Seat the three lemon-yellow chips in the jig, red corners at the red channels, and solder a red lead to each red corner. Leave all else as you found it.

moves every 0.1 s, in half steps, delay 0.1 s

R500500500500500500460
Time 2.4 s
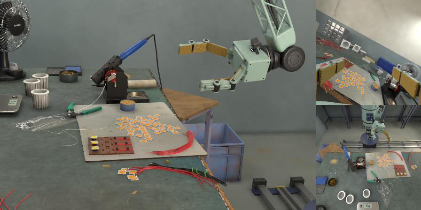C519 R524584596405507469469464588176e560469607

R500502504504500500460
R501506512508500499460
R502510522516500497460
R503516534526498496460
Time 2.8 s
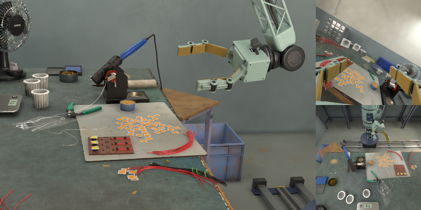C519 R524585598405509470469458585146e559468610

R502520544532498497460
R504524551535496495460
R504526551537496493460
R503526554539496493460
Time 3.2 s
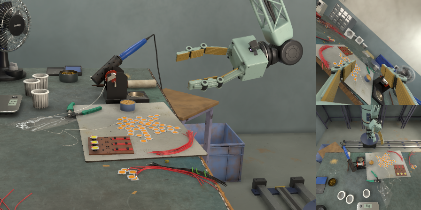C519 R525589607406518471467441574097e558467618

R505528553539494495465
R505528557539494495500
R503528554539492493500
R503528554539492493500
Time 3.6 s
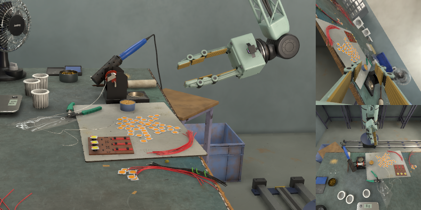C519 R526596619408529475462422550055e556463635

R505528557537490493500
R507528559537490493500
R509526561537488493500
R511526557537488493500
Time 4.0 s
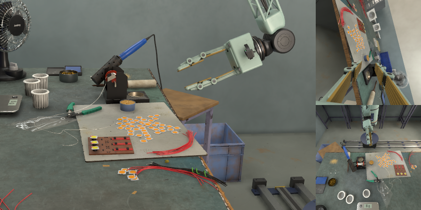C519 R527601632411538477457413523055e556461650

R511524559535486495500
R513524559535486495500
R513526563537486493500
R513526561537484493500
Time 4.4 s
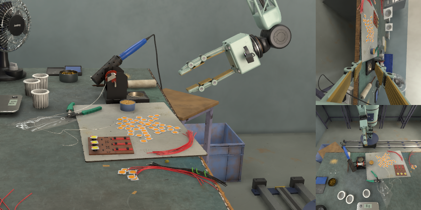C519 R530607645414546479454412495055e557459665

R511524563535484495500
R513524563535482495500
R513524561535482495500
R513526563533482495500
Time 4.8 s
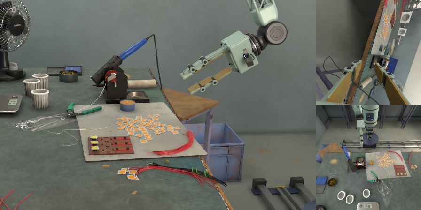C519 R532612658417553481454417467055e560457681

R513526563533482493500
R514524565533480495500
R511524563533480495500
R507526563532478497500
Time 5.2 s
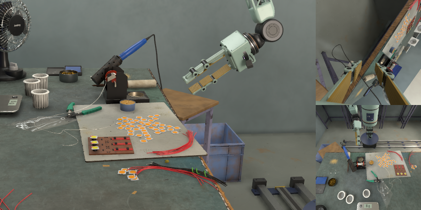C519 R535617671421559483459429442055e564456697

R501524560532478497500
R501524562532478497500
R497524562532478499500
R497524562530478499500
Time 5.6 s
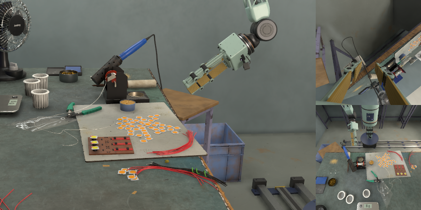C519 R535623684424563484471446421055e568456710

R495524562530478499500
R497522560530478499500
R495522560532476499500
R495522558530476499500
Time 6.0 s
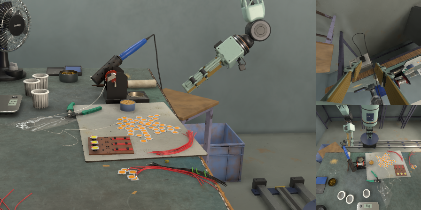C519 R534627696426566486485463409055e572456718

R495520558530478499500
R495520558530476499500
R495520556530476499500
R495518554528478498500
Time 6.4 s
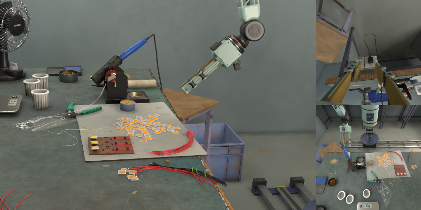C519 R532632709429569487505486401055e577457729

R496514544522482500500
R497510532516488499500
R498506518510494499500
R497502508506498499500
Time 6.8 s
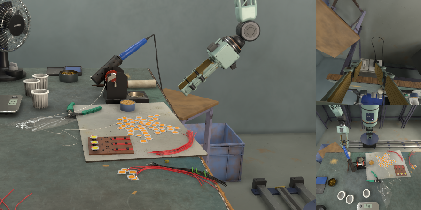C519 R532635717430570488516499401055e580458734

hold
R500500500
hold
hold
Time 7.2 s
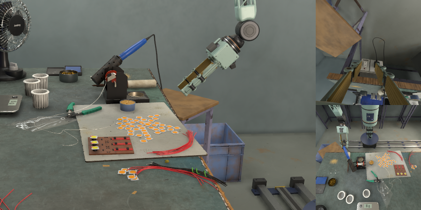C519 R532635717430571489516500401055e580457733

R498504500500500500460
R484520501500500500460
R468542503500500500460
R449566506500500500460
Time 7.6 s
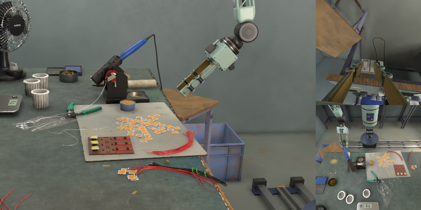C519 R528639717431571488516500401034e577462733

R439576507500500502466
R433576504
R438566503
R444544499
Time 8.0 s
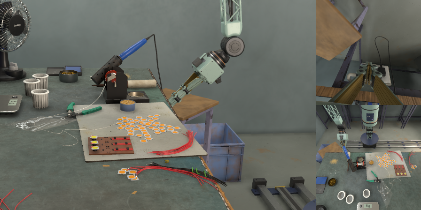C519 R515655718430570487517499401000e570477731

R450524496
R462508493
R472504494
R480500498
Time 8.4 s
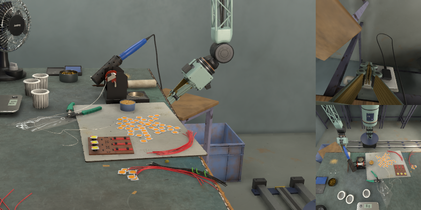C519 R507658717430571488517499401000e567480728

R484500499
R488500499
R488500499
hold
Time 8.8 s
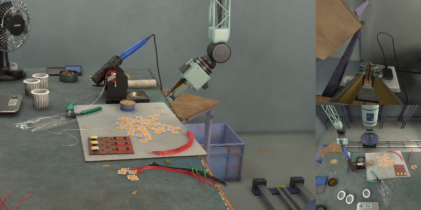C519 R505658717431571488516499401000e566480726

hold
R504490500502500500521
R520480502
R546464502500500500500
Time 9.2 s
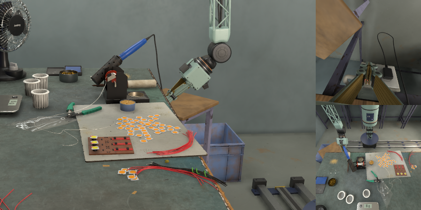C519 R506657717430571489516500401000e566480725

R564452502
R569436494
R563424485
R556414475
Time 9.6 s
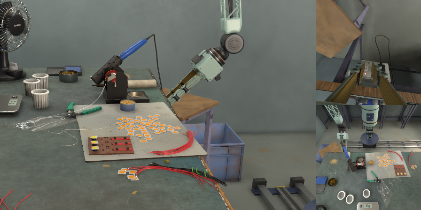C519 R520643716430571490515501401027e573466728

R549408466
R541406461
R538406455498496500500
R531410446498494500500
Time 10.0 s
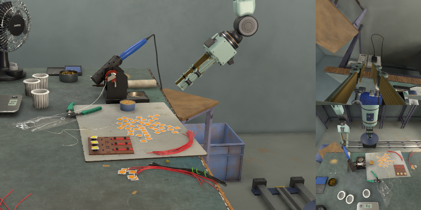C519 R530624708430571489516501401027e579446722

R519418437498490500500
R510422427498486500500
R505426420498486500500
R501426416498484500500
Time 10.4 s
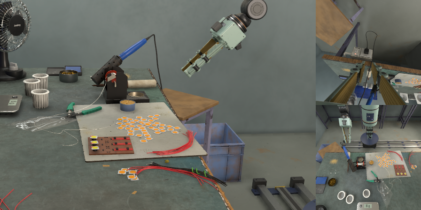C519 R533607694431571485523501403027e585429710

R501426414498484500500
R501428416498484500500
R501430416498484500500
R499432422498484502500
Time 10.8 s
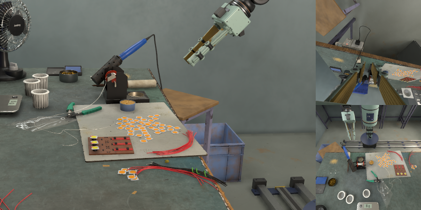C519 R533592676434571478532501405027e592413694

R498436428498484502500
R499452444498488500500
R499468462498492500500
R500484480
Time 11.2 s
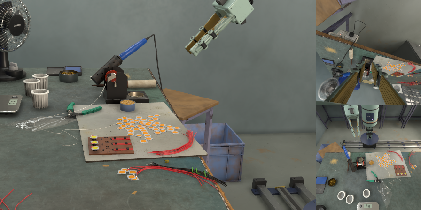C519 R533582664435571473539501408027e598405685

R501492492496496502500
R500498498
hold
hold
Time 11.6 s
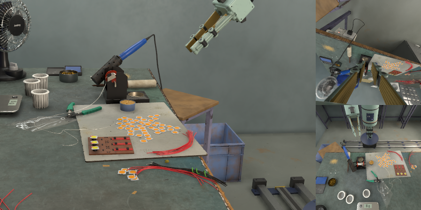C519 R533580663435571471541500409027e600403684

R500500500
hold
B500505500
B500514500
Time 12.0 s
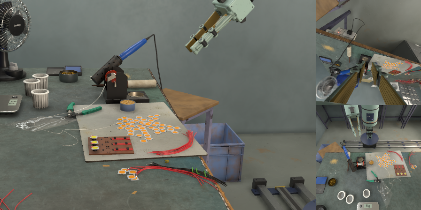C519 R533580662435570471541500409027e600403684

B500525500
B500535500
B500544500
B499551500
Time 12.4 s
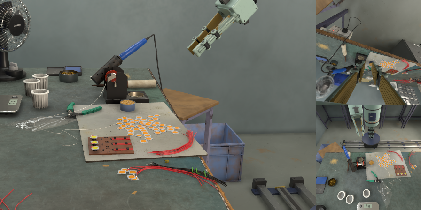C519 R535580649436570470541499409027e602403670

B499558500
B500562500
B500564500
B500565501
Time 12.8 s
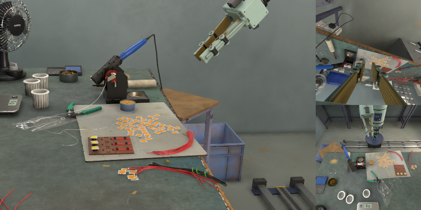C519 R540580623435571471541500409027e606403645

B500564501
B499563500
B499559500
B500553500
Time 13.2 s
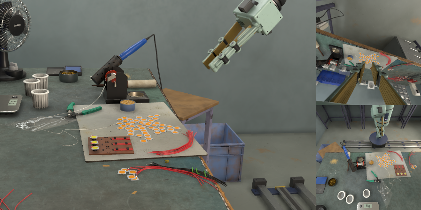C519 R545580597435570471541500409027e611403618

B500545500
B500537500
B500528500
B500518500
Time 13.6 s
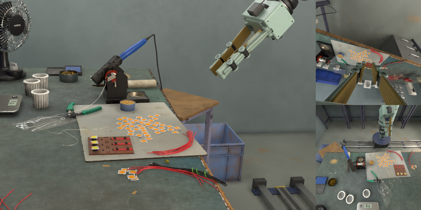C519 R547580580435571471541500409027e613403602

B500508500
hold
hold
hold
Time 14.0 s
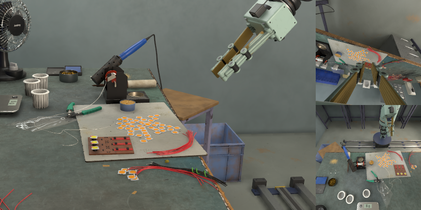C519 R547580578435571471541500409027e614403600

hold
hold
R487504493500502500500
R469508485
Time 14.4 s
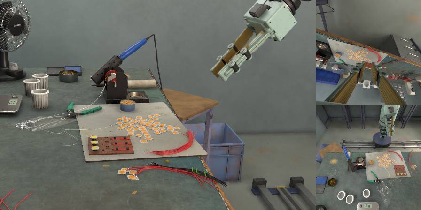C519 R546580578435570471541500409027e613404599

R446516475500504498500
R427518468500506498500
R413524460502508498500
R405526456502510500500
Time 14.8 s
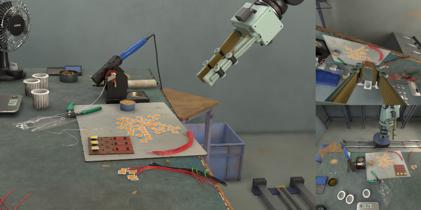C519 R532585572436572473538499407027e607408591

R402524453502510500500
R402524455502510500500
R402524455502510500500
R402526453502510500500
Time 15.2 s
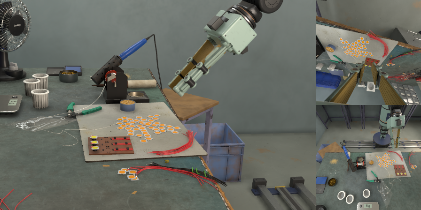C519 R514589563435572477532499405027e600413582

R402526453502510500500
R402526455502510500500
R400526455502510502500
R400526453502510502500
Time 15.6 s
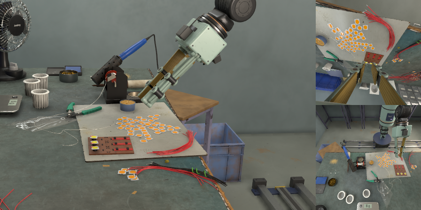C519 R490596553435574482526499403027e590425568

R402526453500510502500
R402526453500510502500
R405524458502510502500
R413522460502508502500
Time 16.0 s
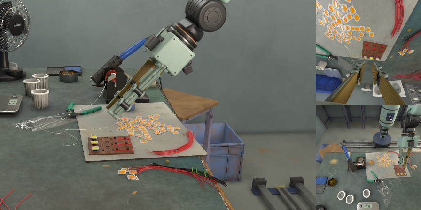C519 R469602543435575487519499402027e583436559

R434516470500506502500
R456512480500504502500
R477504488
R490502495
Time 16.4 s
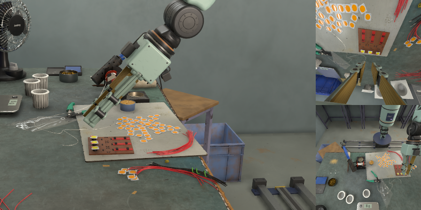C519 R459604538435575489516500401027e579443555

hold
R498500502
hold
hold
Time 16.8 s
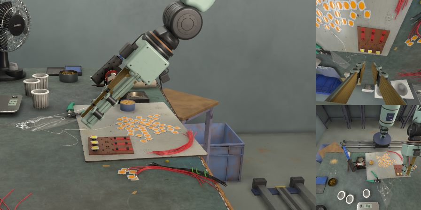C519 R458605538434574489516500401027e579443555

hold
hold
R500502502500496500500
R500502502500490500500
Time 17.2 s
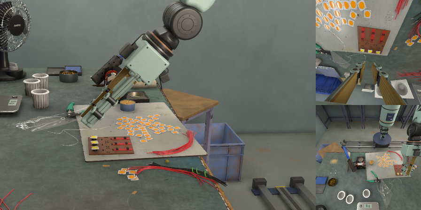C519 R458605538434574488517500402027e579443555

R499502506500482502500
R501502506498478502500
R503506506498478500500
R501506506498476500500
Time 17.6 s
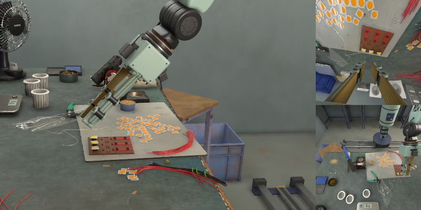C519 R458605539436574480530500405027e578444561

R501504506498472500500
R501504508498470500500
R503506508498468500500
R501506508496466502500
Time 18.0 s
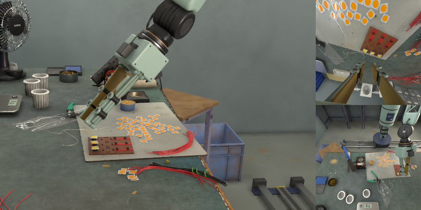C519 R459606541441574467549500413027e576447569

R501508512496464502500
R501508512496462500500
R501508510498460500500
R501508512498458502500
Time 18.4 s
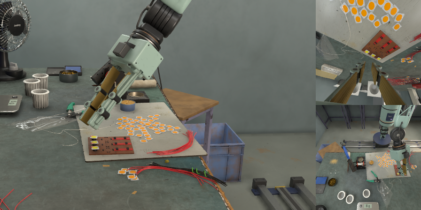C519 R459608543452573452571500429027e573454579

R501508510496460502500
R501506512496460502500
R499506510496460502500
R499508510496460502500
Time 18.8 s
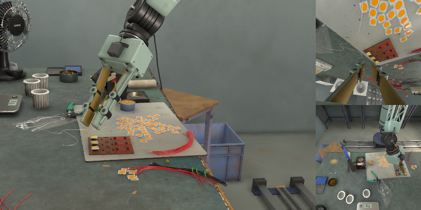C519 R459609545468572439588499453027e569464587

R499508510496462502500
R499508510498462502500
R499508510498462502500
R497508510496462502500
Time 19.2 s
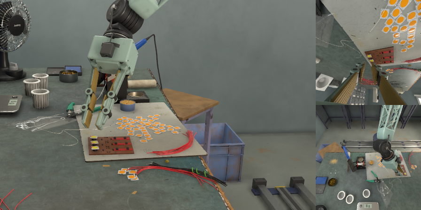C519 R459611547486572432598499480027e565480592

R497508508496462502500
R499508506496466502500
R500506504496474502500
R498504504496482502500
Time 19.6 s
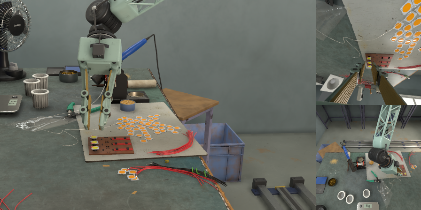C519 R459612549504572430600499504027e561499593

R498502500496490502500
hold
hold
hold
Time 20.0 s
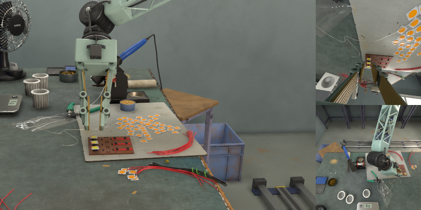C519 R459612550506571430600500509027e560504594

hold
R500498500500500500500
hold
R500500500
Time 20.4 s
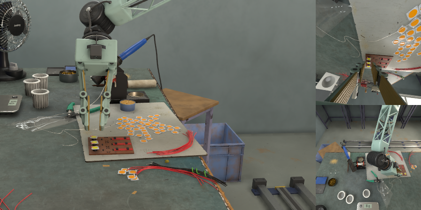C519 R459612550506571429600500509027e560504594

R498506498
R498512496500502500500
R498518496
R498518498500502500500
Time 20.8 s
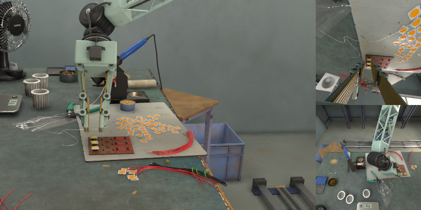C519 R459614549506571429600500508027e560506593

R498516500500502500500
R500512498
hold
R500502500
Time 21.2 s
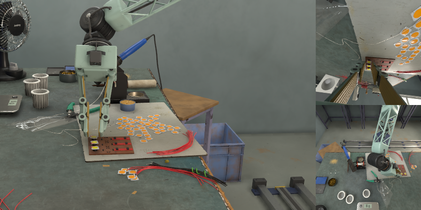C519 R459617549505571429600500507027e560507593

hold
hold
hold
R500502500
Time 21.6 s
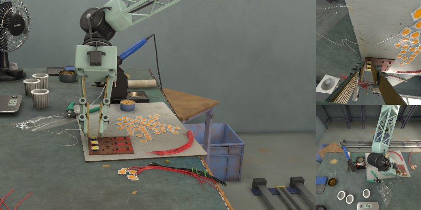C519 R459617549505571429600500507027e560507593

hold
R500502500
hold
hold
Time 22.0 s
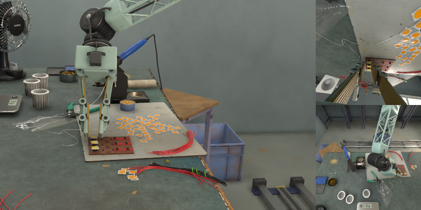C519 R459617549505571429600500507027e560507593

R500500500500500500487
hold
hold
hold
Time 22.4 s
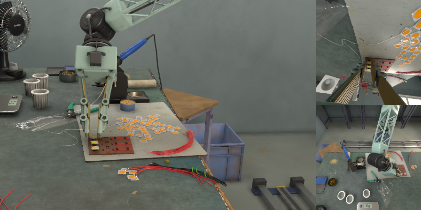C519 R459617549505571429600500507019e560507593

hold
hold
R500498500
R500494500
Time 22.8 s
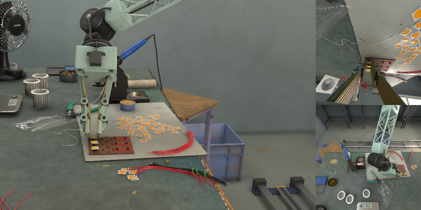C519 R459617549505571429600500507018e560507593

R500492500500506500500
R502490500500512500500
R504492500500520500500
R504492500502528500500
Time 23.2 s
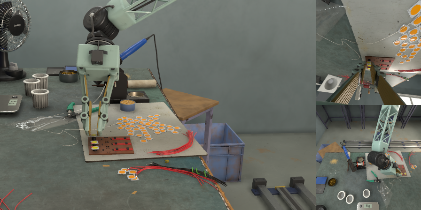C519 R459616549501570429600500501018e561503594

R506496503502534500500
R508496503504538500500
R510498501504538498500
R510498499504538498500
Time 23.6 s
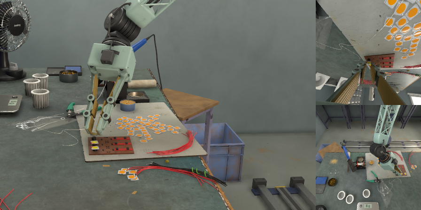C519 R460615549480569431596500472018e565479594

R508500499502538498500
R508500501502538498500
R506498501502538498500
R506498501502538498500
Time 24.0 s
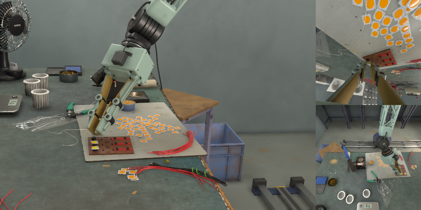C519 R462615549461570440584500446018e569465590

R508500499502538498500
R506500499502538498500
R508502499502536498500
R506500501502536498500
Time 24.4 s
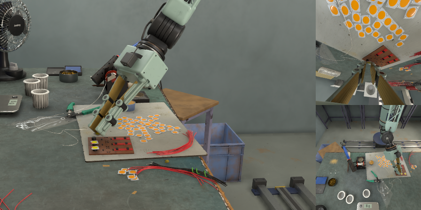C519 R463615549447570453566500425018e572456584

R506500499502536500500
R504500498502536500500
R504498498502534500500
R504500498502534498500
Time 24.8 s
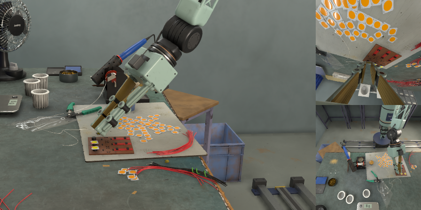C519 R465615549436570468545499411018e574451575

R502500498502534498500
R502500498502534500500
R502498498502534500500
R500498498502534502500
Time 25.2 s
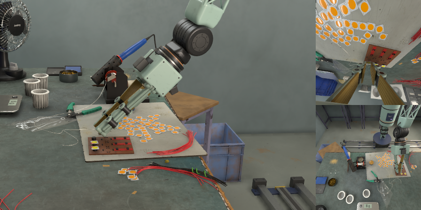C519 R466615549431571483523499403018e575449565

R500498498502534500500
R502498498504536500500
R502498498504536500500
R500498498504536500500
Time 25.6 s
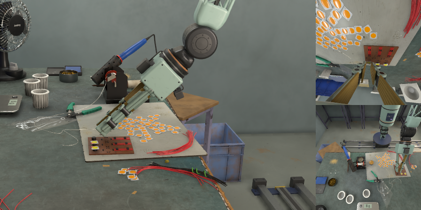C519 R467615549430571500498499400018e577448554

R500498500502536500500
R500498498502536502500
R500500498502536502500
R498500498504536500500
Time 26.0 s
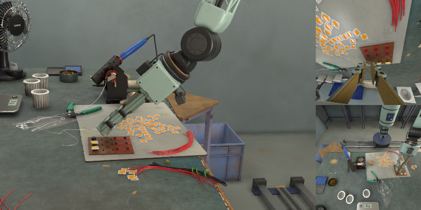C519 R468615549432571517474499403018e578449544

R498500500504538500500
R498502498504538500500
R496504498502534502500
R496502500502528502500
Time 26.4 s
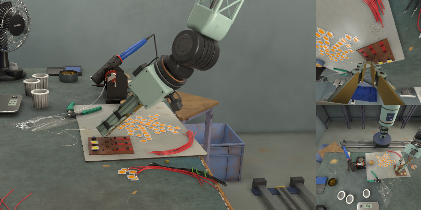C519 R469616548439571535450499413018e578453534

R496500500502518502500
R498500500502510500500
hold
hold
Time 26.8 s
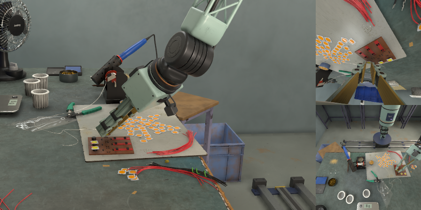C519 R468616548442571541442500418018e577456530

hold
hold
hold
hold
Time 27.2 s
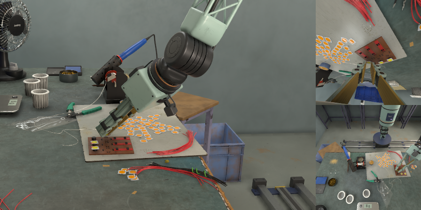C519 R468616548442571541443500418018e577456531

R498500502
hold
hold
hold
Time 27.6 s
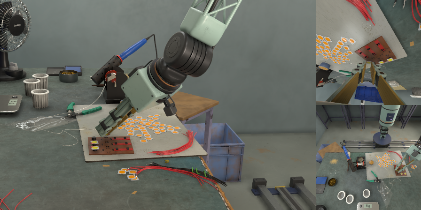C519 R468616548442571541443500418018e577456531

R502506498
R504512496
R504514496
R502510498
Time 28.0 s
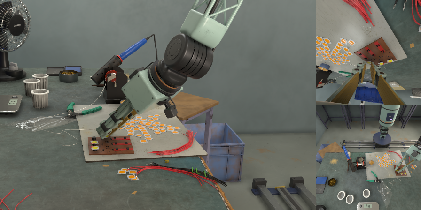C519 R468618548442571541443500418018e577457530

R500506498
R500504498
hold
R500502500
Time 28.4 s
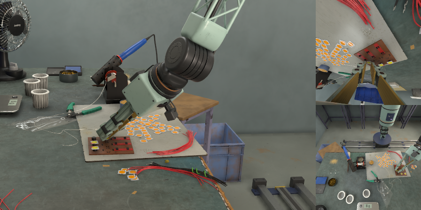C519 R469619548442570541443500418018e577458530

hold
hold
R500502500500500500510
R500502500500500500508
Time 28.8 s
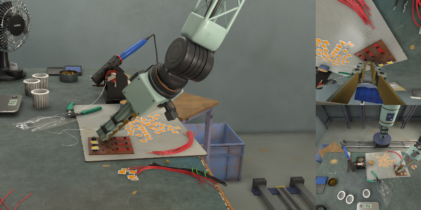C519 R469619548442571541443500418018e577458530

hold
hold
hold
hold
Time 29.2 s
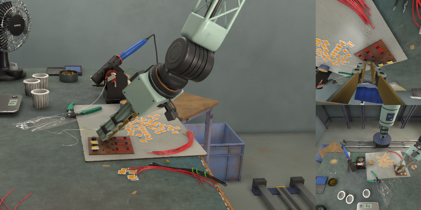C519 R469619548442570541442500418019e577458530

hold
hold
R500500500
R500498500
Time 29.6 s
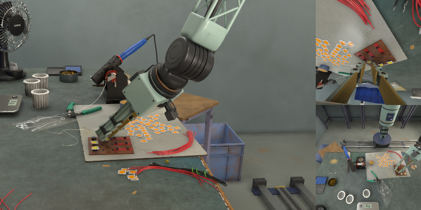C519 R469618548442571541443500418027e577458530

R500492500500502500500
R498484498500506500500
R495482494500510500500
R491484487500518500500
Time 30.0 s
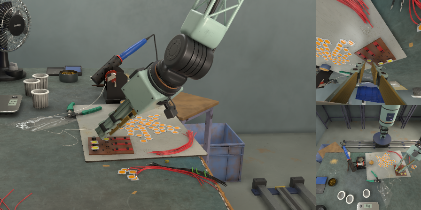C519 R468616547443571543439500420027e577457529

R489490483500526500500
R488492481502532500500
R486494481502536500500
R486496479502536500500
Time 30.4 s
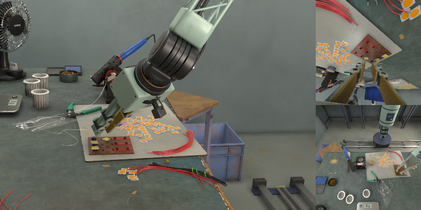C519 R466614544455571554424500436027e576464522

R488496477502536502500
R488496477502536502500
R486498479502534502500
R486498481502532502500
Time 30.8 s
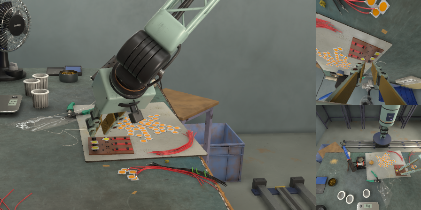C519 R463613539471571564409500458027e574478516

R489498485502526502500
R493498491502518502500
R494500497502510502500
hold
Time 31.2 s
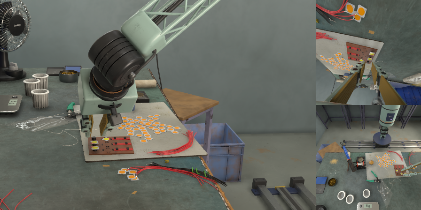C519 R461612536480571567404500472027e572488514

R498500500
hold
hold
R500500502500500500500
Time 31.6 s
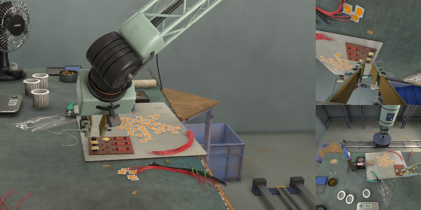C519 R461612536480571568404500472027e571490514

hold
R500502502
R498508502
R498516504
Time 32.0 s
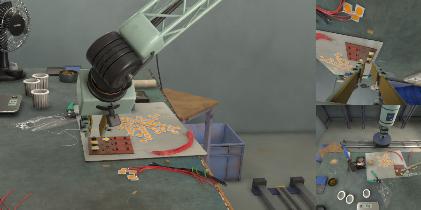C519 R461613536480571568404500472027e571490514

R500520504
R500516504
R500512502
R500508500
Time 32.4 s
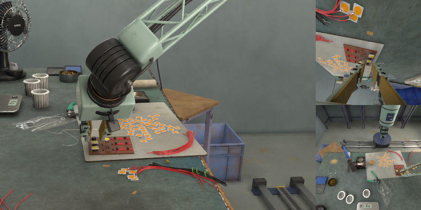C519 R461617537480571568404500472027e570493514

R500504500
hold
hold
R500502500
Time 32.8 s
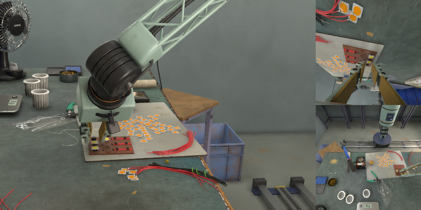C519 R461617537480571568404500472027e570493514

hold
hold
hold
R500500500500500500488
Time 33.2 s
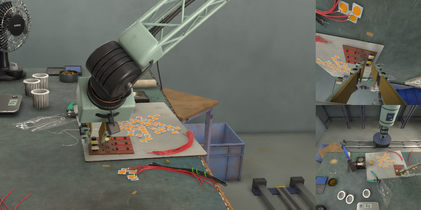C519 R461617537480571568404500472027e570493514

hold
hold
hold
hold
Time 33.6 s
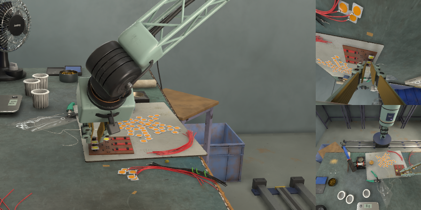C519 R461617537480571568404500472018e570493514

R500496500500500500495
R500494500
R502490500500492500500
R502490500500484500500
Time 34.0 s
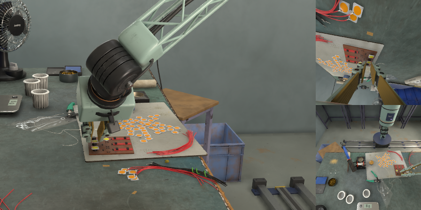C519 R461617537480571568404500472018e570493514

R506490501500476500500
R506496501498470500500
R508498503498464500500
R508498503498462498500
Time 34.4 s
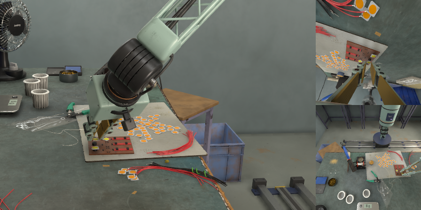C519 R462615537464570562413499450018e574477516

R508498503498462498500
R506498503498462498500
R508500503498462498500
R508500503498462498500
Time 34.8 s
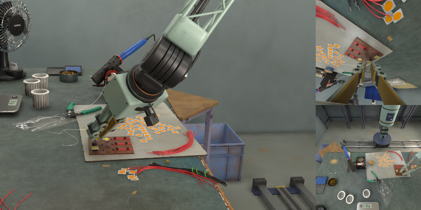C519 R463615538448570550431500428018e577464520

R508500503498462498500
R506500503498462498500
R506500503498464498500
R506498505498464498500
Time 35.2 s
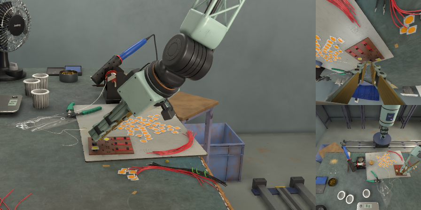C519 R465615538438570536450500413018e578457526

R504500504498466498500
R504500502498466500500
R502500502498466500500
R504498502498466500500
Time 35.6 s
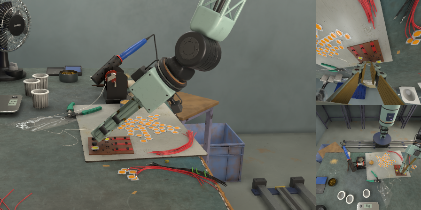C519 R466615539431570517476501403018e578451537

R502500504498466500500
R500498502498466500500
R500498502498466500500
R500498502498466500500
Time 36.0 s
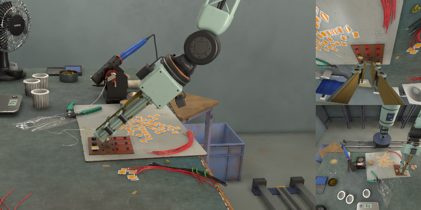C519 R467615539429571501500501400018e577449547

R502498504498464500500
R502498502496464500500
R500498502496464500500
R500498502498464500500
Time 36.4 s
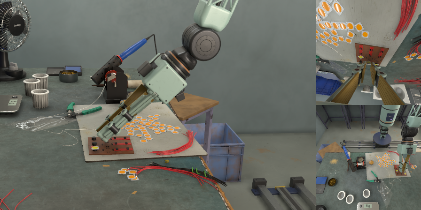C519 R469615540432571484524501403018e576448558

R500498502498464500500
R500498502496464502500
R500500502496464502500
R500498502496462500500
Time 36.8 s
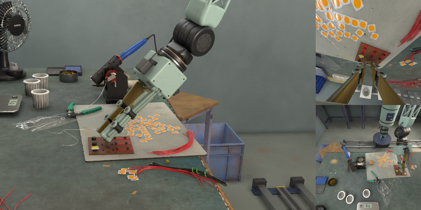C519 R469615540438571467547501412018e575450569

R500496502498462500500
R498498502498462500500
R496502502498462502500
R496504500496462502500
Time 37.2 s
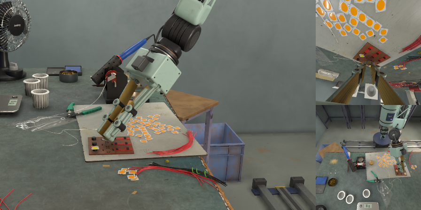C519 R470615541449572452569501428018e573453578

R496504500496468500500
R496502500498476500500
R498500502500486502500
R498500500500494502500
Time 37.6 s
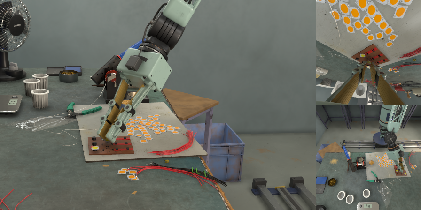C519 R470616541459571443581500441018e571459583

hold
R498500498
hold
hold
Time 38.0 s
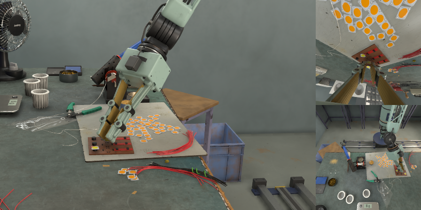C519 R470616541459571443581500442018e571459583

hold
R500506500
R500510500
R498512500
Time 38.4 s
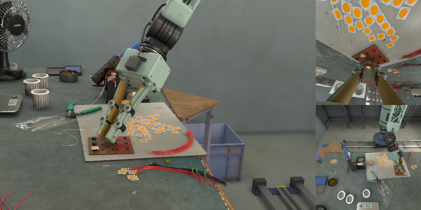C519 R470617541459571443581500442018e571459583

R500510500
R500508500
hold
R500502500
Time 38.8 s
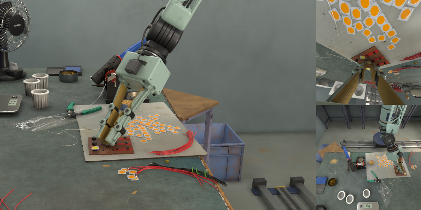C519 R470619541459571443581500442018e570461584

hold
hold
R500502500498498500510
R500502500498498500508
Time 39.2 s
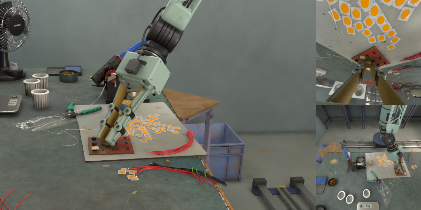C519 R470619541459571442582500442020e570461584

R500502500500500500500
hold
R500500500
R498496500
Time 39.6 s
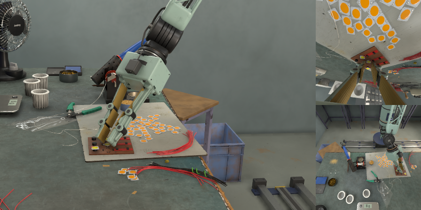C519 R470618541459570442582500442026e570461584

R498490500500498500500
R498484498500494500500
R496482496500488500500
R493486493500480500500
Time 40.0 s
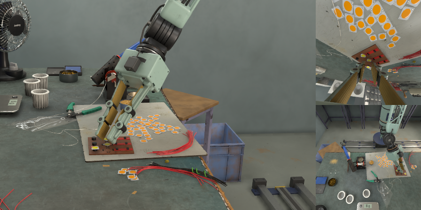C519 R469616540461571441584500446027e571460584

R489490489500472500500
R489494489498466500500
R489496487498462500500
R487496489498462500500
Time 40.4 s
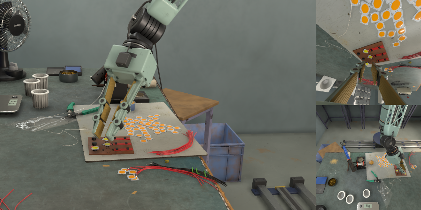C519 R467614538477571433594500467027e568469586

R487498487498462500500
R487498487498462502500
R487498485498464502500
R487496483498464502500
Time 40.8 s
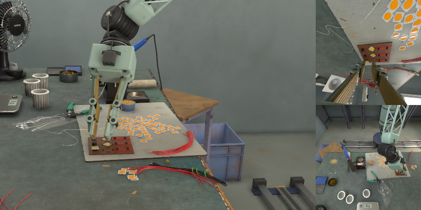C519 R464613536497571430600499495027e563484585

R487496483496464502500
R487498485496466502500
R489500487496472500500
R493500487496480500500
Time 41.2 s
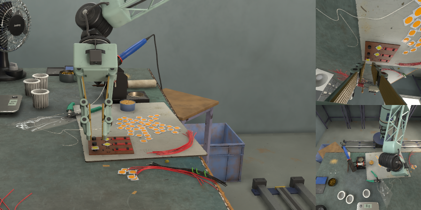C519 R462612533514572432598499519027e559507583

R495502492496488502500
hold
hold
R500500498496500500500
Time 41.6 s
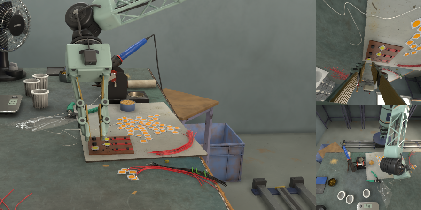C519 R461612532518571432597500525027e558515582

hold
hold
hold
R500506498
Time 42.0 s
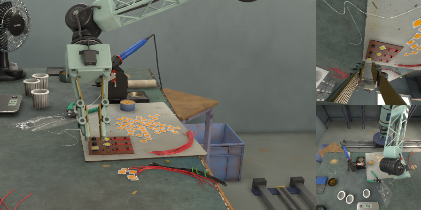C519 R461612532518570431597500525027e558516582

R501512494
R501516494500502500500
R501516494
R500512498
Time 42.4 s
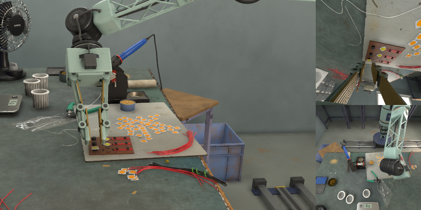C519 R462615531518570431597500524027e558517582

R500512498
R500506500
hold
hold
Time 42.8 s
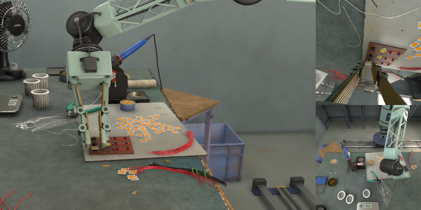C519 R462617531517570431597500524027e558518581

R500500500
hold
hold
R500502500
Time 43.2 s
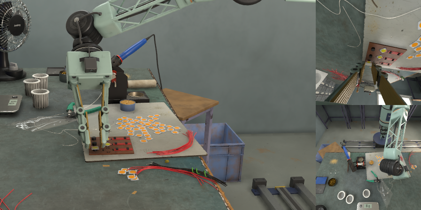C519 R462617531517570431597500524027e558518581

hold
hold
hold
R500500500500500500488
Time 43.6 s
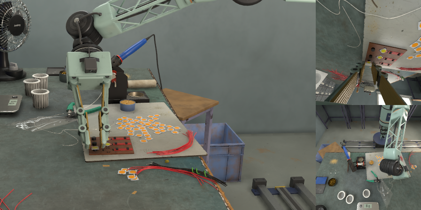C519 R462617531517570431597500524027e558518581

hold
hold
hold
hold
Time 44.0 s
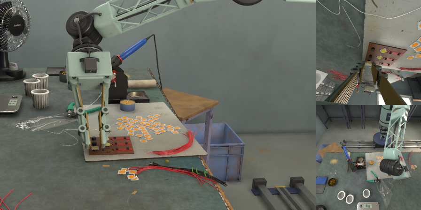C519 R462617531517570431597500524027e558518581

hold
hold
hold
hold
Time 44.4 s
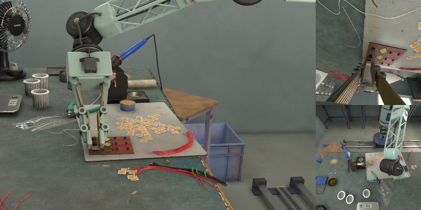C519 R462617531517570431597500524019e558518581

hold
R500500500500500500495
R500496500
R500492500500502500500
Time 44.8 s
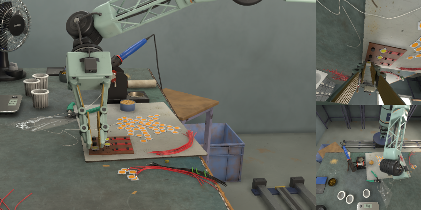C519 R462617531517570431597500524018e558518581

R500490500500508500500
R502492500500516500500
R504494500502526502500
R506494503504534502500
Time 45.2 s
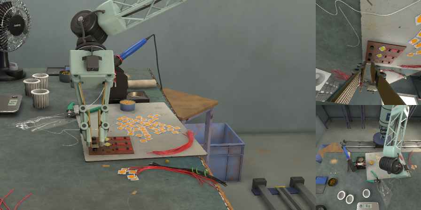C519 R462616530510569428599500513018e559504583

R508494505504538500500
R508496503504538498500
R508498501504538498500
R508498501504538498500
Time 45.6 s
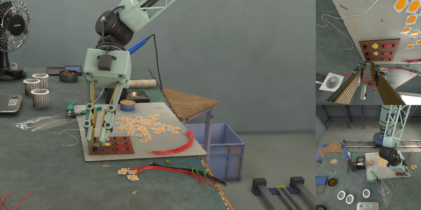C519 R463615531489569429599500485018e563481583

R508498501504538498500
R508498501502538498500
R508500501502538498500
R508500501502538498500
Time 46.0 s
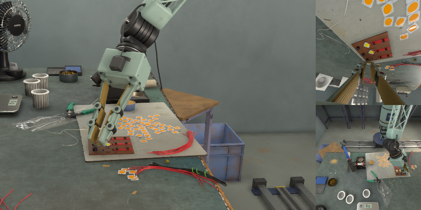C519 R465615531471570434592500460018e567470582

R508500499502538498500
R508500499502538498500
R506500499502538500500
R506500499502536500500
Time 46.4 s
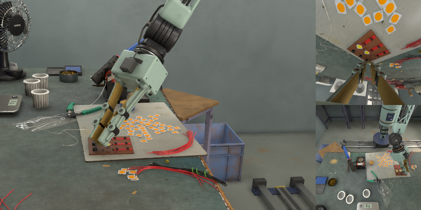C519 R466615531455570445577499436018e571459576

R506500499502536498500
R506500499502536498500
R504498498502534500500
R502498498502534500500
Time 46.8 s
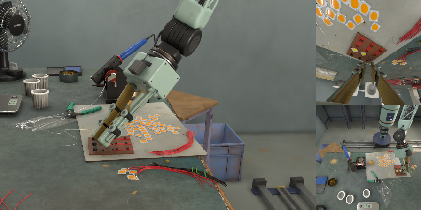C519 R468615531442570458558499418018e573453569

R502500498502534500500
R502500498502534500500
R502498498502534500500
R502498498502534500500
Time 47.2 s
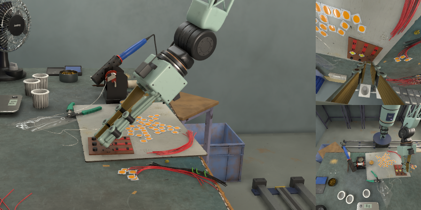C519 R469615531434570475534499406018e576449557

R502498498502536500500
R500498498504536500500
R500498496504536500500
R500498498502536500500
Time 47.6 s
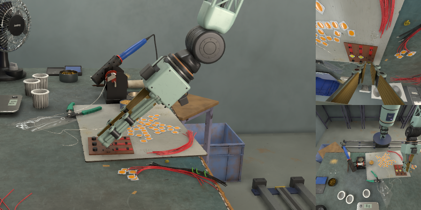C519 R470615531430571492510499401018e578448546

R500498498502536502500
R500500498504536502500
R500500498504538500500
R500498498502538500500
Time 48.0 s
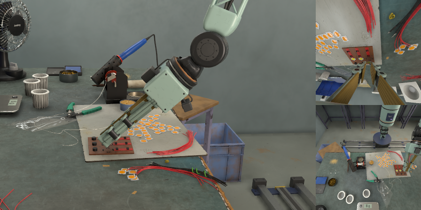C519 R471615531430571510485499401018e580449535

R500498498502538500500
R498498498504538502500
R498502498504538502500
R496502498504538502500
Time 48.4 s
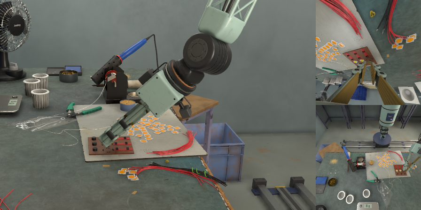C519 R472615530436571528459499409018e581452525

R496504498502534500500
R496502500502526500500
R496500500502514502500
R496500500502506502500
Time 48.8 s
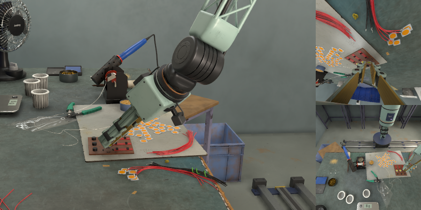C519 R472616530442571540443500418018e581457518

hold
hold
hold
R500506500
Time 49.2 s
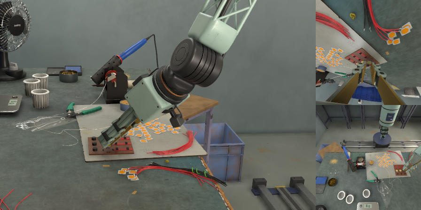C519 R471616530442570541442500418018e581457518

R500512500498500500500
R500514500
R500510500
hold
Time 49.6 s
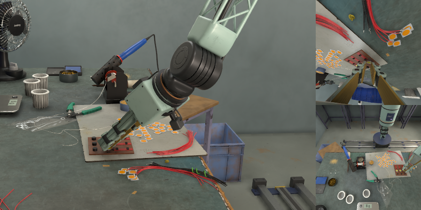C519 R472618530442571541442500418018e580459518

R500502500
R500502500
hold
hold
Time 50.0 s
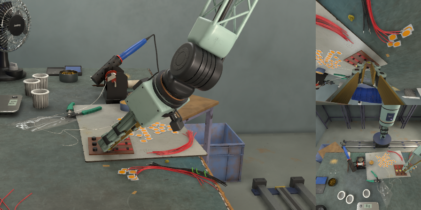C519 R472619530442571541442500418018e580459518

R500502500500500500510
R500502500500500500508
hold
hold
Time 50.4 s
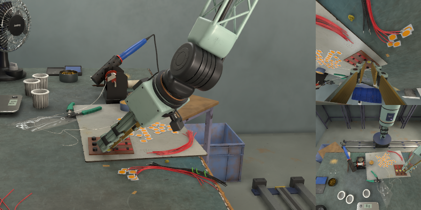C519 R472618530442571541442500418028e580459518

R498500500
R498494500
R503484506500502500500
R511474515500504500500
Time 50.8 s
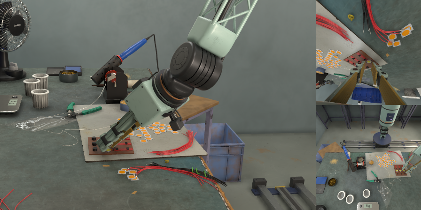C519 R471618530442571541442500418027e580459518

R524466528498506498500
R540462546496510496500
R553460563496514496500
R562464576497518494500
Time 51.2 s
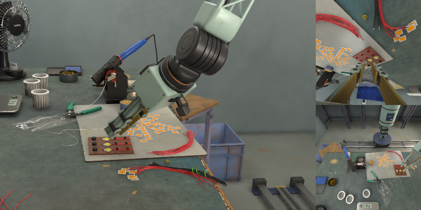C519 R479609539446572543437499422027e584448523

R567474584497518494500
R571484586497518494500
R571498586499518494500
R567504584499518494500
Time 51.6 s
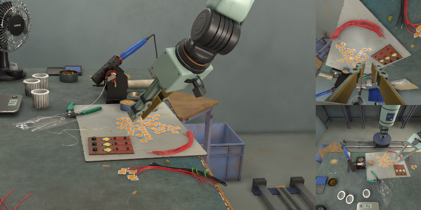C519 R493605557453575546429498430027e587438533

R558508571501516494500
R544506552500512496500
R525504530500508496500
R515502517
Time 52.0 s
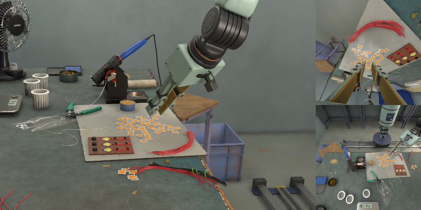C519 R502607567457576548424498435027e587435538

R505502506502504498500
hold
hold
hold
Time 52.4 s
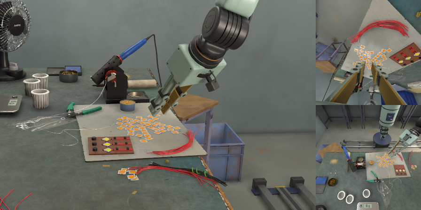C519 R504607569459576550423499437027e587435538

R506500503498504504482
R512502503495506508500
R522504504491512513500
R528508506488516519500
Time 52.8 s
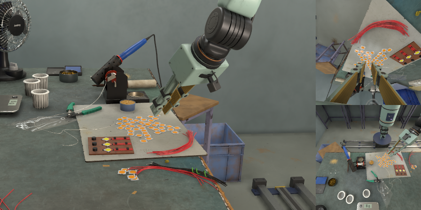C519 R506607569457576549420493441014e587434539

R535508509488518523500
R539510509488520525500
R540512507486522525500
R540512507484524525500
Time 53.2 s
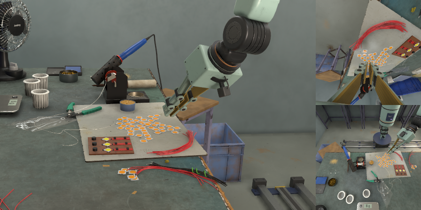C519 R514609571450572548415473454007e587434538

R540512507486524525500
R540512507486522527500
R540512505486522527500
R540510505486522525500
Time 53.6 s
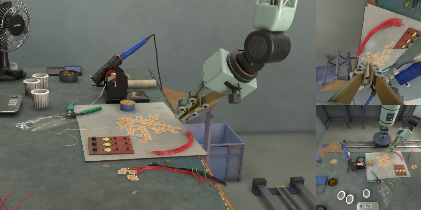C519 R521611572445568548416454470007e586436537

R538512505486522525500
R538514505486524525500
R540514505486524527500
R540512505486524527500
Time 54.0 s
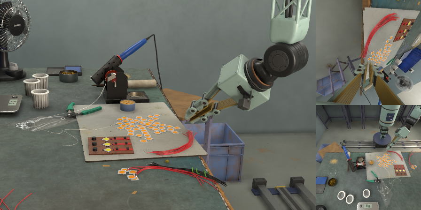C519 R531614574440562550425434492007e584443532

R538514507486522527500
R536516505488522525500
R532520501490520523500
R526524500490518519500
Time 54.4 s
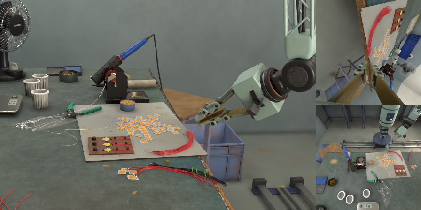C519 R537617574437557553437423509007e581449528

R516522499493512513500
R508516499497508508500
R504510498
R500506498
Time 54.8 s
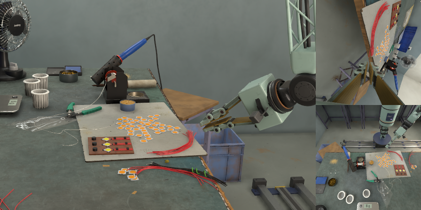C519 R541621574436554555445418517007e579458522

hold
hold
hold
R497502494
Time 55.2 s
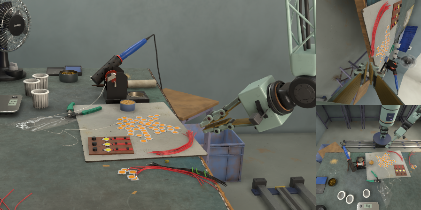C519 R540621574437554556445418517007e579459522

R491504487
R485506485
R485508487498500500500
R487508493
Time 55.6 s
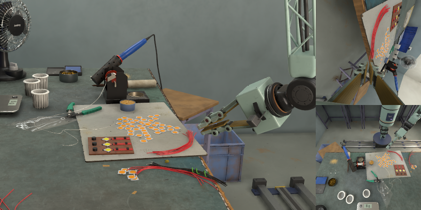C519 R538622571437554556445418517007e579459520

R490506499
R492506501
R492506501
R494504501
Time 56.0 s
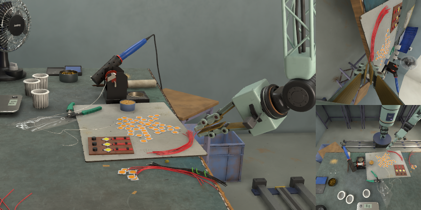C519 R536624571437554555445418518007e578460521

hold
hold
R500502500
hold
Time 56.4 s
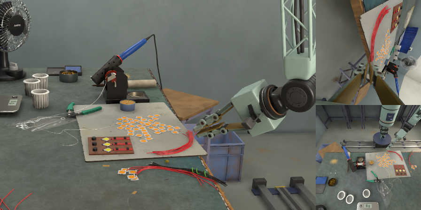C519 R536624572437554555445418518007e578460521

hold
R500500500500500500493
hold
hold
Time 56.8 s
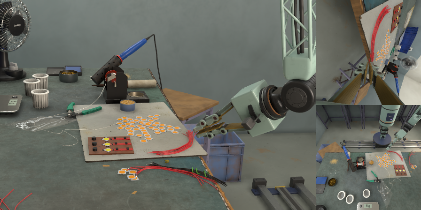C519 R536624572437554555445418518000e578461521

hold
R500498500
R502494500
R502490500502500498500
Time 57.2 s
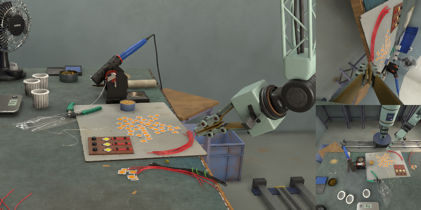C519 R536624572437554555445418518000e578460521

R500482500503498490500
R496472500506496482500
R494468501508496477500
R494472499508496475500
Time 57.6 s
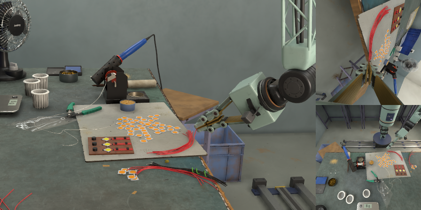C519 R535619572441558556436424513000e582451523

R496482500504498482500
R498490500501500492500
hold
hold
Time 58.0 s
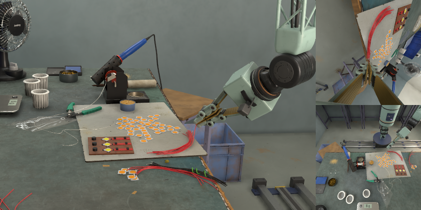C519 R535616572446562557430429511000e584446525

hold
R494496501504494498500
R488494503506486497500
R479490506510478495500
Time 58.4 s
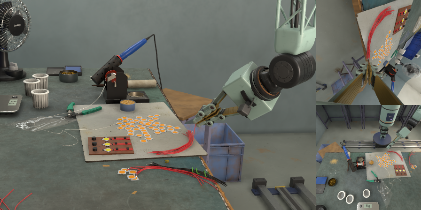C519 R534616572445561556429430507000e584446525

R473488510513474493500
R469484509515470493500
R469484511517466493500
R467484509517464493500
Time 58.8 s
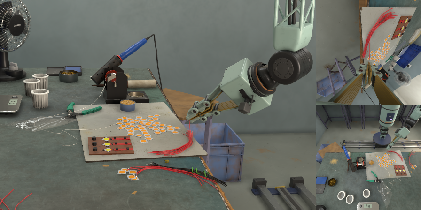C519 R527612574436559550426435483000e583445532

R465484509517466493500
R461488507517466493500
R460492503517466493500
R456496500517466493500
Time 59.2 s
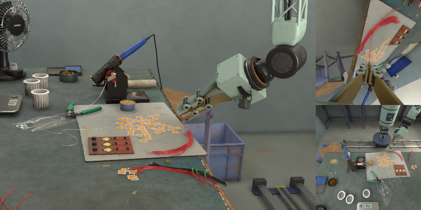C519 R519610575429557541430443457000e581443541

R454496496515464493500
R454498496515464491500
R454498494515464491500
R455500490515464493500
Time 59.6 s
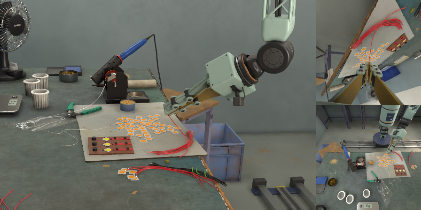C519 R509609574424558529440454434000e580443550

R457500486515464493500
R460500472515464491500
R465500459515466491500
R468502449515466491500
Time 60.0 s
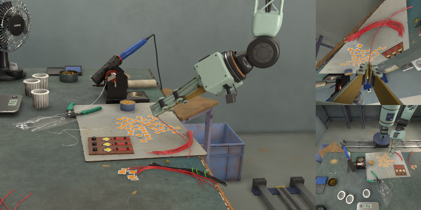C519 R501609569421559517456467416000e580442555

R469502443515464493500
R471500441515464493500
R469500441515464491500
R471502441515464491500
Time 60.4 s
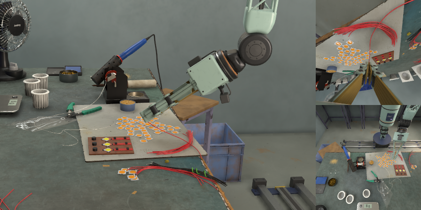C519 R494610556422562506477480405000e581441554

R471504441515464491500
R473508439515466491500
R473512439515466491500
R473516439515468491500
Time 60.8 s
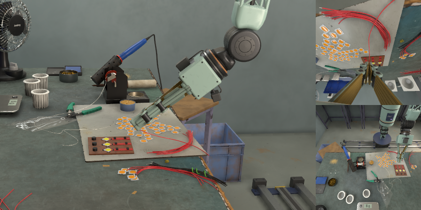C519 R488611544426567495500493400000e581440552

R475520444513470493500
R478518452506478495500
R483516466502488496500
R490510481500494498500
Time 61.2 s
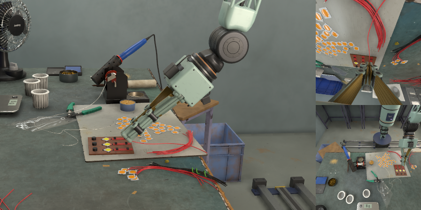C519 R484615534430571489516500401000e580443549

R497506492
hold
hold
R500496500
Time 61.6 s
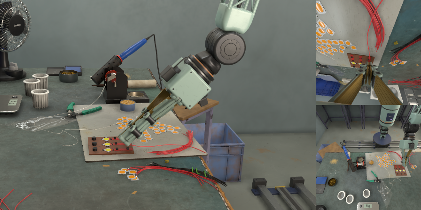C519 R483616533431571488517500401000e579444549

R502490498
R513486489
R526484480
R530490477
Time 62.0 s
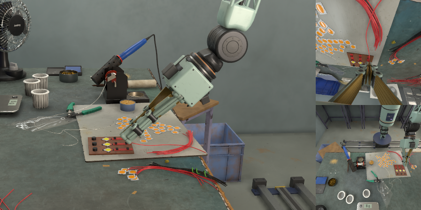C519 R486613531431571488517499401000e581441547

R524496482
R502506500
R481512516
R472516522
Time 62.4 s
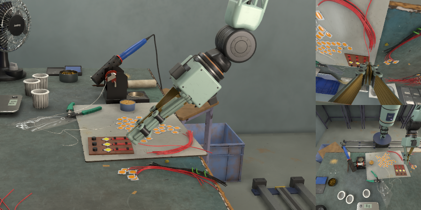C519 R488613530430571488516500401000e582441545

R476514518
R485506511
R492504503
hold
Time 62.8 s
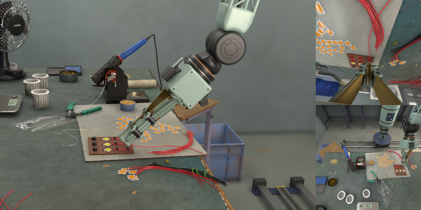C519 R483616533431571488517500401000e580444549

hold
hold
R500500500
hold
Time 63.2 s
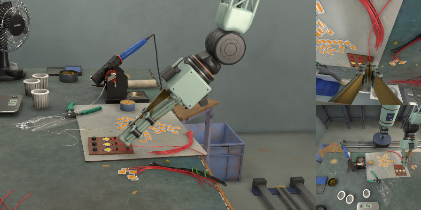C519 R483616533431571488517500401000e579444549

R500496500
R502488498500502502500
R511484491500510500500
R522486482500520500500
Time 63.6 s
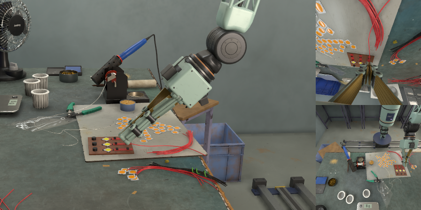C519 R484614532430571490514499401000e581442547

R530488473502530500500
R535492469502536500500
R533494471502536500500
R526498480504530500500
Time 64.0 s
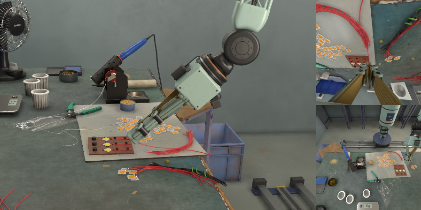C519 R490612527429571503495499400000e584440536

R502504502504510500500
R480512522502490500500
R467518535500474498500
R467516529498464498500
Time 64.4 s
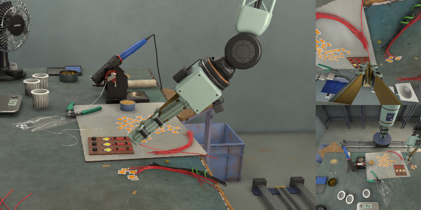C519 R488614529429570504495501400000e583442535

R472512524498464500500
R480512518498470500500
R489508509498480500500
R495504506498490500500
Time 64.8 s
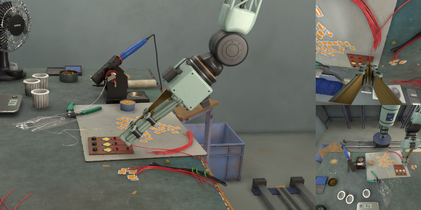C519 R483616533430571490515501401000e580444547

hold
hold
hold
R496504498500500498500
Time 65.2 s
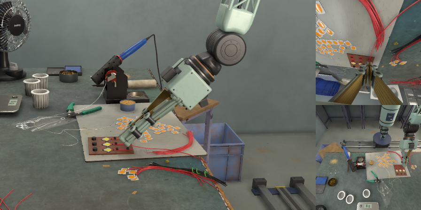C519 R483616533430571488517500401000e579444549

R490508497500500496500
R488510497501500494500
R492508499
R494504501
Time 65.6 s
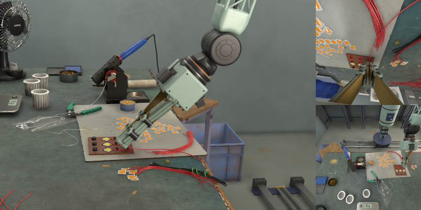C519 R481618533433573489517500401000e579445548

R490502501
R488498499
R486496497
R484496497
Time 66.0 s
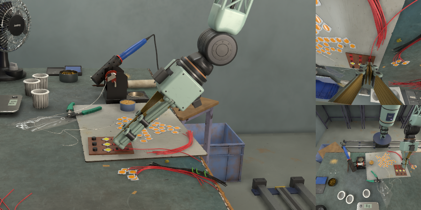C519 R479618532432573488517500401000e578446549

R482498496
R484502497
R486502497
R492504497
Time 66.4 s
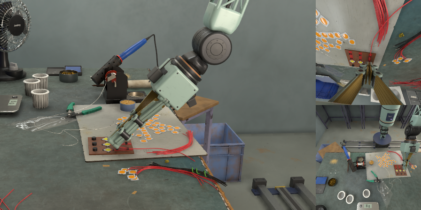C519 R476617532433573489517500401000e578447548

R496504500
hold
hold
hold
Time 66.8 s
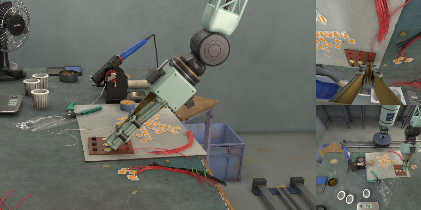C519 R475618532432573488517500401000e577448548

R500498500500500500512
R502498500
R502498500
hold
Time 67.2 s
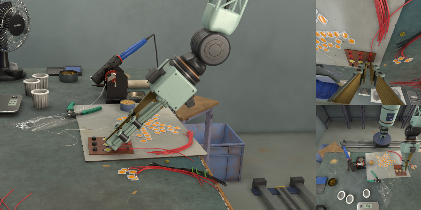C519 R475618532432573488517500401012e578447548

R500496500
R500492500
R502484502500502500500
R505478506500506500500
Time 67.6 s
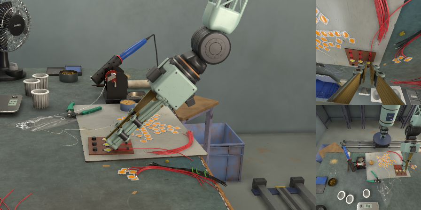C519 R475616532432573489516500401012e578446548

R513472517500514500500
R520472528500524498500
R527476534500532498500
R531478539502538498500
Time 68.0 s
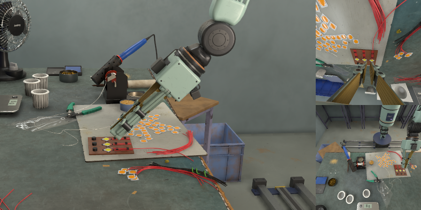C519 R479610537432573498501499400012e582440546

R533478541502540498500
R530478543502540498500
R532482543502540498500
R534486543502540496500
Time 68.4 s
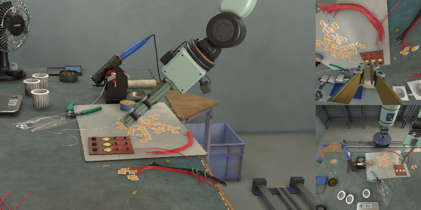C519 R486606546434574516474498403012e586435542

R536492547502540496500
R538500549502540496500
R538506549502540496500
R540508550502540496500
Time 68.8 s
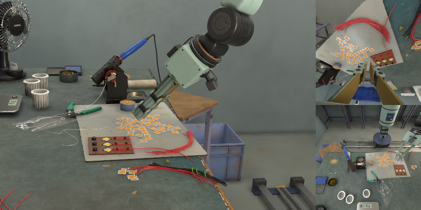C519 R492605554441575530452498412012e588433540

R540508554502540496500
R538508551502540496500
R534506545502534498500
R529508537500528498500
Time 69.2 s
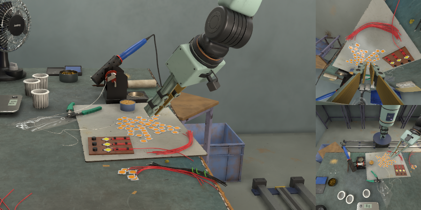C519 R501606566454576546429499430012e587434538

R518504526502518498500
R507502513502510498500
hold
hold
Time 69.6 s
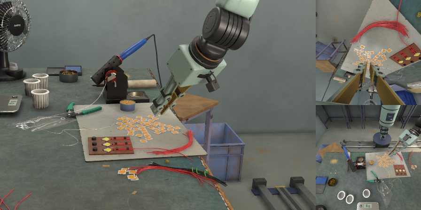C519 R504607569458576550423499436012e587435539

hold
hold
R506502503498502504497
R512504505493506509500
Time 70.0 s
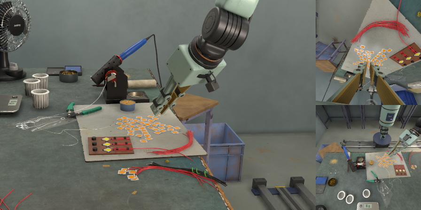C519 R504607569458576550422499437012e587435539

R520504506490508517500
R527506508486510523500
R531508509484510527500
R533510509483512529500
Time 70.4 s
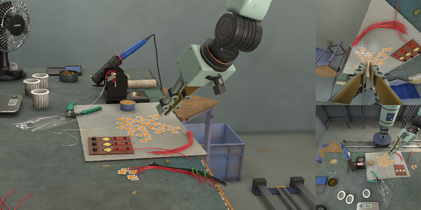C519 R509608571450573546420481443008e587434540

R534512507483512529500
R536512507483514529500
R535512509481514530500
R536512507481514530500
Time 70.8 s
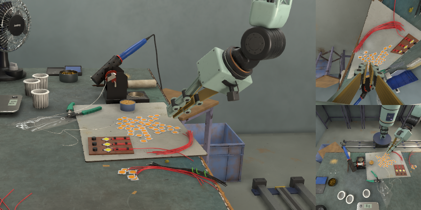C519 R516610572440568542421460453008e586436541

R535514509481514530500
R538514507483516533500
R536514507483516533500
R536514507483514533500
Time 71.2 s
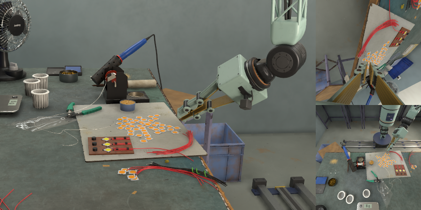C519 R525613574429558540430435471008e580446539

R533514509483514533500
R535516509483516533500
R536518507483516533500
R534518507483516535500
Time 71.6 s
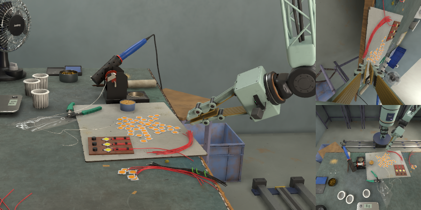C519 R532616575421547540445417488008e574461535

R532518507485514533500
R528522504487514529500
R520524502492512523500
R512522501494508518500
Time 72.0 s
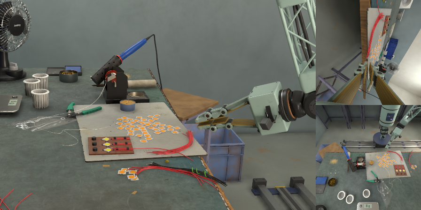C519 R538621576417535542462408502008e569480529

R506516501
R502508500500502504500
hold
R500502500
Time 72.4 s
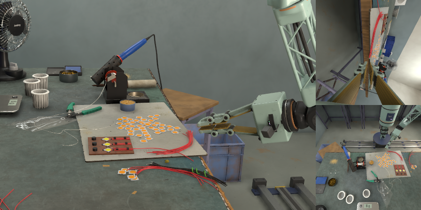C519 R538623576416532544466406504008e568486527

hold
hold
R498500500
R493502491
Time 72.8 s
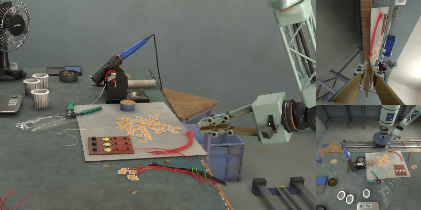C519 R538623575416532544466406504008e568486527

R489504483
R486504481
R485504487500502500500
R484504495
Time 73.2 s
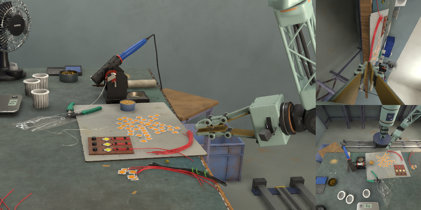C519 R536624572416532544466406504008e569485524

R488504499
R492504501
R496502502
hold
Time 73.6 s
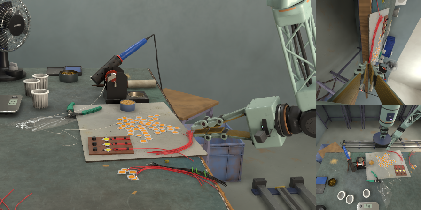C519 R534624572416532545466406504008e569485524

hold
hold
R500500500500500500492
hold
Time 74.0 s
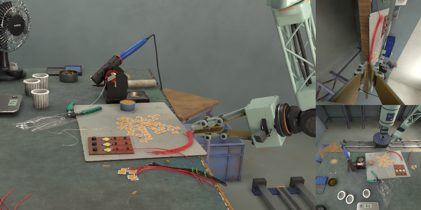C519 R534624572416532544466406504008e569485524

hold
hold
hold
hold
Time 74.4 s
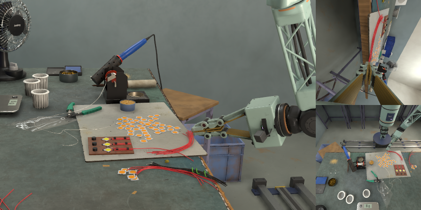C519 R534624572416532544466406504000e569485524

hold
R500496500
R502490500502500496500
R502482500505498490500
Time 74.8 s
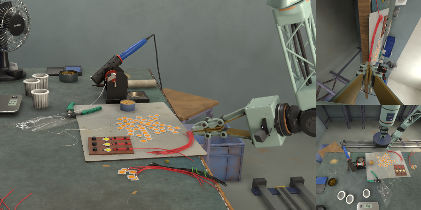C519 R534624572416532544466406504000e569485524

R498476500508498483500
R496472500510498477500
R496474500510498475500
R496480500508498477500
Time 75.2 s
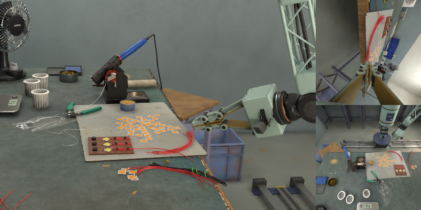C519 R533618572421541545453412496000e573469526

R496486500506500482500
R498492500
hold
R500498500
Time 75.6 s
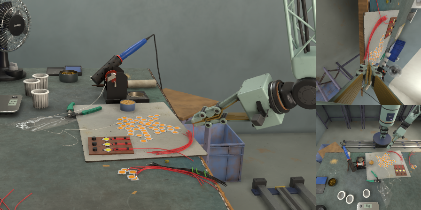C519 R533616572424545547446416494000e576462526

hold
hold
hold
R494498501504494496500
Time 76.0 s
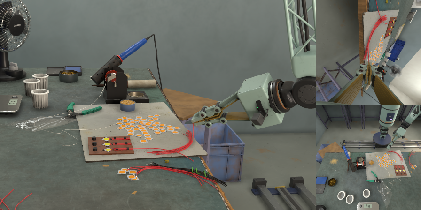C519 R533616572424546547446416494000e576461526

R486492505508488495500
R477486508513482493500
R471482510517476491500
R467478511519472492500
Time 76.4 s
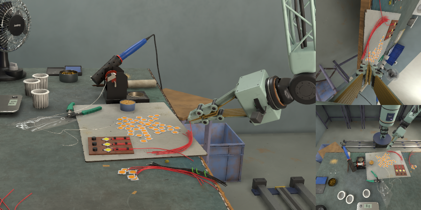C519 R528614573421546542443420480000e575459533

R463476511519468490500
R461478509521468490500
R459480508521468490500
R456486502521468490500
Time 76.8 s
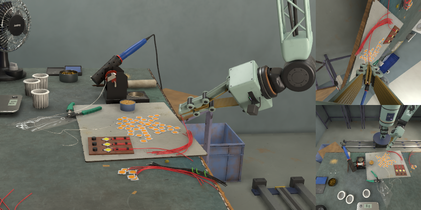C519 R520609575417546531444430455000e575453546

R454488502519468490500
R450494496519468490500
R450496496519468490500
R448496494519466490500
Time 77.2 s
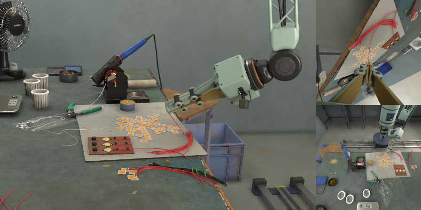C519 R510608575415549521451443434000e576449557

R451496492519466490500
R455496486519468488500
R460498476519468488500
R464498471521468488500
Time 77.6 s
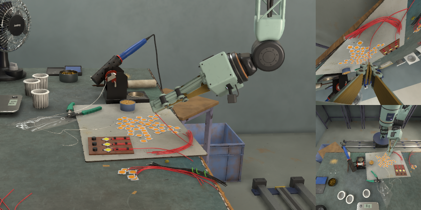C519 R501607572416552511462456418000e577446563

R465500465521468490500
R469500461519468488500
R469500459519468488500
R472500457519468488500
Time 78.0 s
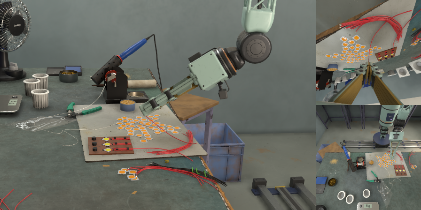C519 R493607564419559500482475405000e580441565

R472504455519468488500
R470510451519470490500
R471520445521470490500
R473528439519472490500
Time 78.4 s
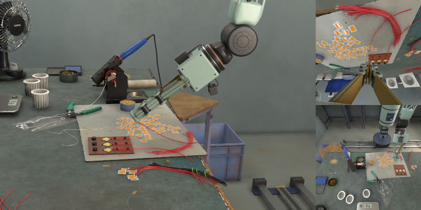C519 R488609555424565493500489401000e581439563

R475528442517474489500
R478526450511482493500
R481520464506490497500
R490512479502494498500
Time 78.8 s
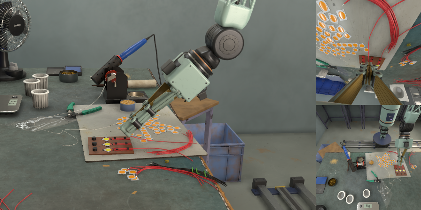C519 R482615543430571489515500401000e579444556

R497506492
R498500498
hold
R500500500
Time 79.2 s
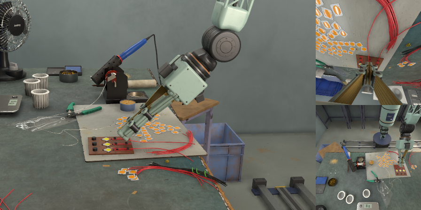C519 R481616542431571489517500401000e578444556

hold
hold
hold
R500494500
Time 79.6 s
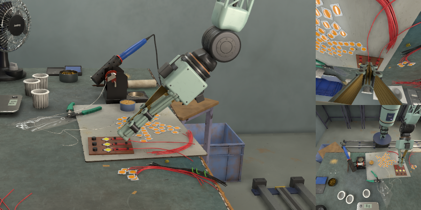C519 R482616542430571488517500401000e578444556

R502488498500502500500
R509484493500510500500
R516486483500518500500
R522488476500528500500
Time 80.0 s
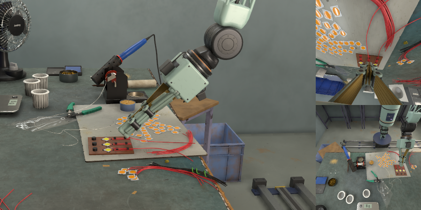C519 R483613540430571492510499401000e580442552

R527490472502534500500
R531490471502536500500
R533492471502538500500
R528494474502534500500
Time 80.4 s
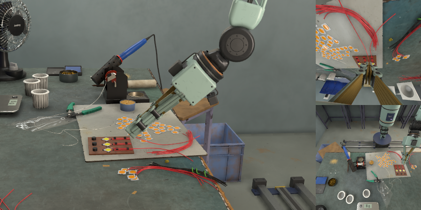C519 R489611535430571509486498401000e585439536

R520498482504528500500
R502504502502510498500
R482512519502490498500
R469518535500474500500
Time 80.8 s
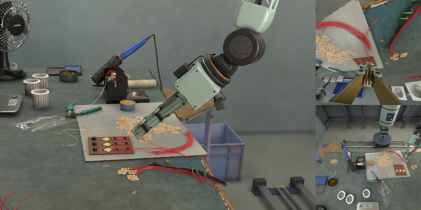C519 R491611533431571516477500403000e586440530

R465518535500466500500
R471514530498462500500
R478512522498462500500
R484512517498468500500
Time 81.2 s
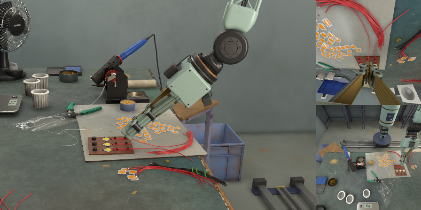C519 R484614540429571501500501400000e581442543

R487508513498474500500
R493504507498482500500
R498502504498490500500
hold
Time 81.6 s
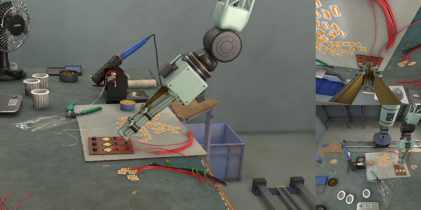C519 R482616542430571489516500401000e579444555

hold
hold
hold
R496504500500498498500
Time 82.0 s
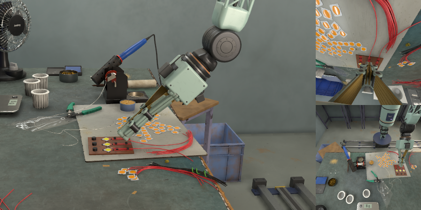C519 R482616542430571489516500401000e578444555

R492508497500498496500
R490512499500500496500
R492508499500500496500
R492504501
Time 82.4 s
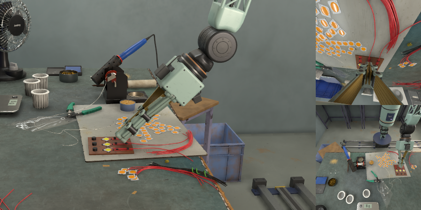C519 R480618541432573488517500401000e578446556

R490500499
R488498497
R486498497
R484498497
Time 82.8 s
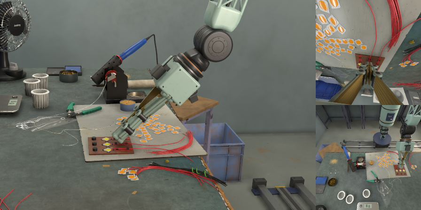C519 R477617541433573488517500401000e578446556

R482498496
R484500497
R488504497
R492504499
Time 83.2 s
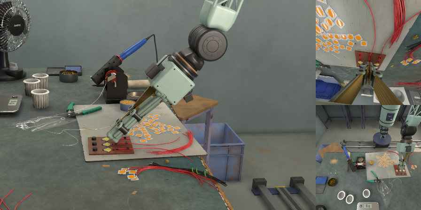C519 R474618540433573488517500401000e577447555

R496502502
R498500502
hold
hold
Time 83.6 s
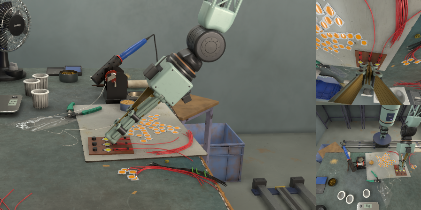C519 R473618541433573488517500401000e577448555

hold
R502500500500500500512
hold
R502498500
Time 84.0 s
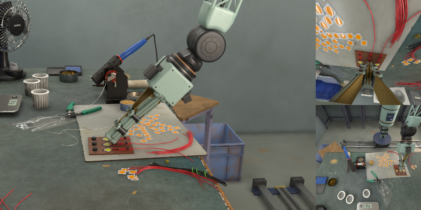C519 R474618541433573488517500401002e577447555

hold
R500496500
R500494500
R502484502500502500500
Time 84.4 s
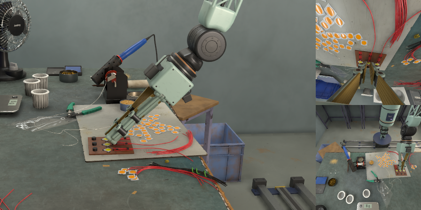C519 R474617541433573488517500401012e577447555

R506476505500506500500
R513472511500516500500
R520472520500526500500
R528476527500532498500
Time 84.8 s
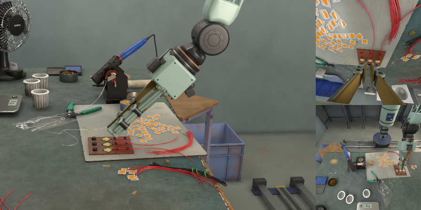C519 R476612542432573493509499400012e579443554

R531478531502536498500
R533478531502538498500
R533478531502540498500
R535482533502540498500
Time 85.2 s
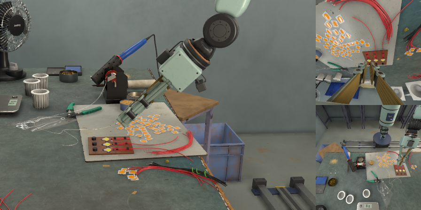C519 R483607550433573512481498402012e585436547

R535486533502540496500
R537492535502540496500
R539500538502540496500
R541506538502540496500
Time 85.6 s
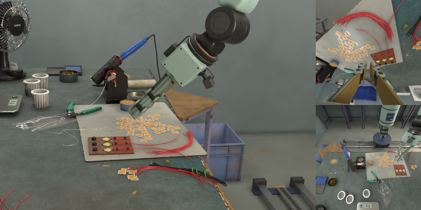C519 R490605556439575526458498409012e587433544

R541508540502540496500
R541508540502540496500
R541508538500540496500
R537508533500536496500
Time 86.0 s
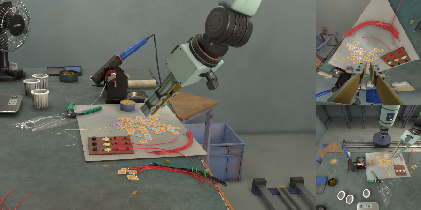C519 R499606565451576543433498426012e587434540

R532508529502528498500
R521504518502518498500
R509502509502510498500
hold
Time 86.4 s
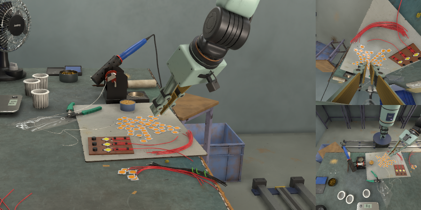C519 R504607569458576549423499436012e587435539

hold
hold
hold
R506502503498502504497
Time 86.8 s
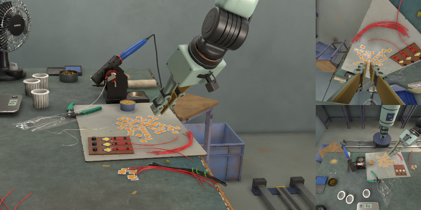C519 R503607569459576550423500437012e587435538

R512502505493504509500
R519504508488506517500
R525506510486508523500
R529510511484508525500
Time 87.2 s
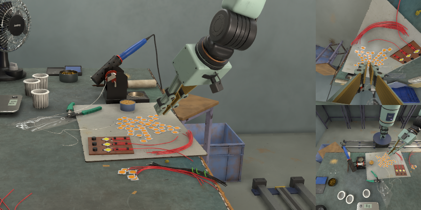C519 R507608571452575547421486441008e587434540

R529510509484508525500
R531510509482510527500
R533512511481510529500
R535514513479510530500
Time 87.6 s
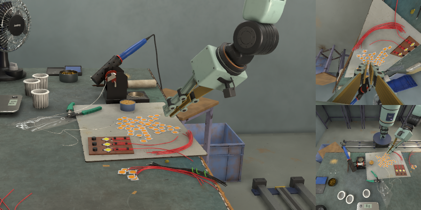C519 R514610573441570541422464449008e586435543

R533514511479510532500
R533512509479512532500
R535514509481512532500
R535516511481512532500
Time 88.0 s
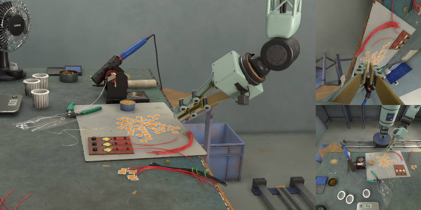C519 R521612575429561535430440463008e581443545

R533516511479512532500
R533516511481512532500
R533516511481512534500
R533518511481512534500
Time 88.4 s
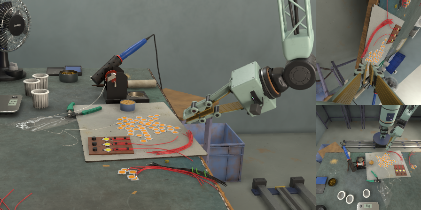C519 R528615576421551533441423477008e575454545

R533516513483512535500
R531518509483512533500
R526522506485510531500
R520524504490510527500
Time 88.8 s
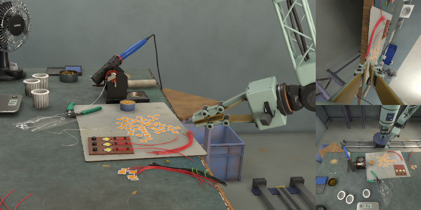C519 R536619578413536533460408496008e566479542

R512524503494506520500
R506516501497504512500
R502510502
hold
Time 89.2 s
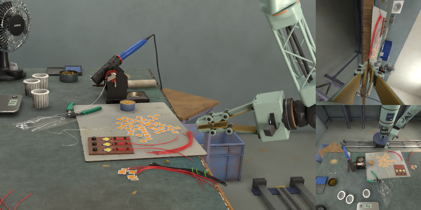C519 R537623578411529534469405501008e564491539

R500502500
hold
hold
hold
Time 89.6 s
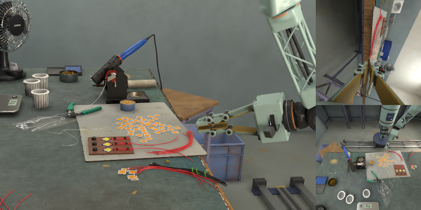C519 R537623578411529535469405500008e564492538

R497506492496498500500
R491510485494496501500
R487510483494496501500
R485508487494496499500
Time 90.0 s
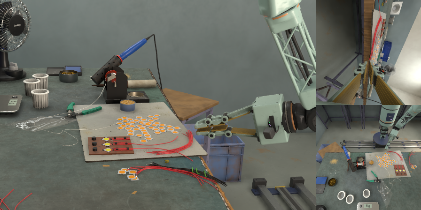C519 R536625575410529532470405503008e564493538

R485506493
R486504499
R492504499
hold
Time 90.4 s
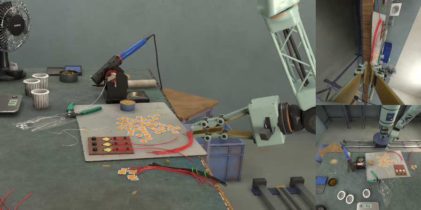C519 R533626574410530531469405504008e564492539

hold
R500500500
hold
hold
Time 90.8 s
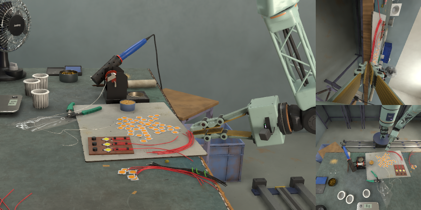C519 R533626574410530531469405504008e564492539

R500500500500500500492
hold
hold
hold
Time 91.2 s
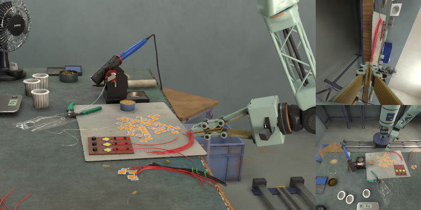C519 R533626574410530531469405504000e564492539

hold
R500496500
R502492500
R502486500505498494500
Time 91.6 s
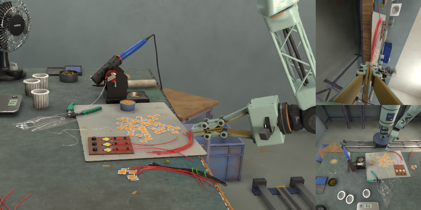C519 R533625574410530531469405504000e564491539

R500480500507498487500
R496474500512498481500
R494472499514498475500
R496476500514498477500
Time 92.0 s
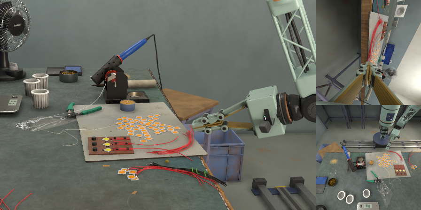C519 R532621574413538532458409495000e567477540

R498480500512498481500
R498490498507500487500
hold
R498498500
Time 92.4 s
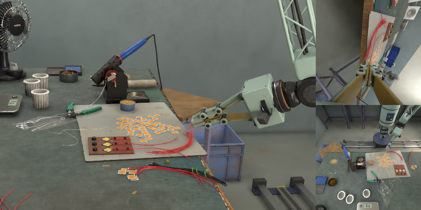C519 R532618574417544534450414490000e570468539

hold
hold
hold
R496494502504494498500
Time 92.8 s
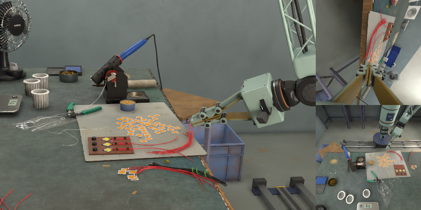C519 R532618574417545534450414490000e571466539

R490484503508488495500
R484474505515482493500
R478468502519478494500
R476468502519476494500
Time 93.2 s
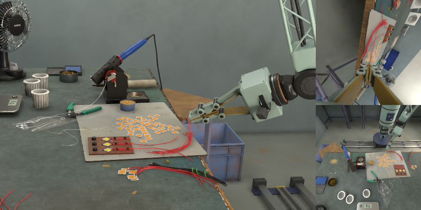C519 R529613575415545529448418475000e572461546

R480470504517478493500
R486478503510486495500
R494490501504492498500
R498498498
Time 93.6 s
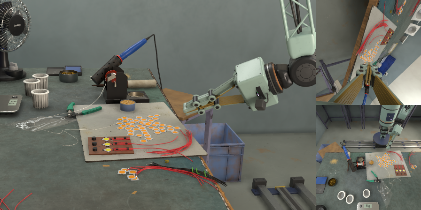C519 R526609575414546524448423463000e574454552

hold
hold
hold
R484500499500500500510
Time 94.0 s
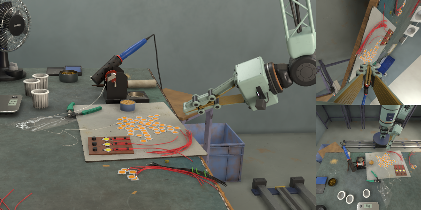C519 R526609575414546523449423463000e574455552

R466502495500500500509
R443504491
R425502487
R411502484
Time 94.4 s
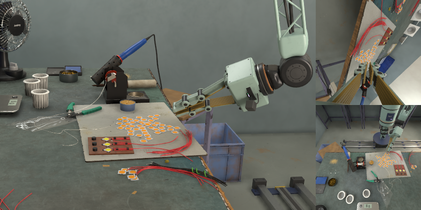C519 R514609574414545524449422463008e574454552

R411502484
R429502486
R449500490
R472500494
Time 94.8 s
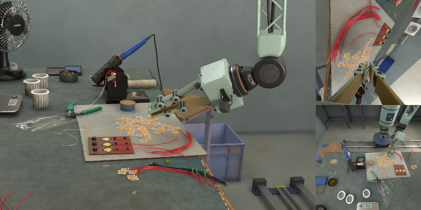C519 R499610571414545524449423463008e574454551

R486500497
hold
hold
hold
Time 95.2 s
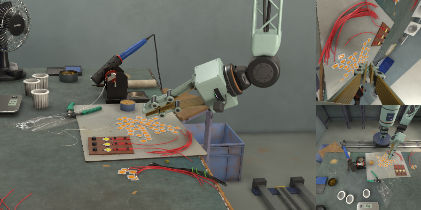C519 R497610570414546523449423463008e574453551

R514502505496502502500
R529506509492506505500
R551510512485508511500
R567514516481512514500
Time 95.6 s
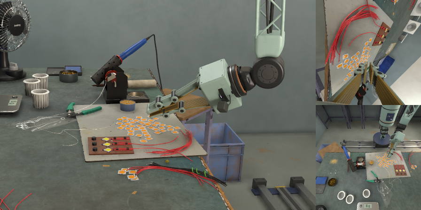C519 R501610572414545524450420468008e574454552

R582518523476516518500
R588522524476516520500
R592522524476518522500
R590524522476518522500
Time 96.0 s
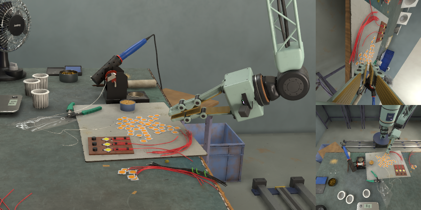C519 R521614577411538526459409490008e568468552

R579532517480516518500
R565540514485512515500
R544538506491508511500
R526530502
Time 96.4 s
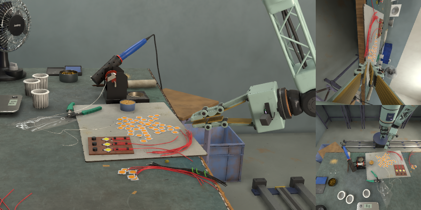C519 R535621579410533528468406505008e563486549

R512520501500504504500
R506510501
hold
hold
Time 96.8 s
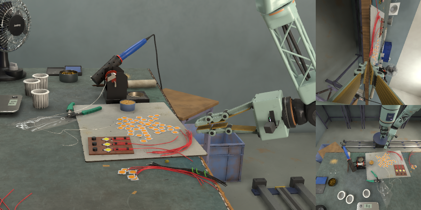C519 R537624579410531529469405506008e562491547

hold
R497502494
R493502485
R490504479
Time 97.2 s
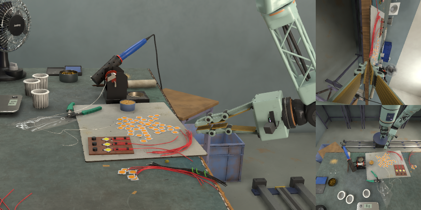C519 R536624578410531530469405506008e563491545

R488504479
R489504487
R490502495500500498500
R490502499
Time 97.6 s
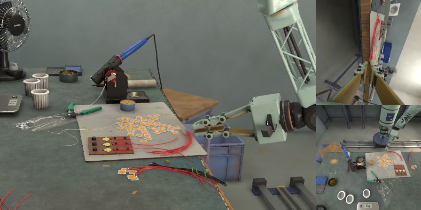C519 R534625575410531530469405506008e563491541

R490504499
hold
R498502500
hold
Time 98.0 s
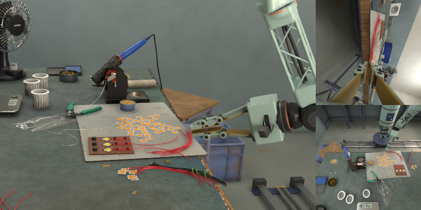C519 R533626575410531530469405506008e563490542

hold
R500498500500500500492
hold
R500500500
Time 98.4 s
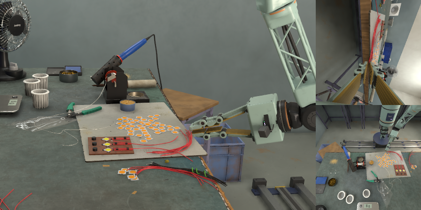C519 R532625575410532530469405506002e564490542

hold
R500498500
R502494500
R502490500502500496500
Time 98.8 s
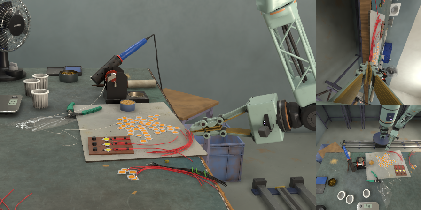C519 R533625575410532530469405506000e564489542

R500484500507500491500
R498476500509498485500
R496472500514498477500
R496474500514498475500
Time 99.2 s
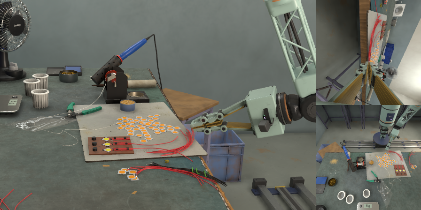C519 R532621575413538531460409499000e567477541

R496478498512498477500
R498486498507498485500
R498492500505500490500
hold
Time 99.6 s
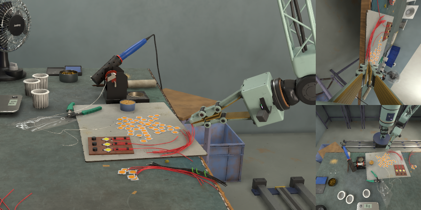C519 R532617575417545533450414492000e570466541

R500500500500500498500
hold
hold
hold
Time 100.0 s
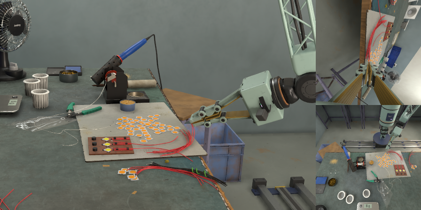C519 R532617575418546533449415492000e571464541

R494492501504494498500
R488484501510488497500
R482474504514482495500
R478470502519478494500
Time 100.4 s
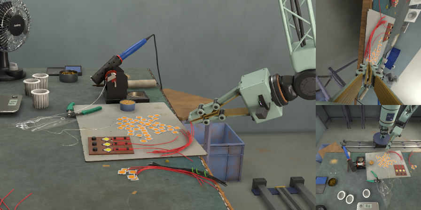C519 R530615575417546531448416485000e571463543

R477468506519478492500
R480472502517478493500
R488482503510486497500
R494492501504492498500
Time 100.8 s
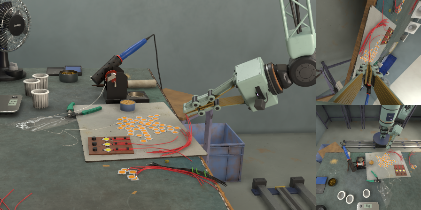C519 R526609576415547524448422465000e574454553

hold
hold
hold
hold
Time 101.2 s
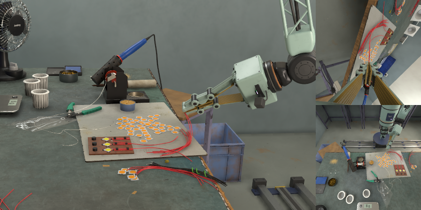C519 R525608576415547523448423464000e574453554

R504506500494502505500
R510514501489506509500
R514522499483512515500
R518526498478516518500
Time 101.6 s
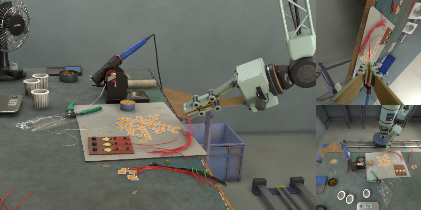C519 R527611576413544523451417473000e571459553

R520530498476516520500
R522532498476516522500
R522532498476518522500
R518532498476518520500
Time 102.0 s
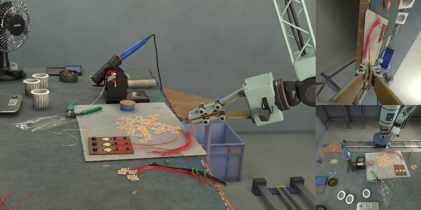C519 R531617575411536526461408494000e566476547

R514530497483514517500
R506528497489508511500
R500526498495504506500
R498522502
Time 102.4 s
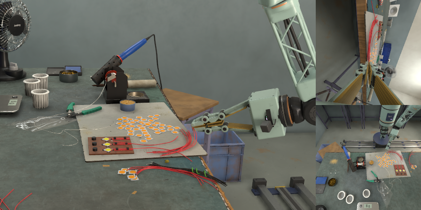C519 R533623575410531529469405506000e564488542

R498514500
hold
R500502500
hold
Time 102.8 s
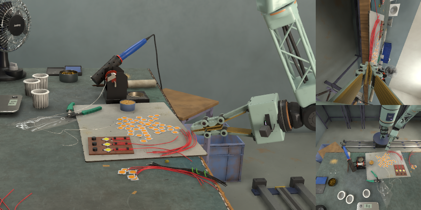C519 R533625575410531529470405506000e563490542

hold
hold
R500500500500502500510
R500500500500502500508
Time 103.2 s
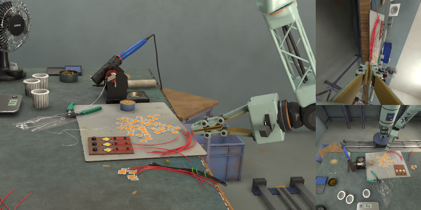C519 R533625575410531530469405506000e563490542

hold
hold
hold
hold
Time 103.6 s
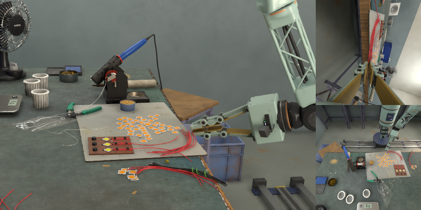C519 R533625575410531530469405506007e564490541

R502500500
R506498501
R512496503
R517494510
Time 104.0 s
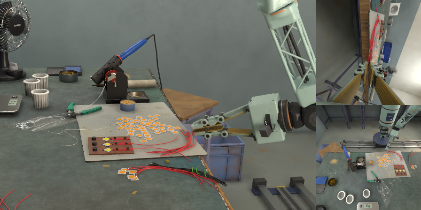C519 R534625575410531530469405506007e564490541

R521494518
R517496516
R509498511
hold
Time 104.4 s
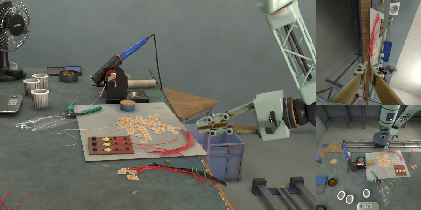C519 R537624578410531530469405506007e563491544

hold
hold
R500506496492498495500
R503512490485498491500
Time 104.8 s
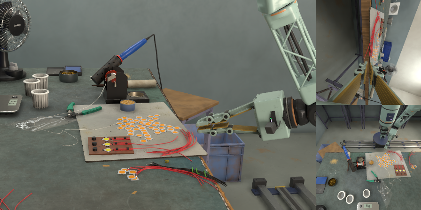C519 R537624578410532529468405508007e563490545

R503516488477498486500
R501520486475496486500
R497516492481496488500
R495512494489496491500
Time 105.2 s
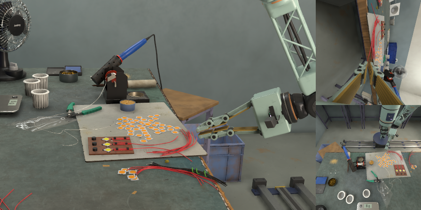C519 R538628576413543522461410521007e564484551

R490506495494498495500
R490504497
R492504499
R496500502
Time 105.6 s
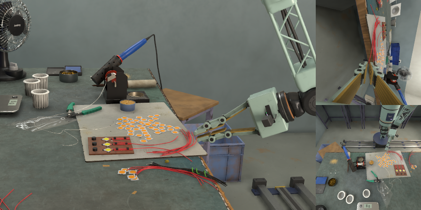C519 R536629575413545521459412523007e564482552

hold
hold
hold
R500500500500500500493
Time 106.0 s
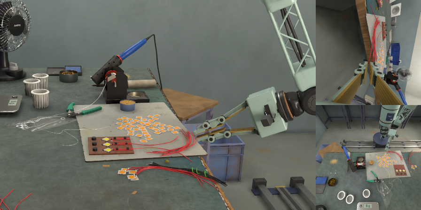C519 R536629575413545521459412523007e564481552

hold
hold
hold
hold
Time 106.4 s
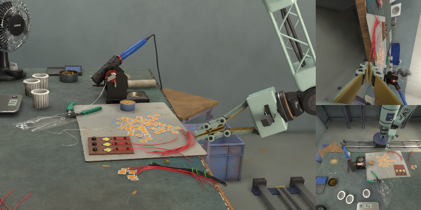C519 R536629575413545521459412523000e564481552

hold
R500498500
R502496500
R502490500502500496500
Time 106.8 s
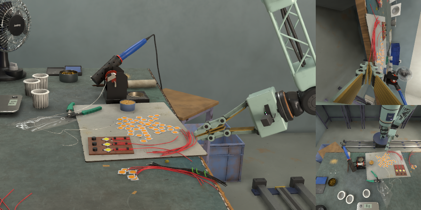C519 R536628575413545521459412523000e564481552

R500482500507498491500
R498476500513496485500
R496474500518494479500
R496476498518494477500
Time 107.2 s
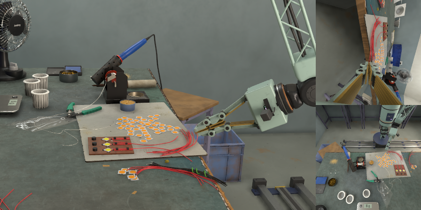C519 R535624575417551522451414514000e568469551

R498478498516496479500
R498484500511498485500
hold
R498498500502500496500
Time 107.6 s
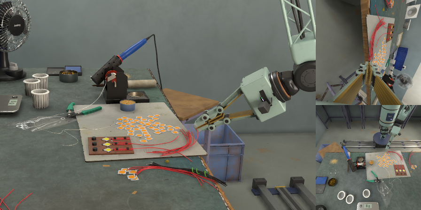C519 R535621575422557525442419505000e572458550

hold
R500498500
hold
hold
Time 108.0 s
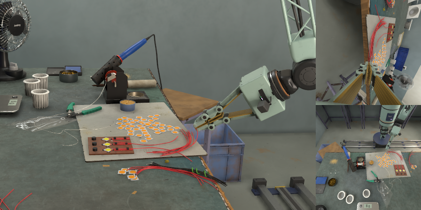C519 R535621575422558525441419505000e573457549

R496490502504496498500
R490476503508490499500
R481464506514482497500
R469460507518478496500
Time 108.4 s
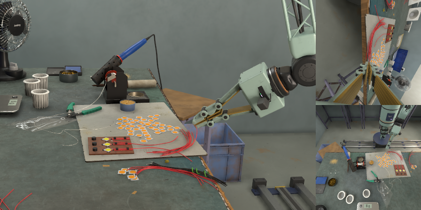C519 R533616575421557524440420496000e575453553

R459462506520474496500
R453466508522472496500
R449470508522470496500
R449474506523470494500
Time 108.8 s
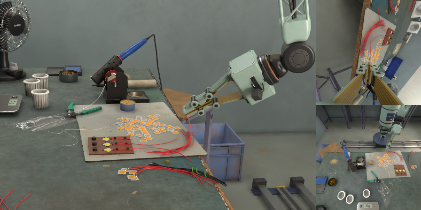C519 R523609577419557518441425471000e578444561

R450480502523470494500
R450488498522470496500
R450492496522470496500
R450494494522470496500
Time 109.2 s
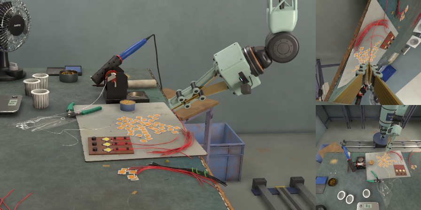C519 R512606577419557511447435446000e580440568

R451496492522470496500
R451498492523470494500
R455498486521472494500
R460498478520472496500
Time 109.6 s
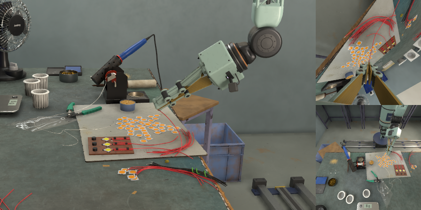C519 R502605575419559504458447426000e581438572

R464500473522470496500
R469502469523470494500
R471500467523472494500
R471502463523472494500
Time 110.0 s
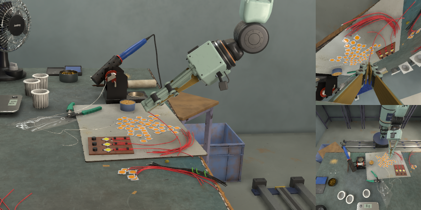C519 R495606568422562497474463411000e582437571

R471504463522470496500
R471504463522470496500
R471514463523472494500
R469524459523472494500
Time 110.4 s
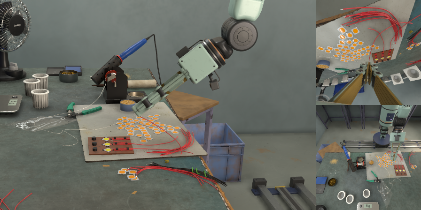C519 R489607562424565493490478403000e582437569

R467534459522472496500
R469536461522472496500
R475530468518476496500
R480520478512482497500
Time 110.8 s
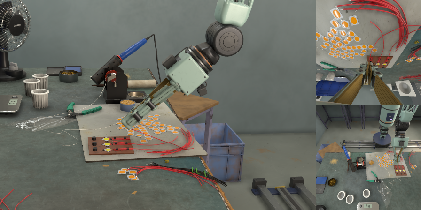C519 R482614552429570489511496401000e579443564

R489512487508490499500
R495506494
R498500498
hold
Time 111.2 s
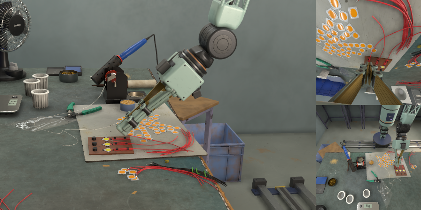C519 R480616551430571489516500401000e578444562

hold
hold
R496506500500498496500
R492510497501498494500
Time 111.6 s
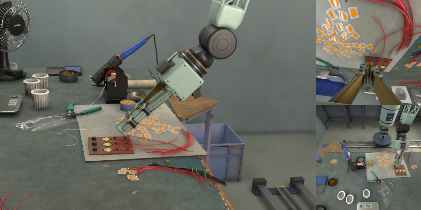C519 R480616551431571489516500401000e578444562

R490510499
R492508499500500498500
R492504501
R492502499
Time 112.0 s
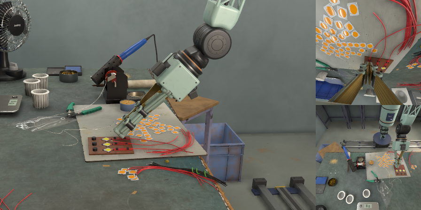C519 R478618550433573488517499401000e577446563

R490498499
R488496497
R484496497
R482496494
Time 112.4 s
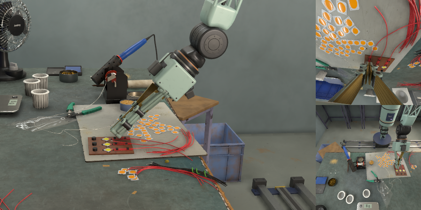C519 R476617550433573488517499401000e577446563

R482502496
R486504497
R492504499
R496504500
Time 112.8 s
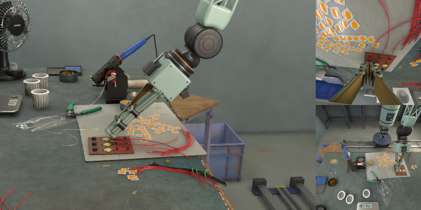C519 R472618549433573488517499401000e576448562

hold
hold
hold
R502498500500500500512
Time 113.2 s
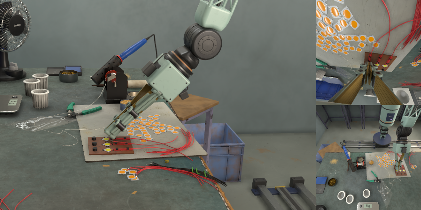C519 R472618549433573488517499401000e576448562

R502498500
hold
R500498500
R500496500
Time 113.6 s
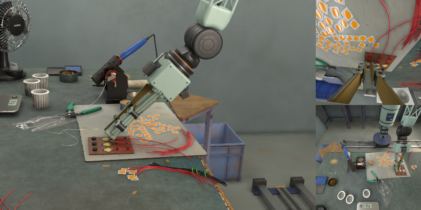C519 R472618549433573488517499401012e576448562

R500490500
R495484492
R484478479
R464480457500500502500
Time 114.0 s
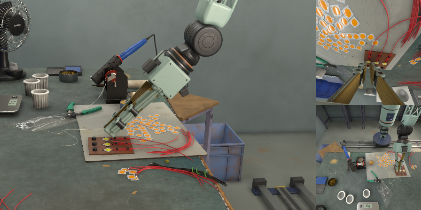C519 R472615548433573488517499401012e577446562

R445488443
R422498449
R407504462
R408508474500500502500
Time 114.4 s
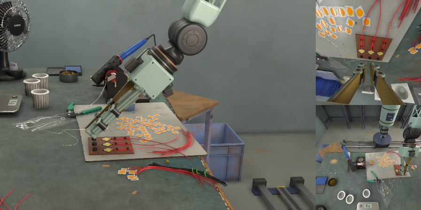C519 R456614537433573488517499401012e575452554

R419506483
R449502492
R474502496
R492498499
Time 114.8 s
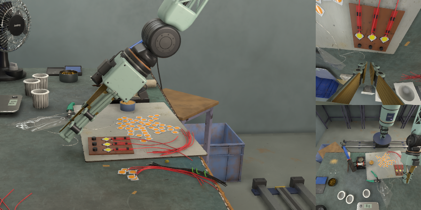C519 R444615534433573488517500401012e572459553

hold
hold
hold
R522496506500500502496
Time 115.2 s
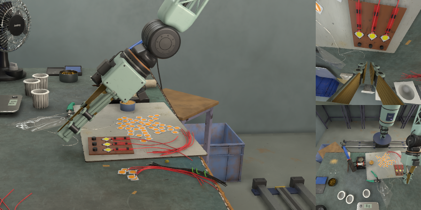C519 R444615535432572488517500401012e572459553

R549494512
R579490517
R595498520500500500500
R605502521
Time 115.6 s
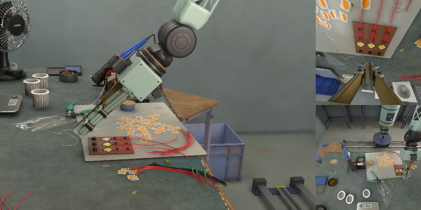C519 R455613537431571488517500401006e574453554

R603508521500500500500
R583516515500500500500
R559522511
R534524505
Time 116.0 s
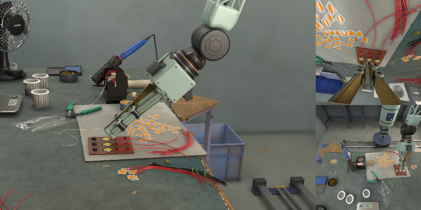C519 R476615541429570488516500401006e577446556

R516518501500500498500
R504512500
R500506500
hold
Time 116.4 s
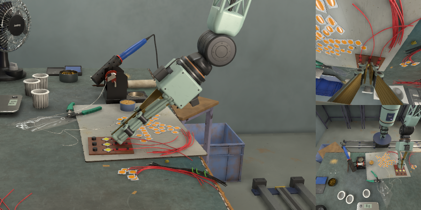C519 R478618542430570488516500401006e577448556

hold
R500500500500500500494
hold
hold
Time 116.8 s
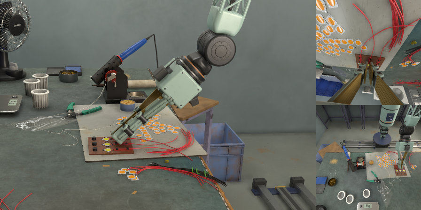C519 R478618541430570488516500401001e577447556

hold
hold
hold
R500500500500500498500
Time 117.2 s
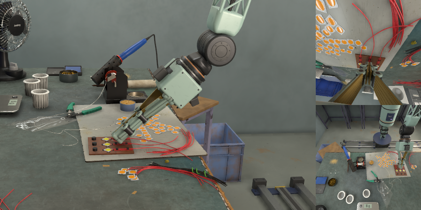C519 R478618541430570488516500401000e577447556

R500500498
R498502498501500494500
R498502498503500490500
R498500500503500490500
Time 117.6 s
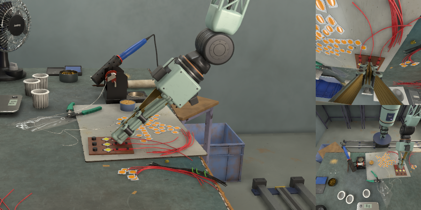C519 R478618541433573489516500401000e577447555

R500500500501500494500
R498500502500500496500
R500500500
hold
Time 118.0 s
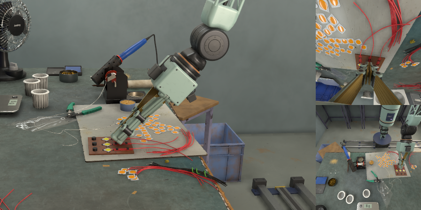C519 R477618541435575489516500401000e578446555

hold
hold
hold
R500498500500500500512
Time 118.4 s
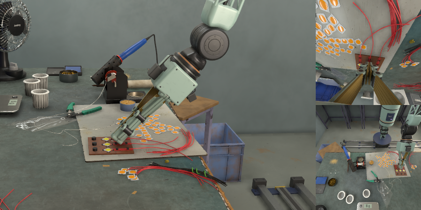C519 R478618541435575489516500401000e578446555

hold
R502498500
hold
R500496502
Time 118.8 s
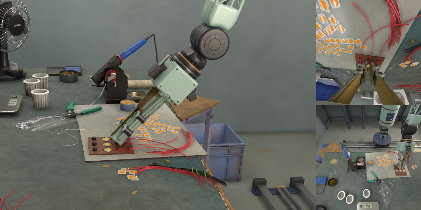C519 R478618541435575489516500401012e578445555

R498490500
R488482499500500502500
R474476496500500504500
R445480491499500506500
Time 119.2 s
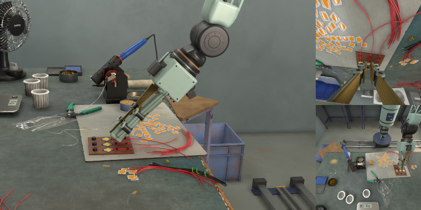C519 R475615541434574489516500401012e579444555

R419488485499500506500
R399500481497500506500
R395504479
R403506480500500504500
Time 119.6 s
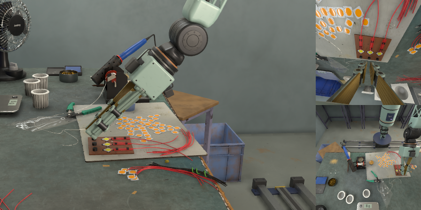C519 R459614538432573488516500401012e576449554

R419506483
R449502490
R476502496
R494500497
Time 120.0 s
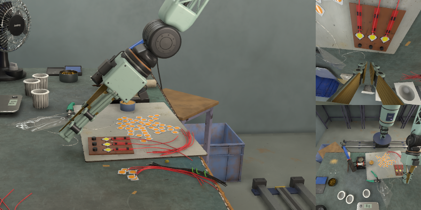C519 R444614535432572489516500401012e572459553

hold
hold
hold
R504484500500500500533
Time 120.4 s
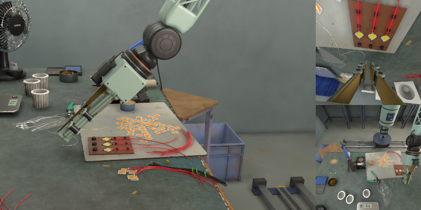C519 R444615535431572489516500401012e572459553

R512468503
R525448508498502498500
R539444517496506496500
R548442528493514491500
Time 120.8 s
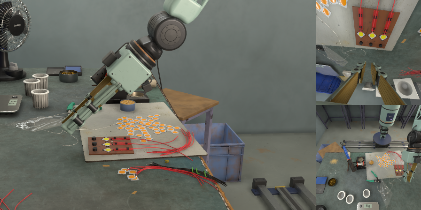C519 R449606536431572489514499401036e576449554

R555450537491520487500
R558464543487524483500
R562470546486528481500
R562472548484530479500
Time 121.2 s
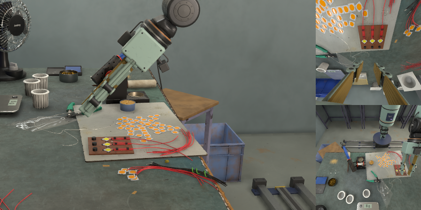C519 R461596545437577493497489401045e583436557

R562474548484530479500
R562474550484532479500
R560476549484532481500
R558474551484532481500
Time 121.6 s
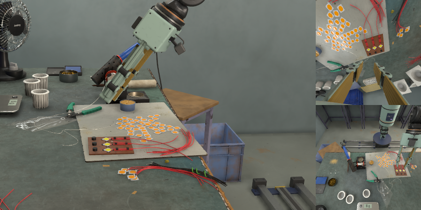C519 R472591553445583496476480405045e589428561

R555476555484532481500
R543476558483532483500
R533478563483532484500
R520480568483534486500
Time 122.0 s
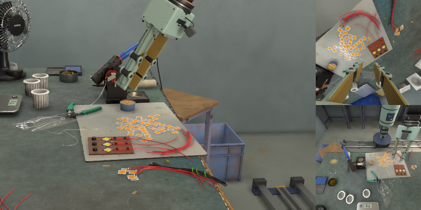C519 R483585566454589498450472418045e596418569

R514482571483534488500
R508482571483534490500
R506480573483534490500
R506480573483532490500
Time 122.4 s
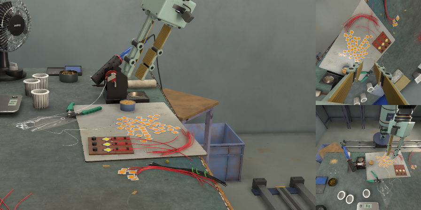C519 R485581581460591497429466438045e598416579

R506480571483532492500
R508480571483534492500
R508480571483534492500
R506482571480532494500
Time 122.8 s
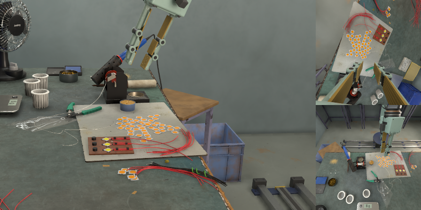C519 R487577596464593493415464462045e600415589

R506480571480532494500
R508480571480532494500
R506480571480532494500
R506480571480532494500
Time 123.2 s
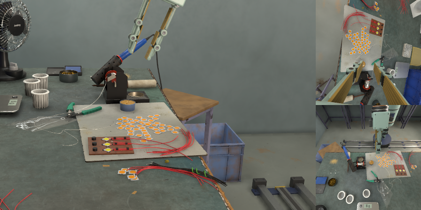C519 R488572611465593488407464488045e602414600

R506480573478532494500
R506480573478532496500
R506480573478530496500
R506478571478530496500
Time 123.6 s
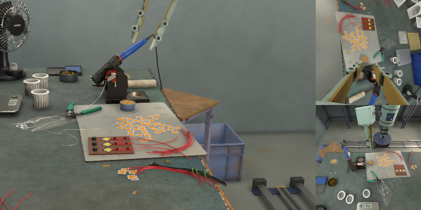C519 R489568627465592481407468516045e605416612

R506480573478530496500
R506480573476530498500
R504484573476530498500
R500494574476530498500
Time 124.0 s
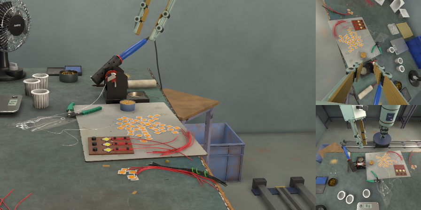C519 R491564642463589474412476541045e608418624

R493504576474528498500
R487512577474528498500
R483518577474528498500
R479522578472526500500
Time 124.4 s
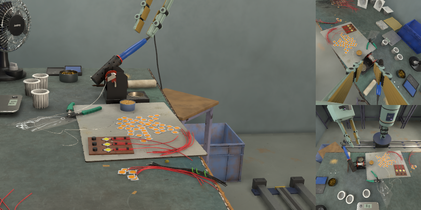C519 R488565658460585466423488562045e607427638

R479526582474526502500
R478528586478524504500
R479524582484518505500
R482520567492512505500
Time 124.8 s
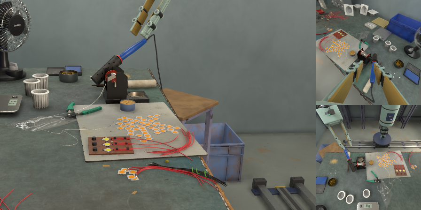C519 R485570673454579459433499574045e605438649

R488514545497508506500
R494506522500506504500
R497504510502504502500
hold
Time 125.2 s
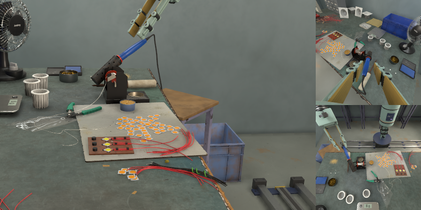C519 R482573682451577459436501577045e605447656

R500500500
hold
hold
R495514492500502500500
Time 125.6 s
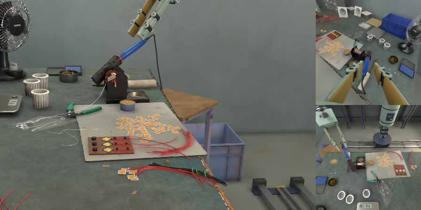C519 R482573682450577460437500577045e605446656

R487530483500506500500
R480552472500510500500
R479558468500512502500
R480556472500510502500
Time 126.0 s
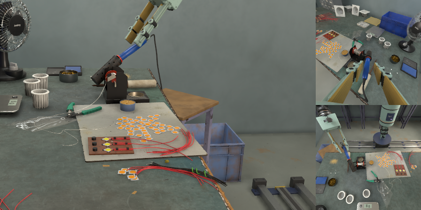C519 R479582677448577462441500581045e602449654

R485544483
R491530491502502500500
R493524493
R494514495
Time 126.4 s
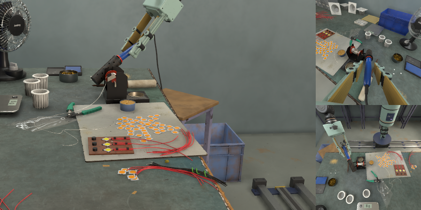C519 R476590674447577464443500582045e599453653

R498506498
hold
hold
hold
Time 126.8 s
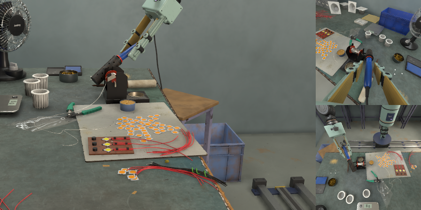C519 R476590674447577464443500582045e598453653

R500500500500500500460
R500500500500500500460
R500500500500500500460
R500500500500500500460
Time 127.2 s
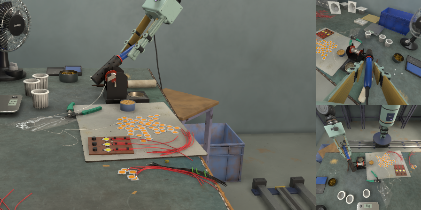C519 R476590674447577464443500582027e598453653

hold
hold
R502498502
R508494505
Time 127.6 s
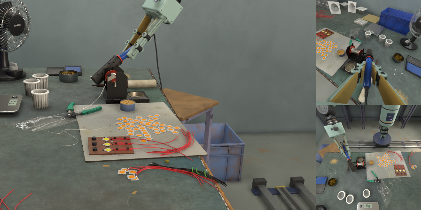C519 R476590674447577464443500582023e598453653

R515488511
R523482516
R532478523
R544472530
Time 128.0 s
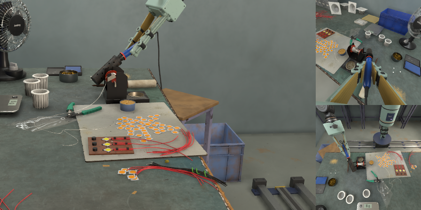C519 R481587677446576464444499583023e602449654

R551464537
R555460537
R557460537
R561458539
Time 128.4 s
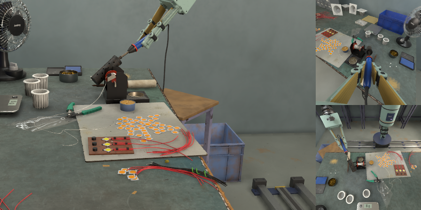C519 R492579685446576464444499583023e610441658

R556456529
R547448510
R532448483498494496500
R518458459498488496500
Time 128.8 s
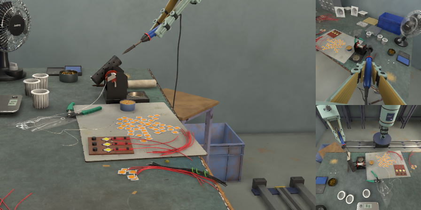C519 R502570688446576464444499583023e617434659

R500476436498482498500
R491492421498478500500
R485502414498478502500
R482508412496476502500
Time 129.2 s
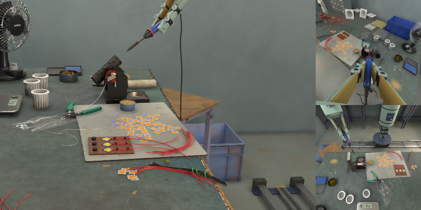C519 R502566675451576457434500575023e617429654

R480514412496476502500
R476526412498476500500
R472536411498478502500
R469542413498480502500
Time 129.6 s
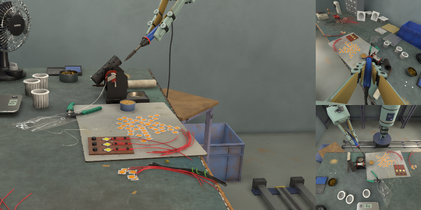C519 R496571654460576448421500561023e607434646

R469546413496482502500
R467548415498482502500
R465550413498482502500
R465552413498482502500
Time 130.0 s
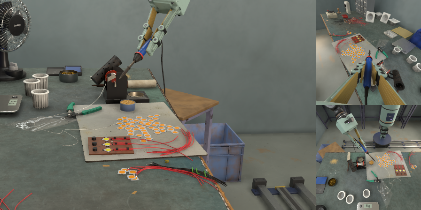C519 R489581635468575442413501549023e596443640

R465552413498482502500
R466550411498482504500
R466548411498482504500
R467548415498484502500
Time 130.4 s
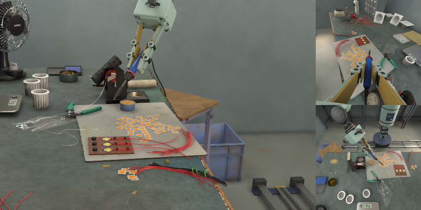C519 R482592616476574437407501536023e585455632

R472540429498488502500
R480528448498492502500
R488514471500496502500
R493506487500498502500
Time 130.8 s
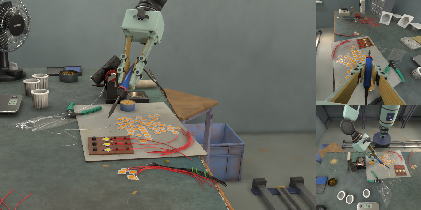C519 R478599604481573435404501529023e579463626

R496500496
hold
R500500500
hold
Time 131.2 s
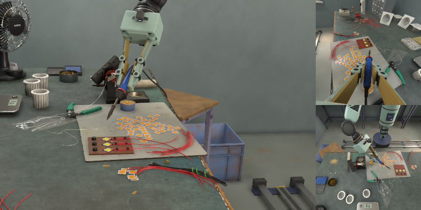C519 R477599604481573435404500529023e579463626

hold
hold
hold
hold
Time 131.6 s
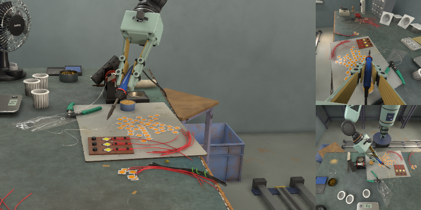C519 R477599604481573435404500529023e579463626

hold
hold
hold
hold
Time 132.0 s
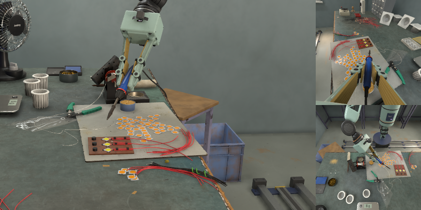C519 R477599604481573435404500529023e579463626

hold
hold
hold
hold
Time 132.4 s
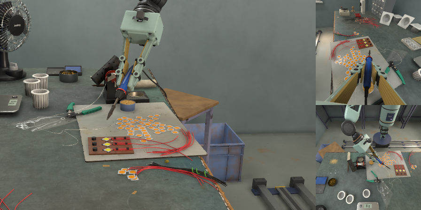C519 R477599604481573435404500529023e579463626

hold
hold
hold
hold
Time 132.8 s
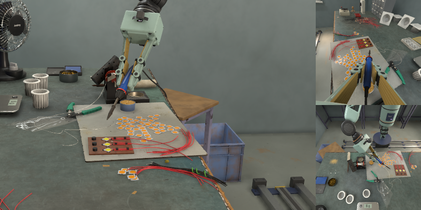C519 R477599604481573435404500529023e579463626

R504504482
R509508465
R512512449
R515514443
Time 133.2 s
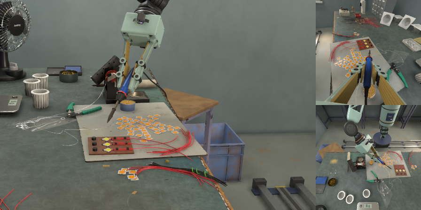C519 R479601597480573435404500529023e579461622

R513516441
R513518445
R509514463
R506512482
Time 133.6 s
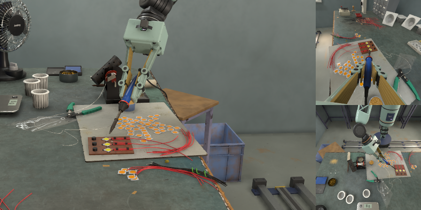C519 R481604587480573435404500529023e578459617

R500510496
R500506500
hold
hold
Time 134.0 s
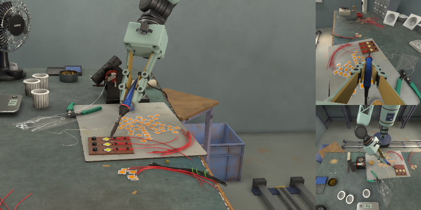C519 R481606586481573435404500529023e577460616

hold
hold
hold
hold
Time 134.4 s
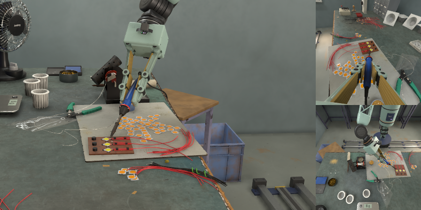C519 R481606586481573435404500529023e577460616

hold
hold
hold
hold
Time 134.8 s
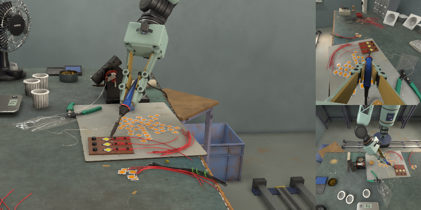C519 R481606586481573435404500529023e577460616

hold
hold
hold
hold
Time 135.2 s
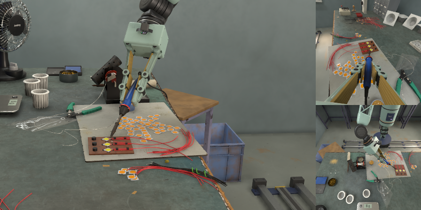C519 R481606586481573435404500529023e577460616

hold
hold
hold
hold
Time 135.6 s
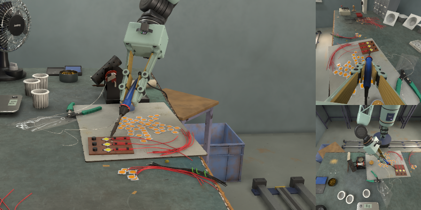C519 R481606586481573435404500529023e577460616

hold
hold
hold
hold
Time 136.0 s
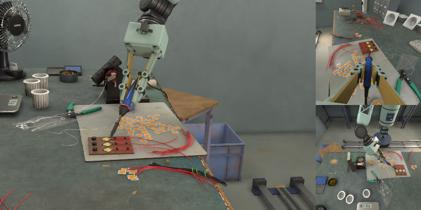C519 R481606586481573435404500529023e577460616

hold
hold
R500500500
R500500498
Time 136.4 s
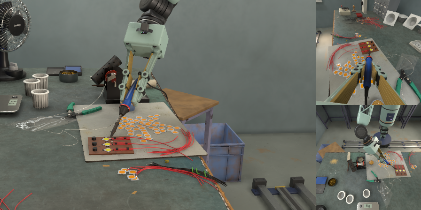C519 R481606586481573435404500529023e577460616

R500500496
R500498496
R500498496
hold
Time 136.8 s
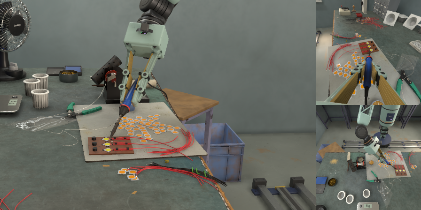C519 R481606585481573435404500529023e577460616

hold
hold
hold
hold
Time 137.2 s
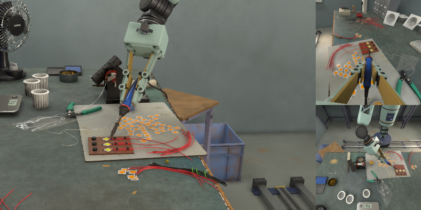C519 R481606585481573435404500529023e577460615

hold
hold
hold
hold
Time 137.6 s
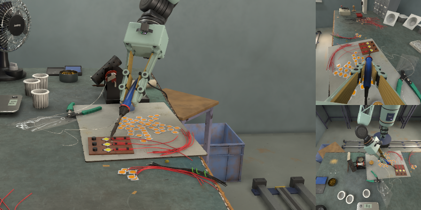C519 R481606585481573435404500529023e577460615

hold
R500496500
R500492496
R503486484
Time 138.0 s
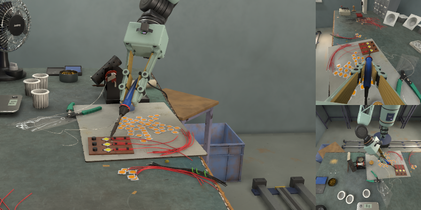C519 R481605585481573435404500529023e577460615

R507486470
R507494460
R505502462
R504510476
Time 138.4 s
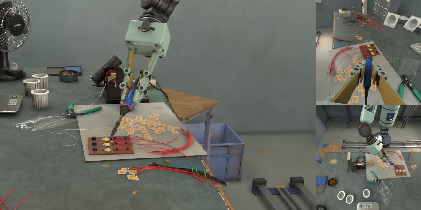C519 R483604578480573435404500529023e577456611

R501510492
R500508502
R500506504
R500504504
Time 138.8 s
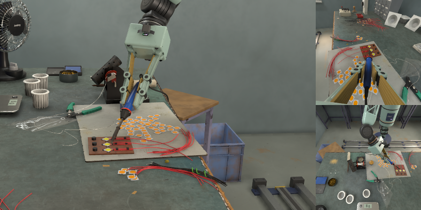C519 R483606577481573435404500529023e577458611

hold
hold
hold
hold
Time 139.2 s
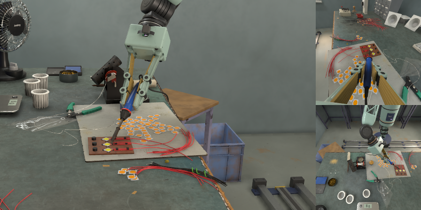C519 R483606577481573435404500529023e577458611

hold
hold
hold
hold
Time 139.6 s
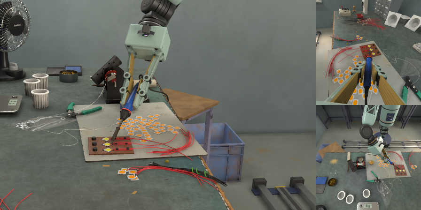C519 R483606577481573435404500529023e577458611

hold
hold
hold
hold
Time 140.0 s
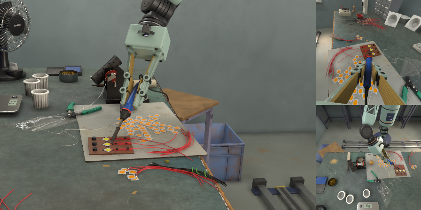C519 R483606577481573435404500529023e577458611

hold
hold
hold
hold
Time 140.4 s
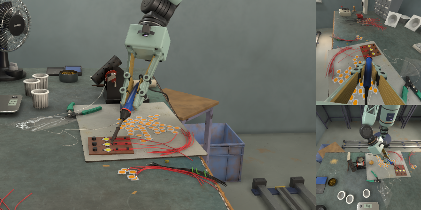C519 R483606577481573435404500529023e577458611

hold
hold
hold
hold
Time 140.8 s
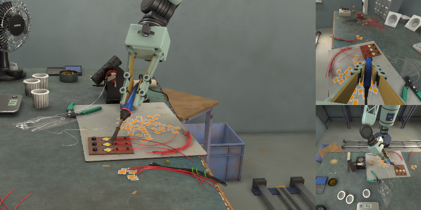C519 R483606577481573435404500529023e577458611

hold
hold
hold
hold
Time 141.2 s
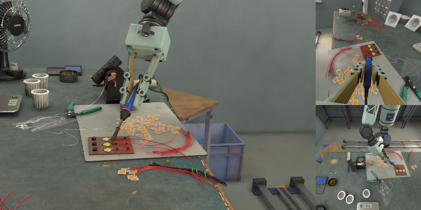C519 R483606577481573435404500529023e577458611

R500500498
R500498496
R501498494
hold
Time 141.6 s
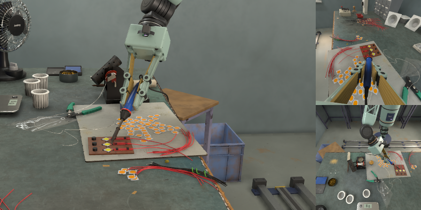C519 R483606577481573435404500529023e577457610

R500500498
hold
hold
hold
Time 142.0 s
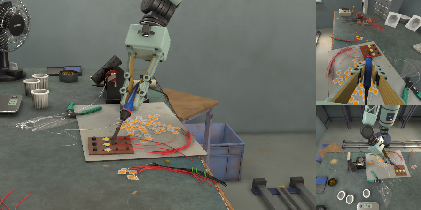C519 R483606576481573435404500529023e577457610

hold
hold
hold
hold
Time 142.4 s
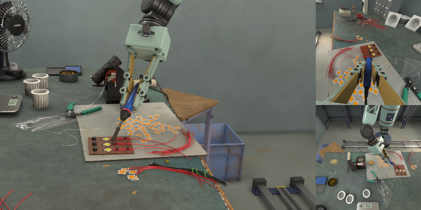C519 R483606576481573435404500529023e577457610

hold
hold
R500494500
R502490496
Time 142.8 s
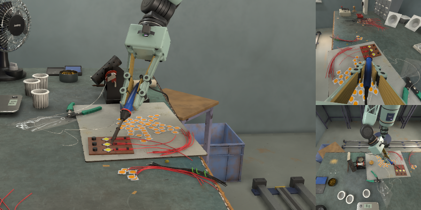C519 R483606576481573435404500529023e577457610

R504488482
R505492466
R507500460
R507508466
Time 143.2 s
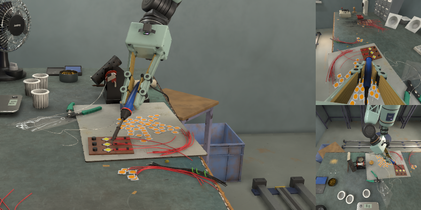C519 R483604572480573435404500529023e577455608

R502510480
R501508494
R500504502
hold
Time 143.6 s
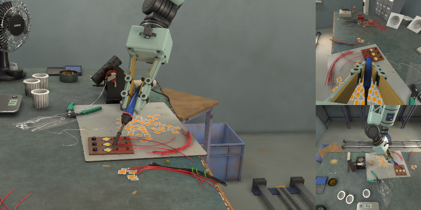C519 R484606568481573435404500529023e576455605

hold
hold
hold
hold
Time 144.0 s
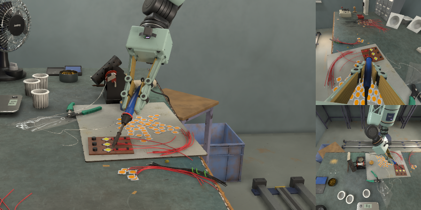C519 R484606568481573435404500529023e576455605

hold
hold
hold
hold
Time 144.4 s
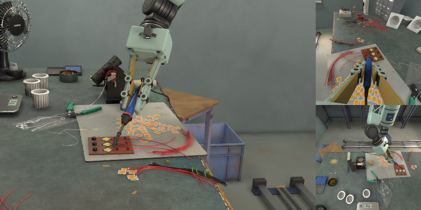C519 R484606568481573435404500529023e576455605

hold
hold
hold
hold
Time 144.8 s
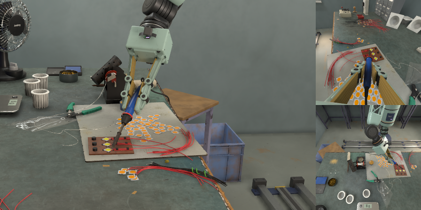C519 R484606568481573435404500529023e576455605

hold
hold
hold
hold
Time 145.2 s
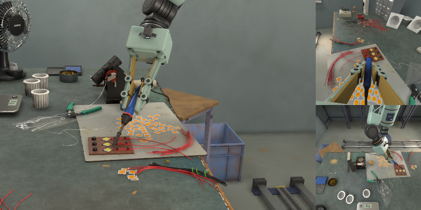C519 R484606568481573435404500529023e576455605

hold
hold
hold
hold
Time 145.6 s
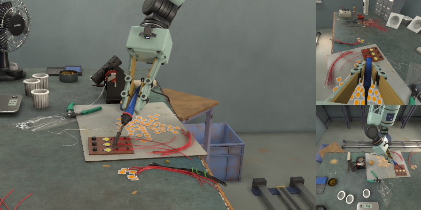C519 R484606568481573435404500529023e576455605

hold
hold
hold
hold
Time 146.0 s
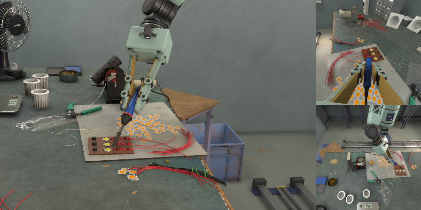C519 R484606568481573435404500529023e576455605

R500500498
R500498496
R503498494
hold
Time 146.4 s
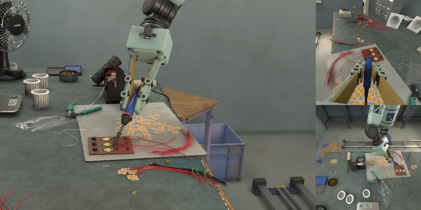C519 R484606568481573435404500529023e576455605

R500500498
hold
hold
hold
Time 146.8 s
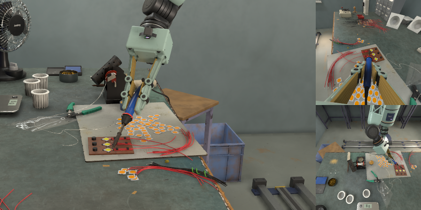C519 R484606567481573435404500529023e576455605

hold
hold
R500494500
R502486504
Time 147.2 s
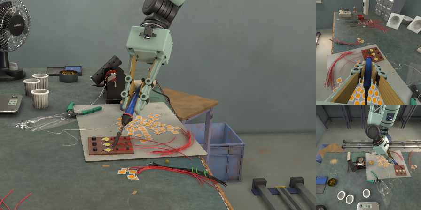C519 R484606567481573435404500529023e576455605

R506466523
R510450543
R514442569500502500500
R515448586500504500500
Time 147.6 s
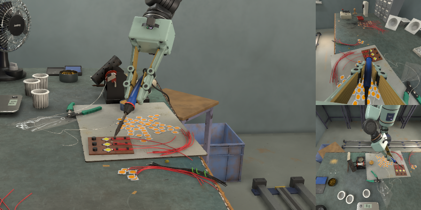C519 R486598574480573435404500529023e579450607

R516456598500508498500
R515462602500512498500
R515466602500514498500
R517466602502514498500
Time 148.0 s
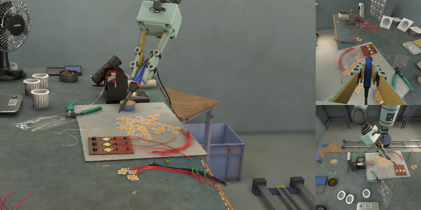C519 R489588597474573437407500538023e588442621

R515468600502514498500
R515466600502514498500
R515466600502514498500
R516468598502514500500
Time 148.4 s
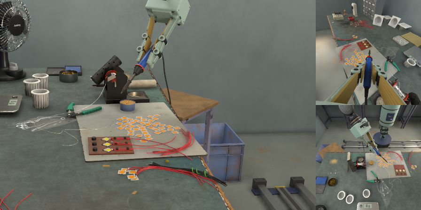C519 R493581618469574441412501547023e596437631

R516468598502514500500
R514466598502514498500
R514466598502514498500
R514466598502514498500
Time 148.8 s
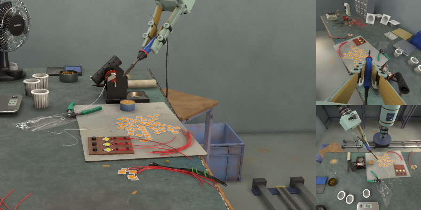C519 R496574639463575445417501556023e604433640

R514468598502516500500
R514470598502516500500
R516478596502518500500
R516486594502520498500
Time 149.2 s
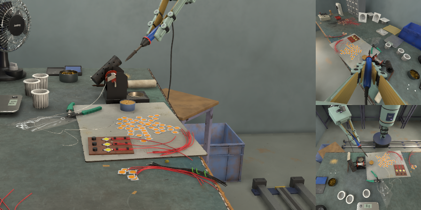C519 R499568657458575449423501564023e609431647

R518494592502522498500
R518496590504522500500
R518498590504524500500
R515502586504524498500
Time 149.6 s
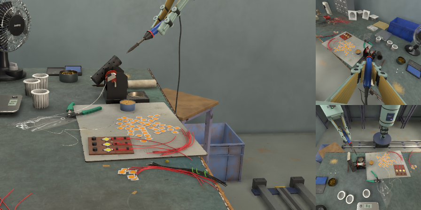C519 R503567679450576458436500576023e617430656

R508510571502518498500
R498520550502512498500
R488530527
R479532506
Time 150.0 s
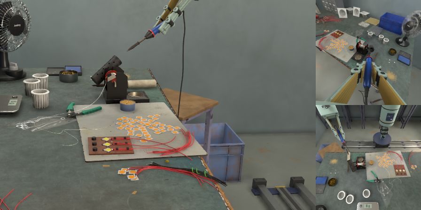C519 R503570691448576462443501582023e618434661

R473530492
R468526481502502502500
R460526472
R455532468
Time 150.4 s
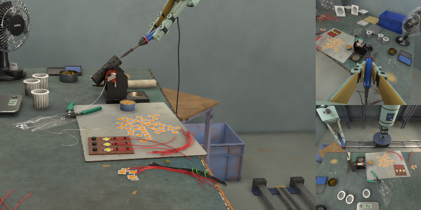C519 R497576688447576463443500582023e614438660

R447536463
R443536461
R443538461
R445536463
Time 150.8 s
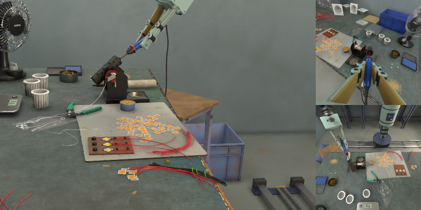C519 R485585679448577463443501582023e604447656

R458526472
R472518479
R481512486
R485508491
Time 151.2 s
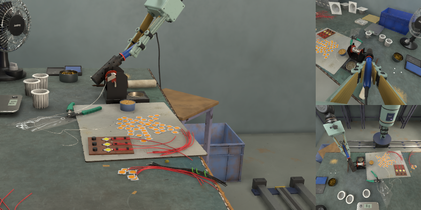C519 R478589675447577464443500582023e600451653

R491506493
hold
R500500500
hold
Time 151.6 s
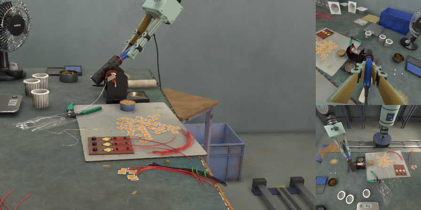C519 R476590674447576464443500582023e598453653

hold
hold
hold
hold
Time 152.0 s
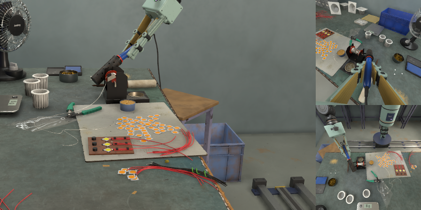C519 R476590674447576464443500582023e598453653

R500500500500500500522
hold
hold
hold
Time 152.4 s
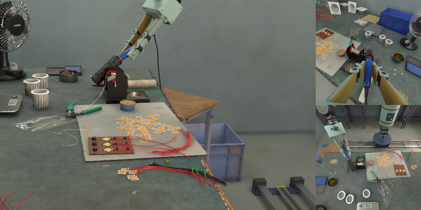C519 R476590674447576464443500582036e598453653

hold
hold
R500494500
R502486500
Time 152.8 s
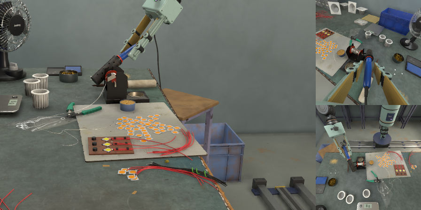C519 R476590674447576464443500582045e599453653

R506472503
R512458505
R514446501502498498500
R515438493504496498500
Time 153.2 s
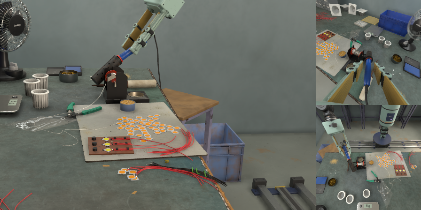C519 R478582675447576464443499582045e602446652

R512440477510492499500
R511444461518488502500
R508450449524482502500
R509456445528480500500
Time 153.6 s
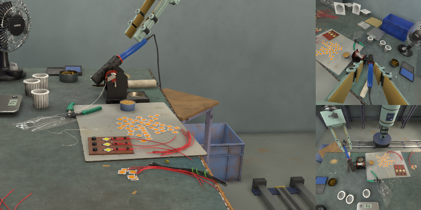C519 R481570667448579469437489577045e605433643

R507460444530478501500
R507460444532478503500
R503466444532476503500
R497474444530476501500
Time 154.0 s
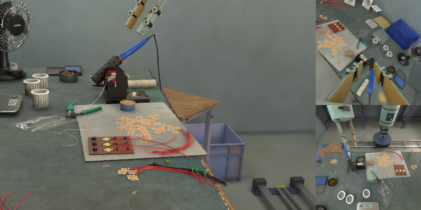C519 R482562656449584479426470561045e608420629

R491486445530476501500
R483496444530474503500
R479502442528474504500
R475506444528476504500
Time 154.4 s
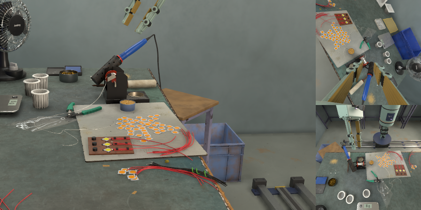C519 R479560644450586488418458539045e607415618

R475508444528476504500
R473510441528474504500
R473510443528474504500
R475510442528474506500
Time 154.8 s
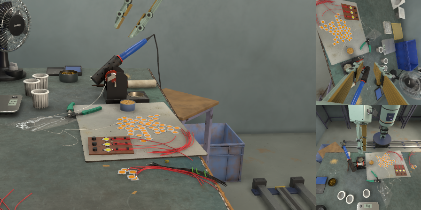C519 R473562632449586496415450513045e604415607

R475510442528474506500
R475510442528474506500
R473510441526474506500
R475510440526472506500
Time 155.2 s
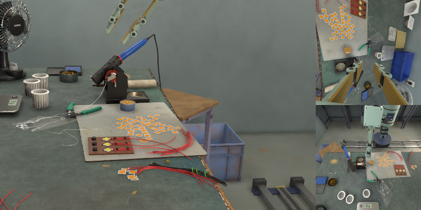C519 R468564619445583503417446486045e601416597

R475510442525472508500
R475510440525474508500
R475510440525474508500
R473510439525472508500
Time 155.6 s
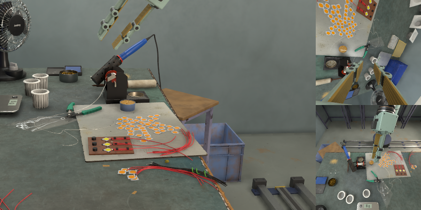C519 R462566607440579507426447459045e598417589

R475514438525472508500
R475516438525472510500
R476518434525472510500
R479522436523472508500
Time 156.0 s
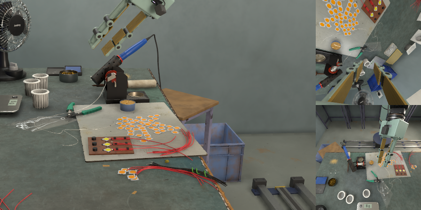C519 R458570594433574508440453435045e594421581

R481528436523472508500
R485534438523472508500
R485534437523472510500
R485532438523470510500
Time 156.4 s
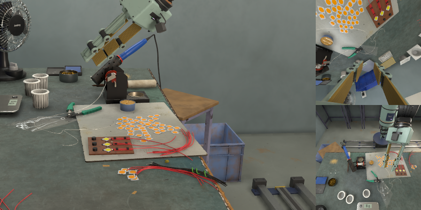C519 R454576581428569506458463417045e589426573

R487534437523470510500
R487534439523470512500
R487536437521472512500
R487540437521472512500
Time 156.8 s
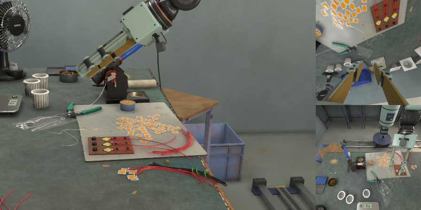C519 R451584567422563502479477405045e584434567

R487536437521470514500
R488538435521470514500
R488540433519470514500
R486542431517472516500
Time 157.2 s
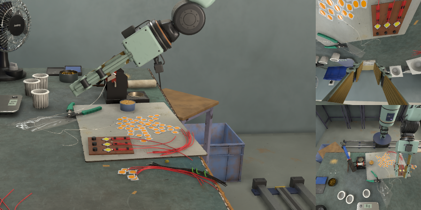C519 R449591555418557496499490401045e580440563

R489534445511478513500
R494518471
R500502496500496502500
hold
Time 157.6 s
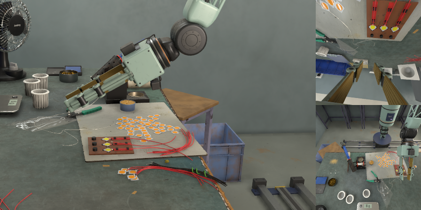C519 R447596546415551489511498401045e575449559

R500502502
R500500500
R498504496
R486528475502496502500
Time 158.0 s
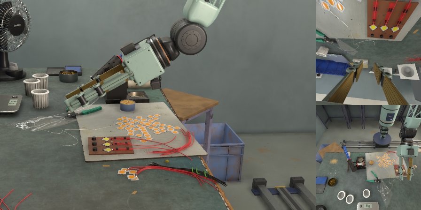C519 R447596546415551489512497401045e575449560

R472554449504492504500
R461574444504492502500
R462570455502496502500
R469556469
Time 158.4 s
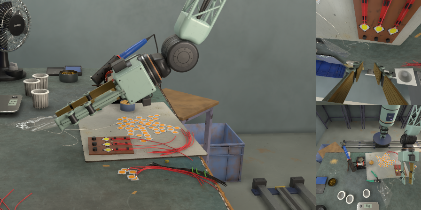C519 R440609536415551486516500401045e569464554

R478540480
R489520491
R494508495
hold
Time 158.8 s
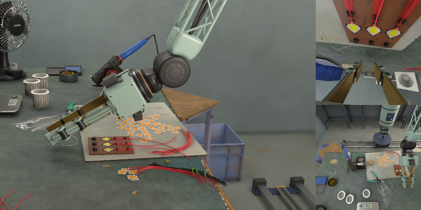C519 R437615533415550486516500401045e567470552

hold
hold
R499498508
R498498518
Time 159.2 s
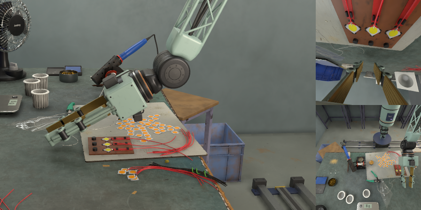C519 R437615533415550486516500401045e567470552

R497496534
R496494544
R496492550
R496492548
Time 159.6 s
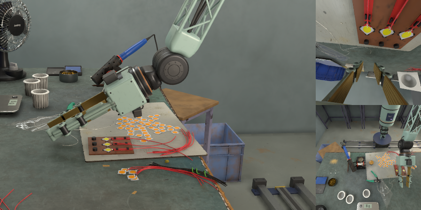C519 R436614542415550486516500401045e567469558

R495494540
R496494528
R499496514
R499498508
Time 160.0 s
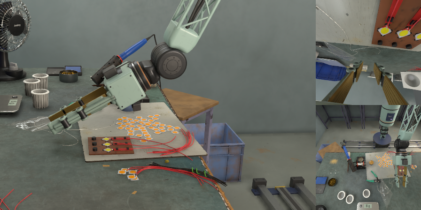C519 R435613548415550485517500401045e567469563

hold
hold
hold
R506484501
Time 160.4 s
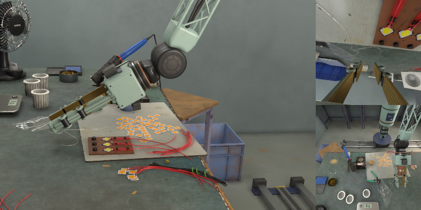C519 R435613548415550486517500401045e567469563

R514468503
R528450506500502498500
R539444509497506494500
R553444513493510487500
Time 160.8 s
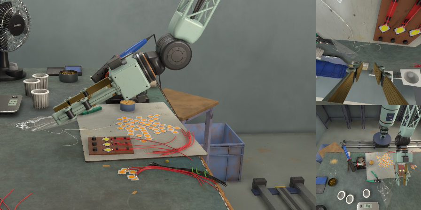C519 R441604550415551487515499401045e571458563

R563454518489516483500
R569468520486520479500
R574472523484524477500
R574476523482526474500
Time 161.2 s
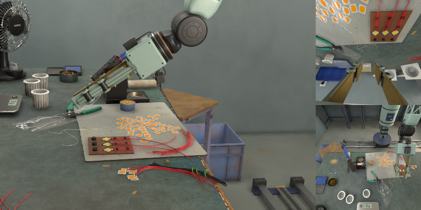C519 R455595554421560492500488401045e579441563

R576476523482526474500
R574478523482528474500
R574476525482528476500
R572478524482528476500
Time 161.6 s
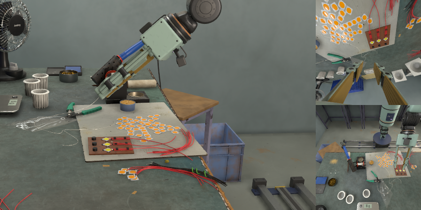C519 R471590558430571498478476405045e588428564

R568478528482528478500
R555478535482530478500
R542480546482530480500
R525482554481532484500
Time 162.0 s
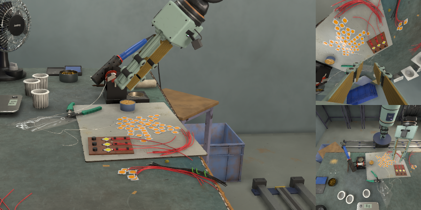C519 R482586566439580501456468416045e596418567

R517480564481532486500
R510482567481532488500
R508482571481532490500
R506482569481532490500
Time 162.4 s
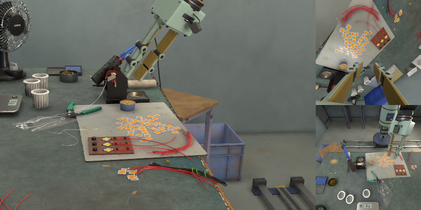C519 R485582577446584503438462432045e598415572

R508482569479532490500
R510484571479532492500
R508482571480532494500
R506482567480532494500
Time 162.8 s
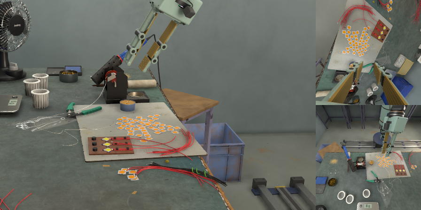C519 R486577593452588501420457458045e602412584

R508482567481532492500
R506482567478530494500
R506482567478530494500
R506480565478530496500
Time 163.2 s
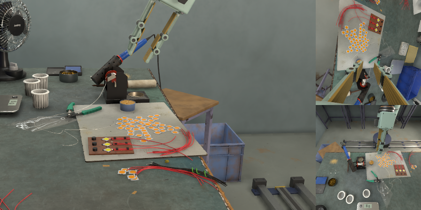C519 R488573608456590498411456485045e604411594

R504480565478530496500
R506480567476530496500
R504482567476530496500
R506482565476530496500
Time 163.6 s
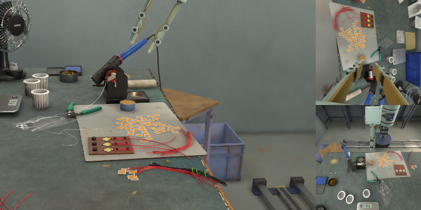C519 R489569621458590492410459513045e607411604

R504480565476528496500
R506482565476528496500
R504482567474528498500
R504484565474528498500
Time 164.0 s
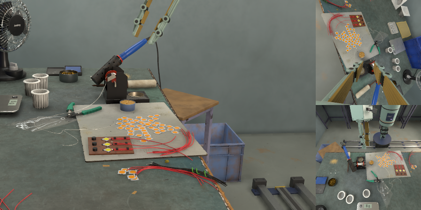C519 R490565635458589484414466538045e609413615

R500488566474528498500
R496500566474526498500
R492508568472526500500
R488514567472526500500
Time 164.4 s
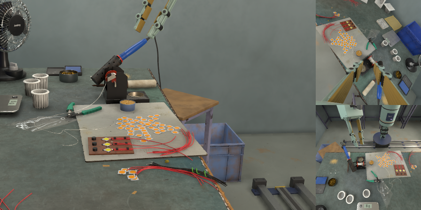C519 R490564649456587476423478560045e609418627

R486518569472526500500
R484522573470524499500
R483524575472524502500
R481524577476520504500
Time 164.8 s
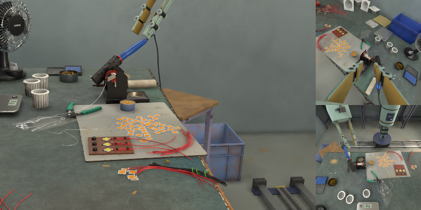C519 R487568662454582467434493575045e608427638

R481522575484518505500
R484520563490512505500
R491514539495508506500
R496506522
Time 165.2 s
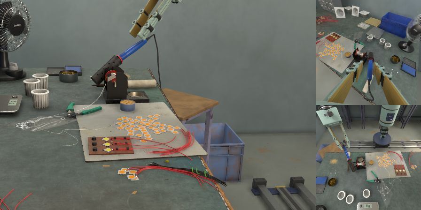C519 R484572677448577463442501582045e606440652

R497502506
hold
hold
hold
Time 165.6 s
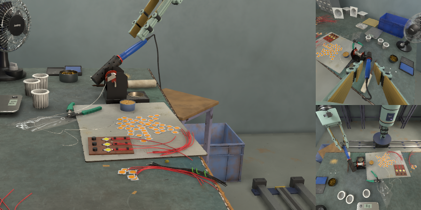C519 R483573678447577464443500582045e606440652

hold
R500500502
R500502504
R500502504
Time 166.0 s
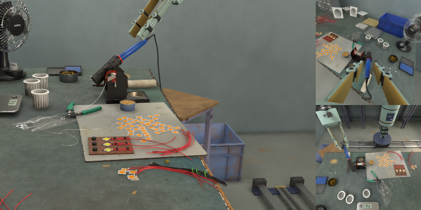C519 R483573678447577464443500582045e607440652

hold
hold
R491522493500502500500
R481544486500504500500
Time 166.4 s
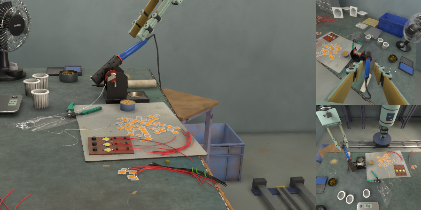C519 R483574678447577464444500583045e606441653

R474566480500504500500
R474568480500504500500
R479558484
R485542489
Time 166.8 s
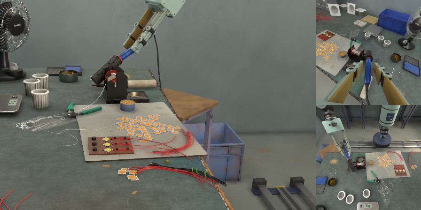C519 R478586675447577465445501584045e601448652

R492520495
hold
R500502500
hold
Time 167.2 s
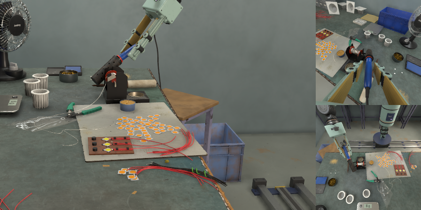C519 R476590674446577465445500584045e599452652

R500502500
hold
R500500500500500500460
R500500500500500500460
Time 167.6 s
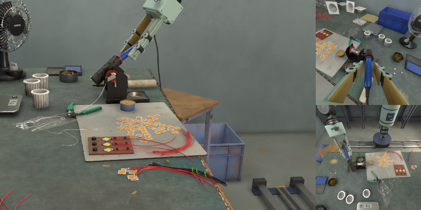C519 R476590674446577465446500584045e599452652

R500500500500500500460
R500500500500500500467
hold
hold
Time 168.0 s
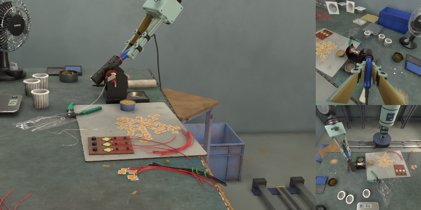C519 R476590674446577465446500584023e599452652

hold
R506498503
R511494507
R521486514
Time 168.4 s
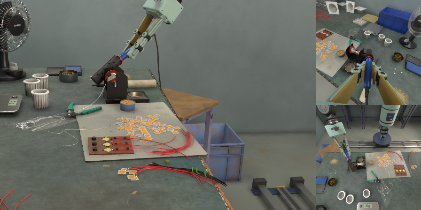C519 R477590674446577465446500584022e599451652

R527480518500500500500
R538472525
R548466530
R555462535
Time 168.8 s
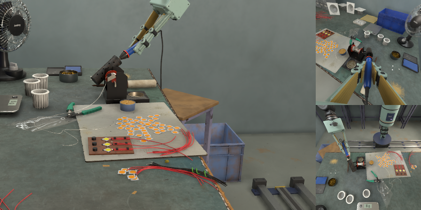C519 R485584679445576466446499584022e605445655

R557462537
R561460537
R559456535
R552448521
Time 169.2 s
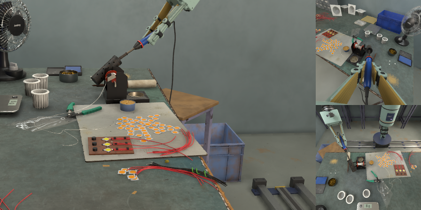C519 R497576687445576466446499584022e614436658

R542446498498496498500
R525454470500490498500
R508466449500486498500
R492484429498480498500
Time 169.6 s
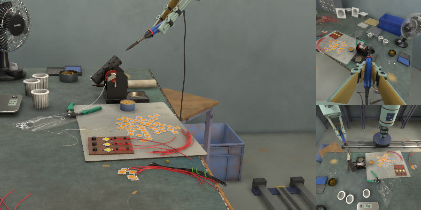C519 R504567682447576463442499582022e619427655

R485496418496476500500
R479506414496474500500
R479512414496474502500
R475520414498476502500
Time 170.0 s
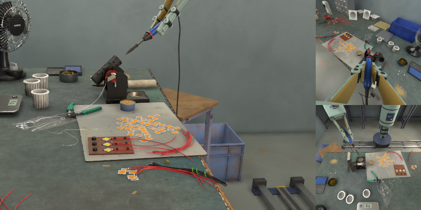C519 R500567665454576453429500570022e613429649

R473532413498478502500
R469540413498478502500
R469544415496480502500
R469548415498480502500
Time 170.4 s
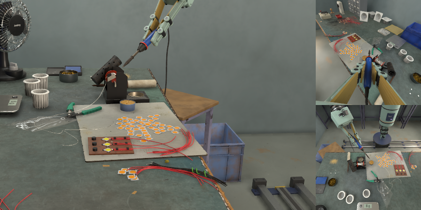C519 R495573649461575447419500559022e606434645

R465552413498480502500
R465550415498482502500
R465550413498482502500
R466550411498482502500
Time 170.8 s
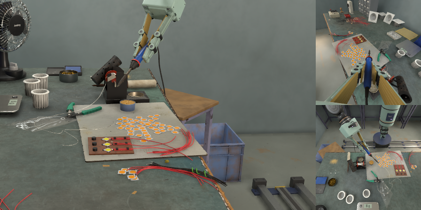C519 R487584630470575441412501547022e595445639

R465550413498482504500
R467548415498482504500
R469544421498484504500
R475534438498490502500
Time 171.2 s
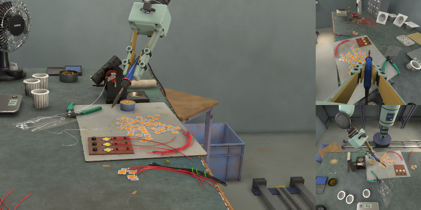C519 R480596610479574436405501532022e582459629

R484522458500494502500
R492510479500496502500
hold
R498500498
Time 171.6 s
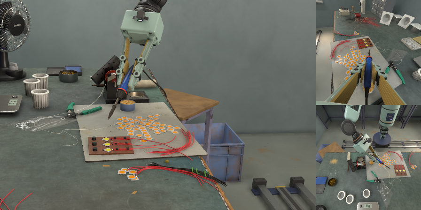C519 R477599604481573435404500528022e579463626

R500498500
hold
hold
hold
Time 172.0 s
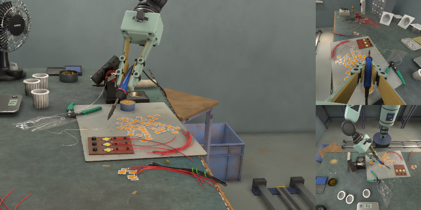C519 R477599604481573435404500529022e579463626

hold
hold
hold
hold
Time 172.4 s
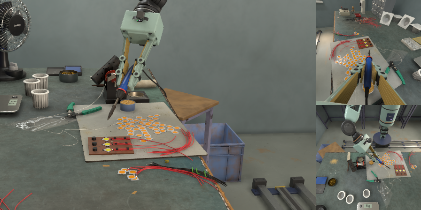C519 R477599604481573435404500529022e579463626

hold
hold
hold
hold
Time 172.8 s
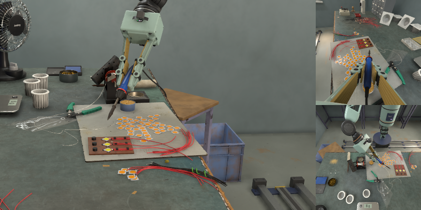C519 R477599604481573435404500529022e579463626

hold
hold
R504504482
R507508462
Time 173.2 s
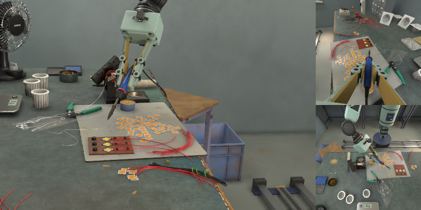C519 R477600603481573434404500528022e579463625

R511512445
R515514439
R513516439
R513518447
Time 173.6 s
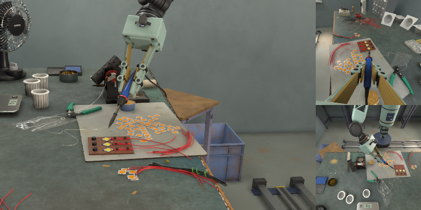C519 R480603590480573435404500529022e578460618

R507514466
R503512486
R500508498
R500506502
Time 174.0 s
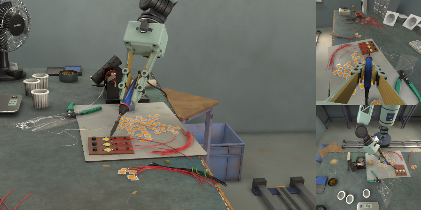C519 R481605586481573435404500529022e577460616

R500504504
hold
hold
hold
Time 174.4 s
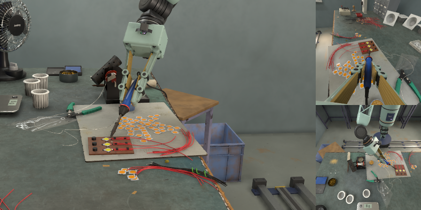C519 R481606586481573435404500528022e577461616

hold
hold
hold
hold
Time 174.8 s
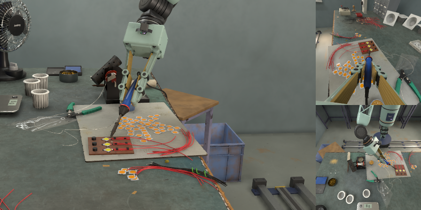C519 R481606586481573435404500529022e577461616

hold
hold
hold
hold
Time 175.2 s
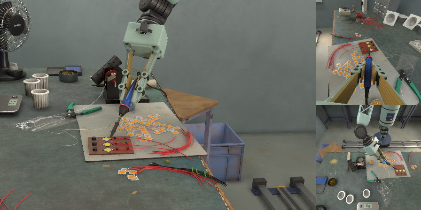C519 R481606586481573435404500529022e577461616

hold
hold
hold
hold
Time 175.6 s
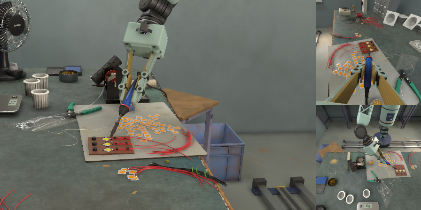C519 R481606586481573435404500528022e577461616

hold
hold
hold
hold
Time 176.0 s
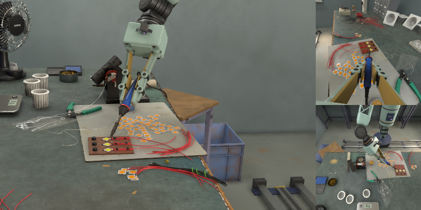C519 R481606586481573435404500529022e577461616

hold
hold
hold
hold
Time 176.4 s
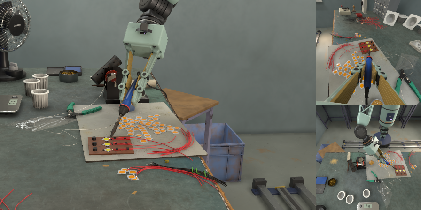C519 R481606586481573435404500529022e577461616

hold
R500502500
hold
hold
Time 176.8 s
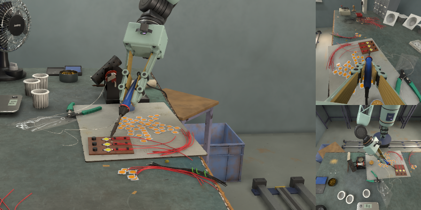C519 R481606586481573434404500528022e577461616

hold
hold
hold
hold
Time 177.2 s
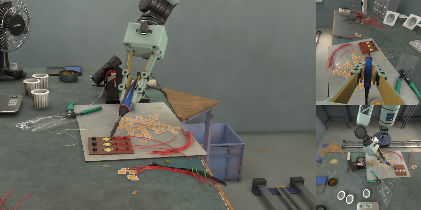C519 R481606586481573434404500528022e577461616

hold
hold
hold
hold
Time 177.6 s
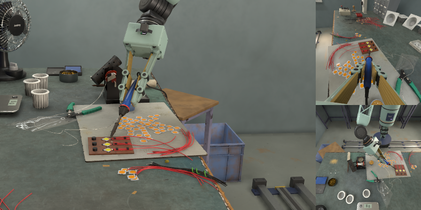C519 R481606586481573434404500529022e577461616

hold
hold
hold
hold
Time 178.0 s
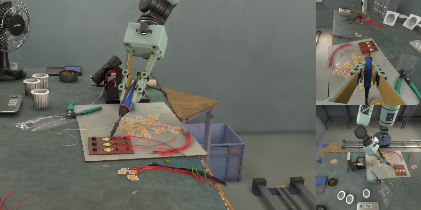C519 R481606586481573434404500529022e577461616

hold
hold
hold
hold
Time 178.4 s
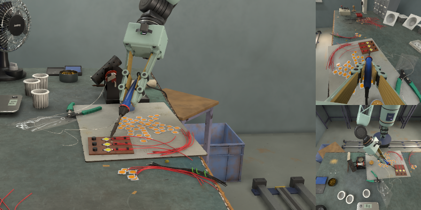C519 R481606586481573434404500529022e577461616

hold
R500498496
R501498494
R501500494
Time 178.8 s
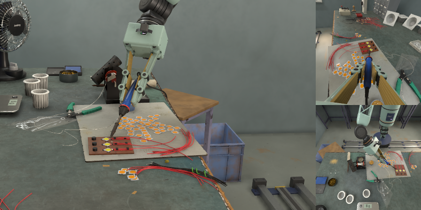C519 R481606586481573435404500529022e577461616

hold
hold
hold
hold
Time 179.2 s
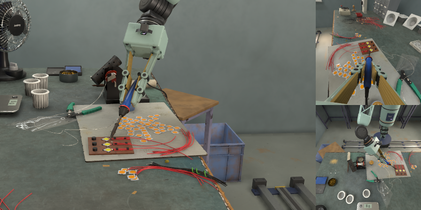C519 R481606585481573435404500529022e577461616

hold
hold
hold
hold
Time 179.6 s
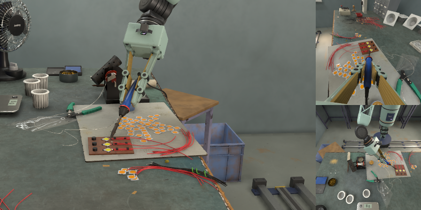C519 R481606585481573435404500529022e577461616

hold
hold
hold
hold
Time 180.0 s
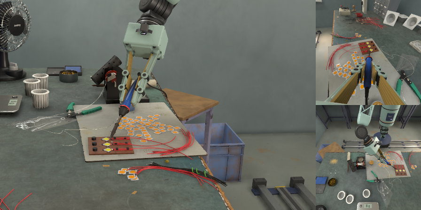C519 R481606585481573435404500529022e577461616

hold
hold
hold
hold
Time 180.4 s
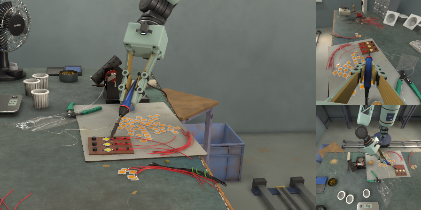C519 R481606585481573435404500529022e577461616

hold
hold
hold
hold
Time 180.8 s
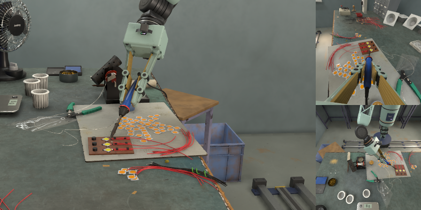C519 R481606585481573435404500529022e577461616

hold
hold
hold
hold
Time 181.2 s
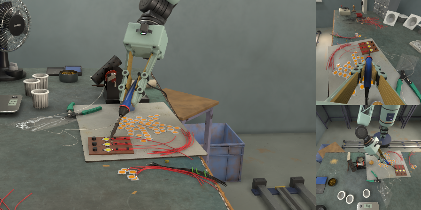C519 R481606585481573435404500529022e577461616

hold
hold
hold
hold
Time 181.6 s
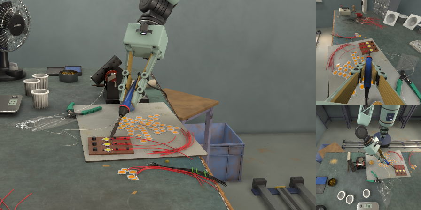C519 R481606585481573435404500529022e577461616

hold
R500498498
R500494498
R500488498
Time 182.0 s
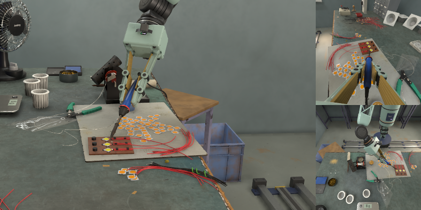C519 R481606585481573435404500529022e577461616

R503484490
R504484478
R507488468
R507492464
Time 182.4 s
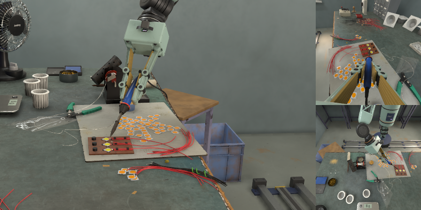C519 R482603581480573435404500529022e578457613

R504496474
R503500486
hold
R500498500
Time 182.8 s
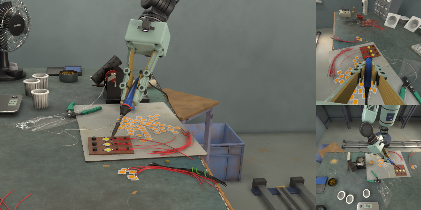C519 R482602577481573435404500529022e578455611

hold
hold
hold
hold
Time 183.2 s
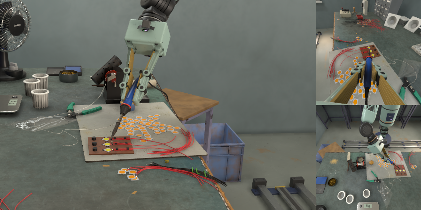C519 R482602578481573435404500529022e578455611

hold
R500504498
R500510496
R500512498
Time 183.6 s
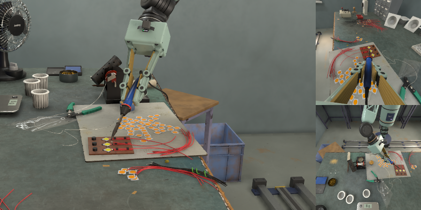C519 R482603577481573435404500528022e577456610

R500510500
R500508500
R500508500
R500506502
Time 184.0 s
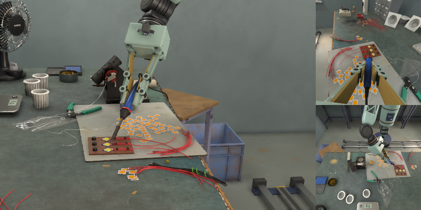C519 R482605577481573435404500528022e577457611

R500504504
hold
hold
hold
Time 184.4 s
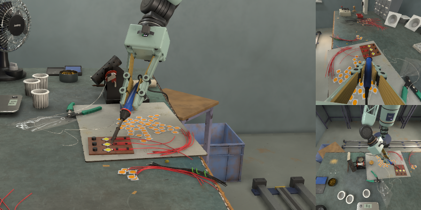C519 R482606578481573435404500528022e576458611

R500500500
hold
hold
hold
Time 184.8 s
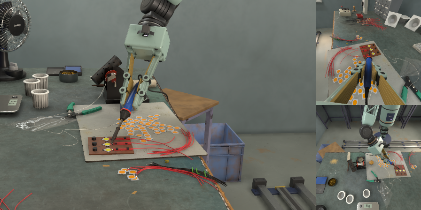C519 R482606578481573435404500528022e576458611

hold
hold
hold
hold
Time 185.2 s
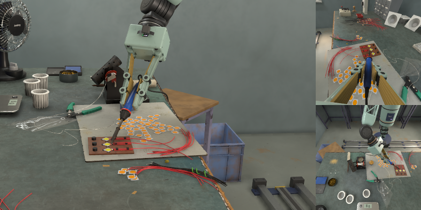C519 R482606578481573435404500529022e576458611

hold
hold
R500496498
R500492500
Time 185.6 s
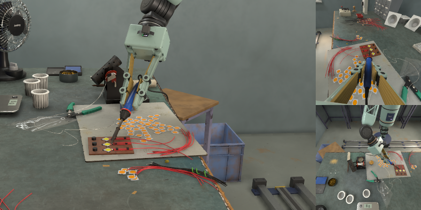C519 R482606577481573435404500529022e577458611

R499486506
R499482514
R495488532
R492500543
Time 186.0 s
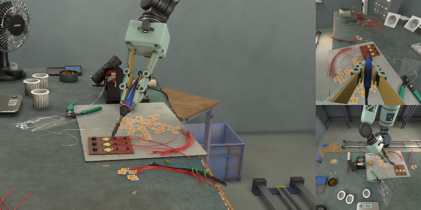C519 R482603581481574435404500529022e578456612

R493510536
R496512520
R497510508
R498508504
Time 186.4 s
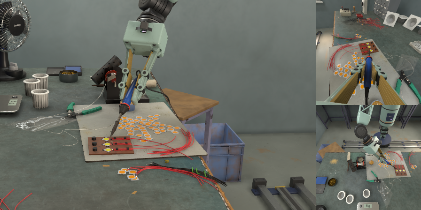C519 R481605586481573434404500528022e577460616

R500506502
R500504502
hold
hold
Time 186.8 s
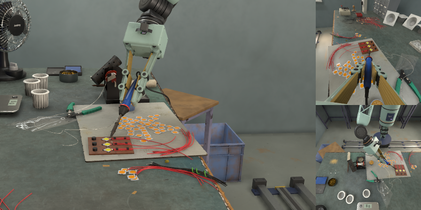C519 R481606586481573435404500528022e577461616

hold
hold
hold
hold
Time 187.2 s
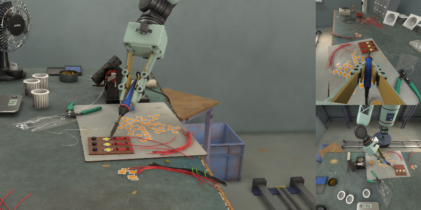C519 R481606586481573435404500528022e577461616

hold
hold
hold
hold
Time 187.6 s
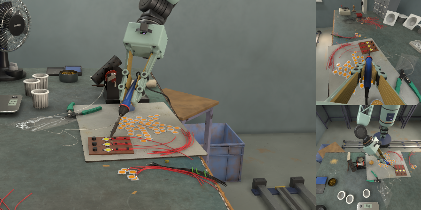C519 R481606586481573435404500528022e577461616

hold
hold
hold
hold
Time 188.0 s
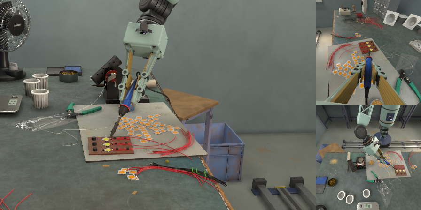C519 R481606586481573435404500528022e577461616

hold
hold
hold
hold
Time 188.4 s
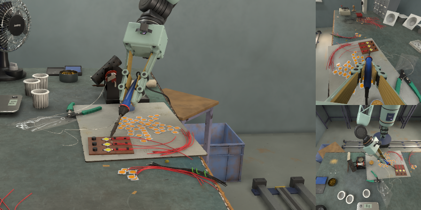C519 R481606586481573435404500528022e577461616

hold
hold
hold
hold
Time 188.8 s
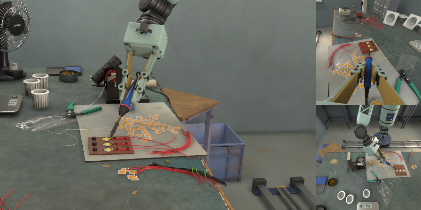C519 R481606586481573435404500528022e577461616

hold
hold
hold
hold
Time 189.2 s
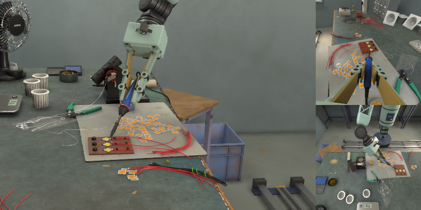C519 R481606586481573435404500528022e577461616

hold
hold
hold
hold
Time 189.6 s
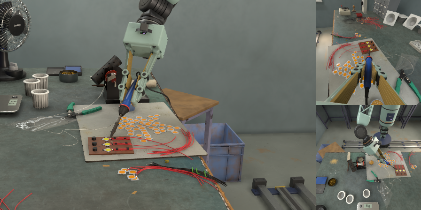C519 R481606586481573435404500528022e577461616

hold
R500500496
R501502494
R499502492
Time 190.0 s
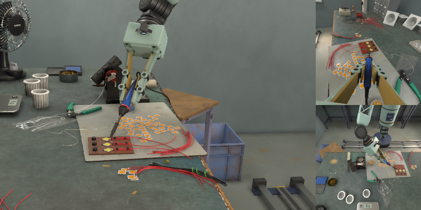C519 R481606586481573435404500528022e577461616

R499502492
hold
hold
hold
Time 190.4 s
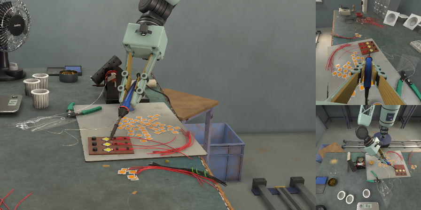C519 R481607584481573435404500528022e576461615

hold
hold
hold
hold
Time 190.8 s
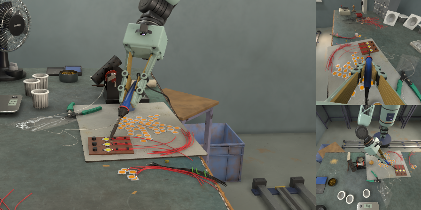C519 R481607585481573435404500529022e577461615

hold
hold
hold
hold
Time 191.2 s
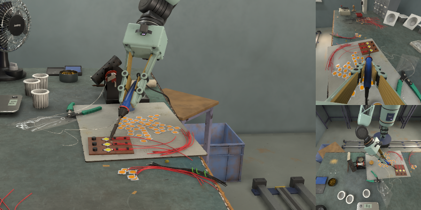C519 R481607585481573435404500529022e577461615

hold
hold
hold
hold
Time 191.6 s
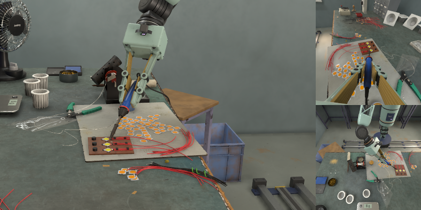C519 R481607585481573435404500529022e577461615

hold
hold
hold
hold
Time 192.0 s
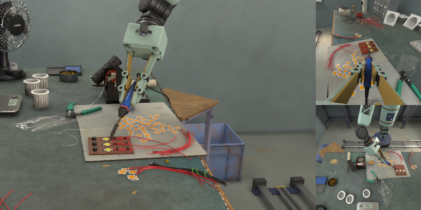C519 R481607585481573435404500529022e577461615

hold
hold
hold
hold
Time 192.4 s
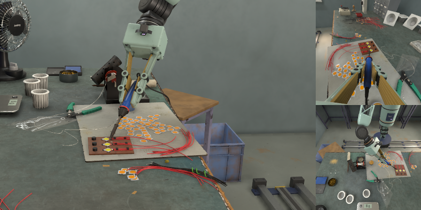C519 R481607585481573435404500529022e577461615

hold
hold
R500498500
R500492500
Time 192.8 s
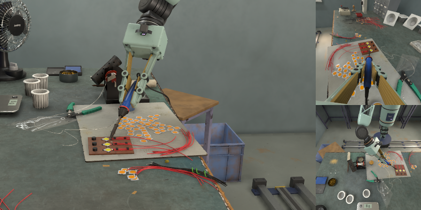C519 R481606585481573435404500529022e577461615

R500486500
R500478502
R498476502
R498482502
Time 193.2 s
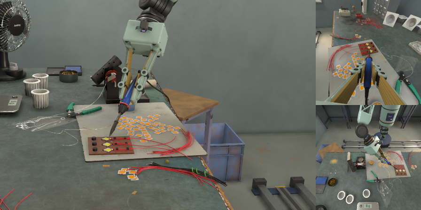C519 R481603585480573435404500529022e577459615

R498492502
R500498500
hold
hold
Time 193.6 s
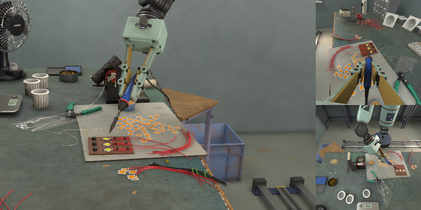C519 R480602585481573435404500529022e578458615

hold
hold
hold
R500506502
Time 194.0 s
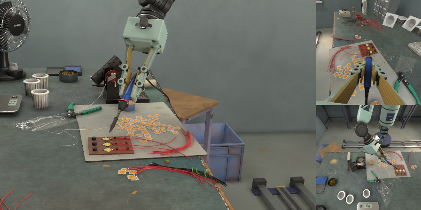C519 R480602585481573435404500529022e578458615

R502512504
R502516504
R504514504
R502512504
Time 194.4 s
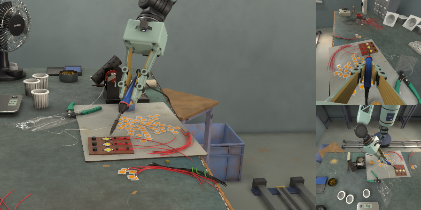C519 R481604586481573435404500528022e577460616

R500510504
R500506502
R500504502
hold
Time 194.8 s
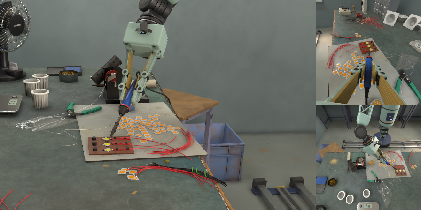C519 R481606586481573435404500528022e577461616

hold
hold
hold
hold
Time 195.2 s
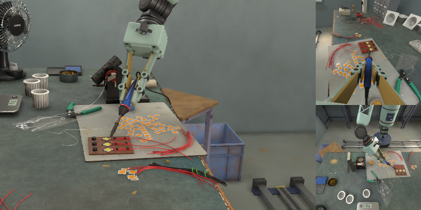C519 R481606586481573435404500529022e577461616

hold
hold
hold
hold
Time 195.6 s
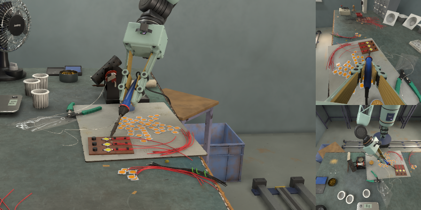C519 R481606586481573435404500529022e577461616

hold
hold
hold
hold
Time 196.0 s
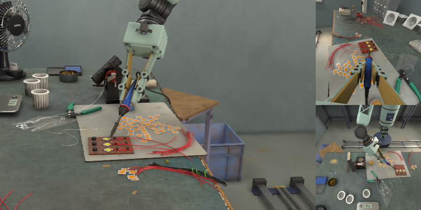C519 R481606586481573435404500529022e577461616

hold
hold
hold
hold
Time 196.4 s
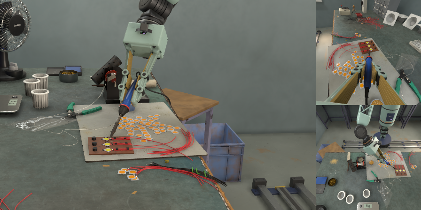C519 R481606586481573435404500529022e577461616

hold
hold
hold
hold
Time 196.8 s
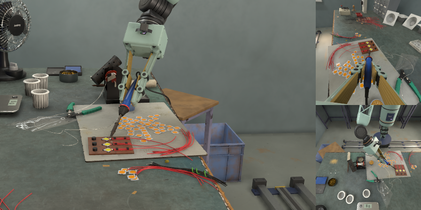C519 R481606586481573435404500529022e577461616

hold
hold
hold
hold
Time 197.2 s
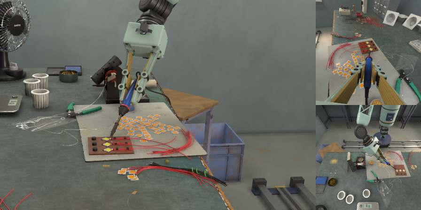C519 R481606586481573435404500529022e577461616

hold
hold
hold
hold
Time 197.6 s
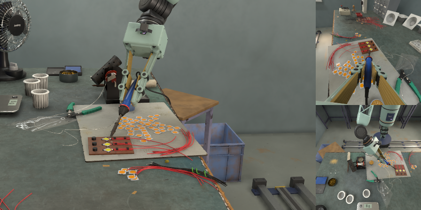C519 R481606586481573435404500529022e577461616

R500500496
R501500494
R501500492
R499500492
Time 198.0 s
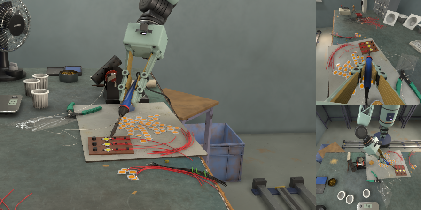C519 R481606585481573435404500529022e577461615

hold
R500502498
hold
R500500500
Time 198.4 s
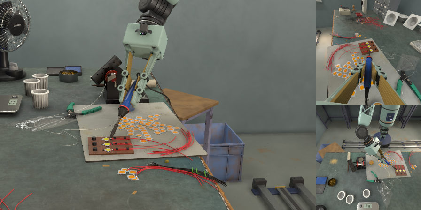C519 R481606585481573435404500529022e577461615

hold
hold
hold
hold
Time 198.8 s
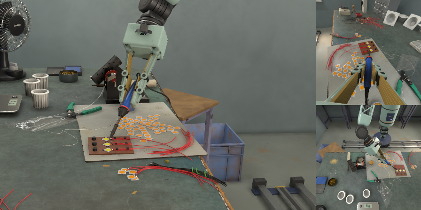C519 R481606585481573435404500529022e577461615

hold
hold
hold
hold
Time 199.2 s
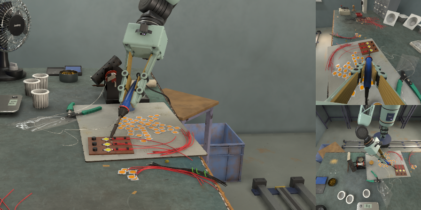C519 R481606585481573435404500529022e577461615

hold
hold
hold
hold
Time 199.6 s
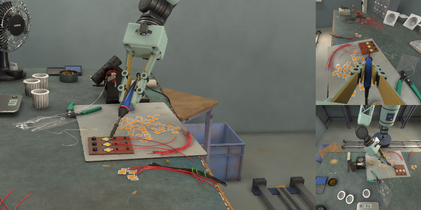C519 R481606585481573435404500529022e577461615

hold
R502498502
R502496504
R501494506
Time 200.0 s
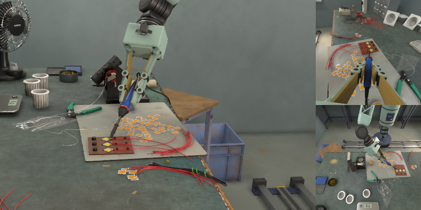C519 R481606585481573435404500529022e577461615

R501494508
R503492512
R501488516
R494484518
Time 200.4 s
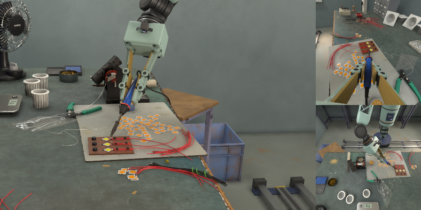C519 R481604587480573435404500529022e578460617

R486482519
R480484520
R483490515
R489496507
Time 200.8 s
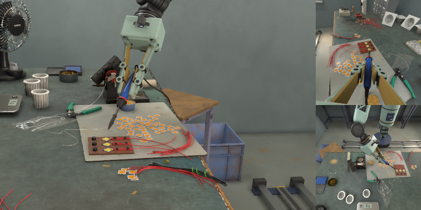C519 R478601591481574435404501528022e578461618

R496498502
hold
hold
hold
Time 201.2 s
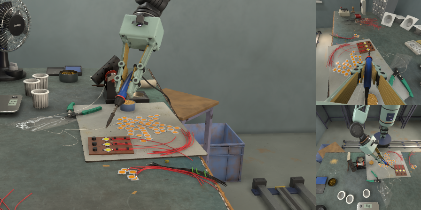C519 R477601592481573435404500529022e578461618

R509504489
R516510477
R517516471
R514516475
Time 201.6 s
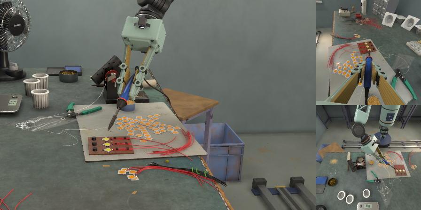C519 R479603588480573435404500529022e578460617

R509514485
R503510494
R500508500
R500506502
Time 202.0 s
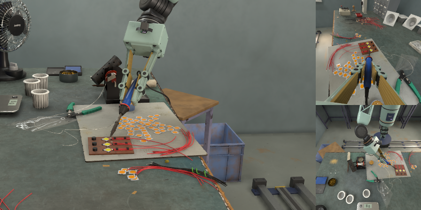C519 R481605586481573435404500529022e577460616

R500504504
hold
hold
hold
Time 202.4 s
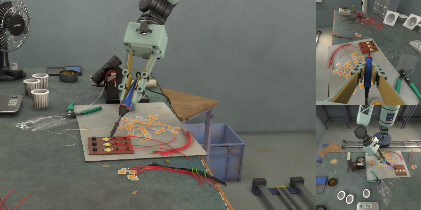C519 R481606586481573435404500528022e577461616

hold
hold
hold
hold
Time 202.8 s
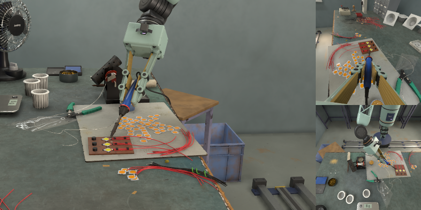C519 R481606586481573435404500528022e577461616

hold
hold
hold
hold
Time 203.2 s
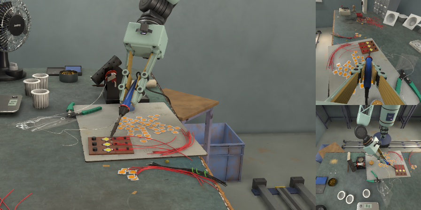C519 R481606586481573435404500528022e577461616

hold
hold
hold
hold
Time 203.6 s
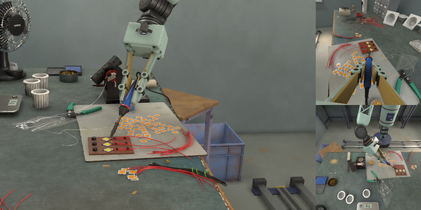C519 R481606586481573435404500528022e577461616

hold
hold
hold
hold
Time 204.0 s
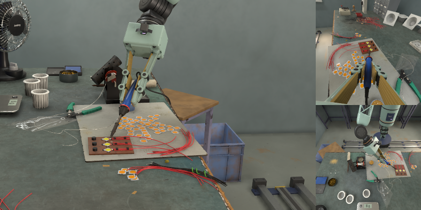C519 R481606586481573435404500528022e577461616

hold
hold
hold
hold
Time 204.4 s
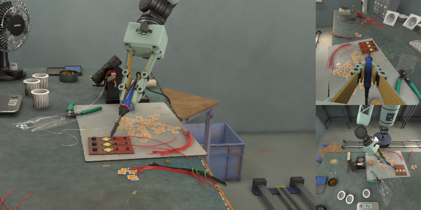C519 R481606586481573435404500528022e577461616

hold
hold
R500498498
hold
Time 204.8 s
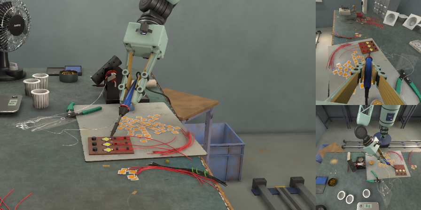C519 R481606586481573435404500529022e577461616

R500500498
R500500498
hold
hold
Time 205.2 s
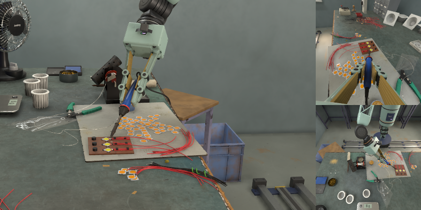C519 R481606586481573435404500529022e577461616

hold
hold
R498500498
R499502494
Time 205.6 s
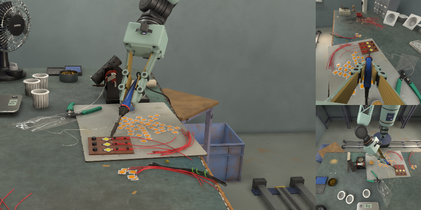C519 R481606586481573435404500529022e577461616

hold
R500500496
hold
hold
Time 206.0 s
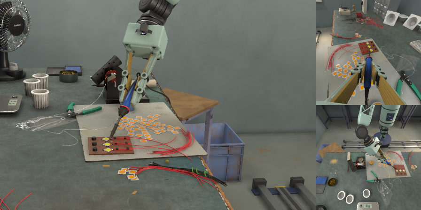C519 R481606585481573435404500529022e577461615

R500500500
hold
hold
hold
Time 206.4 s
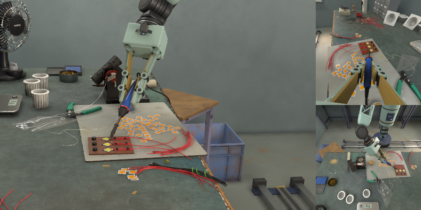C519 R481606585481573435404500528022e577461615

hold
hold
hold
hold
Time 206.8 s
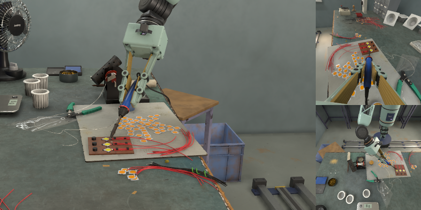C519 R481606585481573435404500529022e577461615

hold
hold
hold
hold
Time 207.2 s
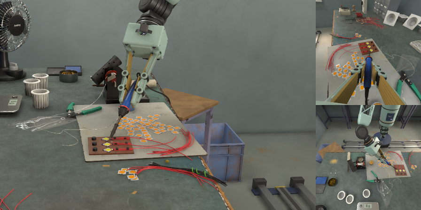C519 R481606585481573435404500529022e577461615

hold
hold
R500498500
R500494502
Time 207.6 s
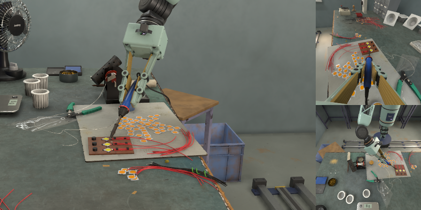C519 R481606585481573435404500529022e577461615

R497486506
R495480512
R488478525
R483482535
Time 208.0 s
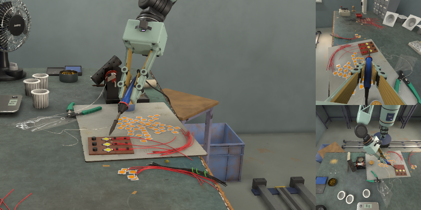C519 R479603587481573435404500529022e577459616

R487488529
R493494515
R495498506
hold
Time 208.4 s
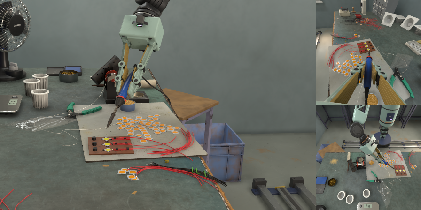C519 R478601591481573435404500528022e578461618

hold
hold
hold
R505502484
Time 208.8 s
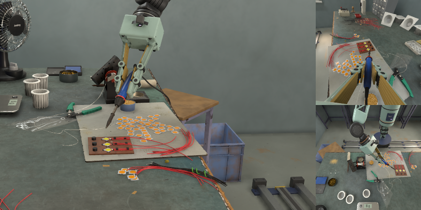C519 R477601592481573435404500529022e578461618

R511504467
R514506449
R517506441
R517510445
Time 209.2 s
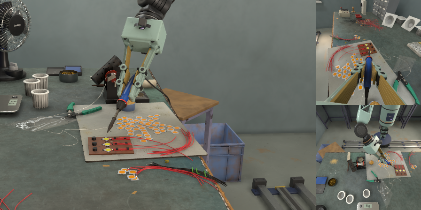C519 R480602582480573435404500529022e577458613

R514512457
R508512475
R505512488
R502508498
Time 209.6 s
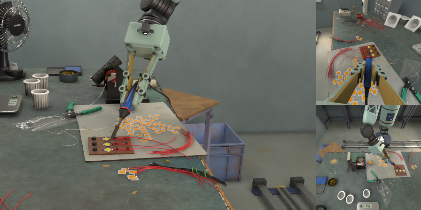C519 R482605576480573435404500529022e577457610

R500506500
R500504500
R500504502
hold
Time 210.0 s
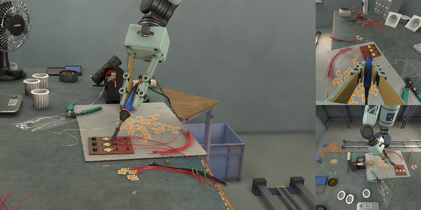C519 R482606576481573435404500528022e576458610

R500500500
hold
R500500500
hold
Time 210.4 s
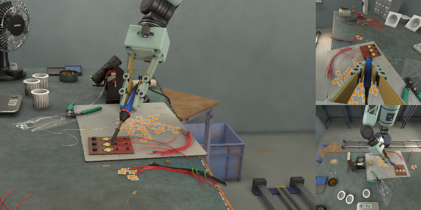C519 R482606576481573435404500529022e576458610

hold
hold
R500500498
hold
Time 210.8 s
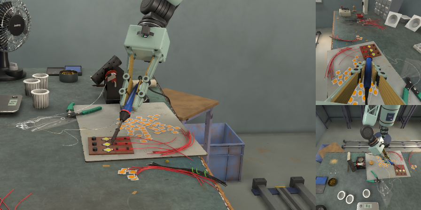C519 R482606576481573435404500529022e576458610

R500500498
R500500498
hold
R500500498
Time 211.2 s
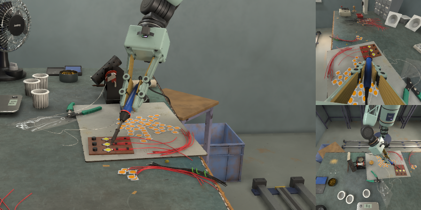C519 R482607575481573435404500529022e576458610

hold
hold
hold
hold
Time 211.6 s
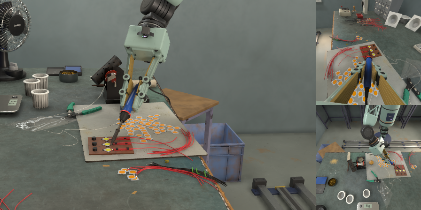C519 R482607575481573435404500529022e576458609

R500500498
hold
R498500496
R498496498
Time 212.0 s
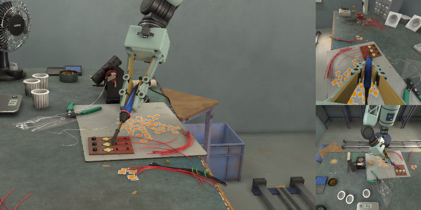C519 R482607575481573435404500529022e576458609

R500496498
R500492500
R500492502
R499488508
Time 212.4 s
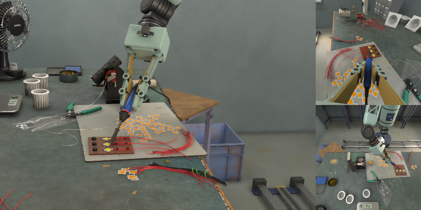C519 R482605575481573435404500529022e576457609

R499488512
R499490512
R499494508
hold
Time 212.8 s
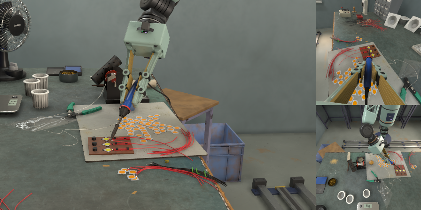C519 R482603577481573435404500528022e577456610

hold
hold
hold
R502500496
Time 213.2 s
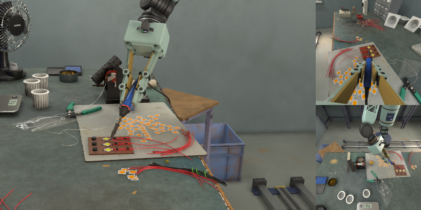C519 R482603577481573435404500529022e577456610

R503502492
R503504492
R500506496
R500506500
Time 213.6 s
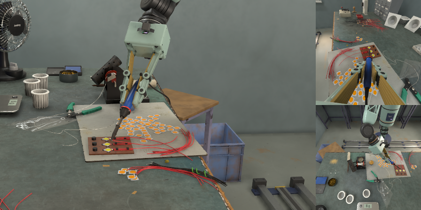C519 R482604576481573435404500529022e577456610

R500504502
R500504504
R499504506
R500504504
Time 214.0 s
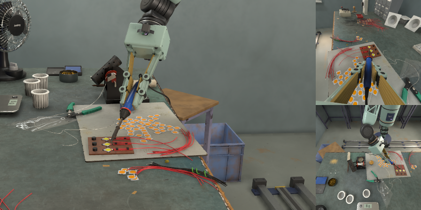C519 R482605576481573435404500529022e577457610

R500504502
R500504500
R500504500
hold
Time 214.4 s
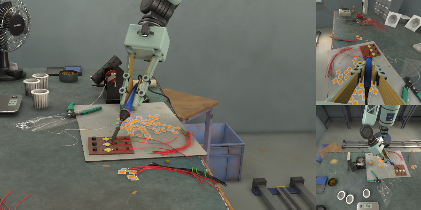C519 R482606577481573435404500528022e576458610

hold
hold
hold
hold
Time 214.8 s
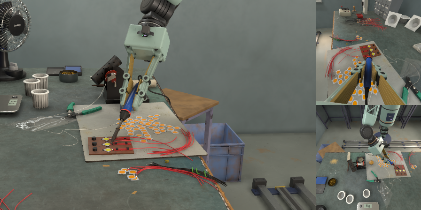C519 R482606577481573435404500529022e576458610

R500500498
R500500496
hold
R500500498
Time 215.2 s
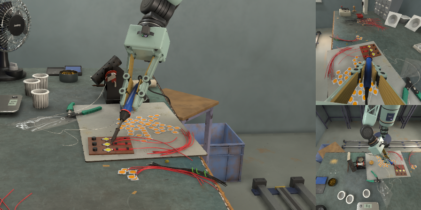C519 R482606576481573435404500529022e576458610

hold
hold
hold
hold
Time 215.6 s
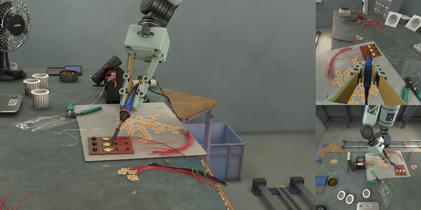C519 R482606576481573435404500529022e576458610

hold
hold
hold
R500500502
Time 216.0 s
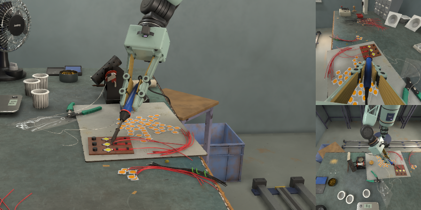C519 R482606576481573435404500529022e576458610

hold
hold
hold
R500498502
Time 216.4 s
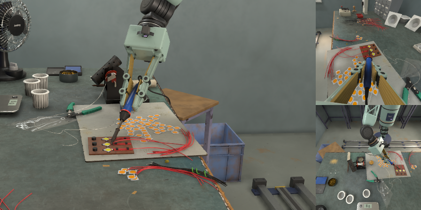C519 R482606576481573435404500529022e576458610

hold
R500498502
hold
hold
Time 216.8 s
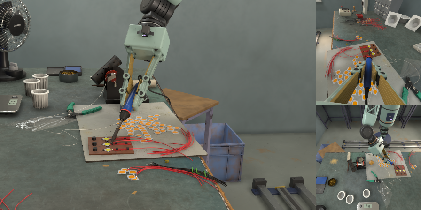C519 R482606577481573435404500529022e576458610

R502500502
hold
hold
R500498502
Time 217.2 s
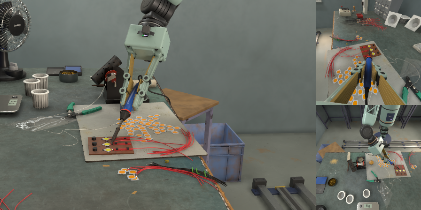C519 R482606577481573435404500529022e576458611

hold
hold
hold
R500494502
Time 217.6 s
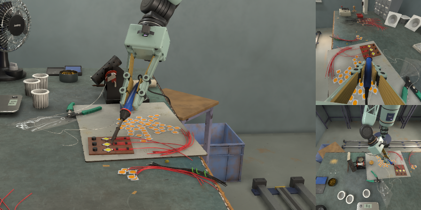C519 R482606577481573435404500529022e576458611

R501482508
R507462533
R513448559
R517444582500504500500
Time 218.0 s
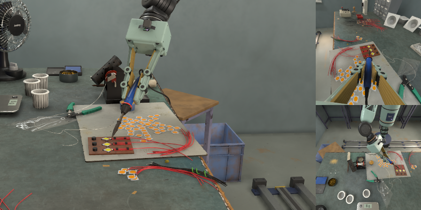C519 R484599584480573435404499529022e580453614

R518448592500510498500
R520456596500514498500
R520460598500514498500
R522462598500514498500
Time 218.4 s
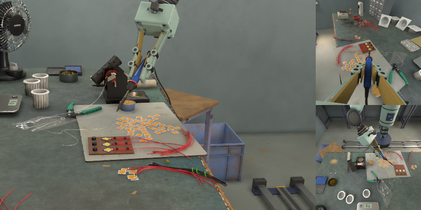C519 R488589604474573437407500538022e588445625

R520460598502516498500
R520460598502516498500
R520462596502516498500
R518462596502516498500
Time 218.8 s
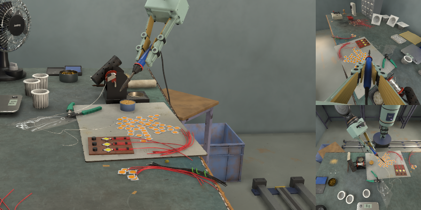C519 R492581624468574441413500549022e597439634

R518460596502516498500
R518462596502516498500
R518462594502516498500
R518462592502516500500
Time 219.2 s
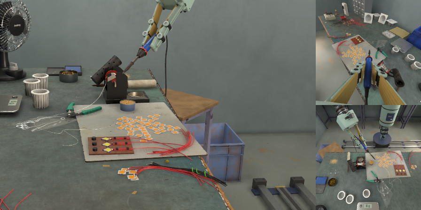C519 R496573645461575446419501559022e605434643

R516466594502518500500
R518474594502520498500
R520484592502520498500
R520492590502522498500
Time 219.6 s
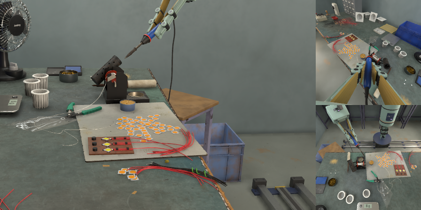C519 R500567665455575452428501569022e612431650

R520496590504524500500
R518498588504526500500
R517502584504524498500
R510510567502518498500
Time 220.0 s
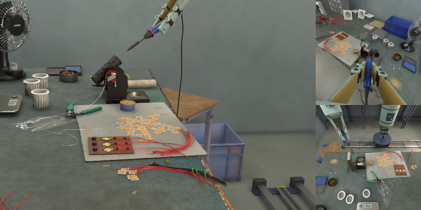C519 R504567683448576461441501581022e619429657

R500522548502512498500
R488530525502508498500
R479532506
R473530492
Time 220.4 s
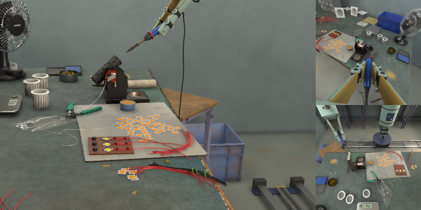C519 R502572690447577464445501584022e617434660

R467528483
R460526474
R452528470
R445536463
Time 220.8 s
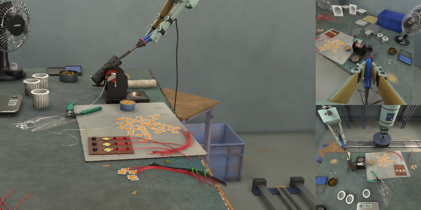C519 R495577686447577464445501584022e613438658

R441540463
R443538463
R447534465
R458526472
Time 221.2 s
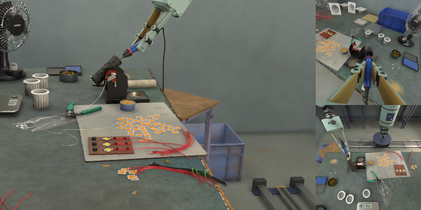C519 R483586678447577464445501584022e604446655

R470518481
R481510488
R485508491
R491506493
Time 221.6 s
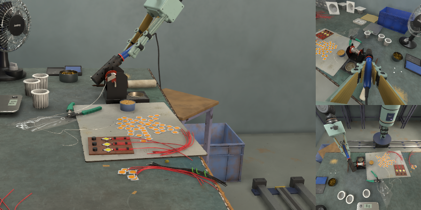C519 R477590674447577465446501584022e599452652

R494502495500500502500
hold
hold
R500498502500502502500
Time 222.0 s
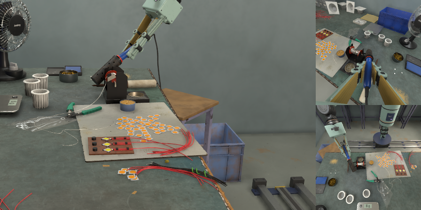C519 R476590674446577465445500584022e598452652

hold
hold
R500500500500500500522
hold
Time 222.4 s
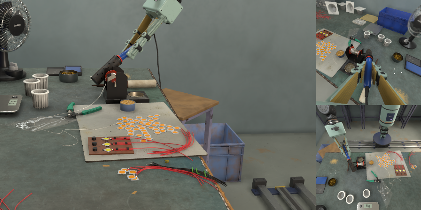C519 R476590674446577465446500584022e599451652

hold
hold
hold
hold
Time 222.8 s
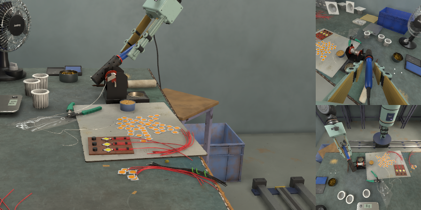C519 R476590674446577465446500584045e599451652

hold
R500494500
R504484502
R508468505
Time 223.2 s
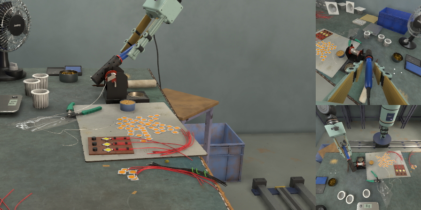C519 R476589674446577465446500584045e599451652

R512454505
R514444497
R517444485
R519450462500502500500
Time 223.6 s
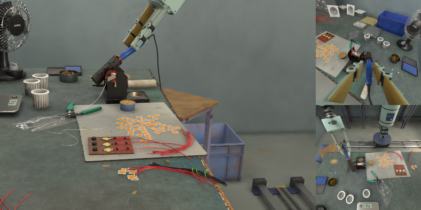C519 R479578673445576466446499584045e603442650

R522460436
R524466414498502500500
R525472402498504498500
R523480396498504498500
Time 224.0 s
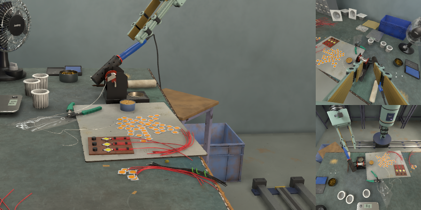C519 R484570657443576467449499586045e607428639

R517492393498504498500
R513510393498502500500
R509518392498502500500
R505526392498504500500
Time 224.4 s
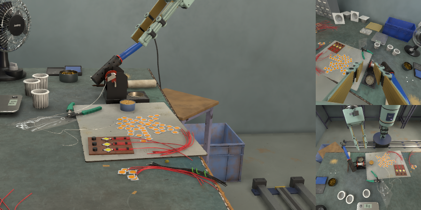C519 R488571634442575469452499588045e607419626

R503528392498504500500
R506530390498504500500
R506530390500504500500
R505530392500504500500
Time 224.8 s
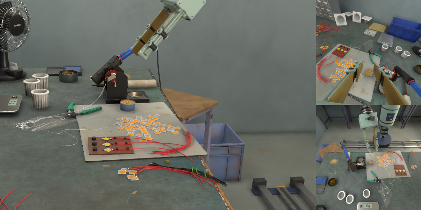C519 R488577611440575471456499590045e603418612

R505530392498504500500
R505530394498504500500
R506530390498506500500
R506534390498506500500
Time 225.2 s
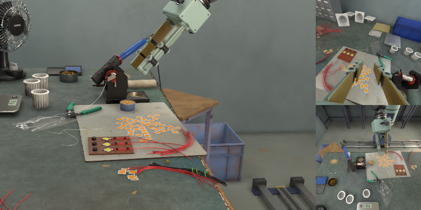C519 R489583591439574473459499591045e600418602

R505536394500504500500
R507542400500504502500
R506548402498504502500
R506558406498504502500
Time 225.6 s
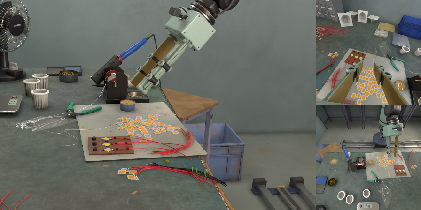C519 R491592566437574476464499593045e592423582

R504562410498504500500
R503560424500504500500
R499558442500504502500
R497548462
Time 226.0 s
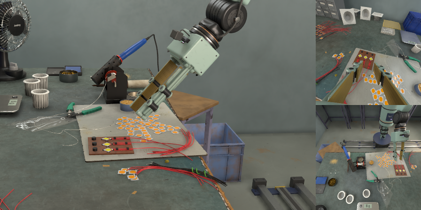C519 R491605550436573478467499594045e585432569

R496534478
R497516490
R498508496
hold
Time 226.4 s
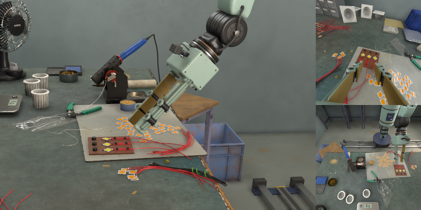C519 R490610547435573478467500594045e582436567

hold
R496504500500500498464
R494510499500502498500
R490516497500504498500
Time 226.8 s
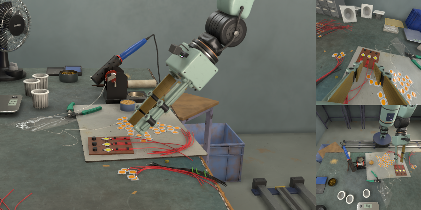C519 R490611547436573478467500594045e582437567

R490518495500504498500
R490520495
R492522495500502498500
R492520497500502500500
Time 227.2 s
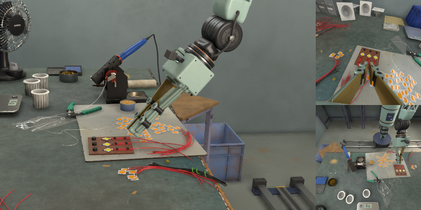C519 R488615546437574479469500595007e580441565

R494518497
R496518500
R498516500
R500508500
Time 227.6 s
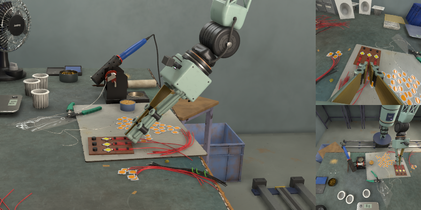C519 R487619546436574479470500595007e578444564

R500502500
R500500500
hold
hold
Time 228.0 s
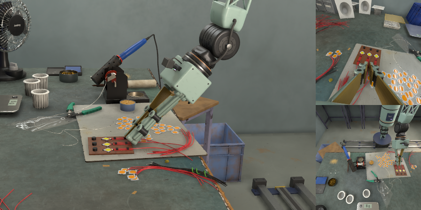C519 R487620546436574480470500595007e578445564

hold
R500500500500500500493
hold
hold
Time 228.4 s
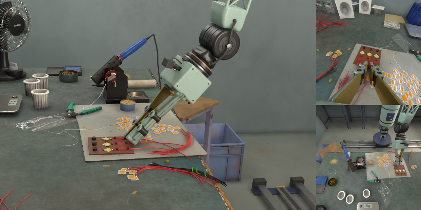C519 R487619546436574480470500595005e578445564

hold
hold
hold
R500498500498502500500
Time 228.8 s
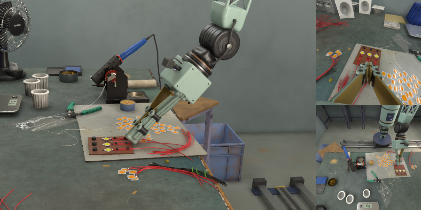C519 R487619546436574480470500595000e578445564

R500494500494504501500
R500492498490506503500
R501492494486512503500
R503494488484516499500
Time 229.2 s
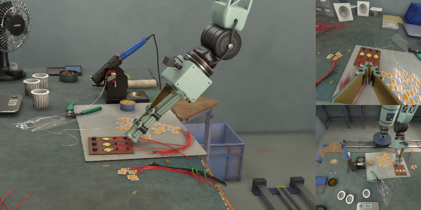C519 R487618545434572478475507597000e578445565

R503496484482518498500
R501500488488512495500
R496502498501502492500
R494498503507494491500
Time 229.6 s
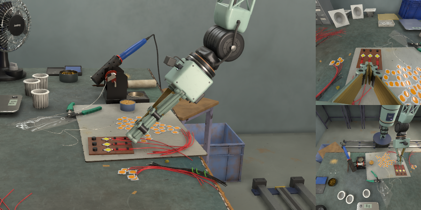C519 R487618543434572478484515598000e578444563

R496498504509494493500
R500502502506496495500
hold
hold
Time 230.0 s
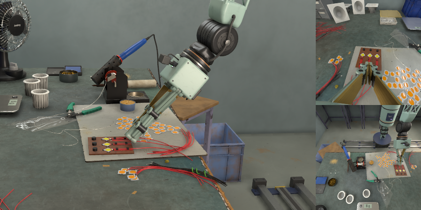C519 R486618543438576479481511598000e579443563

R500500498504494498500
R498502498510490497500
R498502498510492497500
R500504498506494497500
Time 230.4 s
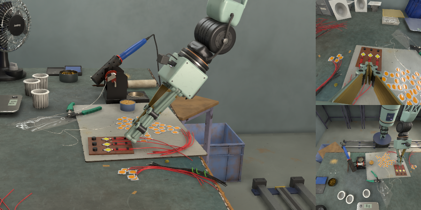C519 R486618543441578480476506597000e579442562

R500502500502498496500
R498502500500500496500
R500502500500500496500
R500502500502500496500
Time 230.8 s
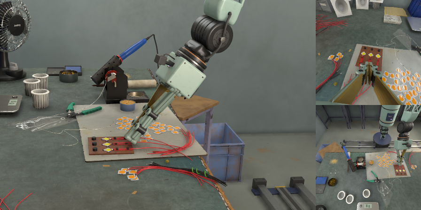C519 R486619543443580481475506597000e579442562

R500502500
R500502498
hold
hold
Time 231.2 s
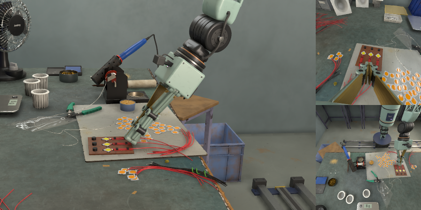C519 R486619543444581481475505597000e579442561

hold
hold
R500498500500500500512
R502498500
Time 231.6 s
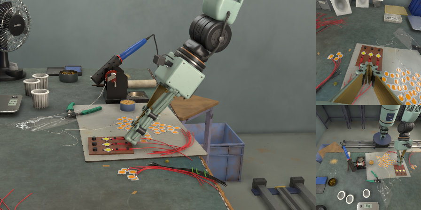C519 R486619543444581481475505597000e579442561

R502498500
R500498500
R500496500
R502492502
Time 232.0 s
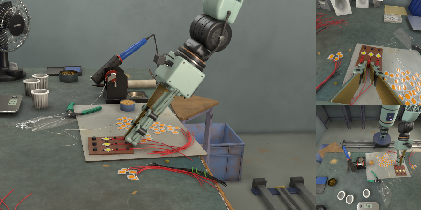C519 R486618543444581481475505597012e580441561

R510482505500498502500
R519472512499494506500
R532470523501488512500
R538478529503486516500
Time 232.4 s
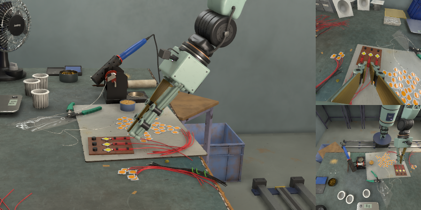C519 R489614544442579480472504596012e581438563

R530488525501488512500
R517494512499492506500
R506500505
hold
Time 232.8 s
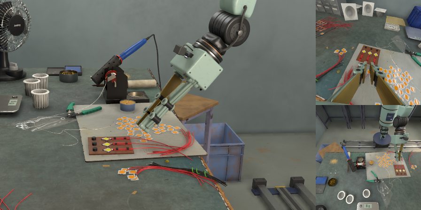C519 R495611549437574476465500594012e583436569

R498500502500500500500
hold
R500500500
hold
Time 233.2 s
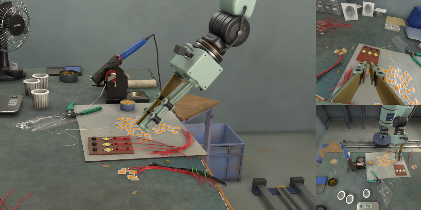C519 R494612549437574476465500594012e583436569

hold
hold
R500500498
hold
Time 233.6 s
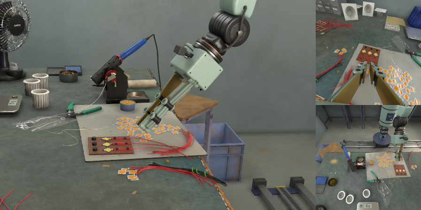C519 R495612549437574476465500594012e583436569

hold
hold
R506486503500500500533
R512468503500500502500
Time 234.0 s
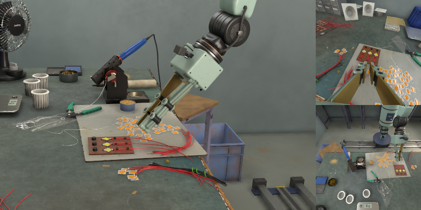C519 R495611549438574476465500594012e583435569

R511446509500500504500
R503436516498498504500
R481430530495496506500
R462432545493496509500
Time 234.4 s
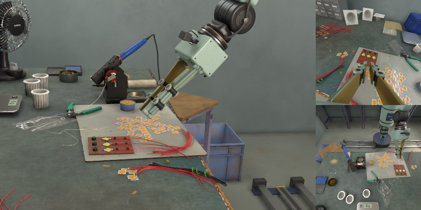C519 R495598552435572475464500593012e589426573

R449440558491494511500
R450446568489494511500
R463452581489494507500
R482460591492496505500
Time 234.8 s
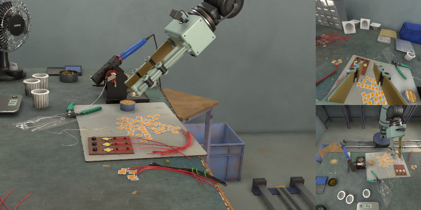C519 R485586566432566468461504592045e592423587

R495462600492496503500
R503466605494496503500
R507468607494496501500
R511468605
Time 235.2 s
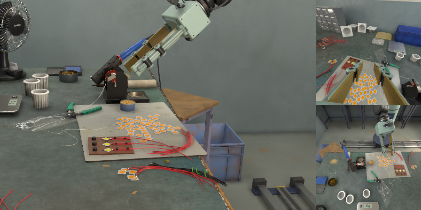C519 R486579588432563463458507590045e597421604

R509470609496498500500
R509468607498496500500
R509470607498494498500
R509468607500494498500
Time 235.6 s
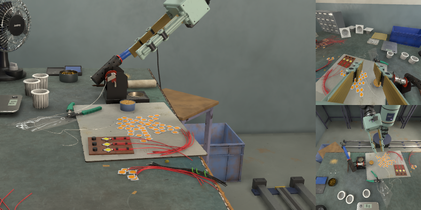C519 R488572610434563460455510589045e604420619

R509468609502494498500
R509468607504494498500
R507472605506496497500
R503480605508496495500
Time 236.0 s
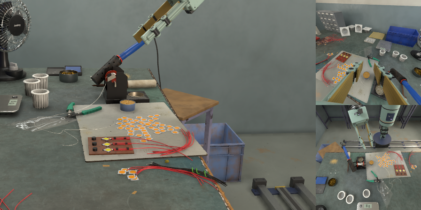C519 R490566631437565458451509587045e608420629

R497492604510494495500
R489506607510494495500
R483522605511494493500
R479528603513494493500
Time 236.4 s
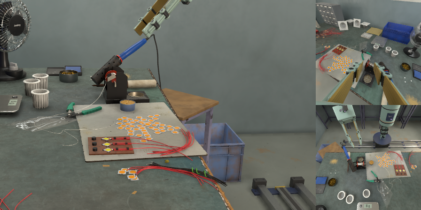C519 R488566656443571459446506584045e610427642

R477530598512498495500
R478528590512500497500
R482522569510502499500
R488514545
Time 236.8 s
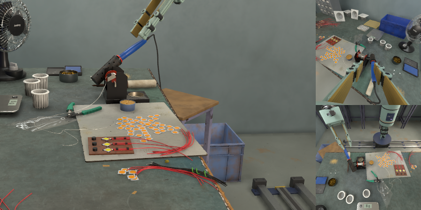C519 R484572675448577463444502583045e607438651

R492508521504504502500
R495504508
hold
hold
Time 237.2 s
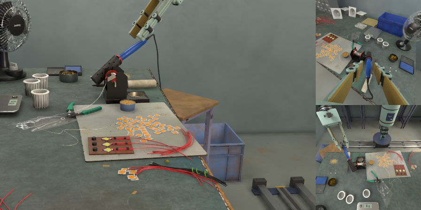C519 R483573678447577464445501584045e607440652

hold
hold
R490522495
R479546488
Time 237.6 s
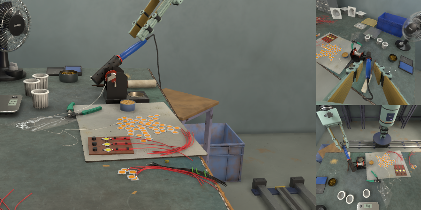C519 R483574678446577465446500584045e606440652

R471568483
R471568483500500502500
R477554488
R485540491
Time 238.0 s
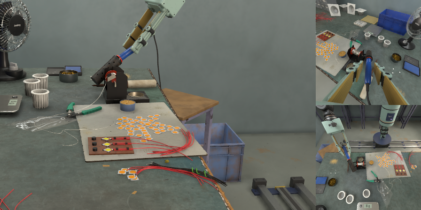C519 R477588675447577464445501583045e600451652

R492518495
R496510498
hold
hold
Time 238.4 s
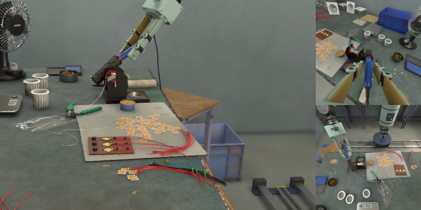C519 R476590674446576464445500584045e598453652

hold
hold
R500500500500500500460
R500500500500500500460
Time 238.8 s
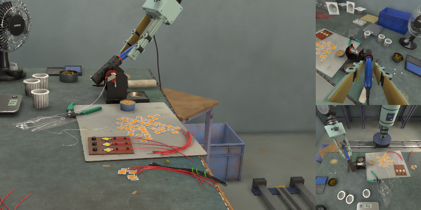C519 R476590674446576465445500584045e598452652

R500500500500500500460
R500500500500500500460
hold
hold
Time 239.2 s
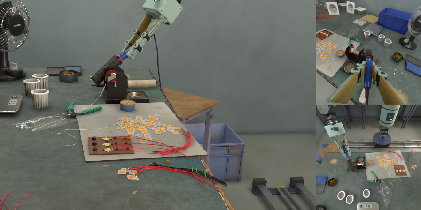C519 R476590674446576465445500584023e598452652

hold
R506496505
R511492507
R521486514
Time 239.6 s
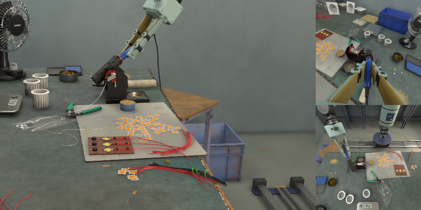C519 R477590675446576465446500584023e599451653

R529482519
R538474525
R547466532
R555464535500498498500
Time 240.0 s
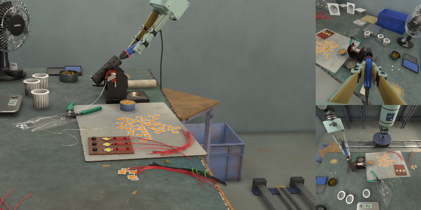C519 R485585680445576465446499584023e605445655

R557462537
R559460539
R559456535
R551450518
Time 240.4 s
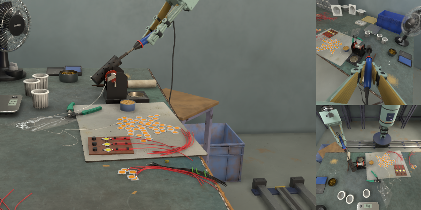C519 R497576687445576465446499584023e614437659

R540444499500496498500
R525452472500490498500
R508466449498486498500
R494486427498480498500
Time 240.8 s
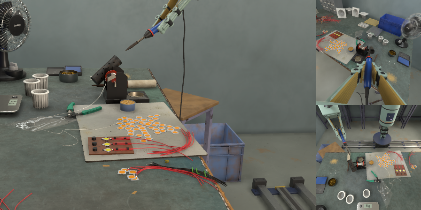C519 R503566683447576462441499581023e618428656

R487498419498476500500
R482506412498474500500
R480510412496476502500
R476520412496476502500
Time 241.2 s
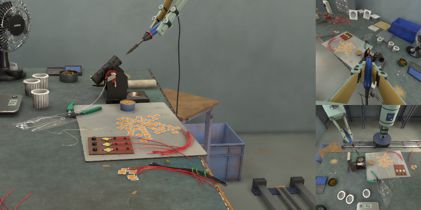C519 R500567667454576455430500571023e614429651

R473530413496478502500
R471542415496478502500
R469544415498480502500
R467550415498482502500
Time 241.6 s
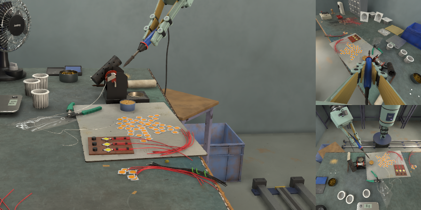C519 R494575647462575445418500557023e603437644

R467550413498482502500
R467550413498482502500
R466550411498482502500
R466550411498482502500
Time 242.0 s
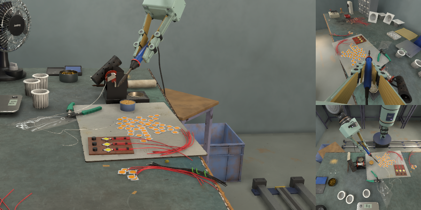C519 R486586628471574440411501545023e592448637

R467550413498482504500
R467548415498482504500
R469544421498484502500
R475534438500488502500
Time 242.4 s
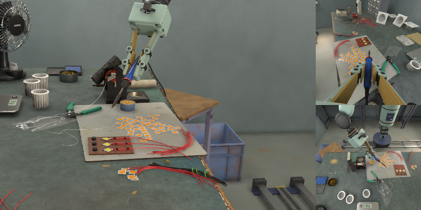C519 R480595612478574436406501534023e584457631

R484520458500494504500
R494510479
R497504492498500502500
hold
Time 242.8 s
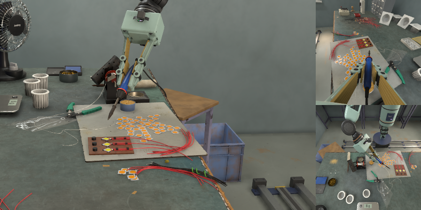C519 R477599604480573435404500529023e580463626

hold
hold
hold
hold
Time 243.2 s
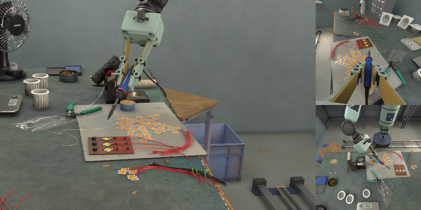C519 R477599604480573434404500529023e579463626

hold
hold
hold
hold
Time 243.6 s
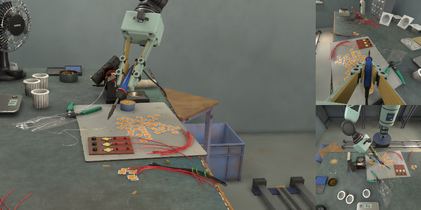C519 R477599604480573434404500529023e579463626

hold
hold
hold
hold
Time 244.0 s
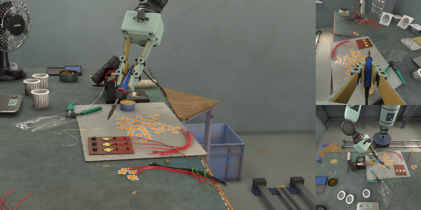C519 R477599604480573434404500529023e579463626

hold
hold
R504502480
R507504460
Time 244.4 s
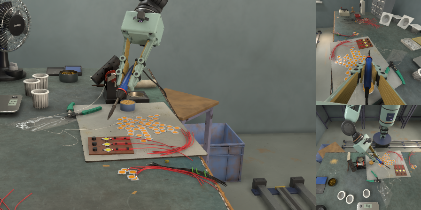C519 R477599604480573434404500529023e579463626

R511506443
R512504435
R512506431
R512506431
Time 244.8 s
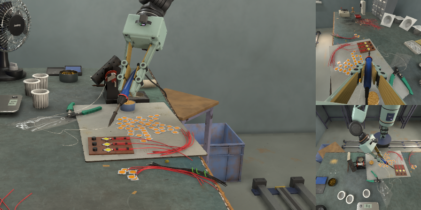C519 R480601589479573434404499530023e578458618

R514506437
R511508445
R507512462
R504514478
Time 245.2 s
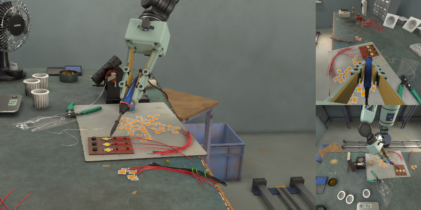C519 R482602578480573435404500529023e578456612

R501514490
R500512496
R502508500
R502504502
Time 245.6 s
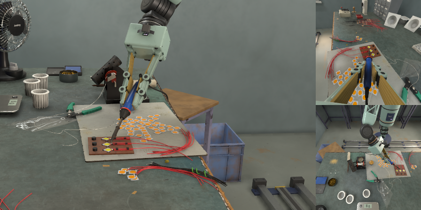C519 R482605576480573434404500529023e577458610

R500502502
R500502502
R500502502
hold
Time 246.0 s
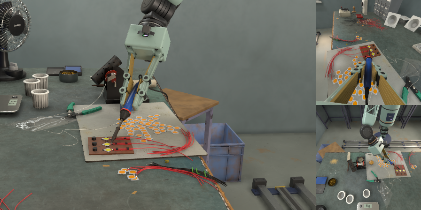C519 R482606577480573434404500529023e577458611

hold
hold
hold
R502500502
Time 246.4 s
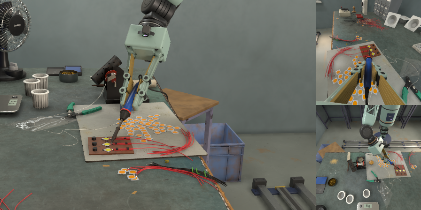C519 R482606577480573434404500529023e577458611

hold
R500500500
hold
hold
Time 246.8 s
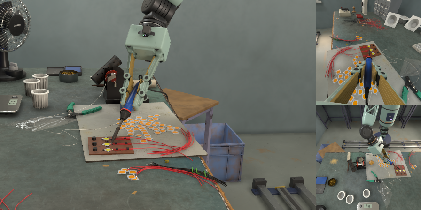C519 R482606577480573434404500529023e576458611

hold
hold
hold
hold
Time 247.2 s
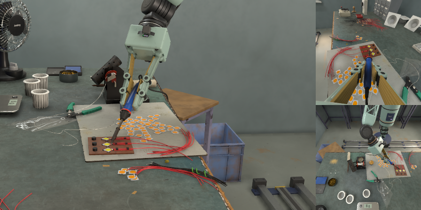C519 R482606577480573434404500529023e577458611

hold
hold
hold
hold
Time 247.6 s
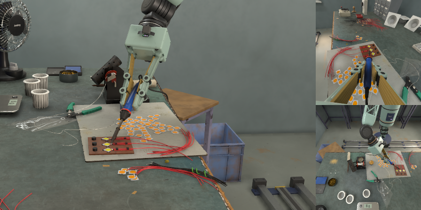C519 R482606577480573434404500529023e577458611

hold
hold
hold
hold
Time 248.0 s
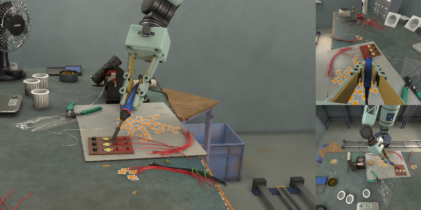C519 R482606577480573434404500529023e577458611

hold
hold
hold
hold
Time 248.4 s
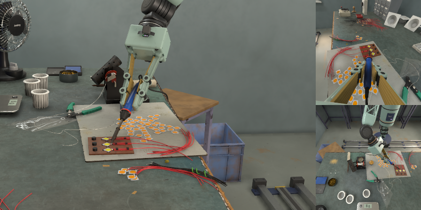C519 R482606577480573434404500529023e577458611

hold
hold
hold
hold
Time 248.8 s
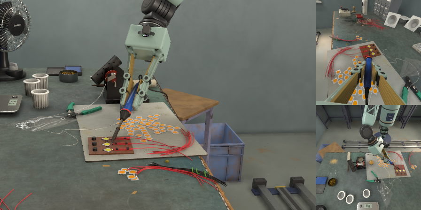C519 R482606577480573434404500529023e577458611

hold
hold
hold
hold
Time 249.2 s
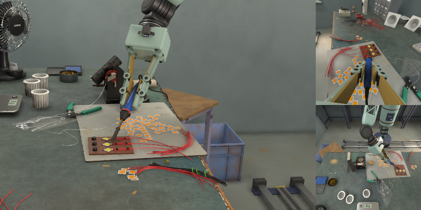C519 R482606577480573434404500529023e577458611

hold
hold
hold
hold
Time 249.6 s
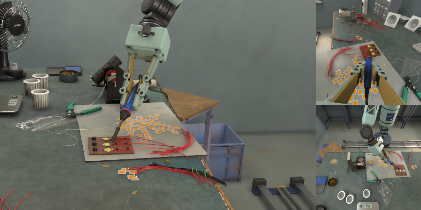C519 R482606577480573434404500529023e577458611

R500500498
R500500496
R501502494
R499502494
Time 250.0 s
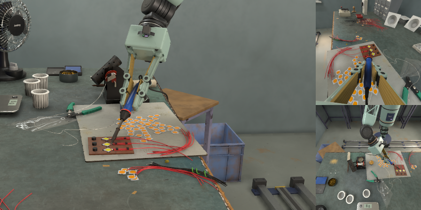C519 R482606576480573434404500529023e576458610

R499502494
hold
R500500498502500500500
hold
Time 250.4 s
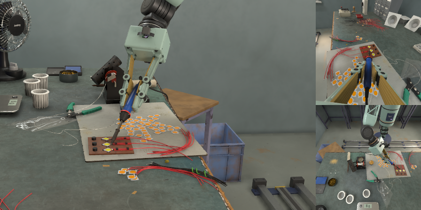C519 R482607575480573434404500529023e576458610

hold
hold
hold
hold
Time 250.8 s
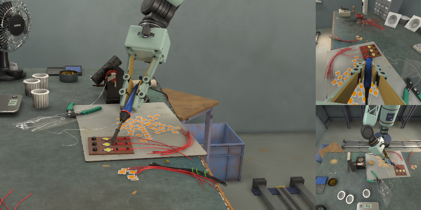C519 R482607575480573434404500529023e576458610

hold
hold
hold
hold
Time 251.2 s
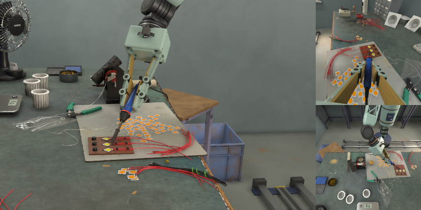C519 R482607575480573434404500529023e576458610

hold
hold
hold
hold
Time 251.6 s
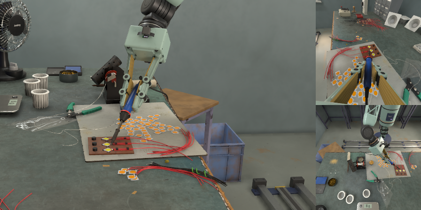C519 R482607575480573434404500529023e576458610

hold
hold
hold
hold
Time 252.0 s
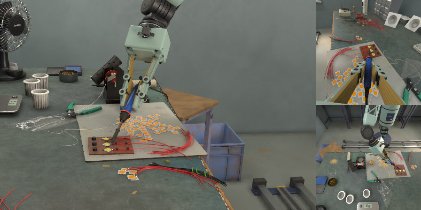C519 R482607575480573434404500529023e576458610

hold
R500498500
R500492502
R500488504
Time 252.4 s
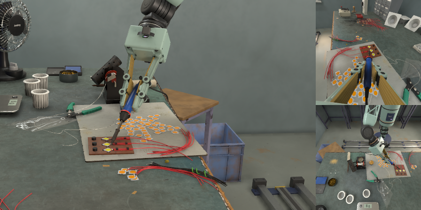C519 R482606575480573434404500529023e576458610

R497484514
R496484528
R494488542
R494498546
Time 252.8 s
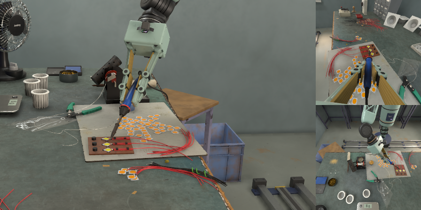C519 R482603581480573435404500529023e578457612

R495506534
R496506518
hold
hold
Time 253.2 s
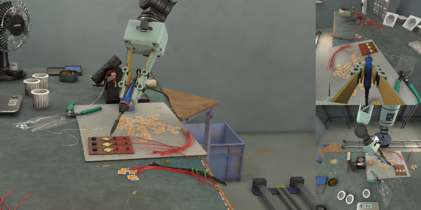C519 R481604586480573434404500529023e577459616

hold
hold
hold
hold
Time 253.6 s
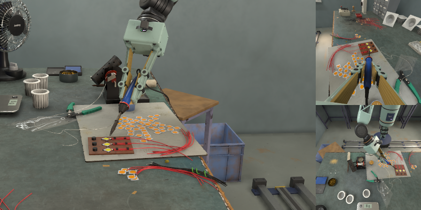C519 R481604585480573435404500529023e577459615

R502502500
R502506500
R500508500
R500508502
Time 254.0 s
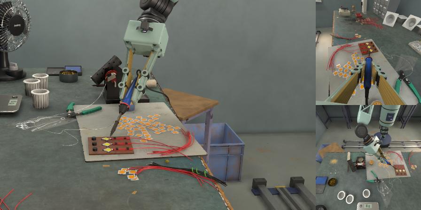C519 R481605586480573435404500529023e577460616

R500506502
R502504502
R500504500
R500502500
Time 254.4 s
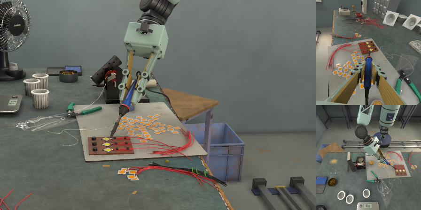C519 R481606586480573435404500529023e577460616

hold
hold
hold
hold
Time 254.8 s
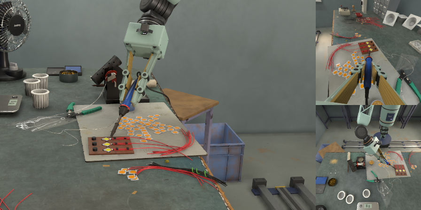C519 R481606586480573435404500529023e577460616

hold
hold
hold
hold
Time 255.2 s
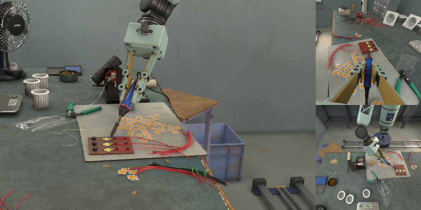C519 R481606586480573435404500529023e577460616

hold
hold
hold
hold
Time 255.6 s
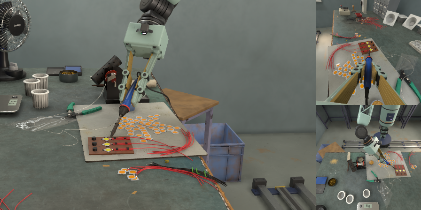C519 R481606586480573435404500529023e577460616

R500498500
hold
hold
hold
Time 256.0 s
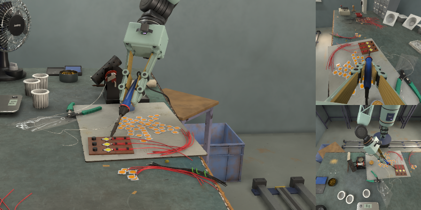C519 R481606586480573435404500529023e577460616

hold
hold
hold
hold
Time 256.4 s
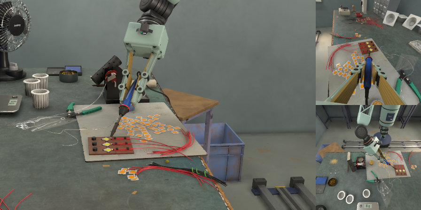C519 R481606586480573435404500529023e577460616

hold
hold
hold
hold
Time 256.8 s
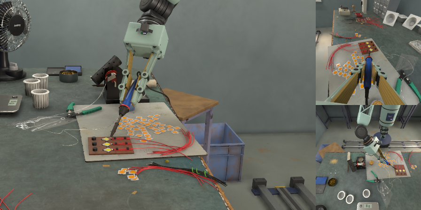C519 R481606586480573435404500529023e577460616

hold
hold
hold
hold
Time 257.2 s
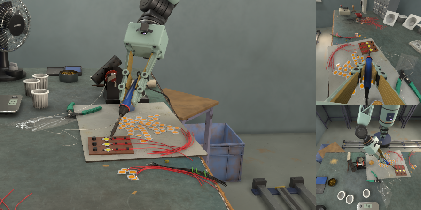C519 R481606586480573435404500529023e577460616

hold
hold
hold
R500500498
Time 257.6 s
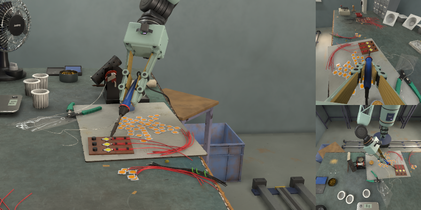C519 R481606586480573435404500529023e577460616

hold
R500500498
hold
hold
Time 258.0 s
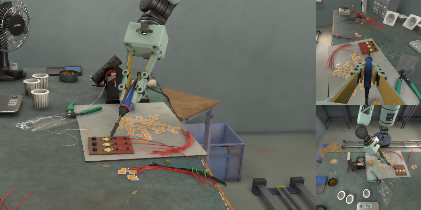C519 R481606585480573435404500529023e577460616

R500500498
R500500496
R499502494
R499502494
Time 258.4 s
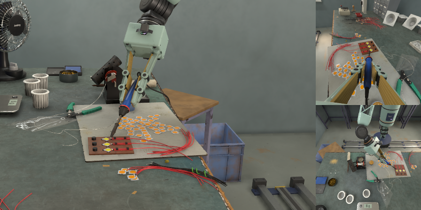C519 R481606585480573435404500529023e577460615

hold
R500500498
hold
hold
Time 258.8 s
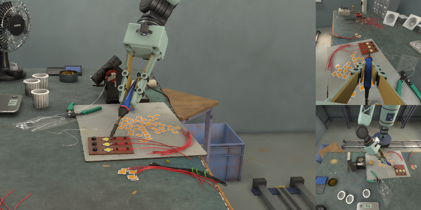C519 R481606584480573435404500529023e577460615

hold
hold
hold
hold
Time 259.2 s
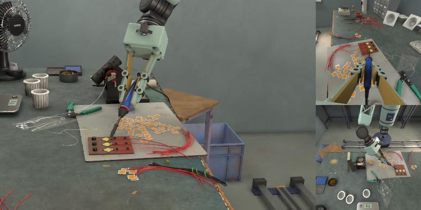C519 R481606584480573435404500529023e577460615

hold
hold
hold
hold
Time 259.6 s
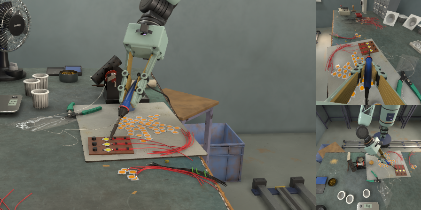C519 R481606584480573435404500529023e577460615

hold
hold
hold
hold
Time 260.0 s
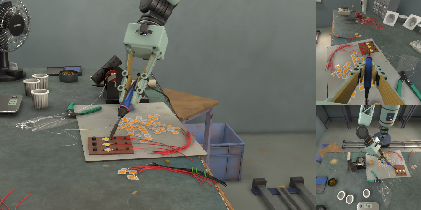C519 R481606584480573435404500529023e577460615

hold
hold
hold
hold
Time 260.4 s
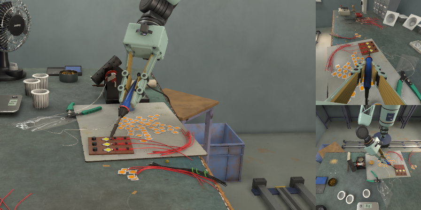C519 R481606584480573435404500529023e577460615

hold
R500496500
R500492502
R499486506
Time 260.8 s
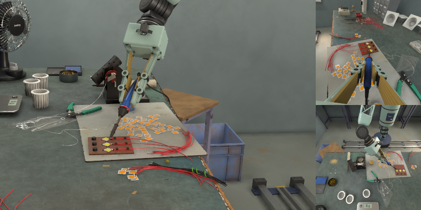C519 R481606584480573435404500529023e577460615

R497482512
R492478527
R486476541
R487482537
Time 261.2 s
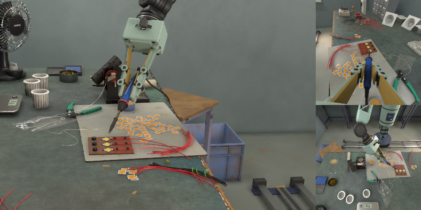C519 R479601590480573435404500529023e578459617

R492492521
hold
R500500502
hold
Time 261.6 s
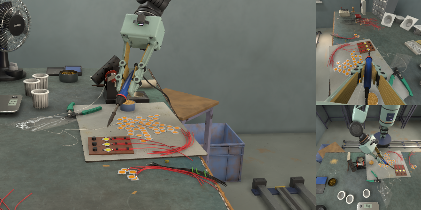C519 R478600592480573435404500529023e578460619

hold
hold
hold
R505506486
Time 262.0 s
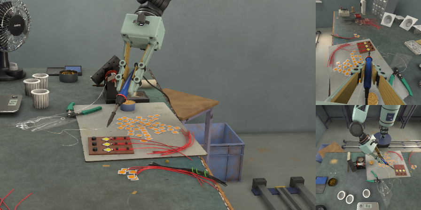C519 R478600592480573435404500529023e578460619

R512512475
R513516469
R510514473
R508512481
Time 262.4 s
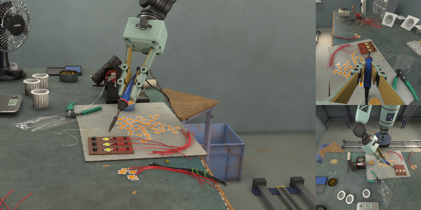C519 R480603587480573435404499529023e578459617

R503510490
R500508498
R500506500
hold
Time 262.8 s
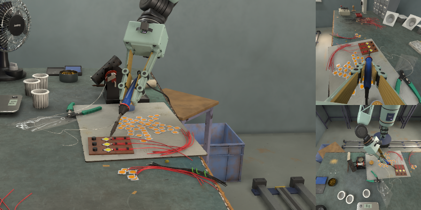C519 R481605586480573435404500529023e577460616

R502500502
R500502502
hold
hold
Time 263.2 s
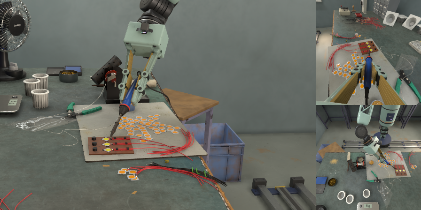C519 R481606586480573435404500529023e577460616

hold
hold
hold
hold
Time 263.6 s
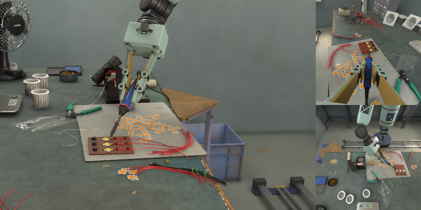C519 R481606586480573435404500529023e577460616

hold
R502500500
hold
R500500500
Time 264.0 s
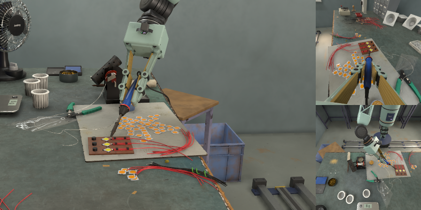C519 R481606586480573435404500529023e577460616

hold
hold
hold
hold
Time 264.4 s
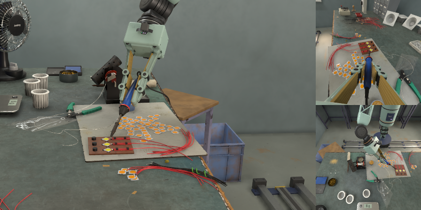C519 R481606586480573435404500529023e577460616

hold
hold
hold
hold
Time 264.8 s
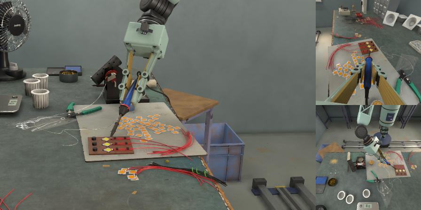C519 R481606586480573435404500529023e577460616

hold
hold
hold
hold
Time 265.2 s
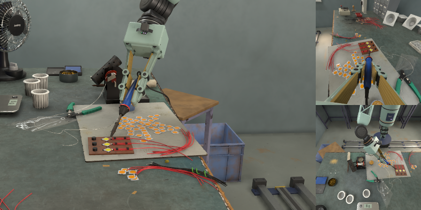C519 R481606586480573435404500529023e577460616

hold
hold
R500500500
hold
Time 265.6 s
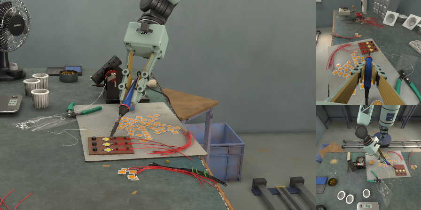C519 R481606586480573435404500529023e577460616

hold
R500500500
hold
hold
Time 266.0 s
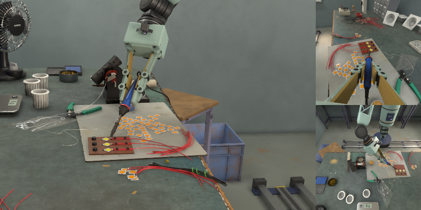C519 R481606586480573435404500529023e577460616

hold
hold
hold
hold
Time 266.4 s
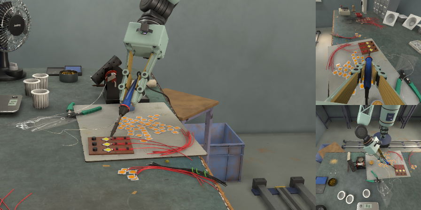C519 R481606586480573435404500529023e577460616

hold
hold
hold
hold
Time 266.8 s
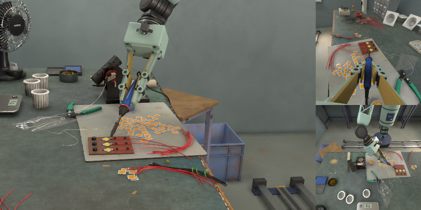C519 R481606586480573435404500529023e577460616

hold
hold
hold
hold
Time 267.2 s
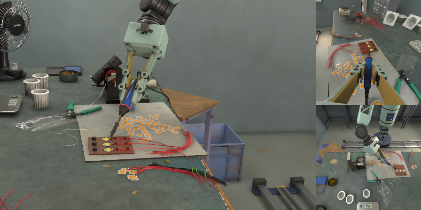C519 R481606586480573435404500529023e577460616

hold
R500500498
hold
R500502496
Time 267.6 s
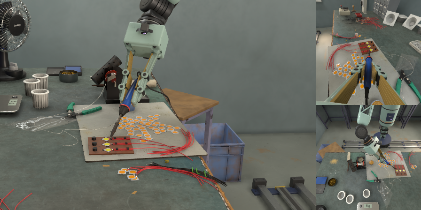C519 R481606585480573435404500529023e577460616

R499502494
R499502494
R498500496
R500500498
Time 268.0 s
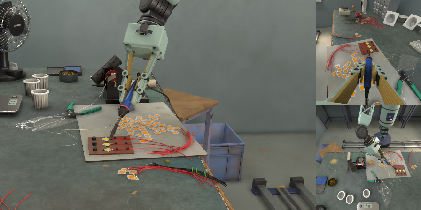C519 R481606584480573435404500529023e577461615

hold
hold
R500500500
hold
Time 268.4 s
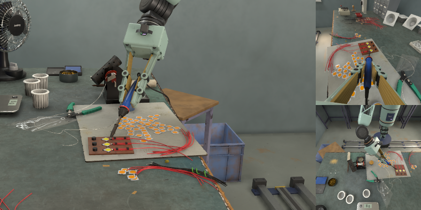C519 R481606584480573435404500529023e577460615

hold
hold
hold
hold
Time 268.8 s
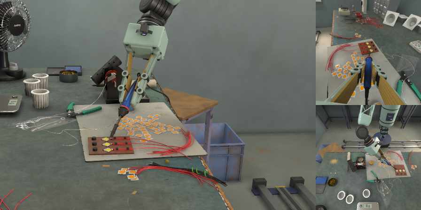C519 R481606584480573435404500529023e577460615

hold
hold
hold
hold
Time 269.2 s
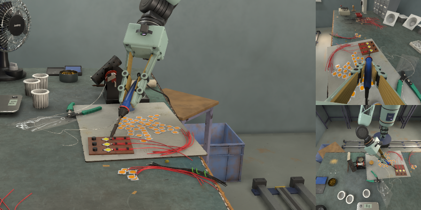C519 R481606584480573435404500529023e577461615

hold
hold
hold
hold
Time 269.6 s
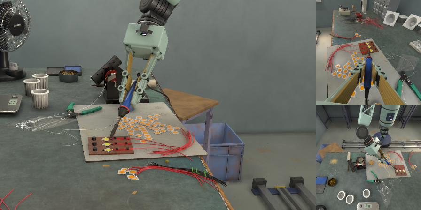C519 R481606584480573435404500529023e577461615

hold
hold
hold
hold
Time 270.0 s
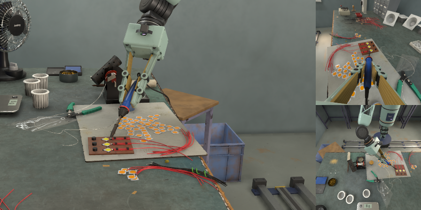C519 R481606584480573435404500529023e577461615

R500496500
R500492500
R500486504
R497482510
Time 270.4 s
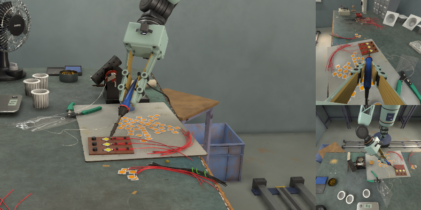C519 R481605584480573435404500529023e577459615

R492476527
R486476541
R487482537
R490492521
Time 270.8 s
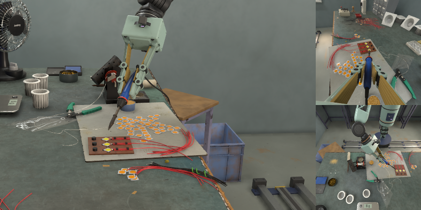C519 R479600591481573435404500529023e578460618

R495496510
R500498504
hold
hold
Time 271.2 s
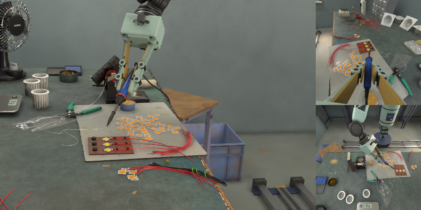C519 R478600592480573435404500529023e578460619

hold
R507506489
R514512475
R517514469
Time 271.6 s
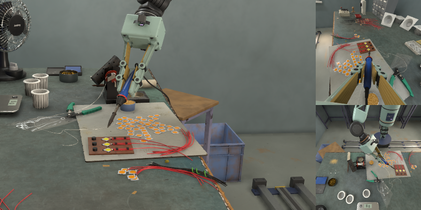C519 R479601591480573435404500529023e578460619

R512512473
R508512481
R503510486
R503508494
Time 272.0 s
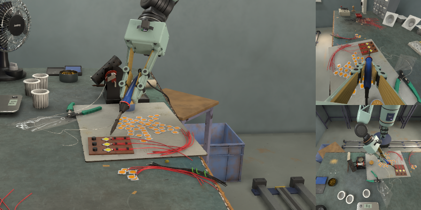C519 R481604585480573435404500529023e578459615

R502506500
R500506502
R500504502
hold
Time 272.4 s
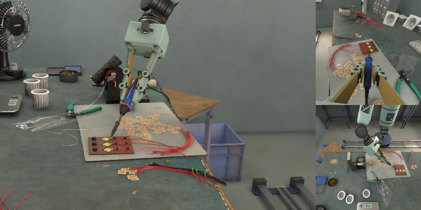C519 R481605586480573435404500529023e577460616

hold
R500500500
hold
hold
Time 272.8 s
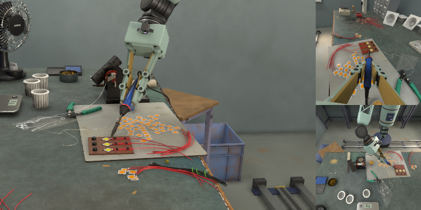C519 R481606586480573435404500529023e577460616

R500500500
hold
R500502502
hold
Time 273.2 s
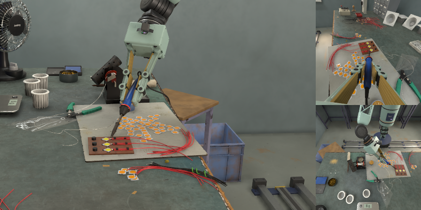C519 R481606586480573435404500529023e577460616

hold
hold
hold
hold
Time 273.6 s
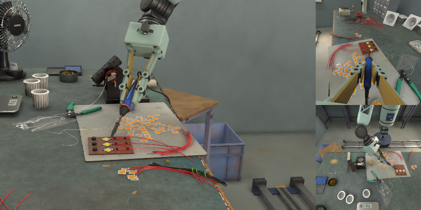C519 R481606586480573435404500529023e577460616

hold
hold
hold
hold
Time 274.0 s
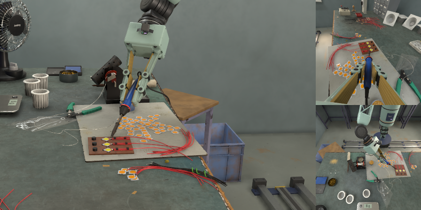C519 R481606586480573435404500529023e577460616

R498500500
hold
hold
hold
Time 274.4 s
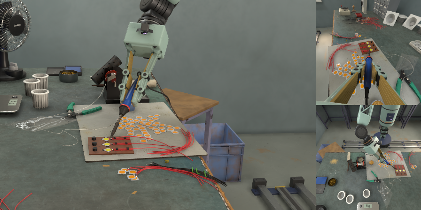C519 R481606586480573435404500529023e577460616

hold
hold
hold
hold
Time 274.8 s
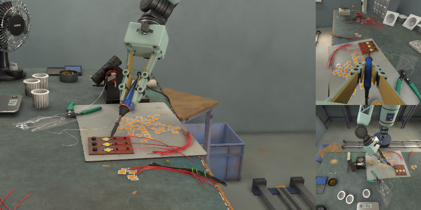C519 R481606586480573435404500529023e577460616

hold
hold
hold
hold
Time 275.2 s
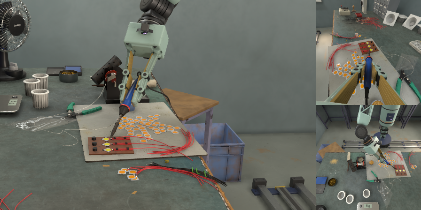C519 R481606586480573435404500529023e577460616

hold
hold
hold
hold
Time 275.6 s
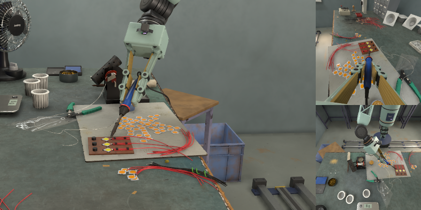C519 R481606586480573435404500529023e577460616

hold
hold
hold
R500500496
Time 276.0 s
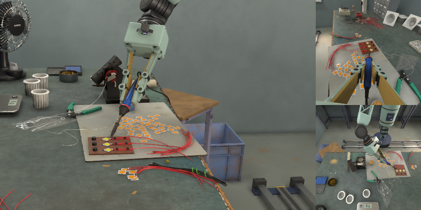C519 R481606586480573435404500529023e577460616

R501500494
R499500494
R498500496
R498500496
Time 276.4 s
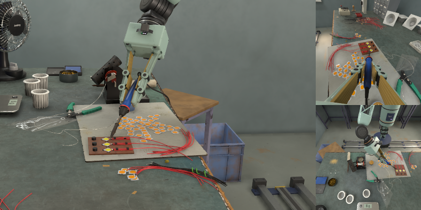C519 R481606585480573435404500529023e577460615

hold
R500500498
hold
hold
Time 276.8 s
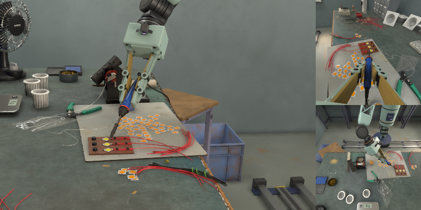C519 R481606584480573435404500529023e577460615

hold
hold
R500498500
hold
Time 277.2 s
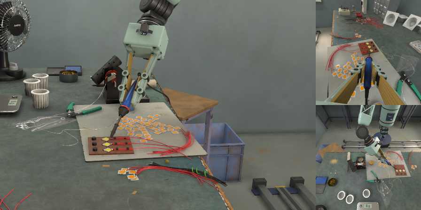C519 R481606584480573435404500529023e577460615

hold
hold
hold
hold
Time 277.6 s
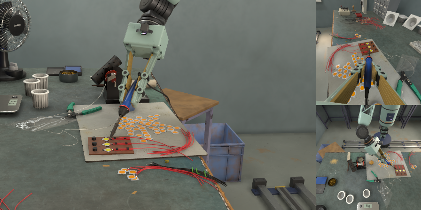C519 R481606584480573435404500529023e577460615

hold
hold
hold
hold
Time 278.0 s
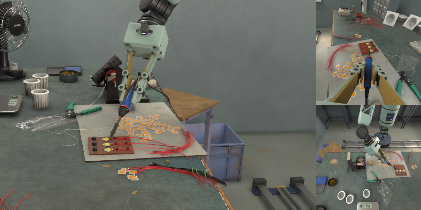C519 R481606584480573435404500529023e577460615

hold
hold
hold
hold
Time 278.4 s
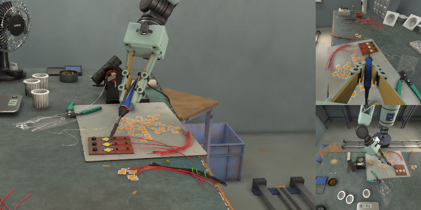C519 R481606584480573435404500529023e577460615

hold
hold
R500496500
R500492502
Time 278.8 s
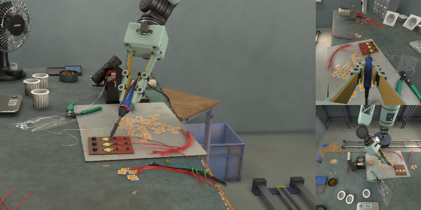C519 R481606584480573435404500529023e577460615

R499486506
R497482514
R489478529
R484478541
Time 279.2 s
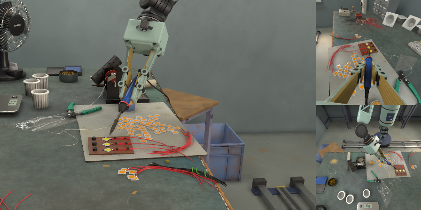C519 R480602587480573435404500529023e578459616

R487484535
R492492519
R497498508
hold
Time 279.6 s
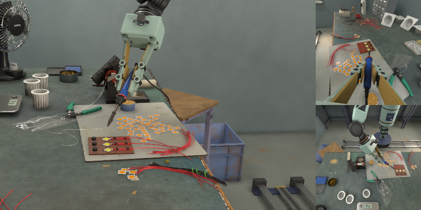C519 R478600592480573435404500529023e578460619

hold
hold
hold
hold
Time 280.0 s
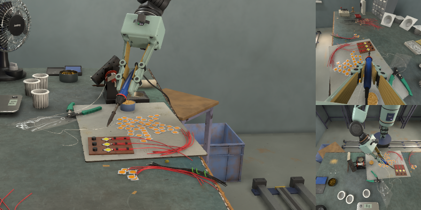C519 R478600592480573435404500529023e578460619

R502484518
R508468541
R516450566500502500500
R521446580500506500500
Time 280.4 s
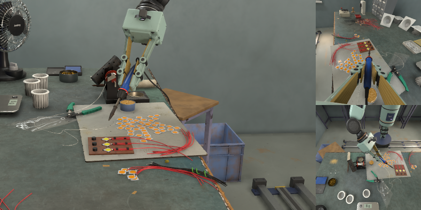C519 R480594600479573435405499530023e582456623

R526448591500512498500
R528454597500516498500
R530458597500518498500
R530460595500520498500
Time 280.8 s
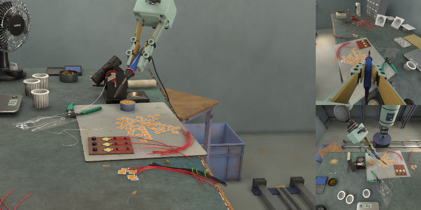C519 R486584620472573438409500540023e591447633

R530458595502520498500
R530458593502518496500
R530458593502518496500
R528458593502520498500
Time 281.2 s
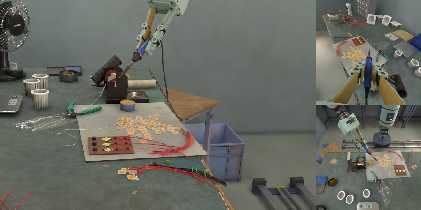C519 R492575640464574443415501553023e601438642

R528460591502520498500
R528462591504520498500
R526472591502520496500
R524482590502522498500
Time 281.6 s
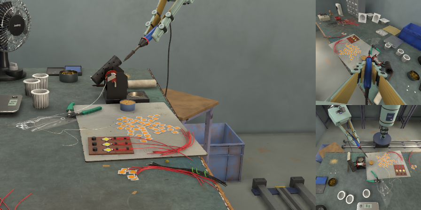C519 R497568657458575449423500564023e608433647

R520492592502522498500
R520494590502524498500
R518498590504524498500
R515502586504524498500
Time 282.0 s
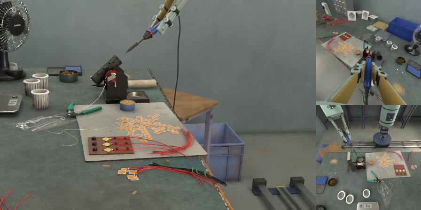C519 R502567679450576458436501577023e617430655

R508510571504520498500
R499520552502514498500
R490530527
R481532508
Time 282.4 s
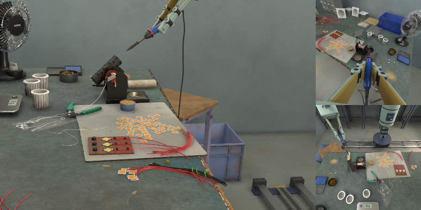C519 R503570690447576463444501583023e618433660

R471530491
R466528481
R460526474
R454530470502502502500
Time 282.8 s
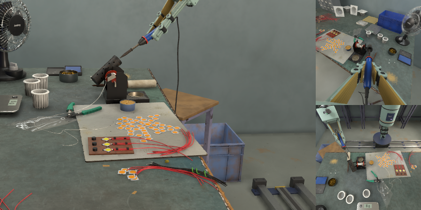C519 R496576687447577464444501583023e612439659

R447536463
R443538461
R441538461
R445536465
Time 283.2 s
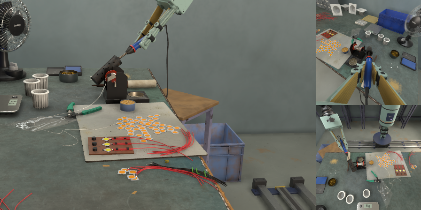C519 R484584679447577464444501583023e604447655

R458526472
R470518479
R481510486
R487508491
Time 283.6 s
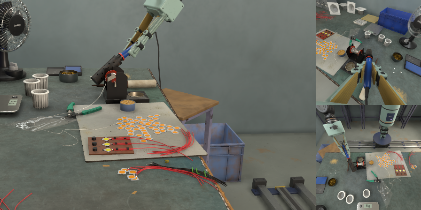C519 R477589675447577464445500583023e599452653

R490506495
R494502497
hold
hold
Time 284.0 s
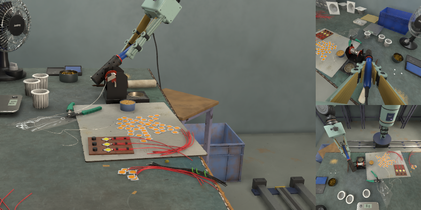C519 R475590674447577464445500583023e598453652

R500500500
hold
hold
hold
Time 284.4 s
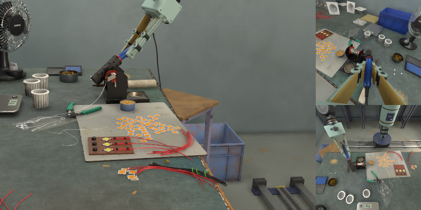C519 R475590674446576464445500583023e598453652

hold
hold
hold
hold
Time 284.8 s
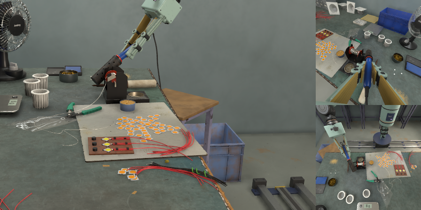C519 R475590674446576464445500583023e598453652

hold
hold
hold
hold
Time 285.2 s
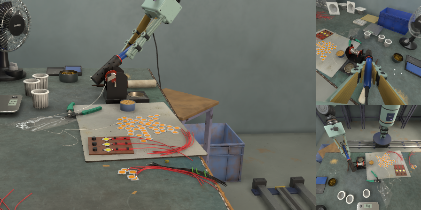C519 R475590674446577464445500583023e598453652

hold
hold
hold
hold
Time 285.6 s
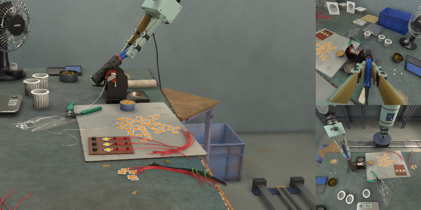C519 R475590674446577464445500583023e598453652

hold
hold
hold
hold
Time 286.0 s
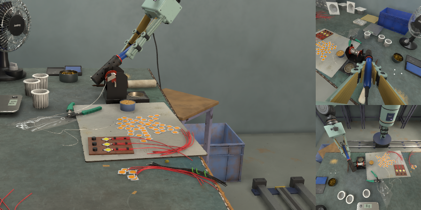C519 R475590674446576464445500583023e598453652

hold
R500500500500500500522
hold
hold
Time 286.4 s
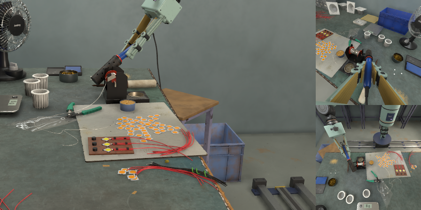C519 R475590674446577464445500583027e598453652

hold
hold
hold
R500498500
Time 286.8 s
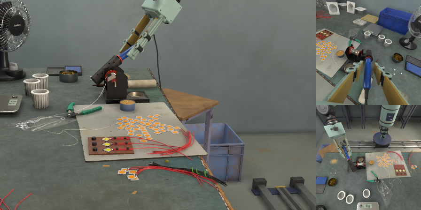C519 R475590674446577464445500583045e598453652

R502490500
R504480502
R508464505
R512452505
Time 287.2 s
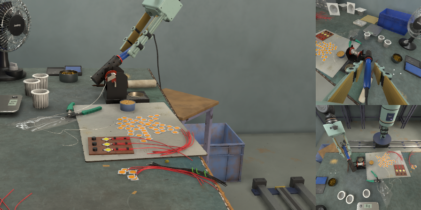C519 R476586674446576464445500584045e600450652

R514440497504496500500
R513438485508494501500
R511442467514490499500
R510448455520484500500
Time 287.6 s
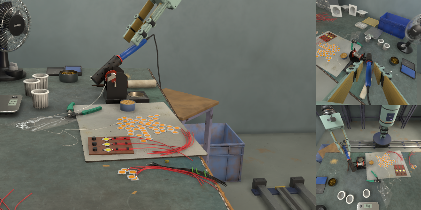C519 R479573671447578467442495581045e604438647

R509454447526480500500
R509458447530478501500
R507460444532478501500
R505464444532478503500
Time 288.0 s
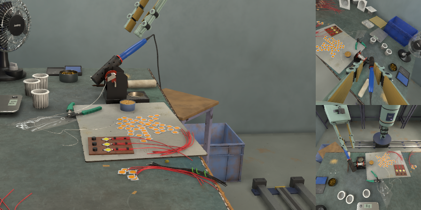C519 R481564660449583476431477569045e607425634

R501472444530476503500
R495478443530476503500
R487490445530476503500
R481498444528474502500
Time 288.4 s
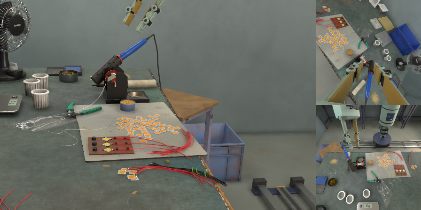C519 R480559648449585486422462549045e608416621

R477506444528474502500
R475508444528474502500
R475508442528474504500
R475510442528474504500
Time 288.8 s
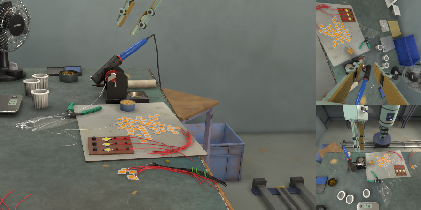C519 R475561636449586494416452524045e605415611

R475510442528474506500
R473510441528474506500
R475512444528474506500
R475510442528474506500
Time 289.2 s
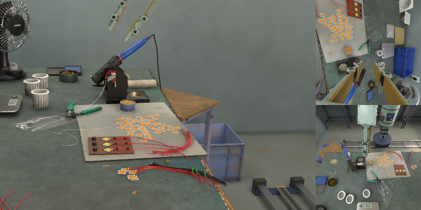C519 R469563624446584501416446497045e602415601

R475508442526474506500
R475510440526474506500
R475512440525472508500
R475512440525472508500
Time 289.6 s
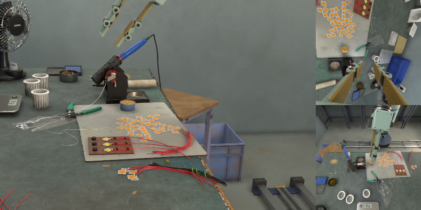C519 R464565611442581505422446469045e599417592

R475512440525474508500
R473510437525472508500
R475514438525472508500
R477518438525472508500
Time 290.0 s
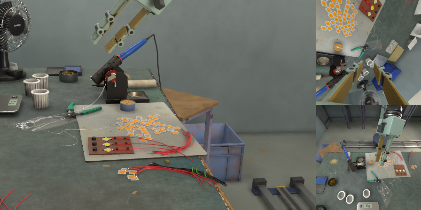C519 R459568599436576508434450444045e595419584

R479520436525472510500
R482524434525472510500
R483530438523472508500
R485534438523472508500
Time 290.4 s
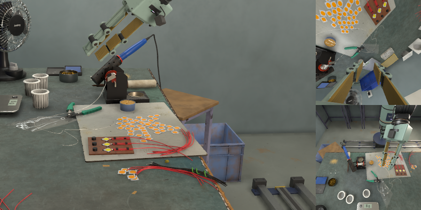C519 R455574586430571508450459424045e591424576

R485534438523472510500
R487534437523470510500
R487536437523470510500
R489534437523470512500
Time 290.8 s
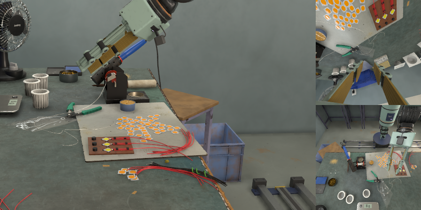C519 R452581573424565504471471409045e586431569

R488538435521470512500
R487538437521472512500
R487538437521472514500
R488538435521470514500
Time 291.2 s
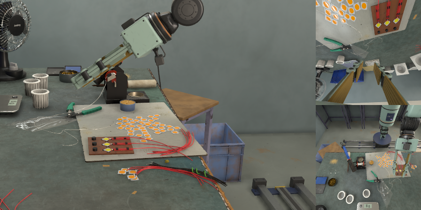C519 R449589559419558498492486401045e581439563

R488542435519470514500
R488540435515474513500
R492526455507484509500
hold
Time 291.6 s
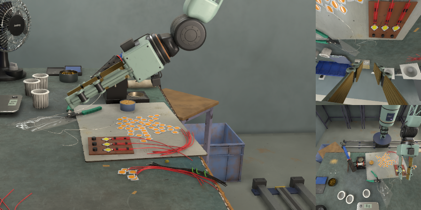C519 R447596547415553491509498400045e576447560

R500498502
hold
hold
hold
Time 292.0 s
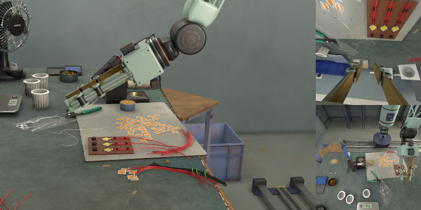C519 R447597546415552490511497401045e575449559

R500498502
R500498504
hold
R500500500
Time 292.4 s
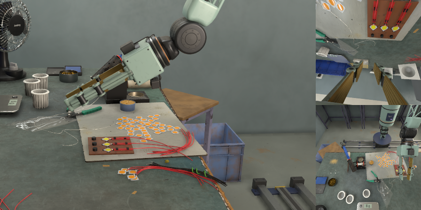C519 R447596547415552489511497401045e576449560

hold
hold
R486528473504494502500
R472556447506490505500
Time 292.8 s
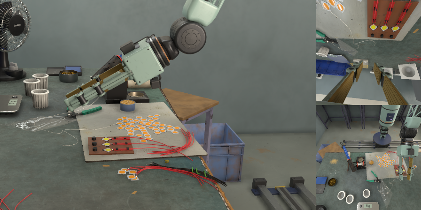C519 R446597545415552488512498401045e575451559

R461578442504492504500
R462570455
R469556467500498502500
R478542478
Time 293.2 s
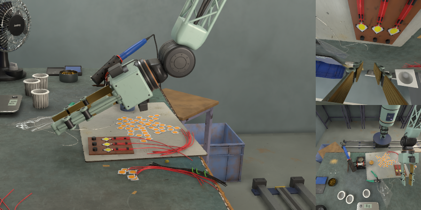C519 R438612534415551486516500401045e568467553

R489520491
R492510497
R498504500
hold
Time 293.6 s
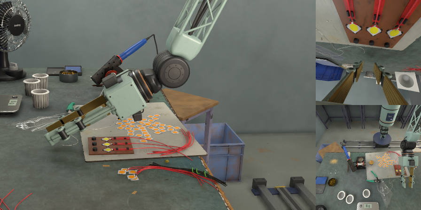C519 R436615533415550486516500401045e567470552

hold
hold
hold
hold
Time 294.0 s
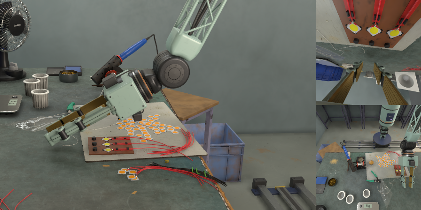C519 R437615533415550486516500401045e567471552

hold
R500502498
hold
hold
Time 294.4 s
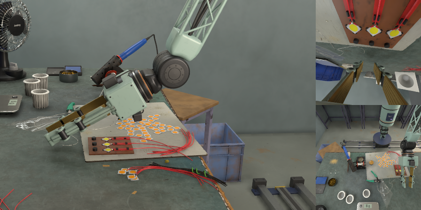C519 R437616533415550486516500401045e567471552

hold
R517484510500500496460
R534466521503500490460
R553442535503500484460
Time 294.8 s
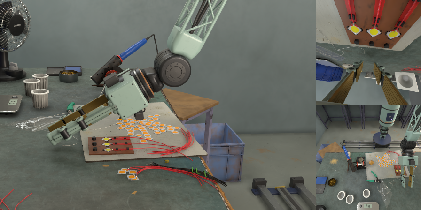C519 R440612535416552486516500401033e569465553

R564438544504500478467
R574442555502500478500
R575456563502502480500
R576482573501504486500
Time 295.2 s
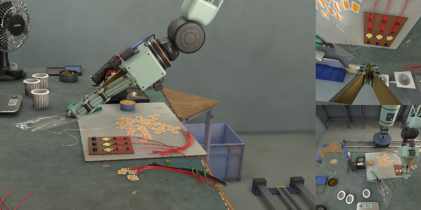C519 R455601546423563488515500401000e578445560

R577496581501504492500
R577508585501504494500
R575508587
R575508585501504494500
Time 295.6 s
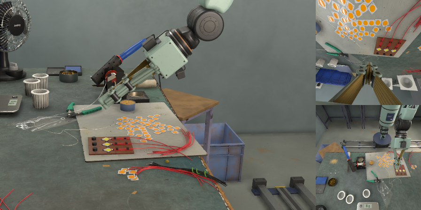C519 R471600563425565490513500401000e582437571

R577508587501504494500
R577508585501504494500
R577508587500506496500
R575510585500506496500
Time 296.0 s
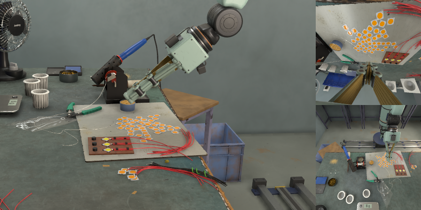C519 R487602581426567493510500400000e585433584

R577508587500504496500
R577506587503504494500
R575506587503504494500
R575508585500504496500
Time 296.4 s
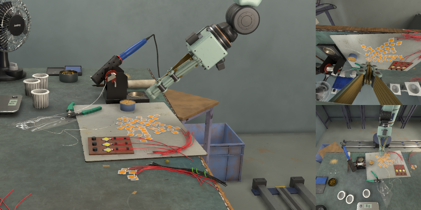C519 R503603599427568495507500400000e589430598

R577510589500506496500
R577508587500506496500
R575508587500504496500
R564516592500504496500
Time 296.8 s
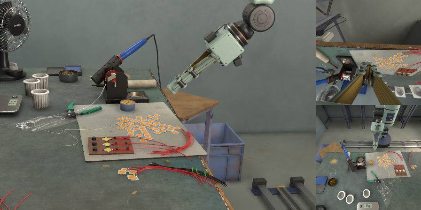C519 R517604615428569497504500400000e593429610

R548526595
R533532601
R523536606
R519540606
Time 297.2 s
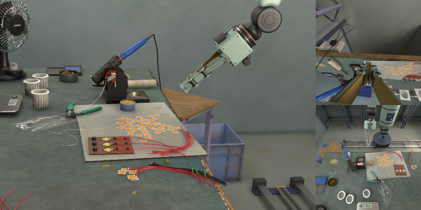C519 R527610635429570498503500400000e598432629

R519540606
R519538606
R519540606
R519540606
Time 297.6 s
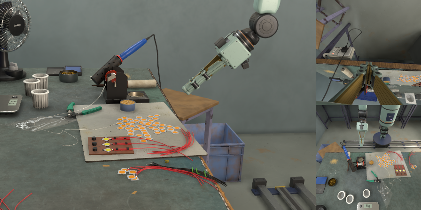C519 R531619661429570498503500400000e605443653

R519540606
R513540606
R505544603502498498500
R489548599502494498500
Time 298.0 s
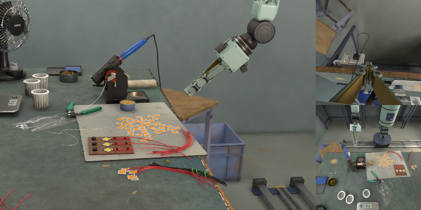C519 R534628683429571497504499400000e611453669

R476552596502492500500
R466554593502490500500
R464552593502490500500
R458552589502492500500
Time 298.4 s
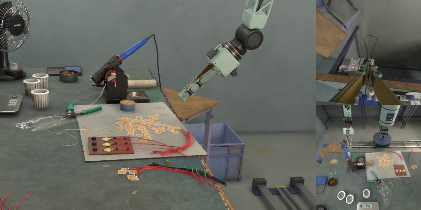C519 R528640703430571490513499401000e615469682

R451552580502494502500
R438546563
R430538544504502502500
R432528520
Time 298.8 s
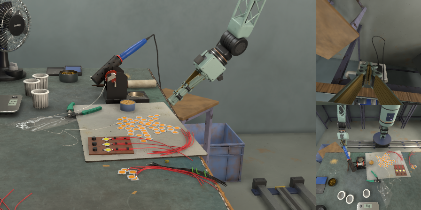C519 R516650717431571486518498402000e613486687

R442516501
R456506494
R466502493
R476500494
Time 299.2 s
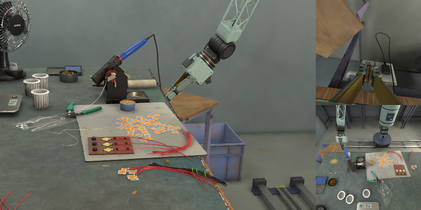C519 R507653718431571488517500401000e608491684

R482498494
R488500497
R490500497
hold
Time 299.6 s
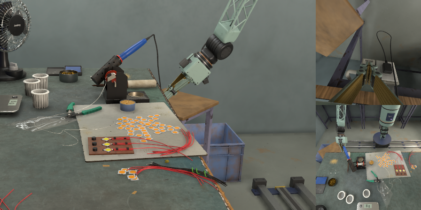C519 R505652717430571489516500401000e607492683

hold
R494502497
R492502495
hold
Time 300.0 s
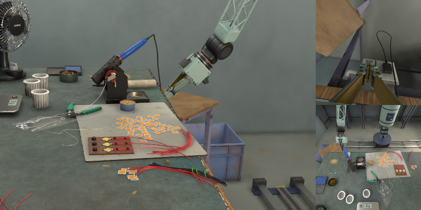C519 R505652717430571489516500401000e607492683

hold
R506492497498498500540
R522480496500498500540
R549464496500500500540
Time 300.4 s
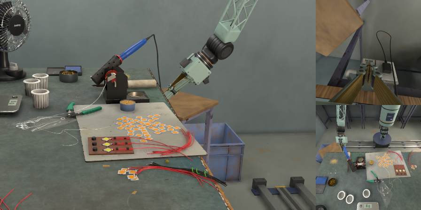C519 R507651717430570489516500401002e608489684

R567452496500500498540
R579442497498500498540
R581442495
R565456496
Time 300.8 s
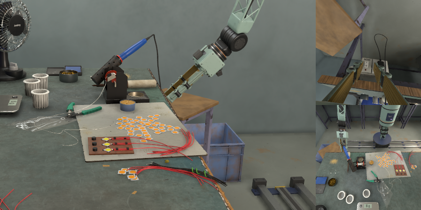C519 R522639716430570491515501401055e616474686

R544472498
R522486498
R510492499
hold
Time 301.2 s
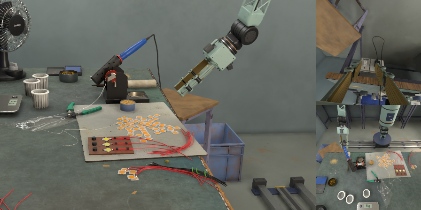C519 R528635716430571490515501401055e620469687

R502500500500498500500
hold
R500500500
hold
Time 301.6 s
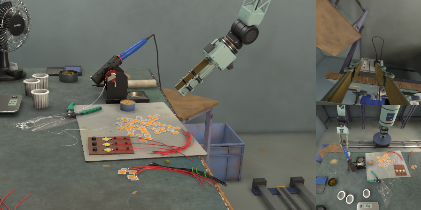C519 R529635716430571489516500401055e620469687

hold
hold
hold
hold
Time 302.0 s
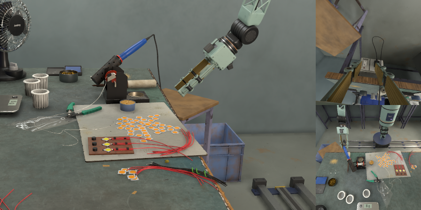C519 R529635716430571489516500401055e620469687

hold
hold
hold
hold
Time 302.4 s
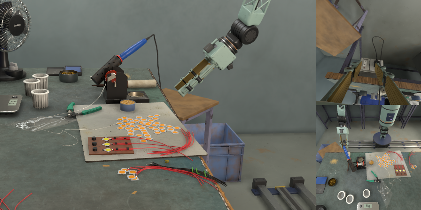C519 R529635716430571489516500401055e620469687

hold
hold
hold
hold
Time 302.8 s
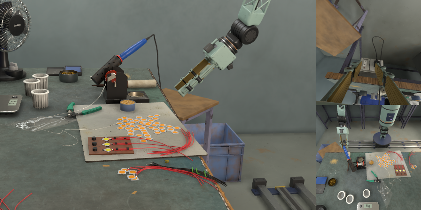C519 R529635716430571489516500401055e620469687

done
